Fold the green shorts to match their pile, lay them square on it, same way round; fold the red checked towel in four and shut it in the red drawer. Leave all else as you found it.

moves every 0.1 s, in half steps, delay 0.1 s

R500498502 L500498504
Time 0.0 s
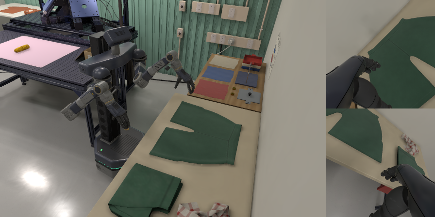C535 R444724531500600500585500447096t515488623i521606624m504606625r487607622l472604602e363723551 L542703597500600500415500553096t515512623i521394624m504394625r487393622l472396602e468704627

R500496502 L500496504
R500488504e500490500 L500488502e500490500
R498476504e500478500 L498478502e500478500
R498466502e500468500 L498466504e500468500
R498456502e502462498 L498458504e502460500
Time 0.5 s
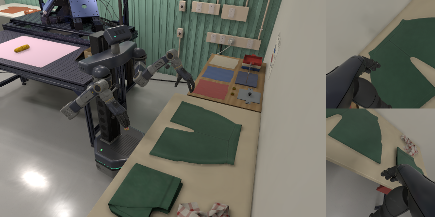C535 R444721531500600500585500447096t515488623i521606624m504606625r487607622l472604602e363721551 L542699597500600500415500553096t515512623i521394624m504394625r487393622l472396602e468701627

R500448502e504454496 L500448504e504454500
R500450504e502454498 L500450504e504454500
R500454504e502456498 L500454502e502456500
R500460504e500462500 L500462502e500462500
R500460502e500462500 L500462504e500462500
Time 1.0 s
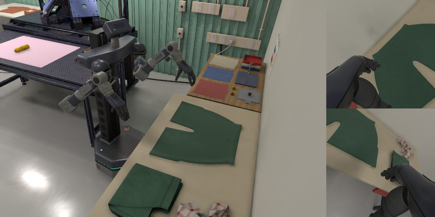C535 R444708531500600500585500447096t515488623i521606624m504606625r487607622l472604602e363709550 L542686597500600500415500553096t515512623i521394624m504394625r487393622l472396602e468689628

R500458502e500460500 L500458504e500460500
R500456502e502458500 L498456504e502458500
R500456504e500458500 L498456502e500458500
R498456504e500458500 L500456502e500456500
R498456504e502460500 L500456504e502456500
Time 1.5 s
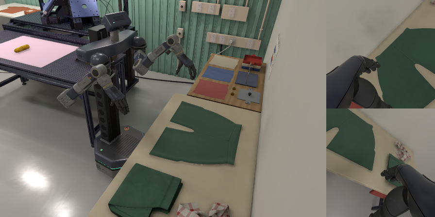C535 R444697531500600500585500447096t515488623i521606624m504606625r487607622l472604602e363697550 L541675596500600500415500553096t515512623i521394624m504394625r487393622l472396602e468678628

R500456502e502458500 L500456504e502458500
R500454502e502456500 L500456504e502458500
R500454502e500456500 L500454504e500456500
R500454504e500458500 L498456504e500456500
R500454504e500456500 L498454502e500456500
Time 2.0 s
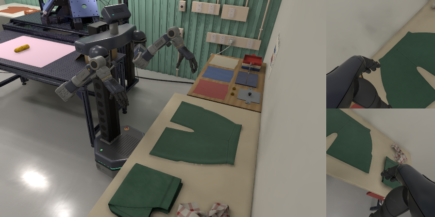C535 R444685530500600500585500447096t515488623i521606624m504606625r487607622l472604602e363685551 L542663597500600500415500553096t515512623i521394624m504394625r487393622l472396602e468666628

R498452504e500456500 L500452502e502454500
R498456504e500458500 L500456504e500456500
R500466504e500466502 L500466504e498464500
R500476502e500476504 L498476504e498476500
R500486502e500486502 Le498488502
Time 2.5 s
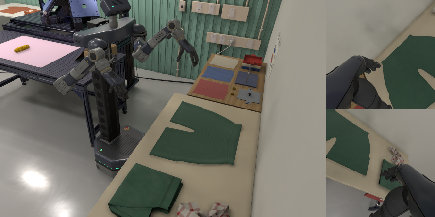C535 R444674531500600500585500447096t515488623i521606624m504606625r487607622l472604602e363674551 L542652597500600500415500553096t515512623i521394624m504394625r487393622l472396602e468654628

hold
L500498502
hold
hold
hold
B502500499
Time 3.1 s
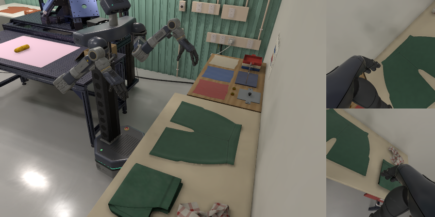C535 R444673530500600500585500447096t515488623i521606624m504606625r487607622l472604602e363672551 L542652596500600500415500553096t515512623i521394624m504394625r487393622l472396602e468653627

B509499495
B518499489
B526498484
B533497480
B541496476
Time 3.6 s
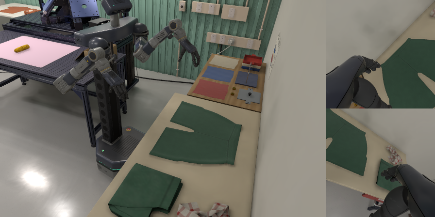C535 R445673526500600500583500445096t515488623i521606624m504606625r487607622l472604602e365672548 L544651589500600500417500555096t515512623i521394624m504394625r487393622l472396602e472653622

B546496472
B550495469
B554495468
B556495467
B556494466
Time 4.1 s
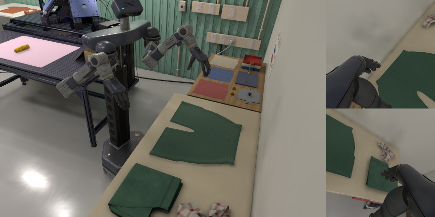C535 R450673507500600500577500436096t515488623i521606624m504606625r487607622l472604602e373672538 L556651559500600500423500564096t515512623i521394624m504394625r487393622l472396602e487653599

B555494466
B553495468
B549496470
B544496473
B538496477
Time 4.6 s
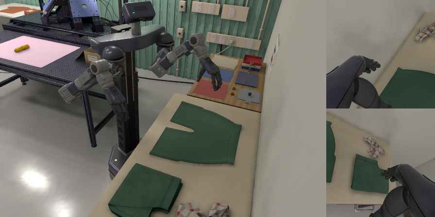C535 R453673484500600500568500427096t515488623i521606624m504606625r487607622l472604602e380672526 L564652523500600500432500573096t515512623i521394624m504394625r487393622l472396602e501653572

B531497482
B523498486
B515499491
hold
hold
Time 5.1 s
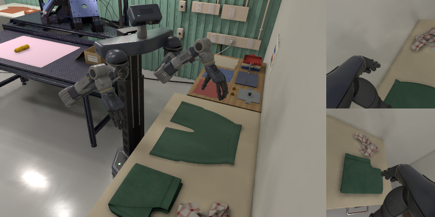C535 R453673472500600500564500423096t515488623i521606624m504606625r487607622l472604602e382672519 L567652503500600500437500577096t515512623i521394624m504394625r487393622l472396602e506653557

hold
hold
hold
hold
hold
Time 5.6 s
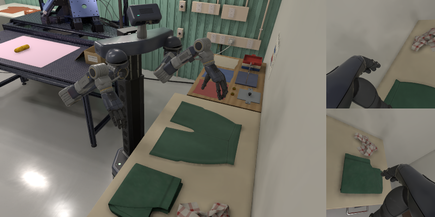C535 R453673473500600500564500423096t515488623i521606624m504606625r487607622l472604602e383672518 L566651504500600500437500577096t515512623i521394624m504394625r487393622l472396602e506653557

hold
hold
hold
hold
L504498502
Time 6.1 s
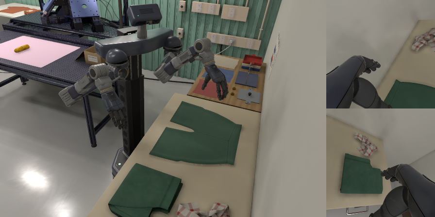C535 R453673473500600500564500423096t515488623i521606624m504606625r487607622l472604602e383672518 L567651504500600500437500577096t515512623i521394624m504394625r487393622l472396602e506653557

L512496503498498498500
L522492505494496498500e516506497
L532488508492496496500e530512494
Re502500498 L544484508490494493500e542518494
L554480509488492491500e552520495
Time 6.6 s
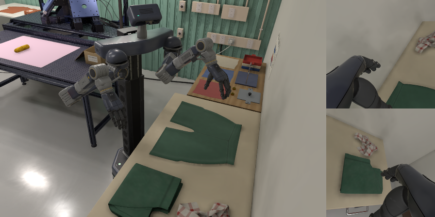C535 R453673473500600500564500423096t515488623i521606624m504606625r487607622l472604602e383672518 L571650504502600497435504576096t515512623i521394624m504394625r487393622l472396602e510654556

L561476511489492489500e560520497
L565476513487494487500e566522500
L569476516487494485500e574526504
L573478520487494485500e584532510
L577480522489494483500e589536519
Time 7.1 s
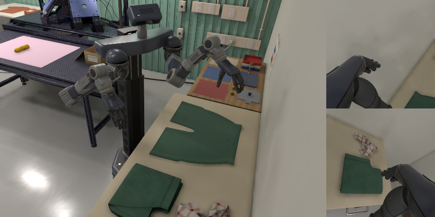C535 R453673473500600500564500423096t515488623i521606624m504606625r487607622l472604602e383672518 L588644506514598487431519570096t515512623i521394624m504394625r487393622l472396602e527660556

L577486524491496483500e593536527
L573496526493498484500e594538535
L569506530497500486500e596538545
L566516532501502488500e597538557
L562530531503504490500e593538567
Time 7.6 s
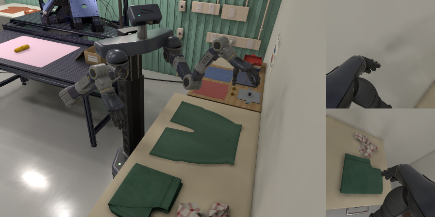C535 R453673473500600500564500423096t515488623i521606624m504606625r487607622l472604602e383672518 L609642511529594481433534566096t515512623i521394624m504394625r487393622l472396602e552670564

L560546535504506492500e586542577
L556558541508508496500e580540586
L554568545510508499500e571538594
L551574551510506501500e563532597
L547580557512506503500e553530601
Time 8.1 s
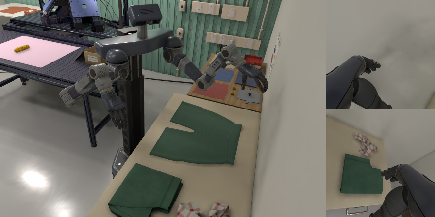C535 R453673473500600500564500423096t515488623i521606624m504606625r487607622l472604602e383672518 L625655521534593486439534572096t515512623i521394624m504394625r487393622l472396602e575680586

L543584562512506505500e543526602
L539586564512504507500e533522602
L532588568510504509500e523520599
L524588569509504513500e513520595
L514588569507502514500e505518590
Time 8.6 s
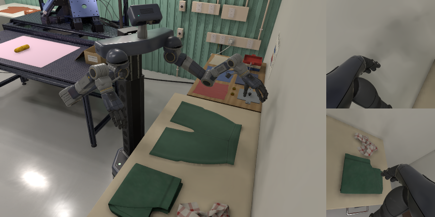C535 R453673473500600500564500423096t515488623i521606624m504606625r487607622l472604602e383672518 L637679538530595495442522578096t515512623i521394624m504394625r487393622l472396602e586688614

L508586567505502514500e500516584
L501582564505500516500e494514578
L495578560503500518500e490512570
L489570553501500518500e487510561
L487560549501500516500e485508553
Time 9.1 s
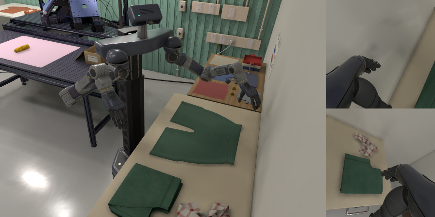C535 R453673473500600500564500423096t515488623i521606624m504606625r487607622l472604602e383672518 L638702555515599500440509580096t515512623i521394624m504394625r487393622l472396602e585692637

L486554541501500514500e486508543
L486544535499498514500e488508535
L487534527499498512500e491506528
L489524519500500508500e493502520
L491514514500500504500e495500512
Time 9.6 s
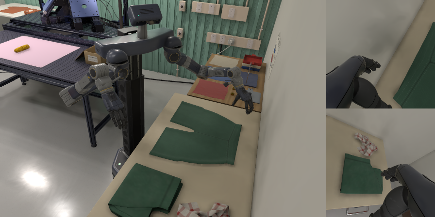C535 R453673473500600500564500423096t515488623i521606624m504606625r487607622l472604602e383672518 L634716566502600500439501579096t515512623i521394624m504394625r487393622l472396602e581695649

L496506508
hold
hold
L500498502
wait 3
L498498504
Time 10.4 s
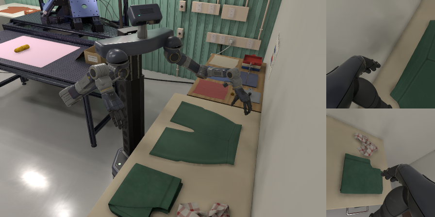C535 R453673473500600500564500423096t515488623i521606624m504606625r487607622l472604602e383672518 L633719567500600500439500579096t515512623i521394624m504394625r487393622l472396602e580695651

hold
hold
hold
R508502508500496500500t500508501i500492501m500492500r500492500l500494503 Lt500492501i500508501m500508500r500508500l500506503
R515506515500494500500t500512501i500488501m500488500r500488500l500491505 L500502502t500489501i500512501m500512500r500512500l500509505
R521510519500492500500t500512501i500487501m500488500r500488500 Lt500488501i500513501m500512500r500512500
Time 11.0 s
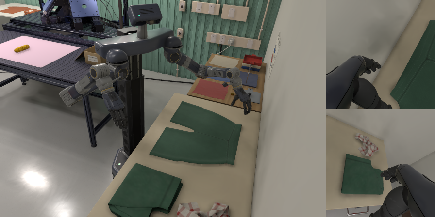C535 R454673474500600500565500424094t515492624i521600625m504602625r488602622l472601604e383672518 L633719567500600500439500579094t515508624i521400625m504398625r488398622l472399604e580695651

R523512523500490500500t500512500i500489500m500488500r500488500l501494503 L500504504t500488500i500511500m500512500r500512500l501506503
R529514528500486500500t500512500i500489500m500488500r500488500l501491503 L500506504t500488500i500511500m500512500r500512500l501509503
R532516530500484500500t500512500i500489500m500488500r500488500l501490502 L502506504t500488500i500511500m500512500r500512500l501510502
R536518532500484500500t500504500i500499500m500499500r500495500l500492501e508510492 L502506504t500496500i500501500m500501500r500506500l500508501
R540520536500482500500t501515499i500493500m500497500r500495500l500493500e511508491 L500508504t501484499i500507500m500503500r500505500l500507500
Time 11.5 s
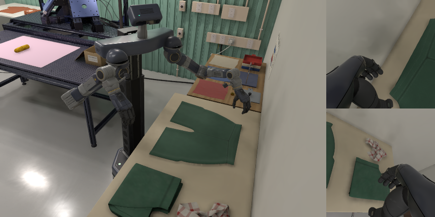C535 R462678480500600500573500432056t515511624i521582626m504583625r488583622l473586609e386675516 L633720568500600500439500579057t515489624i521418626m504417625r488417622l473414609e580696651

R544522540500480500500t500503500i500496500m500496500 L500508504t500497500i500504500m500504500r500503500
R546522544500480498500t500502500m500495500r500497500 L502508504500500502500t500498500m500505500
R549524549500478498500t500503500i500496500m500498500 L502510504t500497500i500503500m500502500
R553528553500476500500t500499500i500500499m500498500 L502510504t499501500i500500499m500502500
R557530557500474500500i500501500e529510480 L502512504i500499500m500501500
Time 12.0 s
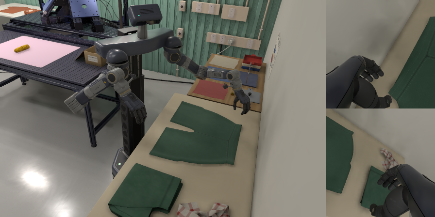C535 R475684492500600500585500448045t515518624i521577626m504580625r488579622l473581609e390679513 L634723569499600500439499579045t516482624i521423626m504420625r488421622l473419609e579697651

R559530559500472500500i500502500m500499500e531510478 L502512504
R559530561500470498500e537514478 L502512504t500502500
R557530563500470498500t500499500 L502512504
R555530565500472500500 L502510504
R555530565500472500500 L502510504
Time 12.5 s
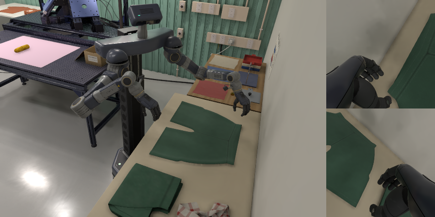C535 R492693508500600500596500473047t515516624i521578625m504578625r488579622l473581609e400682507 L635727569499600500439499579048t515484624i521421626m504421625r488421622l473419609e578698652

R553530565500472500500 L502512504
R551530567500472498500e549510479 L502512504
R546530569500472498500e551508481 L502510504
R544530570500472500500e555510481 L500508504
R542530570502470500500e559512487 L500510502
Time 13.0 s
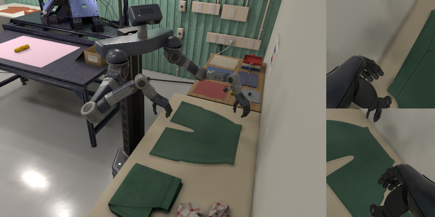C535 R506701526499600500600501499048t515516624i521578625m504578625r488579622l473581609e414685500 L636730570499600500439499579048t515485624i521421626m504421625r488421622l473419609e577700652

R540530570502472498500e561512491 L502510502
R538528572500472498500 L502510502
R534528574500472498500 L502508502
R532528576500472498500 L502508504
R530528578500474500500 L500508504
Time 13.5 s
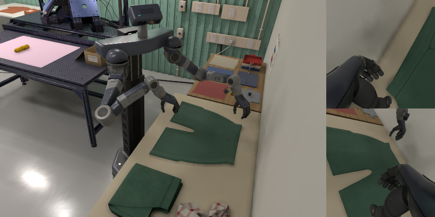C535 R517710546500600500596500526048t515516624i521578625m504578625r488579622l473581609e432688497 L637733571499600500439499579048t515485624i521421626m504421625r488421622l473419609e576701652

R528526580500474500500 L500508504
R530524582500474498500 L502508502
R530524582500476498500e575504512 L502506502
R530524582500476498500e575502516 L502506502
R528522584502476500500e577504524 L502504502
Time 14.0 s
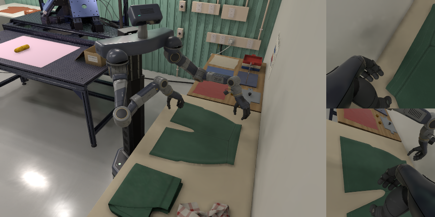C535 R526717568500600499587501549048t515516624i521578625m504578625r488579622l473581609e453690499 L638736571499600500439499579048t515485624i521421626m504421625r488421622l473419609e575702652

R528522586502476500500e577504530 L500504502
R530522584500476498500 L500504502
R530522584500476498500 L502506502
R528522584502476498500 L502506502
R528524582502476498500 L500506502
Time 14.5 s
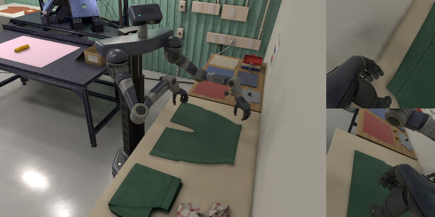C535 R535724591499600500573501568048t515516624i521578625m504578625r488579622l473581609e474691508 L639738572499600500439499579048t515485624i521421626m504421625r488421622l473419609e575702651

R528526580500476498500e562496547 L500506502
R526526577500476498500e557492549 L500506502
R524526571502476498500 L500506502
R525526565502478500500 L498508500
R521528559500480500500 L498508500
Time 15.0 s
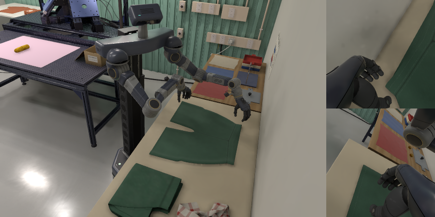C535 R543731613499600500556501583048t515516624i521578625m504578625r488579622l473581609e490690522 L640740572499600500439500579048t515485624i521421626m504421625r488421622l473419609e575702651

R519526553500482498500 L498508500
R518526547502486498500 L498510502
R514526543502488498500 L496510500
R512528535500490498500 L496510500
R510530531500492498500 L498512500
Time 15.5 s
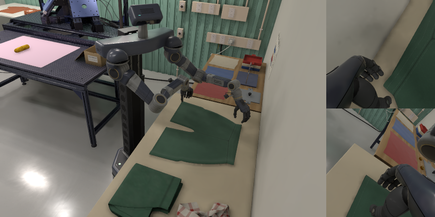C535 R548739626500600500543500590048t515516624i521578625m504578625r488579622l473581609e498691535 L640743572499600500439499579048t515485624i521421626m504421625r488421622l473419609e574704651

R509528526500494500500e511502527 L498514500
R507526522502496500500e509500522 L498512500e500500502
R505522518500496498500 L498510502
R501518514 L498506502
R502508508
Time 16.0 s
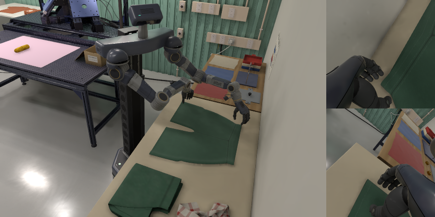C535 R551747633500600499538501592048t515516624i521578625m504578625r488579622l473581609e501692542 L640747572499600500439499579048t515485624i521421626m504421625r488421622l473419609e573704651

L496500500
hold
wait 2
R496500500
L496496500
L496496498
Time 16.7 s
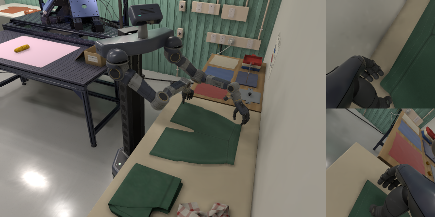C535 R551747633500600500538500592048t515516624i521578625m504578625r488579622l473581609e501692544 L640747572499600500439499579048t515485624i521421626m504421625r488421622l473419609e573705651

hold
hold
hold
R498502500 L496502502
R498506502 L496506500
R496510502502498500500 L496510500
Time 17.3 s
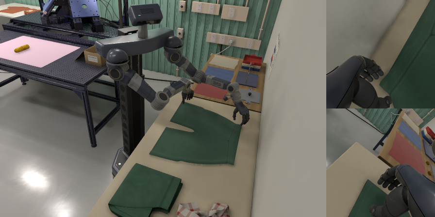C535 R552748633500600500538500592048t515516624i521578625m504578625r488579622l473581609e501692544 L639748572499600500439499579048t515485624i521421626m504421625r488421622l473419609e573705650

R496512502 L494512500
R496514502 L494512500
R496514504 L494512500
R496512502 L496510500498498498500
R496508500 L496508500
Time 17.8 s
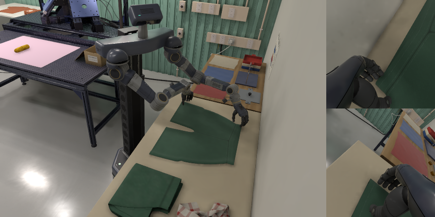C535 R551752634500600500537500593048t515516624i521578625m504578625r488579622l473581609e500694544 L639751572500600500439500579048t515485624i521421626m504421625r488421622l473419609e572706650

L496504500500500500500
R498500500
hold
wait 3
R496498502
R494498502
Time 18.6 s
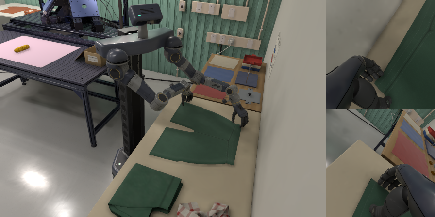C535 R551752634500600500537500593048t515516624i521578625m504578625r488579622l473581609e500695545 L639753572500600500438500579048t515485624i521421626m504421625r488421622l473419609e571707650

hold
R496498500
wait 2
R498500500
R498504500 L498502502
R498506500 L498504502
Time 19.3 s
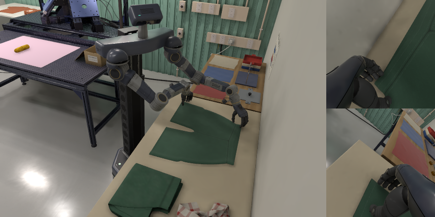C535 R551752634500600500537500593048t515516624i521578625m504578625r488579622l473581609e500695545 L639753572500600500438500579048t515485624i521421626m504421625r488421622l473419609e571707650

R496508500 L496504500
R496506502 L496504500
R498506500
R498506500 L498500500
R498506500 L498500500
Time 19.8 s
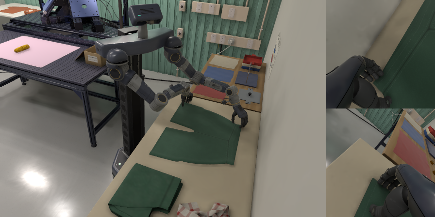C535 R551755634500600500537500593048t515516624i521578625m504578625r488579622l473581609e499696545 L639754572500600500438500579048t515485624i521421626m504421625r488421622l473419609e570707650

R498506500 L498500500
R496506500 L498502500
R496506500
hold
hold
L498500502i500501500
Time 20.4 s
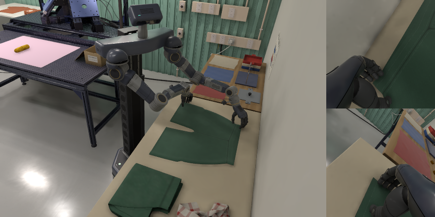C535 R551755634500600500537500593048t515515624i521578625m504578625r488579622l473581609e499696545 L639755572500600500438500579048t515485624i521421626m504421625r488421622l473419609e570708650

hold
L498502500
hold
Li500500499
L496504502
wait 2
Rt500504500i500496500m500496500r500496500l500496500 Lt500496500i500504501m500504500r500504500l500504500
Rt500505500i500495500m500495500r500495500l500495500 Lt500495500m500505500r500505500l500505500
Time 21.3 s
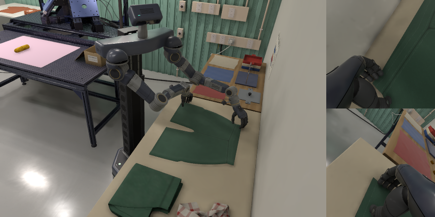C535 R551755634500600500537500593048t515515624i521578625m504578625r488579622l473581609e499696545 L639755572500600499438501579048t515485624i521421625m504421625r488421622l473419609e570708650

Ri500495500m500495500r500495500l500495500 Li500504501m500505500r500505500l500505500
R498506500i500495500m500495500r500495500l500495500 Lt500496500i500505500m500505500r500505500l500505500
Rt500505500i500495500m500495500r500495500l500495500 L498504502t500496500i500506500m500505500r500505500l500505500
Ri500494500m500495500r500495500l500495500 Lt500496500i500506500m500505500r500505500l500505500
Rt501500500i500494500m500495500r500495500l500495500 Lt500495500i500506500m500506500r500505500l500505500
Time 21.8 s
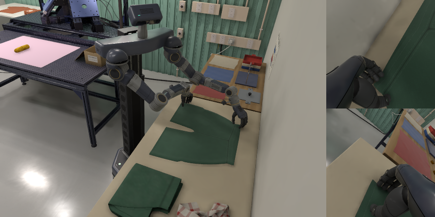C535 R551755634500600500537500593039t515517624i521571626m504571625r488572622l473573609e499696546 L639755572500600499438501579038t515480624i521426626m504428626r488428622l473427609e570708650

Ri500494500m500495500r500495500l500495500 Lt500495500i500506500m500506500r500505500l500505500
Ri500494500m500495500r500495500l500495500 Lt500495500i500507500m500506500r500505500l500505500
Ri500494500m500495500r500495500l500495500 Lt500494500i500507500m500506500r500505500l500505500
Ri500494500m500495500r500495500l500495500 Lt500494500i500507500m500506500r500505500l500505500
Ri500494500m500495500r500495500l500495500 Lt500494499i500508499m500506499r500505500l500505500
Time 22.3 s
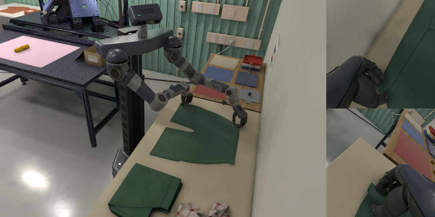C535 R551755634500600500537500593031t515517624i521562626m504563625r488564622l473566609e499696546 L639755572500600499438501579025t515475625i521434626m504436626r488436622l473434609e570708650

Ri500494500m500495500r500494500l500495500 Lt500493499i500508499m500506499r500505500l500505500
Ri500494499m500495500r500494500l500495500 L498504502t500493499i500507499m500506499r500505500l500505500
Ri500493499m500495500r500494500l500495500 Li500506500m500505500r500505500l500505500
Ri500494499m500495500r500494500l500495500 Lt500494500i500505500m500505500r500505500l500505500
Rm500495500r500494500l500495500 Lt500494500i500506500m500506500r500506500l500505500
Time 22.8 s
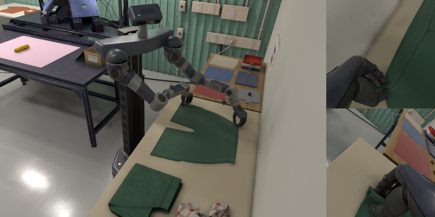C535 R551755634500600500537500593023t515517624i521553625m504556625r488555622l472558609e499696546 L639755572500600499438501579011t515469625i521443626m504444626r488444622l472442609e570708649

Ri500496499m500495500r500494500l500495500 Lt499494499i500507499m500506499r500506500l500505500
Rm500495500l500495500 Lt499492499i500507499m500507499r500506500l500505500
Rt500504500i500499500m500497500l500496500 Lt499492499i500507498m500507499l500504500
Rt501520497i499495498m500497498 Lt500490497i499505498m500504498
Rt503535491i499488494m501494496 Lt502474490i498513494m501509495
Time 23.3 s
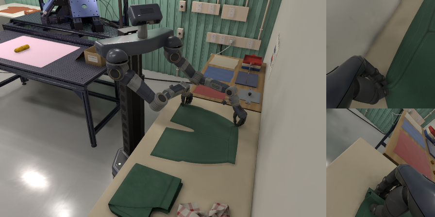C535 R551755634500600500537500593016t515517624i521548624m504548625r488548622l472550609e499696546 L639755572500600499438500579002t516466625i522449626m504449627r488452622l472450609e570708649

Rt505543484i498482491m501491495 L498504502t504462482i497520491m501512493
Ri499482491m501490495 Lt504460479i498522489m501513493
R496506502
Rt504534485i498481490m500489495 Li497523488
Rt505535485
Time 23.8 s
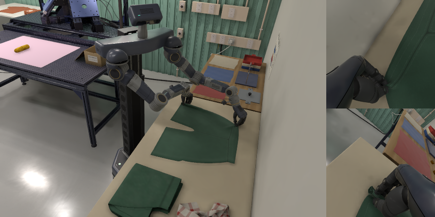C535 R551755634500600500537500593000t515531623i521546624m504546624r488547622l472549609e499696546 L639755572500600500438500579000t517462625i521448626m506452625r488453622l472451609e570708650

R496506500m502491496
Rt505536484i497482490
hold
hold
hold
hold
hold
L496506500
R496506500
L498504500
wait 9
R494500498 L496500498
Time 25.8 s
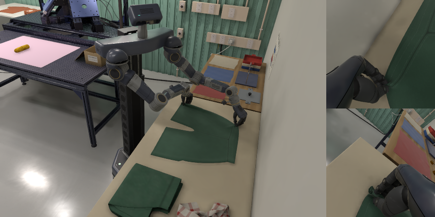C535 R551755634500600500537499593000t515532623i521547624m504546624r488547622l472549609e499696545 L639755572500600500438500579000t518462625i522448626m508452625r488453622l472451609e570708649

R494492496 L496496498
R494484494502502500500 L496492496
R492478494 L494486494500500498500
R492472492502502500500 L494480494
R493468490502500500500 L494478494
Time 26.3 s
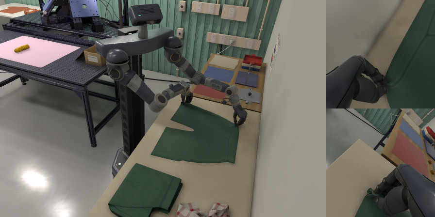C535 R550752632500600501538499592000t515535623i522548625m503546625r488547622l472549609e499696543 L638753571500600500438500579000t518462625i522448626m508452625r488453622l472451609e570707649

R493466486504502500500 L494476492500502498500
R491464483 L493474488
R489460479502502498500 L493472488
R487456477504502498500e494488470 L493470486500500498500
R487454473504502498500 L491468483
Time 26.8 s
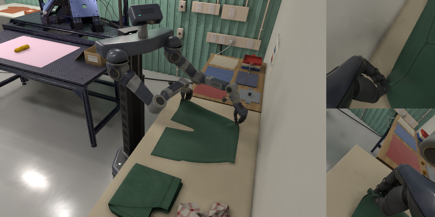C535 R549742628501600504540496592000t515535623i522548625m503546625r488547622l472549609e497695537 L637746568501600500439501579000t518462625i522448626m508452625r488453622l472451609e572706649

R486454469504500498500 L489468481500500498500
R484456467504502498500 L489470479
R484456465504502498500 L489470477500502498500
R482458463504502500500 L489470475
R482460461504502500500 L489472477500500498500
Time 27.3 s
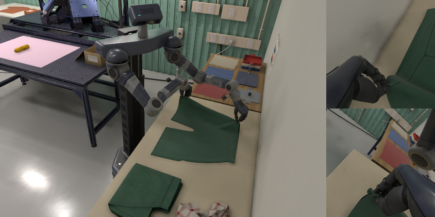C535 R545729619503600509541491591000t515535623i522548625m503547625r488547622l472549609e493693527 L635738562503600500440502580000t518462625i522448626m508452625r488453622l472451609e575704647

R482462459504500498500e478490463 L487474475500500498500
R482462459504500498500 L487474475e517484489
R480464457504502500500 L487476473500500498500
R478468455504502500500 L485476473
R478470455504502498500 L486478471500500498500
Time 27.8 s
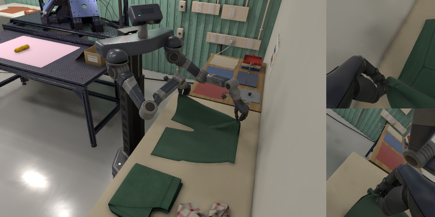C535 R541719607504599513542487590000t515535623i522548625m503547625r488547622l472549609e486691517 L632732555504600501440502580000t518462625i522448626m508452625r488453622l472451609e579701644

R478472455 L486480471
R480474453504502498500 L488482471500500498500
R479476451 L488482471500502498500
R479478451504500500500 L486484469500502498500
R479480449504500500500 L484486469500500498500
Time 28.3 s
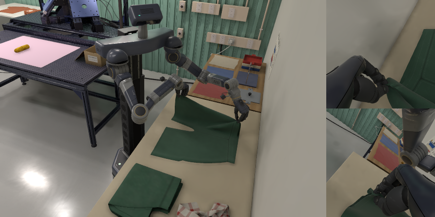C535 R536712594506598516543483589000t515535623i522548625m503547625r488547622l472549609e475692510 L629727547506600501440503580000t518462625i522448626m508452625r488453622l472451609e581698638

R477484449504502498500e453502477 L484488469500500498500
R477486449504502498500e451502477 L486488469
R477488449 L486490467500500498500
R477490447504502500500 L484492467500500498500
R477492447504502498500 L484494469
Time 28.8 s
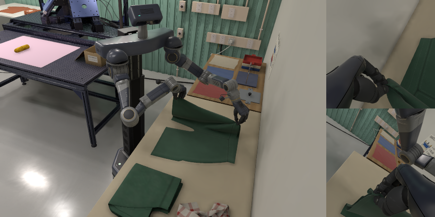C535 R530708580507598520544479587000t515535623i522548625m503547626r488547622l472549609e462693504 L626725538507600501440503580000t518462625i522448626m508452625r488453622l472451609e583696632

R477494449504502498500 L486494469500500498500e507486476
R477496451 L486496469
R478500453504500500500 L486498471500502498500
R480502457504500500500 L487500473
R482502461502502500500 L489500475500500498500
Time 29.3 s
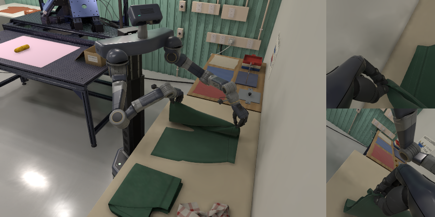C535 R525708566509597524545474586000t515535623i522548625m503547626r488547622l472549609e448697503 L622724530508600502441504581000t518462625i522448626m508452625r488453622l472451609e585693625

R484502465502502500500t505532485e470500498 L491500479
R486504469 L489500481
R487504473 L491500485
R489502477502500500500 L493500488500500498500
R491502481 L495500490
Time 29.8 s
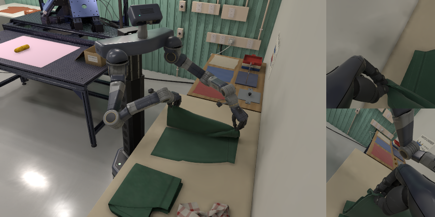C535 R521709557509596526546473585000t515536623i522549625m503547626r488547622l472549609e440698503 L620725524509600502441504581000t518462625i522448626m508452625r488453622l472451609e585693620

R493502486 L494500492
R494502492500502500500 L496500496
hold
hold
hold
R498498502
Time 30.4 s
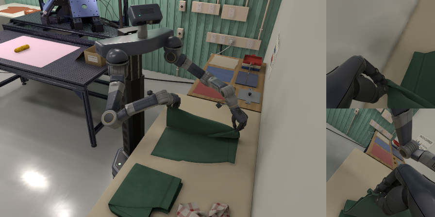C535 R520709554510596527546472584000t515536623i522549625m503547626r488547622l472549609e438699504 L619725523509600502441504581000t518462625i522448626m508452625r488453622l472451609e584692619

hold
hold
L500498502
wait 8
R494498496500500498500 L496500498
R493500488 L494500494
R489500481502500498500 L493502490498502498500
R487500475504502498500 L493502486
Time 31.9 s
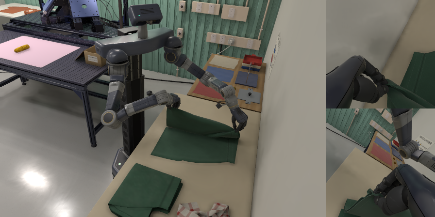C535 R520709553510596527546472584000t515536623i522549625m503547626r488547622l472549609e437700504 L619725522509600502441504581000t518462625i522448626m508452625r488453622l472451609e584692618

R488502471 L493506484
R486504467504502500500 L491506481
R484506463504502498500 L491506479500500498500
R482508459504502498500e476502505 L491508478
R482508459504502498500e478500503 L489510477498500498500
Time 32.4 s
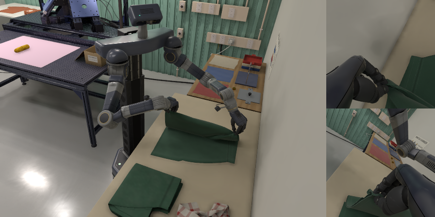C535 R517710544512595530547468582000t515536623i522549625m503547626r488547622l472549609e431702506 L617727517510599501442505581000t518462625i522448626m508452625r488453622l472451609e583692614

R482510461504502498500m502489493e480502505 L489512477498500498500
R482512463504502498500 L489514479
R482516463504500498500 L491514479500502498500
R484522463504500498500 L491516481500502498500
R486528465506502500500 L491518479
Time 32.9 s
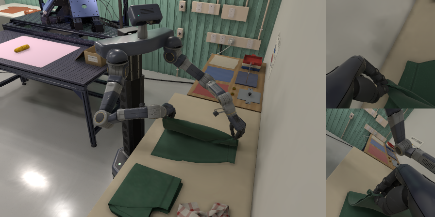C535 R512714533515593534547463580000t514536623i522549625m503547626r488548622l472549609e426703508 L615731511512599501442506581000t518462625i522448626m508452625r488453622l472451609e582692609

R486534467504502500500 L493520482500500498500
R486536467504502498500 L493520482500502496500
R486538469504500498500 L493520484
R488540471504500500500e496502504 L493522484
R487540475504502500500e498500502 L495522486500500498500
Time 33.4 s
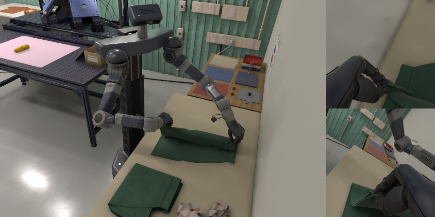C535 R509723524517591539547458577000t514536623i522549625m503547626r487548622l472549609e424706512 L613737505514599501443507582000t518462625i522448626m508452625r488453622l472451609e579693604

R487540475 L495520486
R489540477502500500500 L493520486
R491540479502500500500 L495520488500500498500
R491540483502502500500 L495520490
R491540483 L497520490500500498500
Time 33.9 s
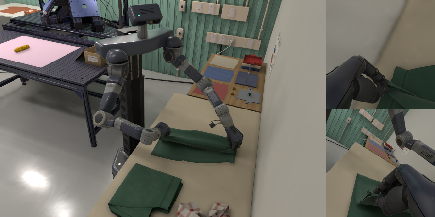C535 R507735517517589542548455576000t514536623i522549625m503548626r487548622l472549609e424707513 L611743500515599502443507582000t518462625i522448626m508452625r488453622l472451609e577693600

R493538486500502500500 L496518492
R495534488 L496514494500500498500
R496530492500500500500 L496512494
R496524496502500500500e506498494 L496512496500502498500e499494488
R496520496 L500510498
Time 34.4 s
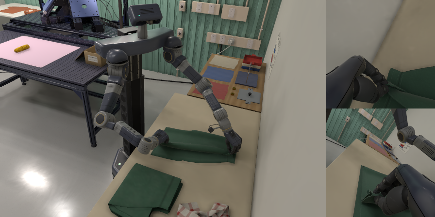C535 R505745513518588543548454574000t514536623i522549625m503548626r487548622l472549609e425708514 L610748497516599502444507582000t518462625i522448626m508452625r488453622l472451609e574694596

R498514496 L500504500
R498508500 L500500500
hold
hold
R500498502
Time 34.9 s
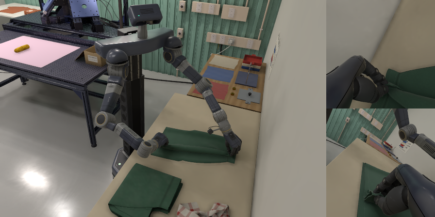C535 R505748512518588544548453574000t514536623i522549625m503548626r487548622l472549609e426708514 L610750497516599502444507583000t518462625i522448626m508452625r488453622l472451609e574693595

Rt505530486m502489493 Lt503462480i497521490
Rt504521491i498488494m501497496r499505500l499506501 Lt501474488i498514494m497503497r499494501l499494501
R498498500t502501499i499507500m501512499r500513500l498514501 L500498502t498497497i499495499m497490500r499484501l498485501
R496498500t501486502i500520500m500518500r500521500l499522501 Lt497515500i499486499m498482500r500477500l500479500
R496496498t501483503i499520500m501521500l501516500 L500498500t497518500i499481500m498479500r500480500
R496496500500502502500t500484502i499518499m501516499r501509499l501508499 L500500500500498500500t498520501i499482500m499485500r501490499
R496498498t500494501i499507500m501507500r500506499l502505499 L498500498t499508500i500491500r500496499l501494499
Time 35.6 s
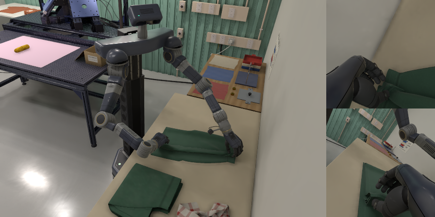C535 R504748511518588544548453574029t515524624i521569626m504569626r487568622l471570610e426708514 L610750496516599502444507582028t515475624i521433626m504432625r487429623l472430610e574693595

R496500498t500499500i500501500m500501500l501504499 Lt500501500i500498499
R496498500 L498498500i500501500r500499500
R496496500 L498500500
R494498500
L500500500
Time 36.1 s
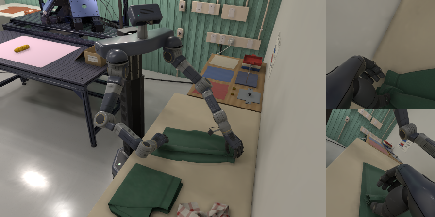C535 R503748511518588544549454574035t515521625i521572625m504572625r487573621l472574609e425708514 L610750496516599503443507582036t515479624i521428625m504428625r487427622l472426609e574692594

R498498500498500502500
hold
R498498502500500500500
hold
hold
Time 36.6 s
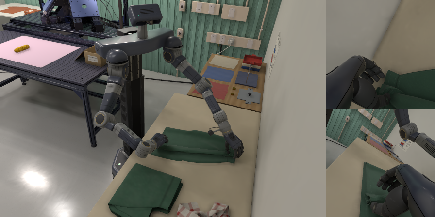C535 R502748510517588543549454574035t515521625i521572625m504572625r487573621l472574609e425708514 L610750495516599503443507582036t515479624i521428625m504428625r487427622l472425609e574692593

hold
hold
R502500504
hold
hold
R500498502
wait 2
R500498504496500500500t500492500i500508500m500508500r500508500l500508500 L498494502
R502498506492498502500t500484500i500516500m500516500r500515501l500516500 L498490502
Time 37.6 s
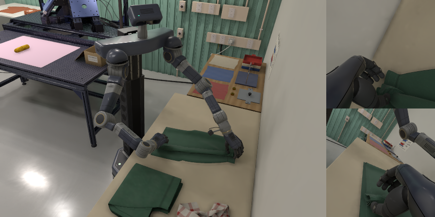C535 R503748510517589543549454574036t515521625i521572625m504572625r487573621l472574609e425708514 L610750495516599503443507582036t515479624i521428625m504428625r487427622l472425609e574692593

R502498508490498503500t500482500i500519500m500518500r500518500l500517498 L498486504
R504498508488498503500 L498482506
R503496510484496505500l500504499 L497478510
R501496510482496507500i500501500m500502500 L495474512
R501498510482496505500e495488490 L493474514
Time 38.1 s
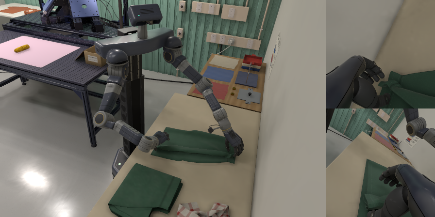C535 R504748512513594532549466580074t515502625i521592626m504591625r487592621l472592608e424707513 L610746496516599503443507582036t515479624i521428625m504428625r487427622l472425609e575692595

R501498510482494505500e497488490 L491472514
R504498508482494505500e501492490 L491470514
R504498508482496505500e500492492 L489470515
R502500508482498505500 L489468519
R500502508484498505500 L487466521
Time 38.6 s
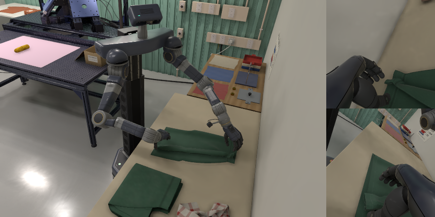C535 R504748513507598516547483587075t515502625i521592626m504592625r487592621l472594608e423705511 L607738500516599502443507582036t515479624i521428625m504428625r487427622l472425609e577692599

R500506508486498505500 L487464527
R500508506488498505500 L484464531
R500510506488498505500 L484466531
R500512506490500503500 L487470527e511494519
R500510506492500502500 L489476523
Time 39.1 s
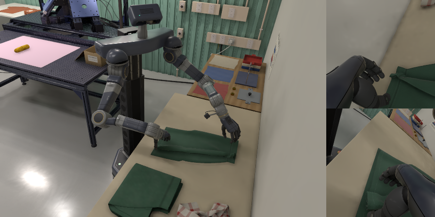C535 R504750514502600503546496589075t515502625i521592626m504592625r487592621l472594608e423704511 L603729507516599502443508582036t515479624i521428625m504428625r487427622l472425609e580693605

R498506504494500502500 L491480518
R498502502 L495490512
L498496504
hold
hold
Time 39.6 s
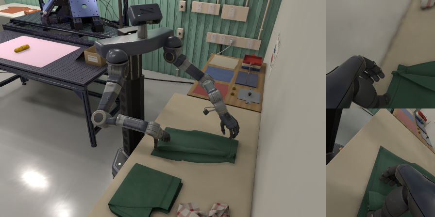C535 R504752514500600500546500589075t515502625i521592626m504592625r487592621l472594608e422704511 L602726510516599503443507582036t515479624i521428625m504428625r487427622l472425609e581692608

R498498498
R496498494
R495500488
R495500484
R493500480
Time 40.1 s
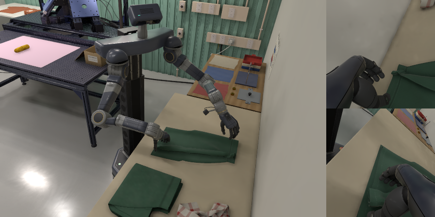C535 R503752512501600500546500589075t515502625i521592626m504592625r487592621l472594608e422704511 L602726510516599503443507582036t515479624i521428625m504428625r487427622l472425609e581692608

R493500476
R491500474
R491498472500498502500
R493498472
R493500474
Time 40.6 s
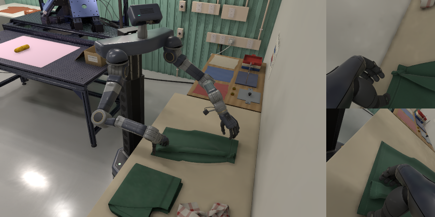C535 R502752504500600500545500589075t515502625i521592626m504592625r487592621l472594608e423702509 L602726510516599503443507582036t515479624i521428625m504428625r487427622l472425609e581692608

R491500474
R491498472
R491498472
R491500474
R491500474e505486486
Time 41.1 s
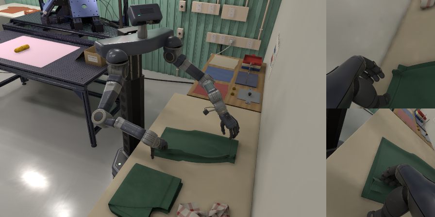C535 R500752496500600500545500589075t515502625i521592626m504592625r487592621l472594608e424700507 L602726510516599503443507582036t515479624i521428625m504428625r487427622l472425609e581692608

R491500472
R491500474
R493498476
R495498478
R495500482
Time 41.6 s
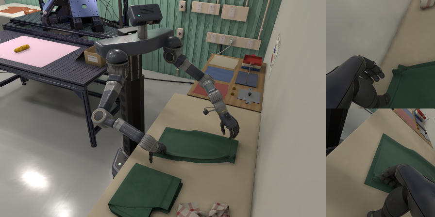C535 R498752489500600500545500589075t515502625i521592626m504592625r487592621l472594608e425697504 L602726510516599503443507582036t515479624i521428625m504428625r487427622l472425609e581692608

R495500488
R496500492
R496500496
R498498500
hold
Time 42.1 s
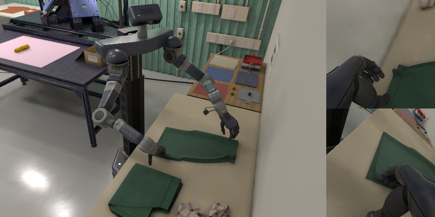C535 R497752486500600500545500589075t515502625i521592626m504592625r487592621l472594608e426696503 L602726510516599503443507582036t515479624i521428625m504428625r487427622l472425609e581692608

hold
R496498492
R495498482
R495496476500504500500
R497492476500506500500
R497480476498512500500
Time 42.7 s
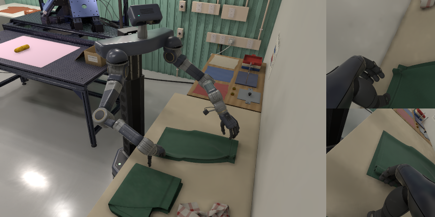C535 R496752482500600500546500589075t515502625i521592626m504592625r487592621l472594608e427695502 L602726510516599503443507582036t515479624i521428625m504428625r487427622l472425609e581692608

R501468476498518500500
R503462480500522500500t500498500
R505460486500522500500e490486493
R507460490498522500500e488486495
R508464494500522500500e490490497
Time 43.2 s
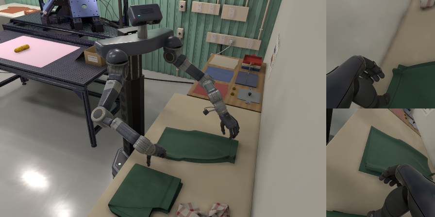C535 R497744476500600500560500580075t515502625i521592626m504592625r487592621l472594608e425692501 L602726510516599503443507582036t515479624i521428625m504428625r487427622l472425609e581692608

R508466494500522498500
R508466494500520500500
R508466496500520500500
R508468496500522500500
R506472498500520500500
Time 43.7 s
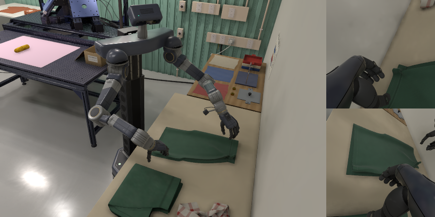C535 R499734474500600500575500566075t515502625i521592626m504592625r487592621l472594608e422690500 L602726510516599503443507582036t515479624i521428625m504428625r487427622l472425609e581692608

R506474498500516500500
R506480500500512500500
R504486500498508500500
hold
R500498502500502500500
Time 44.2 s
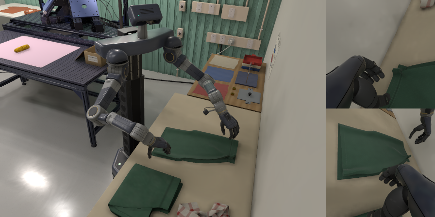C535 R501729473500600500584500555075t515502625i521592626m504592625r487592621l472594608e421689500 L602726510516599503443507582036t515479624i521428625m504428625r487427622l472425609e581692608

hold
hold
R510498509500504498500t500502500i500497500m500496500r500495500l501492502 L493498512500498500500t500504500i500495500m500496500r500496500l500496500
R523498513500510498500t500510500i500489500m500488500r500487500l501491502 L485498523500496502500t500505500m500495500r500495500l500495500
R535500518500514500500i500489500m500488500l500492501e510502499 L476500533498492504500
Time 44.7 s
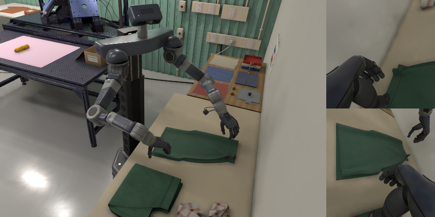C535 R502729473500600500585500553074t515502625i521591626m504591625r487591621l472592608e421690501 L602726510516599503443507582037t515479624i521427625m504427625r487427622l472425609e581693608

R543500522500518500500t500510500i500489500m500490500r500495500l500495500e512502497 L472504541498490504500i500498500
R551502527500524500500t500507500i500495500r500496500l500496500e514508501 L463506548498488504500
R557506529500528500500t500502500i500497500r500498500l500496500e520512501 L459508554498486506500
R559508529498528500500t500502500e522510501 L457512554498486506500
R559510529498530500500i500498500m500499500l500499500e522512503 L457516552498484506500
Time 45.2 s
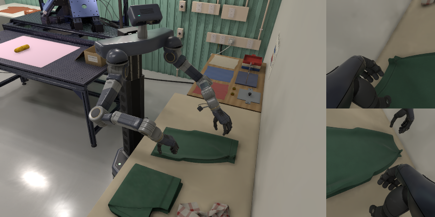C535 R514729479500600500594500535048t515515625i521578626m504578625r487579621l473581609e424692501 L593727521512599502435507576046t515483624i521423625m504423625r487422622l472421609e579700616

R556512531500530498500t500507499i500495499m500497499e524512503 L459518550498484506500
R553514529500530498500t500502500i500500499m500500499 L459522548498486506500
R549516527500530498500i500502500m500501500 L460522544498486506500
R549518527500530500500t500498500 L460524540498484506500e473528523
R547518527500530500500 L460526538498484506500e473524521
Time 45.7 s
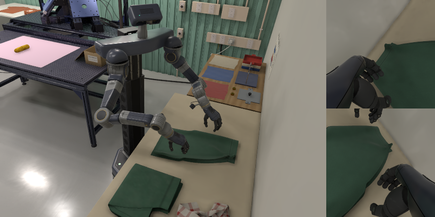C535 R530733486500600500600500508044t515518625i521576625m504577625r487578621l473580609e430695502 L582732534507600500424505565046t515483624i521423625m504423625r487422622l472421609e571709625

R543520526498528498500 L460526536498486506500
R539528524498524498500 L462532532500488506500
R537534524500520500500 L464538528502488504500
R531538520500516500500 L469538522502490504500
R523538515500512500500 L473536519502494502500
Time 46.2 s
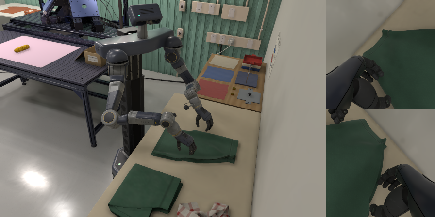C535 R542741492500600500599500483046t515517624i521578625m504578625r487578621l473580609e439699504 L571741543502600499416502554046t515483624i521423625m504423625r487422622l472421609e562717631

R515530513500508500500 L479530513502496502500
R509522511498506498500e510506505 L485522509502496502500e492506506
R506512506498504498500 L492512506
L498502504
hold
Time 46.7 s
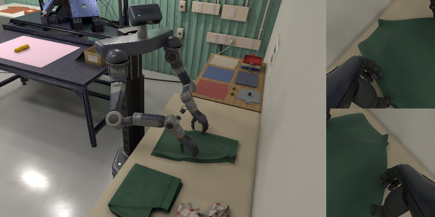C535 R546748495501600500597499476046t515517624i521578625m504578625r487578621l473580609e442702506 L566748546500600500414500551046t515483624i521423625m504423625r487422622l472421609e557720634

hold
hold
hold
R498498500
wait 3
R498502502 L498504500
R500506502 L498508500
R500512502 L498512498
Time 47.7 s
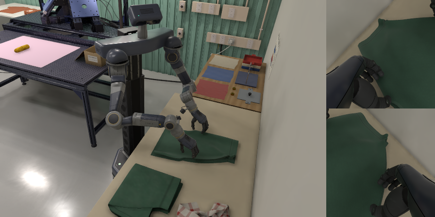C535 R546748495501600500597499476046t515517624i521578625m504578625r487578621l473580609e442702506 L566749546500600500414500551046t515483624i521423625m504423625r487422622l472421609e557720634

R500514504 L498514498498498500500
R500514504500500502500 L496514498
R500514504 L496514498
R500512502 L498512498
R500510502 L498510498
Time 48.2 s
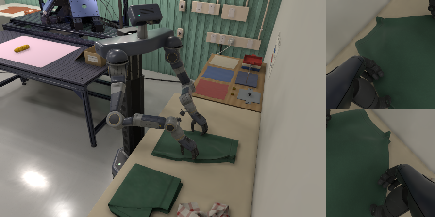C535 R546752495500600500597500476046t515517624i521578625m504578625r487578621l473580609e443703507 L566752545500600500413500550046t515483624i521423625m504423625r487422622l472421609e555721635

hold
hold
hold
R498500502 L498502502m500499500r500499500
R498502502
R500504502 L498504502500500500500
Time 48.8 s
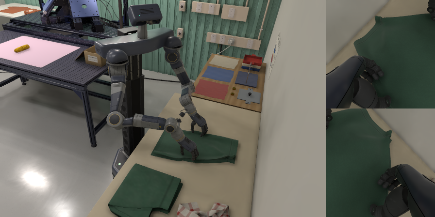C535 R546754495500600500597500476046t515517624i521578625m504578625r487578621l473580609e443703507 L566754545500600500413500550046t515483624i521423625m504423625r487423622l472421609e555721634

R500506500
L500504502
R498504502 Lm500500501
Lr501500500
L498506500
R500506502
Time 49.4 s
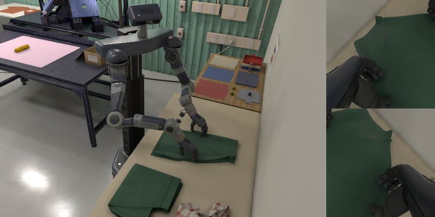C535 R546755495500600500597500476046t515516624i521577625m504577625r487578621l473580609e443704508 L566754545501600499413501550046t515483624i521423625m504423625r487422621l472421609e555721635

L498504502
R498506502
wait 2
Rt500504500i500497500m500497500r500497500l500497500 Lt500497500i500504500m500503500r500503500l500505500
Rt500505500i500495500m500496500r500495500l500496500 Lt500495500i500505500m500505500r500504500l500506500
Rt500505500m500496500l500496500 Li500505500m500505500r500505500l500506500
Rt500505500i500495500m500496500r500495500l500496500 L500506502t500496500i500505500m500505500r500504500l500506500
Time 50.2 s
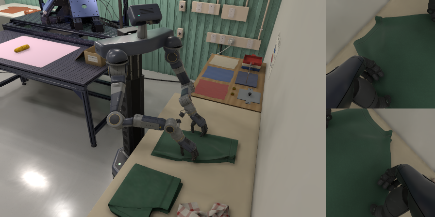C535 R546755495500600500597500476043t515517624i521576625m504575625r487576621l473578609e443704508 L566754545501600499413501550041t515482624i521426625m504425625r488425621l472425609e555721634

Rt500505500i500495500m500496500r500495500l500496500 Lt500496500i500505500m500505500r500504500l500506500
Ri500495500m500496500r500495500l500496500 Lt500496500i500506500m500505500r500504500l500505500
Rt500505500i500494500m500496501r500495500l500495500 Lt500496500i500506500m500504500r500504501l500505500
Rt500506500i500494500m500496501r500495500l500495500 L498504502t500495500i500506500m500504500r500504500l501505500
Ri500494500m500495500r500495500l500495500 L498506502t500495500i500506500m500504501r500504500l501505500
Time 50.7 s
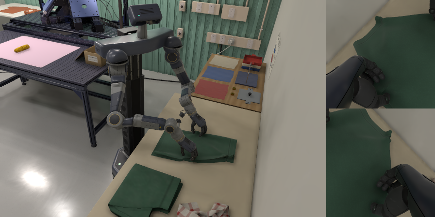C535 R546755495500600500597500476035t515520625i521570626m504570625r487568621l472571609e443704508 L566754545500600499414501550030t515477624i521433626m504432625r488431621l472433609e555721635

Rt500507500i500493500m500494500r500495500l500495500 Lt500494500i500507500m500504501r500505500l500505500
Rt500507500i500493500m500494500r500495500l500495500 Lt500494500i500507499m500505500r500504500l500504500
Rt500507500i500493500m500495500r500495500l500494500 Lt500493499i500508499m500506499r500505500l500504500
Rt501508499i500492499m500494499r500495500l500494500 Lt500493499i500508499m500506499r500505500l500505500
Rt501509499i500491499m500494500r500495500l500494500 Lt500493500i500506500m500505500r500505500
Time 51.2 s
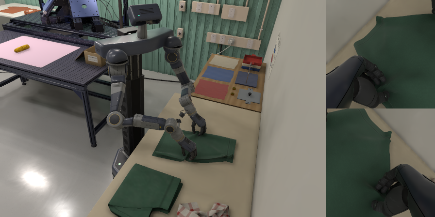C535 R546754495500600500597500476022t514526625i521562626m504563626r487560621l472563609e443704508 L566754545500600499413501550018t515472625i521441626m504437625r488438621l472440609e554721635

R498506500t500509499i500492499m500495500r500495500l500494500 Li500506500m500505500r500505500l500505500
Rt500503499i500492499m500495500r500495500l500494500 Lt500493500i500507500m500505500r500505500l500505500
Ri500492499m500494500r500495500l500494500 Lt500491499i500508498m500506499r500505500l500505500
Ri500492498m500494499r500495500l501494500 Lt500496499m500506500r500505500l500505500
Ri500493498m500494499r500495500 Li499503499m500505500r500505500
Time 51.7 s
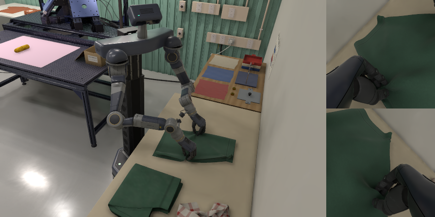C535 R547754495500600500597500476010t515529625i521554626m504556626r487553622l472554610e443704508 L566754545500600499413501550007t515468626i522449626m504444626r488446622l472448609e554721635

R496508502m500494499r500496500 Lm500505500r500505500
Rm500494500 L498504502m500506500r500504500
Rt500508499i499497499m500498499 Lt500494499m500504500
Rt502523493i498490496m501495497 L498506502t501481494i500508497m500504497
Rt504536486i497482492m501491495 Lt503467487i499515493m501507495
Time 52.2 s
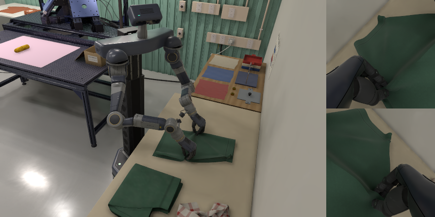C535 R547754495500600500597499476007t515528625i522550625m504551626r487547622l473549610e443704508 L566754544500600499413500550003t515469625i521451625m504450626r488452622l472451609e555721634

Rt505541481i497479489m501489494 Lt505457479i497521489m501510494
L500506502
Rt505540481i497478489m501488494
hold
Rm501487494
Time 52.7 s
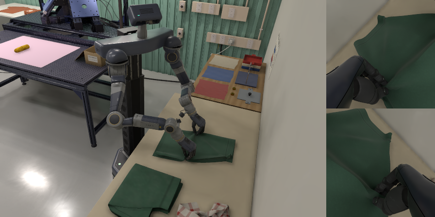C535 R546754496500600500597500476003t515532624i522550626m504551626r487548622l473549610e443704508 L565754545500600499414500550000t515465625i522451625m504450625r488453622l472451609e554721635

R498508500t505540481
Ri497477488m502487493
R498506500m502487493
hold
R498508500t505541480
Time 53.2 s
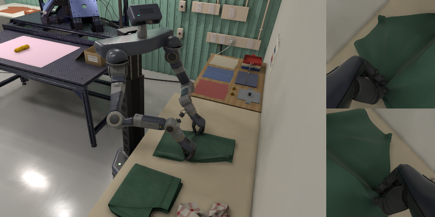C535 R546754496500600500597500476003t515532625i521550625m502550626r487548622l473549610e443704508 L565754545500600499413500550000t515465625i522451625m504450625r488453622l472451609e554721635

hold
Rm501487493
hold
hold
hold
R500506502
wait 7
R498502500 L502500502
R498494500 L502494500
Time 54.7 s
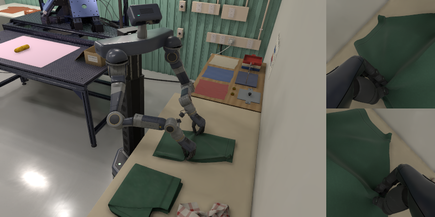C535 R546754495500600500597500476003t515532625i521550626m505550626r487548622l473549610e443704508 L565754545500600499413500550000t515465625i522451625m504450625r488453622l472451609e554721635

R498486502500502498500 L502484500500500498500m501511494
R498476502 L502474500
R498468500 L500466500500502498500
R498462498500502498500 L500464500500502496500
R498460498 L504462500
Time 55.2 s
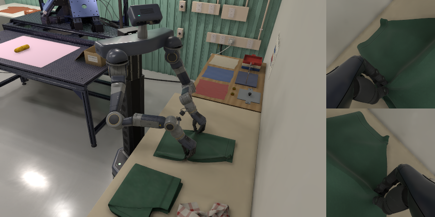C535 R546749495501600500597499475002t515533624i521550625m505550626r487548622l473549610e442703507 L566749544501600500414501551000t516465625i522450626m507450626r488453622l472451609e556721633

R498460500498502498500 L504460498498502498500
R500462498 L504460496498502498500e523486485
R500462498498502498500 L504460496500502496500e525484481
R500460498500502496500 L502462496500502496500e521486481
R498460496498502496500 L502462496498502496500e519486483
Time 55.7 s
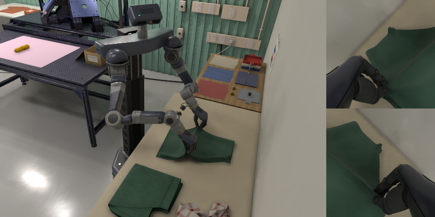C535 R546739494503600499596497473002t515533624i522550625m505550626r487548622l473549610e442700505 L567739543504600499415504552000t516465625i522450626m507450626r488453622l472451609e561718629

R498462494498502496500 L504462494498504496500
R500462494498504496500 L504462492498504496500
R500462492498504496500e501484488 L505462490498504496500
R500464492498502496500e501482486 L507464490
R500468492500502496500 L505468490498502498500
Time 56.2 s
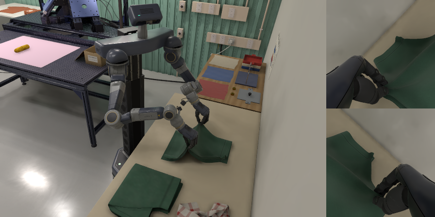C535 R547729492507600497595493470002t515533624i522550625m505551626r487548622l473549610e442697502 L569729541508600497416508554000t516465625i522450626m507450626r488453622l472451609e566714624

R500472494 L504474492498502496500
R500478496498502498500 L502480494
R500484498 L502484496500502498500
hold
hold
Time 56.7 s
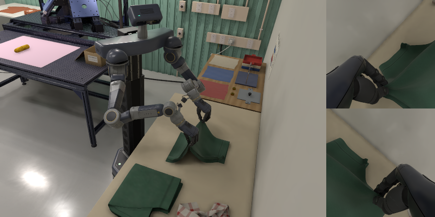C535 R547722490509600496595490469002t515533624i522550625m505551626r487548622l473549610e442695501 L570722538510599497418510556000t516465625i522450626m507450626r488453622l472451609e569711620

hold
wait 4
R498492500500502498500 L500492500
R496484498 L500486498500502498500
R496480498500504498500 L502480494
R496476496 L502476494498504498500
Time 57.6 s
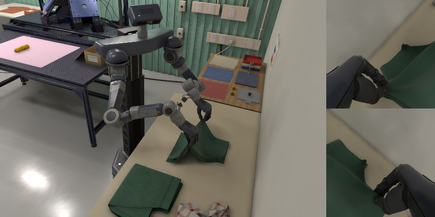C535 R547721490510599496594490468002t515533624i522550625m505551626r487548622l473549610e442694501 L571721538511599497418511557000t516465625i522450626m507450626r488453622l472451609e570710619

R498472496498504498500 L504472492498504498500
R498468494498506496500 L505468490498504496500e517478485
R496464492500506496500 L507466488500506496500e519474483
R497460490500506496500 L507462486500508496500e519476481
R497460490498506494500 L509458484498508496500i496523488e517476479
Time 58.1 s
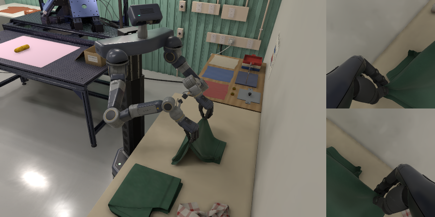C535 R547713488512599496592487464002t515533624i522550625m505551626r487548622l473549610e442692499 L572713535513599496421513560000t516465625i522450626m507450626r488453622l472451609e574705615

R499458490498508494500 L511458483498506494500e517474479
R499456488498508494500 L511458481498508494500e515472479
R499458488498508494500 L511458481498508496500e515472481
R499460486500508496500 L513460481498508496500
R501462486500508496500 L513462479498508494500
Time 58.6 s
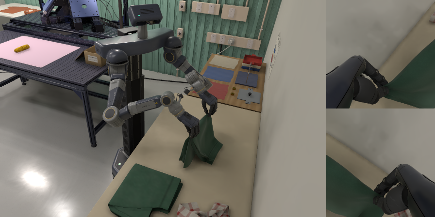C535 R547702484518598493589481458002t515533624i522550625m505551626r487548622l473549610e442688497 L576702529517598493426517565000t516465625i522450626m507450626r488453622l472451609e578698609

R501462486498508494500 L513464477498508494500
R501464488498508494500 L513464477498508496500
R501466486496508496500e504482492 L513466479496508496500
R501468484496508498500e507476490 L515468477496508496500
R503468484496508498500 L517468475494508498500
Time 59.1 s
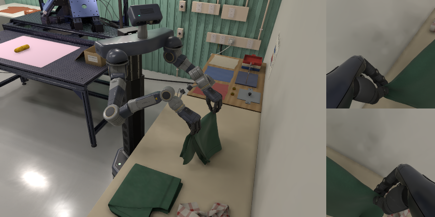C535 R548693480521597491584477451002t515533624i522550625m505551626r487548622l473549610e444684495 L580693522521597491432521570000t516465625i522450626m507450626r488453622l472451609e581691605

R505468484494510498500 L517468475494508498500
R505470484494510498500 L519470475494510498500
R507470484494510498500 L519470473494510498500
R507470482494508498500 L520470471494508498500
R507472480494508498500 L520472471494508498500e507478490
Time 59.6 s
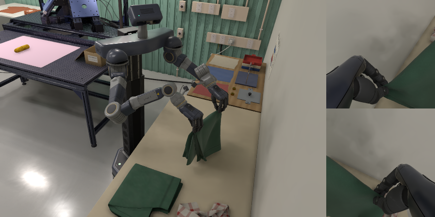C535 R549685474522596485579473445002t514533624i522550625m505551626r487548622l473549610e447679493 L585685514522596484439526575000t516465625i522450626m507450626r488453622l472451609e582687602

R509474478494510498500 L520474469494510498500e506478492
R511474481496510498500 L524474469494508498500
R511474481496508498500 L522476471494508498500
R509478482494508498500 L519478473494508498500
R509482484494508498500 L517480475496508498500
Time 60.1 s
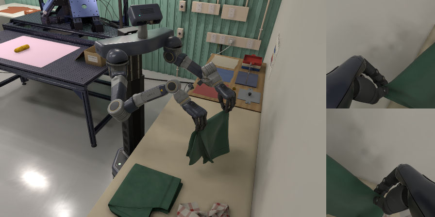C535 R552678468522595479574470440002t514533624i522550625m505551626r487548622l473549610e451674493 L591678505522595479445530578000t516465625i522450626m507450626r488453622l472451609e584681600

R507484484496506498500 L517484477496506498500
R507486488498506498500 L513488479496506498500
R505488490 L511488483
R504490492496504500500 L511488489496502500500
R502492494 L506492492496502500500
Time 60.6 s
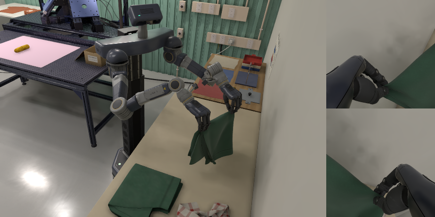C535 R555674464522594475570467437002t514533624i522550625m505551626r487548622l473549610e455671492 L596674498522594475450533580000t516465625i522450626m507450626r488453622l472451609e583678597

L504496498
L500496500
hold
R498498502
hold
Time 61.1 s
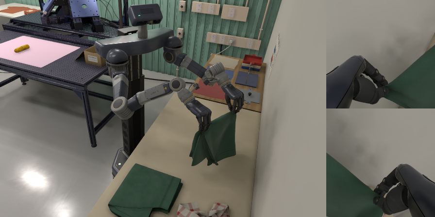C535 R555674462522594474570466437002t514533624i522550625m505551626r487548622l473549610e455671492 L597673496521594473451534580000t516465625i522450626m507450626r488453622l472451609e583678597

hold
hold
hold
hold
hold
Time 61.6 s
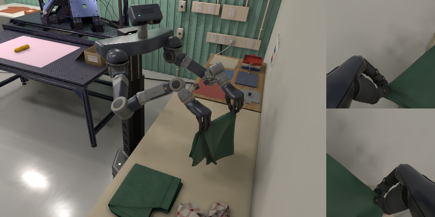C535 R555674462522594474570466437002t514533624i522550625m505551626r487548622l473549610e455671492 L597673496521594473451534580000t516465625i522450626m507450626r488453622l472451609e583678597

hold
hold
hold
hold
hold
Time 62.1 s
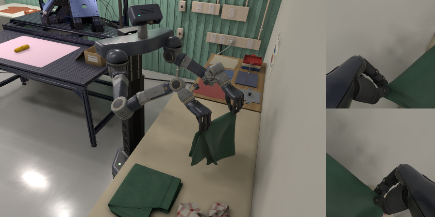C535 R555674462522594474570466437002t514533624i522550625m505551626r487548622l473549610e455671492 L597673496521594473451534580000t516465625i522450626m507450626r488453622l472451609e583678597

hold
hold
hold
hold
hold
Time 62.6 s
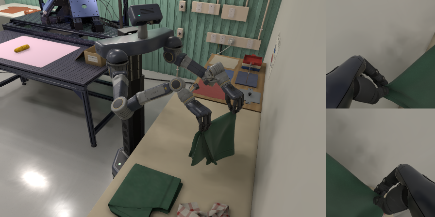C535 R555674462522594474570466437002t514533624i522550625m505551626r487548622l473549610e455671492 L597673496521594473451534580000t516465625i522450626m507450626r488453622l472451609e583678597

hold
hold
hold
hold
hold
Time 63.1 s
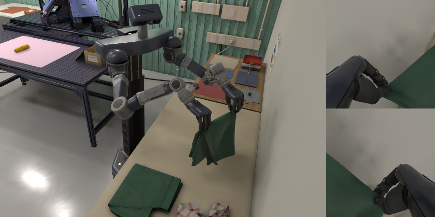C535 R555674462522594474570466437002t514533624i522550625m505551626r487548622l473549610e455671492 L597673496521594473451534580000t516465625i522450626m507450626r488453622l472451609e583678597

hold
hold
hold
B500499501
B499495502
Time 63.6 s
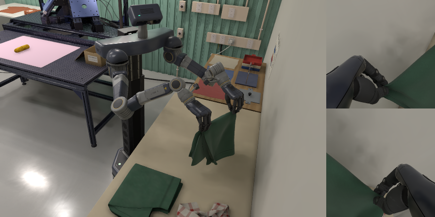C535 R555674462522594474570466437002t514533624i522550625m505551626r487548622l473549610e455671492 L597673496521594473451534580000t516465625i522450626m507450626r488453622l472451609e583678597

B499488505
B498481507
B498476510
B497470512
B497464514
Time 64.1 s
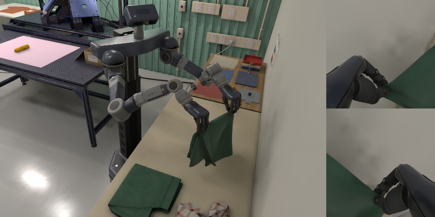C535 R552674460522594474571466439002t514533624i522550625m505551626r487548622l473549610e452671488 L593673495522594474449534579000t516465625i522450626m507450626r488453622l472451609e577678595

B496459517
B496455519
B495450520
B495446522
B495442524
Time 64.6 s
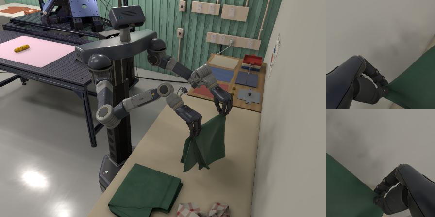C535 R542674452524594476575466444002t514533624i522550625m505551626r487548622l473549610e441671474 L581674490524594475444534575000t516465625i522450626m507450626r488453622l472451609e559678589

B495439525
B495436526
B495433527
B495431528
B494430529
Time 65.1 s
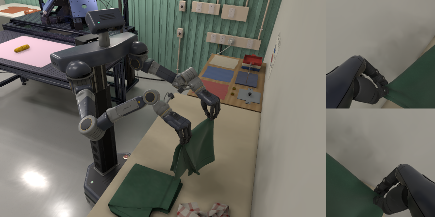C535 R530674439526594478581466451002t515533624i522550625m505551626r487548622l473549610e427671452 L564674481526594478436534569000t516465625i522450626m507450626r488453622l472451609e534678578

B494430529
B494429529
B494429529
B495431528
B495433528
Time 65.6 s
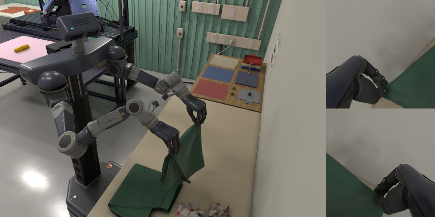C535 R517674424529594481585466461002t515533624i522550626m505551626r487548622l473549610e414671425 L547673469529594481429534562000t516465625i522450626m507449626r488453622l472451609e506678562

B495434527
B494436526
B495439525
B495443523
B495447522
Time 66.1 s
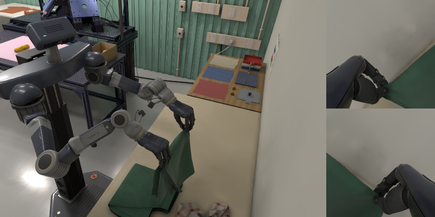C535 R507674409531594484589466469002t515534624i522550626m505551626r487548622l473549610e404671399 L532673457531594484423534554000t516465625i522450626m507449626r488453622l472451609e482678545

B496452520
B496456518
B496461516
B497466514
B498472511
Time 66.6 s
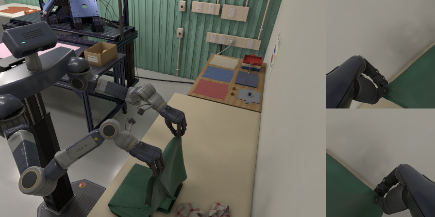C535 R501674398532594487591466476002t515534624i522550626m505551626r487548622l473549610e399671380 L523673447532594486420534549000t516465625i522450626m507449626r488453622l472451609e466678531

B498478509
B498484507
B499490504
L498498506
hold
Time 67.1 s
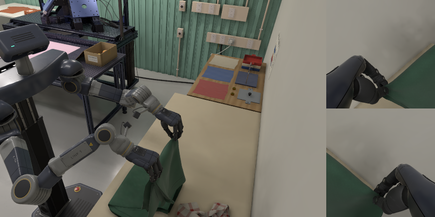C535 R499674393532594488591466478002t515534624i522550626m505551626r487548622l473549610e397671372 L519673443532594487418534547000t516465625i522450626m507449626r488453622l472451609e459678525

hold
hold
hold
hold
hold
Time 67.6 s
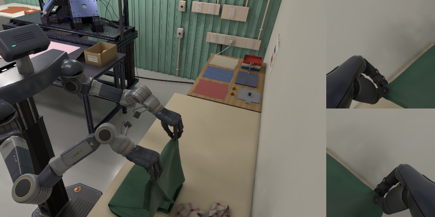C535 R500674394532594487591466478002t515534624i522550626m505551626r487548622l473549610e397671372 L520674444532594487418534547000t516465625i522450626m507449626r488453622l472451609e459678525

hold
hold
hold
hold
hold
hold
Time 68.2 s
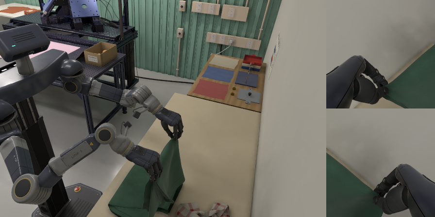C535 R499674394532594487591466478002t515534624i522550626m505551626r487548622l473549610e397671372 L520674444532594487418534547000t516465625i522450626m507449626r488453622l472451609e459678525

hold
hold
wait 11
R502498500 L504498500
R508498500 L510498501
R514500501 L514500499
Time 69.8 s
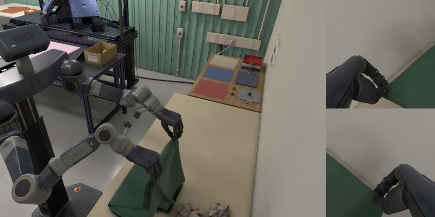C535 R500674394532594487591466478002t515534624i522550626m505551626r487548622l473549610e397671372 L520674444532594487418534547000t516465625i522450626m507449626r488453622l472451609e459678525

R516500501 L514502499500500498500
R518502499498500498500 L518502499
R520502499 L520504499500502498500
R520506499498502498500 L522506497498502498500
R520508499 L522510497
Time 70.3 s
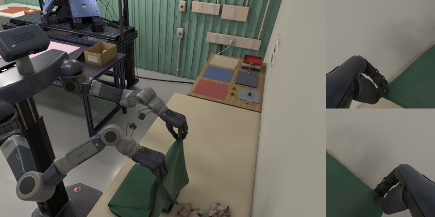C535 R505675393532594487591466478002t515534624i522550626m505551626r487548622l473549610e400670374 L526675443532594487419535547000t516465625i522450626m507449626r488453622l472451609e459677524

R520512499500500498500 L520512499500502498500
R518514499500500496500 L520514499500502496500
R514516499498502496500 L516518499
R510520501 L510522499498500496500
R508526500498500496500 L506526500498500496500
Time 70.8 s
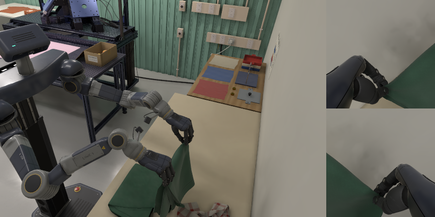C535 R511679393534593486590463477002t515534624i522550626m505551626r487548622l473549610e402671377 L532679442534593486420536548000t516465625i522450626m507449626r488453622l472451609e459678523

R504532500498500494500 L504532502498500496500
R500534500498500494500e492520500 L500534502498500496500
R496532502498500496500 L496532502498500494500
R486528505498500496500 L486528505498500494500
R475526511498500496500 L478526509498500496500e487526519
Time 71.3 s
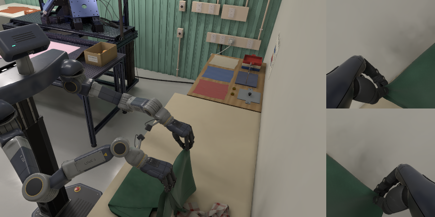C535 R513688393537591484589460478002t515534624i522550626m505551626r487548622l473549610e401677377 L534688442538591485422540548000t516465625i522450626m507449626r488453622l472451609e456685524

R471524510498500496500 L473524511498500496500
R473526511498500496500 L473524513498500496500
R478528509 L475528511498500498500
R479530509498500498500 L479530509498500498500
R482532507498500498500 L482532507
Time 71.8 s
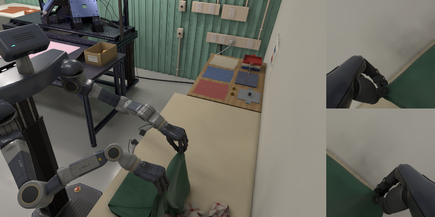C535 R507695395541590483587456478002t515534624i522550626m505551626r487548622l473549610e395685376 L528695445541590483423544547000t516465625i522450626m507449626r488453622l472451609e452693529

R482532507500500498500 L482532507500500498500
R482530507500498498500e482520499 L482532505
R480530507498500498500e482520499 L480530507500500498500
R478526507498500496500e482522501 L478526509498500498500
R475522511 L476522509498500498500
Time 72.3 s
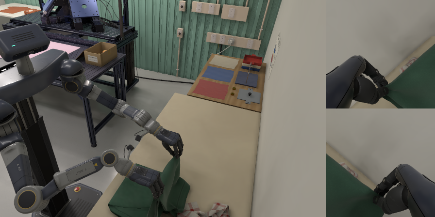C535 R502704397542589482586454479002t515534624i522550626m505551626r487548622l473549610e390692376 L523705446543589482424546547000t516465625i522450626m507449626r488453622l472451609e446701532

R473518511498500498500 L473518511498500496500
R469516512498500498500 L469516512
R467516512500500496500 L467516512500500498500
R467516512500500496500 L467516512500500496500e475520515
R469514512498500498500 L469516512498500496500
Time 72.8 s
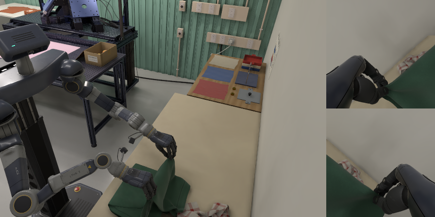C535 R495710400545587481585452480002t515534624i522550626m505551626r487548622l473549610e383699377 L516710449545587481425548546000t516465625i522450626m507449626r488453622l472451609e439708535

R471514510498500498500 L471514510
R473514511498500498500 L473514511500500498500
R476514509498500498500 L478514509500500498500
R478512507 L480512507498500498500
R482510507500500498500e484510501 L480510507
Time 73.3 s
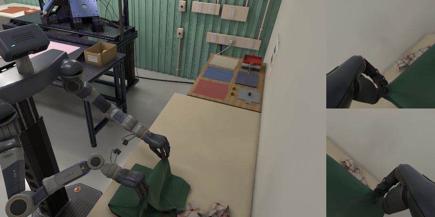C535 R488714402547586480584449480001t515534624i522550626m505551626r487548622l473549610e376705379 L509714452547586480427551546000t516465625i522450626m507449626r488453622l472451609e431714538

R484508507e488508501 L484508507500500498500
R486508505498500498500e488508503 L486506505
R488506505 L488506505
R490504503 L490506505
hold
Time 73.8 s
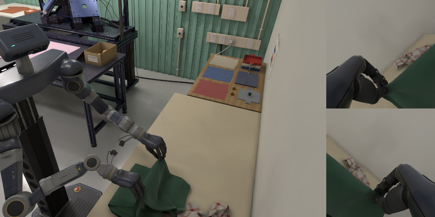C535 R484717404549585479583448481001t515534624i522550626m505551626r487548622l473549610e372708380 L505717453548585480428552545000t516465625i522450626m507449626r488453622l472451609e425718539

L496498500498500498500
R498498502 L498498500
L498498502500500500500
hold
hold
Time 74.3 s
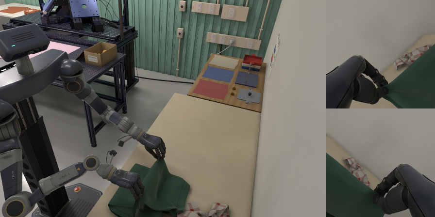C535 R484717404548585479583448481001t515534624i522550626m505551626r487548622l473549610e371708380 L505717453549585479428552545000t516465625i522450626m507449626r488453622l472451609e424718539

hold
R494502502500500498500 L494502502
R490504503 L490504503500500498500
R486508505500500498500 L486508505
R482510507 L483510509498500498500
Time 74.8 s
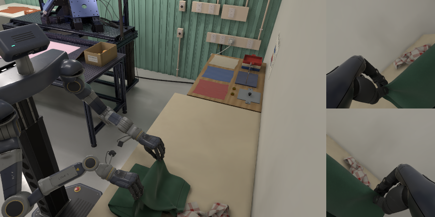C535 R483718404549585479583447481001t515534624i522550626m505551626r487548622l473549610e370709381 L503718454549585479428553545000t516465625i522450626m507449626r488453622l472451609e423719539

R479512509498500498500 L479512511498500498500
R477516511498500496500 L476514509498500496500
R473518511 L473518511
R471520510498500496500 L473520513500500496500
R471520512498500496500e465520518 L471522512498500496500
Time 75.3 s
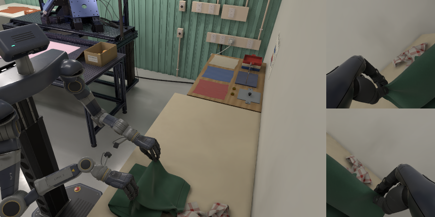C535 R477723407551583479581445481001t515534624i522550626m505551626r487548622l473549610e363714385 L498723456551583479429555545000t516465625i522450626m507449626r488453622l472451609e412724539

R471522512e465518518 L471522512
R471522512498500496500e463518522 L471520512500500496500
R471522512 L471522512500500496500
R471522512500500496500 L471524510498500498500
R471522510 L471520510498500496500
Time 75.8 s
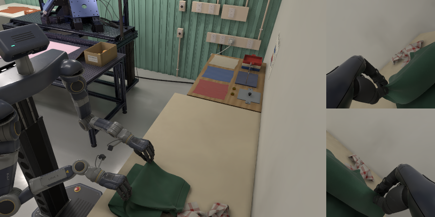C535 R470729410554581478579442482001t515534624i522550626m505551626r487548622l473549610e353720391 L490729459554581478431558544000t516465625i522450626m507449626r488453622l472451609e393728534

R471520510498500498500 L471518510498500496500
R471520510498500498500 L471520510498500496500
R473522513498500496500 L471524512
R473524515 L473524515500500498500
R473524513498500498500 L473524515498500496500
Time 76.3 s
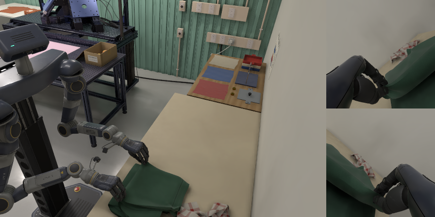C535 R463735413557579477577439482001t515534624i522550626m505551626r487548622l473549610e343722396 L483735462556579476433561543000t516465625i522450626m507449626r488453622l472451609e369726517

R473522511498500498500 L473524513
R473520511500500498500 L473522511500500498500
R475518511500500498500 L477518511500500498500
R479516509498500498500 L479516509
R484514507498500498500 L484514507498500498500
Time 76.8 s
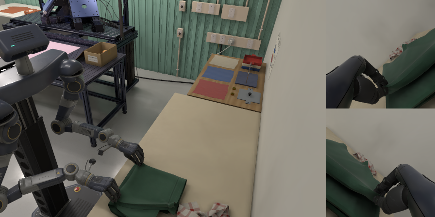C535 R456741415559577476576437483001t515534624i522550626m505551626r487548622l473549610e338720393 L477741465559577476435563543000t516465625i522450626m507449626r488453622l472451609e360724519

R488510505 L486512505
R490508503 L490508505
hold
R496500502 L496500502
hold
hold
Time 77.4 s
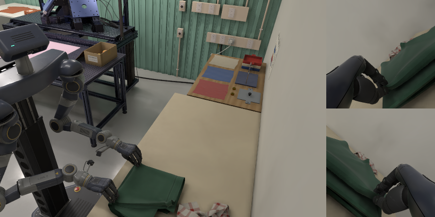C535 R454743416559577476575437483002t515534624i522551626m505551626r487548622l473549610e336719391 L475743465559577475435564542000t516465625i522450626m507449626r488453622l472451609e357723521

R496500504 L496500504
R492502506 L492502506
R488504507 L488504507
R485504509 L485504509
R486504507 L485504509
R487504509 L487504509
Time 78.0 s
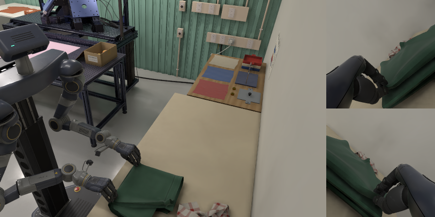C535 R452744417559577475575437483002t515534624i522551626m505551626r487548622l473549610e335718391 L472744467559577475435564542000t516465625i522450626m507449626r488453622l472451609e355722523

R490504507 L490504507
R492502506 L492504508
R494500504e505496490 L494502506
hold
hold
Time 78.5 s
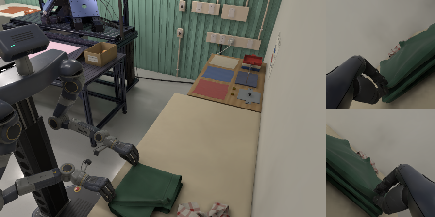C535 R450745419559577475575436483001t515534624i522551626m505551626r487548622l473549610e335717389 L470745468559577475435564542000t516465625i522450626m507449626r488453622l472451609e354721525

hold
R498500502498500498500t504535484i497480490m500489494r500501500l499501500 L498500502500500498500t504464482i497520490m498510494r500498500l500498500
Rt502518493i499497498m499500497r500508500l498507501 Lt501482492i499505497m498500497r499492500l499492501
R498498502500500500500t500498499i499511500m498513499r500515500l499518500 Lt500502498i499488500m497488499r499479502l499481501
Rt499490500i499515500m498519501r500517500l499518500 Lt499511500i499484501m498485500r500485500l500480500
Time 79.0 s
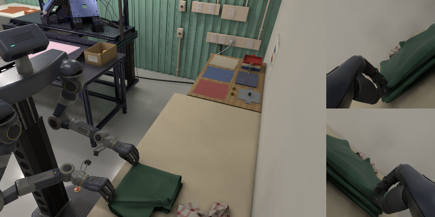C535 R450745419560576475575436484003t516535624i522553626m506553626r487552622l471553610e336717389 L470745468560576475436564542001t515463624i522448626m506447625r487448622l471446610e354721526

Rt499487501i499518500m499515500r501510499l501513499 Lt499514501i499482500m498484500r501492499l501487499
Ri500511499m500508499r501508500l501507499 Li500489499m499491500r501495499l501494499
Rt500497500i500503499m500501499 Lt500504500i500497499m500497500
Rm500499500r500503500 Lt501500500r500496500
Rt500501500i500498500
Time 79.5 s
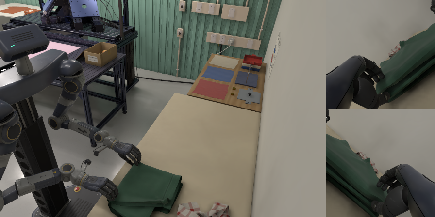C535 R450745419560576475575436484030t515525624i521569625m504569625r488569622l472571609e336717389 L470745468560576475436564542030t515475624i521431625m504431625r488432622l472429609e354721526

Lt500499500
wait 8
Le502500504
R494498504t500494500i500506500m500506500r500506500l500506500 L492496504t500506500i500494500m500494500r500494500l501494500
R481494509 L482492507
R473486511 L475484511500500502500
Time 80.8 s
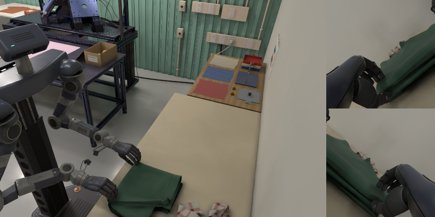C535 R449745419560576475575436484034t515522624i521571625m504572626r488572621l472574609e336717388 L469745469560576475436564542034t515477624i521428625m504428625r488428622l472426609e353721526

R474478509500500502500e505482472 L473476513502500502500m500499500l500499500
R482466505504500508500e511484473 L481468509504500506500e481488487
R496454500507500514500 L496454502505500514500e496498464
R504444494507500518500 L506442498507500518500e520512455
R507436490507500520500 L512436499509500521500e548526472
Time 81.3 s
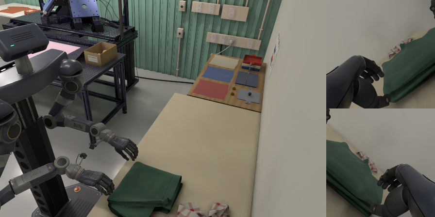C535 R444736420554581478580442481040t515519624i521574625m504575626r488575621l472577609e336714384 L465736470554581478431557544040t515480624i521425625m504426625r488425622l473423609e348718523

R509436490509500521500 L514438499509500521500e574536494
R509444488509500521500 L514444499507500520500e602542511
R511452487507500520500 L516452497507500522500e631542531
R513458485507500520500e559514519 L518458497509500522500e659532553
R517460481507500520500e570500498 L520462497509500521500e679510564
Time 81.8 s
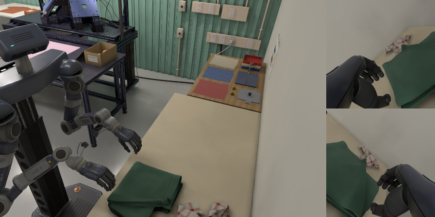C535 R447722416536592485589461478040t515519624i521574625m504575626r488575621l472577609e344719389 L469721469537592485421539548040t515480624i521425625m504426625r488425622l473423609e372727523

R521462477507500520500 L524464495509500521500
R523462475509500521500 L529462490509500521500
R526464471509500519500 L533464490509500521500
R524468471507500516500 L531468490507500520500
R521474475507500514500 L529474490507500516500
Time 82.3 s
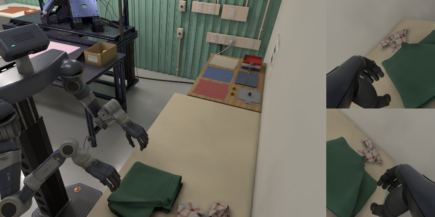C535 R453712410518598492595481476040t515519624i521574625m504575626r488575621l472577609e364713383 L476712467518598493416519550040t515480624i521425625m504426625r488425622l473423609e417723534

R519480479505502512500 L524480491505500512500
R515486483503502510500 L518486495503500510500
R509492490504500506500 L510492497502500506500
R504496496 L504496498
L500498502500500500500
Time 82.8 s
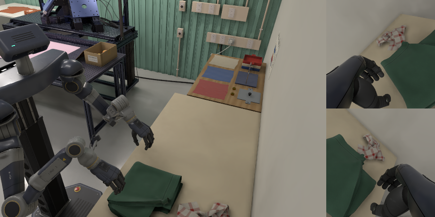C535 R457709406508600497596492475040t515519624i521574625m504575626r488575621l472577609e374705378 L481708465508600497414509550040t515480624i521425625m504426625r488425622l473423609e432714532

L498498502
hold
B502500500
B508502499
B517506497
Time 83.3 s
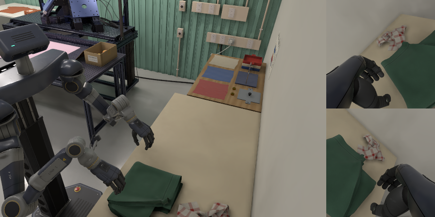C535 R457708406508600497596491475040t515519624i521574625m504575626r488575621l472577609e374705378 L482708465508600497414509550040t515480624i521425625m504426625r488425622l473423609e433714531

B526511495
B535514494
B542516493
B548518492
R498498500 B552520491
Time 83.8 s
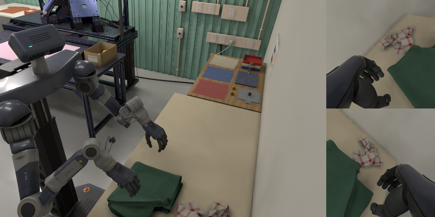C535 R475709403508600497596491473040t515519624i521574625m504575626r488575621l472577609e389705377 L501708462508600497415509552040t515480624i521425625m504426625r488425622l473423609e450714530

B554520490
B554520490
B552520491
B550519491
B545517492
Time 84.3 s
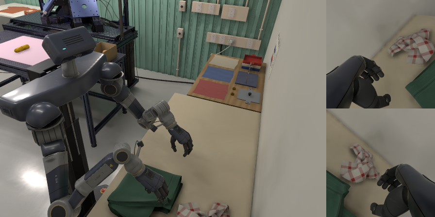C535 R503709397508600497595491469040t515519624i521574625m504575626r488575621l472577609e416705375 L531709456508600496417509555040t515480624i521425625m504426625r488425622l473423609e483714525

B539515493
B531512494
B523509496
B514505498
hold
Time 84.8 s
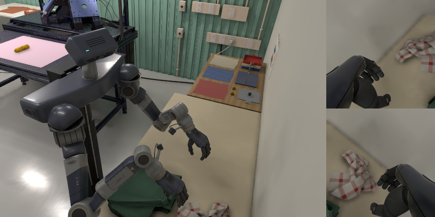C535 R520709394508600496594491467040t515519624i521574625m504575626r488575621l472577609e434705373 L550709452508600496418509557040t515480624i521425625m504426625r488425622l473423609e505714522

hold
R498498502500496500500t500502500i500499500m500498500r500499500l500497500 L496496506t500502500i500499500m500498500r500498500l500498500 B500500500
R506500506500492500500t500506500i500496500m500495500r500495500l500494500 L499496512500502498500t500510500i500490500m500490500r500490500l500493500
R516502509500488502500m500495500 L505498516498502498500
R517502511500486502500i500496500m500496500r500496500 L505498520498502496500i500493500
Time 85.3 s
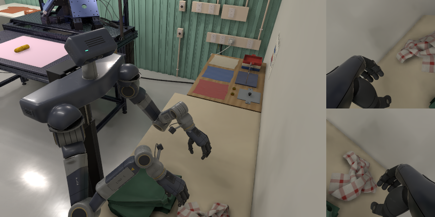C535 R521709394508600497595492471034t515523624i521572625m504571626r488572621l472573609e436705373 L550708453509600496419510558051t515486624i521420625m504420625r488420622l472419609e506714522

R515502513500482500500t501506499i500497500m500498500 L501494526l500497500
R513502515500478500500t500501500 L498490530498502496500l500497500
R517506517500476502500t500499500 L500490534498504494500l500497500
R521510517500474502500 L504490538498504492500
R523514517500472502500 L504490542498504494500
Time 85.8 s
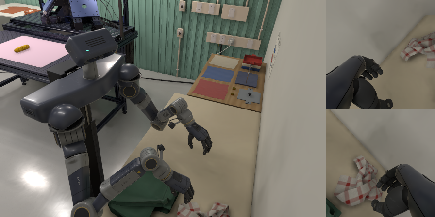C535 R527710398506600498599494490028t515526624i521568625m504569625r488569621l472571609e438704372 L551706461513599494421514560060t515490624i521416625m504416625r488415622l472413609e502717526

R523516519500470502500i500501500 L502490544498504494500
R521518519500470502500 L504488544498504494500
R519520517500470502500 L504488544498504494500
R521522517500470502500e512490497 L502488544500504492500
R521524517500470502500e514488497 L502490544500504492500
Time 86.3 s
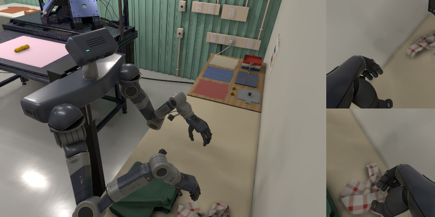C535 R533715403504600499598496519029t515525624i521569625m504569625r488569621l472571609e441702372 L553703472519598492424520562060t515490624i521416625m504416625r488415622l472413609e497719531

R519524517500470502500 L504488544498504494500
R519526517500470502500 L504488546498504494500
R517528515500472502500 L504488546498504494500
R517528515500472502500 L502488546498504494500
R517528515500470502500 L502488546498504494500
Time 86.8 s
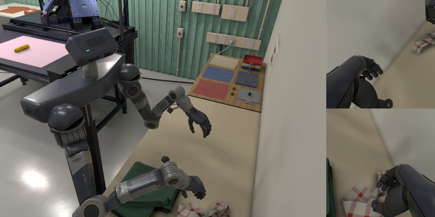C535 R539723407501600500589499545029t515525624i521569625m504569625r488569621l472571609e446699373 L554700485525596490428526565060t515490624i521416625m504416625r488415622l472413609e491721534

R517530515500470500500 L503488548498504494500e487500519
R515532515500470500500 L503488548498504492500
R515536515500470500500 L503486548499504490500
R513542513500472500500 L502486546499506490500
R511546511500474500500 L502488544498506492500
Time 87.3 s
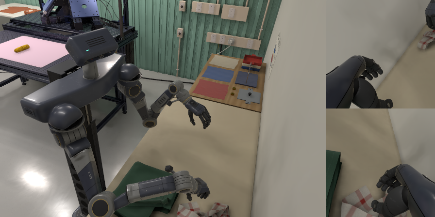C535 R544733411500600500572500569029t515525624i521569625m504569625r488569621l472571609e453698376 L556697497532594487434532567060t515490624i521416625m504416625r488415622l472413609e487722538

R511544511500474500500 L502488542498506494500
R509542511500478500500 L502488538500504494500
R508536508500482498500 L500490532500504494500
R506532506500484498500 L499492528498504494500
R504524504500486500500 L499492522
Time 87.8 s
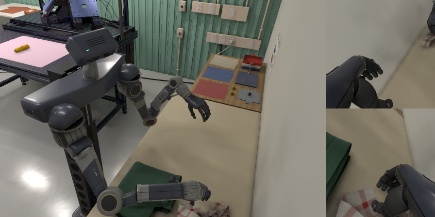C535 R547744414500600500556500583029t515525624i521569625m504569625r488569621l472571609e458698381 L557694508537591484439537570060t515490624i521416625m504416625r488415622l472413609e485721541

R502518502500490500500 L499494516500502496500
hold
R498502500 L498498502
hold
hold
R496504500
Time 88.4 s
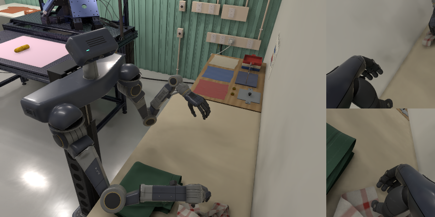C535 R548748415500600500551500586029t515525624i521569625m504569625r488569621l472571609e461697383 L557693511539591484441538571060t515490624i521416625m504416625r488415622l472413609e484721542

R496508502
R496514502
R496518502
R498518500
R498516500e504498500
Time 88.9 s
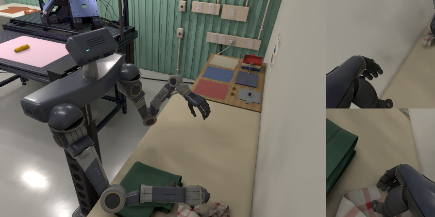C535 R547752415500600500551500586029t515525624i521569625m504569625r488569621l472571609e460699384 L557693511539591484441538571060t515490624i521416625m504416625r488415622l472413609e484721542

R496514500502500500500
R496512500
hold
hold
hold
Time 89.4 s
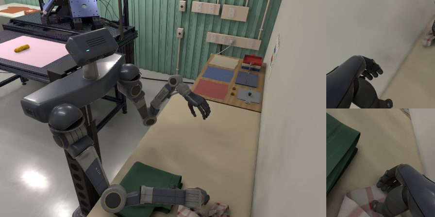C535 R547755415500600501551500586029t515525624i521569625m504569625r488569621l472571609e461699384 L557693511539591484441538571060t515490624i521416625m504416625r488415622l472413609e484721542

R498500498
R498502498
R498504500
R496506502
R496508500
Rm500501500
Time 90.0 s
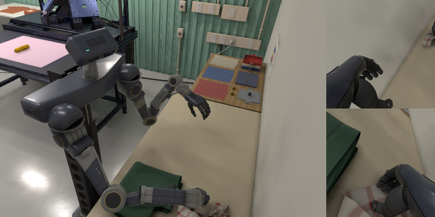C535 R548755415500600501551499586029t515524624i521569625m504568625r488569621l472571609e461699385 L557693511539591484441538571060t515490624i521416625m504416625r488415622l472413609e484721542

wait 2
R496508500
Ri501500500m500501500
Rm500502501
hold
Rr500497500l500498500
Rt501505499i499498500m500499500r500495500l500495500
Rt501509498i499496499
Rt502518496i499492498m500496499
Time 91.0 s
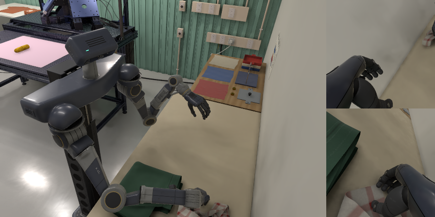C535 R548755415500600500551500586029t515525624i521569625m504568625r488567621l472569609e461699385 L557693511539591484441538571060t515490624i521416625m504416625r488415622l472413609e484721542

Rt503527491i500486496m500493498r500498500
Rt503529487i500484495m500491497l501498500
Rt502521490i500487496m500492498r500497500l501497500
R496506498i499487496m500493499r500496500l500496500
Rt502516492i499486495m500494499r500496500l500496500
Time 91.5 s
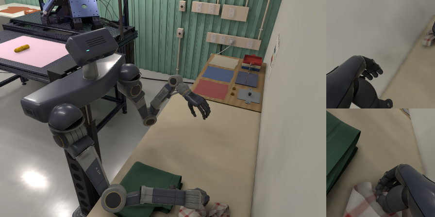C535 R548756415500600501551499586000t517547618i521559623m504560622r488563621l473565609e461699385 L557693511539591484441538571060t515490624i521416625m504416625r488415622l472413609e484721542

Rt502515492i499487495m500493498r500496500l500496500
Rt502516492i499487495m501493498r500496500l500496500
Ri499486495m501492498
R496508498t502517491r500497500l500498500
Rt502518490i500484494m500492497l500498500
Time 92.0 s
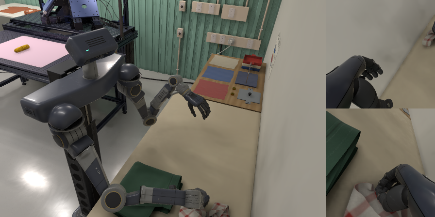C535 R548756415500600501551499586000t517550618i520557623m504558624r488557622l472559609e461699385 L557693511539591484441538571060t515490624i521416625m504416625r488415622l472413609e484721542

Rm500492497r500498500l500498500
Rr500498500l500498500
R494508500t502519489i498483493m501491496
Ri498483493l500499500
Rt502520489r500499500
Rm500492497l500499500
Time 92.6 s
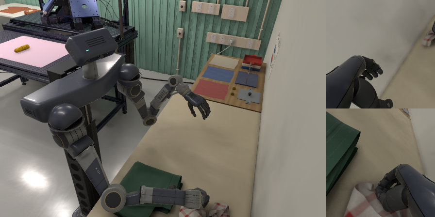C535 R548756415500600501551499586000t516549619i520557624m505556624r488554622l472556609e461699385 L557693511539591484441538571060t515490624i521416625m504416625r488415622l472413609e484721542

R496508498r500499500
Ri500482492m500491496r500499500
Rt503521488l500499500
Rr500499500
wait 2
R496494498
R496488496498500502500
R496478494498502500500m501491496
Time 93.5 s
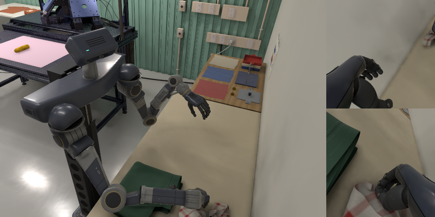C535 R548755415500600501551499586000t517550619i521557624m504556624r488552622l472554609e461699385 L557693511539591484441538571060t515490624i521416625m504416625r488415622l472413609e484721542

R496466492498504500500i499481492r500499500
R499458490498504500500
R500456492498506500500l501499500
R503456490500508500500i494484493m500493497r500499500
R503458490500508500500t503514492
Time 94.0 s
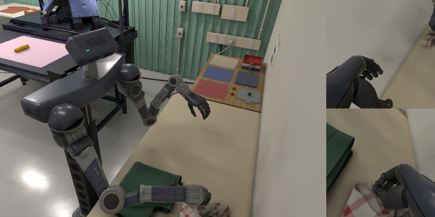C535 R548746413500600499554501584000t516557616i525550623m504551623r488551622l472554609e460697382 L557693511539591484441538571060t515490624i521416625m504416625r488415622l472413609e484721542

R503460490500510500500t503512493m500495498l500499500
R501462490500510500500t501483509i499504503m500501502r500496500l500497500
R500476494t501485509i500502503m501499502l500496500
R498492498t501485508i500500502r500501500l500501500
Rt502494503i499496498m501498499l500502500
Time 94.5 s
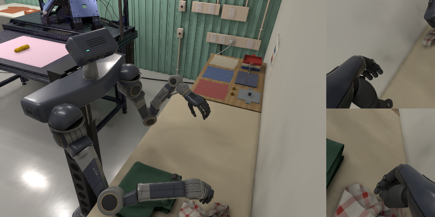C535 R549737410500600499561501579000t514557617i522552625m503551625r488548622l473551609e460695379 L557693511539591484441538571060t515490624i521416625m504416625r488415622l472413609e484721542

R498500502t502497501i499493497m501498498r500504500l500503500
R500502504t501487503i500502500m500505500r500508500l499507501
R502506508t500472505i501513502m499511501r500516500l499516501
R503510512500498500500t499465505i500518502m499516501r500519500l500518500
R503514516500496500500i501516503r500513500
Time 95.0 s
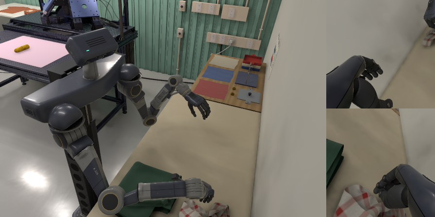C535 R549737411500600499561501580000t514556616i523552625m504552624r488558622l472559610e461695380 L557693511539591484441538571060t515490624i521416625m504416625r488415622l472413609e484721542

R505516516t499479503i500513501m501513501r500507500l501508499
R503518512502496498500t500493501
R502518508502496498500i499503499l500502500
R500520506500496500500t501499501i499501499
R498520504t501500501i499500499
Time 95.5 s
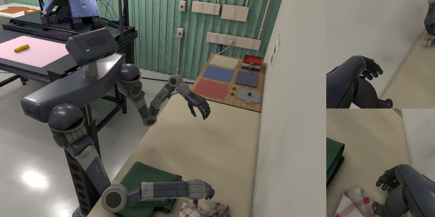C535 R551742415500600500558500582035t513522623i523572627m504571626r487572622l472574609e462696383 L557693511539591484441538571060t515490624i521416625m504416625r488415622l472413609e484721542

R498520502500498500500
R498520502t501501501i499500499
R496520502
R494516500500498498500
R496510500
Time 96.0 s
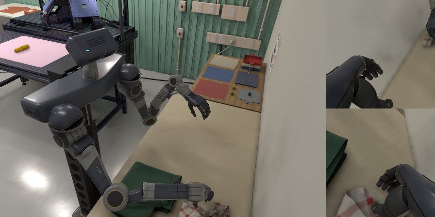C535 R551748416500600500556500583034t515522624i521571625m504572626r487572622l472574609e463697385 L557693511539591484441538571060t515490624i521416625m504416625r488415622l472413609e484721542

R498504500500500500500
hold
hold
R496500498
R496504498
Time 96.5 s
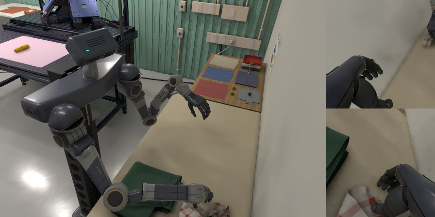C535 R551750416500600500556500583034t515522624i521572625m504572626r487572622l472574609e463698385 L557693511539591484441538571060t515490624i521416625m504416625r488415622l472413609e484721542

R496510498500498500500
R496512498
R496514498
R496514498500498500500
R496510498
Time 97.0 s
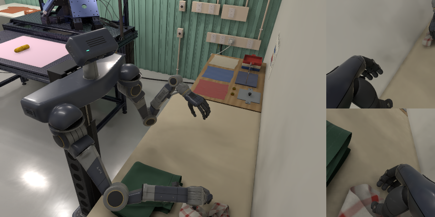C535 R551753415500600500555500584034t515522624i521572625m504572626r487572622l472574609e463698386 L557693511539591484441538571060t515490624i521416625m504416625r488415622l472413609e484721542

R498506498
R498504500
hold
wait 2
Rt500505500i500496500m500494499r500494500l500495500
hold
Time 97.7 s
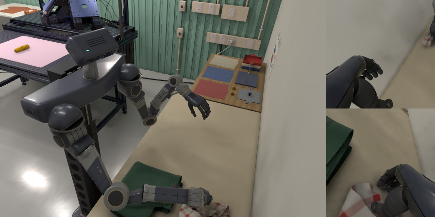C535 R551755415500600500554500584034t515522624i521572625m504572626r487572622l472574609e463698387 L557693511539591484441538571060t515490624i521416625m504416625r488415622l472413609e484721542

Rt500505500i500495500m500494500r500494500l500495500
Rt500504500i500495500m500495500r500494500l500495500
Rt500504500i500495500m500495500r500494500l500495500
Rt500504500i500495500m500495500r500494500l500494500
Rt500504500i500495500m500495500r500494500l500494500
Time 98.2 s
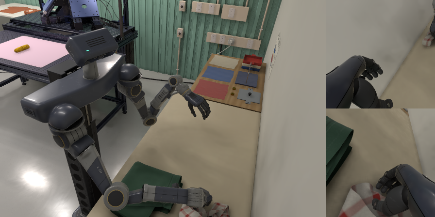C535 R551755415500600500554500584019t515529624i521564625m504563625r487562622l472566609e463698387 L557693511539591484441538571060t515490624i521416625m504416625r488415622l472413609e484721542

Rt500504500i500495500m500495500r500494500l500494500
Rt500504500i500495500m500495500r500494500l501494500
Rt500505500i500495500m500495500r500494499l501494500
Rt500505500i500495500m500495500r500494499l500494500
Rt500505500i500495500m500495500r500494500l500494500
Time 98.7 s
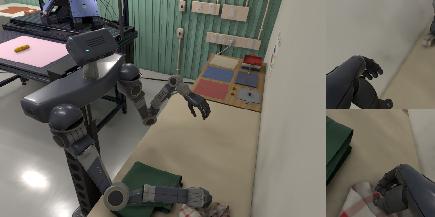C535 R551755415500600500554500584006t515535624i521557626m504555625r487553622l473557609e463698387 L557693511539591484441538571060t515490624i521416625m504416625r488415622l472413609e484721542

Rt500505500i500494500m500495500l500494500
Rt500506500i500494500m500494500
Rt500508499i500493498
Rt501512497i499493498m501496498
Rt502527489i498486494m501492495
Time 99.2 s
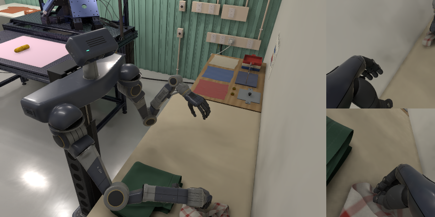C535 R551755415500600500554500584000t515537626i522552626m503551627r487547622l472549610e463698387 L557693511539591484441538571060t515490624i521416625m504416625r488415622l472413609e484721542

Rt504539480i497478490m501488492
Rt505542477i497476489m501486492
hold
hold
Rm501485492
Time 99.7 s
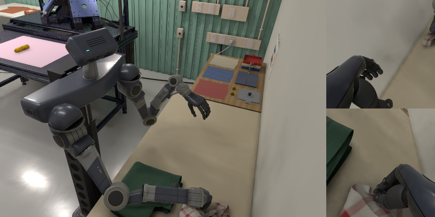C535 R551755415500600500554500584000t516539626i522550626m504552627r487547622l472549610e463698387 L557693511539591484441538571060t515490624i521416625m504416625r488415622l472413609e484721542

hold
hold
hold
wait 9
R498492498502500498500
R498486496502502498500
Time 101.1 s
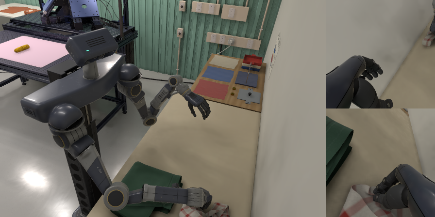C535 R551755415500600500554500584000t516539626i522550626m506552627r487547622l472549610e463698387 L557693511539591484441538571060t515490624i521416625m504416625r488415622l472413609e484721542

R498478494502504498500
R498472494502504498500
R498466494504504498500
R498462492504504496500e495490484
R498458492504506496500
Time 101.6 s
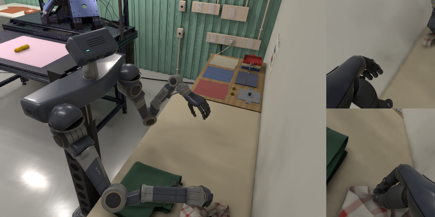C535 R551748414502600503557497582000t516539626i522550626m506552627r487547622l472549610e461698385 L557693511539591484441538571060t515490624i521416625m504416625r488415622l472413609e484721542

R500456492504506496500
R500456492504508498500
R498456492504508498500
R498456492504508496500
R498458492504508496500
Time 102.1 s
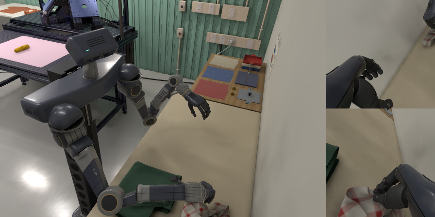C535 R551736412505600506562492578000t516539626i522550626m506552627r487547622l472549610e459696381 L557693511539591484441538571060t515490624i521416625m504416625r488415622l472413609e484721542

R498458492504508496500
R500456492504508496500
R500456492504508496500
R500456494504506496500
R500458492504506496500e499488488
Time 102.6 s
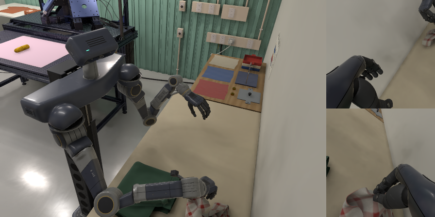C535 R552725409509599509567487573000t516539626i522550626m506552627r487547622l472549610e458695378 L557693511539591484441538571060t515490624i521416625m504416625r488415622l472413609e484721542

R498460492504508496500e497488486
R498466494504506496500
R498470498504504496500
R498476498502504498500
R498482498502504498500
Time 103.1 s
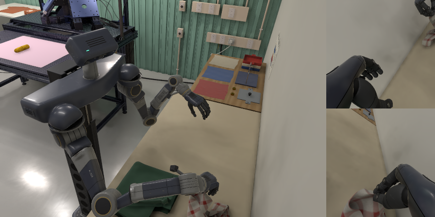C535 R553715408513598512571482569000t516539626i522550626m506552627r487547622l472549610e457693375 L557693511539591484441538571060t515490624i521416625m504416625r488415622l472413609e484721542

R498490498
hold
hold
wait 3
R498492500 L498498498498502500500
R498482498500502498500 L498498496
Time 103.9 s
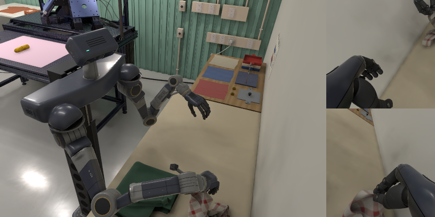C535 R553714408513598513571482567000t516539626i522550626m506552627r487547622l472549610e457693375 L557693511539591484441538571060t515490624i521416625m504416625r488415622l472413609e484721542

R500474498502504496500 L498498496496502500500
R500468498504506496500 L498498494496504500500
R500462498504506494500 L498498494494506500500
R500458496504506492500 L498496492494506502500
R500452496504506492500 L499496490494506502500
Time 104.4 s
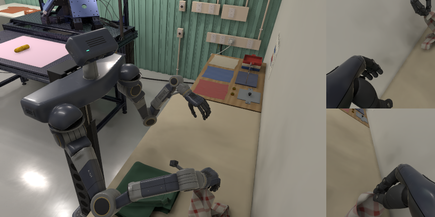C535 R553707407517597514573478564000t516539626i522550626m506552627r487547622l472549610e457692374 L558693509538590479443541571060t515490624i521416625m504416625r488415622l472413609e484722541

R500446496504508492500 L499496490492508500500
R500440496506508492500e501482488 L499496490490508499500
R500436496506508492500 L499496488490508501500
R500434498507508490500 L501496486490508501500
R500434498507510490500 L501496488490510499500
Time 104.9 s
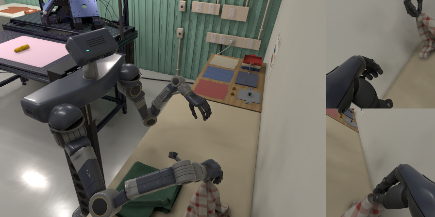C535 R554691406525595518576469558000t516539626i522550626m506552627r487547622l472549610e457688371 L558692506535588469448546572060t515490624i521416625m504416625r488415622l472413609e485721541

R500432498509510490500 L499496488490510499500
R500434498509510490500 L499498488490510501500
R500434498507510490500 L499496486490510501500
R500434498507510490500e505476490 L501496488490508501500
R498432500507508488500 L501496488490508499500
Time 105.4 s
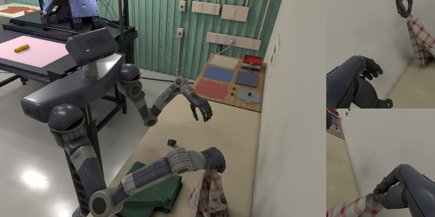C535 R556673406535591521577459548000t516539626i522550626m506552627r487547622l472549610e458684370 L558691502531585458454552572060t515490624i521416625m504416625r488415622l472413609e486721540

R498434500507508488500 L499496488492508500500
R498434500505508488500 L499496488492506498500
R498434500505508488500 L499498488492506498500
R498434502505508486500 L499498486494506498500
R498434504505510486500 L499496486494506496500
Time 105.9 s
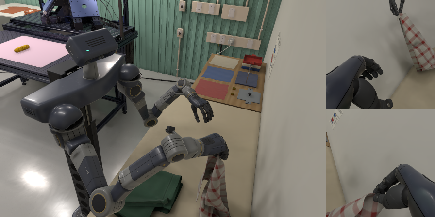C535 R556655406546586523576449540000t516539626i522550626m506552627r487547622l472549610e460678368 L559691498529581449459559570060t515490624i521416625m504416625r488415622l472413609e486722539

R500434504507510488500e508472496 L499496488494504496500
R500434506507508488500e508470496 L499496490494504498500
R498434506505508486500 L497496488494506498500
R500434506505508486500 L499496488494506496500
R500434506505508486500 L499496488494506496500
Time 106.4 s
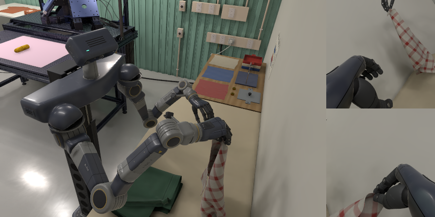C535 R557637407558578523572438531000t516539626i522550626m506552627r487547622l472549610e462671367 L559690494528577443465563569060t515490624i521416625m504416625r488415622l472413609e486722538

R500436508505508488500 L499496488494504498500
R500440508505508488500 L499498488494504498500
R500444506505508488500 L499498490494504498500
R498450506505506490500 L498496492496504498500
R498456506503506490500e504478500 L496496492496504498500
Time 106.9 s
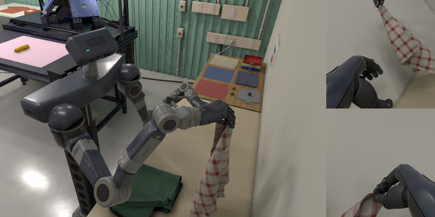C535 R558620409568570521567429523000t516539626i522550626m506552627r487547622l472549610e465664369 L559689491528573438470568567060t515490624i521416625m504416625r488415622l472413609e485723537

R498462506502506492500 L496498494496504498500
R498468504502504494500 L498498494
R498474504502502494500 L498498496498502498500
R498480502502502494500 L498498496498502498500
R498488502
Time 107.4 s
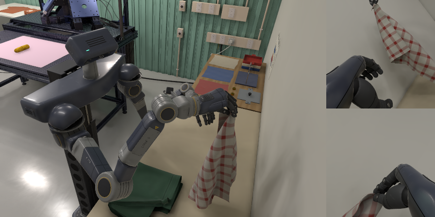C535 R559610410573565520563424518000t516539626i522550626m506552627r487547622l472549610e467659369 L559689489527571435473570566060t515490624i521416625m504416625r488415622l472413609e486723536

hold
hold
R496498500
hold
hold
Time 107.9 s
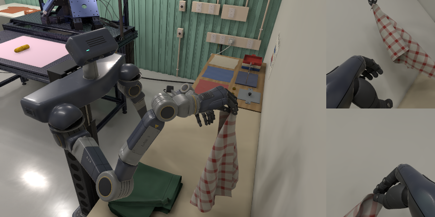C535 R559609410574564520562424518000t516539626i522550626m506552627r487547622l472549610e467659370 L559689489527571435473571566060t515490624i521416625m504416625r488415622l472413609e486723536

hold
R494498500
hold
hold
hold
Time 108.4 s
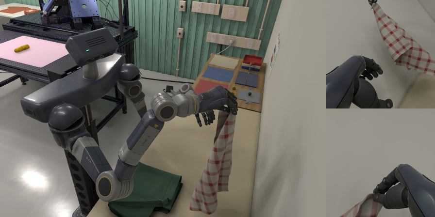C535 R559609410574564520562423518000t516539626i522550626m506552627r487547622l472549610e467659369 L559689489527571435473571566060t515490624i521416625m504416625r488415622l472413609e486723536

hold
hold
hold
hold
hold
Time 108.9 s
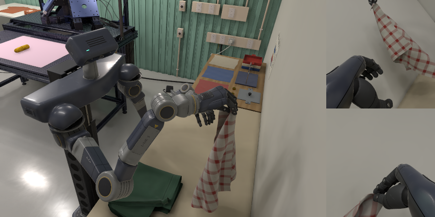C535 R559609410574564520562424518000t516539626i522550626m506552627r487547622l472549610e467659369 L559689489527571435473571566060t515490624i521416625m504416625r488415622l472413609e486723536

hold
hold
hold
hold
B499502505
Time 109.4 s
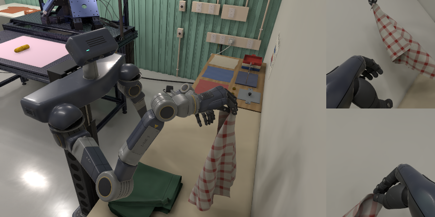C535 R559609410574564520562424518000t516539626i522550626m506552627r487547622l472549610e467659370 L559689489527571435473571566060t515490624i521416625m504416625r488415622l472413609e486723536

B497506515
B495511529
B493516542
B491520553
B489523562
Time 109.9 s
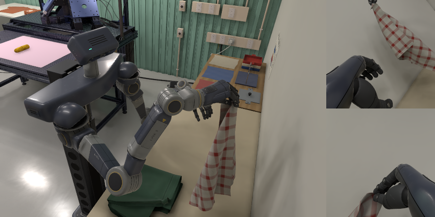C535 R564609425572564526560423522000t516539626i522550626m506552627r487547622l472549610e476659378 L558689504532571437468570564060t515490624i521416625m504416625r488415622l472413609e481723546

R498498504 B487526568
B486527572
B486527573
B486526572
B487525568
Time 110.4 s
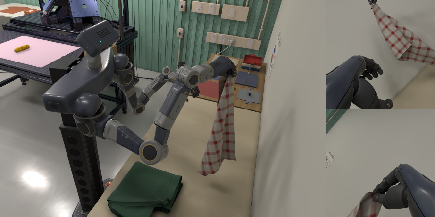C535 R572609481563564544553424537000t516539626i522550626m506552627r487547622l472549610e499659411 L546689555547571447453571553060t515490624i521416625m504416625r488415622l472413609e461723575

B489522560
B491519551
B493515540
B495510527
B498505513
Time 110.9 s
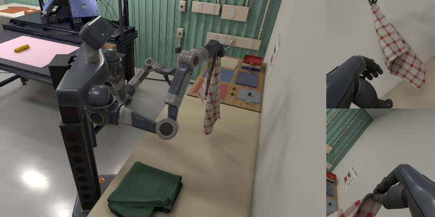C535 R567609526552565556543424548000t516539626i522550626m506552627r487547622l472549610e511659442 L526689593557571459443571541060t515490624i521416625m504416625r488415622l472413609e439723594

hold
hold
hold
hold
hold
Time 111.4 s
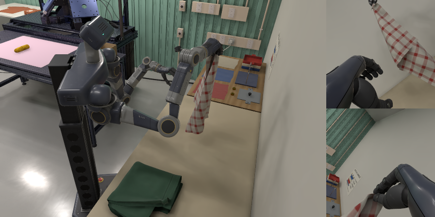C535 R567609530551564557542423548000t516539626i522550626m506552627r487547622l472549610e512659446 L524689596558571460442570540060t515490624i521416625m504416625r488415622l472413609e436723596

hold
hold
hold
hold
hold
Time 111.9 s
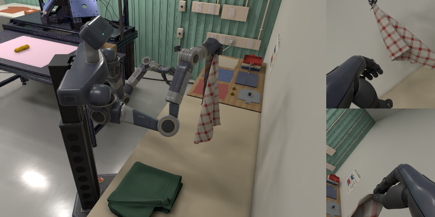C535 R566609530551564557542423549000t516539626i522550626m506552627r487547622l472549610e512659446 L524689596558571460442571540060t515490624i521416625m504416625r488415622l472413609e436723596

hold
hold
hold
hold
hold
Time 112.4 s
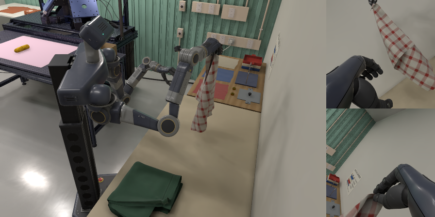C535 R566609530551564557542423549000t516539626i522550626m506552627r487547622l472549610e512659446 L524689596558571460442571540060t515490624i521416625m504416625r488415622l472413609e436723596

hold
hold
hold
hold
hold
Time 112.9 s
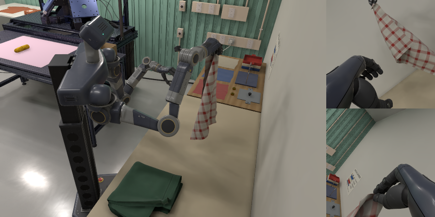C535 R566609530551564557542423549000t516539626i522550626m506552627r487547622l472549610e512659446 L524689596558571460442571540060t515490624i521416625m504416625r488415622l472413609e436723596

hold
hold
hold
hold
hold
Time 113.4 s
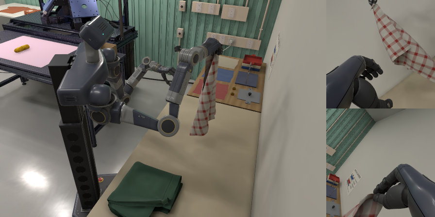C535 R566609530551564557542423549000t516539626i522550626m506552627r487547622l472549610e512659446 L524689596558571460442571540060t515490624i521416625m504416625r488415622l472413609e436723596

hold
hold
hold
hold
hold
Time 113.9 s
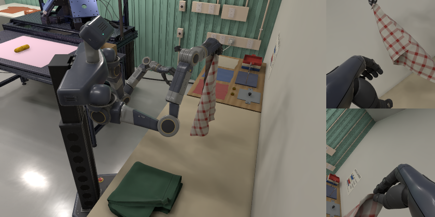C535 R566609530551564557542423549000t516539626i522550626m506552627r487547622l472549610e512659446 L524689596558571460442571540060t515490624i521416625m504416625r488415622l472413609e436723596

hold
hold
hold
hold
hold
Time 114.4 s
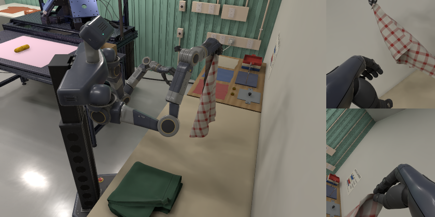C535 R566609530551564557542423549000t516539626i522550626m506552627r487547622l472549610e512659446 L524689596558571460442571540060t515490624i521416625m504416625r488415622l472413609e436723596

hold
hold
hold
hold
hold
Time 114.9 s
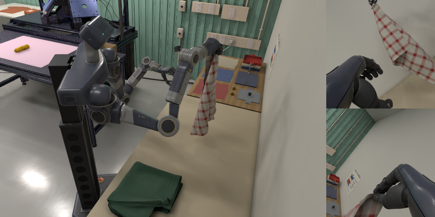C535 R566609530551564557542423549000t516539626i522550626m506552627r487547622l472549610e512659446 L524689596558571460442571540060t515490624i521416625m504416625r488415622l472413609e436723596

hold
hold
hold
hold
hold
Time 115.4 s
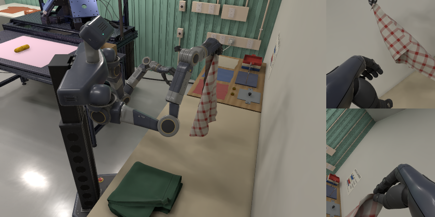C535 R566609530551564557542423549000t516539626i522550626m506552627r487547622l472549610e512659446 L524689596558571460442571540060t515490624i521416625m504416625r488415622l472413609e436723596

hold
hold
hold
hold
hold
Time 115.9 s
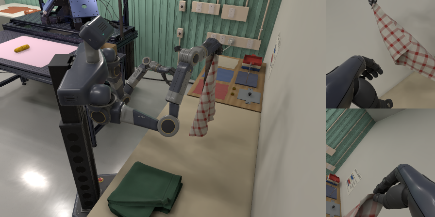C535 R566609530551564557542423549000t516539626i522550626m506552627r487547622l472549610e512659446 L524689596558571460442571540060t515490624i521416625m504416625r488415622l472413609e436723596

hold
hold
hold
hold
hold
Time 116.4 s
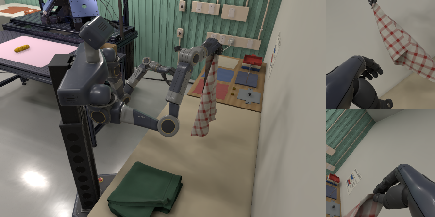C535 R566609530551564557542423549000t516539626i522550626m506552627r487547622l472549610e512659446 L524689596558571460442571540060t515490624i521416625m504416625r488415622l472413609e436723596

hold
hold
hold
hold
hold
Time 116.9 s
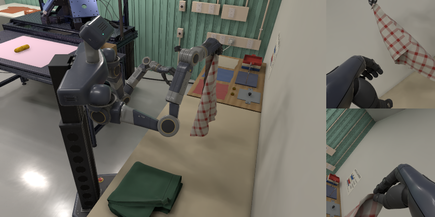C535 R566609530551564557542423549000t516539626i522550626m506552627r487547622l472549610e512659446 L524689596558571460442571540060t515490624i521416625m504416625r488415622l472413609e436723596

hold
hold
hold
hold
hold
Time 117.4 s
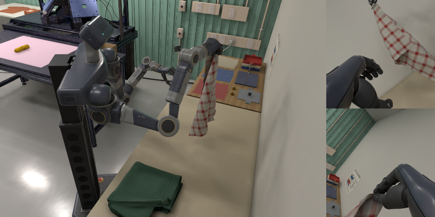C535 R566609530551564557542423549000t516539626i522550626m506552627r487547622l472549610e512659446 L524689596558571460442571540060t515490624i521416625m504416625r488415622l472413609e436723596

hold
hold
hold
hold
hold
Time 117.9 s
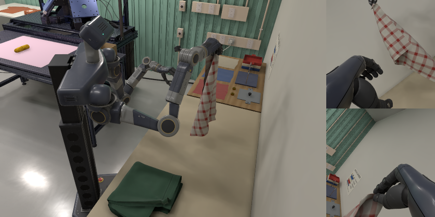C535 R566609530551564557542423549000t516539626i522550626m506552627r487547622l472549610e512659446 L524689596558571460442571540060t515490624i521416625m504416625r488415622l472413609e436723596

hold
hold
hold
hold
hold
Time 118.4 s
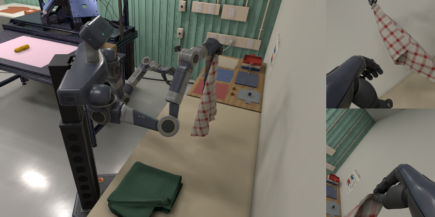C535 R566609530551564557542423549000t516539626i522550626m506552627r487547622l472549610e512659446 L524689596558571460442571540060t515490624i521416625m504416625r488415622l472413609e436723596

hold
hold
hold
hold
hold
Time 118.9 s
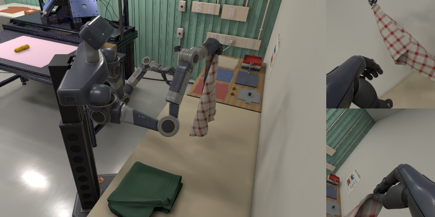C535 R566609530551564557542423549000t516539626i522550626m506552627r487547622l472549610e512659446 L524689596558571460442571540060t515490624i521416625m504416625r488415622l472413609e436723596

hold
hold
hold
hold
hold
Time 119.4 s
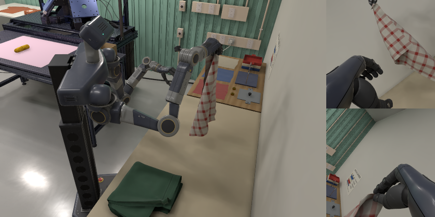C535 R566609530551564557542423549000t516539626i522550626m506552627r487547622l472549610e512659446 L524689596558571460442571540060t515490624i521416625m504416625r488415622l472413609e436723596

hold
hold
hold
hold
hold
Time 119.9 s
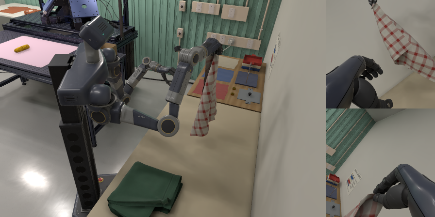C535 R566609530551564557542423549000t516539626i522550626m506552627r487547622l472549610e512659446 L524689596558571460442571540060t515490624i521416625m504416625r488415622l472413609e436723596

hold
hold
hold
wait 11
R496498498500502500500 L498498496498498500500t500496500i500503500m500503500r500503500l500503500
R498498498500504500500 L500498494496498502500t500494500i500502500m500501500r500505500l500505500
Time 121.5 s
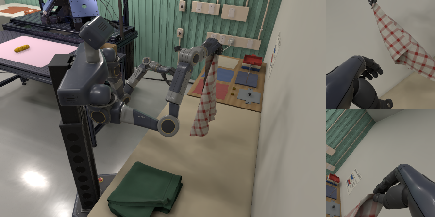C535 R567609530551564557542423548000t516539626i522550626m506552627r487547622l472549610e512659446 L524689596558571460442571540060t515490624i521416625m504416625r488415622l472413609e436723596

R498498498500504498500 L500498492496498502500t501482499i500509500m500504500
R498498496500506498500 L500496492496498502500t500497500i500502500m500501500
R498500496500506500500 L501496490494496502500t501487498i500509499m500506499
R498498496500506500500 L503496490492496502500t500507500i500498500m500502500
R496498498500508500500 L503498488492496502500i500498500
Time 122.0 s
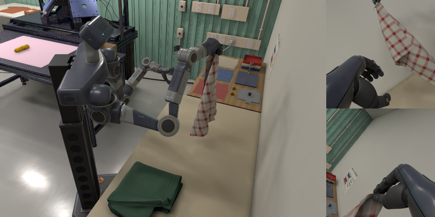C535 R567609530554564554544423546000t516539626i522550626m506552627r487547622l472549610e512659446 L525688594558570458439571535039t516477623i521424625m504421625r488420622l472418609e436723594

R498498496500508498500 L503498488492496504500
R498500496500508498500 L503496488492494504500
R498500496500510500500 L503496488492494504500
R498498496502510500500 L503496486490494503500
R498498496502510498500 L503496484488494501500
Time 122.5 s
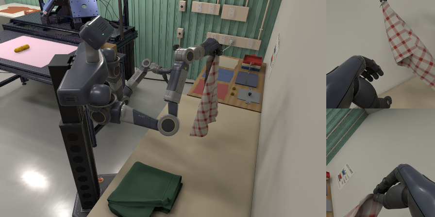C535 R567609529559564550548423542000t516539626i522550626m506552627r487547622l472549610e512658446 L526688591558568455435572526049t515485624i521421625m504421625r488420622l472418609e436724591

R500500496500512498500 L503496482488494503500
R500498496500512500500 L505496482490494503500
R500498496500512500500 L505496482488492503500
R500498494500514498500 L505496482486492505500
R498498494500514498500 L505496480486492505500
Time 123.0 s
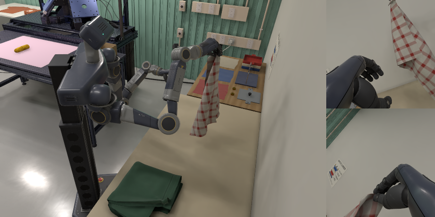C535 R568609528564563543552422536000t516539626i522550626m506552627r487547622l472549610e512657447 L528687587559565451432572513049t515485624i521421625m504421625r488420622l472418609e434726587

R498498496500514498500 L505496480486492505500
R500498496500516498500 L505494478486492505500
R500498496500516500500 L507496478484492505500
R500500496500516500500e502486506 L507496478484490505500
R500500494500518498500 L507494476484490505500
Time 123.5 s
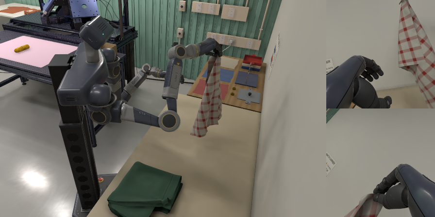C535 R569609527570563534556422529000t516539626i522550626m506552627r487547622l472549610e512656449 L530686581559560446427569497049t515485624i521421625m504421625r488420622l472418609e433727583

R500498492500518498500 L507494474482490505500
R500498494500518498500 L507496474482490505500
R500498496500518498500 L505496476482488507500
R500498496500520498500 L505494476482488507500
R502498494500520498500 L507496474482490505500
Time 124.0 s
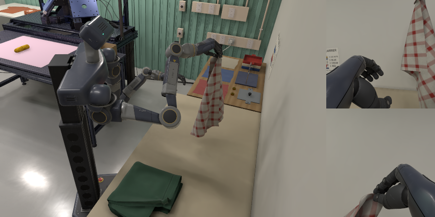C535 R570609525576561521558421519000t516539626i522550626m506552627r487547622l472549610e513653451 L533684574561554443425562478049t515485624i521421625m504421625r488420622l472418609e431728578

R502500494500518498500 L507496474482490505500
R502498494500518498500 L507496474482490507500
R500498496500518498500 L507494474482490507500
R500498496500518500500 L507494476482490505500
R500500496500518500500 L507494476482490505500
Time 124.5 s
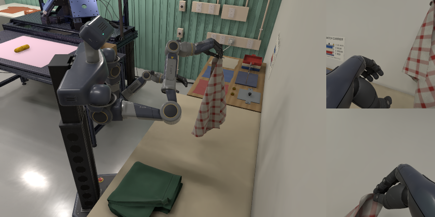C535 R572609523579560508560420508000t516539626i522550626m506552627r487547622l472549610e513650456 L536683568564548440424552461049t515485624i521421625m504421625r488420622l472418609e430728575

R502498494500518498500e499484512 L507496474482490507500
R502498494502518498500 L507496474482490507500
R502498494500518498500 L507494474484490505500
R500498496500518498500 L507494474484490505500
R500498496500518498500 L505496476484490505500
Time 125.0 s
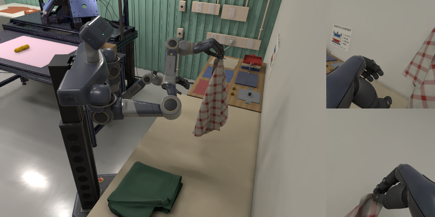C535 R573609521580559494559419498000t516539626i522550626m506552627r487547622l472549610e513646460 L538682561567541438426540446049t515485624i521421625m504421625r488420622l472418609e430729574

R502498496500516498500 L505496478484490505500
R502500496500516500500 L505496478484490505500
R500500494500516500500 L505496478484492505500
R500498496500514498500 L505496478486492505500
R500498496500514498500 L505496480488492505500
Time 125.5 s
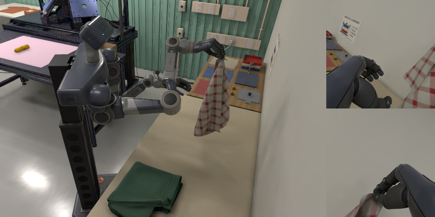C535 R574609520579559482558419489000t516539626i522550626m506552627r487547622l472549610e513643466 L541681555571535438430526434049t515485624i521421625m504421625r488420622l472418609e432729574

R500498496500512498500 L505496482488494505500
R500498496500512498500 L505498482488494505500
R500498496500512498500 L505496482488494503500
R500498496500510500500 L503496484488494503500
R500498496502510500500 L503496486490494503500
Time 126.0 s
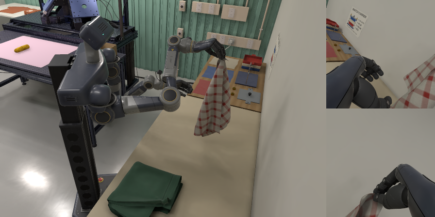C535 R575609519577558473555418482000t516539626i522550626m506552627r487547622l472549610e512642470 L543680550573531439433515427049t515485624i521421625m504421625r488420622l472418609e436728575

R500498496502510498500 L503498486492494504500
R498498498500510498500 L503498486492494504500
R500498496500508500500 L501498488492496502500
R500498496500508500500 L501496488492496502500
R498500498500508498500 L501496488492496504500
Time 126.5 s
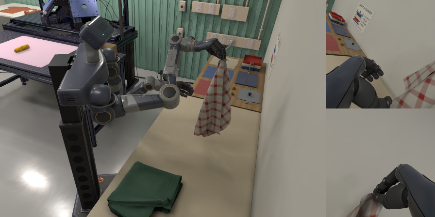C535 R576609518575558467553418477000t516539626i522550626m506552627r487547622l472549610e512640474 L544680547575528440437507423049t515485624i521421625m504421625r488420622l472418609e440728575

R498500498500506498500 L503496490494496502500
R500498496500506500500 L500498492496496502500
R498498498500506500500 L500498492496498502500
R498498498 L500498492496498502500
hold
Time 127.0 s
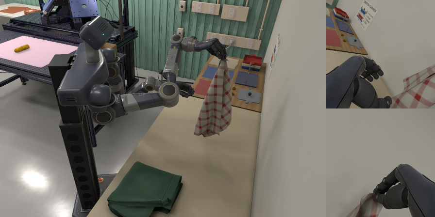C535 R576609518573557463551418474000t516539626i522550626m506552627r487547622l472549610e511639476 L545679545577526441439501421049t515485624i521421625m504421625r488420622l472418609e443727575

hold
hold
hold
hold
hold
hold
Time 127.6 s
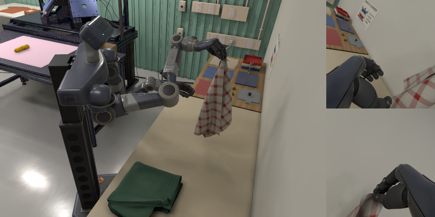C535 R576609518573557463551418474000t516539626i522550626m506552627r487547622l472549610e511639476 L545679545577526442439500420049t515485624i521421625m504421625r488420622l472418609e444727575

hold
L502502498498500498500
L506508496
L510514495498498498500
L517518491498498496500
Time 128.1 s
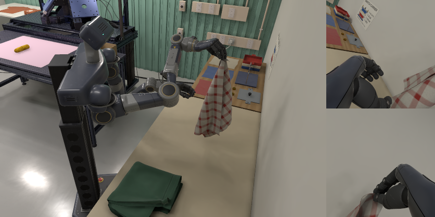C535 R576609518573557463551418474000t516539626i522550626m506552627r487547622l472549610e511639476 L546680544577525441440500420049t515485624i521421625m504421625r488420622l472418609e443727574

L519522491496498496500
L521522491496498496500
L521522491496498494500
L520524493496498494500
L520524493496498496500
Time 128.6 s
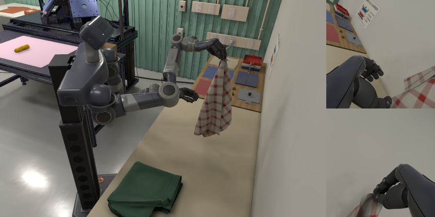C535 R576609518573557463551418474000t516539626i522550626m506552627r487547622l472549610e511639476 L553686542579520442441500419049t515485624i521421625m504421625r488420622l472418609e441728573

L521522491496498496500
L519522491496496496500
L516520493498496496500
L512516493498498496500
L508510494
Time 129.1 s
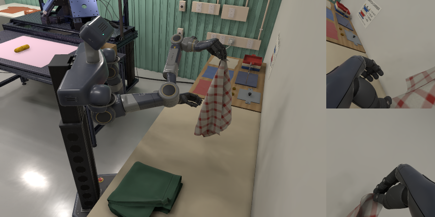C535 R576609518573557463551418474000t516539626i522550626m506552627r487547622l472549610e511639476 L558692540581515444443500418049t515485624i521421625m504421625r488420622l472418609e440728572

L504504498
hold
hold
hold
L500500498
L502502498
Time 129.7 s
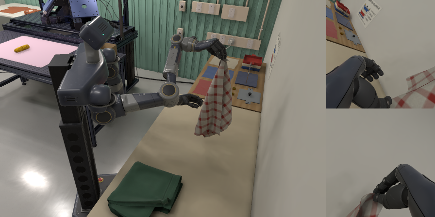C535 R576609518573557463551418474000t516539626i522550626m506552627r487547622l472549610e511639476 L560693540582514444443500418049t515485624i521421625m504421625r488420622l472418609e441728572

L504502498
L506502498
L508502498e510496509
L510504499
L510506499
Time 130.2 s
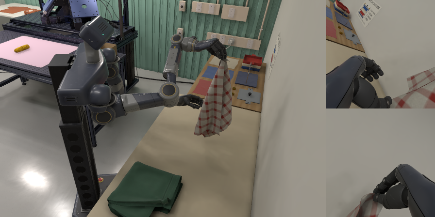C535 R576609518573557463551418474000t516539626i522550626m506552627r487547622l472549610e511639476 L562694540582514444443500418049t515485624i521421625m504421625r488420622l472418609e442727573

L512506495
L514506495
L514504497
L516504497
R496498500 L516504495
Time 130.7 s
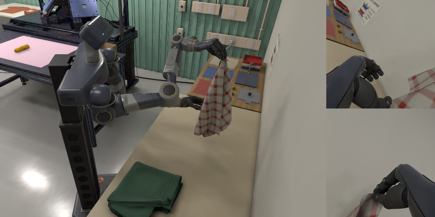C535 R576609518573557463551418474000t516539626i522550626m506552627r487547622l472549610e511639476 L566696539581514444443500418049t515485624i521421625m504421625r488420622l472418609e445726573

L516504495
L516502495
L516500493
L516500493
L516500493
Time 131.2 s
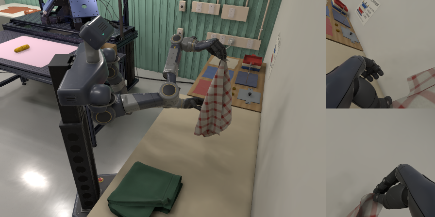C535 R576609518573557463551418474000t516539626i522550626m506552627r487547622l472549610e511639476 L571698537581514444443500418049t515485624i521421625m504421625r488420622l472418609e450725573

L518500493500500498500
L519500491
L517498491
L516498493
L516498495
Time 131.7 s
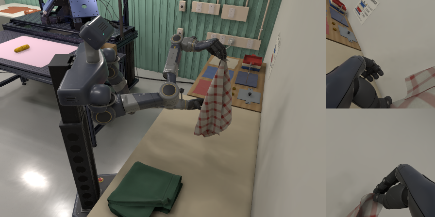C535 R576609518573557463551418474000t516539626i522550626m506552627r487547622l472549610e511639476 L577698535582513444443500418049t515485624i521421625m504421625r488420622l472418609e455723573

L514500493
L511500491
L509498486
L505498482
L501498480
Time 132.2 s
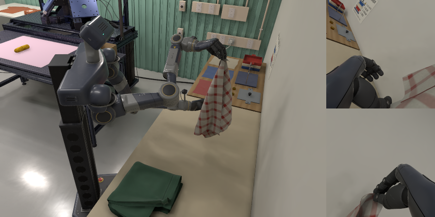C535 R576609518573557463551418474000t516539626i522550626m506552627r487547622l472549610e511639476 L581698533582513444443500418049t515485624i521421625m504421625r488420622l472418609e459721572

L497498480
L495498482
L495498482
L495498486
L493498488
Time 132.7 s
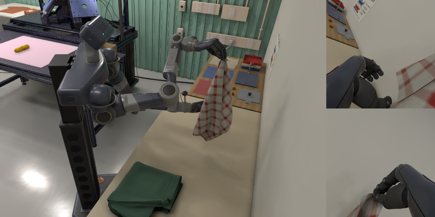C535 R576609518573557463551418474000t516539626i522550626m506552627r487547622l472549610e511639476 L581698528582513444443500418049t515485624i521421625m504421625r488420622l472418609e461721570

L493498488e506496502
L495498488
L496498494
L494498494
hold
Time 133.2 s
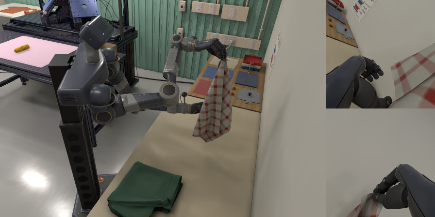C535 R576609518573557463551418474000t516539626i522550626m506552627r487547622l472549610e511639476 L580698525582513444443500418049t515485624i521421625m504421625r488420622l472418609e461720570

L496498498
hold
hold
hold
hold
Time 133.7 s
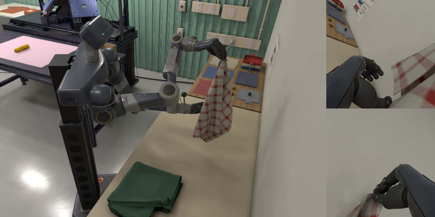C535 R576609518573557463551418474000t516539626i522550626m506552627r487547622l472549610e511639476 L579698525582513444443500418049t515485624i521421625m504421625r488420622l472418609e461720569

hold
hold
hold
hold
hold
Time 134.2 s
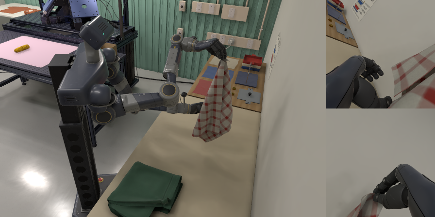C535 R576609518573557463551418474000t516539626i522550626m506552627r487547622l472549610e511639476 L579698525582513444443500418049t515485624i521421625m504421625r488420622l472418609e461720569

hold
hold
hold
L498496498
L496492496
L496486496
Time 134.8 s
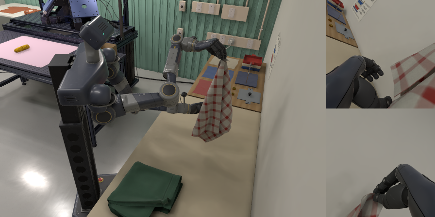C535 R576609518573557463551418474000t516539626i522550626m506552627r487547622l472549610e511639476 L579697524582513444443500418049t515485624i521421625m504421625r488420622l472418609e461720569

L494482496500498502500
L494482496
L494480496
L496480498
L496480500
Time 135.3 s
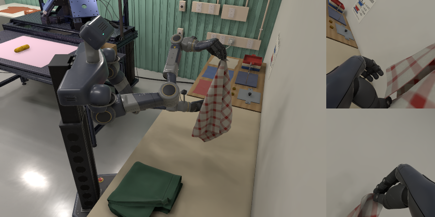C535 R576609518573557463551418474000t516539626i522550626m506552627r487547622l472549610e511639476 L579693524582514445444500417049t515485624i521421625m504421625r488420622l472418609e463719569

L494480502
L494480502
L494480502
L494482502
L496486504
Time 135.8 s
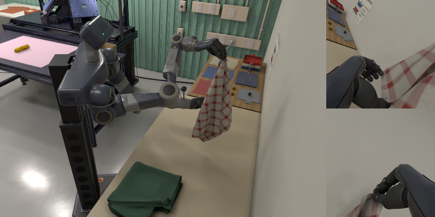C535 R576609518573557463551418474000t516539626i522550626m506552627r487547622l472549610e511639476 L578688524582514444444500417049t515485624i521421625m504421625r488420622l472418609e464719569

L496490502
hold
hold
L498498500
hold
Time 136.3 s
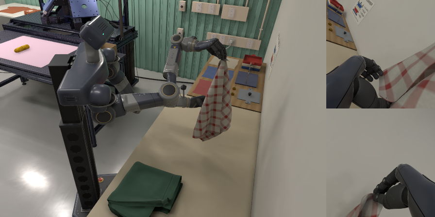C535 R576609518573557463551418474000t516539626i522550626m506552627r487547622l472549610e511639476 L577686524582514444444500417049t515485624i521421625m504421625r488420622l472418609e465718569

hold
hold
hold
hold
hold
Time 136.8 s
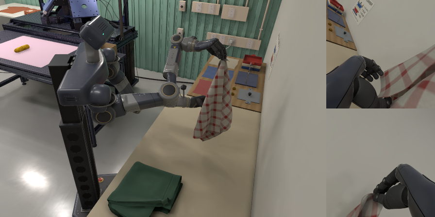C535 R576609518573557463551418474000t516539626i522550626m506552627r487547622l472549610e511639476 L577686524582514444444500417049t515485624i521421625m504421625r488420622l472418609e465718569

hold
hold
hold
hold
hold
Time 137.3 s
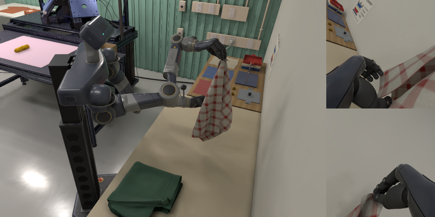C535 R576609518573557463551418474000t516539626i522550626m506552627r487547622l472549610e511639476 L577686524582514444444500417049t515485624i521421625m504421625r488420622l472418609e465718569

hold
hold
hold
hold
hold
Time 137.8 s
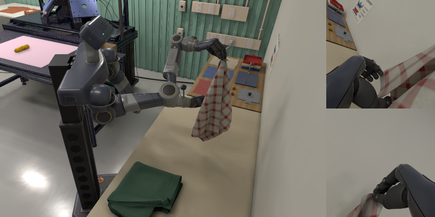C535 R576609518573557463551418474000t516539626i522550626m506552627r487547622l472549610e511639476 L577686524582514444444500417049t515485624i521421625m504421625r488420622l472418609e465718569

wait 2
Lt500496500i500504500m500504500r500504500l500504500
Lt500495500i500505500m500505500r500505500l500505500
Li500505500r500505500l500505500
Lt500496500i500505500m500505500r500505500l500505500
Lt500497500i500505500m500505500r500505500l500505500
Li500505500r500505500l500505500
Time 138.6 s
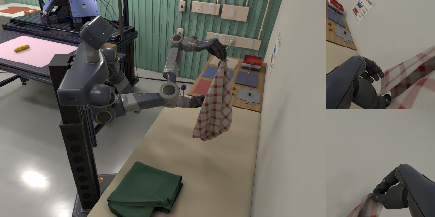C535 R576609518573557463551418474000t516539626i522550626m506552627r487547622l472549610e511639476 L577686524582514444444500417039t515480624i521426625m504427625r488426622l472424609e465718569

Lt500497500i500505500m500505500r500505500l500505500
Li500505500m500505500r500505500l500505500
Lt499497500i500505500r500505500l500505500
Lt499497500i500505500m500505500r500505500l500505500
Lt500497500i500505500m500504500r500505500l500505500
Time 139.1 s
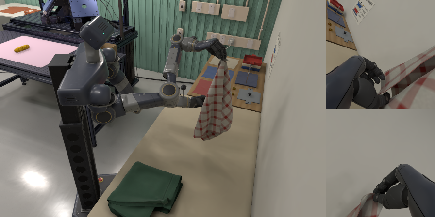C535 R576609518573557463551418474000t516539626i522550626m506552627r487547622l472549610e511639476 L577686524582514444444500417027t515477624i521434625m504434625r488434622l472432609e465718569

Lt500496500i500505500m500505500r500505500l500505500
Lt500496500i500505500m500505500r500505500l500505500
Lt500496500i500505500m500505500r500505500l500506500
Lt500496500i500505500m500505500r500505500l501506500
Lt500496500i500506500m500505500r500505500l501506500
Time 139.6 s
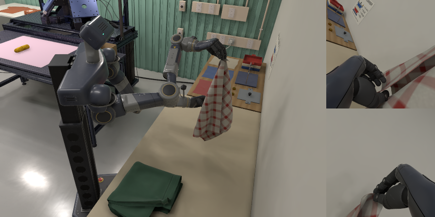C535 R576609518573557463551418474000t516539626i522550626m506552627r487547622l472549610e511639476 L577686524582514444444500417015t515471624i521442626m504442625r488442622l472440609e465718569

Lt500496500i500506500m500505500r500506500l500506500
Lt500496500i500506499m500505500r500506500l500505500
Lt500496500i500506499m500505500r500506500l500505500
Lt500495500i500505499m500505500
Lt500495500m500504500
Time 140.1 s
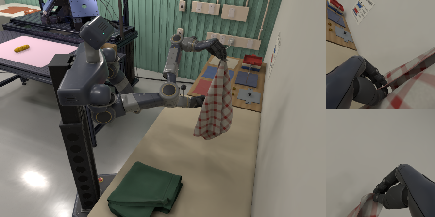C535 R576609518573557463551418474000t516539626i522550626m506552627r487547622l472549610e511639476 L577686524582514444444500417001t515466624i521450625m504449625r488450622l472449610e465718569

Lt500494500
Lt501491498i500504499m500502499
Lt502477491i499512495m500506496
Lt504464482i497520490m501511494
Lt505462480i496522489m501512494
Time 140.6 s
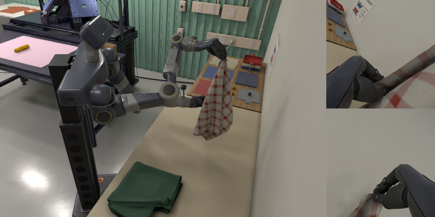C535 R576609518573557463551418474000t516539626i522550626m506552627r487547622l472549610e511639476 L577686524582514444444500417000t515463625i522451625m504452625r488452622l472451609e465718569

Lm502511494
hold
L496498500
hold
hold
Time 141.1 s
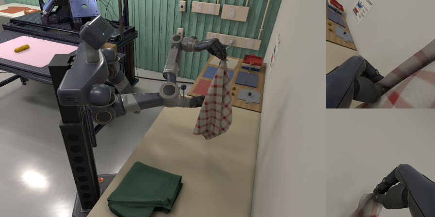C535 R576609518573557463551418474000t516539626i522550626m506552627r487547622l472549610e511639476 L577686524582514444444500417000t514461624i522451625m503453625r488452622l472451609e465718569

L496498500
hold
L496498502
hold
hold
hold
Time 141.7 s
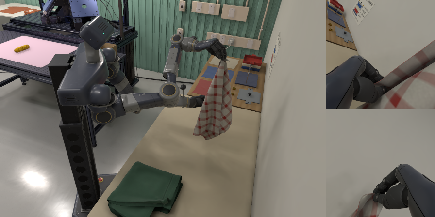C535 R576609518573557463551418474000t516539626i522550626m506552627r487547622l472549610e511639476 L577686525582514444444500417000t514461624i522451625m503453625r488452622l472451609e464718569

L496496500
L496496500500502498500
hold
hold
hold
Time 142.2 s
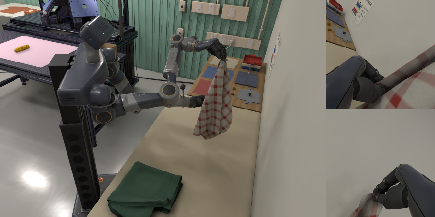C535 R576609518573557463551418474000t516539626i522550626m506552627r487547622l472549610e511639476 L577686525582514444443500418000t514461624i522451625m503453625r488452622l472451609e464719569

L496498500
hold
hold
hold
hold
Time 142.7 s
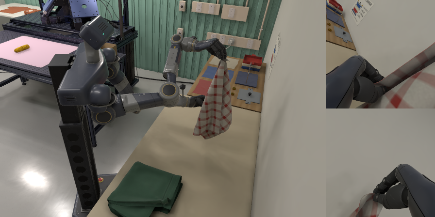C535 R576609518573557463551418474000t516539626i522550626m506552627r487547622l472549610e511639476 L576686525582514444443500418000t514461624i522451625m503453625r488452622l472451609e464719569

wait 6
R496498498 L496496506502500500500
R496498496500498500500 L493494510504500500500
R494500496500496500500 L493494512506502500500
R494500494500496500500 L493494514508502500500
R494498492500496502500 L491490518510502499500
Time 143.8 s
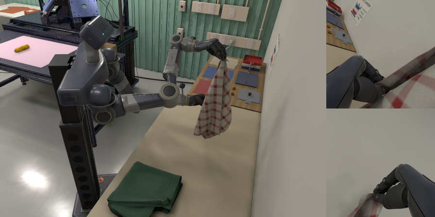C535 R576609517574557464552418475000t516539626i522550626m506552627r487547622l472549610e511640475 L576685527581516444442503418000t514461624i522451625m503453625r488452622l472451609e463719570

R494498492500494502500 L489488519510502499500
R492498492500492500500 L489488521512502499500
R493500490500492502500 L489486525514504501500
R493500490502492502500e503502480 L489482527516504501500t506464480
R493500490502492502500e501502476 L486480529516504499500e501498526
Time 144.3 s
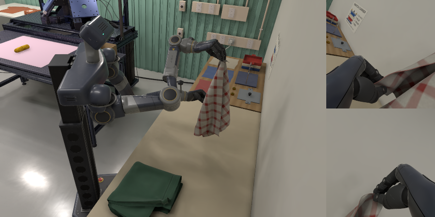C535 R575609515575559469555419478000t516539626i522550626m506552627r487547622l472549610e512641471 L573682533580522444440512421000t514461624i522451625m503453625r488452622l472451609e462720574

R493500488500490502500 L486480531518504499500
R493498488500488502500 L486478533518504499500
R493500488500488502500 L486476531520506499500
R491502485500488502500 L486474533522506499500
R491502485500488502500 L486472533522504499500
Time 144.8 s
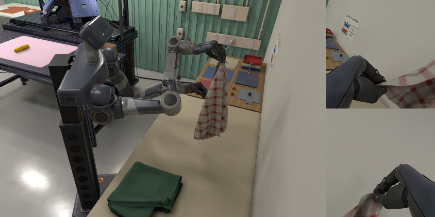C535 R574609512576560477558420484000t516539626i522550626m506552627r487547622l472549610e513643464 L570677542577532445437526427000t514460624i522451625m503453625r488452622l472451609e461719580

R493502486500488504500 L488472533520504499500
R493502484500488504500 L488472531520506499500
R491504485500488502500 L488470531522506499500
R491504485502488502500 L488468529522504499500
R493504486502488502500 L487468527522504499500
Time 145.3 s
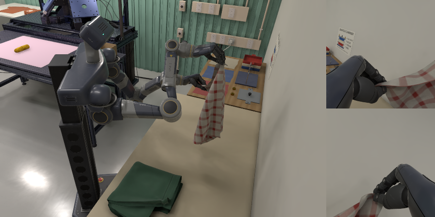C535 R572611509577562486562422491000t516539626i522550626m506552627r487547622l472549610e513646456 L567670551575542449434541437000t514460624i522451625m503453625r488452622l472451609e463716588

R493504486500488502500 L487468525522506499500e512476539
R491506485500488502500 L489466525520506499500e512472541
R491506485500488502500 L489466523520504499500e512472537
R493506486500488504500 L489464523522504499500
R493506484500488504500 L489464521522506499500
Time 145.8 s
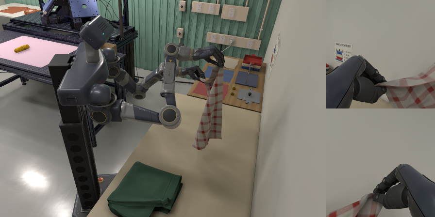C535 R571613505577564495564423498000t516539626i522550626m506552627r487547622l472549610e512651449 L565661558573551455432553449000t513460624i522451625m503453625r488452622l472451609e466710597

R491506485500488502500 L489464517522506499500
R491506485500488502500 L489464517520506499500
R493506486500488502500 L487462515520506499500
R493506486502488502500 L487462513522504499500
R493510486502488504500 L489460513522504499500
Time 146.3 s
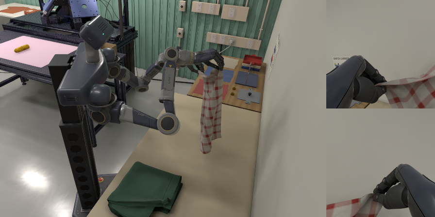C535 R569615502575566504566425506000t516539626i522550626m506552627r487547622l472549610e511655443 L562652564571559463430562464000t513460624i522451625m503453625r488452622l472451609e470701607

R493510486500488502500e491516476 L489460513520506499500
R491510485500488502500 L489460511520506499500
R491508485500486502500 L489460509522504499500e510452529
R493508486500488504500 L490458505522504499500e511450527
R493510486500488504500 L490460503520506499500e511454521
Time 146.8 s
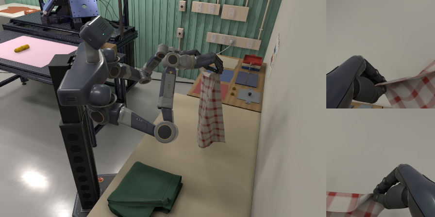C535 R568618498572568513566427513000t516539625i522550626m506552627r487547622l472549610e509660437 L560642567570566473429568481000t513460623i522451625m503453625r488452622l472451609e473689614

R493510486500488502500 L492460502520506499500e511454517
R493510486500488502500 L492462500520504499500e509456515
R493510488502490502500 L492464498518504499500
R493508490502490502500 L492468498516504499500
R492508492500492502500 L492472500514504499500
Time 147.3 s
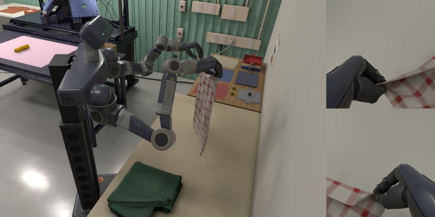C535 R566621495569569520567428520000t516539625i522550626m506552627r487547622l472549610e506665432 L558632568570569482429570497000t513459623i522451625m503453625r488452622l472451609e476676619

R494506492500492502500 L492474498512504499500
R494506492500492500500 L492476498512502499500
R496506492500494500500 L494478498512502499500
R496506494500496502500 L496480498510502499500
R496504494500496502500 L496484496506502500500
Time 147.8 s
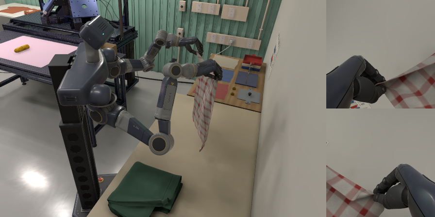C535 R565623493567570525566429525000t516539625i522550626m506552627r487547622l472549610e504669429 L557626568570571488430571507000t513459623i522451625m503453625r488452622l472451609e477668620

R496502496 L494486496506502500500
R496500498500498500500
R496500500
hold
hold
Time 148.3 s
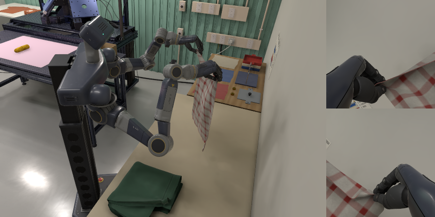C535 R565624493566571526566429526000t516539625i522550626m506552627r487547622l472549610e503670429 L557624567570571490430570510000t513459623i522451625m503452625r488452622l472451609e478665620

L498498500
hold
hold
R496498502
hold
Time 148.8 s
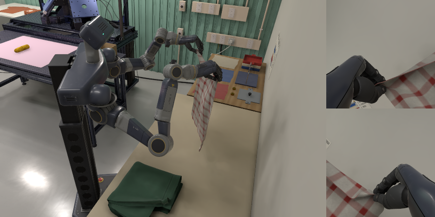C535 R565624493566571526566429526000t516539625i522550626m506552627r487547622l472549610e503670429 L557624567570571490430570510000t513459623i522451625m503452625r488452622l472451609e478665620

hold
hold
hold
hold
hold
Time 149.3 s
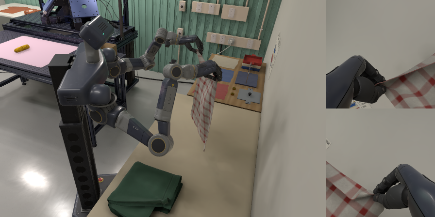C535 R565624493566571526566429526000t516539625i522550626m506552627r487547622l472549610e504670429 L557624567570571490430570510000t513459623i522451625m503452625r488452622l472451609e478665620

hold
hold
hold
hold
hold
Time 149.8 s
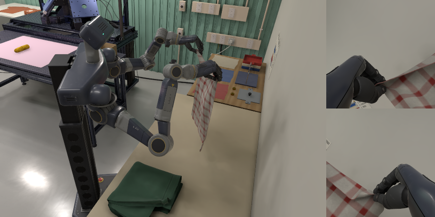C535 R565624493566571526566429526000t516539625i522550626m506552627r487547622l472549610e504670429 L557624567570571490430570510000t513459623i522451625m503452625r488452622l472451609e478665620

hold
hold
hold
hold
hold
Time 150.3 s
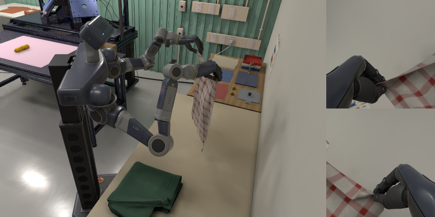C535 R565624493566571526566429526000t516539625i522550626m506552627r487547622l472549610e504670429 L557624567570571490430570510000t513459623i522451625m503452625r488452622l472451609e478665620

hold
R492498498 L492498500
R486498497500498500500 L484498499500502500500
R480498497 L480498499
R478498497500498502500 L476500499500502502500
R474500495498496502500 L474500499502504502500e489498511
R470498494498496502500 L470498498502504502500
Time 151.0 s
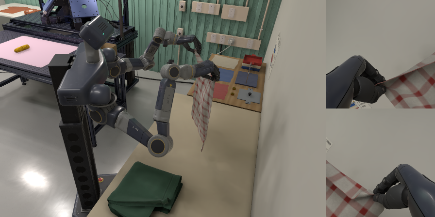C535 R562624493565571527566430527000t516539625i522550626m506552627r487547622l472549610e503670428 L553624567569572489429570511000t513459623i522451625m503452625r488452622l472451609e477666621

R468498494500496502500 L466498498500504502500
R464498494500496502500 L464498498500504502500
R462500494498496504500e493494484 L460498498502506502500
R458498494498494504500 L458498496502506502500
R454498492498494504500 L454498496500506504500
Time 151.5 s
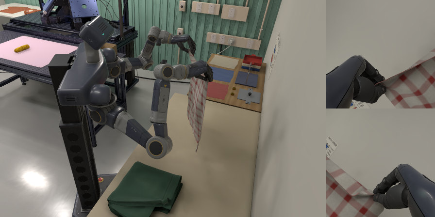C535 R553624491562573529566431530000t516539625i522550626m506552627r487547622l472549610e502669425 L544624567567573487429568514000t513459623i522451625m503452625r488452622l472451609e474665624

R452498493498494502500 L452500495500506504500
R456500494498494504500 L454500496502506504500
R458502494498494506500 L458502496502506506500
R460504494498494504500 L460504496502506506500e487494511
R464506494498494504500 L464506496502506504500
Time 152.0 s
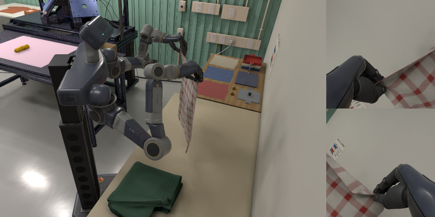C535 R541624490558575531567434535000t516539625i522550626m506552627r487547622l472549610e500668422 L533624565564575484427566519000t513459623i522451625m503452626r488452622l472451609e472664626

R468508496498494504500 L468506496502506504500
R472508497498494504500 L470508496502506504500
R476506497498496504500 L474506497502506504500
R478506497498496504500 L478506499
R480504497 L482504499500502502500
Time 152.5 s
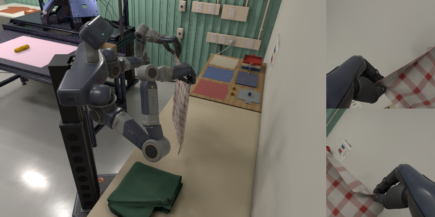C535 R534626489554578532567437540000t516539625i522550626m506552627r487547622l472549610e499668421 L524626564560578481426563524000t513459623i522451625m503452626r488452622l472451609e469665628

R484504497500498502500 L484504499500502502500
R490502499
hold
hold
hold
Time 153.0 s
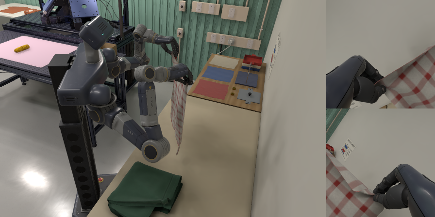C535 R531628488552579533567438541000t516539625i522550626m506552627r487547622l472549610e499669420 L522628564559579481425562524000t513459623i522451625m503452626r488452622l472451609e468665628

R502500500 L502500500
R506504500 L506504500
R510508501500502498500 L510506501
R514508501 L514508501500498498500
R516510501500502498500 L516510501
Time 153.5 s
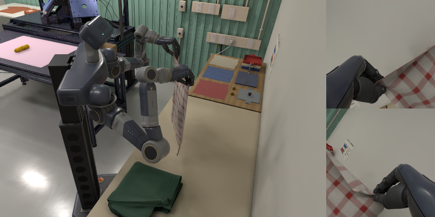C535 R533629489553578532567438541000t516539625i522550626m506552627r487547622l472549610e499670421 L524629564559579481425562524000t513459623i522451625m503452626r488452622l472451609e469666628

R518510503500504500500 L518512501500496500500
R520512503500504500500 L520512501500496500500
R522514503500504498500 L522514503500496498500
R526516503500504498500 L526516503500496498500
R528518503500504498500e494520502 L528518501500496498500
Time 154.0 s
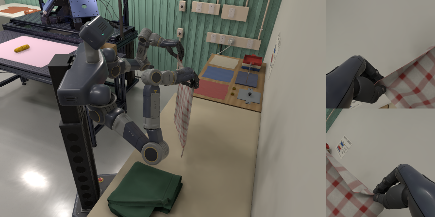C535 R539633489555578530568437538000t516539625i522550626m506552627r487547622l472549610e498674422 L530633565560578483425562521000t513459623i522451625m503452626r488452622l472451609e469670627

R530520502500504498500 L530520502500496498500
R532520502502506498500 L532522504500496498500e498520494
R534522504502506498500 L534522504500496498500e498520494
R536524506500506498500 L536524504498494498500e500522492
R538526506500506498500 L538526504498494498500
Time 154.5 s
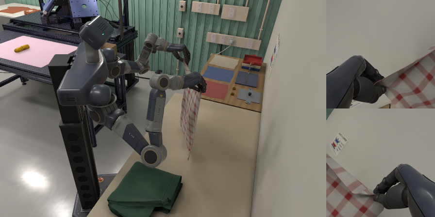C535 R549639490557577528569436535000t516539625i522550626m506552627r487547622l472549610e497680423 L540639566562577485425563518000t513459623i522451625m503452626r488452622l472451609e469675625

R538528504500506498500 L538528504500494498500
R538528504500504498500 L538528504500496498500
R538528504 L538528504500496498500
R538528504500502498500 L538528504t507466482
R538530504 L538528502500498498500
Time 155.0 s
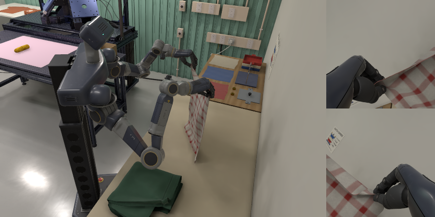C535 R560647492559577526570436532000t516539625i522550626m506552627r487547622l472549610e496687427 L552647567563577488425564515000t513459623i522451625m503452626r488452622l472451609e470682622

R538530504502502498500 L538530504
R536530506502504498500 L536530504500498498500
R536530506e496512508 L536532504
R536530504500502500500 L536530504500496498500
R536530502500502500500 L536532504e503512488
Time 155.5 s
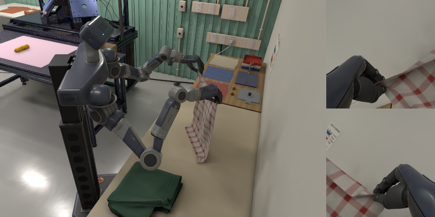C535 R572655493560576525570435530000t516539625i522550626m506552627r487547622l472549610e494692429 L563655569564576489425565513000t513459623i522451625m503452626r488452622l472451609e470687618

R536532504500502498500 L536532504500498500500e503510490
R538532504500502498500 L536532504500498500500e503510490
R536532506500502498500 L536532504500498498500
R536532504500504498500 L536532504500496498500
R536532504 L534532504
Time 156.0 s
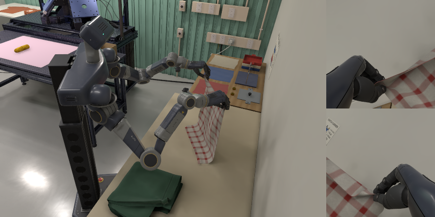C535 R582664494561576524570435529000t516539625i522550626m506552627r487547622l472549610e493695432 L574665570564576491425565512000t513459623i522451625m503452626r488452622l472451609e471691615

R536532504 L534532504500498498500
R534532504500502498500 L536532504
R534532504502504498500 L536534504500498498500
R534532504 L534532504
R534532504500502498500 L534532504500498498500
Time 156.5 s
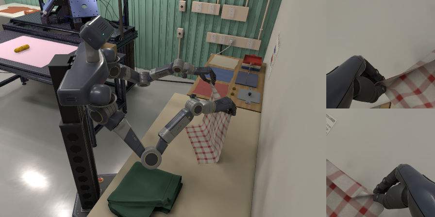C535 R593674496562575523570434526000t516539625i522550626m506552627r487547622l472549610e493698436 L584674571565575492425566510000t513459623i522451625m503452626r488453622l472451609e472694611

R534534504 L534534504
R534534504500502498500 L532534504498498498500
R534534504 L532534504
R532534504502502498500 L532534504500498498500e511498489
R532534504 L534534504e513496487
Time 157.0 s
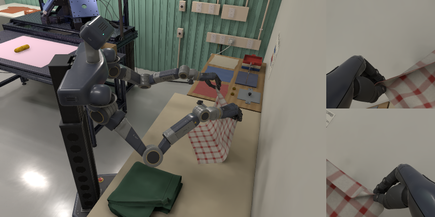C535 R603684497563575522570433526000t516539625i522550626m506552627r487547622l472549610e494699440 L594684572566575492426566509000t513459623i522451625m503452626r488453622l472451609e474695607

R534534504500502498500 L534534504500498496500e515498485
R534534504 L532534504
R532534504500502498500 L530534504500498498500
R530532504502502496500 L530532504
R528530501 L528530503500498498500
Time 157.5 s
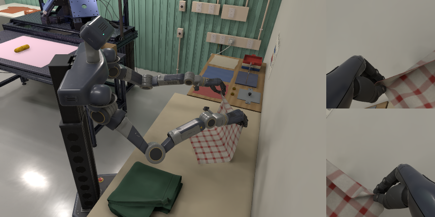C535 R613694498564574522570432524000t516539625i522550626m506552627r487547622l472549610e496698444 L604694573567574493427568508000t513458623i522450625m503452626r488453622l472451609e478695604

R526528501 L528528503500498496500
R524526503500500498500 L526526503
R522524503500500496500 L522524503
R520522501 L520522503500500498500
R518522503 L518522501
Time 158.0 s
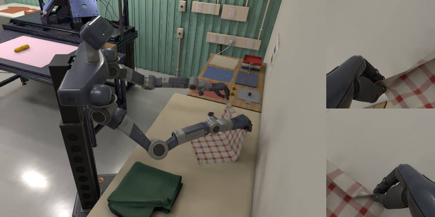C535 R621701499566572522568431524000t516539625i522550626m506552627r487547622l472549610e499695447 L612702574569572494428569507000t513458623i522450625m503452626r488453622l472451609e482693600

R516518503502500498500 L516520501498500498500
R514516501 L514516501
R512514501 L510514501500500498500
R510510503500500498500 L508512500
R506510502 L506510500500500498500
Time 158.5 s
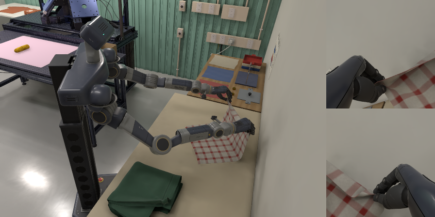C535 R626707499567571523567430523000t516539625i522550626m506552627r487547622l472549610e503690449 L617707574570571493429570507000t513459623i522450625m503452626r488453622l472451609e485689597

R504508500 L504508500
L502504500
L498498500
hold
hold
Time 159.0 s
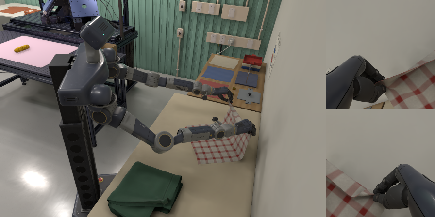C535 R628708499567571523567429523000t516539625i522550626m506552627r487547622l472549610e505687449 L618709575570571493429571507000t513459623i522450625m503452626r488453622l472451609e487686596

hold
hold
R494498502 L494498498
L492498498
R492496502
hold
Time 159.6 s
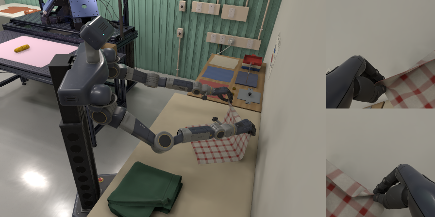C535 R627708499567571523567429523000t516539625i522550626m506552627r487547622l472549610e505687449 L618709575570571493429570507000t513459623i522450625m503452626r488453622l472451609e487687597

hold
hold
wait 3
R490498501 L490498495
R484498501 L484498495
R478500501500502502500 L478500495500498502500
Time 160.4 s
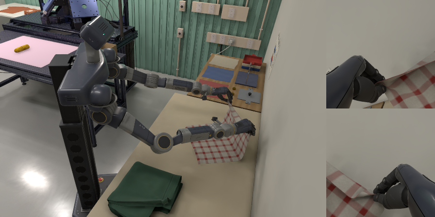C535 R627708499567571523567429523000t516539625i522550626m506552627r487547622l472549610e504688449 L617709574570571493429571507000t513459623i522450625m503452626r488453622l472451609e487688596

R476498499 L474498495
R474500499500500502500 L472498495500500502500
R472498497 L470498494502500502500
R468498496500500502500 L466498492502500502500
R466498496500500504500 L464498494500500502500
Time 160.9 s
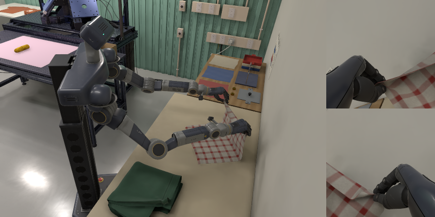C535 R620708499566572522568431523000t516539625i522550626m506552627r487547622l472549610e498697449 L611709573569572494428569507000t513459623i522450625m503452626r488453622l472451609e481696596

R462500496498500504500 L462498494500500504500
R460500496498500504500 L458498492
R460502494500500504500 L458500494500500504500
R460506494500500504500e477520489 L458504492500500504500
R460512494e477520489 L458510492
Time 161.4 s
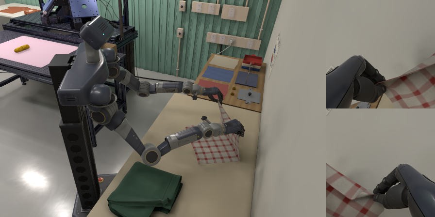C535 R610709497563575521571433523000t516539625i522550626m506552627r487547622l472549610e491705448 L600709572566575494426567507000t513458623i522450625m503452626r488453622l472451609e473704597

R460516496498500504500 L458516492500500502500
R462520494 L460520494500500504500
R462522494500500504500 L460522492502500504500
R462526494 L462526492502500504500
R462526494498500504500 L462528492500500504500
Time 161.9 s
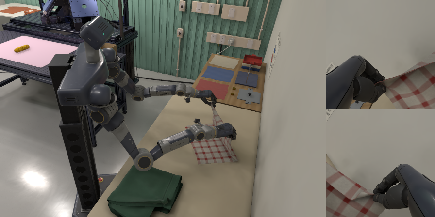C535 R600715496561577521573436524000t516539625i522551626m506552627r487547622l472549610e483712446 L589714570564576495424564507000t513458623i522450626m503452626r488453622l472451609e464712595

R464528494 L462528492500500504500
R466528496 L464528494
R466528494500500504500 L464528494500500502500e470514498
R466526494 L464528494500500504500e472514499
R466526494498500502500 L466528494
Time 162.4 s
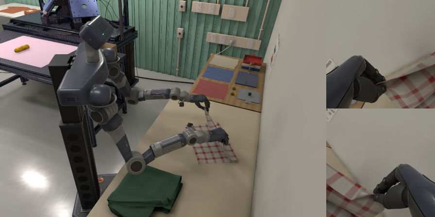C535 R591723494559579520575438524000t516539625i522551626m506552627r487547622l472549610e473718446 L580723568562578495422562507000t513458623i522450626m503452626r488453622l472451609e455718593

R468530494498500502500 L468530494
R470530496 L468530494500500502500
R470530496500500502500 L468530494502500504500
R470532496500500504500 L468530494
R470534494 L470532496500500502500
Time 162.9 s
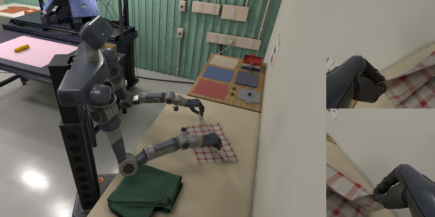C535 R583731493557580519576440525000t516539625i522551626m506552627r487547622l472549610e464723447 L571731567560580495420560507000t513458623i522450626m503452626r488453622l472451609e446723589

R472532497500498502500 L472534495
R474530495 L474532495500500502500
R476530495500500502500 L476530495
R478530497 L478528497
R482526499 L480526499
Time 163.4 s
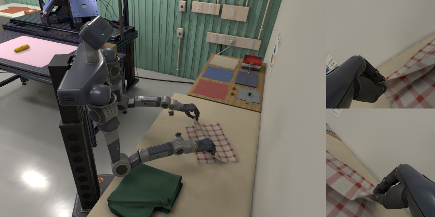C535 R576740491556581519577441525000t516539625i522551626m506551627r487547622l472549610e456726448 L564740565559581495420559507000t513458623i522450626m503452626r488453622l472451609e438726585

R484524497 L484524499
R486520497 L486522497
R486516497 L488518497
R490512499 L490512499
R492510500 L492510500
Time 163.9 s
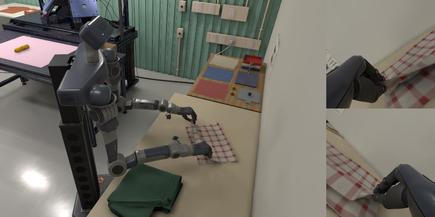C535 R572746491556581519577441525000t516539625i522551626m506551627r487547622l472549610e451727449 L561746565559581495420559507000t513458623i522450626m503452626r488453622l472451609e433727582

hold
hold
R498500500
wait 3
R500498498
L500498502
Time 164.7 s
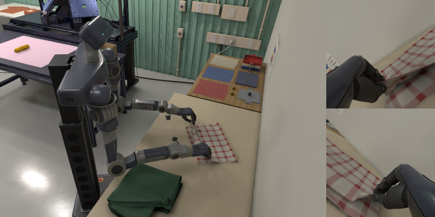C535 R572748491556581519577441525000t516539625i522551626m506551627r487547622l472549610e450727450 L560747565559581495420559507000t513458623i522450626m503452626r488453622l472451609e432728581

hold
hold
hold
R496502498500500498500 L494502500
R492506498500500496500 L492506502500500498500
R488510497500500496500 L488510501500500494500
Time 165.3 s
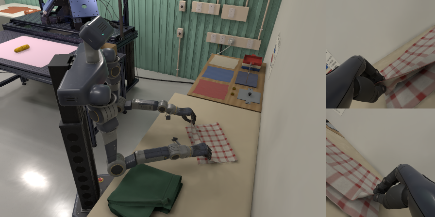C535 R572748491556580519576441525000t516539625i522551626m506551627r487547622l472549610e450727449 L560748565559581495420559507000t513458623i522450626m503452626r488453622l472451609e432728581

R486510497500500494500 L486514501500500494500
R486512497502500494500 L486514499498502494500
R488512497502500494500 L488512501
R490510497 L490510503500500496500
R490508497500500498500 L490508499500500496500
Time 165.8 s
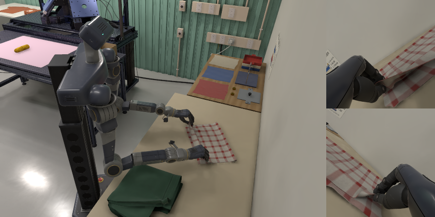C535 R569751490560577520573436525000t516539625i522551626m506551627r487547622l472549610e446727449 L557751565563578494423563507000t513458623i522450626m503452626r488453622l472451609e428728580

R492504498500500498500
hold
R498500500
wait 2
Rt504538480i497480490m499487493r500501500l500501500 Lt506469484i497520490m502510495r500499500l500499500
Rt502521490i498493496m498497496r500508500l500506500 Lt504485493i498508496m501500498r499492500l499493501
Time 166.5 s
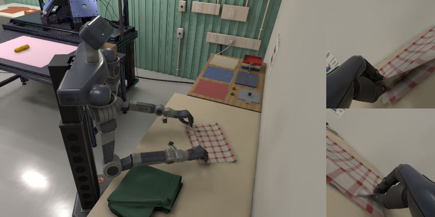C535 R568752490561577520573436525000t516539625i522551626m506551627r487547622l472549610e445727448 L557752565564577494424564507000t513458623i522450626m503452626r488452622l472451609e427728580

Rt500498497i499509500m497511499r500515500l499514501 Lt502505499i499490500m500487500r500487501l499486501
Rt499488499i500515500m499512499r500517500l499519501 Lt502514501i499485501m501486500r500486500l500485500
Rt500485500i500517500m499514499r500511500l500513500 Lt502517502i500485499m502484499r501492499
Ri500510499m500508499r500507500l501507499 Lt501512502m501491500r500492499l501494499
Rt500496501i500503500m499503500r500503500 Lt500504501i500497500m501496500l501496499
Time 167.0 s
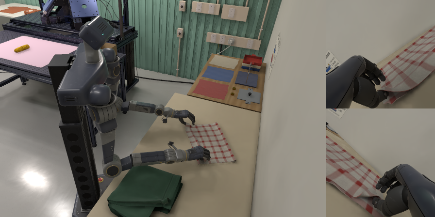C535 R568752490561577520573436525023t515528624i521567626m505566625r487565622l472567610e445727448 L557752565564577494424564507022t515471624i521435625m504435625r488438621l472435610e427728580

Ri500499500
Rt500501500 Li500501500l500498500
Ri500499500
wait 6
R500496500500498502500t500492500i500508500m500508500r500508500l500508500 L494500502
R500494500498496506500t500484500i500516500m500515500r500512500l500516500 L492500502
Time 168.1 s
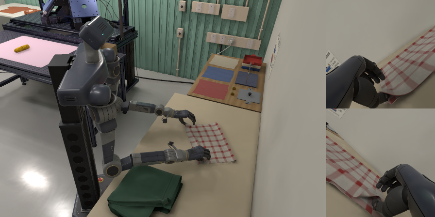C535 R568752490561577520573436525025t515527624i521567625m504567626r487567622l472569609e445727448 L557752565564577494424564507024t515473625i521434625m504433625r487433621l472431609e427728580

R502492502495494510500t500477500i500523500m500522500r500518500l500520499 L490498503
R502492502493492512500t500474500i500520500m500518500r500521500l501517498 L488498503
R504492502493490516500t500475499m500513500 L484498503
R506494502493488518500t500477498l500504499e542484466 L482498503
R506498502491486520500t500480497l499503499 L480498505
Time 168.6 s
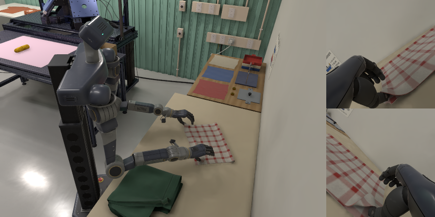C535 R569750490552583520576444532070t515507625i521593626m504591626r487592622l473593608e450726445 L554752566564577494424564507024t515472625i521434625m504433625r487433621l472431609e425728580

R506498502491486522500t500485497 L478498505
R508498504491486522500 L478496505
R510496505491486522500t500497499 L476496505
R510494507489486519500t500508502 L474494503
R510496507487486519500t500512502 L472494503500500504500
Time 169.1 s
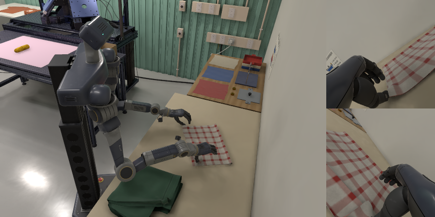C535 R571749491532593518581463546092t515487622i521594626m504594626r487595622l472596607e464719436 L549752567564577494424564507024t515473625i521434625m504433625r487433621l472431609e419727581

R512498509487488519500 L472490503500500506500
R514498509487488519500 L472486503500500506500e481492525
R514500509487486517500 L472480503500500506500e484488541
R510500507487488517500 L472476503500500506500e486486541
R506502504489490515500 L474470503501500510500e494486540
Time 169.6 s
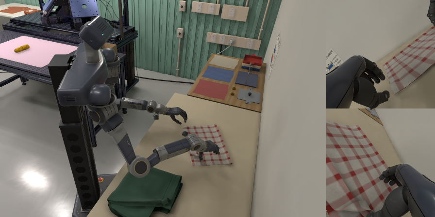C535 R574750493513599509579484560080t515499624i521594626m504594626r487595622l472596607e481709433 L542749568561579494421561507024t515473625i521434625m504433625r487433621l472431609e413726586

R502504502491492512500 L476464501501500514500e504486544
R498508502494494508500 L480454501501500516500e517484553
R498508500496496504500 L484446503501500518500e529480558
R498510500498498504500 L488446501501500516500e532482546
R500510500498498504500 L488450499501500512500e531490528
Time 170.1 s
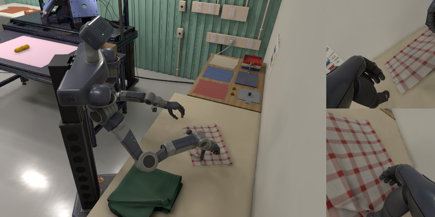C535 R575751494502600502575497566080t515499624i521594626m504594626r487595622l472596607e488703435 L536738569549587495414550508024t515473625i521434625m504433625r487433621l472431609e415721599

R500506500498498502500 L490458499502502508500e525496517
R498504500 L492468500502502506500e521496511
R498502500498500500500 L496482500e516496507
R498500500 L498494500500500502500
L498500500
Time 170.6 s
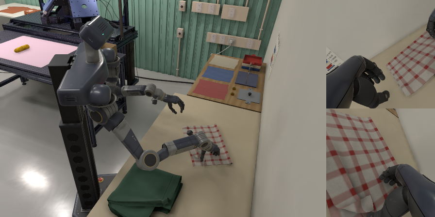C535 R575754494500600500575500567080t515499624i521594626m504594626r487595622l472596607e489702436 L534729569543590496410543509024t515473625i521434625m504433625r487433621l472431609e421719604

hold
hold
R494498500
R490498499
R486498499
R484498499
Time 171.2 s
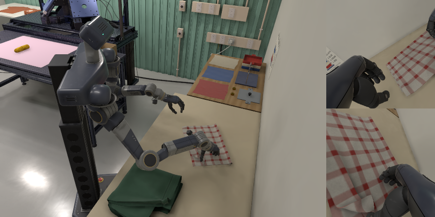C535 R574753494500600500575500567080t515499624i521594626m504594626r487595622l472596607e489703436 L534729569542591496410542509024t515473625i521434625m504433625r487433621l472431609e421719604

R482500499
R480500499
R480498499
R478498497
R476500495
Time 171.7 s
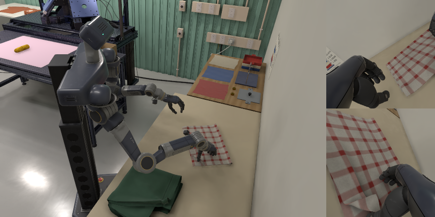C535 R570753494500600500575500567080t515499624i521594626m504594626r487595622l472596607e485705434 L534729569542591496410542509024t515473625i521434625m504433625r487433621l472431609e421719604

R476498495e485504487
R476498491
R477498487
R477500483
R477500481
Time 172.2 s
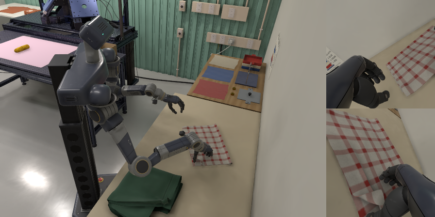C535 R563753491500600500575500567080t515499624i521594626m504594626r487595622l472596607e480708431 L534729569542591496410542509024t515473625i521434625m504433625r487433621l472431609e421719604

R477500479
R477498477
R477498475
R477498475
R477498473
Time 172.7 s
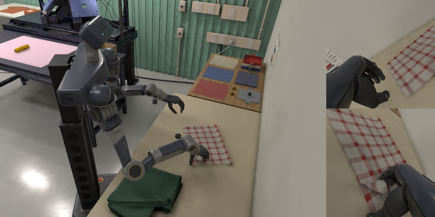C535 R558753485500600500575500567080t515499624i521594626m504594626r487595622l472596607e473711428 L534729569542591496410542509024t515473625i521434625m504433625r487433621l472431609e421719604

R477500475
R477500475
R477500475
R477500475
R477498475e477504489
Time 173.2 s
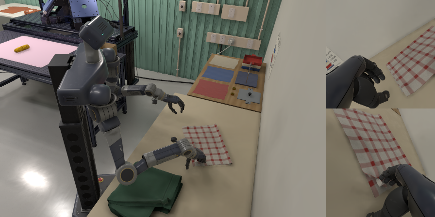C535 R552754478500600500575500567080t515499624i521594626m504594626r487595622l472596607e465713426 L534729569542591496410542509024t515473625i521434625m504433625r487433621l472431609e421719604

R477498477e477502489
R477498477
R477500477
R477500477
R479498477
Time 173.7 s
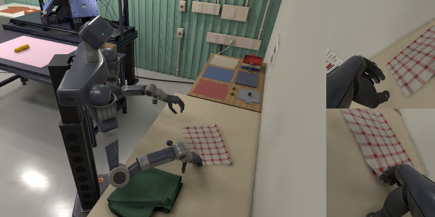C535 R546753472500600500575500567080t515499624i521594626m504594626r487595622l472596607e458715424 L534729569542591496410542509024t515473625i521434625m504433625r487433621l472431609e421719604

R479498479
R477496479
R477490479
R477482481
R479476483
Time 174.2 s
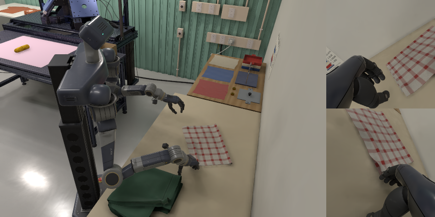C535 R541753465500600500575500567080t515499624i521594626m504594626r487595622l472596607e450717424 L534729569542591496410542509024t515473625i521434625m504433625r487433621l472431609e421719604

R487474489502500498500
R494474494504500496500
R496474498504500496500
R496474498504500494500
R498472500506500494500
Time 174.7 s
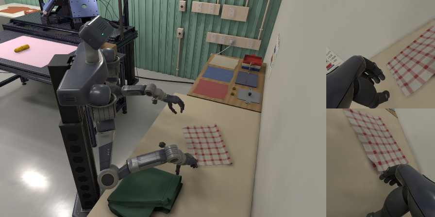C535 R538746463503600502575496567080t515499624i521594626m504594626r487595622l472596607e447717423 L534729569542591496410542509024t515473625i521434625m504433625r487433621l472431609e421719604

R498472502506500494500e498496492
R498474500504500494500
R498474500504500494500
R500476502504500496500
R500476502504500496500
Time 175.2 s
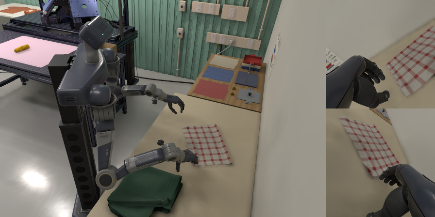C535 R538739463508599507574489566080t515499624i521594626m504594626r487595622l472596607e446717422 L534729569542591496410542509024t515473625i521434625m504433625r487433621l472431609e421719604

R500478504504500496500
R500480502504500496500
R500482502502500496500
R500484502502500496500
R500486502
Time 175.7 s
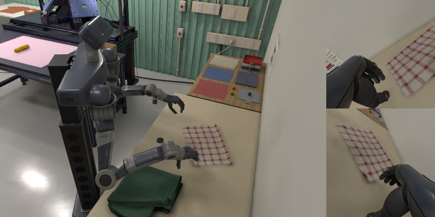C535 R538733464512599510574484566080t515499624i521594626m504594626r487595622l472596607e446716422 L534729569542591496410542509024t515473625i521434625m504433625r487433621l472431609e421719604

R500488502502500498500
hold
hold
hold
B498501499
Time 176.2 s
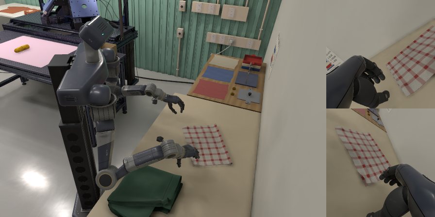C535 R539731464513598512573482566080t515499624i521594626m504594626r487595622l472596607e446716421 L534729569542591496410542509024t515473625i521434625m504433625r487433621l472431609e421719604

B493502495
B485504490
B476507485
B468510481
B461513476
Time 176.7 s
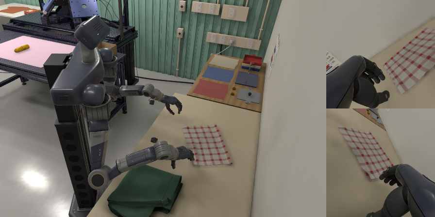C535 R529731461513598511576483563080t515499624i521594626m504594626r487595622l472596607e437716422 L528729565542591494410542512024t515473625i521434625m504433625r487433621l472431609e417719605

B455515472
R498498502 B450516468
B445518465
B440520462
B437521460
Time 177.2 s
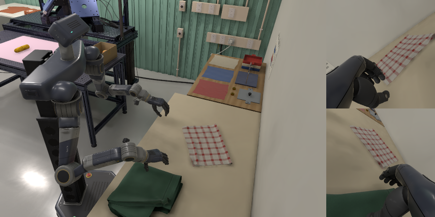C535 R494731454515598510583482554080t515499624i521594626m504594626r487595622l472596607e401716426 L506729558541591490412542522024t515473625i521434625m504433625r487433621l472431609e401719610

B435522458
B434522458
B434522458
B435522458
B437522459
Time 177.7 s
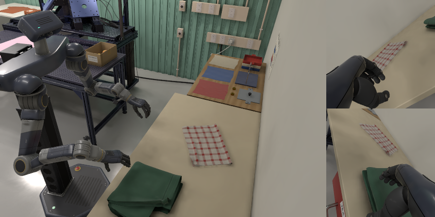C535 R447731451516598507590482540080t515499624i521594626m504594626r487595622l472596607e351716437 L475729552539591483417542536024t515473625i521434625m504433625r487433621l472431609e381719620

B439520461
B443519464
B448517467
B453515470
B459513474
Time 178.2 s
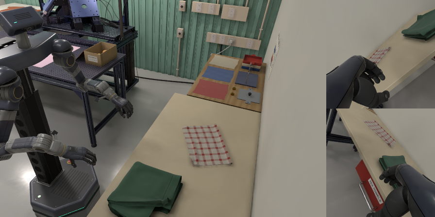C535 R406731455517598505595482527080t515499624i521594626m504594626r487595622l472596607e308716455 L447728551536591478423542547024t515473625i521434625m504433625r487433621l472431609e363719631

B466511479
B474508483
B481506488
B489503493
hold
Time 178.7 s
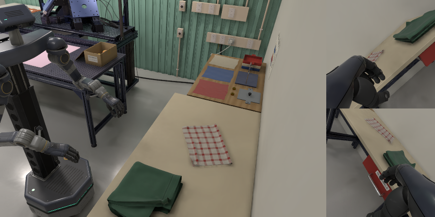C535 R386731459517598504596482520080t515499624i521594626m504594626r487595622l472596607e286716467 L434728552534591475426542552024t515473625i521434625m504433625r487433621l472431609e355719638

hold
hold
hold
hold
hold
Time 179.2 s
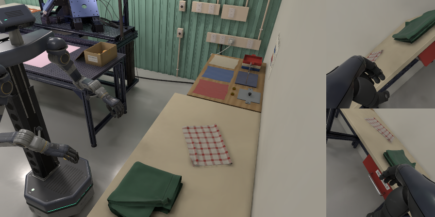C535 R386731458517598504596483520080t515499624i521594626m504594626r487595622l472596607e285716467 L434729551534591476426542553024t515473625i521434625m504433625r487433621l472431609e354719639

R498504502 L498506502
R500518500e502516498 L500518500e502518498
R500532500e502534496 L500530500e504534498
R500542502e502542498 L498542500e502544500
R498550502e500546504 L498550502e496544500
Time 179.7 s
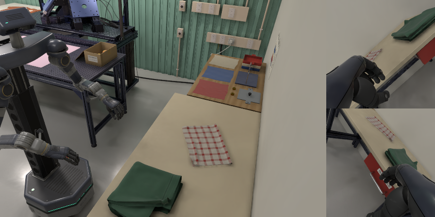C535 R386736458517598504596483520080t515499624i521594626m504594626r487595622l472596607e285720468 L434734551534591476426542553024t515473625i521434625m504433625r487433621l472431609e354723639

R498550502e500546506 L498550502e496544500
R498542502e500542500 L498542502e500542500
R498540500e500540500 L498542502e500542500
R498540500e502542500 L498542502e500542500
R498540500e502542500 L498542502e500542500
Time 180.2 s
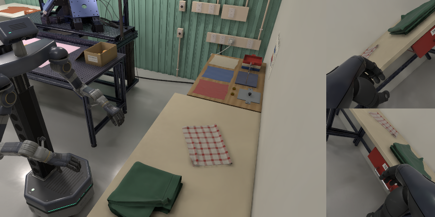C535 R386749458517598504596482520080t515499624i521594626m504594626r487595622l472596607e285732469 L434747552534591476426542553024t515473625i521434625m504433625r487433621l472431609e353735639

R498538502e500540498 L498538500e502542498
R498540502e500540498 L500538500e502540498
R500538502e500540498 L500538502e502540500
R500536502e502540496 L498536502e502540500
R498528500e502536492 L498528502e508540500
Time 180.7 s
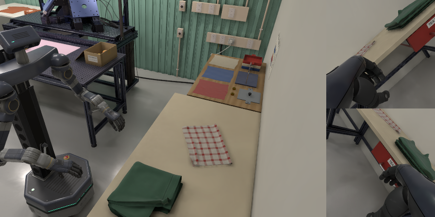C535 R386761459517598504596482520080t515499624i521594626m504594626r487595622l472596607e285743469 L434758552534591476426542553024t515473625i521434625m504433625r487433621l472431609e353746639

R498516500e502524492 L498516500e508526500
L498504500e504510498
hold
hold
R498500502
hold
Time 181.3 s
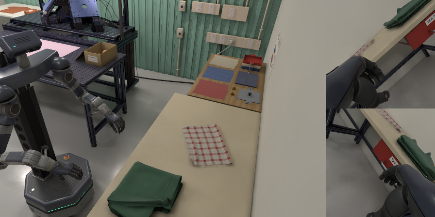C535 R386764458517598504596482520080t515499624i521594626m504594626r487595622l472596607e285749468 L434761551534591476426542553024t515473625i521434625m504433625r487433621l472431609e354752639

R502500500500502498500t500510501i500493500m500492500r500493500l501493502
R508500500500506496500t500514501i500489500m500489500r500489500l501489502
R516502501498512492500t500513500i500489499m500489499r500489500
R524504501499516490500t500509500i500489500m500488500r500489500l500488500
R530504500499520488500t500508500i500494500m500495500r500490500l500494500
R536504500499522486500t500502500i500495500m500495500r500495500l500494500
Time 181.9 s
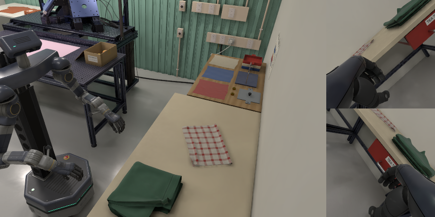C535 R390764458522597502597478512053t515513625i521581625m504581625r487582622l473583609e286751471 L434761551534591476426542553024t515473625i521434625m504433625r487433621l472431609e354752639

R538504500499524484500t500502500i500496500m500496500r500497500
R538506500497524484500t500499500i500499500m500499500
R538506500497524484500t500509498i500496499m500498499
R538504500497526482500t500503500i500499500m500499500
R538504500497526482500t500507499i500496500m500497500
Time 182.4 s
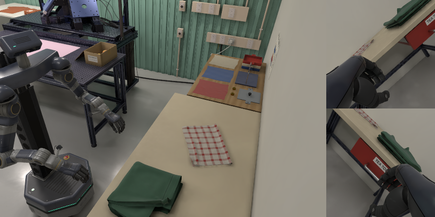C535 R401766457535593494593464492043t515518624i521575625m504576625r487576622l473577609e290756482 L434761551534591476426542553024t515473625i521434625m504433625r487433621l472431609e354752639

R536504500499524484500t500498500i500500501m500499500
R536506500499522484500
R532506500497522486500m500501500
R526504499499518488500
R520502501499514490500
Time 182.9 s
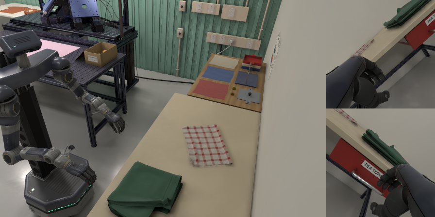C535 R412767457546587483583451472039t515520624i521574626m504574625r487575622l473577609e295760491 L434761551534591476426542553024t515473625i521434625m504433625r487433621l472431609e354752639

R512500501498508494500
hold
hold
hold
R508502502498502496500t500501500i500498499m500499500r500497500l500498500
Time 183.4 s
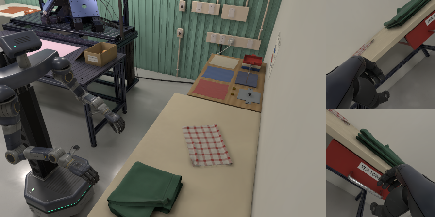C535 R415767457549585480578447467040t515519624i521574626m504574625r487575622l473577609e297760493 L434761551534591475426542553024t515473625i521434625m504433625r487433621l472431609e354752639

R520504505496502492500t500507500i500495499m500498500
R530510506495500490500t500502500i500498500m500499500
R536514504495500486500t500508499i500496499m500498499
R538518500493500484500t500498500i500502500m500499500
R534520498493500484500
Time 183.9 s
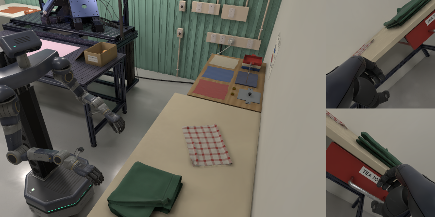C535 R423770457556579476573439469031t515525624i521569625m504572625r487573622l473575609e299760492 L434761552534591476426542553024t515473625i521434625m504433625r487433621l472431609e354752639

R528524495495500488500i500503501
R524526491
R521522491
R514518493
hold
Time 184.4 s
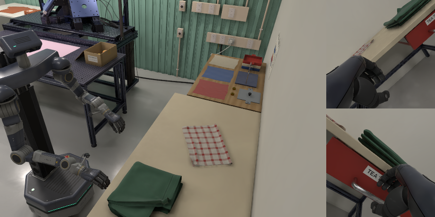C535 R431776456561574474569433471035t515522624i521572626m504572625r487573622l473575609e304760492 L434761551534591476426542553024t515473625i521434625m504433625r487433621l472431609e354752639

hold
R498498500
hold
hold
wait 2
R500500500
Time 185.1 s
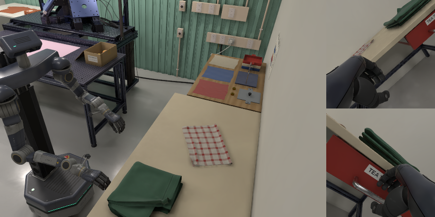C535 R431777455561574474568433471035t515522624i521572626m504572625r487573622l473575609e305760492 L434761552534591475426542553024t515473625i521434625m504433625r487433621l472431609e354752639

R502504498
R504506498
R506506498
R504508496
R504508498
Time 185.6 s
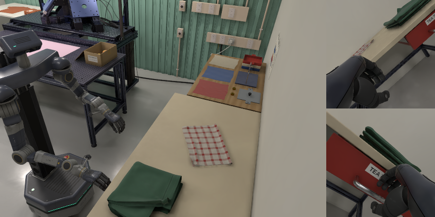C535 R432779455561574474568433471035t515522624i521572626m504572625r487573622l473575609e307760492 L434761552534591475426542553024t515473625i521434625m504433625r487433621l472431609e354752639

R504506496
R506506496
R506506496500500498500
R504508498
R504508498
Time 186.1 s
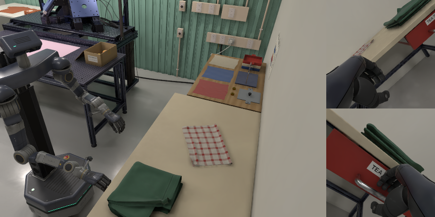C535 R434781454562574474568433471035t515522624i521572626m504572625r487573622l473575609e309759493 L434761552534591475426542553024t515473625i521434625m504433625r487433621l472431609e354752639

R504506498
R504502498
hold
hold
hold
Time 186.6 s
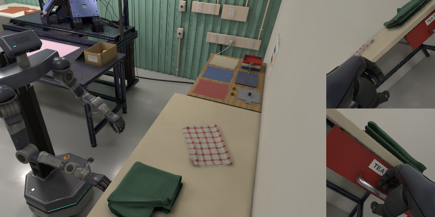C535 R436783453562574474568433471035t515522624i521572626m504572625r487573622l473575609e311759494 L434761552534591475426542553024t515473625i521434625m504433625r487433621l472431609e354752639

Rt500504501i500494500m500495500r500494500l500495500
hold
Rt500504500i500494500m500495500r500494500l500495500
Rt500505500i500494500m500495500r500494500l500495500
Rt500505500i500494500m500495500r500494500l500495500
Ri500494500m500495500r500494499l500495500
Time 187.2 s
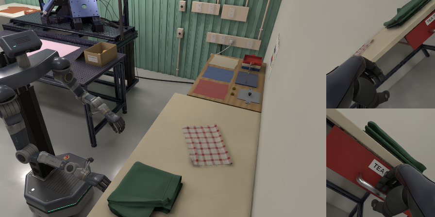C535 R436783453562574474568433471022t515527624i521564626m504565625r487564622l473568609e311759494 L434761552534591475426542553024t515473625i521434625m504433625r487433621l472431609e354752639

Rt500505500i500494500m500495500r500494499l500495500
Rt499505500i500494500m500495500r500494500l500495500
Rt499505500i500494500m500495500l500495500
Rt500505500i500493500m500495500r501500500l500495500
Rt500506500m500495500r500501499l500495500
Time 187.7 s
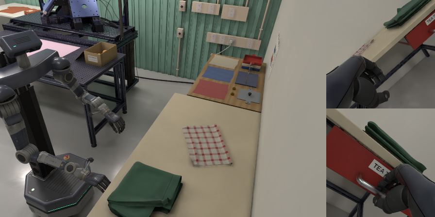C535 R436783453562574474568433471007t515534625i521555626m504557625r487557622l472560609e311759494 L434761552534591475426542553024t515473625i521434625m504433625r487433621l472431609e354752639

Rt500506500i500497499m500495500l500495500
Rt500503499i500494498m500499500l500493500
Rt502518493i499486495m500497498r500498500l500492500
Rt504531485i498479491m501494496r501497499l501498500
Rt505539479i497477489m501492495r501496499l502497499
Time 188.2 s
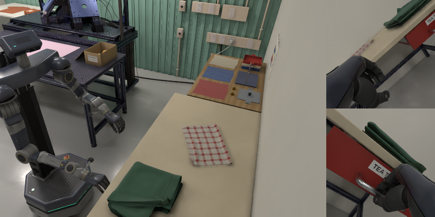C535 R436782453562574474568433471001t515536625i522552626m504552625r487557621l471553610e311759494 L434761552534591475426542553024t515473625i521434625m504433625r487433621l472431609e354752639

Ri497479489m500494496r501496499l502496499
Ri498477489m500493496r500497499l501496499
Rt505536481m500493497r500497499l502495498
Ri497478490
hold
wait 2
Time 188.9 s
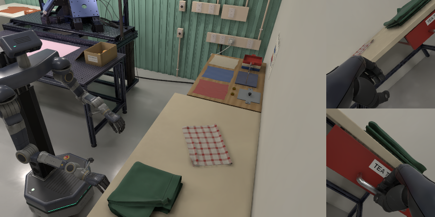C535 R436783453562574473568433472000t515538624i521552626m504550624r488555621l472554610e311759494 L434761552534591475426542553024t515473625i521434625m504433625r487433621l472431609e354752639

hold
R496500502i497477488r500497499l501497499
R492500504
R488500505
R486498505
R486498505
R486498505
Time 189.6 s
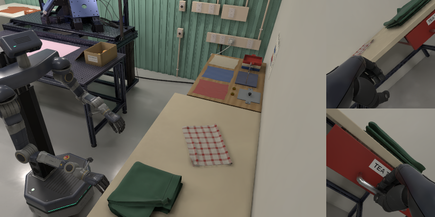C535 R434783454562574473568433472000t515539624i522551625m504550624r487555621l472555610e309760495 L434761552534591475426542553024t515473625i521434625m504433625r487433621l472431609e354752639

R486498505
R488498505
R488498505
R486498507502500500500
R486498507
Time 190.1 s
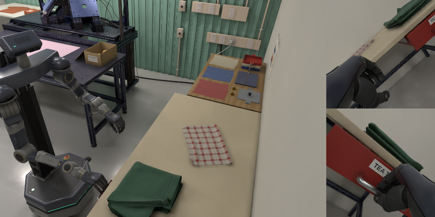C535 R431783455562574473568433472000t515539624i522551625m504550624r487555621l472555610e307760496 L434761552534591475426542553024t515473625i521434625m504433625r487433621l472431609e354752639

R488498507502500498500
R488498505
R488498507
R486498507
R486498507
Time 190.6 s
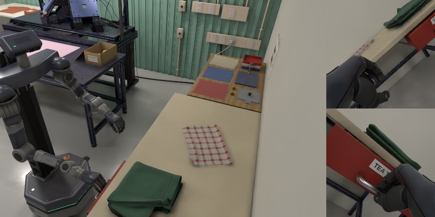C535 R429783456561574472569433472000t515539624i522551625m504550624r487555621l472555610e304761498 L434761552534591475426542553024t515473625i521434625m504433625r487433621l472431609e354752639

R488498507
R488498507
R488498507
R488498507
R488498507
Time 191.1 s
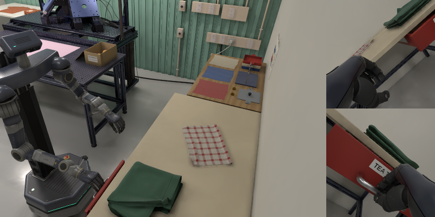C535 R426783457561574472569433472000t515539624i522551625m504550624r487555621l472555610e301761500 L434761551534591475426542553024t515473625i521434625m504433625r487433621l472431609e354752639

R488498507
R488498507
R488498507
R488498507
R488498507
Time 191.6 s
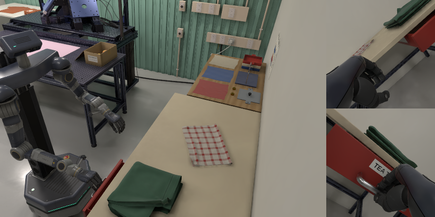C535 R423783459561574472568433472000t515539624i522551625m504550624r487555621l472555610e299761502 L434761551534591475426542553024t515473625i521434625m504433625r487433621l472431609e354752639

R488498507500498498500
R486498507
R485498509502500500500
R488498507
R490498507
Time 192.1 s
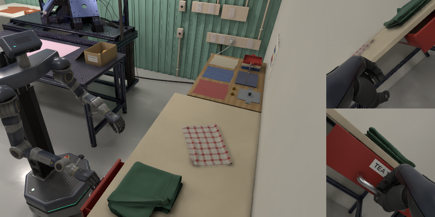C535 R420783460561574472569433473000t515539624i522551626m504550624r487555621l472554610e296761505 L434761552534591475426542553024t515473625i521434625m504433625r487433621l472431609e354752639

R488498507
R487498509
R488498507
R488498507
R487498509
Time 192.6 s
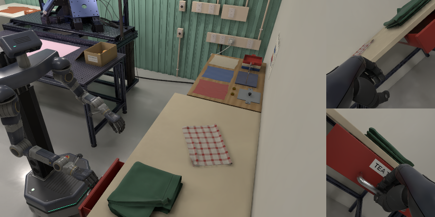C535 R417783461561574472569433473000t515539624i522551625m504550624r487555621l472555610e294761508 L434761551534591475426542553024t515473625i521434625m504433625r487433621l472431609e354752639

R487498509
R487498509
R487498509
R487498509
R487498509
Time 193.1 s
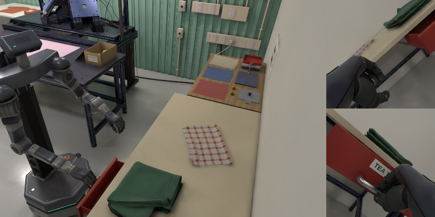C535 R414783462561574472569433473000t515539624i522551625m504550624r487555621l472555610e293761513 L434761551534591475426542553024t515473625i521434625m504433625r487433621l472431609e354752639

R487498509
R487498509
R485498509
R485498509
R487498509
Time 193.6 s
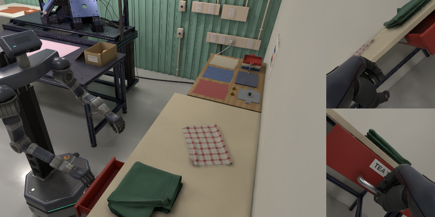C535 R411783463561574472569433473000t515539624i522551625m504550624r487555621l472554610e291761515 L434761551534591475426542553024t515473625i521434625m504433625r487433621l472431609e354752639

R487498509
R487498509
R487498509
R487498509
R487498509
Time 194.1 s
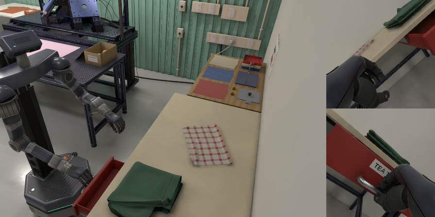C535 R408783464561574472569433473000t515539624i522551625m504550624r487555621l472554610e288760517 L434761551534591475426542553024t515473625i521434625m504433625r487433621l472431609e354752639

R487498509
R487498509
R487498509
R487498509
R487498509
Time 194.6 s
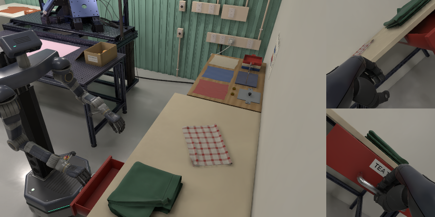C535 R405783466561574472569433473000t515539624i522551625m504550624r487555621l472554610e285760518 L434761551534591475426542553024t515473625i521434625m504433625r487433621l472431609e354752639

R487498511
R487498511
R487498511
R487498509
R489498509
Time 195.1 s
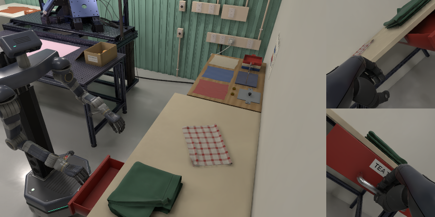C535 R402783467561574472569433473000t515539624i522551625m504550624r487555621l472554610e282759519 L434761551534591476426542553024t515473625i521434625m504433625r487433621l472431609e354752639

R489498511
R487498511
R487498511
R487498511
R487498511
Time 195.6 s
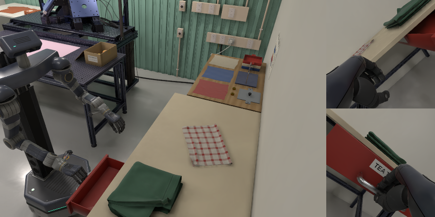C535 R400783468561574472569433473000t515539624i522551625m504550624r487555621l472554610e279758520 L434761551534591476426542553024t515473625i521434625m504433625r487433621l472431609e354752639

R487498511
R489498511
R489498511
R487498511
R487498511
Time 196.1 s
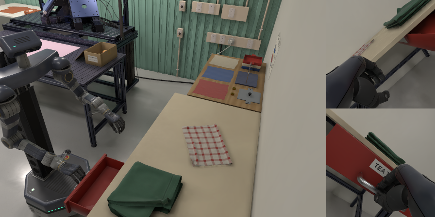C535 R397783469561574472569433473000t515539624i522551625m504550624r487555621l472554610e276757520 L434761551534591476426542553024t515473625i521434625m504433625r487433621l472431609e354752639

R487498511
R489498511
R489498511
R487498511
R487498511
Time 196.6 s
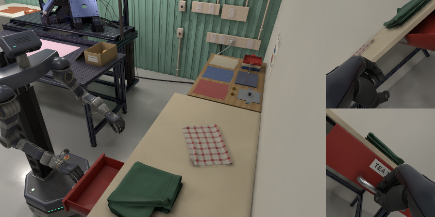C535 R394783470561574472569433473000t515539624i522551625m504550624r487555621l472554610e273756520 L434761551534591476426542553024t515473625i521434625m504433625r487433621l472431609e354752639

R489498511
R489498511
R487498511
R487498511502498498500
R487498511
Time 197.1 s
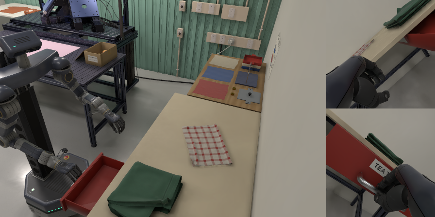C535 R391783471561574472569433473000t515539624i522551625m504550624r487555621l472554610e270755520 L434761551534591476426542553024t515473625i521434625m504433625r487433621l472431609e354752639

R487498511
R489498511
R489498511
R487498511502496498500
R487498511
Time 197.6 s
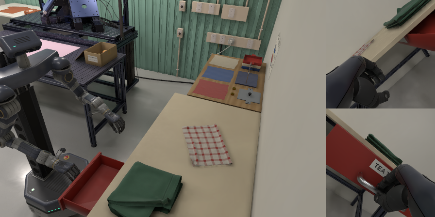C535 R388783473562574472569432473000t515539624i522551625m504550624r487555621l472554610e266753519 L434761551534591476426542553024t515473625i521434625m504433625r487433621l472431609e354752639

R489498511
R489498511
R487498511
R487498511
R489498511
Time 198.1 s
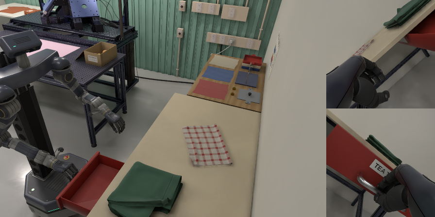C535 R385783474562573473569432474000t515539624i522551626m504550624r487555621l472554610e262751516 L434761551534591476426542553024t515473625i521434625m504433625r487433621l472431609e354752639

R489498511
R487498511
R487498511
R489500511
R489500511
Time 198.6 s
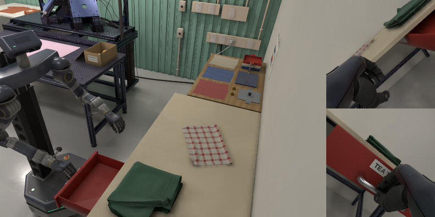C535 R382783475562573473569432474000t515539624i522551626m504550624r487555621l472554610e259749516 L434761551534591476426542553024t515473625i521434625m504433625r487433621l472431609e354752639

R487498511
R487498511
R489500511
R489500511
R487498511
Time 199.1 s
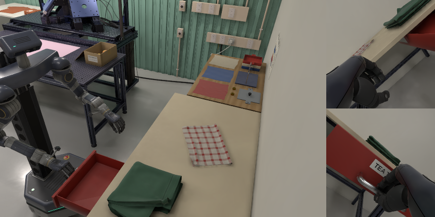C535 R379783476562573473569432474000t515539624i522551626m504550624r487555621l472554610e256748515 L434761551534591476426542553024t515473625i521434625m504433625r487433621l472431609e354752639

R487498511
R489500511
R489500511
R487500511
R487500511
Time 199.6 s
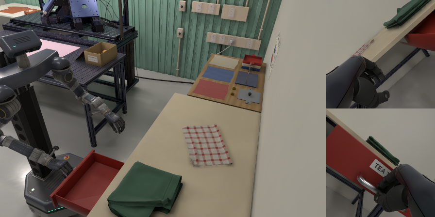C535 R377783477562573473569432474000t515539624i522551626m504550624r487555621l472554610e253746515 L434761551534591476426542553024t515473625i521434625m504433625r487433621l472431609e354752638

R489500511
R489500511
R487500511
R487500511
R487500511
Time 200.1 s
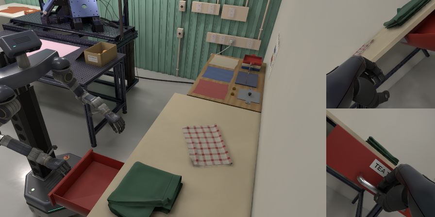C535 R374783478562573473569432474000t515539624i522551626m504550624r487555621l472554610e250743514 L434761551534591476426542553024t515473625i521434625m504433625r487433621l472431609e354752638

R489500511
R489500511
R487500511
R487500511
R487500511
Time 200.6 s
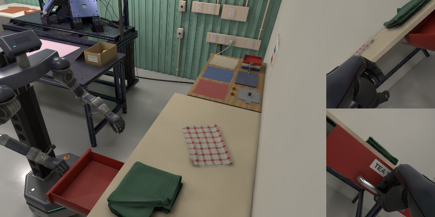C535 R371783480562573473569432474000t515539624i522551626m504550624r487555621l472554610e248741513 L434761551534591476426542553024t515473625i521434625m504433625r487433621l472431609e354752638

R489500511
R489500511
R487500511
R487500511
R487500511
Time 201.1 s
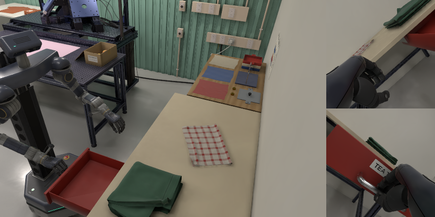C535 R368783481562573473569432474000t515539624i522551626m504550624r487555621l472554610e245739513 L434761551534591476426542553024t515473625i521434625m504433625r487433621l472431609e354752638

R487500511
R487500511
R489500511
R489500509
R487500511
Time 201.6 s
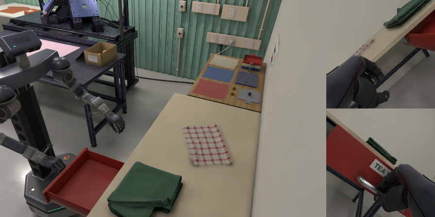C535 R365783482562573472569432474000t515539624i522551626m504550624r487555621l472554610e243736512 L434761551534591476426542553024t515473625i521434625m504433625r487433621l472431609e354752638

R487500511
R487500511
R489500509
hold
R498500508502498500500
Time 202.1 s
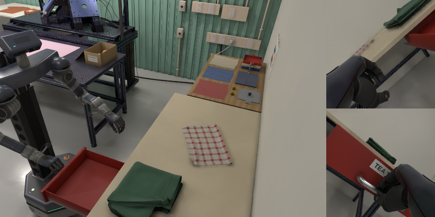C535 R362783483562573473569432474000t515539624i522551626m504550624r487555621l472554610e241734511 L434761551534591476426542553024t515473625i521434625m504433625r487433621l472431609e354752638

hold
hold
R498498502500500500500
hold
hold
hold
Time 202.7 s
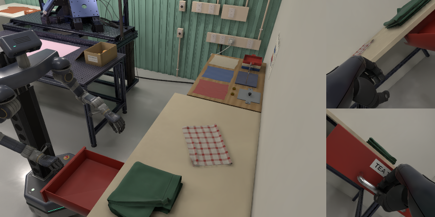C535 R362783483562574472569432475000t515539624i522551626m504550624r487554621l472554609e241734512 L434761552534591475426542553024t515473625i521434625m504433625r487433621l472431609e354752638

R498500500500500500500
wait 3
Rt504531485i497482492l501498499 Lt500502500i500498500m500498500r500498500l500498500
Rt501513495i499492497m500498499r500499500l500499500 Lt500506500i500494500m500494500r500494500l500494500
Rt500499500i499500500m500501500r500501500l500501500
Rt500498500i499501500m500502500r500502500l500502500
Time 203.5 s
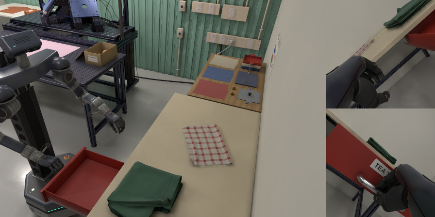C535 R362783483561574472569432475000t516539624i523552626m504550624r487555621l472554609e241734512 L434761552534591475426542553028t515475625i521432625m504431625r487431621l472429609e354752638

Rt500497500i500503500m500503500r500503500l500503500 Lm500499500
Rt500497500i500505501m500504500r500504500l500504500
Rt500490500i500513499m500510500r500509500l500514500
Rt499484500i499513498m500513500r500512500l501514500
Rt499488501i499514499m500514501r500510500l500510500
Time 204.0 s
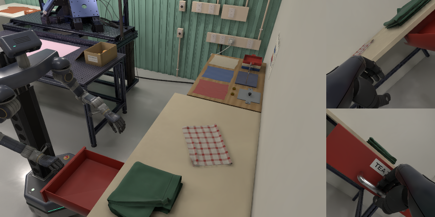C535 R362783483562574472569433475009t516533624i522559627m504556624r487560621l472561610e241734512 L434761552534591475426542553036t515478625i521428625m504427625r487427621l472425609e354752638

Rt500493500m500511501r500508500l500508499
Rm500507501
Ri500501500
Rl500501500
Rm500502500
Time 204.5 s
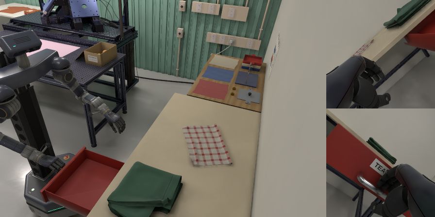C535 R362783483562574472569432475035t515521624i521572626m504571625r487572621l472575609e241734512 L434761552534591475426542553036t515478625i521428625m504427625r487427621l472425609e354752638

R500498500
R500498500504498498500m500503500e500500506
Re503500520
Re506502534
Rm500503501e508504536
Rm500504501e508504534
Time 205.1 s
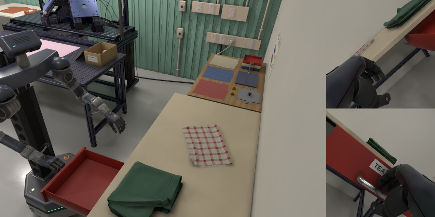C535 R362783483562574474569432474035t515521624i521572626m504571625r487572621l472575609e241734516 L434761552534591475426542553036t515478625i521428625m504427625r487427621l472425609e354752638

Re510502533
Re510502531
Re510502529
Rm500504501e510502529
Re512502529
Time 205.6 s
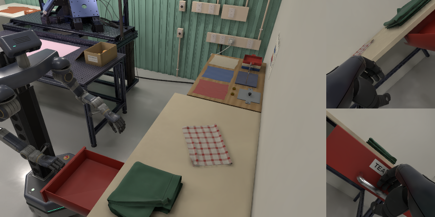C535 R362783483562574474569432474036t515521624i521572626m504572625r487572621l472575609e244734525 L434761552534591475426542553036t515478625i521428625m504427625r487427621l472425609e354752638

Re513502527
Re513502527
Re515502527
Re516502529
R500498500e514500529
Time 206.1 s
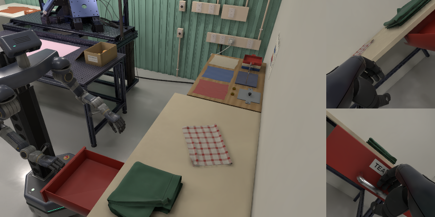C535 R362783483562574474569432474036t515521624i521572626m504572625r487572621l472575609e247735533 L434761552534591475426542553036t515478625i521428625m504427625r487427621l472425609e354752638

R494494506e505492522 L502498500
R485488511 L504498502
R479484513m500499500 L504498502
R477480511m500498500 L504496504
R476478509m500497499 L506496504
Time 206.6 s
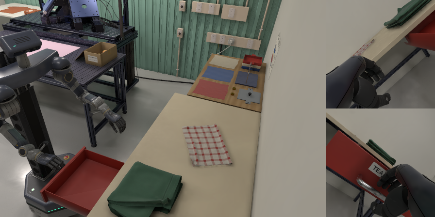C535 R359780485562574474569432474037t515521624i521572626m504575626r487572621l472575609e248731539 L435761552534591475426542553036t515478625i521428625m504427625r487427621l472425609e355751639

R478476509 L508496504
R484470507 L510494503
R490464503502500500500 L512494505500502500500
R498456500504502504500 L514492505502504502500
R508448496504502506500 L518488505504504504500
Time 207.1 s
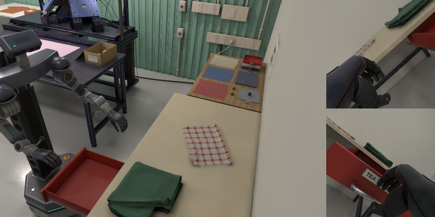C535 R354772487562574474570433473036t515521624i521572626m504572625r487572621l472575609e243724541 L438760553534591475426542553036t515478625i521428625m504427625r487427621l472425609e358750640

R518440493506500506500 L520484503504506504500
R525436489506500506500 L522480503504508504500
R531438488506502506500 L524478503504508504500
R535444486506502508500 L526480503504508504500
R539460488504502508500 L526482505506508506500
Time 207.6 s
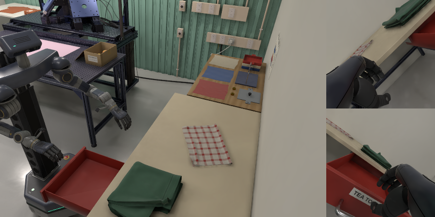C535 R361756485556580478573439469036t515521624i521572626m504572625r487572621l472575609e237725525 L444755554528593477428536560036t515478625i521428625m504427625r487427621l472425609e370742644

R543474488504502508500 L526482505506510506500
R553480487504504508500 L528484503506514504500
R563482489502504506500 L530484504506516504500
R573486490502502506500 L530484506508514506500
R577488490504502508500 L528484505508514506500
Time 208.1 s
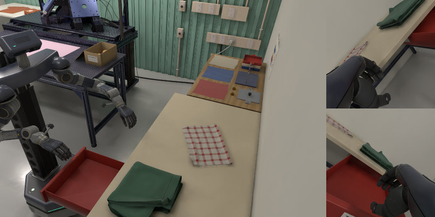C535 R376750482550584480577446466036t515521624i521572626m504572625r487572621l472575609e253746506 L452751555520596480434528570036t515478625i521428625m504427625r487427621l472425609e383730648

R581488492504502508500 L528484503506516504500
R580488494502502506500 L528484503506516504500
R576488498502502506500 L528486505508514504500
R570490504504502508500 L524488503508514504500
R562492509504502508500 L520488503506514506500
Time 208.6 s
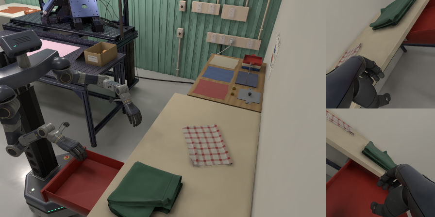C535 R397747480543588482580453463036t515521624i521572626m504572625r487572621l472575609e289761508 L460748557512598484444520580036t515478625i521428625m504427625r487427621l472425609e392720647

R549492515502504506500 L518490503506514506500e527472485
R535494522504504506500 L514492501506514504500
R527494527506504508500 L510492501506512502500
R522494531507506510500 L508494502506510502500
R522494537507508512500 L508496502504508500500
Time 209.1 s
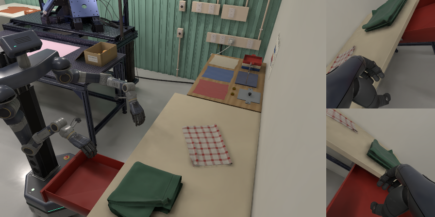C535 R409746486535592484582462458036t515521624i521572626m504572625r487572621l472575609e310761511 L464746557506599489454513588036t515478625i521428625m504427625r487427621l472425609e399713643

R522496541507508512500 L506496500504508500500
R524496545507508510500e551484527 L508496502504508502500
R523494549507508510500e548480531 L506496502504508502500
R525494551507506512500 L506496500504508500500
R527494556507506512500 L504496500504508500500
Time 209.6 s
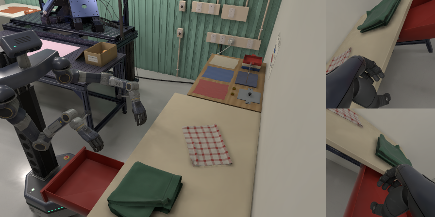C535 R415745499523597489582474449036t515521624i521572626m504572625r487572621l472575609e324757517 L467745558504600492461509592036t515478625i521428625m504427625r487427621l472425609e401711640

R527496558507508510500e546472536 L504496500504508502500
R527496560507508510500e542470540 L504496500504508502500
R527496560507506510500 L504496500504508500500
R527496558507506510500 L502498500504508500500
R525496555506506508500 L500498500504506502500
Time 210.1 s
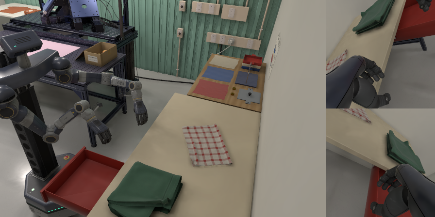C535 R423744515512599495581487443036t515521624i521572626m504572625r487572621l472575609e336749526 L468745559502600495468505595036t515478625i521428625m504427625r487427621l472425609e404708637

R521496551506506508500 L500496498504506502500
R519496549506504508500 L500496498504506500500
R518496545506504506500 L498498500504504500500
R516498541504504506500 L498498500502504500500
R514498535504504504500 L498498500502504500500
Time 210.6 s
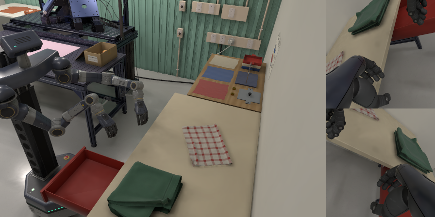C535 R429744529504600499579497438036t515521624i521572626m504572625r487572621l472575609e344741533 L469745559500600499473501596036t515478625i521428625m504427625r487427621l472425609e406707634

R512498531504502504500 L498498498502504500500
R511498527504502504500
R507498520 L498498498502502500500
R501498510
L496498500500500500500
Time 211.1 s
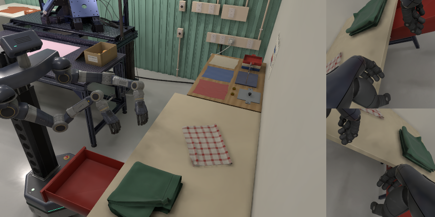C535 R432744537500600501577501437036t515521624i521572626m504572625r487572621l472575609e348735537 L469745559500600500476500597036t515478625i521428625m504427625r487427621l472425609e407706633

hold
hold
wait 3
R498500496 L496498498
hold
R498498498
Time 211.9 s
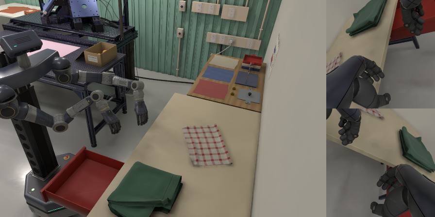C535 R433744537500600501577501437036t515521624i521572626m504572625r487572621l472575609e348735537 L469745559500600500475500597036t515478625i521428625m504427625r487427621l472425609e407706633

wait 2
R496494500 L498494498
R496482500e502482504 L498484498e502480498
R498468500e500466502 L498468500e502464498
R498454500e502454500 L498454502e502456498
R496448498e506450500 L496444500e502454496
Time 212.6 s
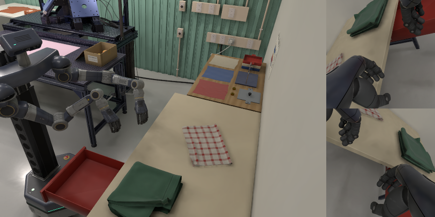C535 R433740537500600501577501437036t515521624i521572626m504572625r487572621l472575609e348732538 L469741559500600500476500597036t515478625i521428625m504427625r487427621l472425609e407702633

R496448498e506452500 L496446498e502454496
R498454498e504454500 L498452498e502456496
R498458498e502456500 L498460498e502458496
R498458500e502456500 L498460500e502458496
R496458500e502456500 L496458500e500460498
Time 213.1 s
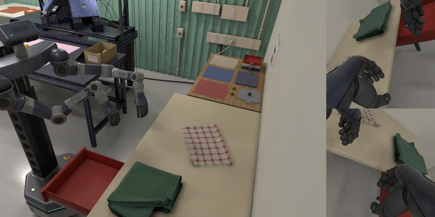C535 R433727536500600501577501437036t515521624i521572626m504572625r487572621l472575609e348719538 L469728558500600500475500597036t515478625i521428625m504427625r487427621l472425609e407689633

R496456500e502456500 L496454500e502458498
R496462498e502458500 L496458500e502460496
R498472498e498464498 L498472500e500466496
L498488498
hold
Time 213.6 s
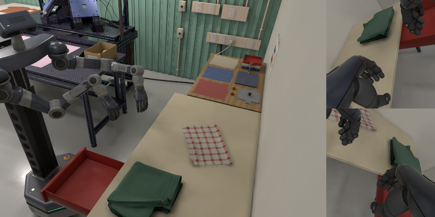C535 R433717536500600501577501437036t515521624i521572626m504572625r487572621l472575609e348708538 L469718559500600500476500597036t515478625i521428625m504427625r487427621l472425609e407679633

hold
hold
L496496500
R496496500
B502503499
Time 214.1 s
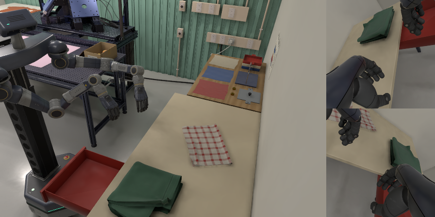C535 R433717536500600501577501437036t515521624i521572626m504572625r487572621l472575609e347708537 L469717559500600500476500597036t515478625i521428625m504427625r487427621l472425609e407678633

B506508496
B511514492
B515519490
B519524487
B523529484
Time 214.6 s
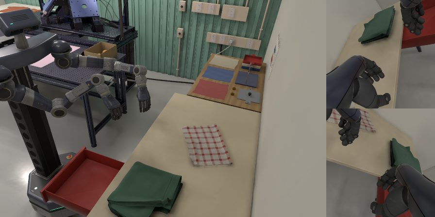C535 R438716537500600501576501435036t515521624i521572626m504572625r487572621l472575609e353708540 L475717558500600500477500597036t515478625i521428625m504427625r487427621l472425609e414678634

B527534482
B530538480
B533542477
B536546475
B539549474
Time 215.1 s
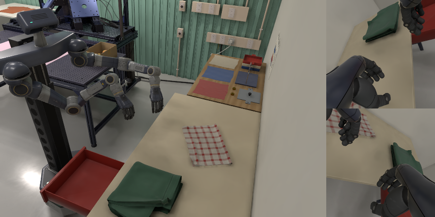C535 R457716539500600501571501430036t515521624i521572626m504572625r487572621l472575609e373708547 L496717557500600500485500599036t515478625i521428625m504427625r487427621l472425609e441678637

B541551473
B543552471
B544554470
B545555470
B545556470
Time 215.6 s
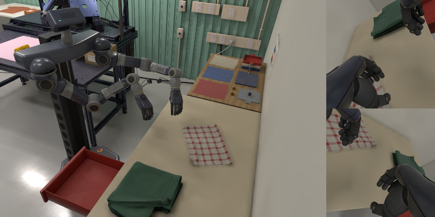C535 R486717538501600501563501423036t515521624i521572626m504572625r487572621l472575609e403708556 L526717553500600500495500600036t515478625i521428625m504427625r487427621l472425609e480678638

B545556470
B544555470
B543554470
B542552471
B540549473
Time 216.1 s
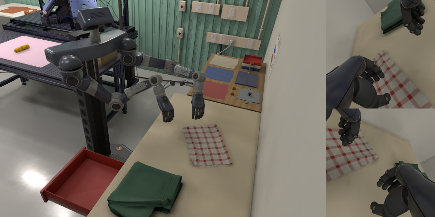C535 R517717534501600501554501416036t515521624i521572626m504572625r487572621l472575609e437708562 L559718544500600500507500600036t515478625i521428625m504427625r487427621l472425609e523678634

B538547475
B535544476
B532540478
B528536481
B525531483
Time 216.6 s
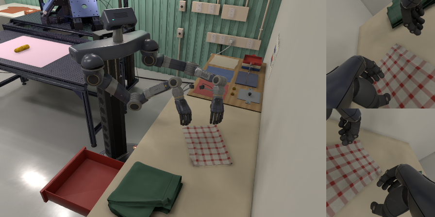C535 R542717528501600501546501411036t515521624i521572626m504572625r487572621l472575609e464708563 L585718534500600500516500599036t515478625i521428625m504427625r487427621l472425609e557678627

B521526486
B517521489
B512516491
B508511494
B504506497
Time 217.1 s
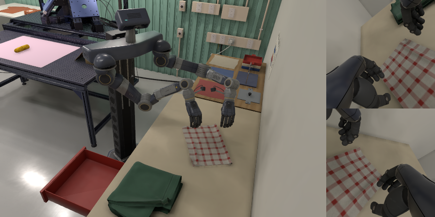C535 R556717524501600501541501409036t515521624i521572626m504572625r487572621l472575609e479708563 L598718527500600500521500598036t515478625i521428625m504427625r487427621l472425609e575678622

hold
hold
hold
hold
hold
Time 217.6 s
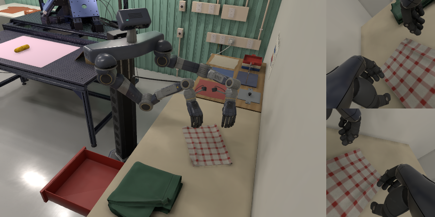C535 R556716524501600501541501409036t515521624i521572626m504572625r487572621l472575609e481708563 L599717527500600500522500598036t515478625i521428625m504427625r487427621l472425609e577678622

R498506500t500498500i500502500m500502500r500502500l500502500 L498506500t500502500i500498500m500498500r500498500l500498500
R496514500 L496512500
R496524498 L496522500
R498530498 L496528502
R498538498500502500500 L496536502500498500500
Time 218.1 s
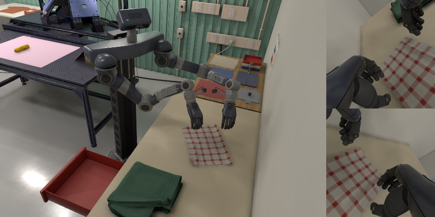C535 R557720524501600501541501409039t515519624i521574626m504574625r487574621l472577609e480709563 L599720527500600500522500598039t515480625i521426625m504426626r487425621l472423609e577680622

R498542498 L496540500
R498546498 L496544500
R498546498498500500500 L496544500
R496546500 L496544500500498500500e494516498
R496544500500502500500 L496542502
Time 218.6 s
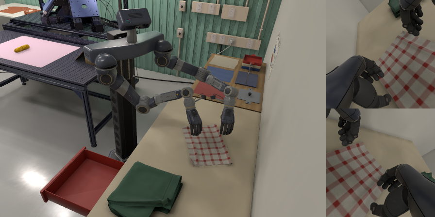C535 R557732523500600501540500408040t515519624i521574626m504574625r487574621l472577609e476714562 L599732527500600500521500598040t515480625i521426625m504426626r487425621l472423609e575686621

R498544500500502500500 L498542502
R498544500 L498544500
R498546500 L498544500
R498544500 L496542500
R496538500 L496538500500498498500
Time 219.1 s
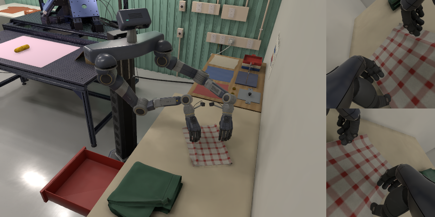C535 R557744523500600500539500408040t515519624i521574626m504574625r487574621l472577609e472717562 L599744527499600500520500598040t515480625i521426625m504425626r487425621l472423609e572691621

R496534500 L496532502
R498524500 L498524502
R498516500 L498518500
R496508500
R496502500
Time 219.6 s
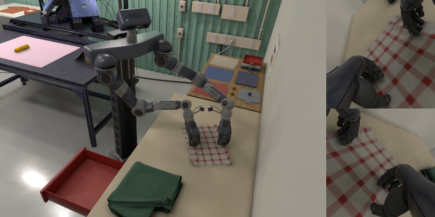C535 R557753523500600500539500408040t515519624i521574626m504574625r487574621l472577609e470719562 L599753527500600500519500598040t515480625i521426625m504425626r487425621l472423609e570695620

L498498502
Le504492496
hold
hold
hold
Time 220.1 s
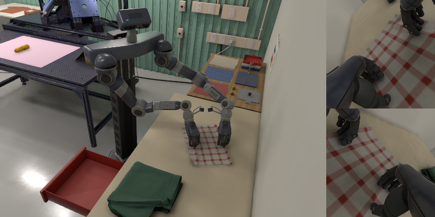C535 R557753523500600500539500408040t515519624i521574626m504574625r487574621l472577609e470719562 L599753527500600500519500598040t515480625i521426625m504425626r487425621l472423609e571695620

hold
R498500500
R498502500 L496500500
R498504500 L496502500
R496506502 L498502500
R496506502
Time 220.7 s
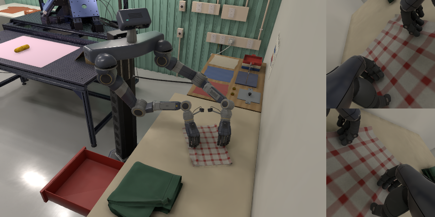C535 R557754523500600500539500408040t515519624i521574626m504574625r487574621l472577609e470719562 L599754527500600500519500598040t515480625i521426625m504425626r487425621l472423609e570695620

R498504500 L496500500
R498504500 L496500502
R498504500 L498502502
R498508500
L498502500
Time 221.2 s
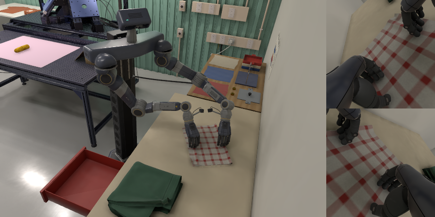C535 R557755523500600500539500408040t515519624i521574625m504574625r487574621l472577609e469719562 L599755527500600500519500598040t515480625i521426625m504425626r487425621l472423609e570695620

Ri500501500
Rm500501501
Rt500501501
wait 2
Rt501503500m500500501l500498500 Lt500498500m500501500r500501500l500501500
Rt501507500i500495500m500495500r500495500l500494500 L498500500t500494500i500504500m500505500r500505500l500505500
L498502500
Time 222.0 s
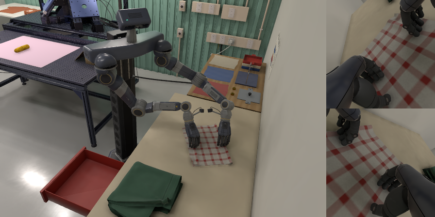C535 R557755523500600500539500408040t514519625i521574625m504574626r487574621l472576609e470719561 L599755527500600500519500598039t515480625i521426625m504426625r488426621l472424609e570695619

Rt501507500i500495500m500494500l500494500 Lt500494500i500504500m500505500r500505500l500505500
Rt501507500i500495500m500495500r500496500l500495500 L498504500t500495500i500504500m500505500r500505500l500505500
R494508500i500495500m500495500r500496500l500495500 Lt500495500i500504500m500505500l500505500
Rt500507499i500495500m500494500r500496500l500495500 Lt500495500i500504500m500505500r500505500l500505500
R496508500t500507499i500495500m500494500r500496500l500495500 Lt500494500i500504500m500505500r500505500l500505500
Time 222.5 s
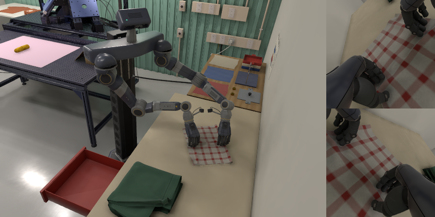C535 R557755523501600500539500408025t515526625i521566625m504566626r487567621l472567609e470719561 L599755527500600500519500598024t515472625i521433625m504434625r488434621l472432609e570695619

Rt500507499i500495500m500494500r500496500l500495500 Lt500494500i500504500m500505500l500505500
Ri500494500m500494500r500496500l500495500 L498506500t500494500i500504500m500505500r500505500l500505500
Rt500505500i500494500m500494500r500496500l500495500 Lt501494499i500505500m500505500r500505500l500505500
Rt500505500i500494500m500494500r500496500l500495500 L498504502t501493499i500505500m500506500r500505500l500506500
Rt500505500i500494500m500494500r500496500l500495500 Li500505500m500506500r500505500l501506500
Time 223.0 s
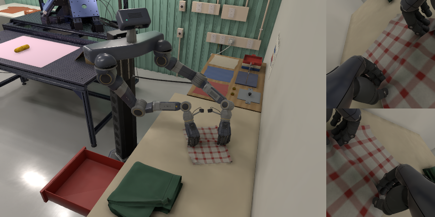C535 R557755523501600500539500408011t515532625i521558626m504558626r487561621l472559609e470719561 L599755527500600500519500598010t515465625i521439625m504441626r488441622l472440609e570695619

Rt500506500i500493500m500494500r500496500l500495500 Lt500495500i500505500m500506500r500505500l501506500
Rt500507499i500493499m500494499r500496500l500495500 L498506502t500495500i500505500m500506500r500505500l500506500
Rt500507499i500492498m500494499r500495500l500495500 Lt500494500i500505500m500501499r500505500l500505500
Rm500494499r500495500l500495500 Li500506500r500505500l500504500
Rt502518494i499490496m500496498r500492500 L500506502t500497499i500507499r500505500
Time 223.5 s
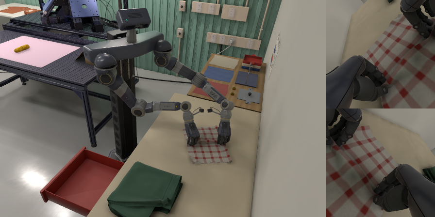C535 R557755523501600500539500408000t515536625i521551626m504550626r487554621l472551609e470719561 L598755527500600499519500598002t515462626i521444626m504446626r487448622l472449609e570695619

Rt504532486i498482492m501493496 Lt500494498i500504498m500501500
Rt505541479i497477489m501490494 L498506502t502479492i499511495m500506498
Rt505540479 Lt504465484i498518492m500509496
L498504502t505459478i498523489m500510495
Lm501510495
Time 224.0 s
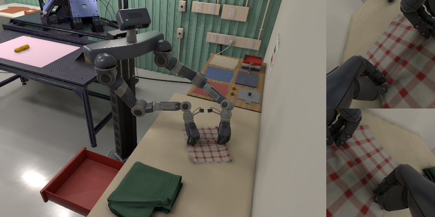C535 R557755523501600500539500408000t515537625i521551626m503550626r487547621l472549609e470719561 L598755527500600500519500598000t515460625i521445626m504447625r487452622l472451609e570695619

R494510500
hold
Rt506541478i497476488m502488494
R494508500
hold
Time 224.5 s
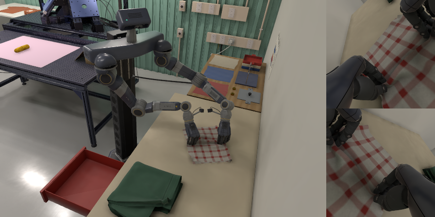C535 R557755523501600500539500408000t515537625i521551626m502550625r487547621l472549609e470719561 L598755527500600500519500598000t514460625i520444626m505446625r487452622l472451609e570695619

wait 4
R496510498
hold
R494508500
L500506500
hold
hold
L500504502
R496510500
hold
hold
R494504500 L500500500
R494500500 L500494500
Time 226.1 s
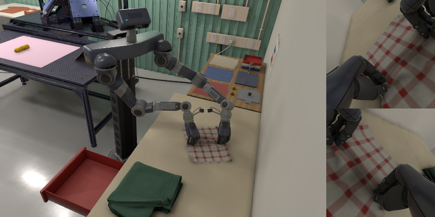C535 R557755523501600500539500408000t515538625i521551626m502549625r487547621l472549609e470719561 L598755527500600500519500598000t514459625i520444626m505446625r487452622l472451609e570695619

R496492500 L498486500
R496482500 L498478502500500500500
R496474500 L498472502
R496470502 L498470502
R496470500 L496470500
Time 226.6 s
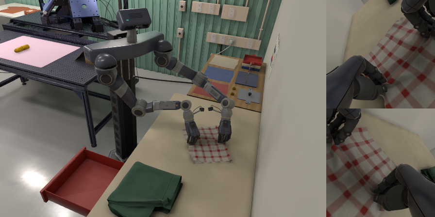C535 R557752523500600500539500408000t515538625i521551626m502549625r487547621l472549609e470719562 L599751527500600500519500598000t514459625i520444626m505446625r487452622l472451609e571694620

R496470500500500502500 L498470500
R496468500 L498470500
R496468500 L498470500
R496470500 L498470500
R496470500 L496470502
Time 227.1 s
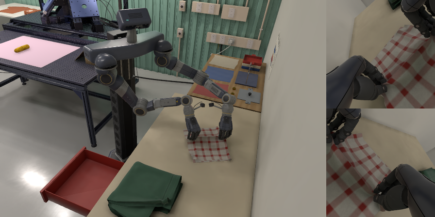C535 R557744523499600500539500408000t515538625i521551626m502549625r487547621l472549609e472717562 L599743527500600500519500598000t514459625i520444626m505446625r487452622l472451609e572691621

R498470500 L496470502e510480501
R498472500 L498470500
R496474500 L498472500
R496476500500502500500 L498478500
R496482500 L498482502
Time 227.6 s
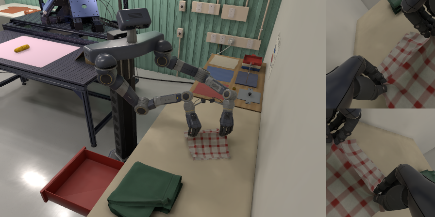C535 R557736523499600500539500408000t515538625i521551626m502549625r487547621l472549609e474715562 L599736527500600500519500598000t514459625i520444626m505446625r487452622l472451609e574687622

R498488500 L498486502
R496492500 L498492500
hold
hold
hold
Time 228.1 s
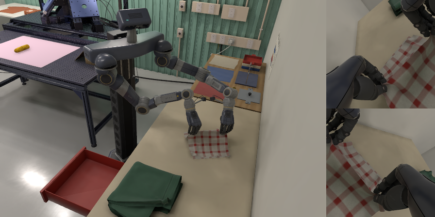C535 R556733522499600500538500408000t515538625i521551626m502549625r487547621l472549609e476714562 L599733527500600500519500598000t514459625i520444626m505446625r487452622l472451609e575686622

R498494502 L498494502
R498488502 L498488502
R498484502 L498482500
R498480500 L496480500
R496476500 L496476500
R496472500 L496472502
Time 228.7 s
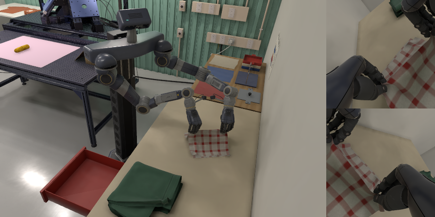C535 R557731523499600500538500408000t515538625i521551626m502549625r487547621l472549609e477713562 L599730527500600500519500598000t514459625i520444626m505446625r487452622l472451609e575685622

R498470502500498500500 L496470500
R498466502 L498468500
R496462500 L496464500
R496460500500500498500 L496458500
R496456500 L496454500e506474500
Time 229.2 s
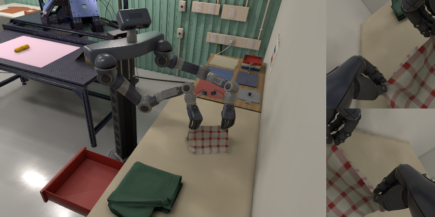C535 R557722523499600500539500408000t515538625i521551626m502549625r487547621l472549609e480710561 L599722527500600500519500598000t514459625i520444626m505446625r487452622l472451609e576682622

R498452500498500500500 L496454502e508470496
R498452502 L498454502498500500500
R496456502498498500500 L498456500
R492462496496494500500 L494462500498496500500
R489468489496492500500 L488466495498490498500
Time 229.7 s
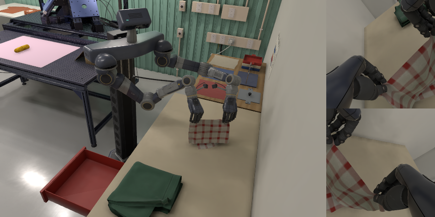C535 R557710523500600499539499408000t515538625i521551626m502549625r487547621l472549609e484705561 L598710527500600499519501598000t514459625i520444626m505446625r487452622l472451609e578675622

R481472479498490498500 L480472493498488498500
R476476471498488498500 L473474489496488500500
R470478462498486500500 L467478486496488500500
R470480462498486500500 L465480484498486500500e502488502
R470482462498488500500 L467480486498486500500e502486502
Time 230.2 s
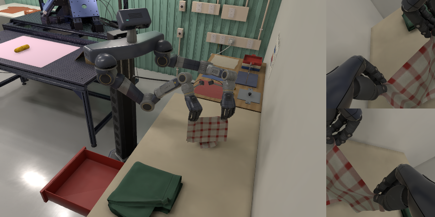C535 R552703516501600496549496413000t515538625i521551626m502549625r487547621l472549609e483705558 L593703524501600496509504599000t514459625i520444626m505446625r487452622l472451609e578673624

R472484466498486500500 L467482488496486498500e502488500
R474484467496486500500 L467484488496486498500
R474486467496486498500 L467484486498486500500
R474486467498486498500e497504486 L467486484498486500500
R472486464498486500500e499502486 L465488484498486498500
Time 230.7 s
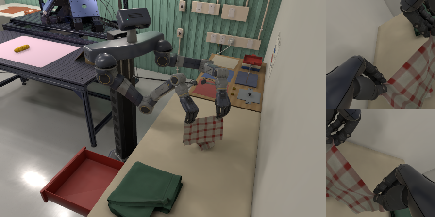C535 R545699507502600494560494420000t515538625i521551626m502549625r487547621l472549609e482707553 L585698520502600494496506600000t514459625i520444626m505446625r487452622l472451609e579670624

R474486465496484500500 L465486486496486498500
R474488465496484498500 L465486486496484498500
R474488467498486498500 L465486486498484498500
R474488465498486498500 L463488486498486498500e501482484
R474488465498484498500 L465488486496486498500e501478484
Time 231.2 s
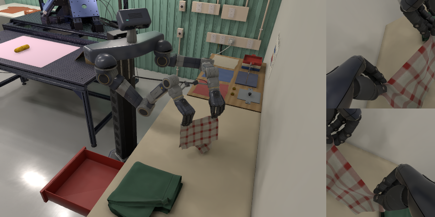C535 R539695497504600492570491429000t515538625i521551626m502549625r487547621l472549609e481707548 L576695516505600492482509598000t514459625i520444626m505446625r487452622l472451609e579667621

R474490469498486498500 L465488486496486498500e499482478
R478488471496488498500 L467490486498486500500
R480490471496488498500 L469490488498488500500
R481492475498488498500 L473492489498490498500
R481492479500490500500 L477492489498490498500
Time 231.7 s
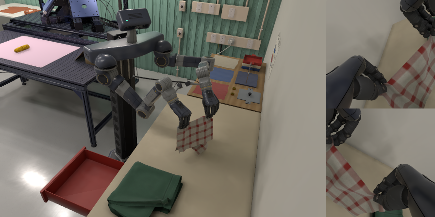C535 R534693488507599490579488439000t515538625i521551626m502549625r487547621l472549609e480707542 L567693512507599490469512594000t514459625i520444626m505446625r487452622l472451609e579662616

R485492481498492500500 L476492491500490498500
R487494485498492498500 L480494493500492498500
R489496487500494498500 L484496495500494500500
R491496489500496500500 L486496497498496500500
hold
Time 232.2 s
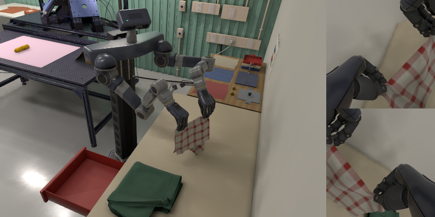C535 R530691483509599490583487446000t515538625i521551626m502549625r487547621l472549609e480706538 L563691509509599490462513592000t514459625i520444626m505446625r487452622l472451609e578660610

hold
hold
hold
hold
hold
hold
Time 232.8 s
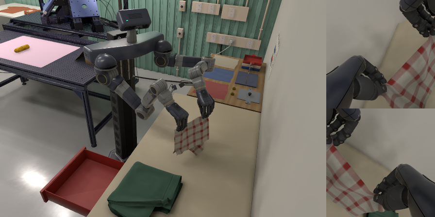C535 R530691482509599489584487447000t515538625i521551626m502549625r487547621l472549609e480706537 L562691509509599489461513591000t514459625i520444626m505446625r487452622l472451609e578660610

hold
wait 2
B499498501
B497493503
B494487505
B492481507
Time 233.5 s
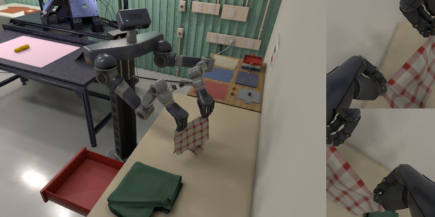C535 R530691482508599489584487447000t515538625i521551626m502549625r487547621l472549609e479706537 L561691509509599489461513591000t514459625i520444626m505446625r487452622l472451609e577660610

B490475510
B488470512
B485466514
L498498500 B483461516
B482457518
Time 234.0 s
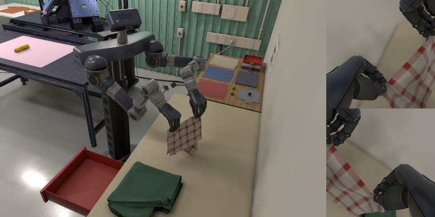C535 R519691480509599490586487450000t515538625i521551626m502549625r487547621l472549609e467706533 L550691509509599490458513590000t514459625i520444626m505446625r487452622l472451609e562660610

R494498500 B480452519
B479448520
B477445522
B476442523
B475439524
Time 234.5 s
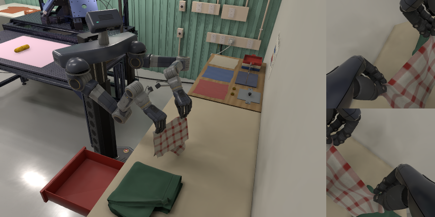C535 R501691477510599491589487457000t515538625i521551626m502549625r487547621l472549609e445706525 L529691507510599490451513586000t513459625i520444626m505446625r487452622l472451609e534660609

B474437526
B473435526
B473433526
B473433527
B473433528
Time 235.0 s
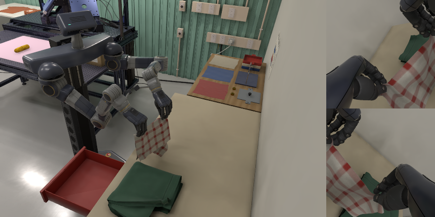C535 R478691470511599491593487466000t515538625i521551626m502549625r487547621l472549609e417706512 L503691503511599491443513581000t513459625i520444626m505446625r487452622l472451609e497660605

B473432527
B473433527
B473434526
B474436526
B474438525
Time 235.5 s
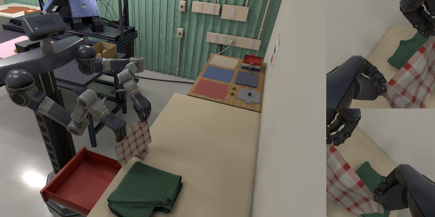C535 R454691460512599493596487476000t515538625i522551626m502549625r487547621l472549609e389706496 L476691495512599493435513575000t513459625i520444626m505446625r487452622l472451609e460660596

B475441524
B477443522
B478446521
B479450520
B481455519
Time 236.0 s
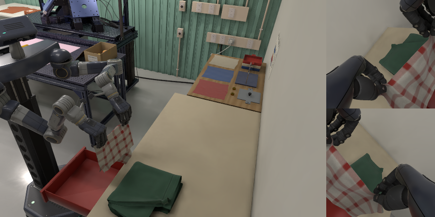C535 R434691449512599494598487484000t515538625i522552626m502549625r487547621l472549609e367706480 L453691487513599494428513568000t513459625i520444626m505446625r487452622l472451609e428660585

B483459517
B485463515
B487468513
B489474510
B491479508
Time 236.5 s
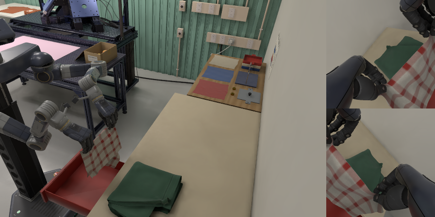C535 R422691441513599495599487490000t515538625i522552626m502549625r487547621l472549609e352706467 L438691479513599495424513564000t513459625i520444626m505446625r487452622l472451609e407660577

B493484506
B495490504
hold
hold
hold
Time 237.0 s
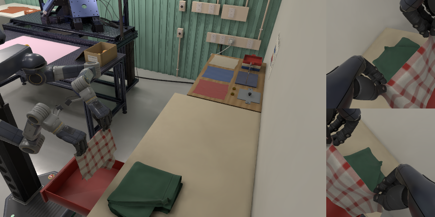C535 R417691438513599495599487492000t515538625i522552626m502549625r487547621l472549609e347706463 L432691476513599495423513562000t513459625i520444626m505446625r487452622l472451609e400660573

hold
hold
hold
hold
hold
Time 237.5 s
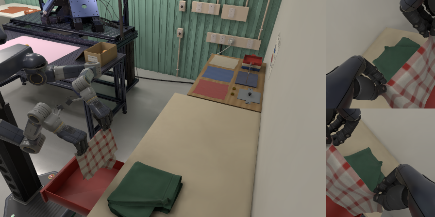C535 R418691438513599495599487492000t515538625i522552626m502549625r487547621l472549609e347706463 L433691477513599495423513562000t513459625i520444626m505446625r487452622l472451609e400660574

hold
hold
hold
hold
hold
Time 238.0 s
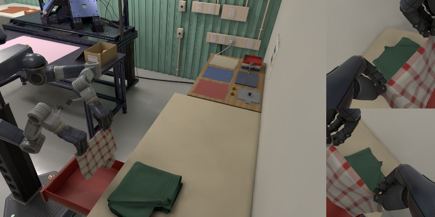C535 R418691438513599495599487492000t515538625i522552626m502549625r487547621l472549609e347706463 L433691477513599495423513562000t513459625i520444626m505446625r487452622l472451609e400660574

hold
hold
hold
hold
hold
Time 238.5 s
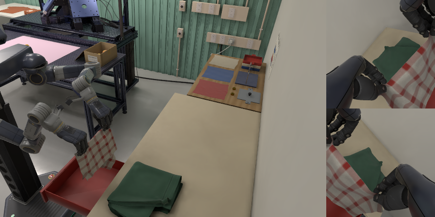C535 R418691438513599495599487492000t515538625i522552626m502549625r487547621l472549609e347706463 L433691477513599495423513562000t513459625i520444626m505446625r487452622l472451609e400660574

R496504500 L496504500
R494510500 L494510500
R492514500 L492514500
R492516500 L492516502
R490520499 L492520502
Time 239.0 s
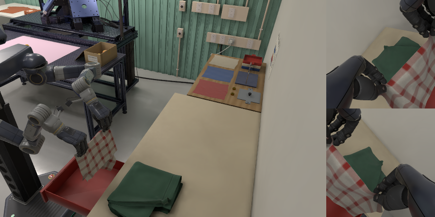C535 R417693438513599495599487492000t515538625i522552626m502549625r487547621l472549609e346707463 L432693477513599495423513562000t513459625i520444626m505446625r487452622l472451609e400661574

R490526499 L490524499
R490530499 L490530499
R488532499 L490534501
R488536499 L490534501e498514502
R490538499 L492536500
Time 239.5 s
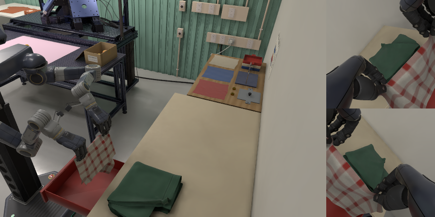C535 R415701438513599495599487492000t515538625i522552626m502549625r487547621l472549609e341713463 L430701477513599495423513562000t513459625i520444626m505446625r487452622l472451609e399666575

R494538498 L494538500
R496538496500500498500 L496540500
R496540498 L496540498
R496542498 L496540498500500498500
R496542496 L496540498e496520502
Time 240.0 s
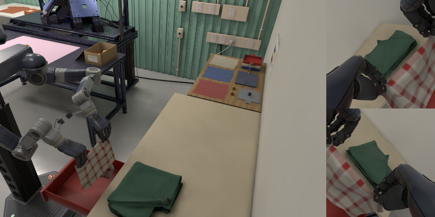C535 R414712438513599495599486492000t515538625i522552626m502549625r487547621l472549609e333720463 L429712477513599495423513562000t513459625i520444626m505446625r487452622l472451609e398672575

R496540498500500498500 L498540498e496518502
R496538498 L498536500500500498500e496520500
R498536498498500498500 L500534500498500496500e494524500
R504532496496500494500 L504532498496498494500e494524500
R510530495497500490500 L510530495497500490500
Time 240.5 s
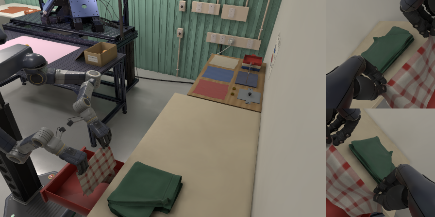C535 R414723437514599494599485492000t515538625i522552626m502549625r487547621l472549609e326725463 L429723476515599494423515562000t513459625i520444626m505446625r487452622l472451609e397678575

R519528491495500488500 L521530491497500488500
R527526487495500486500 L527526487495500488500
R531524486495500488500 L531522488495500488500
R531518486495500488500 L531518488495500488500
R529514488497500488500 L529514488495500488500
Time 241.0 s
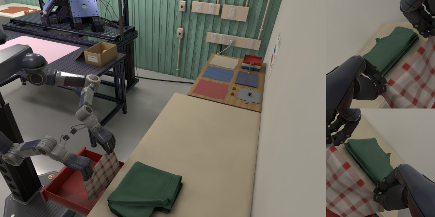C535 R421731435525596490596475493000t515539625i522552626m502548625r487547621l472549609e320728462 L436730474525596490425525561000t513459625i520444626m505446625r487452622l472451609e395685574

R527512487497500490500 L527510489497500490500e499510488
R525508487496500492500 L525508489496500492500e501504488
R523504489496500492500 L525504489496500492500
R521502491496500492500 L521504491496500494500
R519502491 L516502493498500494500
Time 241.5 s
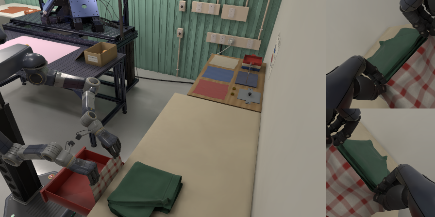C535 R429734431533594487594466494000t516539625i522552626m502548625r487547621l472549609e321727461 L444734470533594487428534560000t513459625i520444626m505445626r487452622l472451609e395688571

R514500493498500496500 L514500495498500494500
R508500494498500496500 L510498497
L504498498
L500498500
R498498500
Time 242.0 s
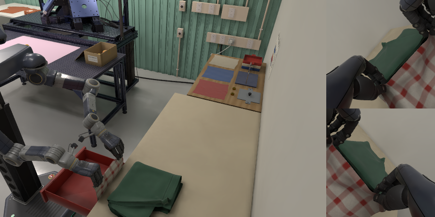C535 R433734430536592486593463495000t516539625i522552626m502548625r487547621l472549609e322726461 L448734469536592486429537560000t513459625i520444626m505445626r487452622l472451609e395689569

hold
hold
hold
hold
hold
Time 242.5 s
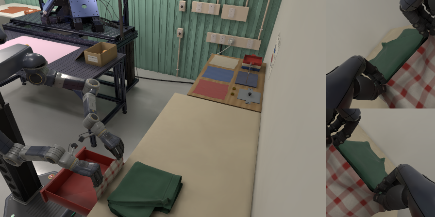C535 R433734430536592486593463495000t516539625i522552626m502548625r487547621l472549609e323726461 L448734469536592486429537560000t513459625i520444626m505445626r487452622l472451609e395689569

hold
hold
hold
R494496502 L494494504
R488492503 L488490505
R484488505 L484488507
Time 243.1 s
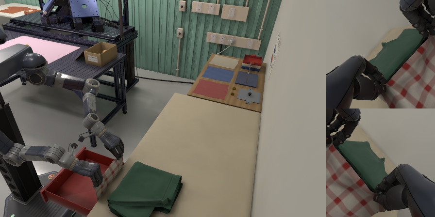C535 R433734430536592486593463495000t516539625i522552626m502548625r487547621l472549609e322726461 L448734469536592486429537560000t513459625i520444626m505445626r487452622l472451609e394689570

R482484507500500502500 L482486507500500502500
R479482509502500502500 L479484509
R478480509 L478480509502500502500
R474478509502500502500 L475476511e505482510
R471472510 L473472511500500502500
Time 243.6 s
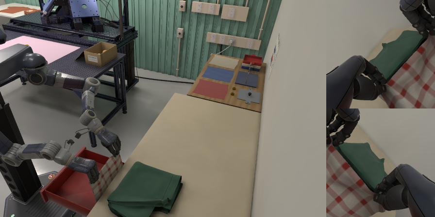C535 R428730432535593486593464494000t516539625i522552626m502548625r487547621l472549609e320727461 L443730471535593486429536560000t513459625i520444626m505445626r487452622l472451609e394688573

R471468510500500502500 L471468512500500502500
R471464510500500502500 L471464512
R471462510500500502500e507494510 L471460510502500502500
R472460509 L471458510
R472458509500500502500 L473456511
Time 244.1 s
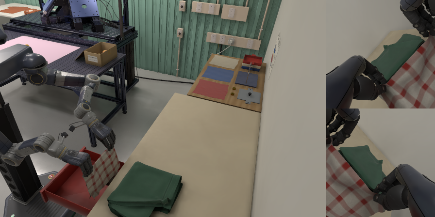C535 R420721435534593487594465494000t516539625i522552626m502548625r487547621l472549609e320728463 L436721474533593486428534560000t513459625i520444626m505445626r487452622l472451609e395684576

R474456509 L473458511e506474506
R478454507502500502500 L478456509
R480454505 L482454507500500502500
R484454503 L486454505
R488454503498500500500 L490454503500500500500
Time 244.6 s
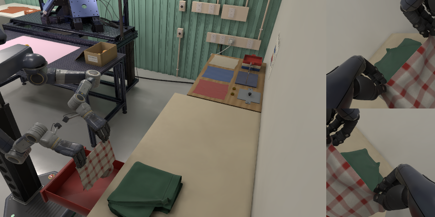C535 R414710438532594488594467493000t516539625i522552626m502548625r487547621l472549609e324726464 L430710477532594487428534560000t513459625i520444626m505445626r487452622l472451609e396677579

R492454502498500498500 L492454504500498496500
R492454502498500496500 L492454504e506472500
R492454502498500496500 L492454502498500496500e504474502
R492454502498498496500 L494454504498500496500e502478500
R494454504498498496500 L494452504498500494500e502478500
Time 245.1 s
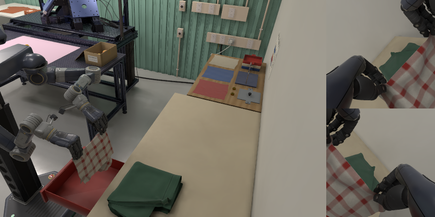C535 R412697438535593486593464494000t516539625i522552626m502548625r487547621l472549609e331721465 L428697477534593486428536560000t513459625i520444626m505445626r487452622l472451609e397671579

R494452504498500494500 L494452504498500494500e502476500
R494452502498500494500 L496452504498500496500e502474500
R496452502498500496500 L496452504498500496500e502472500
R496452504498500496500 L496452506498500496500
R496452504498500496500 L496452506498500496500
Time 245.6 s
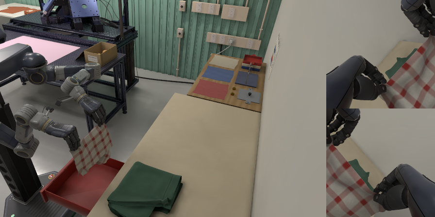C535 R412685439539591485592460495000t516539625i522552626m502548625r487547621l472549609e337715465 L427685478539591485430540559000t513459625i520444626m505445626r487452622l472451609e398664579

R496454502498500496500 L496454504498500496500
R496458502498500496500 L496458504498500496500
R496462502498500496500 L498460504498500496500
R496466502 L498464504500500496500
R498470502498500498500 L498470502500500496500e500482502
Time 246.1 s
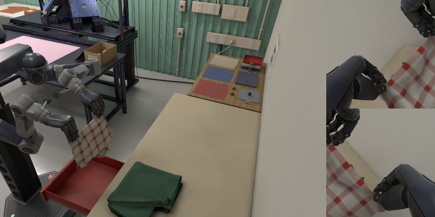C535 R412673440542589484590457496000t516539625i522552626m502548625r487547621l472549609e344709466 L427673480542589483431543558000t513459625i520444626m505445626r487452622l472451609e398659580

R498474500 L498474502e498482502
R498480500500500498500e514488505 L500480502
R498482500500500498500 L498484502
L498488500498500498500
hold
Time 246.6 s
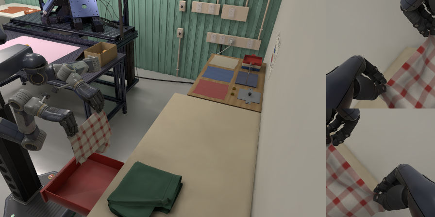C535 R412666441544588483589455496000t516539625i522552626m502548625r487547621l472549609e348704466 L427666480543589483432544558000t513459625i520444626m505445626r487452622l472451609e397654580

hold
hold
hold
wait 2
B502503501
B506507502
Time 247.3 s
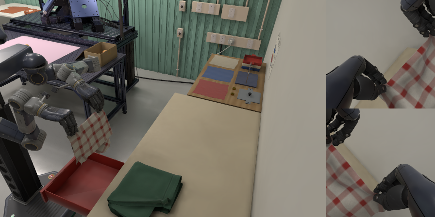C535 R412666441544588483589455496000t516539625i522552626m502548625r487547621l472549609e348704466 L427666480544588482432545558000t513459625i520444626m505445626r487452622l472451609e397655580

B511512502
B515517503
R502500502 B518521504
B522525506
B526530507
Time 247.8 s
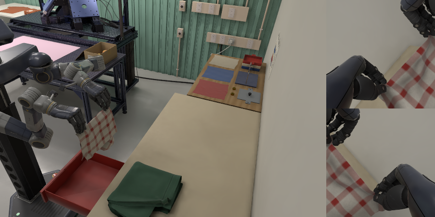C535 R421666446544588484589455497000t516539625i522552626m502548625r487547621l472549609e357704471 L436666486544588483432545557000t513459625i520444626m505445626r487452622l472451609e405655585

L498498504 B529534507
B532537507
B535540508
B538544509
B540546510
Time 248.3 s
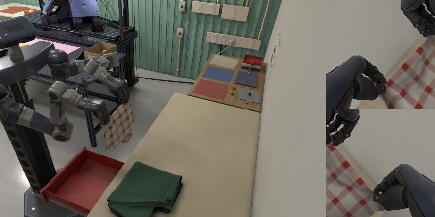C535 R445666462544588485589455499000t516539625i522552626m502548625r487547621l472549609e381704485 L459666502545588484430545556000t513459625i520444626m505445626r487452622l472451609e425655600

B542549511
B543551511
B545553511
B546554511
B547554512
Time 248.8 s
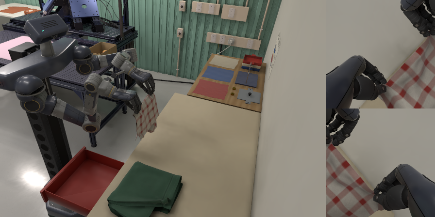C535 R478666485545588486589455503000t516539625i522552626m502548625r487547621l472549609e413704506 L491666525545588486428545553000t513459625i520444626m505445626r487452622l472451609e453655623

B548555512
B548555512
B547555511
B546554511
B545553511
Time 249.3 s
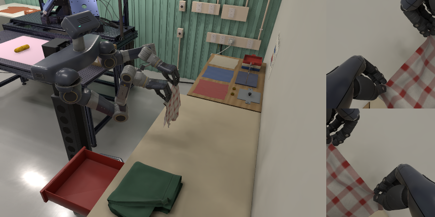C535 R515666513545588488589455507000t516539625i522552626m502548625r487547621l472549609e449704530 L525666553546588488426545549000t513459625i520444626m505445626r487452622l472451609e483655649

B544551511
B543549511
B541547510
B538544509
B535541508
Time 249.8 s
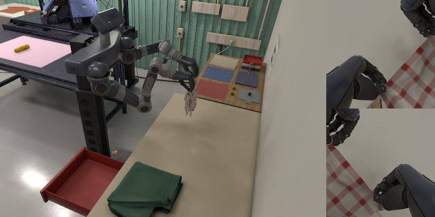C535 R547666539546588490589455510000t516539625i522552626m502548625r487547621l472549609e480704554 L556666580546588490424545546000t513459625i520444626m505445626r487452622l472451609e510655674

B532538508
B529534508
B526530507
B523526505
B519522504
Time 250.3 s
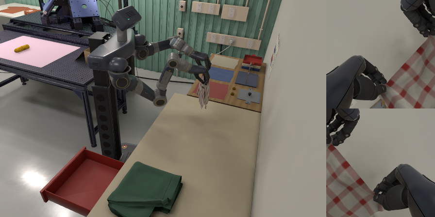C535 R569666560546588492588455513000t516539625i522552626m502548625r487547621l472549609e502704572 L577666601546588491422545544000t512459625i520444626m505445626r487452622l472451609e528655693

B515517504
B511513503
B507508502
hold
hold
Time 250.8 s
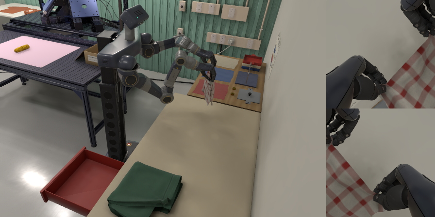C535 R579666568546588492588455514000t516539625i522552626m502548625r487547621l472549609e511704580 L586666610546588492422545543000t512459625i520444626m505445626r487452622l472451609e536655701

hold
hold
hold
hold
hold
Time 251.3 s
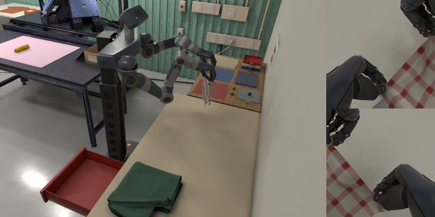C535 R579666568546588492588455514000t516539625i522552626m502548625r487547621l472549609e511704580 L586666609547588492422545543000t512459625i520444626m505445626r487452622l472451609e536655701

hold
hold
hold
hold
hold
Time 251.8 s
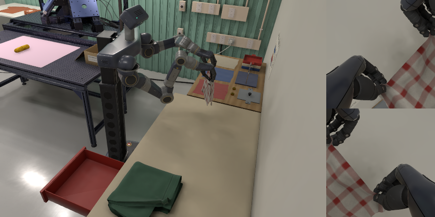C535 R579666568546588492588455514000t516539625i522552626m502548625r487547621l472549609e511704580 L586666610547588492422545543000t512459625i520444626m505445626r487452622l472451609e536655701

hold
hold
hold
hold
hold
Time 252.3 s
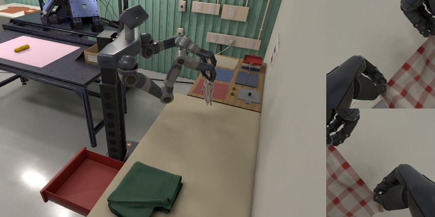C535 R579666568546588492588455514000t516539625i522552626m502548625r487547621l472549609e511704580 L586666610547588492422545543000t512459625i520444626m505445626r487452622l472451609e536655701

R496498498500498500500 L494498498500498500500
R496498496500496502500 L490498497500496500500
R496500494500494502500 L488498495500494502500
R496500492500494502500 L486500495502494502500
R494500492500494502500 L484500495502494502500
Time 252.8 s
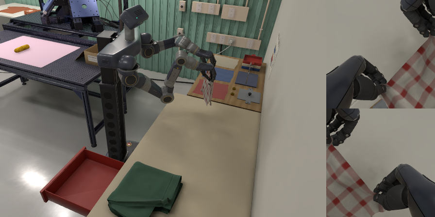C535 R579666568545589493588456517000t516539625i522552626m502548625r487547621l472549609e512703579 L585666609546588493420545541000t512459625i520444626m505445626r487452622l472451609e537654700

R494498492500492502500 L484500495500492502500
R494500492500490502500 L482500495500490502500
R495502490500488502500 L480500493502490504500
R495502490500488502500 L478502491502488504500
R495502488502488504500 L478502491500488504500
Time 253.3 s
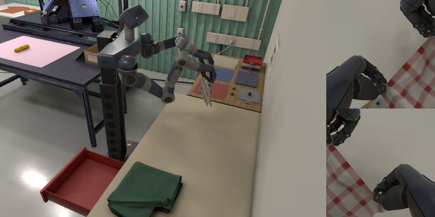C535 R578667566544590497588458524000t516539625i522552626m502548625r487547621l472549609e514702577 L581667608544590497416542535000t512459625i520445626m505445626r487452622l472451609e539651695

R497504488502486504500 L476504491500488504500
R497506490500486504500 L474504491502486506500
R497508490500484506500 L472506491502484506500e512480463
R495508488500484506500 L471508488500484504500e512484465
R497512488498484504500 L469512488500484504500e512490461
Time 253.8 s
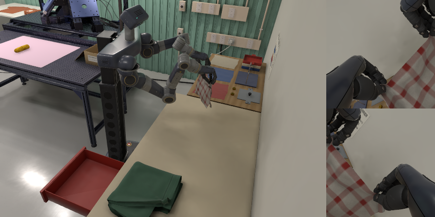C535 R577668564540592503586462535000t516539625i522552626m502548625r487547621l472549609e516700574 L574668606540592503411538523000t512459625i520445626m505445626r487452622l472451609e542647687

R497518490498482504500 L467516488500482506500e508476460
R497520490500482506500 L471520488500482506500e504468462
R497520488500484506500 L475520487500484506500e504478460
R497520486500486504500 L479520481500488504500e504482462
R499522482500490504500 L487520477500490504500e500476464
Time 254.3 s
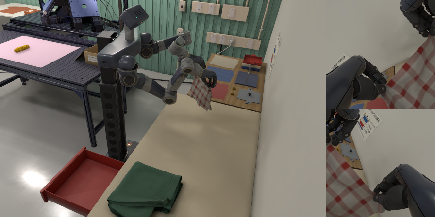C535 R577673561535593508581466548000t516539625i522552626m502548625r487547621l472549609e517700571 L567673602535593508406534509000t512459625i520445626m505445626r487452622l472451609e544641676

R501520474 L495520472e502488466
R506520468 L502522466e506504466
R510522460 L508522462500500502500
R512522457500498502500 L512522461
R510522456 L514522461500502502500
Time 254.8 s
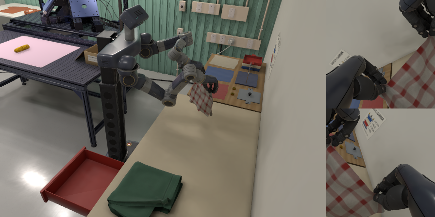C535 R578679554533594509579467552000t516539625i522552626m502548625r487547621l472549609e517702567 L567679594532594509405532504000t512459625i520445626m505445626r487452622l472451609e545639666

R510522458498500500500 L512522461
R510520460 L510522460
R508520460 L508520462
R508520462500500502500 L508522464e502512470
R508520462 L510522464498500502500e500510470
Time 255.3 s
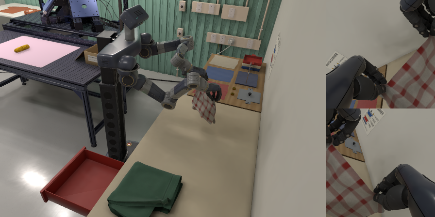C535 R581685543532594509579469553000t516539625i522552626m502548625r487547621l472549609e517703560 L570685583532594509405531504000t512459625i520445626m505445626r487452622l472451609e547644656

R510518462 L510520464
R510520462 L508520464
R508518462 L508522464
R508518462498500500500 L508522464500502500500
R508520462 L508520464
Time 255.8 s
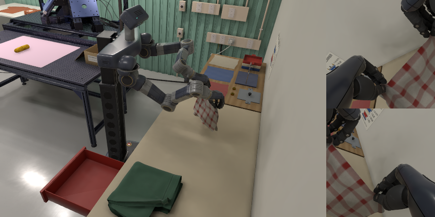C535 R584691533530595509579469552000t516539625i522552626m502548625r487547621l472549609e517703555 L573691573531595509405530503000t512459625i520445626m505445626r487452622l472451609e546647647

R508520464 L508522466
R510520464e503492484 L508522466500500502500
R510518462500502502500 L508522464
R508520464 L510522466
R508520464498500500500 L510522466
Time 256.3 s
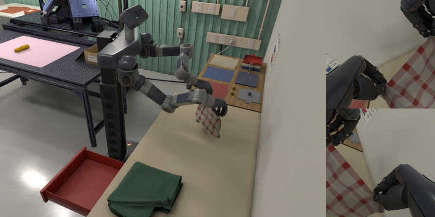C535 R587697522529595509580470552000t516539625i522552626m502548625r487547621l472549609e517702550 L576697563529595509404529503000t512459625i520445626m505445626r487452622l472451609e544651637

R508520464 L508522466
R508518466 L508522466
R508518468 L508522470
R508518470 L507520472
R507516472 L507518474498502502500
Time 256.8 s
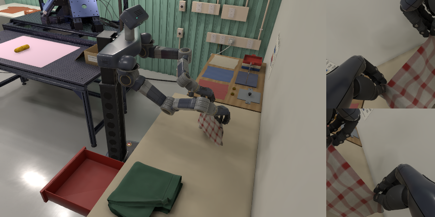C535 R590703512529595509580471552000t516539625i522552626m502548625r487547621l472549609e517701544 L578703553529595509404529504000t512459625i520445626m505445626r487452622l472451609e541656628

R507514474 L507518476
R505512476498500502500 L505516478
R503510478 L505514480
R503510482 L505512484
R503510484 L505512486
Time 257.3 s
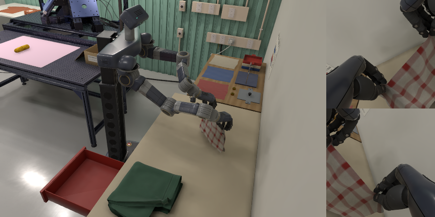C535 R592708505528596508580472553000t516539625i522552626m502548625r487547621l472549609e517699538 L580708545529596508404528504000t512459625i520445626m505445626r487452622l472451609e538659622

R505508486 L503510488
R503506488 L503508490
R501504490 L502508492
R500502492 L502508494
hold
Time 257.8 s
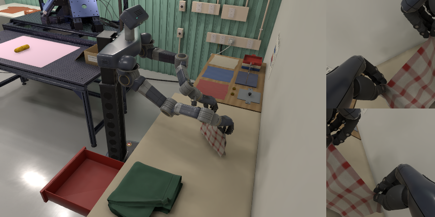C535 R593711501528596508580472553000t516539625i522552626m502548625r487547621l472549609e516698536 L582710541529596508404528504000t512459625i520445626m505445626r487452622l472451609e535661617

R500498500
hold
hold
hold
hold
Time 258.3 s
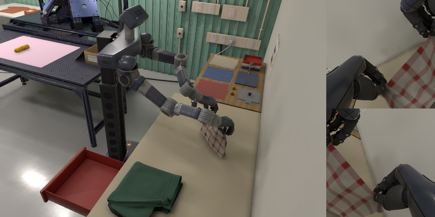C535 R593711500528596508580472553000t516539625i522552626m502548625r487547621l472549609e516697535 L582711540529595508404528504000t512459625i520445626m505445626r487452622l472451609e535662617

hold
Lt508463480i499522490m500511494r500499500l500499500
Lt506478489i500511494m500504496r499493501l499495500
Lt504502498i500495499m499493499r500484501l498482501
Lt503517500i500486499m500487499r499481500l499480501
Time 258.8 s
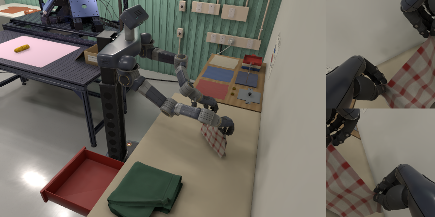C535 R593711500528596508580472553000t516539625i522552626m502548625r487547621l472549609e516697535 L582711540529595508404529504000t512458624i521444626m504443625r487449622l472448609e535662617

Lt503520501i499486500m500487501r501485500l501487500
Li500489500m500492500r501492499l501494499
Lt500506500i500497500m500498500l501497499
Ll501497499
R498496504 L498498504t500499500
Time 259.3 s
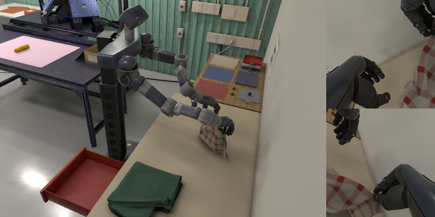C535 R593711500528596508580472553000t516539625i522552626m502548625r487547621l472549609e516697535 L582711541529596508404528504032t515477624i521430625m504430625r488431622l472430609e535662617

R498490504502500498500 L495496510498504500500
R496482504504502498500 L493492518496506498500
R496474504506502498500 L493490524496508498500
R496470504508500498500 L490490530494510498500
R494464502510500497500 L488490535492512496500e529488554
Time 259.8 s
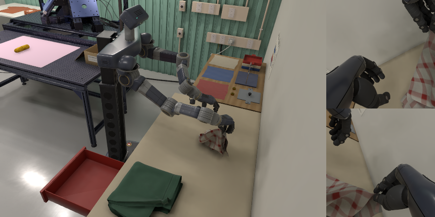C535 R593707500530595511580469551000t516539625i522552626m502548625r487547621l472549609e517696535 L581710544530595504405530508030t515476624i521431625m504431625r488431622l473428609e538661622

R494460502510502497500 L488490539492514496500
R492454504510504495500 L488492541492516496500
R490448505511506491500 L487494547494518496500
R488444507509508488500e509490513 L487498553496520496500
R485442509507508486500 L487500555496522494500
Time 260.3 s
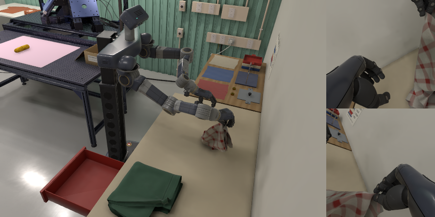C535 R592695501536591519580459544000t516539625i522552626m502548625r487547621l472549609e519693534 L578708555534594493409535520030t515476624i521431625m504431625r488431622l473428609e546659640

R483440509505510486500 L489500557496524494500e512494585
R481440509507510486500 L489500557498524496500e507494591
R481438511507510486500 L489498557498524496500e501494590
R481440511507510484500 L489500555496524494500e495492590
R479440511507510484500 L489502553496524494500
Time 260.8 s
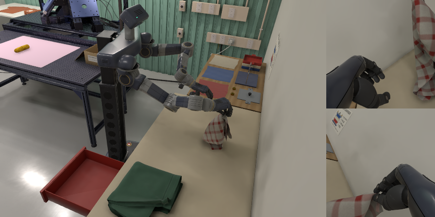C535 R588679503549585520577447534000t516539625i522552626m502548625r487547621l472549609e521691539 L576708569537591482418541539030t515476624i521431625m504431625r488431622l473428609e548658663

R479440511507510486500 L487500549498524496500
R479438513507510486500 L486500543498524496500
R479440511507510484500 L482502539496524494500
R479442511505510484500 L478502535496522496500
R477442511503510486500 L478502531496522496500e475500559
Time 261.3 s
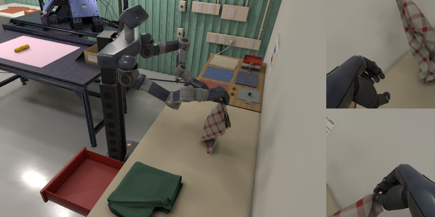C535 R583663505563575520572434523000t516539625i522552626m502548625r487547621l472549609e523690543 L572709581536589471431546555030t515476624i521431625m504431625r488431622l473428609e544658685

R477442513503510486500e511484519 L477502527494524496500e473500555
R479442513503510486500 L477504525496524498500e473508555
R477440513503510486500 L477508525496524498500e471512551
R475444513503510486500 L475512525494524498500e471514549
R477442513503510486500 L475512525494522498500e468516544
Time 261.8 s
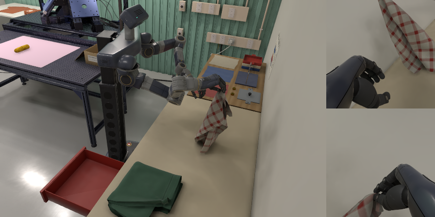C535 R578647508574566515564425515000t516539625i522552626m502548625r487547621l472549609e525686547 L566710588531586460446551567030t515476624i521431625m504431625r488431622l473428609e536659701

R477442515503510486500 L475510523496522498500e468520538
R475448513503510486500 L475512521496522498500e470518532
R477452513503510488500 L477512517496520498500e472522531
R479458511503508490500 L481512515496518498500e477518523
R481460509501506490500 L483510511496516498500
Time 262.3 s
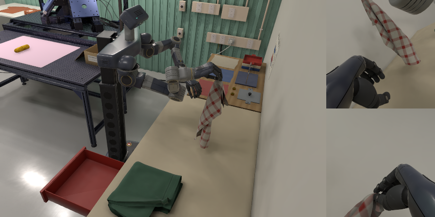C535 R573632512582556509556417507000t516539625i522552626m502548625r487547621l472549609e527682551 L559713593524584451462555574030t515476624i521431625m504431625r488431622l473428609e528664712

R486466507500506492500 L483510509498514498500
R488474507502506492500 L486508507498510498500
R488478505502504494500 L488506507498508500500
R490484503500502496500 L490504505498506500500
R492490502 L494500502500504500500
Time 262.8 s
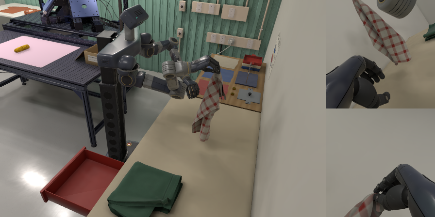C535 R570624513586550505550414503000t516539625i522552626m502548625r487547621l472549609e528679553 L556716595520582447471557577030t515476624i521431625m504431625r488431622l473428609e523668716

L498500500
hold
R498500500
hold
hold
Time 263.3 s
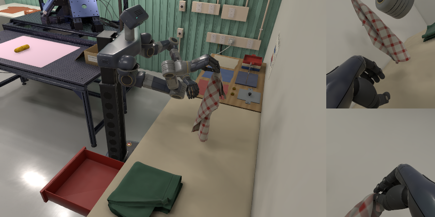C535 R570624514586550505550413503000t516539625i522552626m502548625r487547621l472549609e528678553 L555716595519582447471557577030t515476624i521431625m504431625r488431622l473428609e523668716

hold
R496498502
hold
hold
hold
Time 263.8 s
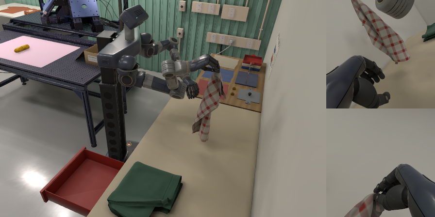C535 R569624514586550505550413503000t516539625i522552626m502548625r487547621l472549609e528678553 L555716595519582447471557577030t515476624i521431625m504431625r488431622l473428609e523668716

hold
hold
hold
hold
R498500500
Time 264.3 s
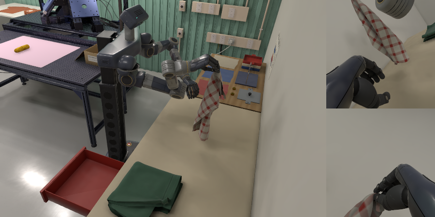C535 R569624514586550505550413503000t516539625i522552626m502548625r487547621l472549609e528678553 L555716595519582447471557577030t515476624i521431625m504431625r488431622l473428609e523668716

hold
hold
hold
hold
hold
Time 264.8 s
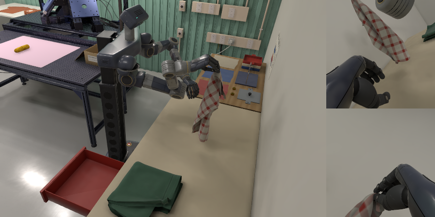C535 R570624514586550505550413503000t516539625i522552626m502548625r487547621l472549609e528678553 L555716595519582447471557577030t515476624i521431625m504431625r488431622l473428609e523668716

hold
hold
hold
hold
hold
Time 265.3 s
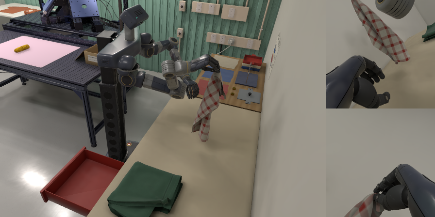C535 R570624514586550505550413503000t516539625i522552626m502548625r487547621l472549609e528679553 L555716595519582447471557577030t515476624i521431625m504431625r488431622l473428609e523668716

hold
hold
hold
hold
hold
hold
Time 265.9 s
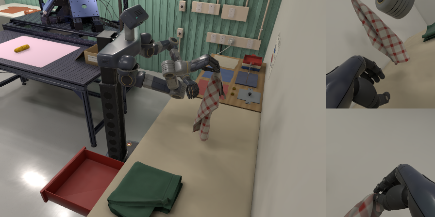C535 R570624514586550505550413503000t516539625i522552626m502548625r487547621l472549609e528678553 L555716595519582447471557577030t515476624i521431625m504431625r488431622l473428609e523668716

hold
hold
hold
hold
hold
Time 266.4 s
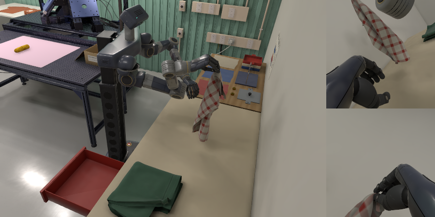C535 R570624514586550505550413503000t516539625i522552626m502548625r487547621l472549609e528678553 L555716595519582447471557577030t515476624i521431625m504431625r488431622l473428609e523668716

hold
hold
R496498506 L498498502
R495498514500498500500 L498496506
R495498520500496500500 L498496508
R495498522500494500500 L497498510502500500500
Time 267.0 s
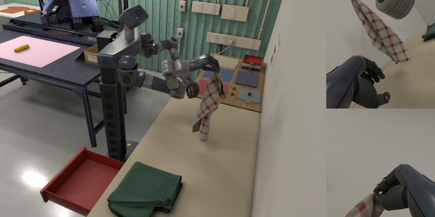C535 R569624516586550506550413504000t516539625i522552626m502548625r487547621l472549609e528679554 L555716596519582447471557577030t515476624i521431625m504431625r488431622l473428609e522667716

R493500524500494500500 L497498510
R493500526500492500500 L497496510502502500500
R495500528500492502500 L497496512502502500500
R494498530500492502500 L497496514
R492498534500490500500 L497498516502502502500
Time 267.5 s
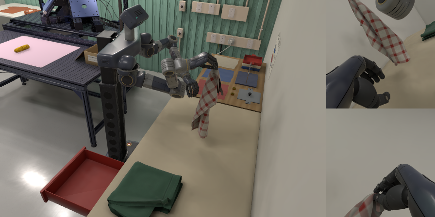C535 R568624523585551511550414507000t516539625i522552626m502548625r487547621l472549609e528679556 L555715599519583448472555578030t515476624i521431625m504431625r488431622l473428609e521664718

R492500536500490500500e499496518 L497498518504502502500
R492502536500488502500e501496520 L497498518
R492500536500488502500 L497496518504500500500
R492500538502488502500 L499496520504502500500
R492500540500486502500 L497498520504502500500
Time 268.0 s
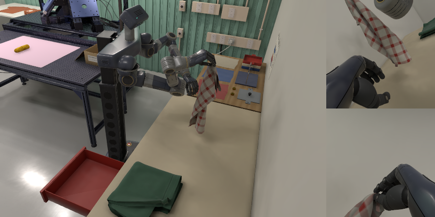C535 R567624533583552520550415513000t516539625i522552626m502548625r487547621l472549609e528678561 L555715604517585450472553580030t515476624i521431625m504431625r488431622l473428609e518659720

R492502538500486502500 L497500522504502500500
R490504538500486500500 L497498524504502502500
R490514542500486502500 L499500526506500502500
R490522542500490504500 L497502528508502502500
R490534542498492504500 L497502528508502502500
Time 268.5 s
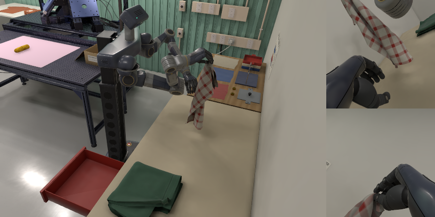C535 R565627545579554530550416519000t516539625i522552626m502548625r487547621l472549609e527680566 L555715611515587454473549583030t515476624i521431625m504431625r488431622l473428609e515653722

R490544538498492504500e482534531 L497504528508502502500
R493546526498492506500 L497504520506502502500
R497542514498494506500 L497502512506500502500
R502538496498498506500 L498500504504500500500
R507534484498502506500
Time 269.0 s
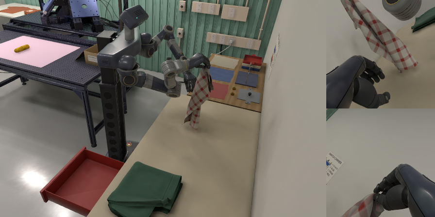C535 R564638553574558534553418524000t516539625i522552626m502548625r487547621l472549609e523688572 L555716617513590459473543586030t515476624i521431625m504431625r488431622l473428609e513646723

R513530473498504506500
R518528463498504506500
R522528455498504506500
R527528453498504506500
R527528451498506506500e499506480
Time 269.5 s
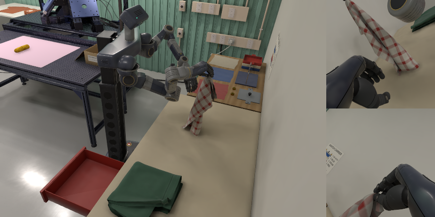C535 R569647544572563530558422524000t516539625i522552626m502548625r487547621l472549609e522693568 L555716617513590459473543586030t515476624i521431625m504431625r488431622l473428609e513646722

R525528451498506506500e501504482
R523530453498506506500
R522530457498506506500
R520532461498506506500
R516534463498508506500
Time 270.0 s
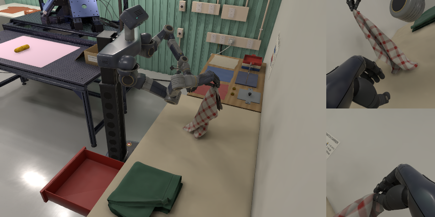C535 R577656531569568525564426523000t516539625i522552626m502548625r487547621l472549609e522695562 L555716617513590459473543586030t515476624i521431625m504431625r488431622l473428609e513646722

R516534465498508506500
R516534467498508508500
R516534467498508508500
R516534467498508506500
R516536467498508506500
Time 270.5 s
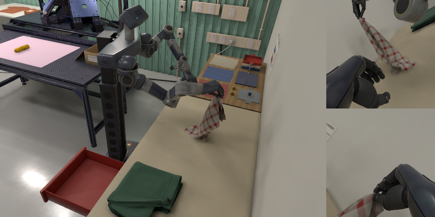C535 R582666522566573519570431519000t516539625i522552626m502548625r487547621l472549609e520698558 L554716617513590459473543586030t515476624i521431625m504431625r488431622l473428609e513646722

R516538467498508508500
R516538469498508508500e496506496
R514536469498508506500
R514536471498508506500
R516538469500508508500
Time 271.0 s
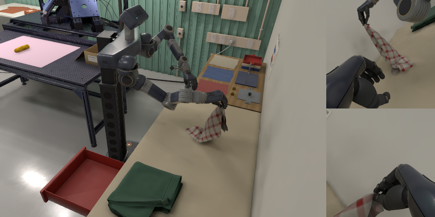C535 R587677513562577513576437515000t516539625i522552626m502548625r487547621l472549609e518701556 L555716617513590459473543586030t515476624i521431625m504431625r488431622l473428609e513646722

R516540471500508508500
R514540471498508506500
R514538471498508506500
R516538471500506506500
R515540473500506506500
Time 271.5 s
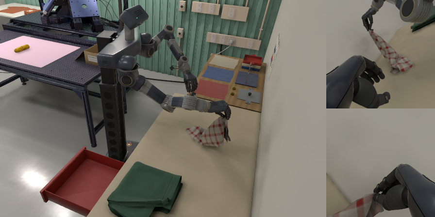C535 R591688504557582508581442510000t516539625i522552626m502548625r487547621l472549609e516703553 L554716617513590459473543586030t515476624i521431625m504431625r488431622l473428609e513646722

R513540475500508506500
R511536477500506506500
R511534477500506504500e500498496
R511534479498506504500
R511532481498506504500
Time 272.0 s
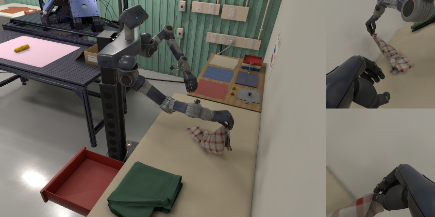C535 R595699497553585505584447506000t516539625i522552626m502548625r487547621l472549609e516704551 L554716617513590459473543586030t515476624i521431625m504431625r488431622l473428609e513646722

R509530482500504504500
R507528482500504504500
R507524484500504504500
R507524486500504504500
R507520488500504504500
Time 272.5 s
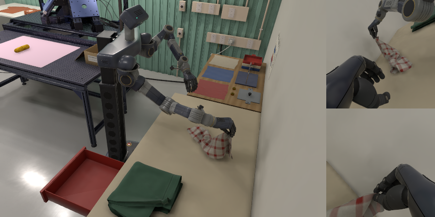C535 R598707493550587502587450503000t516539625i522552626m502548625r487547621l472549609e515704549 L555716617513590459473543586030t515476624i521431625m504431625r488431622l473428609e513646722

R505520490500504502500
R505516490498504502500
R502516492
R502512494500502502500
R500510494
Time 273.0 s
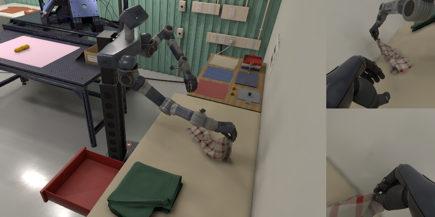C535 R600713490548588500588452501000t516539625i522552626m502548625r487547621l472549609e515705548 L554716617513590459473543586030t515476624i521431625m504431625r488431622l473428609e513646722

R500504496
hold
hold
hold
hold
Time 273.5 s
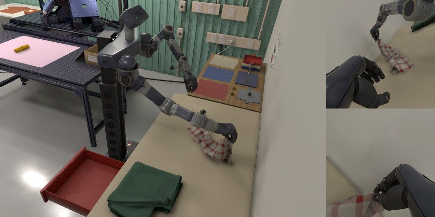C535 R600714489547588500588453500000t516539625i522552626m502548625r487547621l472549609e514705547 L554716617513590459473543586030t515476624i521431625m504431625r488431622l473428609e513646722

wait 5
Rt504533483i497479490m502494496r500503501l499503501
Rt501513494i499495497m502506499r500508500l498511501
Rt500490499i499512499m501518500r499518501l499517501
Rt499483500i499516500m501520501r500521500l500518500
Rt499479501i499519499m501518501l501511499
Rt499488501i500510500m501508501l501507499
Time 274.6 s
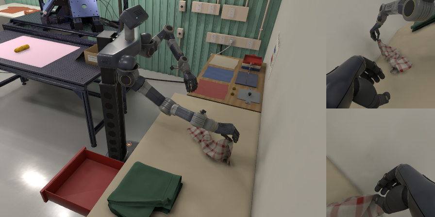C535 R600714489547588500588453500013t516534623i521561626m503563625r487563622l471565610e514705547 L554716617513590459473543586030t515476624i521431625m504431625r488431622l473428609e513646722

Rt500497500i500503499l501505499
Ri500499500
R494494502500502500500
R490488503500504502500
R484482507500504502500
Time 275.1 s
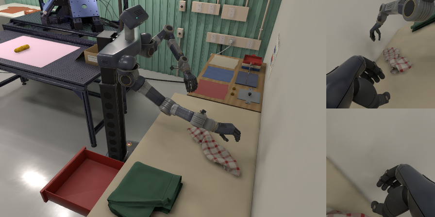C535 R600713489547588500588453500033t515523624i521571625m504571626r487571622l473573609e514705547 L555716617513590459473543586030t515476624i521431625m504431625r488431622l473428609e513646722

R479476511500506502500
R475476513500508504500
R471478512500510504500
R469486516502514504500e496508530
R467496520504518506500
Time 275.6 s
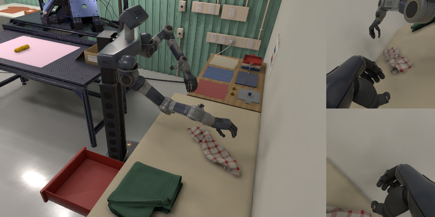C535 R595708492544590496589456494032t515523624i521571625m504571626r487571622l473573609e513707552 L554716617513590459473543586030t515476624i521431625m504431625r488431622l473428609e513646722

R466502528504520508500
R464504534504524508500
R466506540504524508500
R466510542504524508500
R467512546504526508500
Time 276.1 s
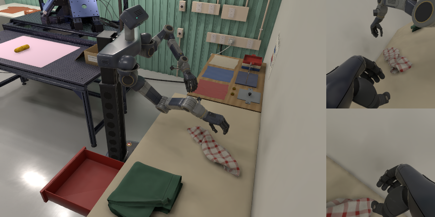C535 R585708500537592491589462474032t515523624i521571625m504571626r487571622l473573609e508712563 L554716617513590459473543586030t515476624i521431625m504431625r488431622l473428609e513646722

R469512548503526510500
R473512551503524510500
R473514553504524508500
R473516553504526508500e468510544
R473516551504526508500e470506542
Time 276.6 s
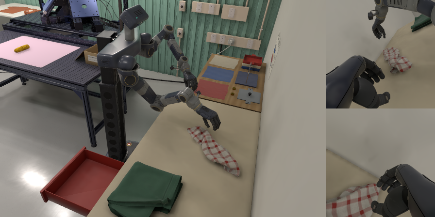C535 R577712513527595486582470452032t515523624i521571625m504571626r487571622l473573609e499718575 L555716617513590459473543586030t515476624i521431625m504431625r488431622l473428609e513646722

R473516549504524508500
R473518547506522508500
R473520547508522508500
R475520547510522509500
R475522547510520509500
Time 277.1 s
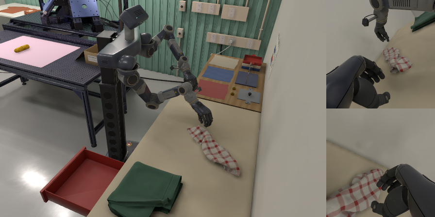C535 R570717527517598485571478433032t515523624i521571625m504571626r487571622l473573609e490720584 L555716617513590459473543586030t515476624i521431625m504431625r488431622l473428609e513646722

R475524547510520507500
R475526547510520507500
R477528547510520509500
R479530547508520508500
R480528545508518506500
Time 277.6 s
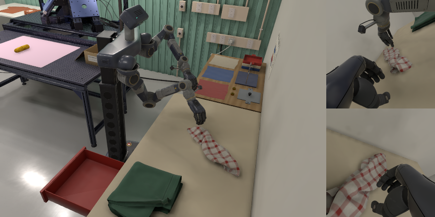C535 R563725540508599492557489419032t515523624i521571625m504571626r487571622l473573609e484721589 L554716617513590459473543586030t515476624i521431625m504431625r488431622l473428609e513646722

R482526539508516504500
R484524535508516504500
R486522529506514504500
R489518525506510504500
R491514522506508504500e497492514
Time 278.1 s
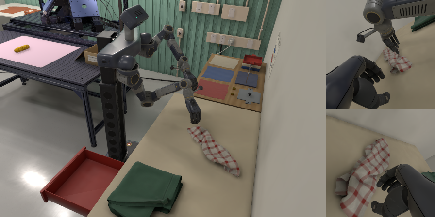C535 R559732552503600497544496410032t515523624i521571625m504571626r487571622l473573609e480721592 L555716617513590459473543586030t515476624i521431625m504431625r488431622l473428609e513646722

R491512518504508502500
R493508512502504502500
hold
hold
hold
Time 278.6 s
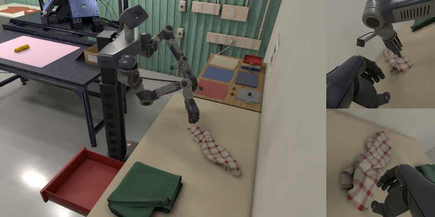C535 R558735556500600500540500408032t515523624i521571625m504571626r487571622l473573609e479720594 L555716617513590459473543586030t515476624i521431625m504431625r488431622l473428609e513646722

hold
hold
R498498496
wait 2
R498502498
R498508498
R500514498
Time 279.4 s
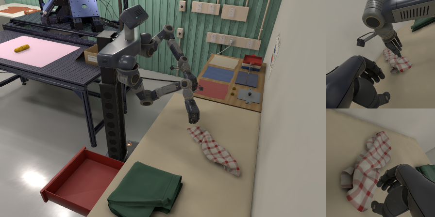C535 R558735555500600500540500408032t515523624i521571625m504571626r487571622l473573609e479720594 L555716617513590459473543586030t515476624i521431625m504431625r488431622l473428609e513646722

R500524498
R500532498
R500536498
R500536496
R500536498502502498500
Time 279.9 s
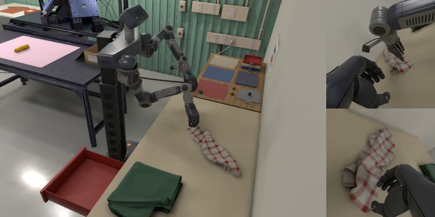C535 R558743555500600500540500408032t515523624i521571625m504571626r487571622l473573609e476723591 L555716617513590459473543586030t515476624i521431625m504431625r488431622l473428609e513646722

R500536498
R498534500
R498534500
R498526498
R498518498
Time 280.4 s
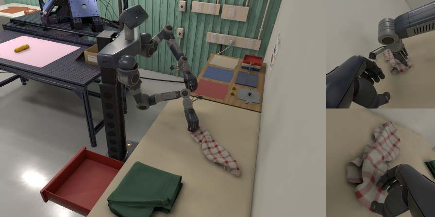C535 R559753555500600500539500408032t515523624i521571625m504571626r487571622l473573609e473725588 L555716617513590459473543586030t515476624i521431625m504431625r488431622l473428609e513646722

R498510498
hold
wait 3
R498502500
R498504500
R496504498
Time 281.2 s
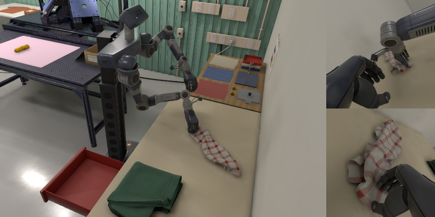C535 R559755555501600500539500408032t515523624i521571625m504571626r487571622l473573609e472726587 L555716617513590459473543586030t515476624i521431625m504431625r488431622l473428609e513646722

R496504498
R498504498
R498506500m500500499
R498506500
hold
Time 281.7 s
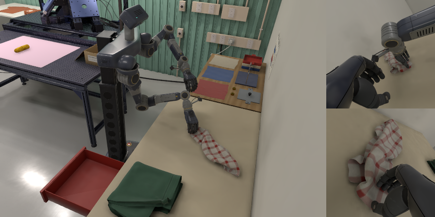C535 R559755555501600500539500408032t515523624i521571625m504570625r487571622l473573609e472726587 L554716617513590459473543586030t515476624i521431625m504431625r488431622l473428609e513646722

hold
Rt500504500i500495500m500496500r500494500l500495500
hold
Rr500494500l500495500
Rt500503500i500495500m500496500r500494500l500495500
Rt500503500i500495500r500494500l500495500
Rt500504500i500495500m500496500r500494500l500495500
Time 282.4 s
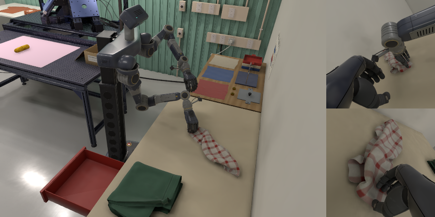C535 R559755555501600500539500408024t515527624i521566625m504566625r487563622l473567609e472726587 L554716617513590459473543586030t515476624i521431625m504431625r488431622l473428609e513646722

Rt500504500i500495500m500496500r500494500l500496500
R498504498t500504500i500495500m500496500r500494500l500496500
Rt500504500i500494500m500496500r500494500l500496500
Rt500504500i500494499m500496500r500494500l500496500
Rt500504500i500494499m500496500r500494499l500496500
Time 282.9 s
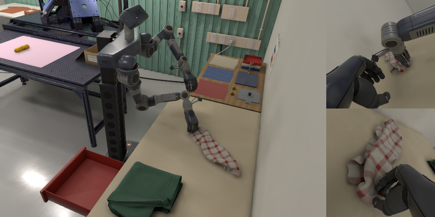C535 R559755555501600500539500408013t515532624i521559626m504560625r487554622l473560609e472726587 L554716617513590459473543586030t515476624i521431625m504431625r488431622l473428609e513646722

Rt500504500i500494500m500496500r500495499l500496500
R496504500t500505500m500496500l500496500
Rt500505500i500495500m500496500l500495500
R498506498t500505500i500494499m500496500l500495500
Rt500506499m500496500l500495500
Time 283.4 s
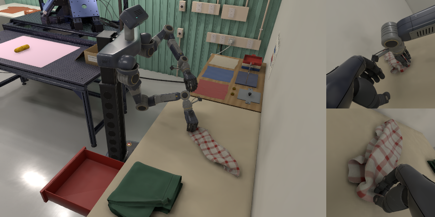C535 R559755555501600500539500408001t515537625i521552626m504554625r487547621l473554609e472726587 L554716617513590459473543586030t515476624i521431625m504431625r488431622l473428609e513646722

Rt500502500m500495500
R496506498t500502499i500497499m500494499
Rt501509497i499494498m500498499
Rt502525491i498487495m500495497
R498504500t504537483i497480491m501492495
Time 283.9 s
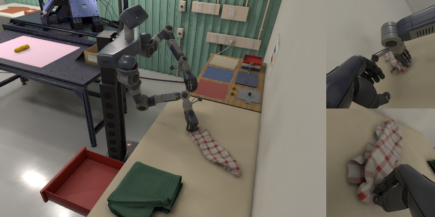C535 R559755555501600500539500408000t515536625i521551626m504551626r487547621l472549609e472726587 L555716617513590459473543586030t515476624i521431625m504431625r488431622l473428609e513646722

Rt505541479i498478489m501489494
R496506498
hold
hold
Ri498477489
hold
hold
Rt505540478
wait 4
Ri498477488
hold
hold
hold
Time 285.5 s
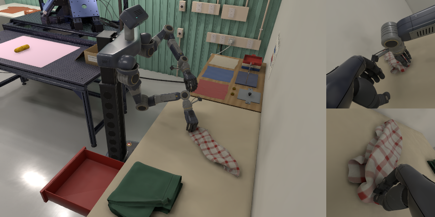C535 R559755555501600500539500408000t515538625i521551626m505553626r487547621l472549609e472726587 L554716617513590459473543586030t515476624i521431625m504431625r488431622l473428609e513646722

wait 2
Le496512506
Le494520508
Le494522508
Le494524508
Le491526510
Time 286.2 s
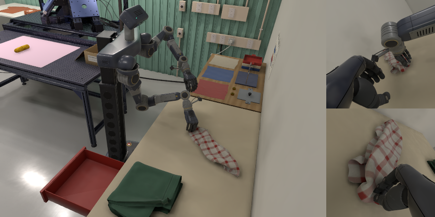C535 R559755555501600500539500408000t515538625i521551626m505553626r487547621l472549609e472726587 L554716617513590459473543586030t515476624i521431625m504431625r488431622l473428609e512649724

Le492530508
Le489532509
Le492534506
R496502496 Le494526504
R494496496 L502500496502500500500e504512496
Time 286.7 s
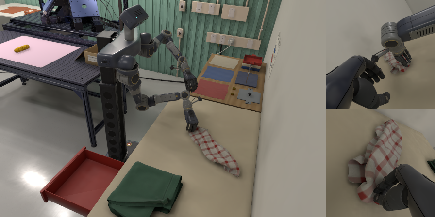C535 R559755555501600500539500408000t515538625i521551626m505553626r487547621l472549609e472726587 L554716617513590459473543586030t515476624i521431625m504431625r488431622l473428609e509657726

R492488494 L504498494504502502500e510498495
R492480494500498500500 L506498492
R490476493 L509498490504502500500
R486472493500500502500 L511498491506502500500
R484474493500500502500 L513498487506502502500
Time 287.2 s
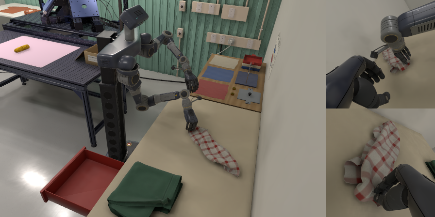C535 R557752554500600500540500408000t515538625i521551626m505553626r487547621l472549609e472727587 L556716616512591461474540588030t515476624i521431625m504431625r488431622l473428609e512657724

R482478491 L517500483508502502500
R478484491498498500500 L519500477508502502500
R475486489 L522502471508502500500
R471486488498498500500 L522504467508502500500
R471488488 L522506463508502502500
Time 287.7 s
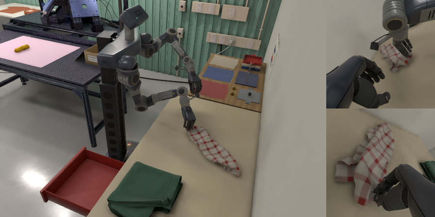C535 R552746552500600499540499409000t515538625i521551626m505553626r487547621l472549609e470727586 L562716611509594468475534591030t515476624i521431625m504431625r488431622l473428609e521650717

R469490488500498500500 L522508459510502503500
R469490488500498500500 L522508455510502501500
R469492488498498498500 L523508453508502500500
R467494488 L520510455508502502500
R469496488498498500500 L516512459510502503500
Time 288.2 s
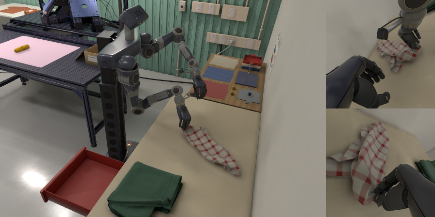C535 R544743549501600498542498409000t515538625i521551626m505553626r487547621l472549609e464731580 L568719600506597475476526594030t515476624i521431625m504431625r488431622l473428609e533644702

R471498488 L514510459510502501500
R471498486498498500500 L514512459508502500500
R471498488 L514512461508502500500
R469500488 L512514463510502503500e523508447
R471500488500498500500 L512514461510502501500e521508447
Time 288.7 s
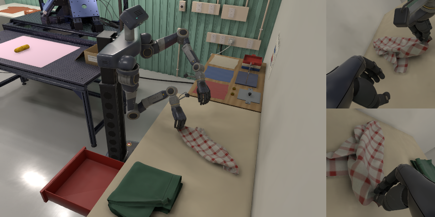C535 R537743546501600496543496410000t515538625i521551626m505553626r487547621l472549609e457734571 L573723589504599484478517596030t515476624i521431625m504431625r488431622l473428609e541642687

R471500486 L510516460508502500500e517504447
R471500486498498500500 L508518460508502500500e515504443
R471500486 L506518460508500502500e513508445
R471498488 L506518462508500502500e511510447
R473498489500498500500 L504518466508502500500e509512450
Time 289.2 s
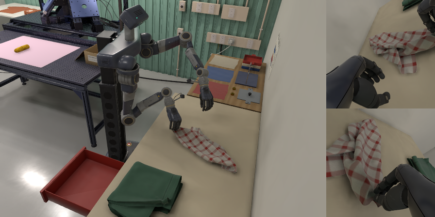C535 R529743542502600495545495411000t515538625i521551626m505553626r487547621l472549609e450735556 L576728578501600492479508597030t515476624i521431625m504431625r488431622l473428609e546643672

R476500491 L504516468508502500500e506516458
R480500491498500500500e489492449 L503514474506500500500e506520466
R482500493e490490457 L501512478504500500500
R484500495500498500500e490494469 L499510482504500500500
R488500495 L499508486
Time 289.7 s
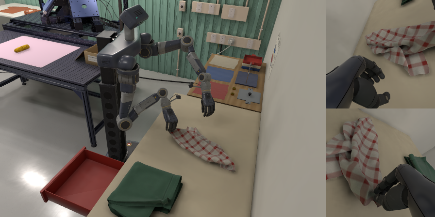C535 R523743540502600494545494411000t515538625i521551626m505553626r487547621l472549609e447732541 L578732570500600499480501598030t515476624i521431625m504431625r488431622l473428609e547647661

R492498498 L500504492502502500500
R494498500 L498502496
L498500500
hold
hold
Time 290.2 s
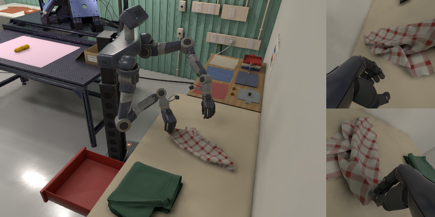C535 R522743539502600494546494411000t515538625i521551626m505553626r487547621l472549609e445732538 L578734568499600500481499598030t515476624i521431625m504431625r488431622l473428609e547648658

hold
hold
R500500504 L500498504
hold
L498498502
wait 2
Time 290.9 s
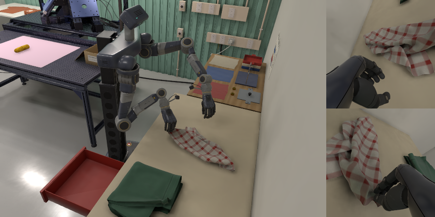C535 R522743539502600494546494411000t515538625i521551626m505553626r487547621l472549609e445732539 L578734568499600500481500598030t515476624i521431625m504431625r488431622l473428609e548648658

R496498498500496498500
R496496494498492498500
R497496490498490500500
R497496486500486500500
R497494484500482500500
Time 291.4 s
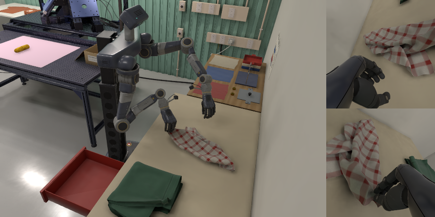C535 R522742537503600494552493415000t515538625i521551626m505553626r487547621l472549609e444731535 L578734568499600500481500598030t515476624i521431625m504431625r488431622l473428609e548648658

R495494482500480500500
R495494478500478498500
R497494478500476498500
R497494478500474500500e466468458
R497494478500474500500e464464458
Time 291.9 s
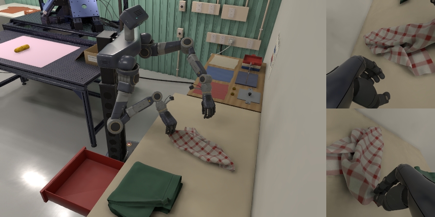C535 R521741531505600495568493427000t515538625i521551626m504553626r487547621l472549609e436725524 L578734568499600500481500598030t515476624i521431625m504431625r488431622l473428609e548648658

R499494476500476498500
R499496476500476498500
R499498476500474500500
R499500476500474500500
R499500476500476500500
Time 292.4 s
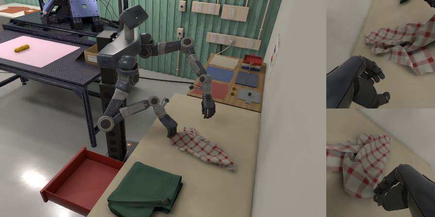C535 R522740525506600496584493446000t515538625i521551626m504553626r487547621l472549609e426715515 L578734568499600500481500598030t515476624i521431625m504431625r488431622l473428609e548648658

R499498476500476498500e474458471
R501498478500474498500e476456469
R501498476500474500500e481470485
R503498476500476500500e486486499
R503498478500480498500e490494503
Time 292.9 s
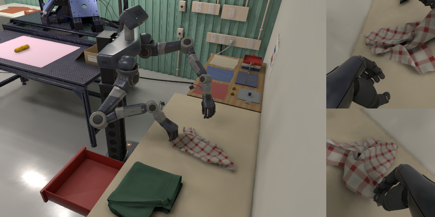C535 R522740518507600498594493467000t515539625i521551626m504553626r487547621l472549609e419705509 L578734568499600500481500598030t515476624i521431625m504431625r488431622l473428609e547648658

R501498484500482498500e494494502
R501498486498484500500e496494498
R501498488498488500500e500498498
R500498492500492498500e502502502
R500498496500496500500e502502500
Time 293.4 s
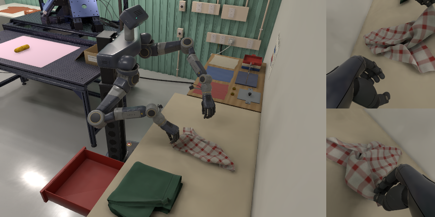C535 R523740513507600498598492482000t515539625i521551626m504553626r487547621l472549609e417703509 L578734568499600500481500598030t515476624i521431625m504431625r488431622l473428609e548648658

R500498500500498500500e504502500
Re502502500
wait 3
R498500504
hold
R498498504
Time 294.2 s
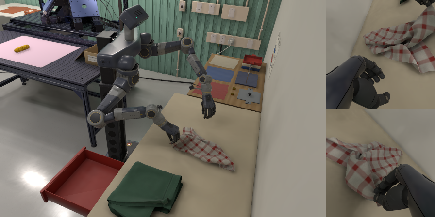C535 R523740513507600499598492483000t515539625i521551626m504553626r487547621l472549609e417703509 L578734568499600500481500598030t515476624i521431625m504431625r488431622l473428609e548648658

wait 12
Rt505539479
hold
hold
hold
hold
hold
L496498496498500500500
L491494483492500498500
L484490465484502497500
L477484445478504499500e501516490
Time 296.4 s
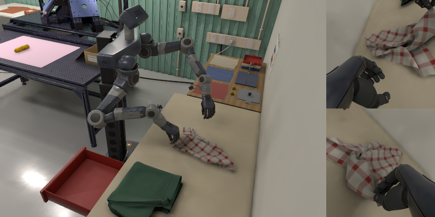C535 R523740513507600499598492483000t515539625i521552626m504553626r487547621l472549609e417703509 L577733565500600496481504598030t515476624i521431625m504431625r488431622l473428609e548649658

L470476428470504498500e503524484
L466468416464502496500e503530482
L465460410460498494500e501532484
L465454408456494494500e501542478
L467444410454488496500e501544478
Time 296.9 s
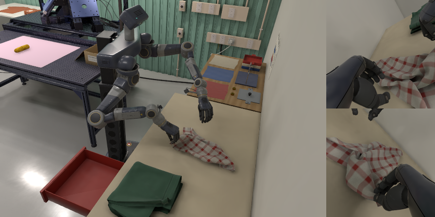C535 R523740513508600499598492483000t515539625i521552626m504553626r487547621l472549609e417704509 L569725542504594466483534592030t515476624i521431625m504431625r488431622l473428609e548654654

L474442419454482496500e497548478
L480446431458474498500e495554476
L489454445464468500500e493558476
L498468464474460503500e489560473
L503484482484456507500e487556475
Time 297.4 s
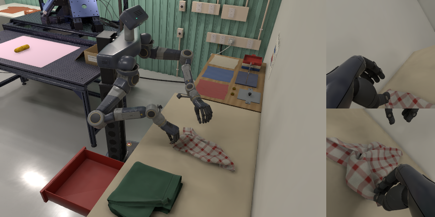C535 R523741513507600499598492483000t515539625i521552626m504553626r487547621l472549609e417704509 L565711521518575436465565567030t515476624i521431625m504431625r488431622l473428609e547666647

L514502503493450514500e485550477
L521520521499446522500e483550475
L522534537505446526500e483544477
L515550551512448531500e485536481
L501560558520452533500e485530481
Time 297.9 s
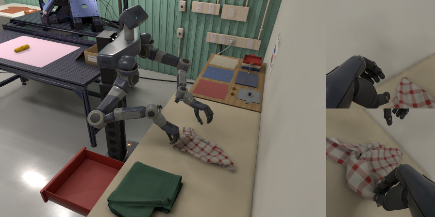C535 R523740513507600499598492483000t515539625i521552626m504553626r487547621l472549609e417704509 L570715525532579448427556540030t515476624i521431625m504431625r488431622l473428609e543680641

L485566561526456531500e485526483
L471566563528464532500e485526481
L463560562528470532500e485526485
L457550558528476530500e485522485
L455542552527480527500e487518487
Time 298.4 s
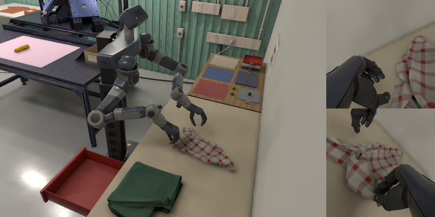C535 R523740513508600499598492483000t515539625i521552626m504553626r487547621l472549609e417704509 L563734543518596479404522519030t515476624i521431625m504431625r488431622l473428609e539688638

L458534546525484523500
L464526538521490517500
L472516529515494513500
L481508517510496509500
L491502510504498504500
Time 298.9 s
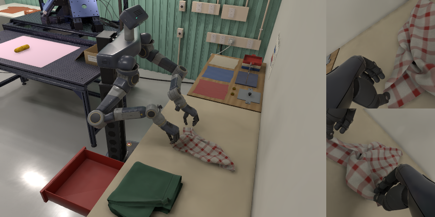C535 R523740513507600499598492483000t515539625i521552626m504553626r487547621l472549609e417704510 L553742554501600499401501511030t515476624i521431625m504431625r488431622l473428609e537692636

L498500504
hold
hold
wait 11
L496502502
L494504504
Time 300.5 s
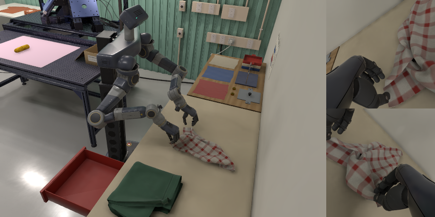C535 R523740513507600499598492483000t515539625i521552626m504553626r487547621l472549609e417704510 L552742554500600500401500510030t515476624i521431625m504431625r488431622l473428609e536692635

L492508504
L490512503
L490516501
L490516503
L492518504
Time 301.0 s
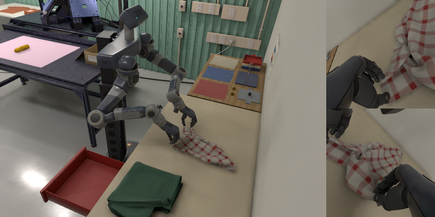C535 R523740513507600499598492483000t515539625i521552626m504553626r487547621l472549609e417704510 L550746554500600500401500510030t515476624i521431625m504431625r488431622l473428609e535694635

L494518504
L496520502
L498520502
L498520502
L500518502
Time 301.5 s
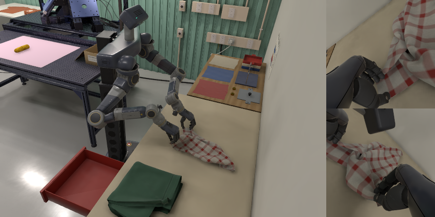C535 R523740513507600499598492483000t515539625i521552626m504553626r487547621l472549609e417704509 L549751554500600500401500510030t515476624i521431625m504431625r488431622l473428609e534696636

L504512502
L508506502
L510504503
L508502500
L504500500
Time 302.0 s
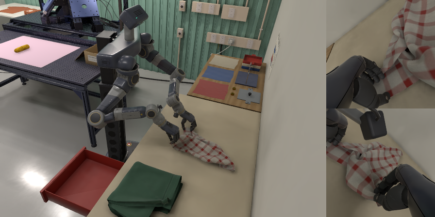C535 R523740513507600499598492483000t515539625i521552626m504553626r487547621l472549609e417704509 L551754554500600500401500510030t515476624i521431625m504431625r488431622l473428609e533698636

hold
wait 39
L500500502
L502500502
L502500502
L500502502
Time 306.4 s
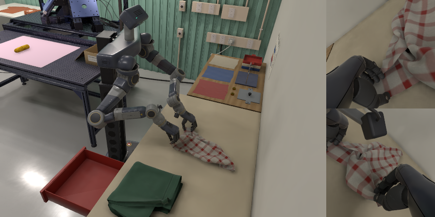C535 R523740513507600499598492483000t515539625i521552626m504553626r487547621l472549609e417704510 L552755554500600500401500510030t515476624i521431625m504431625r488431622l473428609e533698636

hold
hold
L498500502
L498502502
hold
hold
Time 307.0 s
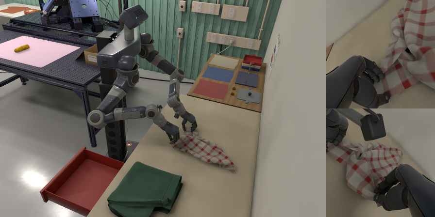C535 R523740513508600499598492483000t515539625i521552626m504553626r487547621l472549609e417704510 L552755554500600500401500510030t515476624i521431625m504431625r488431622l473428609e533698636

L500502502
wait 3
Lt500497500i500501500m500502500r500502500l500502500
Lt500495500i500504500m500504500r500505500l500505500
hold
Lt500495500i500504500m500504500r500505500l500505500
Lt500495500i500504500m500504500r500505500l500505500
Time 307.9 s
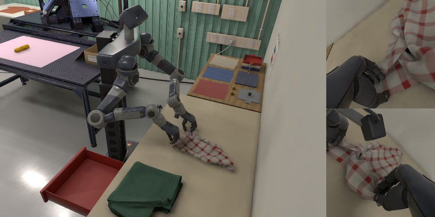C535 R523740513508600499598492483000t515539625i521552626m504553626r487547621l472549609e417704509 L552755554500600500401500510024t515472624i521434625m504434625r488435622l473432609e533698636

Li500504500m500504500r500505500l500505500
Lt500495500i500504500m500504500r500505500l500505500
Lt500495500i500504500m500504500r500505500l500504500
L498504504t500495500i500504500m500504500r500505500l500504500
Lt501495500i500505500m500504500r500505500l500505500
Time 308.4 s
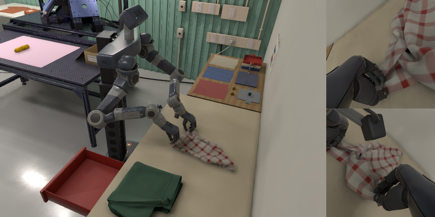C535 R523740513508600499598492483000t515539625i521552626m504553626r487547621l472549609e417704509 L552755554500600500401500510012t514466625i521439625m504440625r488442622l472440609e533698636

L498502504t501495500i500505500m500504500r500505500l500505500
Lt501494500i500505500m500504500r500505500l500505500
Lt500494500i500505500m500504500r500505500l500505500
Lt500493499i500506500m500505500r500505500l500505500
L498504502t500492499i500506499m500505500l500504500
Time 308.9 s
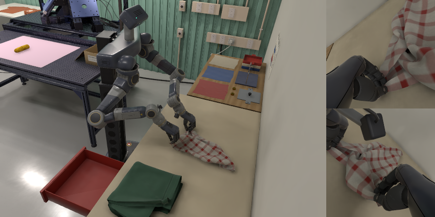C535 R523740513508600499598492483000t515539625i521552626m504553626r487547621l472549609e417704509 L552755554500600500401500510001t515461625i521445626m504445625r488450622l472447609e533698636

L498504502t500497499i500508498m500506499
Lt500491497i499506498m500503499
Lt502475490i498514494m500506496
L496502502t504461482i497520491m501509495
Lt506456477i498521490m501511494
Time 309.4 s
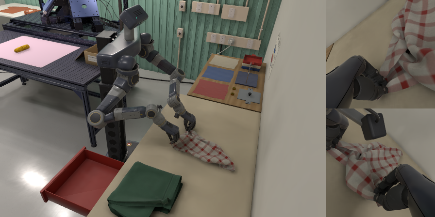C535 R523740513507600499598492483000t515539625i521552626m504553626r487547621l472549609e417704509 L552755554500600500401500510000t515462626i521450625m504448626r488453622l472451609e533698636

hold
L500502504t508463479
Lt508469482
hold
L498502502
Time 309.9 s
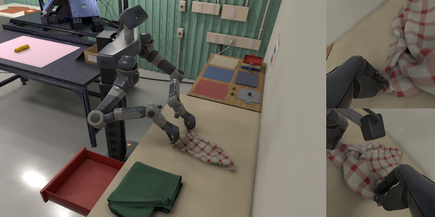C535 R523740513508600499598492483000t515539625i521552626m504553626r487547621l472549609e417704509 L552755554500600500401500510000t513448622i521454624m503449624r488453622l472451609e533698636

hold
hold
hold
hold
hold
L498504502
hold
L498502504
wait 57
L498498502
L498496502
L498494502
L500486502
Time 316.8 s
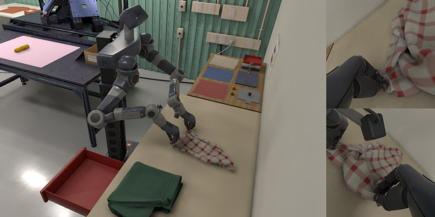C535 R523740513507600499598492483000t515539625i521552626m504553626r487547621l472549609e417704509 L552755554500600500401500510000t513448622i521454624m503449624r488453622l472451609e533698636

L500480502
L500476502
L498476502
L498476506
L500476508
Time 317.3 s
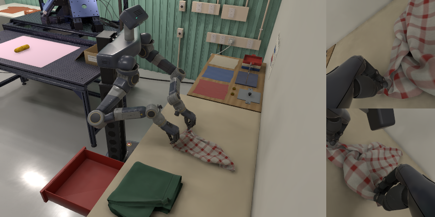C535 R523740513507600499598492483000t515539625i521552626m504553626r487547621l472549609e417704510 L552750554500600500401500510000t513448622i521454624m503449624r488453622l472451609e534697636

L501478512t503504501i500498500m501501500r500496500l501496500
L499478514
L499480518t503493496i499505498m501504499l500497500
L501480520t504485492i499508497m500506498
L501482520t502491495i500505498m500504499e509492515
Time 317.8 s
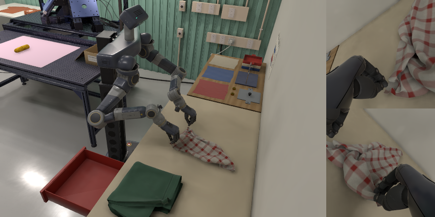C535 R523740513507600499598492483000t515539625i521552626m504553626r487547621l472549609e417704510 L552745557500600500401500510000t513449622i521453624m504449625r488449622l473447609e536696639

L501484520t501502499i501499500m500501500e509490513
L501488516t500506501i501496502m500499501
L499492512t500504501i501496502m500500501
L498496508t499503500m500499501
Lt499503500i501497501
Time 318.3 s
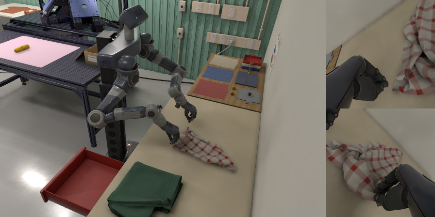C535 R523740513507600499598492483000t515539625i521552626m504553626r487547621l472549609e417704510 L553741561500600500401500510000t513451621i523453625m503449625r488449622l472447609e537694642

L500498502t499504500i501497501
Lt499503500i502496501
Lm499498501
Lt498503500
Li502495502
hold
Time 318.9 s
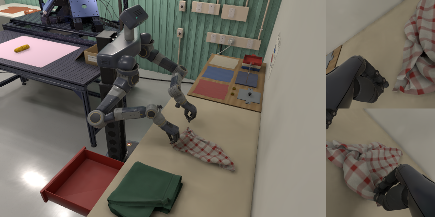C535 R523740513507600499598492483000t515539625i521552626m504553626r487547621l472549609e417704510 L553741562500600500401500510000t512452620i523454624m502449625r488449622l472447609e538694643

Li503494502
Lm500499501
hold
Lt498501500i499499500
Lt499489495i498506498m500504498
Lt501476488i497513494m501508496
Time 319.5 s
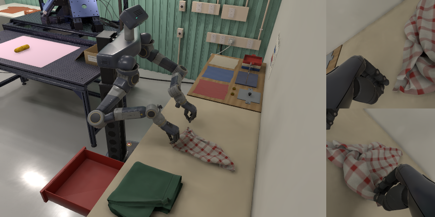C535 R523740513507600499598492483000t515539625i521552626m504553626r487547621l472549609e417704510 L553741562500600500401500510000t512454620i525451625m502448626r488449622l472447609e538694643

Lt501482492i498508497m501506497
Lt500494498i498499500m502505498
Lt498509504i500494503m501501500
Lt497512505i499494502m501501500
hold
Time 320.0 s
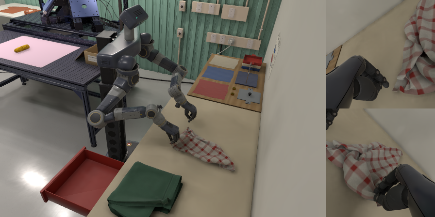C535 R523740513507600499598492483000t515539625i521552626m504553626r487547621l472549609e417704510 L553741562500600500401500510000t512444617i524454624m501448626r488449622l472447609e538694643

Lm501501499
Li501498500
hold
Lt496509504
Li501497499
Lt496509504
hold
Lt495510504i502496501m501501499
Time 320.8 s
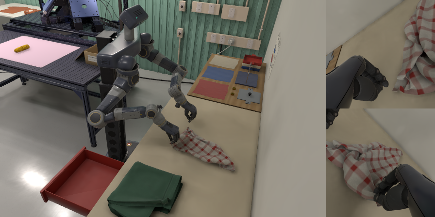C535 R523740513507600499598492483000t515539625i521552626m504553626r487547621l472549609e417704510 L553741562500600500401500510000t513446618i523453623m502448626r488449622l472447609e538694643

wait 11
Li501497501
hold
Lt495509503
Li501498501m501501499
hold
hold
Li501498501
hold
hold
hold
Lm501501499
hold
hold
hold
hold
hold
hold
hold
hold
Lm500501499
hold
hold
hold
hold
hold
L498500500t494508503i501498501
L498502496t494517504i502492502m500493501r499492501l499492502
L500502494t494532505i502478503m499482501r499479501l498481502
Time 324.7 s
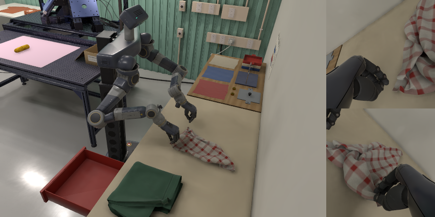C535 R523740513507600499598492483000t515539625i521552626m504553626r487547621l472549609e417704510 L553741561500600500401500510000t514448619i526450625m503449625r488449622l472447609e537694642

L500502492t494538504i500468501m499469502r500475500l500472500
L501504490t499529500i499476499m501480499r500477499l501478499
L501506490t502516499i498486498m501486498
L503508490t503507500i498496499m501495499r500493499l501494499
L501508490t503502501i497499500
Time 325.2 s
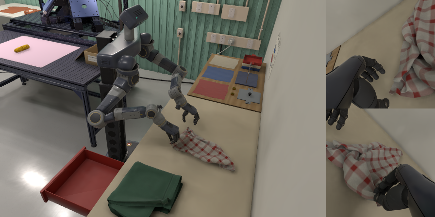C535 R523740513507600499598492483000t515539625i521552626m504553626r487547621l472549609e417704510 L553742559500600500401500510054t509489623i526418626m504421625r487420622l472418610e537694640

L501510490t502500501i497500500m500499500
L500510492t502499500i498501500
L500510496
L500510498t502499500i499501500
L500512500
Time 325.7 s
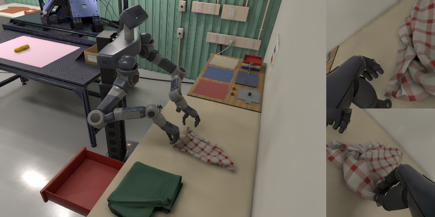C535 R523740513507600499598492483000t515539625i521552626m504553626r487547621l472549609e417704510 L554745556500600500401500510058t513490624i523417626m504418625r487417621l472415609e536695637

L500512500
L500512500i499500500
L498514500t501499500
L498514500
L500514500
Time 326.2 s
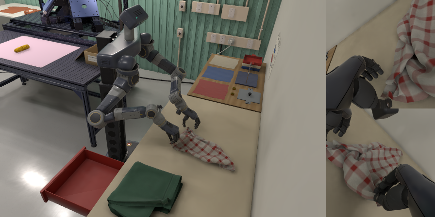C535 R523740513507600499598492483000t515539625i521552626m504553626r487547621l472549609e417704510 L554749555500600500401500510057t514489624i521417626m504418625r487417621l472415609e535696637

L500514502i500501500
L498514502
L498512502
L498510502e500498494
L500508502
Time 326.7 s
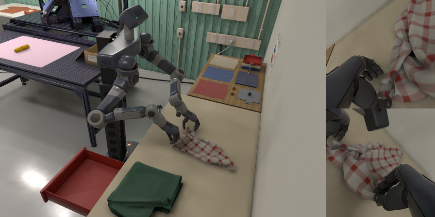C535 R523740513507600499598492483000t515539625i521552626m504553626r487547621l472549609e417704510 L554753555500600500401500510056t515489624i521418626m504418625r487417621l472415609e533698637

L500506502
hold
hold
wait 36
L498498500t500495500i500505499m500505500r500505500l500504500
L498498498
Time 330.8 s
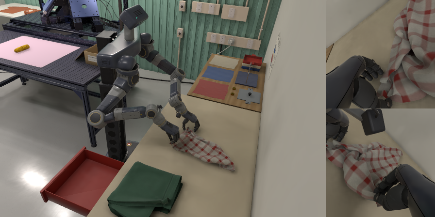C535 R523740513507600499598492483000t515539625i521552626m504553626r487547621l472549609e417704510 L554755555500600500401500510056t515489624i521418626m504418625r487417621l472415609e534698637

L498498496t500495500i500505500m500505500r500505500l500504500
Lt500496500i500505500m500505500r500505500l500504500
L498498500t500496500m500505500r500505500l500504500
Li500505500m500505500r500505500l500504500
Lt500496500i500504500m500505500r500505500l500504500
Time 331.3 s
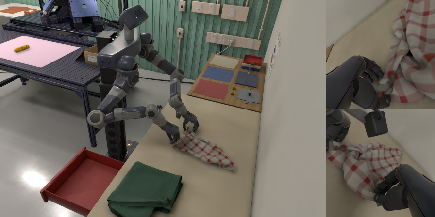C535 R523740513507600499598492483000t515539625i521552626m504553626r487547621l472549609e417704510 L554755554500600500401500510040t515482624i521426625m504426625r487426621l472423609e533698636

Li500504500m500505500r500505500l500504500
Lt500496500i500504500m500505500r500504500l500504500
Lt500496500i500504500m500505500r500505500l500504500
Lt500496500i500504500m500505500r500504500l500505500
Lt500496500i500504500m500505500r500504500l500505500
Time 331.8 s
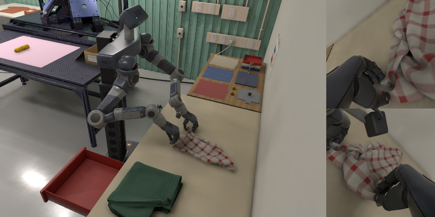C535 R523740513507600499598492483000t515539625i521552626m504553626r487547621l472549609e417704510 L554755554500600500401500510028t515476624i521433625m504434625r487433621l472429609e533697636

Lt500496500i500504500m500505500r500505500l500505500
Lt500496500i500504500m500505500l500506500
Lt500496500i500504500m500505500r500505500l500506500
Lt500496500i500504500m500505500r500505500l501506500
Lt500496500i500504500m500505500r500505500l501506500
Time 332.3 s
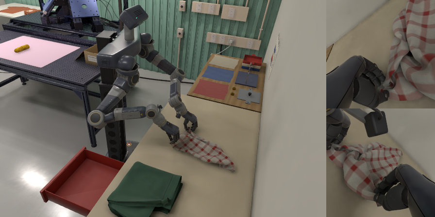C535 R523740513507600499598492483000t515539625i521552626m504553626r487547621l472549609e417704510 L554755554500600500401500510016t515471624i521439625m504442625r487440621l472438610e533697636

Lt500495500i500505500m500505500r500505500l500506500
Lt500495500i500505500m500505500r500505500l500506500
Lt500495500i500505500m500505500r500505500l500506500
Lt500495500i500505500m500506500r500505500l500506500
Lt500495500i500506500m500505500r500505500l500505500
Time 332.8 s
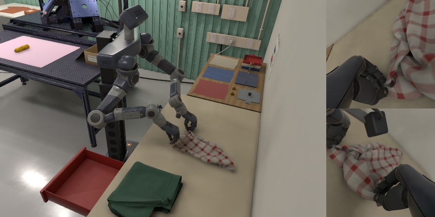C535 R523740513507600499598492483000t515539625i521552626m504553626r487547621l472549609e417704510 L554755554500600500401500510003t515465625i521445626m504449626r487448622l472447610e533697636

Lt500494500i500506500r500505500
Lt500494499i500507498
Lt500492499
Lt501489497i499507498m501503499
Lt503476490i498514494m501506496
Lt505464481i497522490m501510494
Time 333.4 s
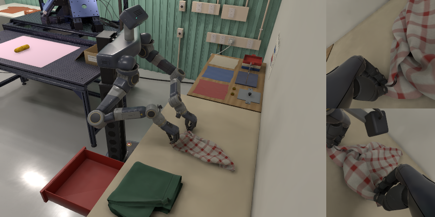C535 R523740513508600499598492483000t515539625i521552626m504553626r487547621l472549609e417704509 L554755554500600500401500510000t514461625i522448626m504453626r487453622l472451610e533697636

Lt506461479i496523489m501510494
Lt506463479
L498494502
L500488502i497524488
L500480502
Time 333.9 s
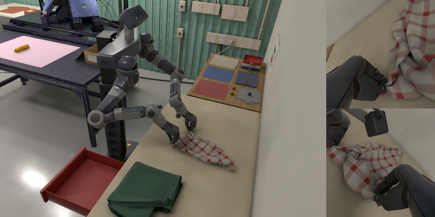C535 R523740513507600499598492483000t515539625i521552626m504553626r487547621l472549609e417704509 L554754554500600500401500510000t513458624i522447626m504455625r487454622l472451610e533697636

L498476502
L498472502
L498472502
L500472506
L499472510
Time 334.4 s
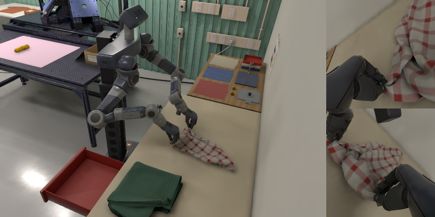C535 R523740513508600499598492483000t515539625i521552626m504553626r487547621l472549609e417704510 L554748554500600500401500510000t513458624i521447626m504454625r487454622l472451610e535696636

L499474514
L501476518e511488513
L501476524
L501476526
L501480526
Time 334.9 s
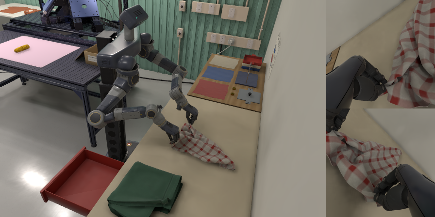C535 R523740513507600499598492483000t515539625i521552626m504553626r487547621l472549609e417704510 L555741558500600500401500510000t513458624i521447626m504454625r487454622l472451610e537693639

L501484526
L501488522
L501490516502500500500
L499494510
hold
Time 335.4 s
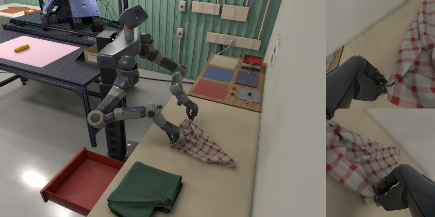C535 R523740513508600499598492483000t515539625i521552626m504553626r487547621l472549609e417704510 L555738563500600500401500510000t513458624i521447626m504454625r487454622l472451610e539693644

hold
hold
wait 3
L498498502e490518501
Le476542499
Le464556496
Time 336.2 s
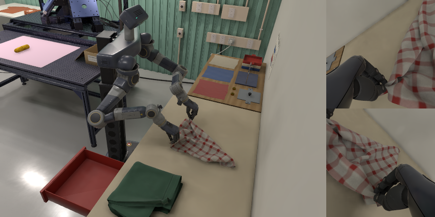C535 R523740513507600499598492483000t515539625i521552626m504553626r487547621l472549609e417704510 L555737564500600501401500510000t513458624i521447626m504454625r487454622l472451610e538695644

Le460556492
Le458550492
Le456546490
Le457544488
Le455540486
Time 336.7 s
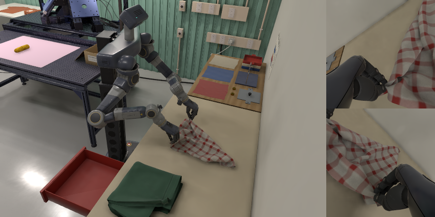C535 R523740513507600499598492483000t515539625i521552626m504553626r487547621l472549609e417704510 L555737564500600501401500510000t513458624i521447626m504454625r487454622l472451610e527708642

Le455536484
Le455530484
Le455528482
Le455524482
Le457522480
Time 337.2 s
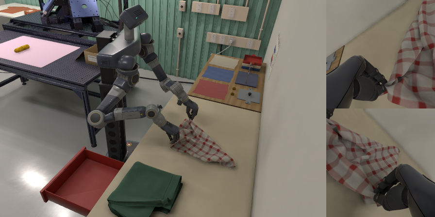C535 R523740513507600499598492483000t515539625i521552626m504553626r487547621l472549609e417704509 L555737564500600501401500510000t513458624i521447626m504454625r487454622l472451610e515718637

Le457518480
Le457514480
Le457512480
Le459510480
Le461508478
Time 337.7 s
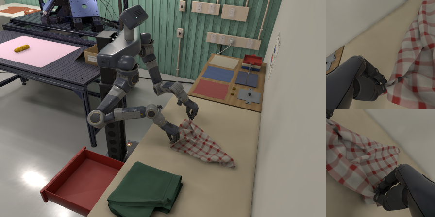C535 R523740513507600499598492483000t515539625i521552626m504553626r487547621l472549609e417704509 L555737564500600501401500510000t513458624i521447626m504454625r487454622l472451610e503722631

Le459504478
Le459502478
Le461500478
Le465500478
Re505530524
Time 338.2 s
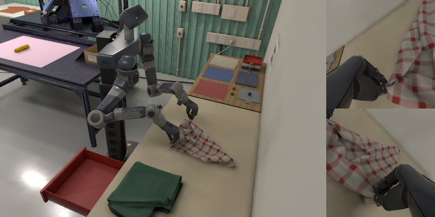C535 R523740513507600499598492483000t515539625i521552626m504553626r487547621l472549609e417704509 L555738564500600501401500510000t513458624i521447626m504454625r487454622l472451610e492723625

Re513558553
Re519566565
Re524562567
Re530558570
Re536554570
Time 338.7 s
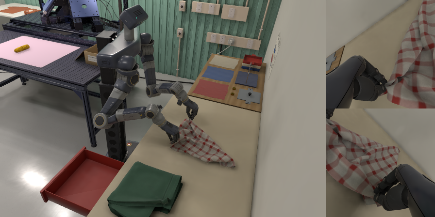C535 R523740513508600499598492483000t515539625i521552626m504553626r487547621l472549609e420717523 L555737564500600501401500510000t513458624i521447626m504454625r487454622l472451610e490723624

Re542548570
Re548542571
Re552538569
Re557532567
Re559524565
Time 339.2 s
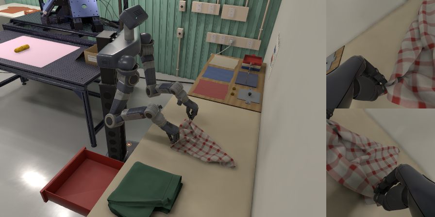C535 R523740513508600499598492483000t515539625i521552626m504553626r487547621l472549609e432730542 L555738564500600501401500510000t513458624i521447626m504454625r487454622l472451610e490723624

Re555518561
Re549512549
Re540508536
Re529504526
hold
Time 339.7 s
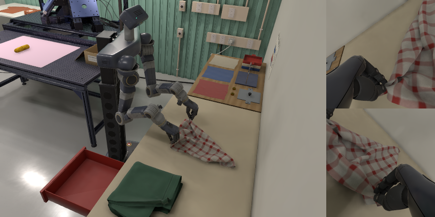C535 R523740513508600499598492483000t515539625i521552626m504553626r487547621l472549609e445734557 L555737564500600501401500510000t513458624i521447626m504454625r487454622l472451610e490723624

Re515500513
hold
hold
Re510500507
hold
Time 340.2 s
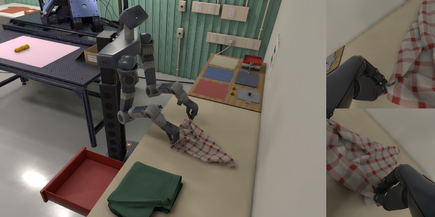C535 R523741513507600499598493483000t515539625i521552626m504553626r487547621l472549609e448734559 L555737564500600501401500510000t513458624i521447626m504454625r487454622l472451610e490723624

hold
hold
hold
Re510500505
hold
hold
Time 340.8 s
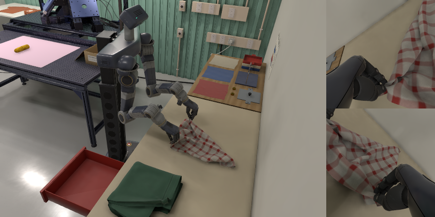C535 R523741513507600499598493483000t515539625i521552626m504553626r487547621l472549609e449734561 L555737564500600501401500510000t513458624i521447626m504454625r487454622l472451610e490723624

hold
hold
R502492500 L500494504498502498500
R504486498498502498500 L500490506498506496500
R506482496498506496500 L500486506498506496500
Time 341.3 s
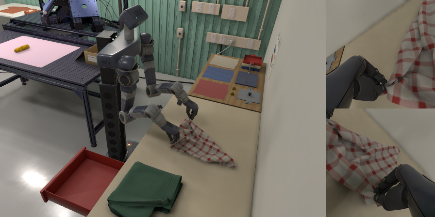C535 R524740513507600499598493483000t515539625i521552626m504553626r487547621l472549609e451734561 L555737564500600500401500511000t513458624i521447626m504454625r487454622l472451610e490723624

R508480496498506496500 L500484508498506494500
R510478495498506496500 L500480508498508494500
R510474495498506496500e515500485 L500478508498510494500i497525488
R512468495498508494500 L501474510496512492500
R515462491498512494500 L501472512497512490500
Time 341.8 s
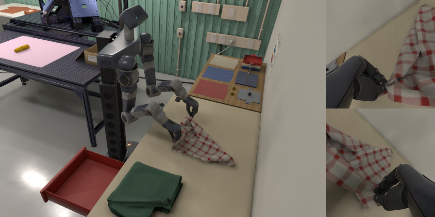C535 R526735511511599497597489478000t515539625i521552626m504553626r487547621l472549609e454735559 L556732565506600499402506518000t513458624i522447626m504454625r487454622l472451610e490724626

R516458493498510494500 L501466512497514490500
R518458495498510492500 L503464510497514490500
R518454493498512492500 L503460512497516488500
R518450493496512492500 L501454512497516486500
R516446493497506490500 L501452512497510486500
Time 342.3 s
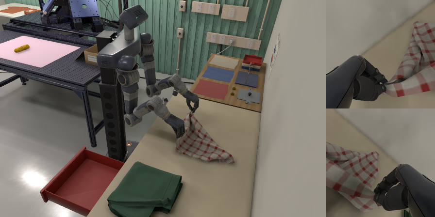C535 R532724508517598494593482468000t515539625i521552626m504553626r487547621l472549609e461734553 L557723568515599494406516531000t513457624i522447626m504455625r487454622l472451610e490726629

R516444495497500488500 L501450512497502488500
R516444495497498486500 L503446510495498488500e501494486
R516444497495496486500 L504444508495494486500
R516442499495494486500 L502444506495492486500
R518440499495492486500 L502442506497494486500
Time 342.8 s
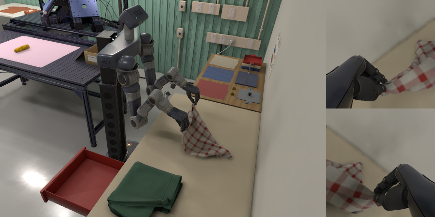C535 R537709506528596491590471468000t515539625i521552626m504553626r487547621l472549609e471732546 L559709570528596490410529532000t514457624i522447627m504455625r487454622l472451610e490725627

R518440501495492486500 L504440508497494486500
R516440503497494486500 L504438508495492486500
R516440503497494486500 L504438508495494486500
R516440503495492486500 L502438508495494486500
R516440505495492486500 L502440508495492486500
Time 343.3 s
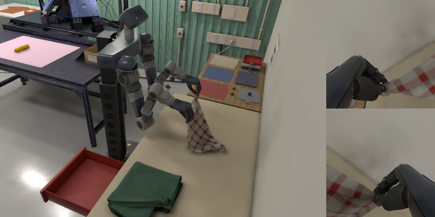C535 R543693506541591489587458475000t515539625i521552626m504553626r487547621l472549609e481728538 L561693571541591489413542525000t514457624i522447627m504455625r487454622l472451610e493721622

R514440505497494484500 L500440508497494486500
R514440505497494484500e524478471 L499440510497494484500
R514440505497492486500e520476467 L499440510497492484500
R514440505497492486500e524474471 L499440510497492486500
R514442507499492484500 L497442510497492486500
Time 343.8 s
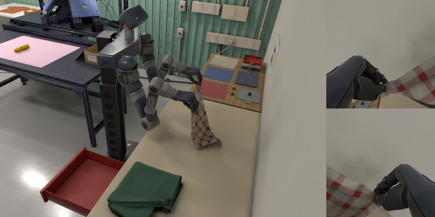C535 R548676506553584489582446483000t515539625i521552626m504553626r487547621l472549609e489721530 L562676573554583489418555518000t514457624i522447627m504455625r487454622l472451610e497716617

R512442509499492484500 L497444512499492484500
R514440509497492484500 L495442512499492484500
R514440509497492484500 L495440512499492486500
R513442511499492484500 L495442512499492486500
R513442511499492484500 L495444514497492484500
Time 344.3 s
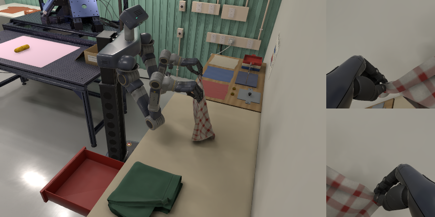C535 R553660508566575492574434490000t515539625i521552626m504553626r487547621l472549609e496714524 L562660575566575492426566511000t514457624i522447627m504455625r487454622l472451610e500710612

R513442511499492486500 L493444514497492484500
R511446511499494486500 L493444514499492486500
R509450513499494486500 L493448514499494488500
R509452513499494486500 L493454512499494488500
R509456511499494488500 L493458512499494488500e493486484
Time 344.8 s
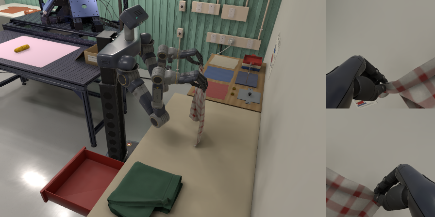C535 R557645510575566496566425495000t515539625i521552626m504553626r487547621l472549609e502706522 L561645578575566496434575505000t514457624i522447627m504455625r487454622l472451610e503704607

R507462510499494490500 L493462510499494490500e491488485
R505466510499496490500 L491466510499496490500e501486490
R503470510498496492500 L493470510498496492500
R504474508498496494500 L495474510498496494500
R504476508498498494500 L496478508498498494500
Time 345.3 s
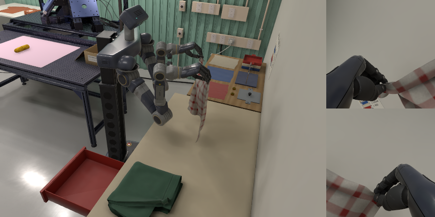C535 R560635512581559500559419499000t515539625i521552626m504553627r487547621l472549609e506702521 L560635580581559499441581501000t514457624i522447627m504455625r487454622l472451610e503700604

R502482506498498494500 L496484506500498494500
R500490506 L496490506
L498496504
hold
hold
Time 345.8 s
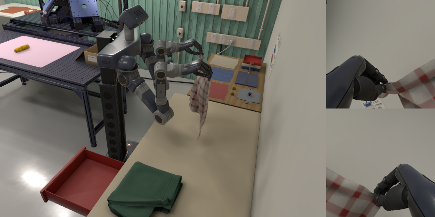C535 R561631513583556501556417501000t515539625i521552626m504553627r487547621l472549609e508700520 L560631581583556500444583500000t514457624i522447627m504455625r487454622l472451610e503699603

hold
hold
L496500504
hold
hold
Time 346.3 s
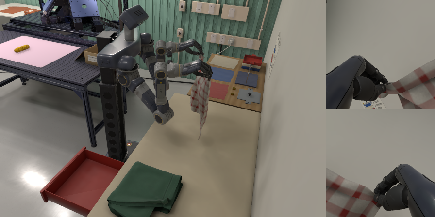C535 R561631513583556501556417501000t515539625i521552626m504553627r487547621l472549609e507700520 L560631581583556500444583500000t514457624i522447627m504455625r487454622l472451610e503699603

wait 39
R496502500 L498502506
R496506500500500502500 L498508508
R496510498 L498512508498500502500
R496512498 L498512506
R496514498 L498514506
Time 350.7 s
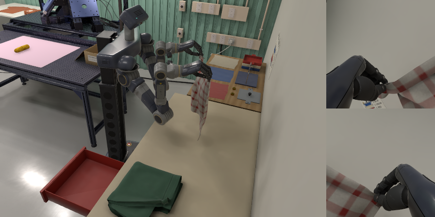C535 R560633513582557501557418501000t515539625i521552626m504553627r487547621l472549609e507701521 L560633582583556500444583500000t514457624i522447627m504455625r487454622l472451610e503700604

R498516498500500502500 L498516508500500502500
R498518498 L499518510
R500518498 L501518510
R506520498500502502500 L506520508500498502500
R510522501 L510522507
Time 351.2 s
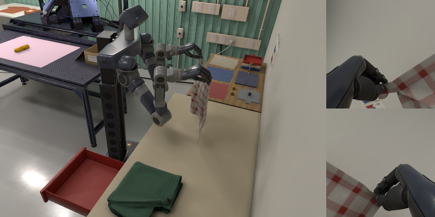C535 R560638511582557501557418501000t515539625i521552626m504553627r487547621l472549609e504705522 L560638583582557500443582499000t514457624i522447627m504455625r487454622l472451610e502704607

R516522501500500502500 L516524507500500502500
R520522499 L520524505
R522522499500500502500 L524522505500500502500
R524520501 L526522505500500504500
R528520501500500504500 L528520505
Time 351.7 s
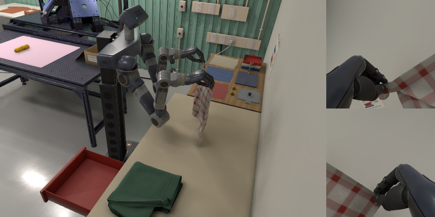C535 R565645511581559501559419500000t515539625i521552626m504553627r487547621l472549609e502709525 L565645584581559500441581499000t514456623i522446627m504455625r487454622l472451610e502708611

R532520502 L532518506500500502500
R534518502500502504500 L534518504500500504500
R534518502 L534518504500500504500
R534518502498500502500 L534518506500500504500
R534518502498500504500 L534518504
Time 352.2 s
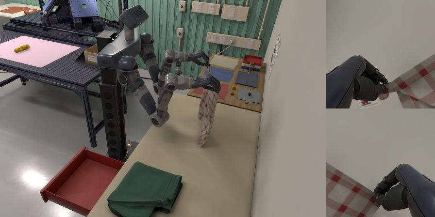C535 R574650511579562501562421500000t515539625i521552626m504553627r487547621l472549609e502711528 L574651584579562500438579499000t514456623i522446627m504455625r487454622l472451610e504710614

R532520502 L532520504500500502500
R530520502500502502500 L532522506500500502500
R530522502500500502500 L530524506500500504500
R530522502500500502500 L530524504
R528524501500500502500 L530524504500500502500
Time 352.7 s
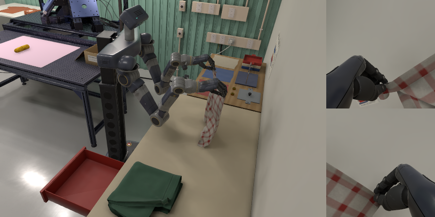C535 R583657511577564501564423500000t515539625i521552626m504553627r487547621l472549609e502713531 L583657584577564500436577499000t514456623i522446627m504455625r487454622l472451610e506712617

R528526501 L530526506500500502500
R528526503500500502500 L528526505500500502500
R528524503498502504500 L528526503500500502500
R528524501 L528526503500500502500
R528524501500500502500 L530526506500500502500
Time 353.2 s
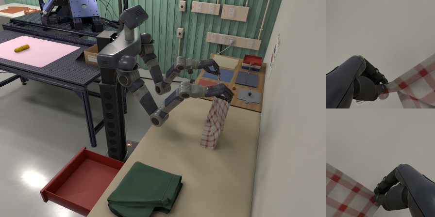C535 R592664511575566501566425500000t515539625i521552626m504553627r487547621l472549609e502714533 L591664584575566500434575499000t514456623i522446627m504455625r487454622l472451610e507714620

R526526501500500502500 L530526506500500502500
R526526501500500502500 L528528503500500504500
R528526501500500502500 L526528503
R528526503500500502500 L528528505500500502500
R526526503500500504500 L528526505500500502500
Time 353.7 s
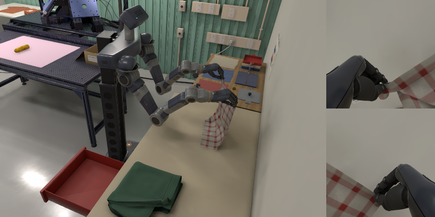C535 R600672511573568501568427500000t515539625i521552626m504553627r487547621l472549609e502715534 L599672584573568500432573499000t514456623i522446627m504455625r487454622l472451610e508715622

R526526501 L528526505498500502500
R526524501498500502500 L528528503500500504500
R526526503 L528526503
R528524501500502502500 L528524503500500502500
R528526501500502504500 L528526503500500502500
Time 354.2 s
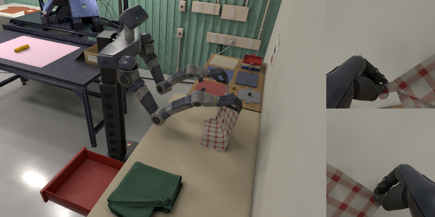C535 R608680511571570501570429501000t515539625i521552626m504553627r487547621l472549609e502714535 L607680584571570500430571499000t514456623i522446627m504455625r487454622l472451610e509715624

R526524503 L528528505500500504500
R526524501500500502500 L528526505
R526526501500500502500 L528526503498500502500
R526526501500500502500 L528526503498500502500
R526526501500500502500 L526528505500500502500
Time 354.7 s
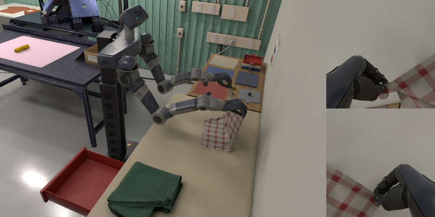C535 R616688511569572501572431500000t515539625i521552626m504553627r487547621l472549609e504713536 L615688584569572500428569499000t514456623i522446627m504455625r487454622l472451610e511715625

R526526503498500504500 L526528503500500504500
R524524503 L526526503
R522524501500500502500 L524524505500500502500
R520524501500500502500 L522522505500500502500
R520520501 L522520503500500502500
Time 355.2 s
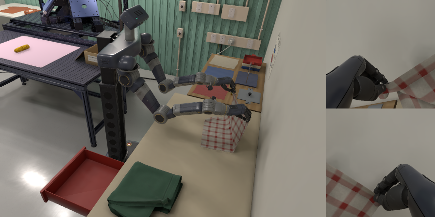C535 R623696511567574501574433500000t515539625i521552626m504553627r487547621l472549609e506711536 L623696584567574500426567499000t514456623i522446627m504455625r487454622l472451610e513713626

R518518501498502502500 L520518503500500502500
R516518503 L518518505
R514516503500500502500 L516518505500500502500
R512514503 L514516503
R512512501500500502500 L514512503
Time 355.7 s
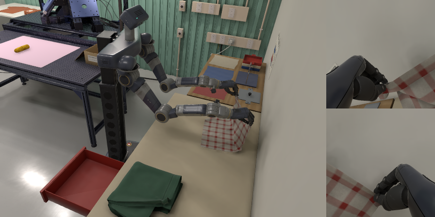C535 R628702512565576501576435500000t515539625i521552626m504553627r487547621l472549609e508709536 L628702584565576500424565499000t514456623i522446627m504455625r487454622l472451610e515712626

R512512501 L512510503500502502500
R510510503 L510510505
R508508502 L508510504
R506504502 L508508504
R504504502 L506504504
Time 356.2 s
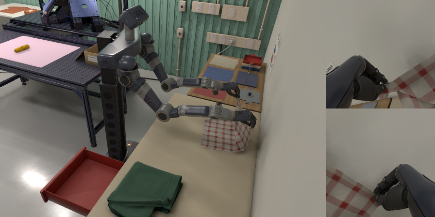C535 R632705511565576501576435500000t515539625i521552626m504553627r487547621l472549609e510707536 L631705584564577500423564499000t514456623i522446627m504455625r487454622l472451610e517711626

R500502502500500502500
hold
hold
hold
R498498502
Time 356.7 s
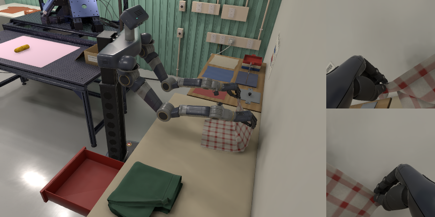C535 R633706512564577501577436500000t515539625i521552626m504553627r487547621l472549609e511706536 L632706584564576500424564499000t514456623i522446627m504455625r487454622l472451610e517710627

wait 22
R498492502498500498500 L498494504
R498484504 L498490506500500498500
R498478506500500496500 L498484508500500496500
R498472508500500494500 L498482508500500496500
R498468508500500494500 L498476508500500494500
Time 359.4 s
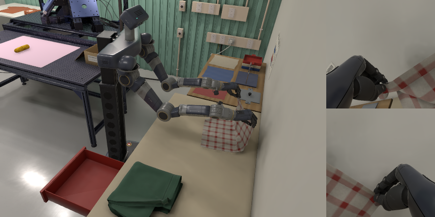C535 R633704512565576501576435500000t515539625i521552626m504553627r487547621l472549609e511706536 L633704584565576500424565499000t514456623i522446627m504455625r487454622l472451610e517710627

R498464508498500494500 L497472510500500494500
R497458510498500494500 L497470510500500494500
R497454510500500492500 L497466510500500492500
R497450510501500490500 L497462512501500490500
R495448512499500490500 L497460512500500492500
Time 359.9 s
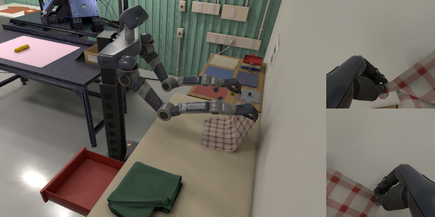C535 R633694514570572501572430500000t515539625i521552626m504554627r487547621l472549609e512705536 L633697586570572500428570500000t514456623i522446627m504455625r487454622l472451610e518710627

R495448512498500492500 L497458512500498492500
R497448512500500492500 L497458514501498490500
R497448512501500490500 L497458514501500490500
R495448512499500490500 L497460512500500492500
R495448510499500490500 L495458512500500492500
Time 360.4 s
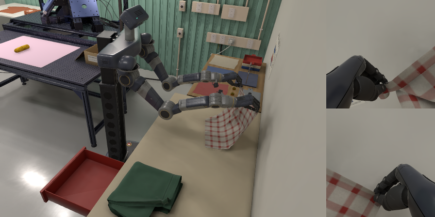C535 R633680517576565501565424500000t515539625i521552626m504554627r487547621l472549609e513703537 L633686589575566501434575500000t514456623i522446627m504455625r487454622l472451610e519710627

R495448510501500490500 L495458512501500490500
R495448510501502490500 L495458512499500490500
R495448510499502490500 L497456512499500490500
R495448510499500490500 L497456512501500490500
R495448510499500490500 L495456512501500490500e504492496
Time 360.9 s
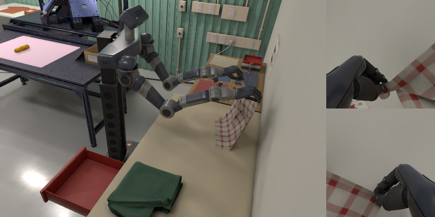C535 R633666519581558500558419500000t515539625i521552626m504554627r487547621l472549609e515701538 L632675591581559501441581499000t514456623i522446627m504455625r487454622l472451610e520709628

R495448512501500490500 L495456512501500490500e504492496
R495448512501500490500 L495454512501500490500e506492498
R493448510499500490500 L495454512501500490500
R493448510499500490500 L495454512501500490500
R493450510501500490500 L495456512501500490500
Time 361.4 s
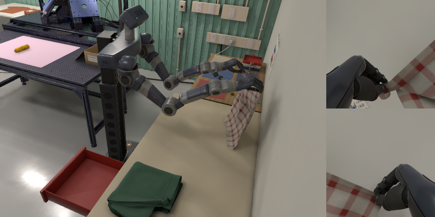C535 R632652521586551500551414501000t515539625i521552626m504554627r487547621l472549609e518697539 L632662593586552501448586500000t514456623i522446627m504455625r487454622l472451610e522707627

R495452510501500490500 L495458512499500490500
R496458508500500492500 L495462512499500490500
R496462508500500492500 L495464510500500492500
R496468508498500492500 L496470508500500494500
R496474506498500494500 L496474508500500494500
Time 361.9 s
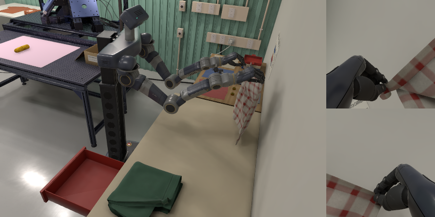C535 R632640524590544501544410500000t515539625i521552626m504554627r487547621l472549609e520694539 L632651595590544501456590499000t514456623i523446627m504455625r487454622l472451610e524704627

R496478504500500496500 L496480506
R496482504 L496484506500500496500
R496490502500500498500
L498496504
hold
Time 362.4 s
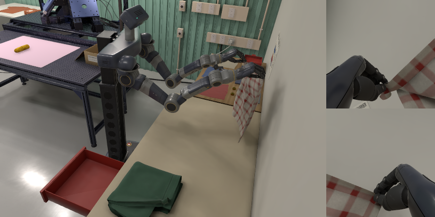C535 R631635525591541501541409501000t515539625i521552626m504554627r487547621l472549609e521692539 L631646596591541501459591500000t514456623i523446627m504455625r487454622l472451610e525703627

hold
hold
hold
R496504500 L496506504
R494510500 L494512504500502502500
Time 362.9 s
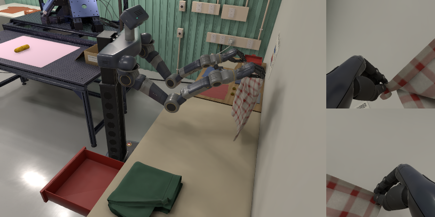C535 R631635525592540501540408501000t515539625i521552626m504554627r487547621l472549609e521692539 L631646596591541501459591500000t514456623i523446627m504455625r487454622l472451610e525703627

R492514500500502502500 L492514502
R490516499 L490516503500500502500
R488516499500500502500 L488520503500500502500
R486520499 L486520503500500502500
R484520499500500502500 L484522501500500504500
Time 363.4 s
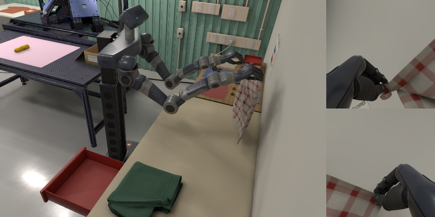C535 R630639524591542501542409500000t515539625i521552626m504554627r487547621l472549609e519695540 L629650596591542501458591500000t514456623i523446627m504455625r487454622l472451610e523706628

R484522499500502504500 L482522501
R480522497 L480524503500502504500
R478522499500500504500 L478524505
R474522499500500506500 L476524505500500504500
R472522499500500506500 L472522503500500506500
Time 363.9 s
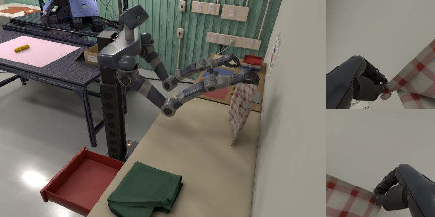C535 R625645524590544500544410500000t515539625i521552626m504554627r487547621l472549609e516700540 L625656596590544500456590500000t514456623i523446627m504455625r487454622l472451610e519711629

R466522498500500506500 L466522502500500508500
R462522498500500508500 L462524502500500508500
R460522500500500508500 L460524504502500508500
R458524500500500508500 L458524504502500508500
R456528500500500508500e479526509 L456528502500500508500
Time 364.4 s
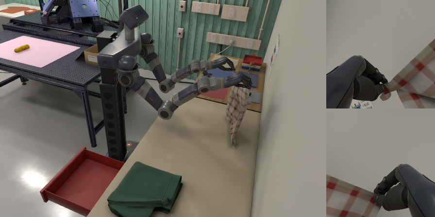C535 R616651524587549500549413500000t515539625i521552626m504554627r487547621l472549609e512707541 L616662596587550500450587500000t514456623i523446627m504455625r487454622l472451610e513716630

R456530500500502508500 L456532502500498508500
R456532500500500508500 L456532504502498508500
R456532500500500508500 L456532504501500510500
R456532500500500508500 L458534504499500510500
R458534498500500508500 L458536502500500508500
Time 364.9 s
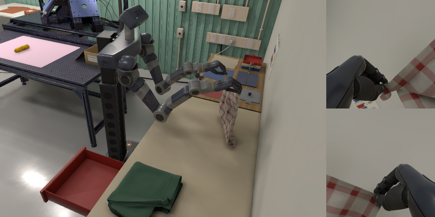C535 R605659524583555500555417500000t515539625i521552626m504554627r487547621l472549609e505714542 L604670596583556500444583500000t514456623i523446627m504455625r487454622l472451610e506721632

R458536498499500510500 L458536502500500508500
R458536500499500510500 L458536504502500508500
R458534500500500508500 L458536504502500508500
R458534500500500508500 L458536504500500508500
R458536500500500508500 L458536502500500508500
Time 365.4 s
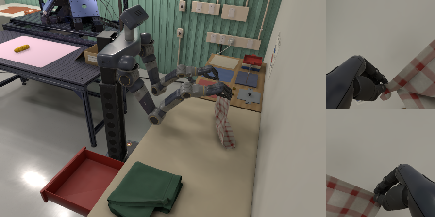C535 R594669524579561500561421500000t515539625i521552626m504554627r487547621l472549609e497720543 L593680596579561500439579500000t514456623i523446627m504455625r487454622l472451610e498726636

R460536498500500508500 L460536502502500508500
R460538498500500508500 L460536502502500508500
R460536500500500508500 L460538504499500510500
R460536500499500510500 L460538504500500508500
R460536500499500510500 L460538502500498508500
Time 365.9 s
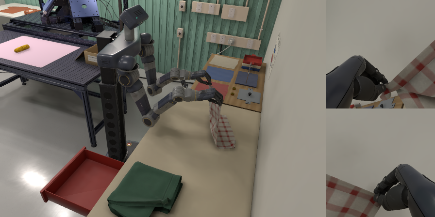C535 R583679524575566500566425500000t515539625i521552626m504554627r487547621l472549609e488726545 L583690596574567500433574500000t514456623i523446627m504455625r487454622l472451610e491730641

R458538500500500508500 L460536502502498508500
R458538500500500508500 L460536502502500508500
R460536500500500508500 L460538504500500508500
R460536500500500508500 L460538504500500508500
R460538500500500508500 L460538504502500508500
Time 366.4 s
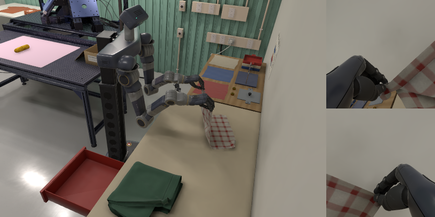C535 R573689524570572500572430500000t515539625i521552626m504554627r487547621l472549609e478731548 L572700596570572500428570500000t514456623i523446627m504455625r487454622l472451610e484733647

R460538498500500508500 L458538502502500508500
R460538498500500508500 L458538502500500508500
R460538500500500508500 L460538502500500508500
R460538500500500508500 L460538502500500508500
R460538500500500508500 L460538504502500508500
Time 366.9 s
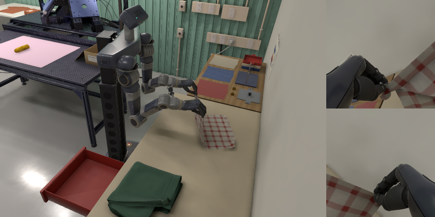C535 R562699524565576500576435500000t515539625i521552626m504554627r487547621l472549609e467734552 L561710596565576500424565500000t514456623i523446627m504455625r487454622l472451610e478734654

R462538500500500508500 L462538504502500508500
R462538500500500508500 L462538502500500508500
R460538500500500508500 L462538502500500508500
R460538500500500508500 L464538504502500508500t506466481
R462538500500500508500 L466536502502500508500
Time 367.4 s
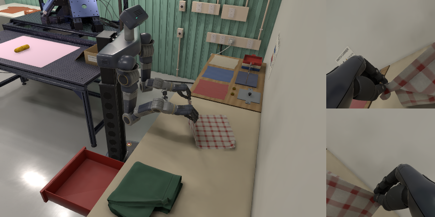C535 R552710524560580500580440500000t515539625i521552626m504554627r487547621l472549609e456735557 L551720596559581500419559500000t514456623i523446627m504455625r487454622l472451610e474735660

R462538500500500508500 L466536502500500508500
R462538498500500508500 L466534502500500508500
R462538500500500508500 L466534502502500508500
R462538500500500508500 L466534502502500508500
R462540500500500508500 L468534502501500510500
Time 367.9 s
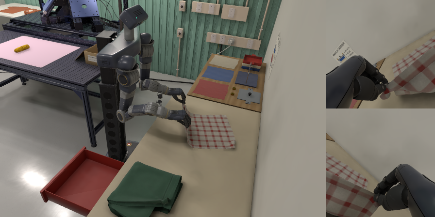C535 R542720524554584500584446500000t515539625i521552626m504554627r487547621l472549609e445734564 L543729596554584500416554500000t514456623i523446627m504455625r487454622l472451610e472734665

R462540500500500508500 L468534502499500510500
R462538500500500508500 L468532502500500508500
R464536500500500508500 L470530502502500508500
R466536500500500508500 L474528501502500508500
R468534500500500508500 L478526501500500508500
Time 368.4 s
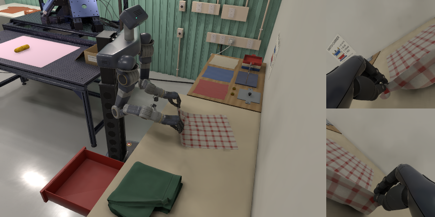C535 R532730524548588500588452500000t515539625i521552626m504553627r487547621l472549609e436731570 L535738596547588500412547500000t514456623i523446627m504455625r487454622l472451610e470734668

R470534500500500508500 L480524503500500506500
R474532501500500506500 L484522503500500506500
R476530501500500506500 L488518501502500506500
R478528501500500508500 L492516502502500506500
R480526501500500508500 L494516502500500508500
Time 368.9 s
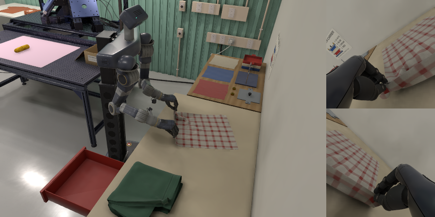C535 R525739524542591500591458500000t515539625i521552626m504553627r487547621l472549609e431728575 L530744597542591500409542500000t514456623i523446627m504455625r487454622l472451610e470734670

R484524499500500508500 L494514502500500508500
R484522499502500508500 L496512502500500508500
R486520501500500506500 L496510502500500508500
R488520501500500506500 L498508502500500506500
R490518499500500506500 L498508502500500506500
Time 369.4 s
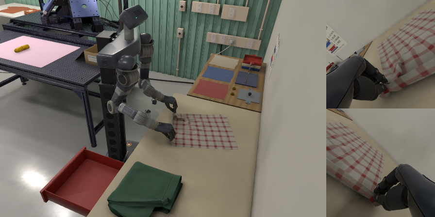C535 R520746524536593500593464500000t515539625i521552626m504553627r487547621l472549609e428727576 L528748596535594500406535500000t514456623i523446627m504455625r487454622l472451610e470734670

R490514499500500506500 L498508502
R492512500 L500506502500500504500
R494510500500500504500 L500504502
R496506500 L500502502500500502500
L498500502
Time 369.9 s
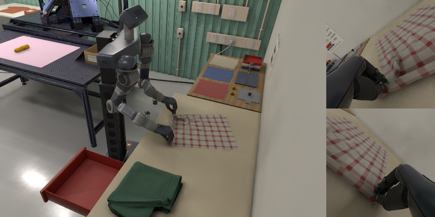C535 R518751524531595500595469500000t515539625i521552626m504553627r487547621l472549609e428727577 L528750596531595500405531500000t514455623i523446627m504455625r487454622l472451610e470734670

hold
hold
R500500500500500504500 L502500500500500504500
R504502498500500508500 L506502500502500508500
R508504498499500510500 L508506502501500510500
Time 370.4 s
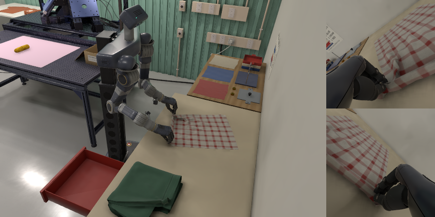C535 R518751524529596500596471500000t515539625i521552626m504553627r487547621l472549609e428727576 L528751596528596500404528500000t514455623i523446627m504455625r487454622l472451610e470734670

R510506501499500512500 L510508503499500512500
R510506501499500514500 L510508503499500514500
R510506501499500514500 L510506503501500514500
R508504500499500512500 L508504502501500510500
R506504500499500510500 L506504502500500508500
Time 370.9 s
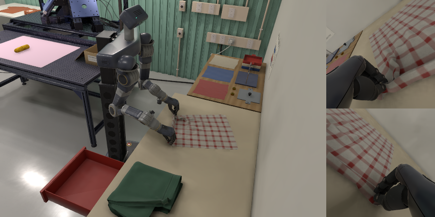C535 R520753524518598500598482500000t515539625i521552626m504554627r487547621l472549609e432729572 L531753596517599500401517500000t514455623i523446627m504455625r487454622l472451610e471734666

hold
hold
hold
Ri497476489 Lt506467481i496526488m501508494r500499500
Rt503525488i499487494m500495496r499507502l498507501 Lt504480490i497515494m500498499r499492501l499494501
Rt500498498i500510500m499512499r499518502l497517502 Lt502506500i499492500m499483501r499479502l498483501
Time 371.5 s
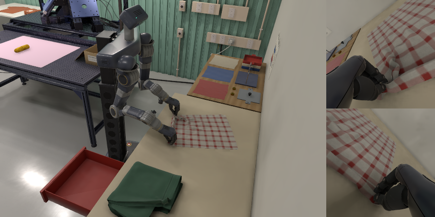C535 R521754524514599500599486501000t515539625i522552626m505553626r487547621l472549609e434730570 L531754596514599500401514500000t514455623i523446627m504454625r487453622l472451610e471734666

Rt499479500i499523500m499525500r500527501l498526501 Lt502525501i499480499m499470502r498470502l499475500
Rt499474500i499522499m500521499r501519500l501521500 Lt502528502i499479499m499478501r501481500l501479499
Rt500478501i499518499m500514499r502509498l502512499 L500498500500500500500t500525501i499482498m501487499r502492498
Rt500492500i500508499m500504499r501506499l502507498 Lt500511500i500493499m501494499r502496498l502492499
Ri500503500m500501500r500505499 Lt500503500
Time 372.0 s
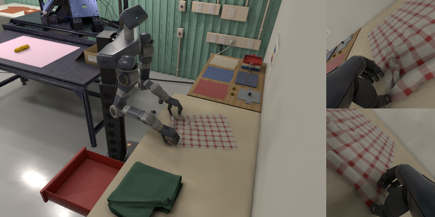C535 R521754524514599500599486500046t515516624i521576625m504577625r488573622l471576610e434730570 L531754597514599500401514500042t515482625i521423625m504427626r487426622l472424610e471734665

Rl501503499
hold
R498496500 L498498502
R498490500 L498490502
R500480502 L498482502
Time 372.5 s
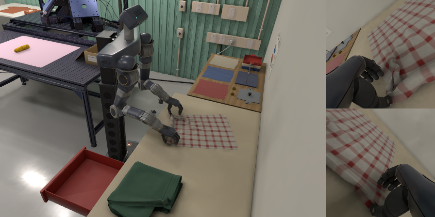C535 R521753524514599500599486500047t515516624i521578625m504578625r487578621l473580609e434730570 L531753597514599500401514500046t515484625i521423625m504423626r488422622l473420609e471734665

R500470502500500502500 L498472500
R498464502 L498466500
R498464502 L500464500
R502466500 L500464500500500502500
R510470501500500502500 L508468500
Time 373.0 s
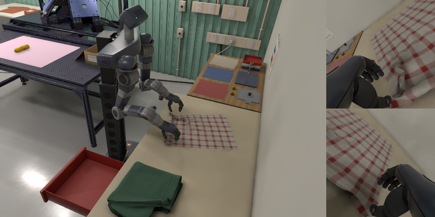C535 R521745524514599500599486500047t515516624i521578625m504578625r487578621l473580609e438732568 L531745596514599500401514500046t515484625i521423625m504423626r488422622l473420609e473735662

R522474501500500504500 L518474499500500504500
R540478502500500506500 L528480497502500506500
R552480501500500506500 L538482496
R560482499500500504500 L546484496500500504500
R564486501500500504500 L548486497500500504500
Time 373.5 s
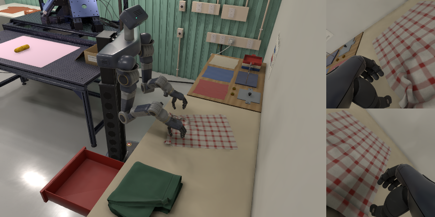C535 R531739523509600500600491500047t515516624i521578625m504578625r487578621l473580609e450734561 L539739595510599501401510500046t515484625i521423625m504423626r488422622l473420609e478734655

R564490501500500504500 L546490496500500504500
R560494501500500504500 L544494496500500504500
R554498501500500504500 L542498496498500504500
R552500503 L538502498498498504500
R550504501498498502500 L536504498500498504500
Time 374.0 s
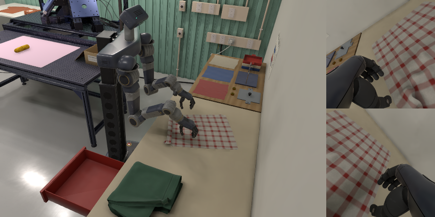C535 R548738523505600500600495500046t515516624i521578625m504578625r487578621l473580609e466734553 L551738594505600500400505500046t515484625i521423625m504423626r488422622l473420609e484733647

R550506501498498504500 L538506496500500504500e513492479
R548510501500500504500 L536510498500500504500
R544512500500500504500 L532512498
R538510502 L528512499500498502500
R532508502 L522510499
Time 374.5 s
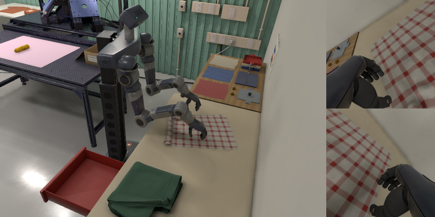C535 R561740523500600500600500501046t515516624i521578625m504578625r487578621l473580609e477731550 L561740593501600501400501499046t515484625i521423625m504423626r488422622l473420609e489731642

R524508501500500502500 L518508499
R516506501 L512506501500500502500
R508502500 L506504500
hold
R498498502
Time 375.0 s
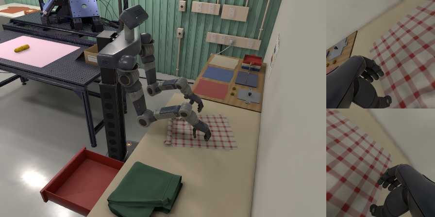C535 R566742523499600500600501502046t515516624i521578625m504578625r487578621l473580609e481730549 L565742593499600501400499498046t515484625i521423625m504423626r488422622l473420609e491730641

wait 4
R498498500
L498498500
hold
hold
hold
R500504504 L500506502
R498512504 L502512502498502498500
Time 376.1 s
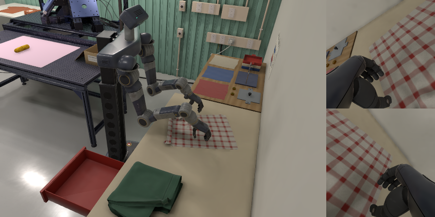C535 R566742523499600500600501501046t515516624i521578625m504578625r487578621l473580609e481730549 L565742592500600501400500498046t515484625i521423625m504423626r488422622l473420609e491730641

R496518506500502500500 L502518502
R496522508 L500524502500502500500
R498526508500502498500 L500526500500502500500
R498526504 L500524500
R498526502 L500526502
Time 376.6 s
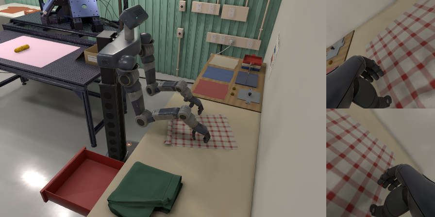C535 R566749524500600500600500500046t515516624i521578625m504578625r487578621l473580609e477731550 L566748592500600500400500500046t515484625i521423625m504423626r488422622l473420609e489731643

R498524502 L500526502
R498520502 L498520502
R498514502 L498514502
R498506502
hold
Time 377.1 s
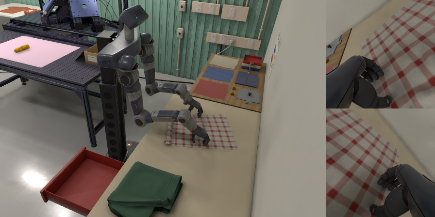C535 R566754524500600500600500500046t515516624i521578625m504578625r487578621l473580609e475732551 L566754592500600500400500500046t515484625i521423625m504423626r488422622l473420609e488731644

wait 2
R500502502 L498502502
R500504502 L498504502
R498504502 L500506502
R498504500 L500504500
R498504500 L498504500
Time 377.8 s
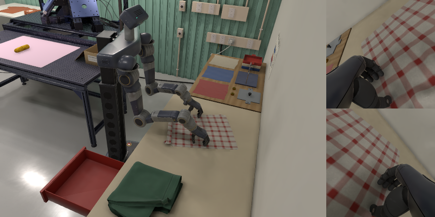C535 R566755524500600500600500500046t515516624i521578625m504578625r487578621l473580609e474732551 L566755592500600500400500500046t515484625i521423625m504423626r488422622l473420609e487732645

R498506500 L498506502500502500500m500499500
hold
L498506502500500500500
Lm500499500
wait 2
Rt500505500i500495500m500495500r500495500l500494500 Lt500495500i500505500m500505500r500505500l500504500
L498504502
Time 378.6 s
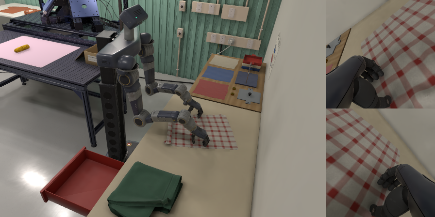C535 R566755524500600500600500500046t515516624i521578625m504578625r487578621l473580609e474732551 L566755592500600500400500501046t515483624i521423625m504423625r488422622l473420609e487732645

Ri500495500r500495500l500494500 Li500505500m500505500r500505500l500504500
Rt500505500i500495500m500496500r500495500l500494500 Lt500495500i500505500m500505500r500505500l500504500
Ri500495500m500496500r500495500l500495500 Li500505500m500505500r500505500l500504500
Rt500505500i500495500m500496500r500495500l500495500 Lt500495500i500505500m500505500r500505500l500504500
Rt500505500i500495500m500496500r500495500l500495500 L500506502t500495500i500505500m500505500r500505500l500505500
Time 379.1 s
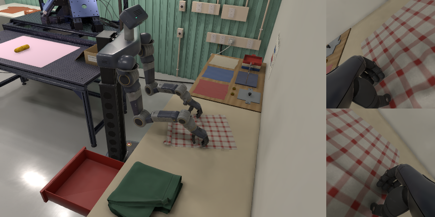C535 R566755524500600500600500500036t515520625i521570625m504571625r487570621l472570609e474732551 L566755592500600500400500501034t515479625i521430625m504431625r488430622l473426609e487732645

Rt500505500i500495500m500496500r500495500l500495500 Lt500494500i500505500m500505500r500505500l500505500
Rt500506500i500495500m500496500r500495500l500495500 Lt500494500i500505500m500505500r500505500l500505500
Rt500506500i500495500m500496500r500495500l500495500 L500504502t501494500i500505500m500505500r500505500l500505500
R500506502t500506500i500494500m500496501r500495500l500495500 Lt501494500i500505500m500505500r500505500l500505500
Rt500507500i500494500m500496501r500495500l500495500 Lt500494500i500505500m500505500r500505500l500505500
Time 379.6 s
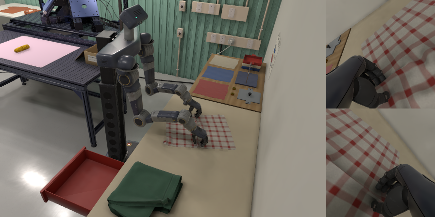C535 R566755524500600500600500500024t515525625i521563626m504565625r487562622l472563609e474732551 L566755592500600500400500501021t515473625i521438625m504438625r488438622l473434609e487732645

R498506502t500507500i500494500m500495500r500495500l500495500 L498506502t500493500i500505500m500505500r500505500l500505500
Rt500507500i500494500m500494500r500495500l500495500 Lt500493500i500506500m500505500r500505500l500505500
Rt501507500i500494500m500494500r500495500l500495500 Lt500493500i500506500m500505500r500505500l500505500
Rt501507500i500493500m500494500r500495500l500495500 Lt501493500i500506500m500505500r500505500l500505500
Rt501507500i500493499m500494500r500495500l500495500 Lt501492499i500507499m500506500r500505500l500505500
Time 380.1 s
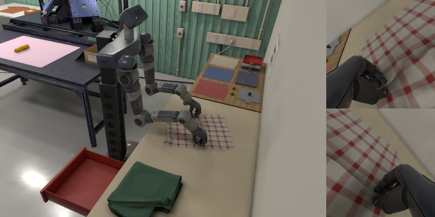C535 R566755524500600500600500500008t514533625i521555626m504557626r487554622l472555609e474732551 L566755592501600500400501501006t514466625i521445626m504445626r488446622l472442609e487732645

Rt500503499i500493498m500493499r500495500l500495500 L500506502t501494499i500507498m500506499r500505500l500506500
R498506502m500493499r500496500 L498506504t500493498i499504499m500502499r500504500l500506500
Rt501513497i499494498m500496498r500497500 Lt501479493i498510496m501505497
Rt502528490i498488495m501494496 Lt503466485i498517493m501508495
Rt504540482i497482491m501491494 Lt505458478i498523489m501511494
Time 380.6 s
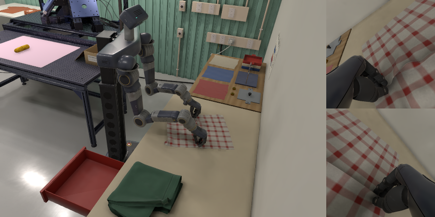C535 R566755524501600500600499500002t515533626i522550625m504551626r487548622l472549609e474732551 L566755592501600500400501501000t515463625i521449626m504448626r488452622l472450610e487732645

Rt505542478i497479490m501490494
R498506500 L498504502m501510495
hold
R498506500t505541478i497478489m501489494
L498506502
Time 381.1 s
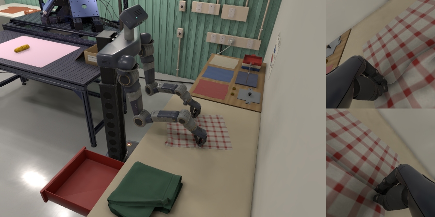C535 R566755524500600500600500500000t515538625i522550626m504551625r487547622l472549609e474732551 L566755592501600500400501501000t517460625i521447626m506451625r488453622l472451609e487732645

hold
Ri497477488
R498508500
hold
R498506500
Lt503461478
hold
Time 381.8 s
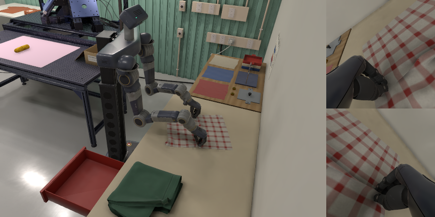C535 R566755524501600500600499500000t515539625i522551626m502551625r487547622l472549609e474732551 L566755592501600500400501501000t517460625i521447626m506451625r488453622l472451609e487732645

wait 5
R498508500
hold
hold
hold
R498502500 L498500502
R498496500 L498494502
R498488500 L498488502
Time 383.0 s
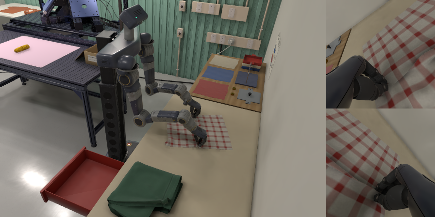C535 R566755524500600500600500500000t515539625i522551626m502551625r487547622l472549609e474732551 L566755592501600500400501501000t518458625i521446627m506451625r488453622l472451609e487732645

R498482500500502500500 L498482502
R498476500i496476488 L498476502
R498472502 L498474504
R498470502 L500470502
R500468500 L500468502500500502500
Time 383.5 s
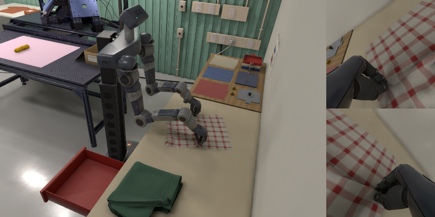C535 R566751524500600500600500499000t515540625i522552626m502551625r487547622l472549609e476731551 L566750592500600500400500501000t518458624i521446627m506451625r488453622l472451609e488731644

R498464500 L500466502
R498462500500500502500 L500462502
R498458500500500500500 L498458502
R498454500500500498500 L498456502500500498500
R498452500500500496500 L498452502500500496500t502463479
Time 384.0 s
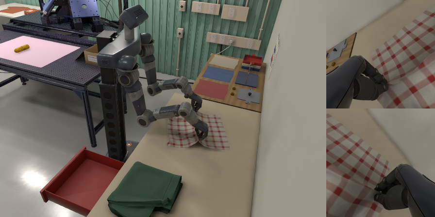C535 R566741524500600500600500499000t515540625i522552626m502551625r487547622l472549609e481730549 L566741593499600500400499501000t518458624i521446627m506451625r488453622l472451609e492729640

R498450500 L498450504500500496500
R498448500500500498500 L498448502500500496500
R498448500500500496500 L498450502500500496500
R498450502500500496500 L498450502500500496500
R498450502500500496500 L498450504
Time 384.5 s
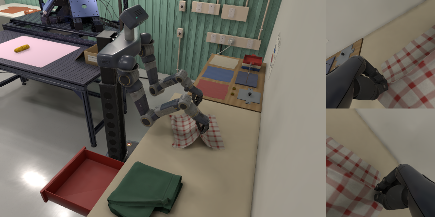C535 R566727524503600500600497499000t515540625i522552626m502551625r487547622l472549609e486727547 L566727593503600500400503501000t519457624i521446627m506451625r488453622l472451609e496727636

R498450500 L498452504500500496500
R498452500498500496500 L498452502
R500452500498500494500 L500452500500500496500
R502452500500500494500 L502452500500500494500
R506448496500498492500 L504450498500500492500
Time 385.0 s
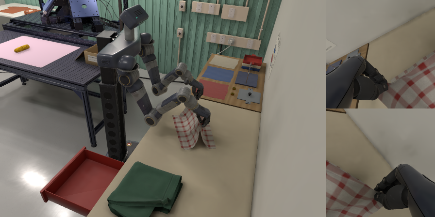C535 R566714523507600500600493499000t515541624i522552626m502550625r487547622l472549609e493723544 L566714593507600500400507500000t519457624i521446627m506451625r488453622l472451609e501723631

R510446493500498492500 L508448494501498490500
R517448489500500492500 L515448491501498490500
R521450489500500492500 L519448487500498492500
R525452487501498490500 L521452487498500492500
R527454485499498490500 L523456485499500490500
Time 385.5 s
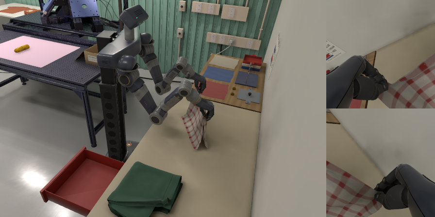C535 R570700521514599500599486500000t515542624i522552626m502550625r487547622l472549609e501717540 L570700590514599501401514499000t519457624i521446627m506451625r488453622l472451609e508716625

R527460485499500490500 L525462485501498490500
R529470486501500490500 L525470485501498490500
R529480486501498490500 L523480485499500490500
R529488486500498492500 L523488485499498490500
R529492484501498490500 L525494485500498492500
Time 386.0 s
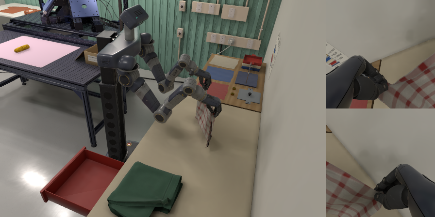C535 R579691516523597501597477501000t515542624i522552626m502550625r487547622l472549609e507710537 L578691586523597501403523498000t519457624i521446627m506451625r488453622l472451609e512710621

R529494484499498490500 L525496483501498490500
R531496482499498490500 L527496483499498490500
R533496482501498490500 L527498481501498490500
R535496482501498490500 L529498482501498490500
R537496480501498490500 L531498480501498490500
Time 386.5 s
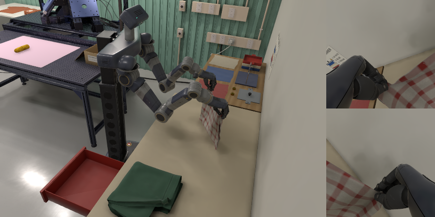C535 R588690511531595501595469504000t515542624i522552626m502550625r487547622l472549609e508708536 L586690580531595502405531496000t519457624i521446627m506451625r488453622l472451609e514708620

R537498480501498490500 L531496482499496490500
R537498480501498490500 L531498482499498490500
R535496482501498490500 L529498482501498490500
R533498482498498492500 L529498482500498492500
R531498484498498492500 L527498483500498494500
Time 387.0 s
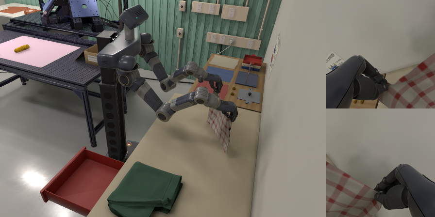C535 R599690505539592503592461505000t515542624i522552626m502550625r487547622l472549609e511704533 L595690574539592503408539494000t519458624i521447627m506451625r488453622l472451609e516705619

R529498486500498492500 L525498485500498494500
R527496487500498494500 L521498487498498492500
R525496489500500494500 L519498489
R521498489500500494500 L517498491500500496500
R519498491 L517498491500500494500
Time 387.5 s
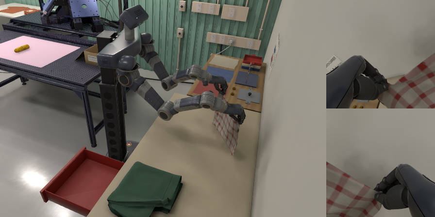C535 R608690500544590504590456507000t515542624i522552626m502550625r487547622l472549609e513700531 L602690570544590504410544493000t519458624i521447627m506451625r488453622l472451609e518702617

R514498493498498496500 L512500493
R510498495 L508498494
R504498498500500498500 L504498498500498498500
hold
hold
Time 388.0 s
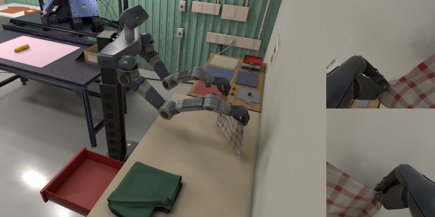C535 R612690498546589504588454508000t515542624i522551626m502550625r487547622l472549609e514698530 L606690567546589505412546492000t519458624i521447627m506451625r488453622l472451609e519700616

hold
hold
hold
hold
R498496504 L498498504
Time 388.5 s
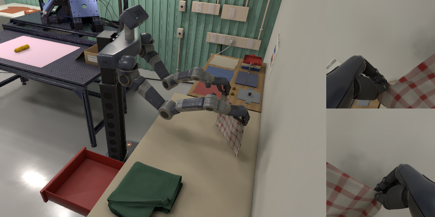C535 R612690498546589504588454508000t515542624i522551626m502550625r487547622l472549609e514698530 L606690567546589505412547492000t519458624i521447627m506451625r488453622l472451609e519700616

hold
hold
hold
hold
hold
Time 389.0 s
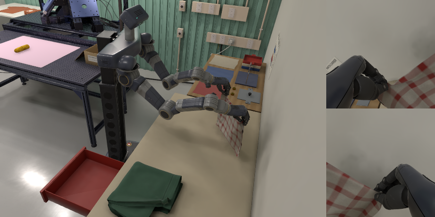C535 R612690498546589504588454508000t515542624i522551626m502550625r487547622l472549609e514698530 L606690567546589505412546492000t519458624i521447627m506451625r488453622l472451609e519700616

hold
hold
hold
R496502504 L496502504
R496506504 L496506504
R496510504 L496510504
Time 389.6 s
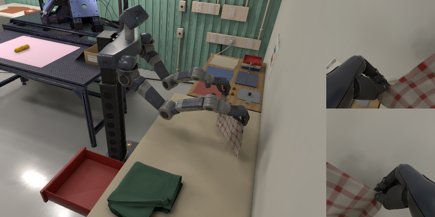C535 R612690498546589504588454508000t515542624i522551626m502550625r487547622l472549609e514698530 L606690568546589505412546492000t519458624i521447627m506451625r488453622l472451609e519700616

R494510502 L494512502
R494512502 L492512502498500498500
R492512504 L492514502
R490514503 L490514503
R490512503 L488514503
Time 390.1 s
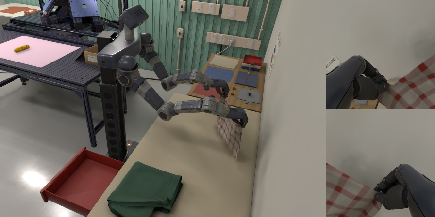C535 R611694498546589504588454508000t515542624i522551626m502550625r487547622l472549609e513701531 L605694567547588504412547492000t519458624i521447627m506451625r488453622l472451609e517703618

R486512503 L486514503
R482512503 L482512501
R478510501 L478510501
R474510499 L474512501
R470510498 L470510498
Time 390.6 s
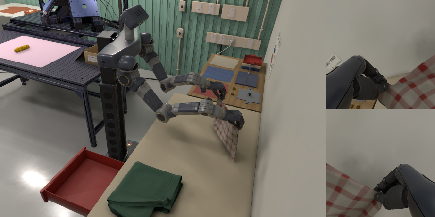C535 R607698498546589504588453508000t515542624i522551626m502550625r487547622l472549609e510705532 L600698567547588504412547492000t519458624i521447627m506451625r488453622l472451609e515706619

R466512500 L466512498
R464512500 L464512500
R464512500 L464512500
R466514500500498498500 L466514498
R468516498 L468518498
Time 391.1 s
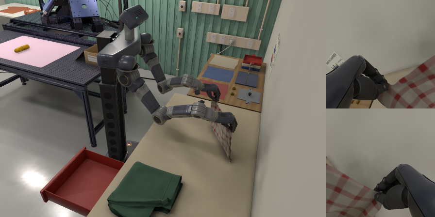C535 R598702497547588504588453508000t515542624i522551626m502550625r487547622l472549609e505711533 L591702566547588504412547492000t519458624i521447627m506451625r488453622l472451609e511711620

R468518498 L470518500500500498500
R468518500 L468518500
R470518500500500498500 L468520500
R470518500 L470520500500500498500
R470520498 L472520501
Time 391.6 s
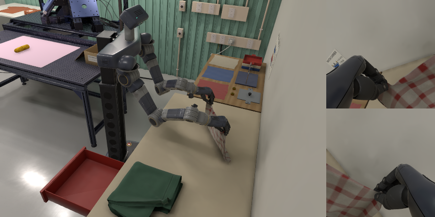C535 R590707496548588504587452508000t515542624i522551626m502550625r487547622l472549609e499716535 L583707566548588504413548492000t519458624i521447627m506451625r488453622l472451609e506716622

R470522498500500498500 L470522498
R472522501 L470522498500500498500
R472520501 L472520501
R472520501500500498500 L472522501
R472522499 L472522501500500498500
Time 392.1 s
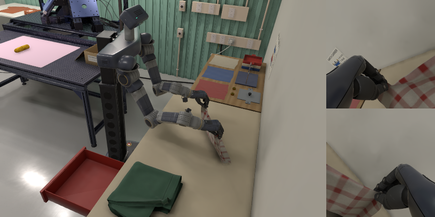C535 R582713495549587504587451508000t515542624i522551626m502550625r487547622l472549609e493722537 L576713565549587504414549492000t519458624i521447627m506451625r488453622l472451609e501720625

R472522499 L472524501
R472522501500500498500 L472522499500500498500
R474522501 L472524499500500498500
R474524501500500498500 L474524501500500498500
R474524501 L476524501500500498500
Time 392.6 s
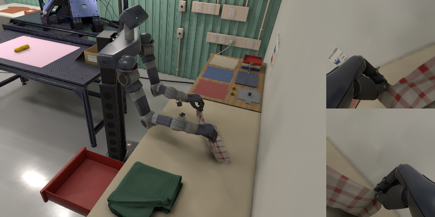C535 R575720495551586504586449508000t515542624i522551626m502550625r487547622l472549609e486726540 L568720564551586504414551492000t519458624i521447627m506451625r488453622l472451609e497723628

R474524499500500498500 L474524501500500498500
R474524499500500496500 L474526501500500498500
R474526501 L474526501500500496500
R474526501 L474526501
R476524501500500498500 L474526499500500498500
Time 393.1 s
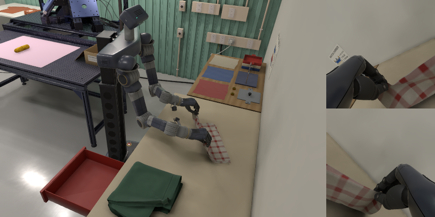C535 R568727494552585504585447508000t515542624i522551626m502550625r487547622l472549609e480729543 L562728564553585505416553492000t519458624i521447627m506451625r488453622l472451609e494726631

R476524501 L476524499
R474526499500500498500 L476526501500500498500
R474526499500500496500 L474526501500500498500
R474526501 L474526501500500496500
R476524501500500498500 L474524499
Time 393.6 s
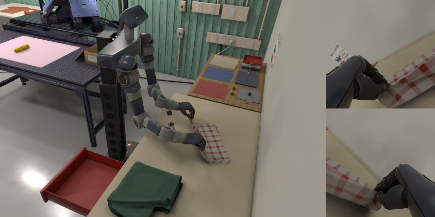C535 R562735493555584504583445508000t515542624i522551626m502550625r487547622l472549609e474731546 L555735563554584505417555492000t519458624i521447627m506451625r488453622l472451609e491728633

R476524501500498496500 L476526499500500496500
R476524501 L476526501
R476524499502500498500 L476524501500500498500
R478522499502500496500 L478522501500500498500
R480520501500500496500 L480520501500500496500
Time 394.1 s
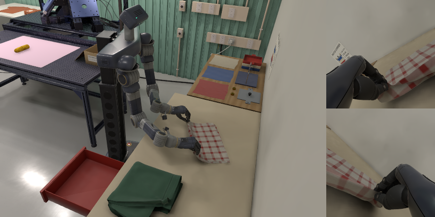C535 R556742493557582506582443507000t515542624i522551626m502550625r487547622l472549609e470733549 L549742562557582505418557492000t519458624i521447627m506451625r488453622l472451609e488729635

R482520501 L482520499
R482518501500500498500 L482518501500500498500
R484516501 L484516501500500498500
R486514499500500496500 L486516501500500496500
R486514499 L488514501
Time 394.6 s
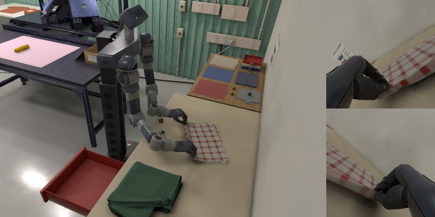C535 R551747493559581506580441508000t515542624i522551626m502550625r487547622l472549609e466733551 L545747562559581505420559492000t519458624i521447627m506451625r488453622l472451609e486729636

R488514501500500498500 L488514501500500498500
R490510501500500498500 L490512499500500498500
R492508502 L492510500500500496500
R492508502500500498500 L492508502
R494508502 L492506502
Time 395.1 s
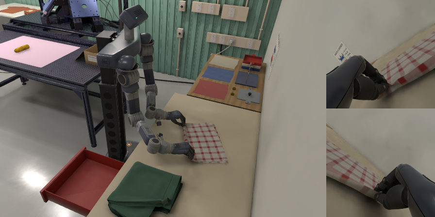C535 R549751492560579506579439507000t515542624i522551626m502550625r487547622l472549609e465734552 L542751562561579505421561493000t519458624i521447627m506451625r488453622l472451609e486729636

R496502502500500498500
hold
R498498502
hold
Rt505536480m502490495 Lt502464479
Rt504526487i497484493m502496497r500504500l499504501 Lt500474487i499517493m499503497r499496500l499496500
Rt502505496i499500498m502506499r499514501l499512501 Lt497495496i500502497m498492499r500492500l499490500
Rt500490500i499512500m501512500r500516500l499515501 Lt496511500i499490499m499488500r499481502l500483501
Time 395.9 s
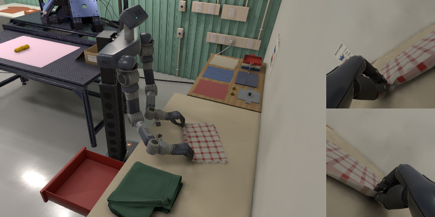C535 R548752492561579506578438507000t515542624i523551626m502549625r487547622l472549609e464734552 L542752562561579505421561493000t519458625i522447627m506452624r488452622l472450609e486730636

Rt500486501i496511499m501514501l500512500 Lt495514500i497490499m499485502r500486501l500489500
Rt501484501i497513499m501511501r501507499l501506499 Lt497516501i498489499m499489502r500492499l500494499
Rt500493501i499505500m501505501l502504499 Lt499507501i499495500m499495501r501498498l501497499
Rt500499500 Lt500501500i500499500
R498498502i501499500m500499500 Lr500499500
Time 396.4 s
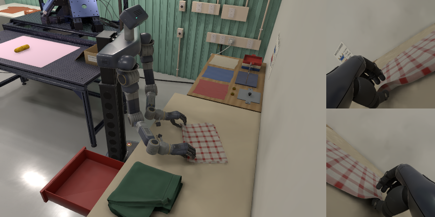C535 R548752492561579506578438507023t515528624i520566625m504565625r488564621l472565609e464734552 L542752562561579505421561493022t515472624i520434625m504436625r487436622l472435609e486730636

R492496502l500501500 L492498502
R486494501498500502500i500499500 L486496501i500501500
R482492501 L480492501500500502500
R478488501500500504500 L478488501500500504500
R480484499500500506500 L480484501500502506500
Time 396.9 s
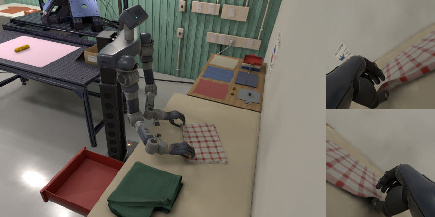C535 R546751492561579505579439508021t515529624i521564625m504565625r488565621l473567609e464734553 L539751561561579505421561493020t515471624i521436625m503436625r487435622l473433609e485730636

R484480499500502506500 L486480501500504506500
R490468501500506508500 L494470502500508508500
R494460504499508514500 L500460502499512512500
R496454504499508516500 L502456504499514516500
R496454504499510514500 L502454504499516516500
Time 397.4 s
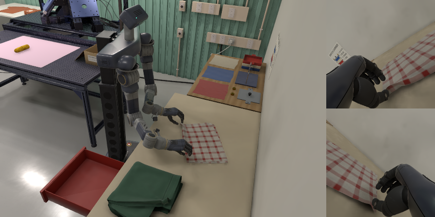C535 R542744492554584503584446505020t515529624i521564625m504565625r488565621l473567609e463734553 L536744561555584502416555497020t515471624i521436625m503436625r487435622l473433609e485730638

R496462504499512514500 L502462504501518514500
R498470506501512512500 L504472504503520512500
R498476508501514512500 L506478502505522510500
R497480512503514512500 L512480503505522510500
R497480514503514510500 L516480505505522510500
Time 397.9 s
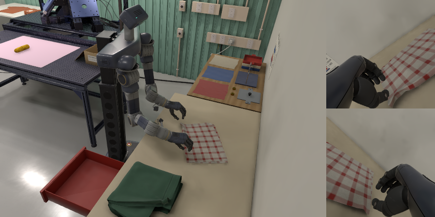C535 R541735492543590498590457494020t515529624i521564625m504565625r488565621l473567609e464734553 L537735561543590495411543514020t515471624i521436625m503436625r487435622l473433609e485731640

R499480514501514510500 L520480505503522510500
R501482518501514510500 L526482503503524510500
R503482520503516510500 L530484504505524510500
R503484522503516512500 L532484504505522510500
R503484524503514512500 L536484504503522510500
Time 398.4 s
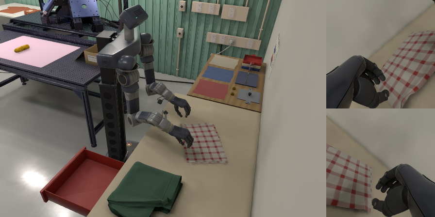C535 R541731496533594496592467480020t515529624i521564625m504565625r488565621l473567609e464734553 L543731562532595492412532536020t515471624i521436625m503436625r487435622l473433609e488731642

R503486526503514510500 L540486504503524510500
R505488528501514510500 L544486506505524510500
R506488530501514512500 L546488504505522510500
R508488532503514512500 L550490505503522510500
R506492532503514510500 L550492505504522508500
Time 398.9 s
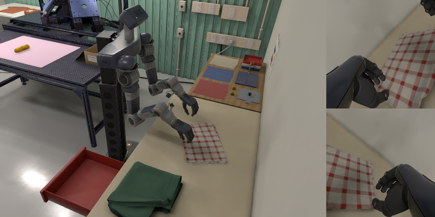C535 R542728503521598494592478467020t515529624i521564625m504565625r488565621l473567609e466734553 L554728562520598491420521555020t515471624i521436625m503436625r487435622l473433609e495728639

R506494532501512510500 L550492507504520508500
R506494530502512508500 L548492505504518508500
R506494530502510508500 L544494504504518508500
R505496526502508508500 L538496504502514506500
R505496522502508506500 L532498506502512504500
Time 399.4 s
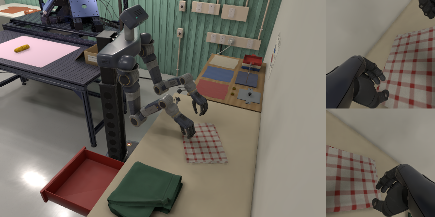C535 R544726511512599495589487455020t515529624i521564625m504565625r488565621l473567609e468733553 L568726563510599492430512571020t515471624i521436625m503436625r487435622l473433609e505723635

R503498518502506504500 L524498503502510504500
R503498514502504502500 L520498503502506502500
R500498508 L510498503
hold
L498498502498500500500
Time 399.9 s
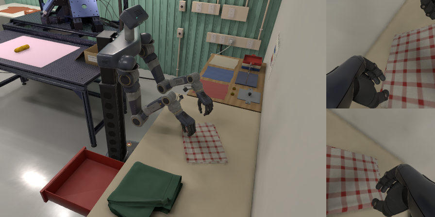C535 R545726515508600496587491451020t515529624i521564625m504565625r488565621l473567609e470733553 L574726563506600494436509576020t515471624i521436625m503436625r487435622l473433609e510719634

hold
hold
R500500502
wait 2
R500498504 L498498504 B500500499
R502498506 L500498506 B500500497
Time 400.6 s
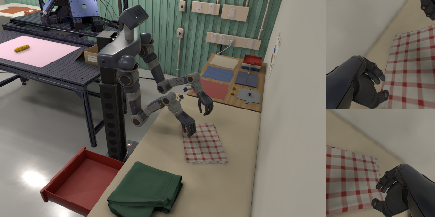C535 R545726515508600496587491451020t515529624i521564625m504565625r488565621l473567609e470733553 L574726563506600493436509576020t515471624i521436625m503436625r487435622l473433609e510719634

R504498508500498500500 L502500508500498500500 B500500496
R504498508 L501500512 B501500495
R505498510500498500500 L501498514500498500500 B501500494
R507500510500496500500 L501498514500496500500 B500501493
R507500512 L503498516 B500501492
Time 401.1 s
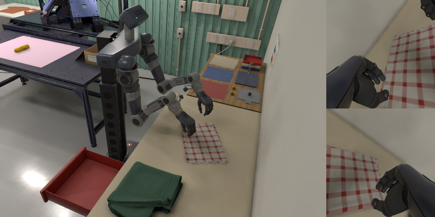C535 R545726515508600496587491451020t515529624i521564625m504565625r488565621l473567609e470733553 L574726563506600493436509576020t515471624i521436625m503436625r487435622l473433609e511720634

R507498516498496500500 L501498518500496500500 B501501490
R511498517498496500500 L503500520500496500500 B501500489
R513498517500496500500 L505500522500496500500 B501500488
R515498519502494500500 L507498524500494500500 B501500487
R515498521500494500500 L505498526500494500500 B501501486
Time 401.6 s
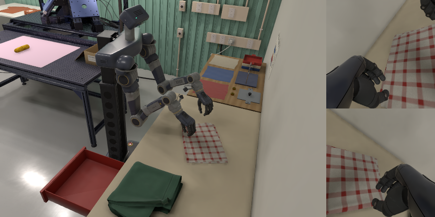C535 R545726515508600495587491451020t515529624i521564625m504565625r488565621l473567609e469733552 L574726563506600493436509576020t515471624i521436625m503436625r487435622l473433609e511721634

R515498521500494500500 L505500528500494500500 B501501485
R517498523500494500500 L506498530500494500500 B501501484
R519500525500494500500 L508498530500494500500 B501501483
R519500525500492500500 L506498530500494500500 B501501482
R519498527500492500500 L506500532500492500500 B502501481
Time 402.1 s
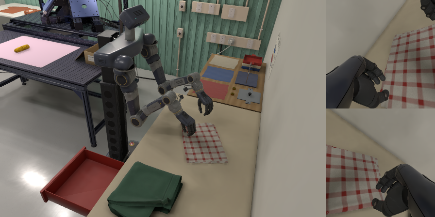C535 R545726515507600495587492451020t515529624i521564625m504565625r488565621l473567609e469732551 L574726564506600493436509576020t515471624i521436625m503436625r487435622l473433609e512723633

R521498527500492498500 L508500536500492500500 B502501480
R523498527500492498500 L508498536500492500500 B502501479
R522498529500492500500 L508498536502492500500 B501501479
R522498531500492500500 L508498538502492500500 B501501479
R522498531500492500500e514498509 L508498540500490500500 B502501478
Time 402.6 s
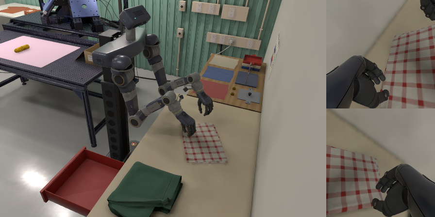C535 R545726515507600496587491451020t515529624i521564625m504565625r488565621l473567609e467731550 L574726563506600493436509576020t515471624i521436625m503436625r487435622l473433609e513725631

R524498531500490500500 L508498540500490500500 B502501477
R526500531500490500500 L512500541500492500500 B502501477
R524500531500490500500 L512500541500492500500 B502501476
R524498533500490498500 L508498540500490500500 B502501476
R526498533500492498500 L508498542500490500500 B501501476
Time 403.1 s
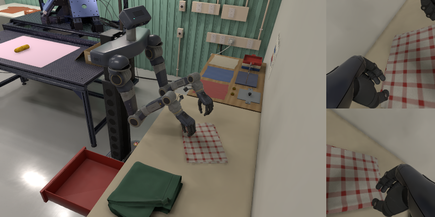C535 R545726515507600496587492451020t515529624i521564625m504565625r488565621l473567609e466731549 L574726563506600493436509577020t515471624i521436625m503436625r487435622l473433609e514727629

R526498533500492500500 L510498543500490500500 B501501476
R526498533500490500500 L510500545500490500500 B502501475
R526500533500490500500 L512500545500490500500 B502501475
R526500533500490500500 L512500543500490500500 B502501475
R526498533500490500500 L510498543502490500500 B502501475
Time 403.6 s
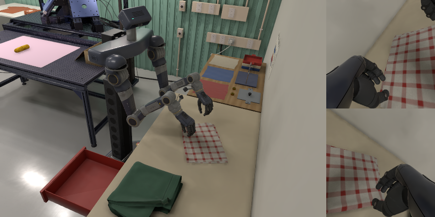C535 R545726515507600496586491450020t515529624i521564625m504565625r488565621l473567609e464730548 L574726563506600493436509576020t515471624i521436625m503436625r487435622l473433609e515729627

R526498533500490500500 L508498542502492500500 B502501476
R526498533500490498500 L510500543500492500500 B502501476
R524498533500490498500 L510500543500490500500 B502502476
R524498533500490500500 L510498541500490500500 B501502476
R526500531500492500500 L510498541500490500500 B501501476
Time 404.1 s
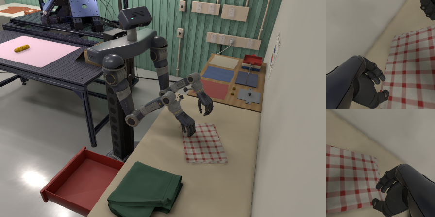C535 R545726514508600496586491450020t515529624i521564625m504565625r488565621l473567609e463728547 L574726562506600493436509577020t515471624i521436625m503436625r487435622l473433609e515730625

R524498531500492500500 L510498541500492500500 B502501477
R522498529500490500500 L508500538500492498500 B502501478
R524500529500490500500 L510500539500490500500 B502501478
R522500529500492498500 L508498536500490500500 B502501478
R520498529500492498500 L508498536502492500500 B501501479
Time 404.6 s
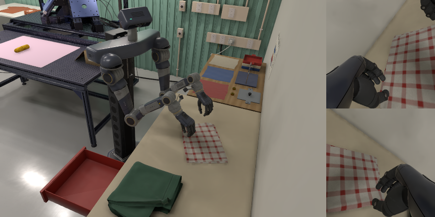C535 R544726514507600496586492450020t515529624i521564625m504565625r488565621l473567609e461727547 L574726562506600493436509576020t515471624i521436625m503436625r487435622l473433609e515732623

R521498527500492500500 L508498534502492500500 B501501480
R521498525500492500500 L506498532500494500500 B501501481
R519500525500494500500 L506500532500494500500 B502501481
R519500523500494500500 L508500530500492500500 B502501482
R517498521500494500500 L507498528500492500500 B501501483
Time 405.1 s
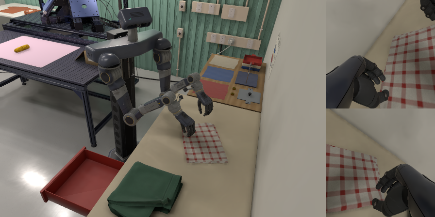C535 R544726514507600496586492450020t515529624i521564625m504565625r488565621l473567609e460726546 L574726562506600493437509577020t515471624i521436625m503436625r487435622l473433609e515732621

R517498521500494500500 L507498528500494500500 B501500485
R515498523500494498500 L505498526500496500500 B501500486
R513498519500494498500 L503500522500496500500 B501501486
R511498517500494500500 L503500520500494500500 B501501487
R513498517 L505498522 B501500488
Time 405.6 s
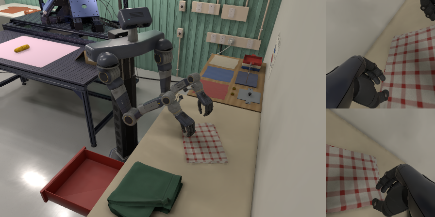C535 R544726514508600496586491450020t515529624i521564625m504565625r488565621l473567609e459725546 L574726562505600493437509577020t515471624i521436625m503436625r487435622l473433609e515733620

R511500515500496500500 L505498520500496500500 B501500489
R507500512500496500500 L503498516500496498500 B501501491
R505498510500496500500 L501500514500496498500 B500501492
R505498510 L501500512 B500500493
R504498508500498498500 L501498510500498500500 B500500494
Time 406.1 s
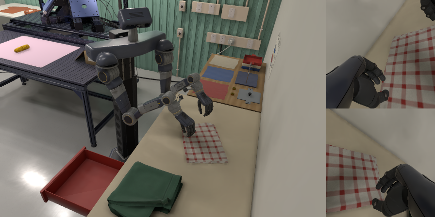C535 R544726514507600496586492450020t515529624i521564625m504565625r488565621l473567609e458724546 L574726562506600493437509577020t515471624i521436625m503436625r487435622l473433609e515733619

R504498506 L500498508 B501500496
R502500504500498500500 L500498506 B501500497
hold
L498500502500498500500 B500500499
R498498502 L498498502
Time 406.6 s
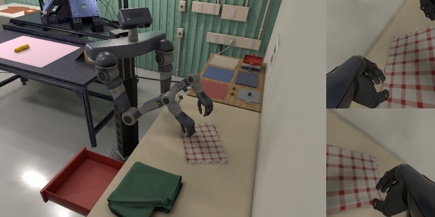C535 R544726513507600496586491450020t515529624i521564625m504565625r488565621l473567609e458724546 L574726561506600493437509577020t515471624i521436625m503436625r487435622l473433609e515734618

hold
hold
hold
R498498502500502500500t500492500i500509500m500509500r500509500l500509500 L500498498500502500500t500509500i500491500m501491500r500491500l500491500
R498498502500504500500t500483500i500517500m500515500r500512501l500517500 L502498494500506500500t500517500i500483500m501485500r500485500l500486500
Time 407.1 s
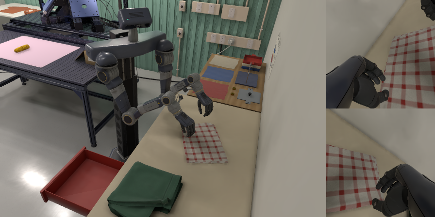C535 R544726513507600496586491450021t515529624i521564625m504565625r488565621l473567609e458724546 L574726561506600493437509577020t515471624i521436625m503435625r487435622l473433609e515734618

R500500502500506500500t500476500i500524500m500521500r500518501l499523499 L505500490500508500500t500524500i500476500m500479500r500479500l499477499
R500502502502506500500t500479500i500520500m500518500r500520500l500518498 L507500486500510500500t500521500i500480500m500482500r500484501l500481498
R500502504502508500500m500513500l500510498 L509502484502512500500t500513500m500486500r500487500l500488498
R500502504500510502500m500507500r500509499 L511502483502516500500m500493500
R500502506500512502500 L511504479502518500500r500496499
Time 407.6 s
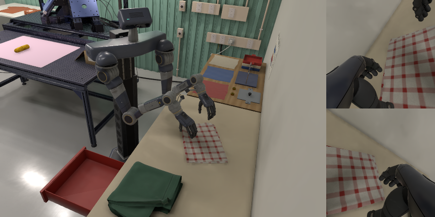C535 R544727514507600496583492444074t515502625i521592626m504590625r488591622l472594608e458724546 L576726558505600494444508583074t515498624i521408626m504409625r487410622l472407608e518733615

R502504506500512500500 L513506477502518500500
R504506508502512500500 L515506475502520502500
R504508508502514502500 L515506475502520502500
R503508510502514502500 L515508475502520500500
R503508512502514502500 L515510475500522500500
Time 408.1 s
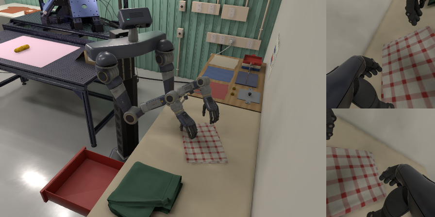C535 R545729516505600496575494434076t515501624i521592626m504592625r488593621l472594607e460723548 L580728551502600495461505592076t515499624i521408626m504408625r487407621l472406607e524730610

R501510510500514502500 L515510475500522500500
R503512510500514500500 L515510475502522500500
R503512510502516500500 L515512475502522500500
R505512512502516502500 L513512475502520500500
R505512514502516502500 L515512473502520500500
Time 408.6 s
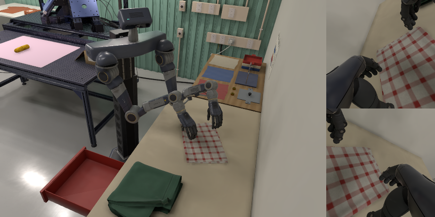C535 R547732519503600497565496424076t515501624i521592626m504592625r488593621l472594607e462723550 L585732544501600497481504598076t515499624i521408626m504408625r487407621l472406607e530727605

R507514516502518502500 L518514471500522500500
R509516521502520500500 L518516469500522500500
R511518523502520500500 L518518469502520500500
R509522522502520500500 L518520471502520498500
R509522521500518500500 L515522473502522498500
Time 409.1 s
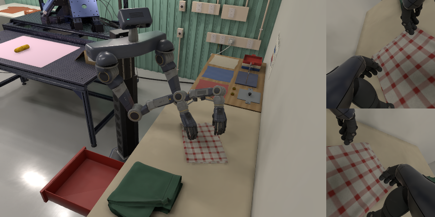C535 R550737524501600499550499414076t515501624i521592626m504592625r488593621l472594607e465721552 L591737535499600499501501600076t515499624i521408626m504408625r487407621l472406607e538722600

R507524516500518502500 L511524479502522498500
R505526512502518502500 L507524484500520500500
R502528506502514500500 L503526490500514500500
R498528504502510500500 L500528496500510498500
R496528502 L498526500
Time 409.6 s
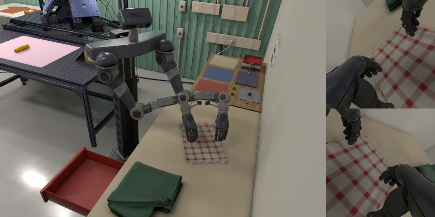C535 R552744527500600500537500407076t515501624i521592626m504592625r488593621l472594607e468720555 L594744531500600500518500598076t515499624i521408626m504408625r487407621l472406607e543718597

R498528500 L498526502
R498526500 L498526502
R498524500 L496524500
R498518500 L496518500
R496514500 L496512500
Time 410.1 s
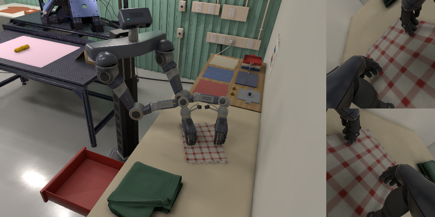C535 R552752527500600500535500406076t515501624i521592626m504592625r488593621l472594607e466721556 L594752531500600500520500598076t515499624i521408626m504408625r487407621l472406607e542719598

L498506502
L498502502500500500500
L498498500
hold
hold
hold
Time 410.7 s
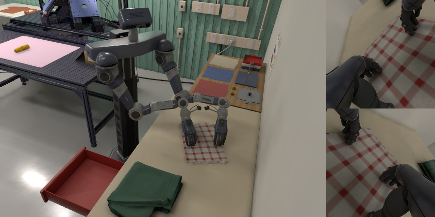C535 R552753527500600500535500406076t515501624i521592626m504592625r488593621l472594607e465722556 L594753531500600500520500598076t515499624i521408626m504408625r487407621l472406607e542720599

L496496500
R496500498 L494496498
hold
hold
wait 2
R496502500 L498502500
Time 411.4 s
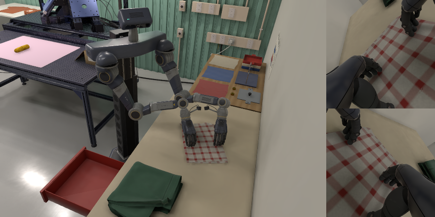C535 R552753527500600500535500406076t515501624i521592626m504592625r488593621l472594607e465722556 L593753530500600500520500598076t515499624i521408626m504408625r487407621l472406607e541720598

R496504500 L498504500
R498506500 L498506500
R498506500 L498504502
R498506502 L498504502
R498506502 L498504502
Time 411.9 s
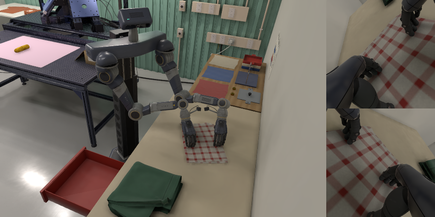C535 R552755527500600500535500406076t515501624i521592626m504592625r488593621l472594607e465722556 L593755530500600500520500598076t515499624i521408626m504408625r487407621l472406607e541720599

R498506500 L496506500
R498506500 L496506500
R496508500 L496506500
Rt500501500 Lm500499500
L498508502
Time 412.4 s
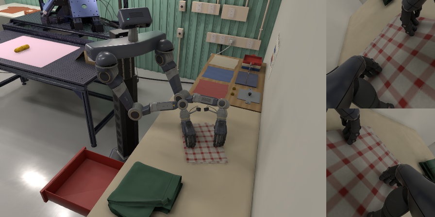C535 R552755527500600500535499406076t515501624i521592626m504592625r488593621l472594607e465722556 L593755530500600499520501598076t515499624i521408626m504408625r487407621l472406607e541720599

hold
R498506500 L498506502
hold
Rt500502500m500501501
Lt501499501
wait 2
Rt500503500i500499500m500499501r500498500l500499501 L496506500m500500501r500501500l500501501
Rt500506500i500496500m500495500r500495500l500496502 Lt500488500i500506500m500504500r500505500l500505502
Rr500495500 Lt501474499i500513501m500507500
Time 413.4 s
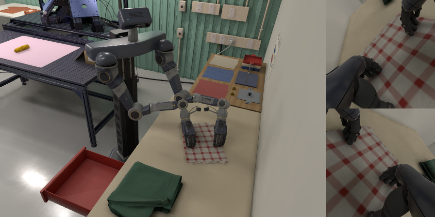C535 R552755527500600499535499406074t515503624i521592626m504592625r488592621l472593608e465722556 L593755530501600500520500598076t515499625i521408626m504408625r487408621l472406608e541720599

R496508502t500506500i500496500m500495500r500495500l500492501 Lt502460494i499520499m500511499r500504500
Rt500506500i500496500m500495500r500495500l500496500 L498506502t503463492i499520498m500513499r500506500l500504500
Ri500496500m500495500r500495500 L498506502t503470489i499523495m500518498r500513500l500511500
Rt500506500i500495500r500495500 Lt502481492i500522495m500518498r500518500l500516499
Ri500495500m500495501r500495500l499503498 Li500518496m500515498r500516500l500515498
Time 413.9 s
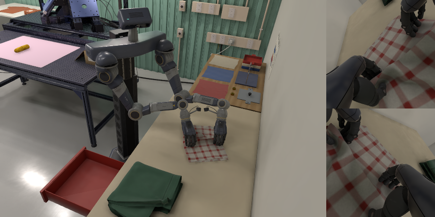C535 R552755527500600500536500407063t515508624i521586625m504586625r488584621l473583611e465722556 L593756530500600500520500598007t518453616i520435623m504428624r487421622l473420611e541720599

Rt501506501i500495500r500495500l499503498 L500502502t501492498i500513497m500511499r500512500l500510499
Rt501505500i500495500m500495500r500495500l499503498 Lt501490496i499514496m500510498r500509500l500508500
Rt500505500i500495500m499495500r500495500l499508498 L500504502t501488495i499515495m500509498r500507500l500506500
Ri500495500m499495500r500495500 L500506502t501487494i499516495m501509498r500505500l500505500
Rt500505500i500495500m499495500r500495500 Lt501486493i499517494r500504500l500504500
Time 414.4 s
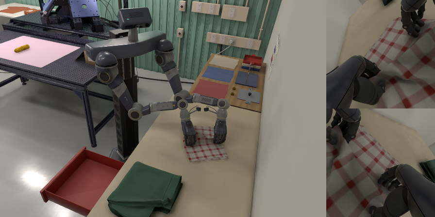C535 R552755527501600500536500407052t515513624i521579626m504581625r488576621l473586610e465722556 L593755530500600499520501598000t518452617i521438624m504438624r487439622l472436609e541720599

Ri500495500m500495500r500495500 Lt501485493i499518494m501510497r500503500l500503500
R494510500t500504500i499495500m500495500r500495500 Li500519493m500510497r500503500l500503500
Rt500504500i499494500m500495500r500495500 Lt502484492
Rt500504500i499494500m500495500r500495500 Lt502483491i500520492m500511496r500502500l500502500
Rt501504500i500494500m500495500r500495500 L500506504r500502500l500502500
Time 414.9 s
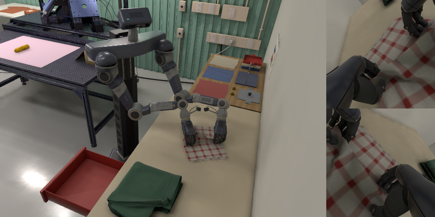C535 R552755527501600500536500407043t514517624i521574626m504575625r488568621l472590609e465722556 L593755530500600499520501598000t518452618i522438625m504439625r487443622l472441609e541720599

R494510500t501505500i500493499m500495500r500495500
Ri499493499m500495500r500495500 Li498521492
Rt500505500i499493499m500495500r500495500
Rm500496500r500495500
Rt500505500i500496500m500496500r500495500 L500506502t502482491m501511496r500501500l500501500
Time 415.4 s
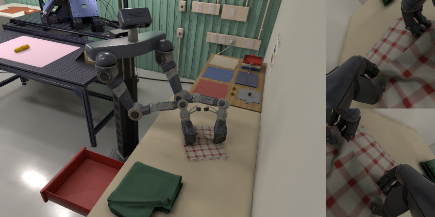C535 R552755527501600500536500407031t515520624i521566625m504567625r488560622l472590609e465722556 L593755530500600499520501598000t517452618i520438625m504440625r487445622l472443609e541720599

Rt500505500i500496500m500496500r500495500
Rt500506500m500496500r500495500 Li500522492
R496508500t500506500i500496500m500496500r500495500 Lt502481490r500501500
Rt500506499i500496500m500496500r500495500 Lm500512495l500501500
Rt500507499i500496500m500496500r500495500 Li500523491r500501500
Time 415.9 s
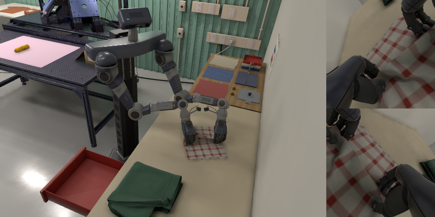C535 R552755527500600501536501407022t515524625i521561625m504561625r488553622l472590609e465722556 L593755530500600499520501598000t517452619i520438626m504441625r487446622l472444609e541720599

Ri500495500m500495500r500495500 Lt502480489
Ri500495500m500495500 L500506502r500501500
R494508500t500503500i500495500m500495500 Ll500501500
Rt500503500i500494500m500495500 L498506502
R494510502t500504500i500494499m500495500 Lt502479489
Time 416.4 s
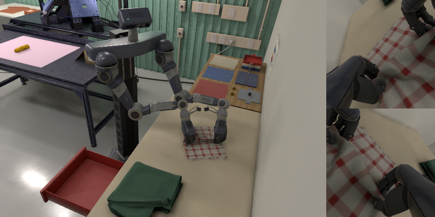C535 R552755527501600500535500406010t515530624i521556626m504555625r488547622l472590609e465722556 L593755530500600499520501598000t517452619i520438626m503441625r487447622l472445609e541720599

Rt500504500i500493499m500495500
Rt500505500i500498499m500495500
Rt500506500m500495500 L498504502m502512495
Rm500499499 L498506502
Rt501513496i499492497m500496498 Lr500501500
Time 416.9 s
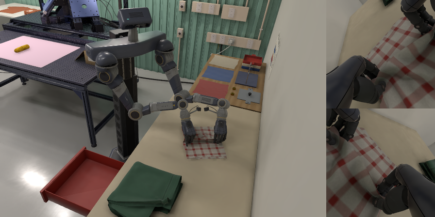C535 R552755527501600500535499406004t515531625i521550625m504550626r488547622l472590609e465722556 L593755530500600499520501598000t518452619i520438626m504441626r487447622l472446609e541720599

R494510502t503528489i498484493m500491495l500499500
Rt505539481i497478489m501487494l500498501 L498506502
Rt505539480m501487493 Li499524490
Ri497479489l500498501
hold
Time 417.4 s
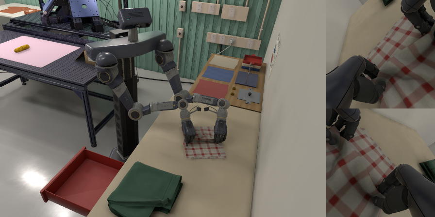C535 R552755527501600500535500406000t515534625i521549625m505549626r488548622l472589609e465722556 L593755530500600499520501598000t518452619i519438626m505441626r487448622l472446609e541720599

Rl501500500
hold
Rt504538481
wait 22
R494504502 L500500502
R494498502 L500494502
R494490500m497488494 L500486502
R494480500 L498478502
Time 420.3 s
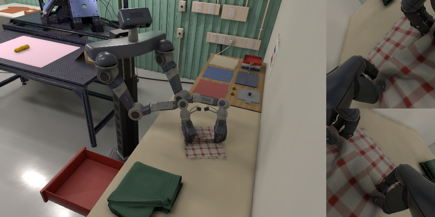C535 R552755527500600500535500406000t516534625i522549625m508549626r488548622l473588610e465722556 L593755530500600500520500598000t517452619i517438626m505442626r487448622l472446609e541720599

R494474502 L498470502
R496470502t505539480m502488493 L500468502
R496470502 L500468500
R496470500 L500468500
R498470500 L498470500
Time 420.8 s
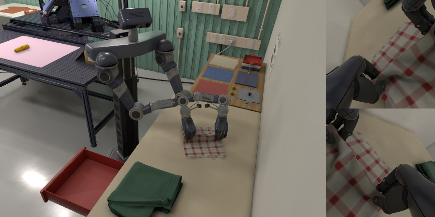C535 R551748527500600500535500406000t515534624i522550626m502548625r488547622l473588610e466721555 L594748531500600500520500598000t517452619i517438626m505442626r487448622l472446609e542719598

R496470500 L498470502
R496470502 L500468502
R496470502 L500470502502500500500
R496472502 L500472500
R496476500 L500474500
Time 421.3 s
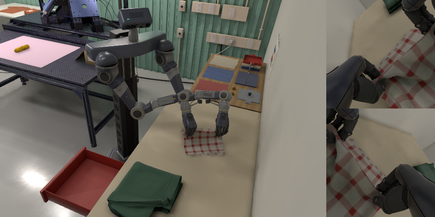C535 R552740527500600500535500406000t515534624i522550626m502548625r488547622l473588610e469719555 L594740531500600500520500598000t518452619i517438626m505442626r487448622l472446609e544717596

R496482500 L498480500
R496486500 L498486502
hold
L500496500
hold
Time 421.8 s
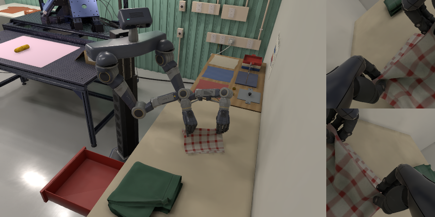C535 R551736527500600500535500406000t515534624i522550626m502548625r488547622l473588610e470718555 L594736531500600501520499598000t518452619i517438626m505442626r487448622l472446609e545716596

hold
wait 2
R496494502 L498492502
R498488502 L498488502
R498484500 L498482500
R498482500 L498480500
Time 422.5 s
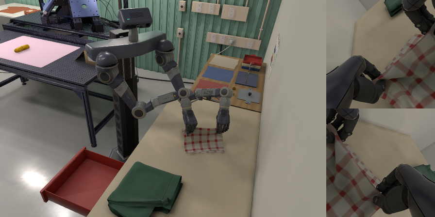C535 R552735527500600500535500406000t515534624i522550626m502548625r488547622l473588610e471717555 L594735531500600501520499598000t518452619i517438626m505442626r487448622l472446609e546715595

R498476500 L498476500
R498472502 L496472500
R498468502 L496468500498498500500
R498466500 L496466500
R498462500 L498462500
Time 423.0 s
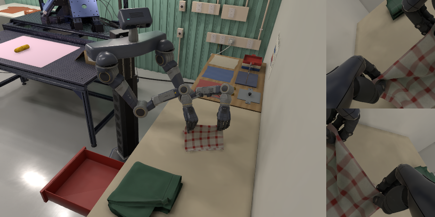C535 R552728527500600500535500406000t515534624i522550626m502548625r488547622l473588610e473715554 L594728531500600500519500598000t518452619i517438626m505442626r487448622l472446609e547713594

R498458500498500500500 L498458500
R498454502 L496454502
R496452502498500500500 L496452502498500500500
R496454502 L498454502
R496456500498498500500 L496456500498500500500
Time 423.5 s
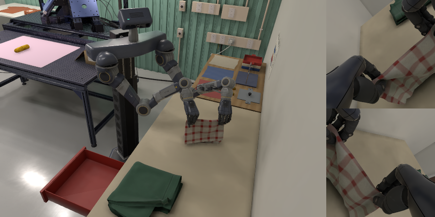C535 R552717527500600499535499406000t515534624i522550626m502548625r488547622l473588610e478711554 L593717531500600499519501598000t518452619i517438626m505442626r487448622l472446609e550709591

R494462494498494500500 L492462498496496500500
R489468485498492500500 L486468495496490500500
R479472477496488500500 L479474489498488500500
R472476468496488500500 L471476484498488498500
R470480462498488500500 L467478482498488498500
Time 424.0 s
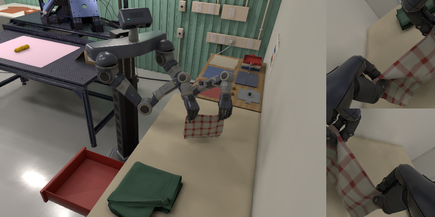C535 R550707524500600497541497409000t515534624i522550626m502548625r488547622l473588610e480708551 L591707529500600497513503599000t518452619i517438626m505442626r487448622l472446609e551707589

R470480460498488500500 L467480482498488500500m500512494
R472482462498488500500 L467482484498486500500
R474484465498486500500 L469482486498486500500
R474484465496486498500 L469484484496486500500
R474486465496486498500 L469486484496486498500l501501500
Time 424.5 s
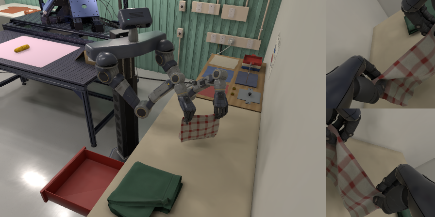C535 R543702514501600495552495415000t516534624i522550626m502548625r488547622l473588610e477710545 L583702525501600495501505600000t517452619i517438626m504442626r487448622l472446609e546708586

R474486465498486500500 L467486484498486498500
R474486465498486500500 L467486482498486500500
R474486465496486498500 L467486482498486500500
R474488465496486498500 L467488484496486498500
R474488465498486498500 L467488484496486498500
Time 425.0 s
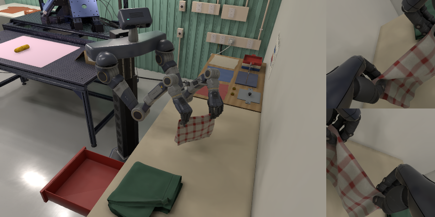C535 R537699504503600492563492422000t516534624i522550626m502548625r488547622l473588610e473711540 L575699520503600492488508599000t517452619i517438626m504442626r487448622l473447609e542710584

R474488465498486498500 L465488484498486498500
R476488467498486498500 L465488482498486498500
R478490469498486500500 L469488484498486498500
R480490469496488500500 L471490486498488498500
R480490471496488498500 L471490486498490500500
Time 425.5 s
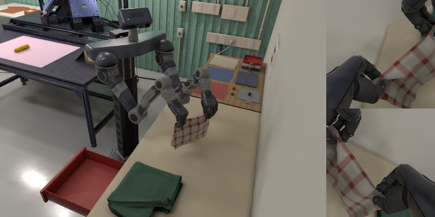C535 R530696494505599490572490432000t516534624i522550626m502548625r488547622l473588610e470711535 L566696515506599490475511596000t517452619i517438626m504442626r487448622l473447609e537711582

R481490477498490498500 L475492489498490500500
R483492479498492498500 L477492489498490498500
R487494481498492498500 L480494491498492498500
R489496485500492500500 L482494493498494500500
R491496487500494500500 L486494495498494500500
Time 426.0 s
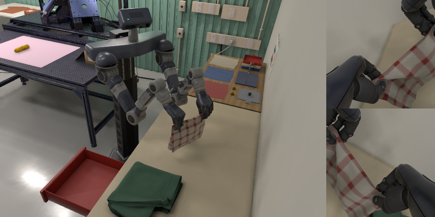C535 R526694487508599489578487439000t516534624i522550626m502548625r488547622l473588610e467711531 L560694511508599489466513593000t517452619i517438626m504442626r487448622l473447609e533711580

R492496492 L488496495
R494496496498498500500 L492498498500498498500
L496498502
hold
hold
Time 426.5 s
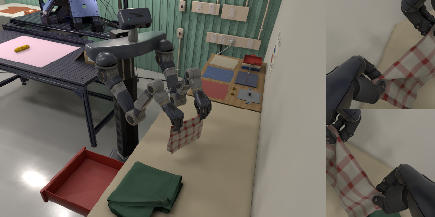C535 R525693485508599488580487442000t516534624i522550626m502548625r488547622l473588610e467711529 L558693510509599489463514592000t517452619i517438626m504442626r487448622l473447609e532711579

hold
hold
L500500502
R500500504 L500500504
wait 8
B499498501
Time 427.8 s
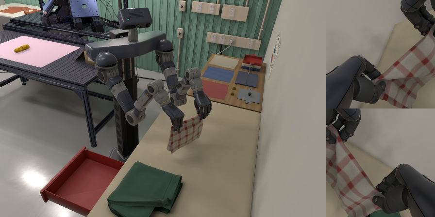C535 R525694485508599488580487442000t516534624i522550626m502548625r488547622l473588610e467711530 L558694510509599489463513592000t517452619i517438626m504442626r487448622l473447609e532711579

B497493503
L498498502 B495487506
B493481508
B491476510
B490471512
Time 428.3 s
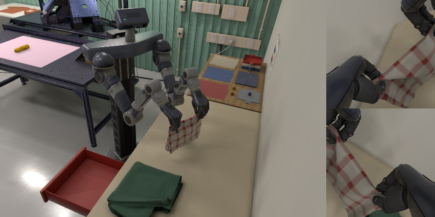C535 R521694485508599488581487443000t516534624i522550626m502548625r488547622l473588610e463711528 L554694511509599489461514591000t517452619i517438626m504442626r487448622l473447609e527711579

R496498500 B488466515
B486461517
B484457519
B483453521
B481449523
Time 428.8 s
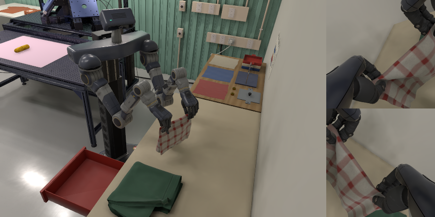C535 R508693482509599489585487449000t517534624i522550626m502548625r488547622l473588610e448711522 L539694510510599490456513589000t517452619i517439626m504442626r487448622l473447609e510711577

B480445524
B479442525
Lt502478488 B479439527
B478437528
B477435529
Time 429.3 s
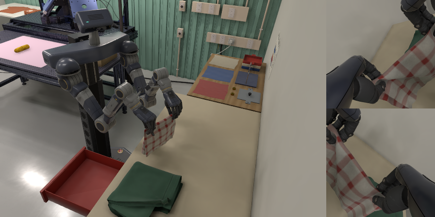C535 R489693477510599490589487457000t517534624i522550626m502548625r488547622l473588610e426711512 L517694508511599491447514584000t517452619i517438626m504442626r487448622l473447609e482711572

B476433529
B476431530
B476431530
B476431530
B476431530
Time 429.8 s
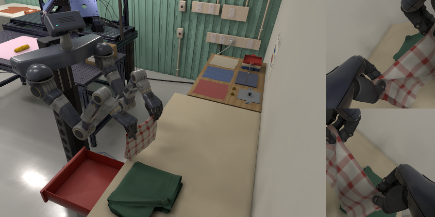C535 R467693468511599491594487468000t517534625i522550626m502548625r488547622l473588610e400711496 L491693502512599492438514577000t517452619i517438626m504442626r487448622l473447609e449711562

B476432530
B476434529
B477435529
Rm503489494 Li503524491 B478437528
B478439527
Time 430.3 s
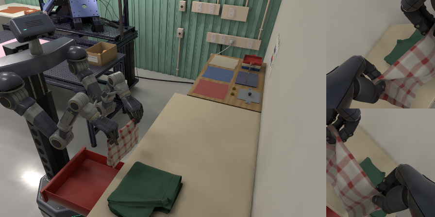C535 R446693458512599493597487478000t517534625i522550626m502548625r488547622l473588610e377711477 L466693494513599493430514570000t517452619i517438626m504442626r487448622l473447609e418711548

Lr500501500 B479442525
Rm501488493 Lt499477488m501511495l500501500 B480445524
Li495524490 B482449522
Lt498477487i494525490r500501500 B483454520
Lm500507497l500501500 B485458519
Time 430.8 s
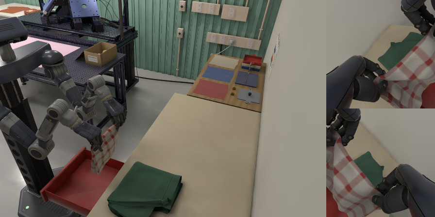C535 R430693447513599494598486487000t518535625i522550626m505549626r488547622l473588610e359711460 L446693485513599495424514563000t522452620i530440626m505449623r487449622l473447609e393711534

Lt498477487i489522491r500502500 B486462517
Ll500501500 B488467515
Lt499476486l500501500 B489472512
Lm501508496 B491477510
B493482508
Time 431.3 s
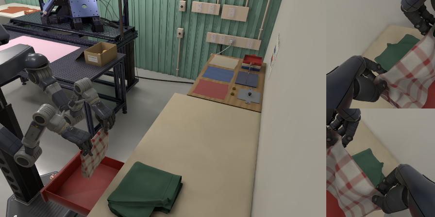C535 R420693439513599495599487493000t518535625i522550626m505549626r488547622l473588610e348711448 L435694478514599496420514559000t520452620i532442626m504449624r487451622l473449609e378711524

Li488521491 B496488505
B498493503
hold
hold
hold
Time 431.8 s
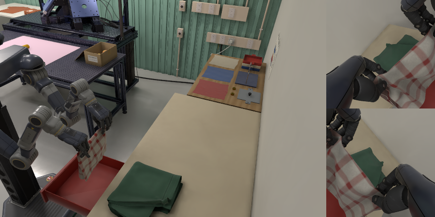C535 R418694438513599495599487494000t518535625i522550626m505549626r488547622l473588610e345711444 L432694477513599496419513557000t520451620i531442626m505449624r487451622l473449609e373711521

hold
hold
hold
hold
hold
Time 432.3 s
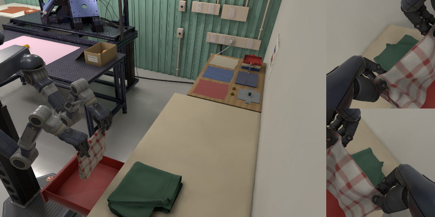C535 R418693438513599495599487494000t518535625i522550626m505549626r488547622l473588610e345711444 L432694477514599496419514557000t520451620i531442626m505449624r487451622l473449609e373711521

hold
hold
hold
hold
hold
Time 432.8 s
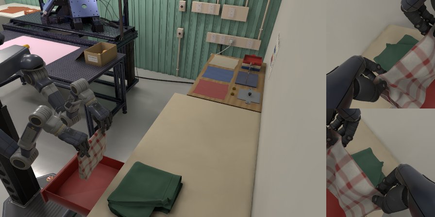C535 R418693438513599495599487494000t518535625i522550626m505549626r488547622l473588610e345711444 L432694477513599496419514557000t520451620i531442626m505449624r487451622l473449609e373711521

hold
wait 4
R498502500 L498502500
R498506500 L498506500
R498510500500500498500 L500510500
R498512500 L500512500498502498500
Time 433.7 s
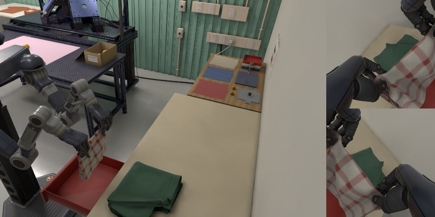C535 R418694438513599495599487494000t518535625i522550626m505549626r488547622l473588610e345711444 L432694477513599496419513557000t520451620i531442626m505449624r487451622l473449609e373711521

R498516500498502498500 L502514498
R500518500 L502518498500502498500
R502520500500502498500 L502520498500502498500
R502522498500502498500 L502522498498502496500
R500526496498502496500 L504526498
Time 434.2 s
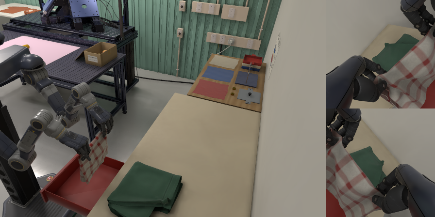C535 R419699437515599494599485493000t518535625i522550626m505549626r488547622l473588610e341715444 L434699476515599495420515559000t520451620i531442626m505449624r487451622l473449609e371714523

R502528496 L504526496498502496500
R502528498498502498500 L504528496
R502528498500502496500 L504528496498502498500
R504528498500502496500 L504528496498502498500
R504528496498502496500 L506528498498502496500
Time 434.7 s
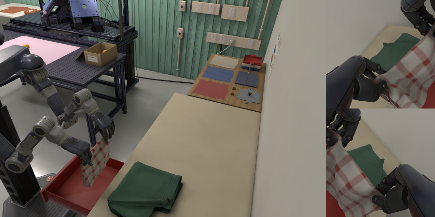C535 R420707437518598493598482492000t518535625i522550626m505549626r488547622l473588610e336719445 L435707475517598493422518560000t520451620i531442626m505449624r487451622l473449609e366719526

R504526498 L506528498498502496500
R504528498498500496500 L504528496498502496500
R504528496 L506526496498500496500
R504528496498500496500 L506526496498500496500
R506526496498500496500 L506526496498500496500
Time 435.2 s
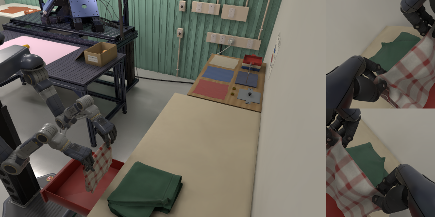C535 R422715435520598491597479491000t518535625i522550626m505549626r488547622l473588610e330723445 L438715474520598492423521561000t520451620i531442626m505449624r487451622l473449609e362722529

R506526496498500496500 L506528496498500496500
R506528496498500496500 L506528496498500496500
R506528496498500494500 L506528496498500496500
R508526496498500494500 L508526496498500494500
R508526494498500496500 L508526496
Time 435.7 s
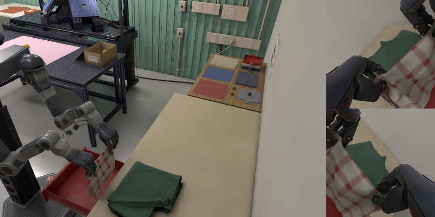C535 R425723434524596490596475491000t518535625i522550626m505549626r488547622l473588610e325726446 L440723473524597490424525560000t520451620i531442626m505449624r487451622l473449609e358725531

R508526494498500496500 L508526496498500496500
R508526496498500496500 L510526495498500496500
R510526497498500496500 L510526495498500496500
R514526495498500496500 L512526495498500496500
R514526493498500496500 L514524495498500496500
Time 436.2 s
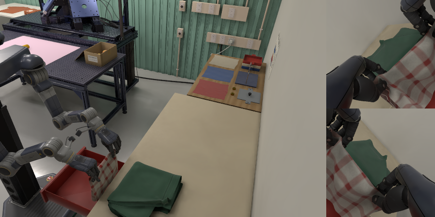C535 R428730433528595489595471492000t518535625i522550626m505549626r488547622l473588610e322728446 L443730471527596489425528560000t520451620i531442626m505449624r487451622l473449609e355727533

R514526493 L516524495498500496500
R514524495498500496500 L514524495498500496500
R512522497 L510524495498500496500
R506524498500500496500 L506524498498500496500
R498524500 L500524500
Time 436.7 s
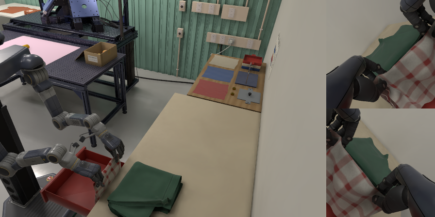C535 R432737431530594487595468492000t518535624i522550626m505549626r488547622l473588610e321728446 L448737469531594488426532560000t520451620i531442626m505449624r487451622l473449609e355727533

R490522503498500498500 L490522503
R482522507 L480520507
R478518509 L476518509
R475516511 L475516511
R473514511 L475516511
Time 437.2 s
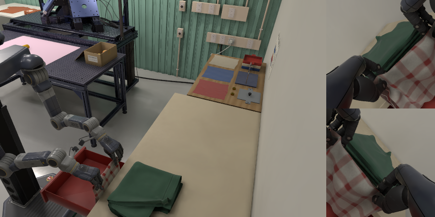C535 R430744432532594487594467492000t518535624i522550626m505549626r488547622l473588610e316730447 L445744470532594487427533559000t520451620i531442626m505449624r487451622l473449609e350729536

R473514511 L473512511
R473512511 L471512510
R471510512 L471510510
R471510512 L473510511
R473512511 L473512511
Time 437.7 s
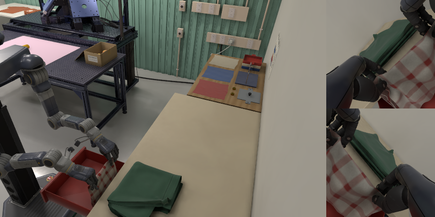C535 R423748435532594487594467492000t518535624i522550626m505549626r488547622l473588610e308733448 L438748473532594487427533559000t520451620i531442626m505449624r487451622l473449609e343732539

R476514509 L473514511
R476514509502500502500 L475514511
R475516511 L476514509
R475518511 L476518509
R478518509 L478518509500500502500
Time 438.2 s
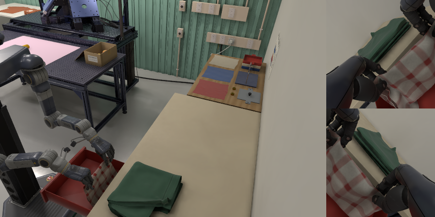C535 R416752437531594487594468492000t518535624i522550626m505549626r488547622l473588610e301734449 L432752476532594487427533559000t520451620i531442626m505449624r487451622l473449609e337734543

R478518509 L478518509
R478520509 L478520509
R479522509500500502500 L479522509
R480522507 L479522509
R480520507 L479520509
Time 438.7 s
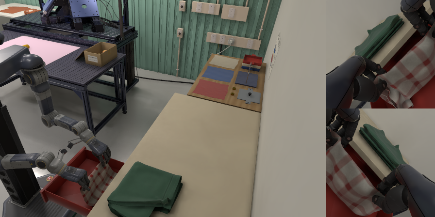C535 R410757440531594487594468492000t518535624i522550626m505549626r488547622l473588610e294734449 L426757478531594487426532559000t520451620i531442626m505449624r487451622l473449609e331734547

R478520509 L479520509502500502500
R478520509 L480520507
R479520509 L480520507
R481520509500500502500 L479522509
R479522509502500502500 L479520509
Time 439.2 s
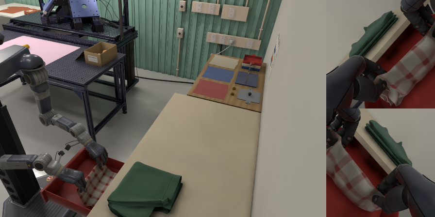C535 R405763442530594487595468492000t518535624i522550626m505549626r488547622l473588610e287734450 L421763480530595488426531560000t520451620i531442626m505449624r487451622l473449609e325735550

R480522507 L479522509
R480522507 L479520509500500502500
R481522509 L479522509
R479522509500500502500 L482522507
R482522507 L482522507
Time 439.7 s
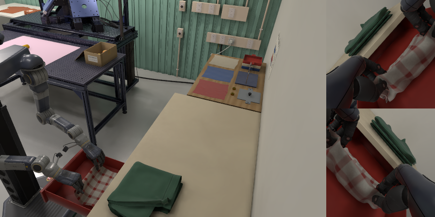C535 R400770444529595488595469492000t518535624i522550626m505549626r488547622l473588610e282734450 L415769482529595488426530560000t520451620i531442626m505449624r487451622l473449609e320734553

R482520507 L482520507
R482520507 L482520507
R486516505 L484518507
R486516505 L488514505
R488512505 L490512503
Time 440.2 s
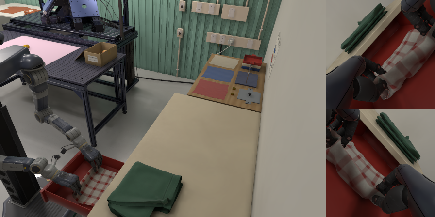C535 R395775446529595488595470492000t518535624i522550626m505549626r488547622l473588610e278733450 L411775484529595488426530560000t520451620i531442626m505449624r487451622l473449609e316734555

R490510503 L490510503
R492508502 L490508503
R494508502 L494506502
R496504502 L496504502
hold
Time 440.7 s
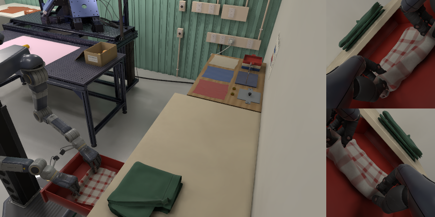C535 R393778446529595488595470492000t518535624i522550626m505549626r488547622l473588610e276733450 L409778485529595488426530560000t520451620i531442626m505449624r487451622l473449609e315733556

hold
hold
R496500502 L496500502
R494502504 L494502502
R492504504500500498500 L492506504
R490506503 L490506505500500498500
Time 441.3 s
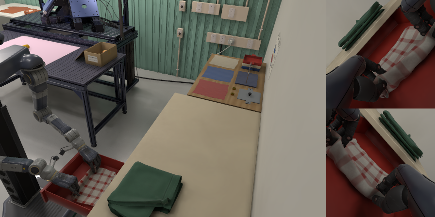C535 R393779447529595488595470492000t518535624i522550626m505549626r488547622l473588610e275733450 L408779485529595488426530560000t520451620i531442626m505449624r487451622l473449609e314733557

R488508505500500498500 L488506505
R488508505498500498500 L488506503500500498500
R490506505498500498500 L490508503500500498500
R490506505 L490508505498500498500
R490506503500500498500 L490506503
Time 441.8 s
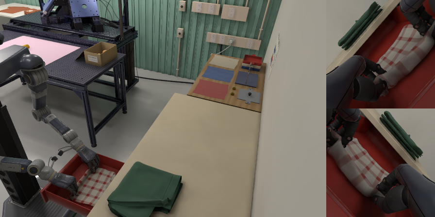C535 R390781448531594487594468492000t518535625i522550626m505549626r488547622l473588610e272732451 L405781486530595488426531560000t520451620i531442626m505449624r487451622l473449609e312732558

R492506502 L492504504
hold
hold
hold
Rt502535483i497480490m500491494r499502500l500499500 Lt499480489i489519492m500506497r500499500l499499500
Rt499519492i499497498m499502497r499509501l500492501 Lt497496497i490510495m500497499r500492500l498492501
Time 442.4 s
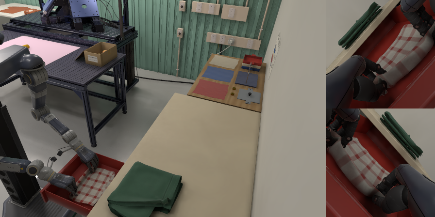C535 R389782448532594488594467492000t518535625i522550626m505549626r488547622l473588610e271732451 L404782487531594487426532559000t520451620i531442626m505449624r487451622l473449609e310732559

Rt497499499i499510500m499510499r499513501l501485500 L498500500500500498500t496515503i493498498m500488501r500487500l499488501
Rt497491500i500515500m498514500r500517500l501486499 Lt497523504i497494498m500486501r500484500l500485500
Rt497487501i500518500m499516500r499512499l500493499 Lt496526505i497494499m500484502l501491499
Rt499490501i500510499m500511500r500507499l500497500 Li498493500r500493500l501494499
Rt500496500i500503499m500505500r501504500l500498500 Lt499505501i500498501m500497501l501496500
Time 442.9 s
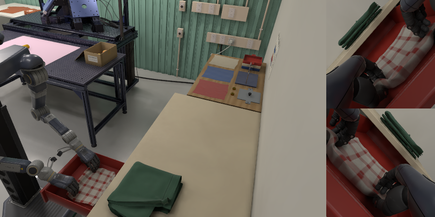C535 R389782448531594488594468492019t515529624i521565626m504563625r487564622l473572609e271732451 L404782487532594488427533560021t515470624i521434625m504435625r487435622l472434610e310732559

Ri500498500r501502500 Lt500502501
R496498502t500498501m500499501 L498502502500500502500
R494498504 L494502504502500502500m500501500
R490498503502500504500 L490500503502500504500
R488498505502500506500 L488498505502500504500
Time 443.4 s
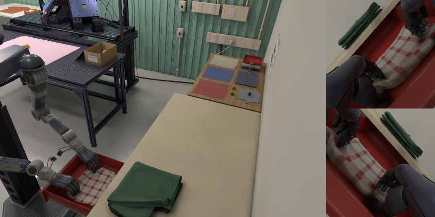C535 R388782449531594487594467492026t515526624i521567626m504567625r488568621l473570609e270732451 L404782487531594488426532560026t515473624i521432626m504432626r487432622l473430610e310732559

R488494505502500506500 L488496505502500506500
R486492505504500508500t500501500 L486492505504500506500
R486490505503500510500 L486490505504500508500
R486486505503500510500 L488486505503500510500t500499500
R488482505504500508500 L490482503503500510500
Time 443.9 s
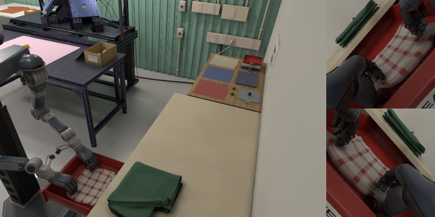C535 R385781450524597490596475491026t515526625i521567626m504567626r488568621l473570609e269731450 L400781488525596490424525560028t515475625i521432626m504433626r487432622l473430610e309732560

R492480504504500508500 L492478502504500508500
R496476502 L494476502
R498472502502500504500 L498472502502500504500
R498472502 L498470500
R498470500502500502500 L498470500502500502500
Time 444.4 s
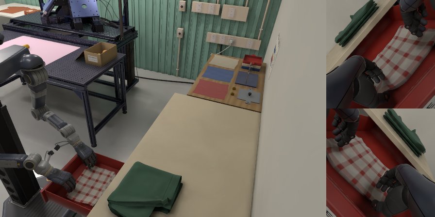C535 R383775451518598493598481490026t515526625i521567626m504567626r488568621l473570609e270732450 L398775489518598493423519561027t515474625i521432626m504433626r487432622l473430610e310732559

R498470500 L498472500502500502500
R498472500 L500470500
R500472502 L498472500
R500472502 L498472500
R500472500 L500472500498500498500
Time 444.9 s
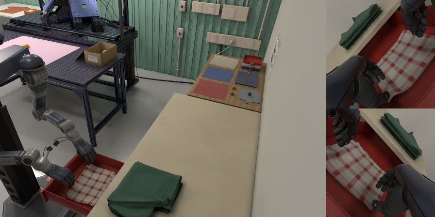C535 R383767451517598493598482490026t515526625i521567626m504567626r488568621l473570609e271732450 L398767489517598494423517561027t515474625i521432626m504433626r487432622l473430610e311732559

R500472500498498498500 L502472500
R500474498 L502474500
R500474498 L502472500500500498500
R502472498 L500472500
R502472500500502498500 L500474498
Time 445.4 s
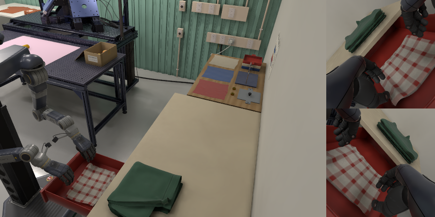C535 R383760450518598493598481491026t515526625i521567626m504567626r488568621l473570609e273732450 L399760489518598493423519561027t515474625i521432626m504433626r487432622l473430610e312733558

R502476500 L502476498
R502478500 L502478500498500498500
R502480500 L502480500
R502484500498498498500 L502484500
R502486500 L502486498
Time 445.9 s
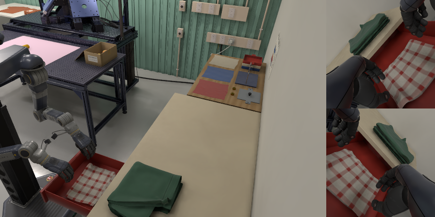C535 R384754450519598493598481490026t515526625i521567626m504567626r488568621l473570609e275733450 L400754489519598492423520561027t515474625i521432626m504433626r487432622l473430610e314733557

R500488498 L500488498
R500492500 L500492500
hold
hold
R498500500
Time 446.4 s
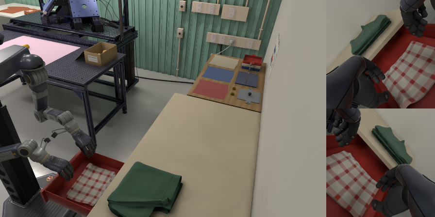C535 R385751450520598492598480491026t515526625i521567626m504567626r488568621l473570609e276733450 L400751488519598492423520561027t515474625i521432626m504433626r487432622l473430610e316733556

hold
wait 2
Re502500508
hold
Re501500512
R498498502500500500500
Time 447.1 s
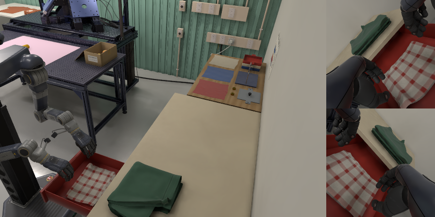C535 R385751450520598492598480491026t515526625i521567626m504567626r488568621l473570609e276733451 L400751488519598492423520561027t515474625i521432626m504433626r487432622l473430610e316733556

Re501500514
R496498504t500506500i500494500m500494500r500492500l500492500 L498498502
R488500501500502498500r500490500l500489500 L498496504
R482500505500502494500t500506500i500494500m500494500r500495500l500495500 L500492506
R476498505500502492500t500506500i500494500m500495500r500496500l500496500 L500490508498500500500
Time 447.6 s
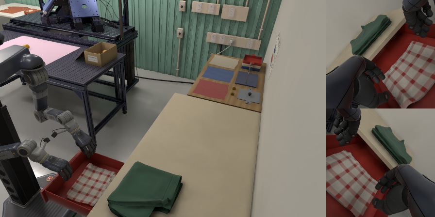C535 R383751450520598492597479490016t515531625i521562626m504562626r487560622l473562609e275733454 L400751489519598492423520561027t515474625i521432626m504433626r487432622l473430610e315734556

R470498506500502492500t501510497i500494498m500497499 L499488512
R464500508500504492500t500503500i500497500m500497500 L499486514496500500500
R460500508501504490500 L499484516496498500500
R456500508501504488500m500499500 L499484518496498500500
R454502508501506488500t500499500e432458534 L499482522
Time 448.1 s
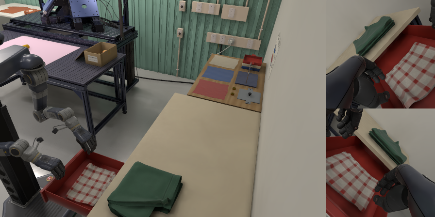C535 R375751452528596492595471487006t515537625i521557626m504557626r487558622l473560609e261728459 L401747492519598490423522560027t515474625i521432626m504433626r487432622l473430610e314733556

R456502508503506488500e434452537 L499480522496500500500
R456502508503506488500e438448535 L499480522496500500500
R456500508501506488500 L499480524496500500500
R458502506501506488500 L499480526496500500500
R458506506499504488500 L499478526498498498500
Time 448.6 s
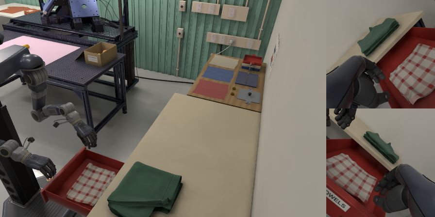C535 R363751454539592491590460482006t515536624i521557626m504557625r487558622l473560609e243715469 L401742498520597486423524559027t515474625i521432626m504433626r487432622l473430610e312733556

R456514504499504488500 L499478528498498498500
R456520504499506490500 L498478530498498498500
R458528504497506490500 L498476532498500496500
R460534504497504490500 L498478532498500496500
R468536504499504490500 L499480528496498498500
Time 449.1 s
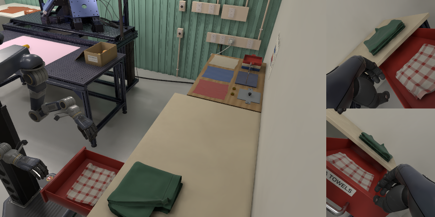C535 R352757455548587487584451478006t515536624i521557626m504557625r487558622l473560609e235698482 L400736506523596484423527557027t515474625i521432626m504433626r487432622l473430610e309732556

R478536503499506490500 L499482526498498498500
R488538501499504490500e515506515 L497484522498500498500
R496540500496502492500e510522495 L497486518498500498500
R500538498496502494500e509526488 L497488514
R502536498498502494500 L497490512
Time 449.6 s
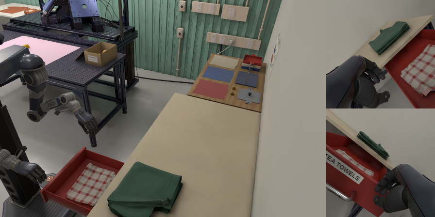C535 R348767456555582484579443477006t515536624i521557626m504557625r487558622l473560609e238697488 L400731513525595482423530556027t515474625i521432626m504433626r487432622l473430610e306732556

R502534498500500494500 L500492508500500498500
R504530498498500494500 L500494506
R504526498e511518491 L498496506
R502520498500502498500e505516486
R502514498 L498498502
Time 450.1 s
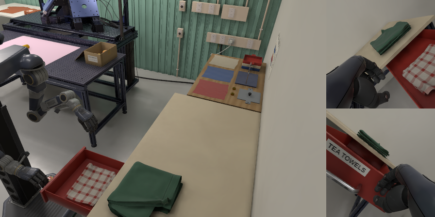C535 R349775455558579482576439477006t515536624i521557626m504557625r487558622l473560609e241703486 L400730515525595483423531556027t515474625i521432626m504433626r487432622l473430610e306732555

hold
hold
L500500500
hold
hold
hold
R500500500 L500500498
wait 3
R504500498
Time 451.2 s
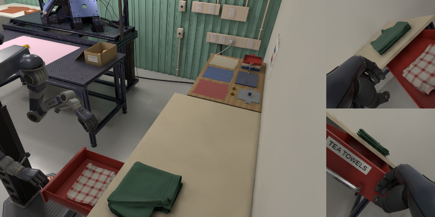C535 R349776455558579482576439477006t515536624i521557626m504557625r487558622l473560609e242704485 L400730515525595483423531556027t515474625i521432626m504433626r487432622l473430610e306732555

R506502496498500498500
R508506496
R510506495500500498500
R512506495500498498500
R514506493
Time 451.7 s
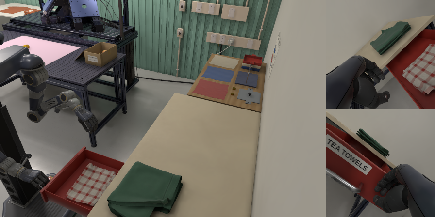C535 R352777454560578482575438477006t515536624i521557626m504557625r487558622l473560609e243706485 L400730515525595483423531556027t515474625i521432626m504433626r487432622l473430610e306732555

R516506493498500496500
R521506491m500503501
R525504489500500498500m500504502
R527502487500500498500
R529502488498500496500m499505502
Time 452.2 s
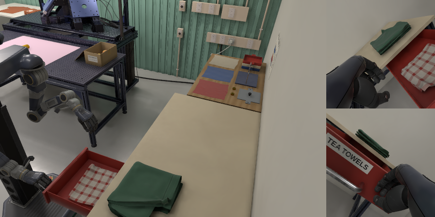C535 R357778452562576481573435478005t515536624i521557626m504555624r487558622l473560609e246711483 L400730515525595483423531556027t515474625i521432626m504433626r487432622l473430610e306732555

R531502488m499505502
R531500486500500498500
R533500486500500496500m500505502
R533500486m500505502
R533500486498500496500m500506502
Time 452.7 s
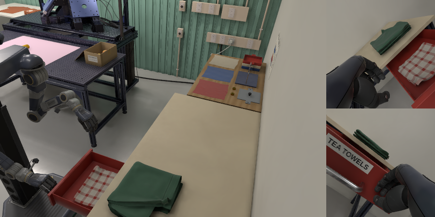C535 R365779449564574481571433479005t515536624i521557626m504556625r487558622l473560609e251716480 L400730515525595483423531556027t515474625i521432626m504433626r487432622l473430610e306732555

R533498486
R533498486498500496500
R533498486
R533498486498500496500
R533498486
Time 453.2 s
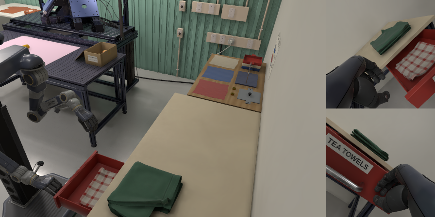C535 R373779445567572479569430479006t515536624i521557626m504557625r487558622l473560609e257721478 L400730515525595483423531556027t515474625i521432626m504433626r487432622l473430610e306732555

R533498486500500496500m499506502
R533498486500500496500
R533498486498500496500
R533498484498500496500
R533496484
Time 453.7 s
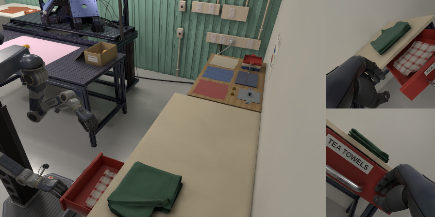C535 R382779442569569479566428480006t515536624i521557626m504557625r487558622l473560609e264725474 L400730515525595483423531556027t515474625i521432626m504433626r487432622l473430610e306732555

R533496484498500496500m500505501
R533498486
R533498486498500496500
R533498486
R533498486500500496500
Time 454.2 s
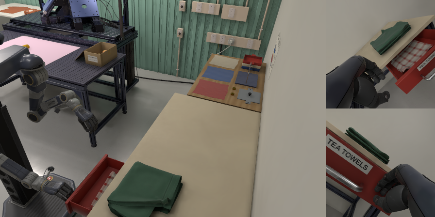C535 R390779438571567478564426481006t515536624i521557626m504557625r487558622l473560609e270729470 L400730515525595483423531556027t515474625i521432626m504433626r487432622l473430610e306732555

R533498486498500496500m500506502
R531498486498500496500
R531496486
R533496488500498496500m500505502
R533496488498498496500
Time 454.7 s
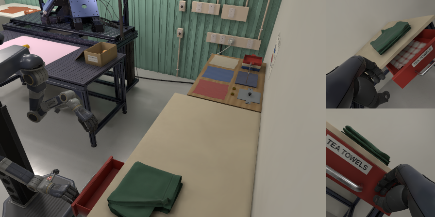C535 R399779435573565478562424481006t515536624i521557626m504558625r487558622l473560609e277732464 L400730515525595483423531556027t515474625i521432626m504433626r487432622l473430610e306732555

R533498488498500496500
R533498486498500496500m500504502
R531498486498500496500
R531498488
R531498486498500498500
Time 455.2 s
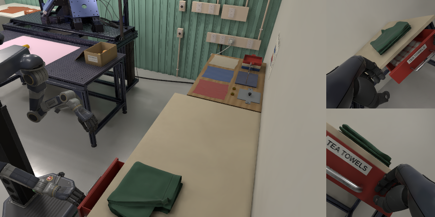C535 R408779431575562477559421482006t515536624i521557626m504558626r487558622l473560609e284734454 L400730515525595483423531556027t515474625i521432626m504433626r487432622l473430610e306732555

R531498486498500496500m500503501
R529498488
R527498489500500498500m499503501
R525498489500500498500
R523498489498500498500
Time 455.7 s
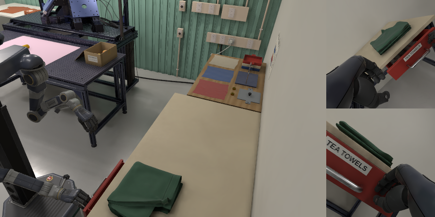C535 R415779428577559477557420483006t515536624i521557626m504558626r487558622l473560609e292734442 L400730515525595483423531556027t515474625i521432626m504433626r487432622l473430610e306732555

R521498491500500498500
R519498491500500498500m500503501e527492475
R516498493500500498500
R514498493500500498500m500503501
R510498495500500498500
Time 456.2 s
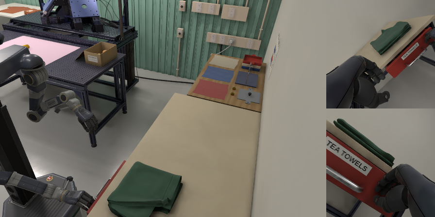C535 R420779426578558476555418483006t515536624i521557626m504558626r487558622l473560609e299733436 L400730515525595483423531556027t515474625i521432626m504433626r487432622l473430610e306731555

R508498496
hold
R502498498
Rm500502500
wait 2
R502498498
R504498498
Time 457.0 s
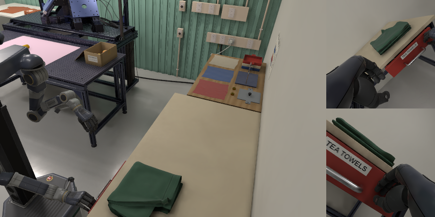C535 R422779426579557476555418484006t515536624i521557626m504557625r487558622l473560609e301732434 L400730515525595483423531556027t515474625i521432626m504433626r487432622l473430610e306731555

R506500496m499504502
R508500496
R510498495500500498500
R510498495
R508498494m500503501
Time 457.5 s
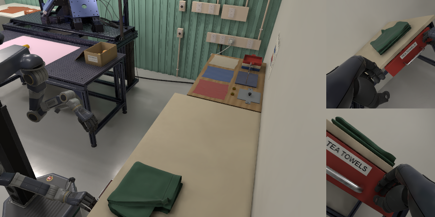C535 R424779425579557476554418484006t515536624i521557626m504557625r487558622l473560609e304731433 L400730515525595483423531556027t515474625i521432626m504433626r487432622l473430610e306731555

R508498496
R508498494
R510498495
R510498497498500498500
R508500496
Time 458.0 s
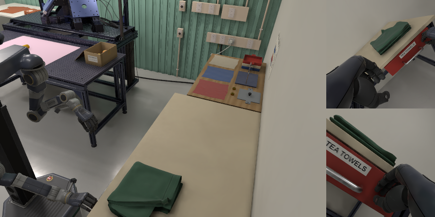C535 R426779424579556476554417484006t515536624i521557626m504557625r487558622l473560609e307731432 L400730515525595483423531556027t515474625i521432626m504433626r487432622l473430610e306731555

R508498496
R510498497
R510498495
R510500495m500504502
R500500500500500500500m500505503
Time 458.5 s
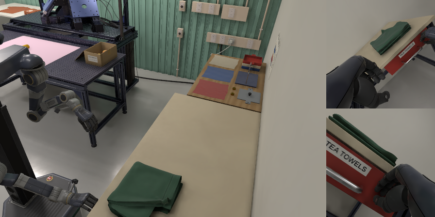C535 R428778423580555476553417484005t515536624i521557626m504555624r487558622l473560609e310730432 L400730515525595483423531556027t515474625i521432626m504433626r487432622l473430610e306731555

Ri500501500m500507503
hold
hold
hold
hold
R502500500i500501500m500506502r500501500
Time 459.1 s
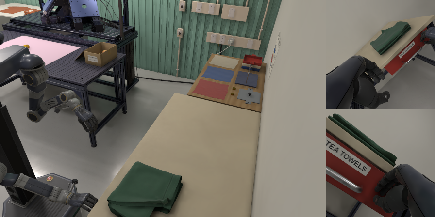C535 R428779423580555475553416484006t515536624i521557626m504557625r487558622l473560609e309730432 L400730515525595483423531556027t515474625i521432626m504433626r487432622l473430610e306731555

R496500502t500491500i500509500m500515501r500509500l500507500 Lt500508500i500492500m500492500r500492500l500492500
R488498505502500504500t500483500i500517500m501527501r500515500l499515500 Lt500516500i500484500m500485500r500485500l500484500
R480498507t500476500i500522500m501532499r500520500l500521500 Lt500516500m500485500r500485500l500487500
R476496509502500504500t500480500i500519500m501528498l500516500 Li500491499l500493499
R469494510502498504500t500488500m500525497r500513500l501510500 Ll500497499
R463494512502498506500m500515497l501506499
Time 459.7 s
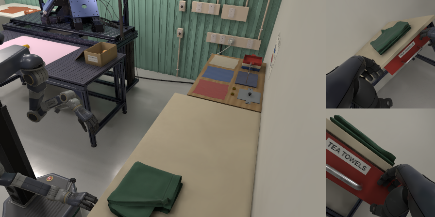C535 R424779425578557476555418483054t515514625i521579626m505587625r487578622l472580610e303732434 L400730515525595483423531556058t515490625i521417626m504417626r487416622l473416610e306731555

R459492512502500506500m499495501l500504499 Ll500498500
R457490514502500506500m499487503
R455486514504498508500m499486503
R457480514503496510500m500493501
R459474512503496512500
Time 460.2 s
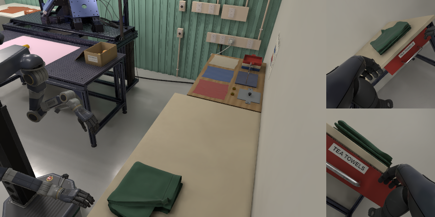C535 R413777428575563478560422482062t515509625i521584626m504587625r487585622l472586609e288734446 L400730514525595483423531556060t515491625i521416625m504416626r487416622l472413609e306731555

R457474510503498512500
R456472506503498514500
R456466506503496514500
R460464504503496512500
R466464502501498512500
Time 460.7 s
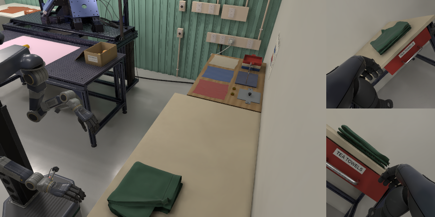C535 R401769431567573483570431481060t515509625i521584626m504585626r487585622l472586609e276732463 L400730515525595483423531556060t515491625i521416625m504416626r487416622l472413609e306731555

R468462500501498512500
R468460502503496512500
R468456504503496512500e462490454
R466452502503496512500e468490466
R464452500503496514500
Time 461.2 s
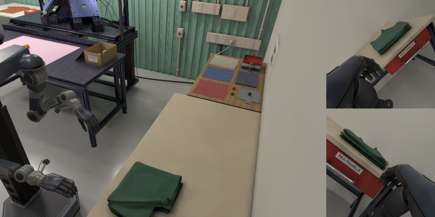C535 R392759431558580486578440482060t515509625i521584626m504585626r487585622l472586609e265730453 L400730514525595483423531556060t515491625i521416625m504416626r487416622l472413609e306731555

R468454502503496514500
R470456500503496512500
R470456498501496512500
R470454498501496512500
R472452499501496510500
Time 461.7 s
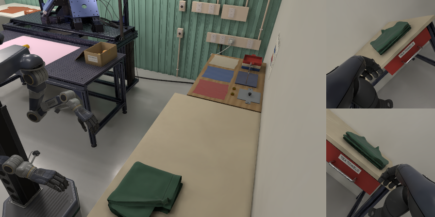C535 R383747431548587491585451483060t515509625i521584626m504585626r487585622l472586609e259728446 L400730514525595483423531556060t515491625i521416625m504416626r487416622l472413609e306731555

R472452497501496510500
R474454495501496510500
R478456497501496510500
R480462497501498510500
R484464495502498508500
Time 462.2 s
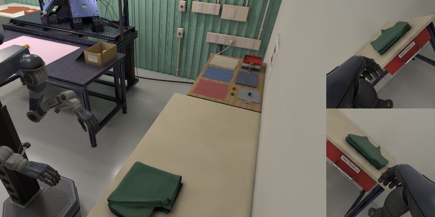C535 R376735430540592494590460486060t515509625i521584626m504585626r487585622l472586609e261728446 L400730514525595483423531556060t515491625i521416625m504416626r487416622l472413609e306731555

R486468495502498506500
R488474497502498506500
R490480497
R492484498500498504500
hold
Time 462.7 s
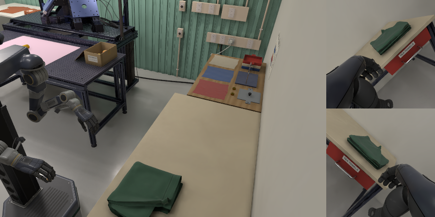C535 R372727429534594496593465487060t515509625i521584626m504585626r487585622l472586609e268731448 L400730514525595483423531556060t515491625i521416625m504416626r487416622l472413609e306731555

R498496500500500500500
hold
hold
hold
hold
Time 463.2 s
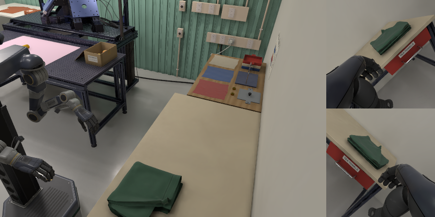C535 R372726429533594496593466487060t515509625i521584626m504585626r487585622l472586609e269731448 L400730514525595483423531556060t515491625i521416625m504416626r487416622l472413609e306731555

L498498502
hold
hold
hold
hold
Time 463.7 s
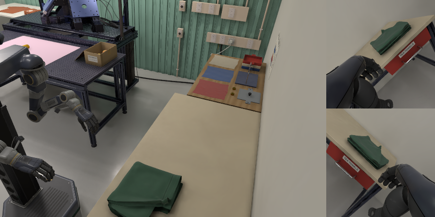C535 R372726429533594496593466487060t515509625i521584626m504585626r487585622l472586609e269731448 L400730515525595483423531556060t515491625i521416625m504416626r487416622l472413609e306731555

done
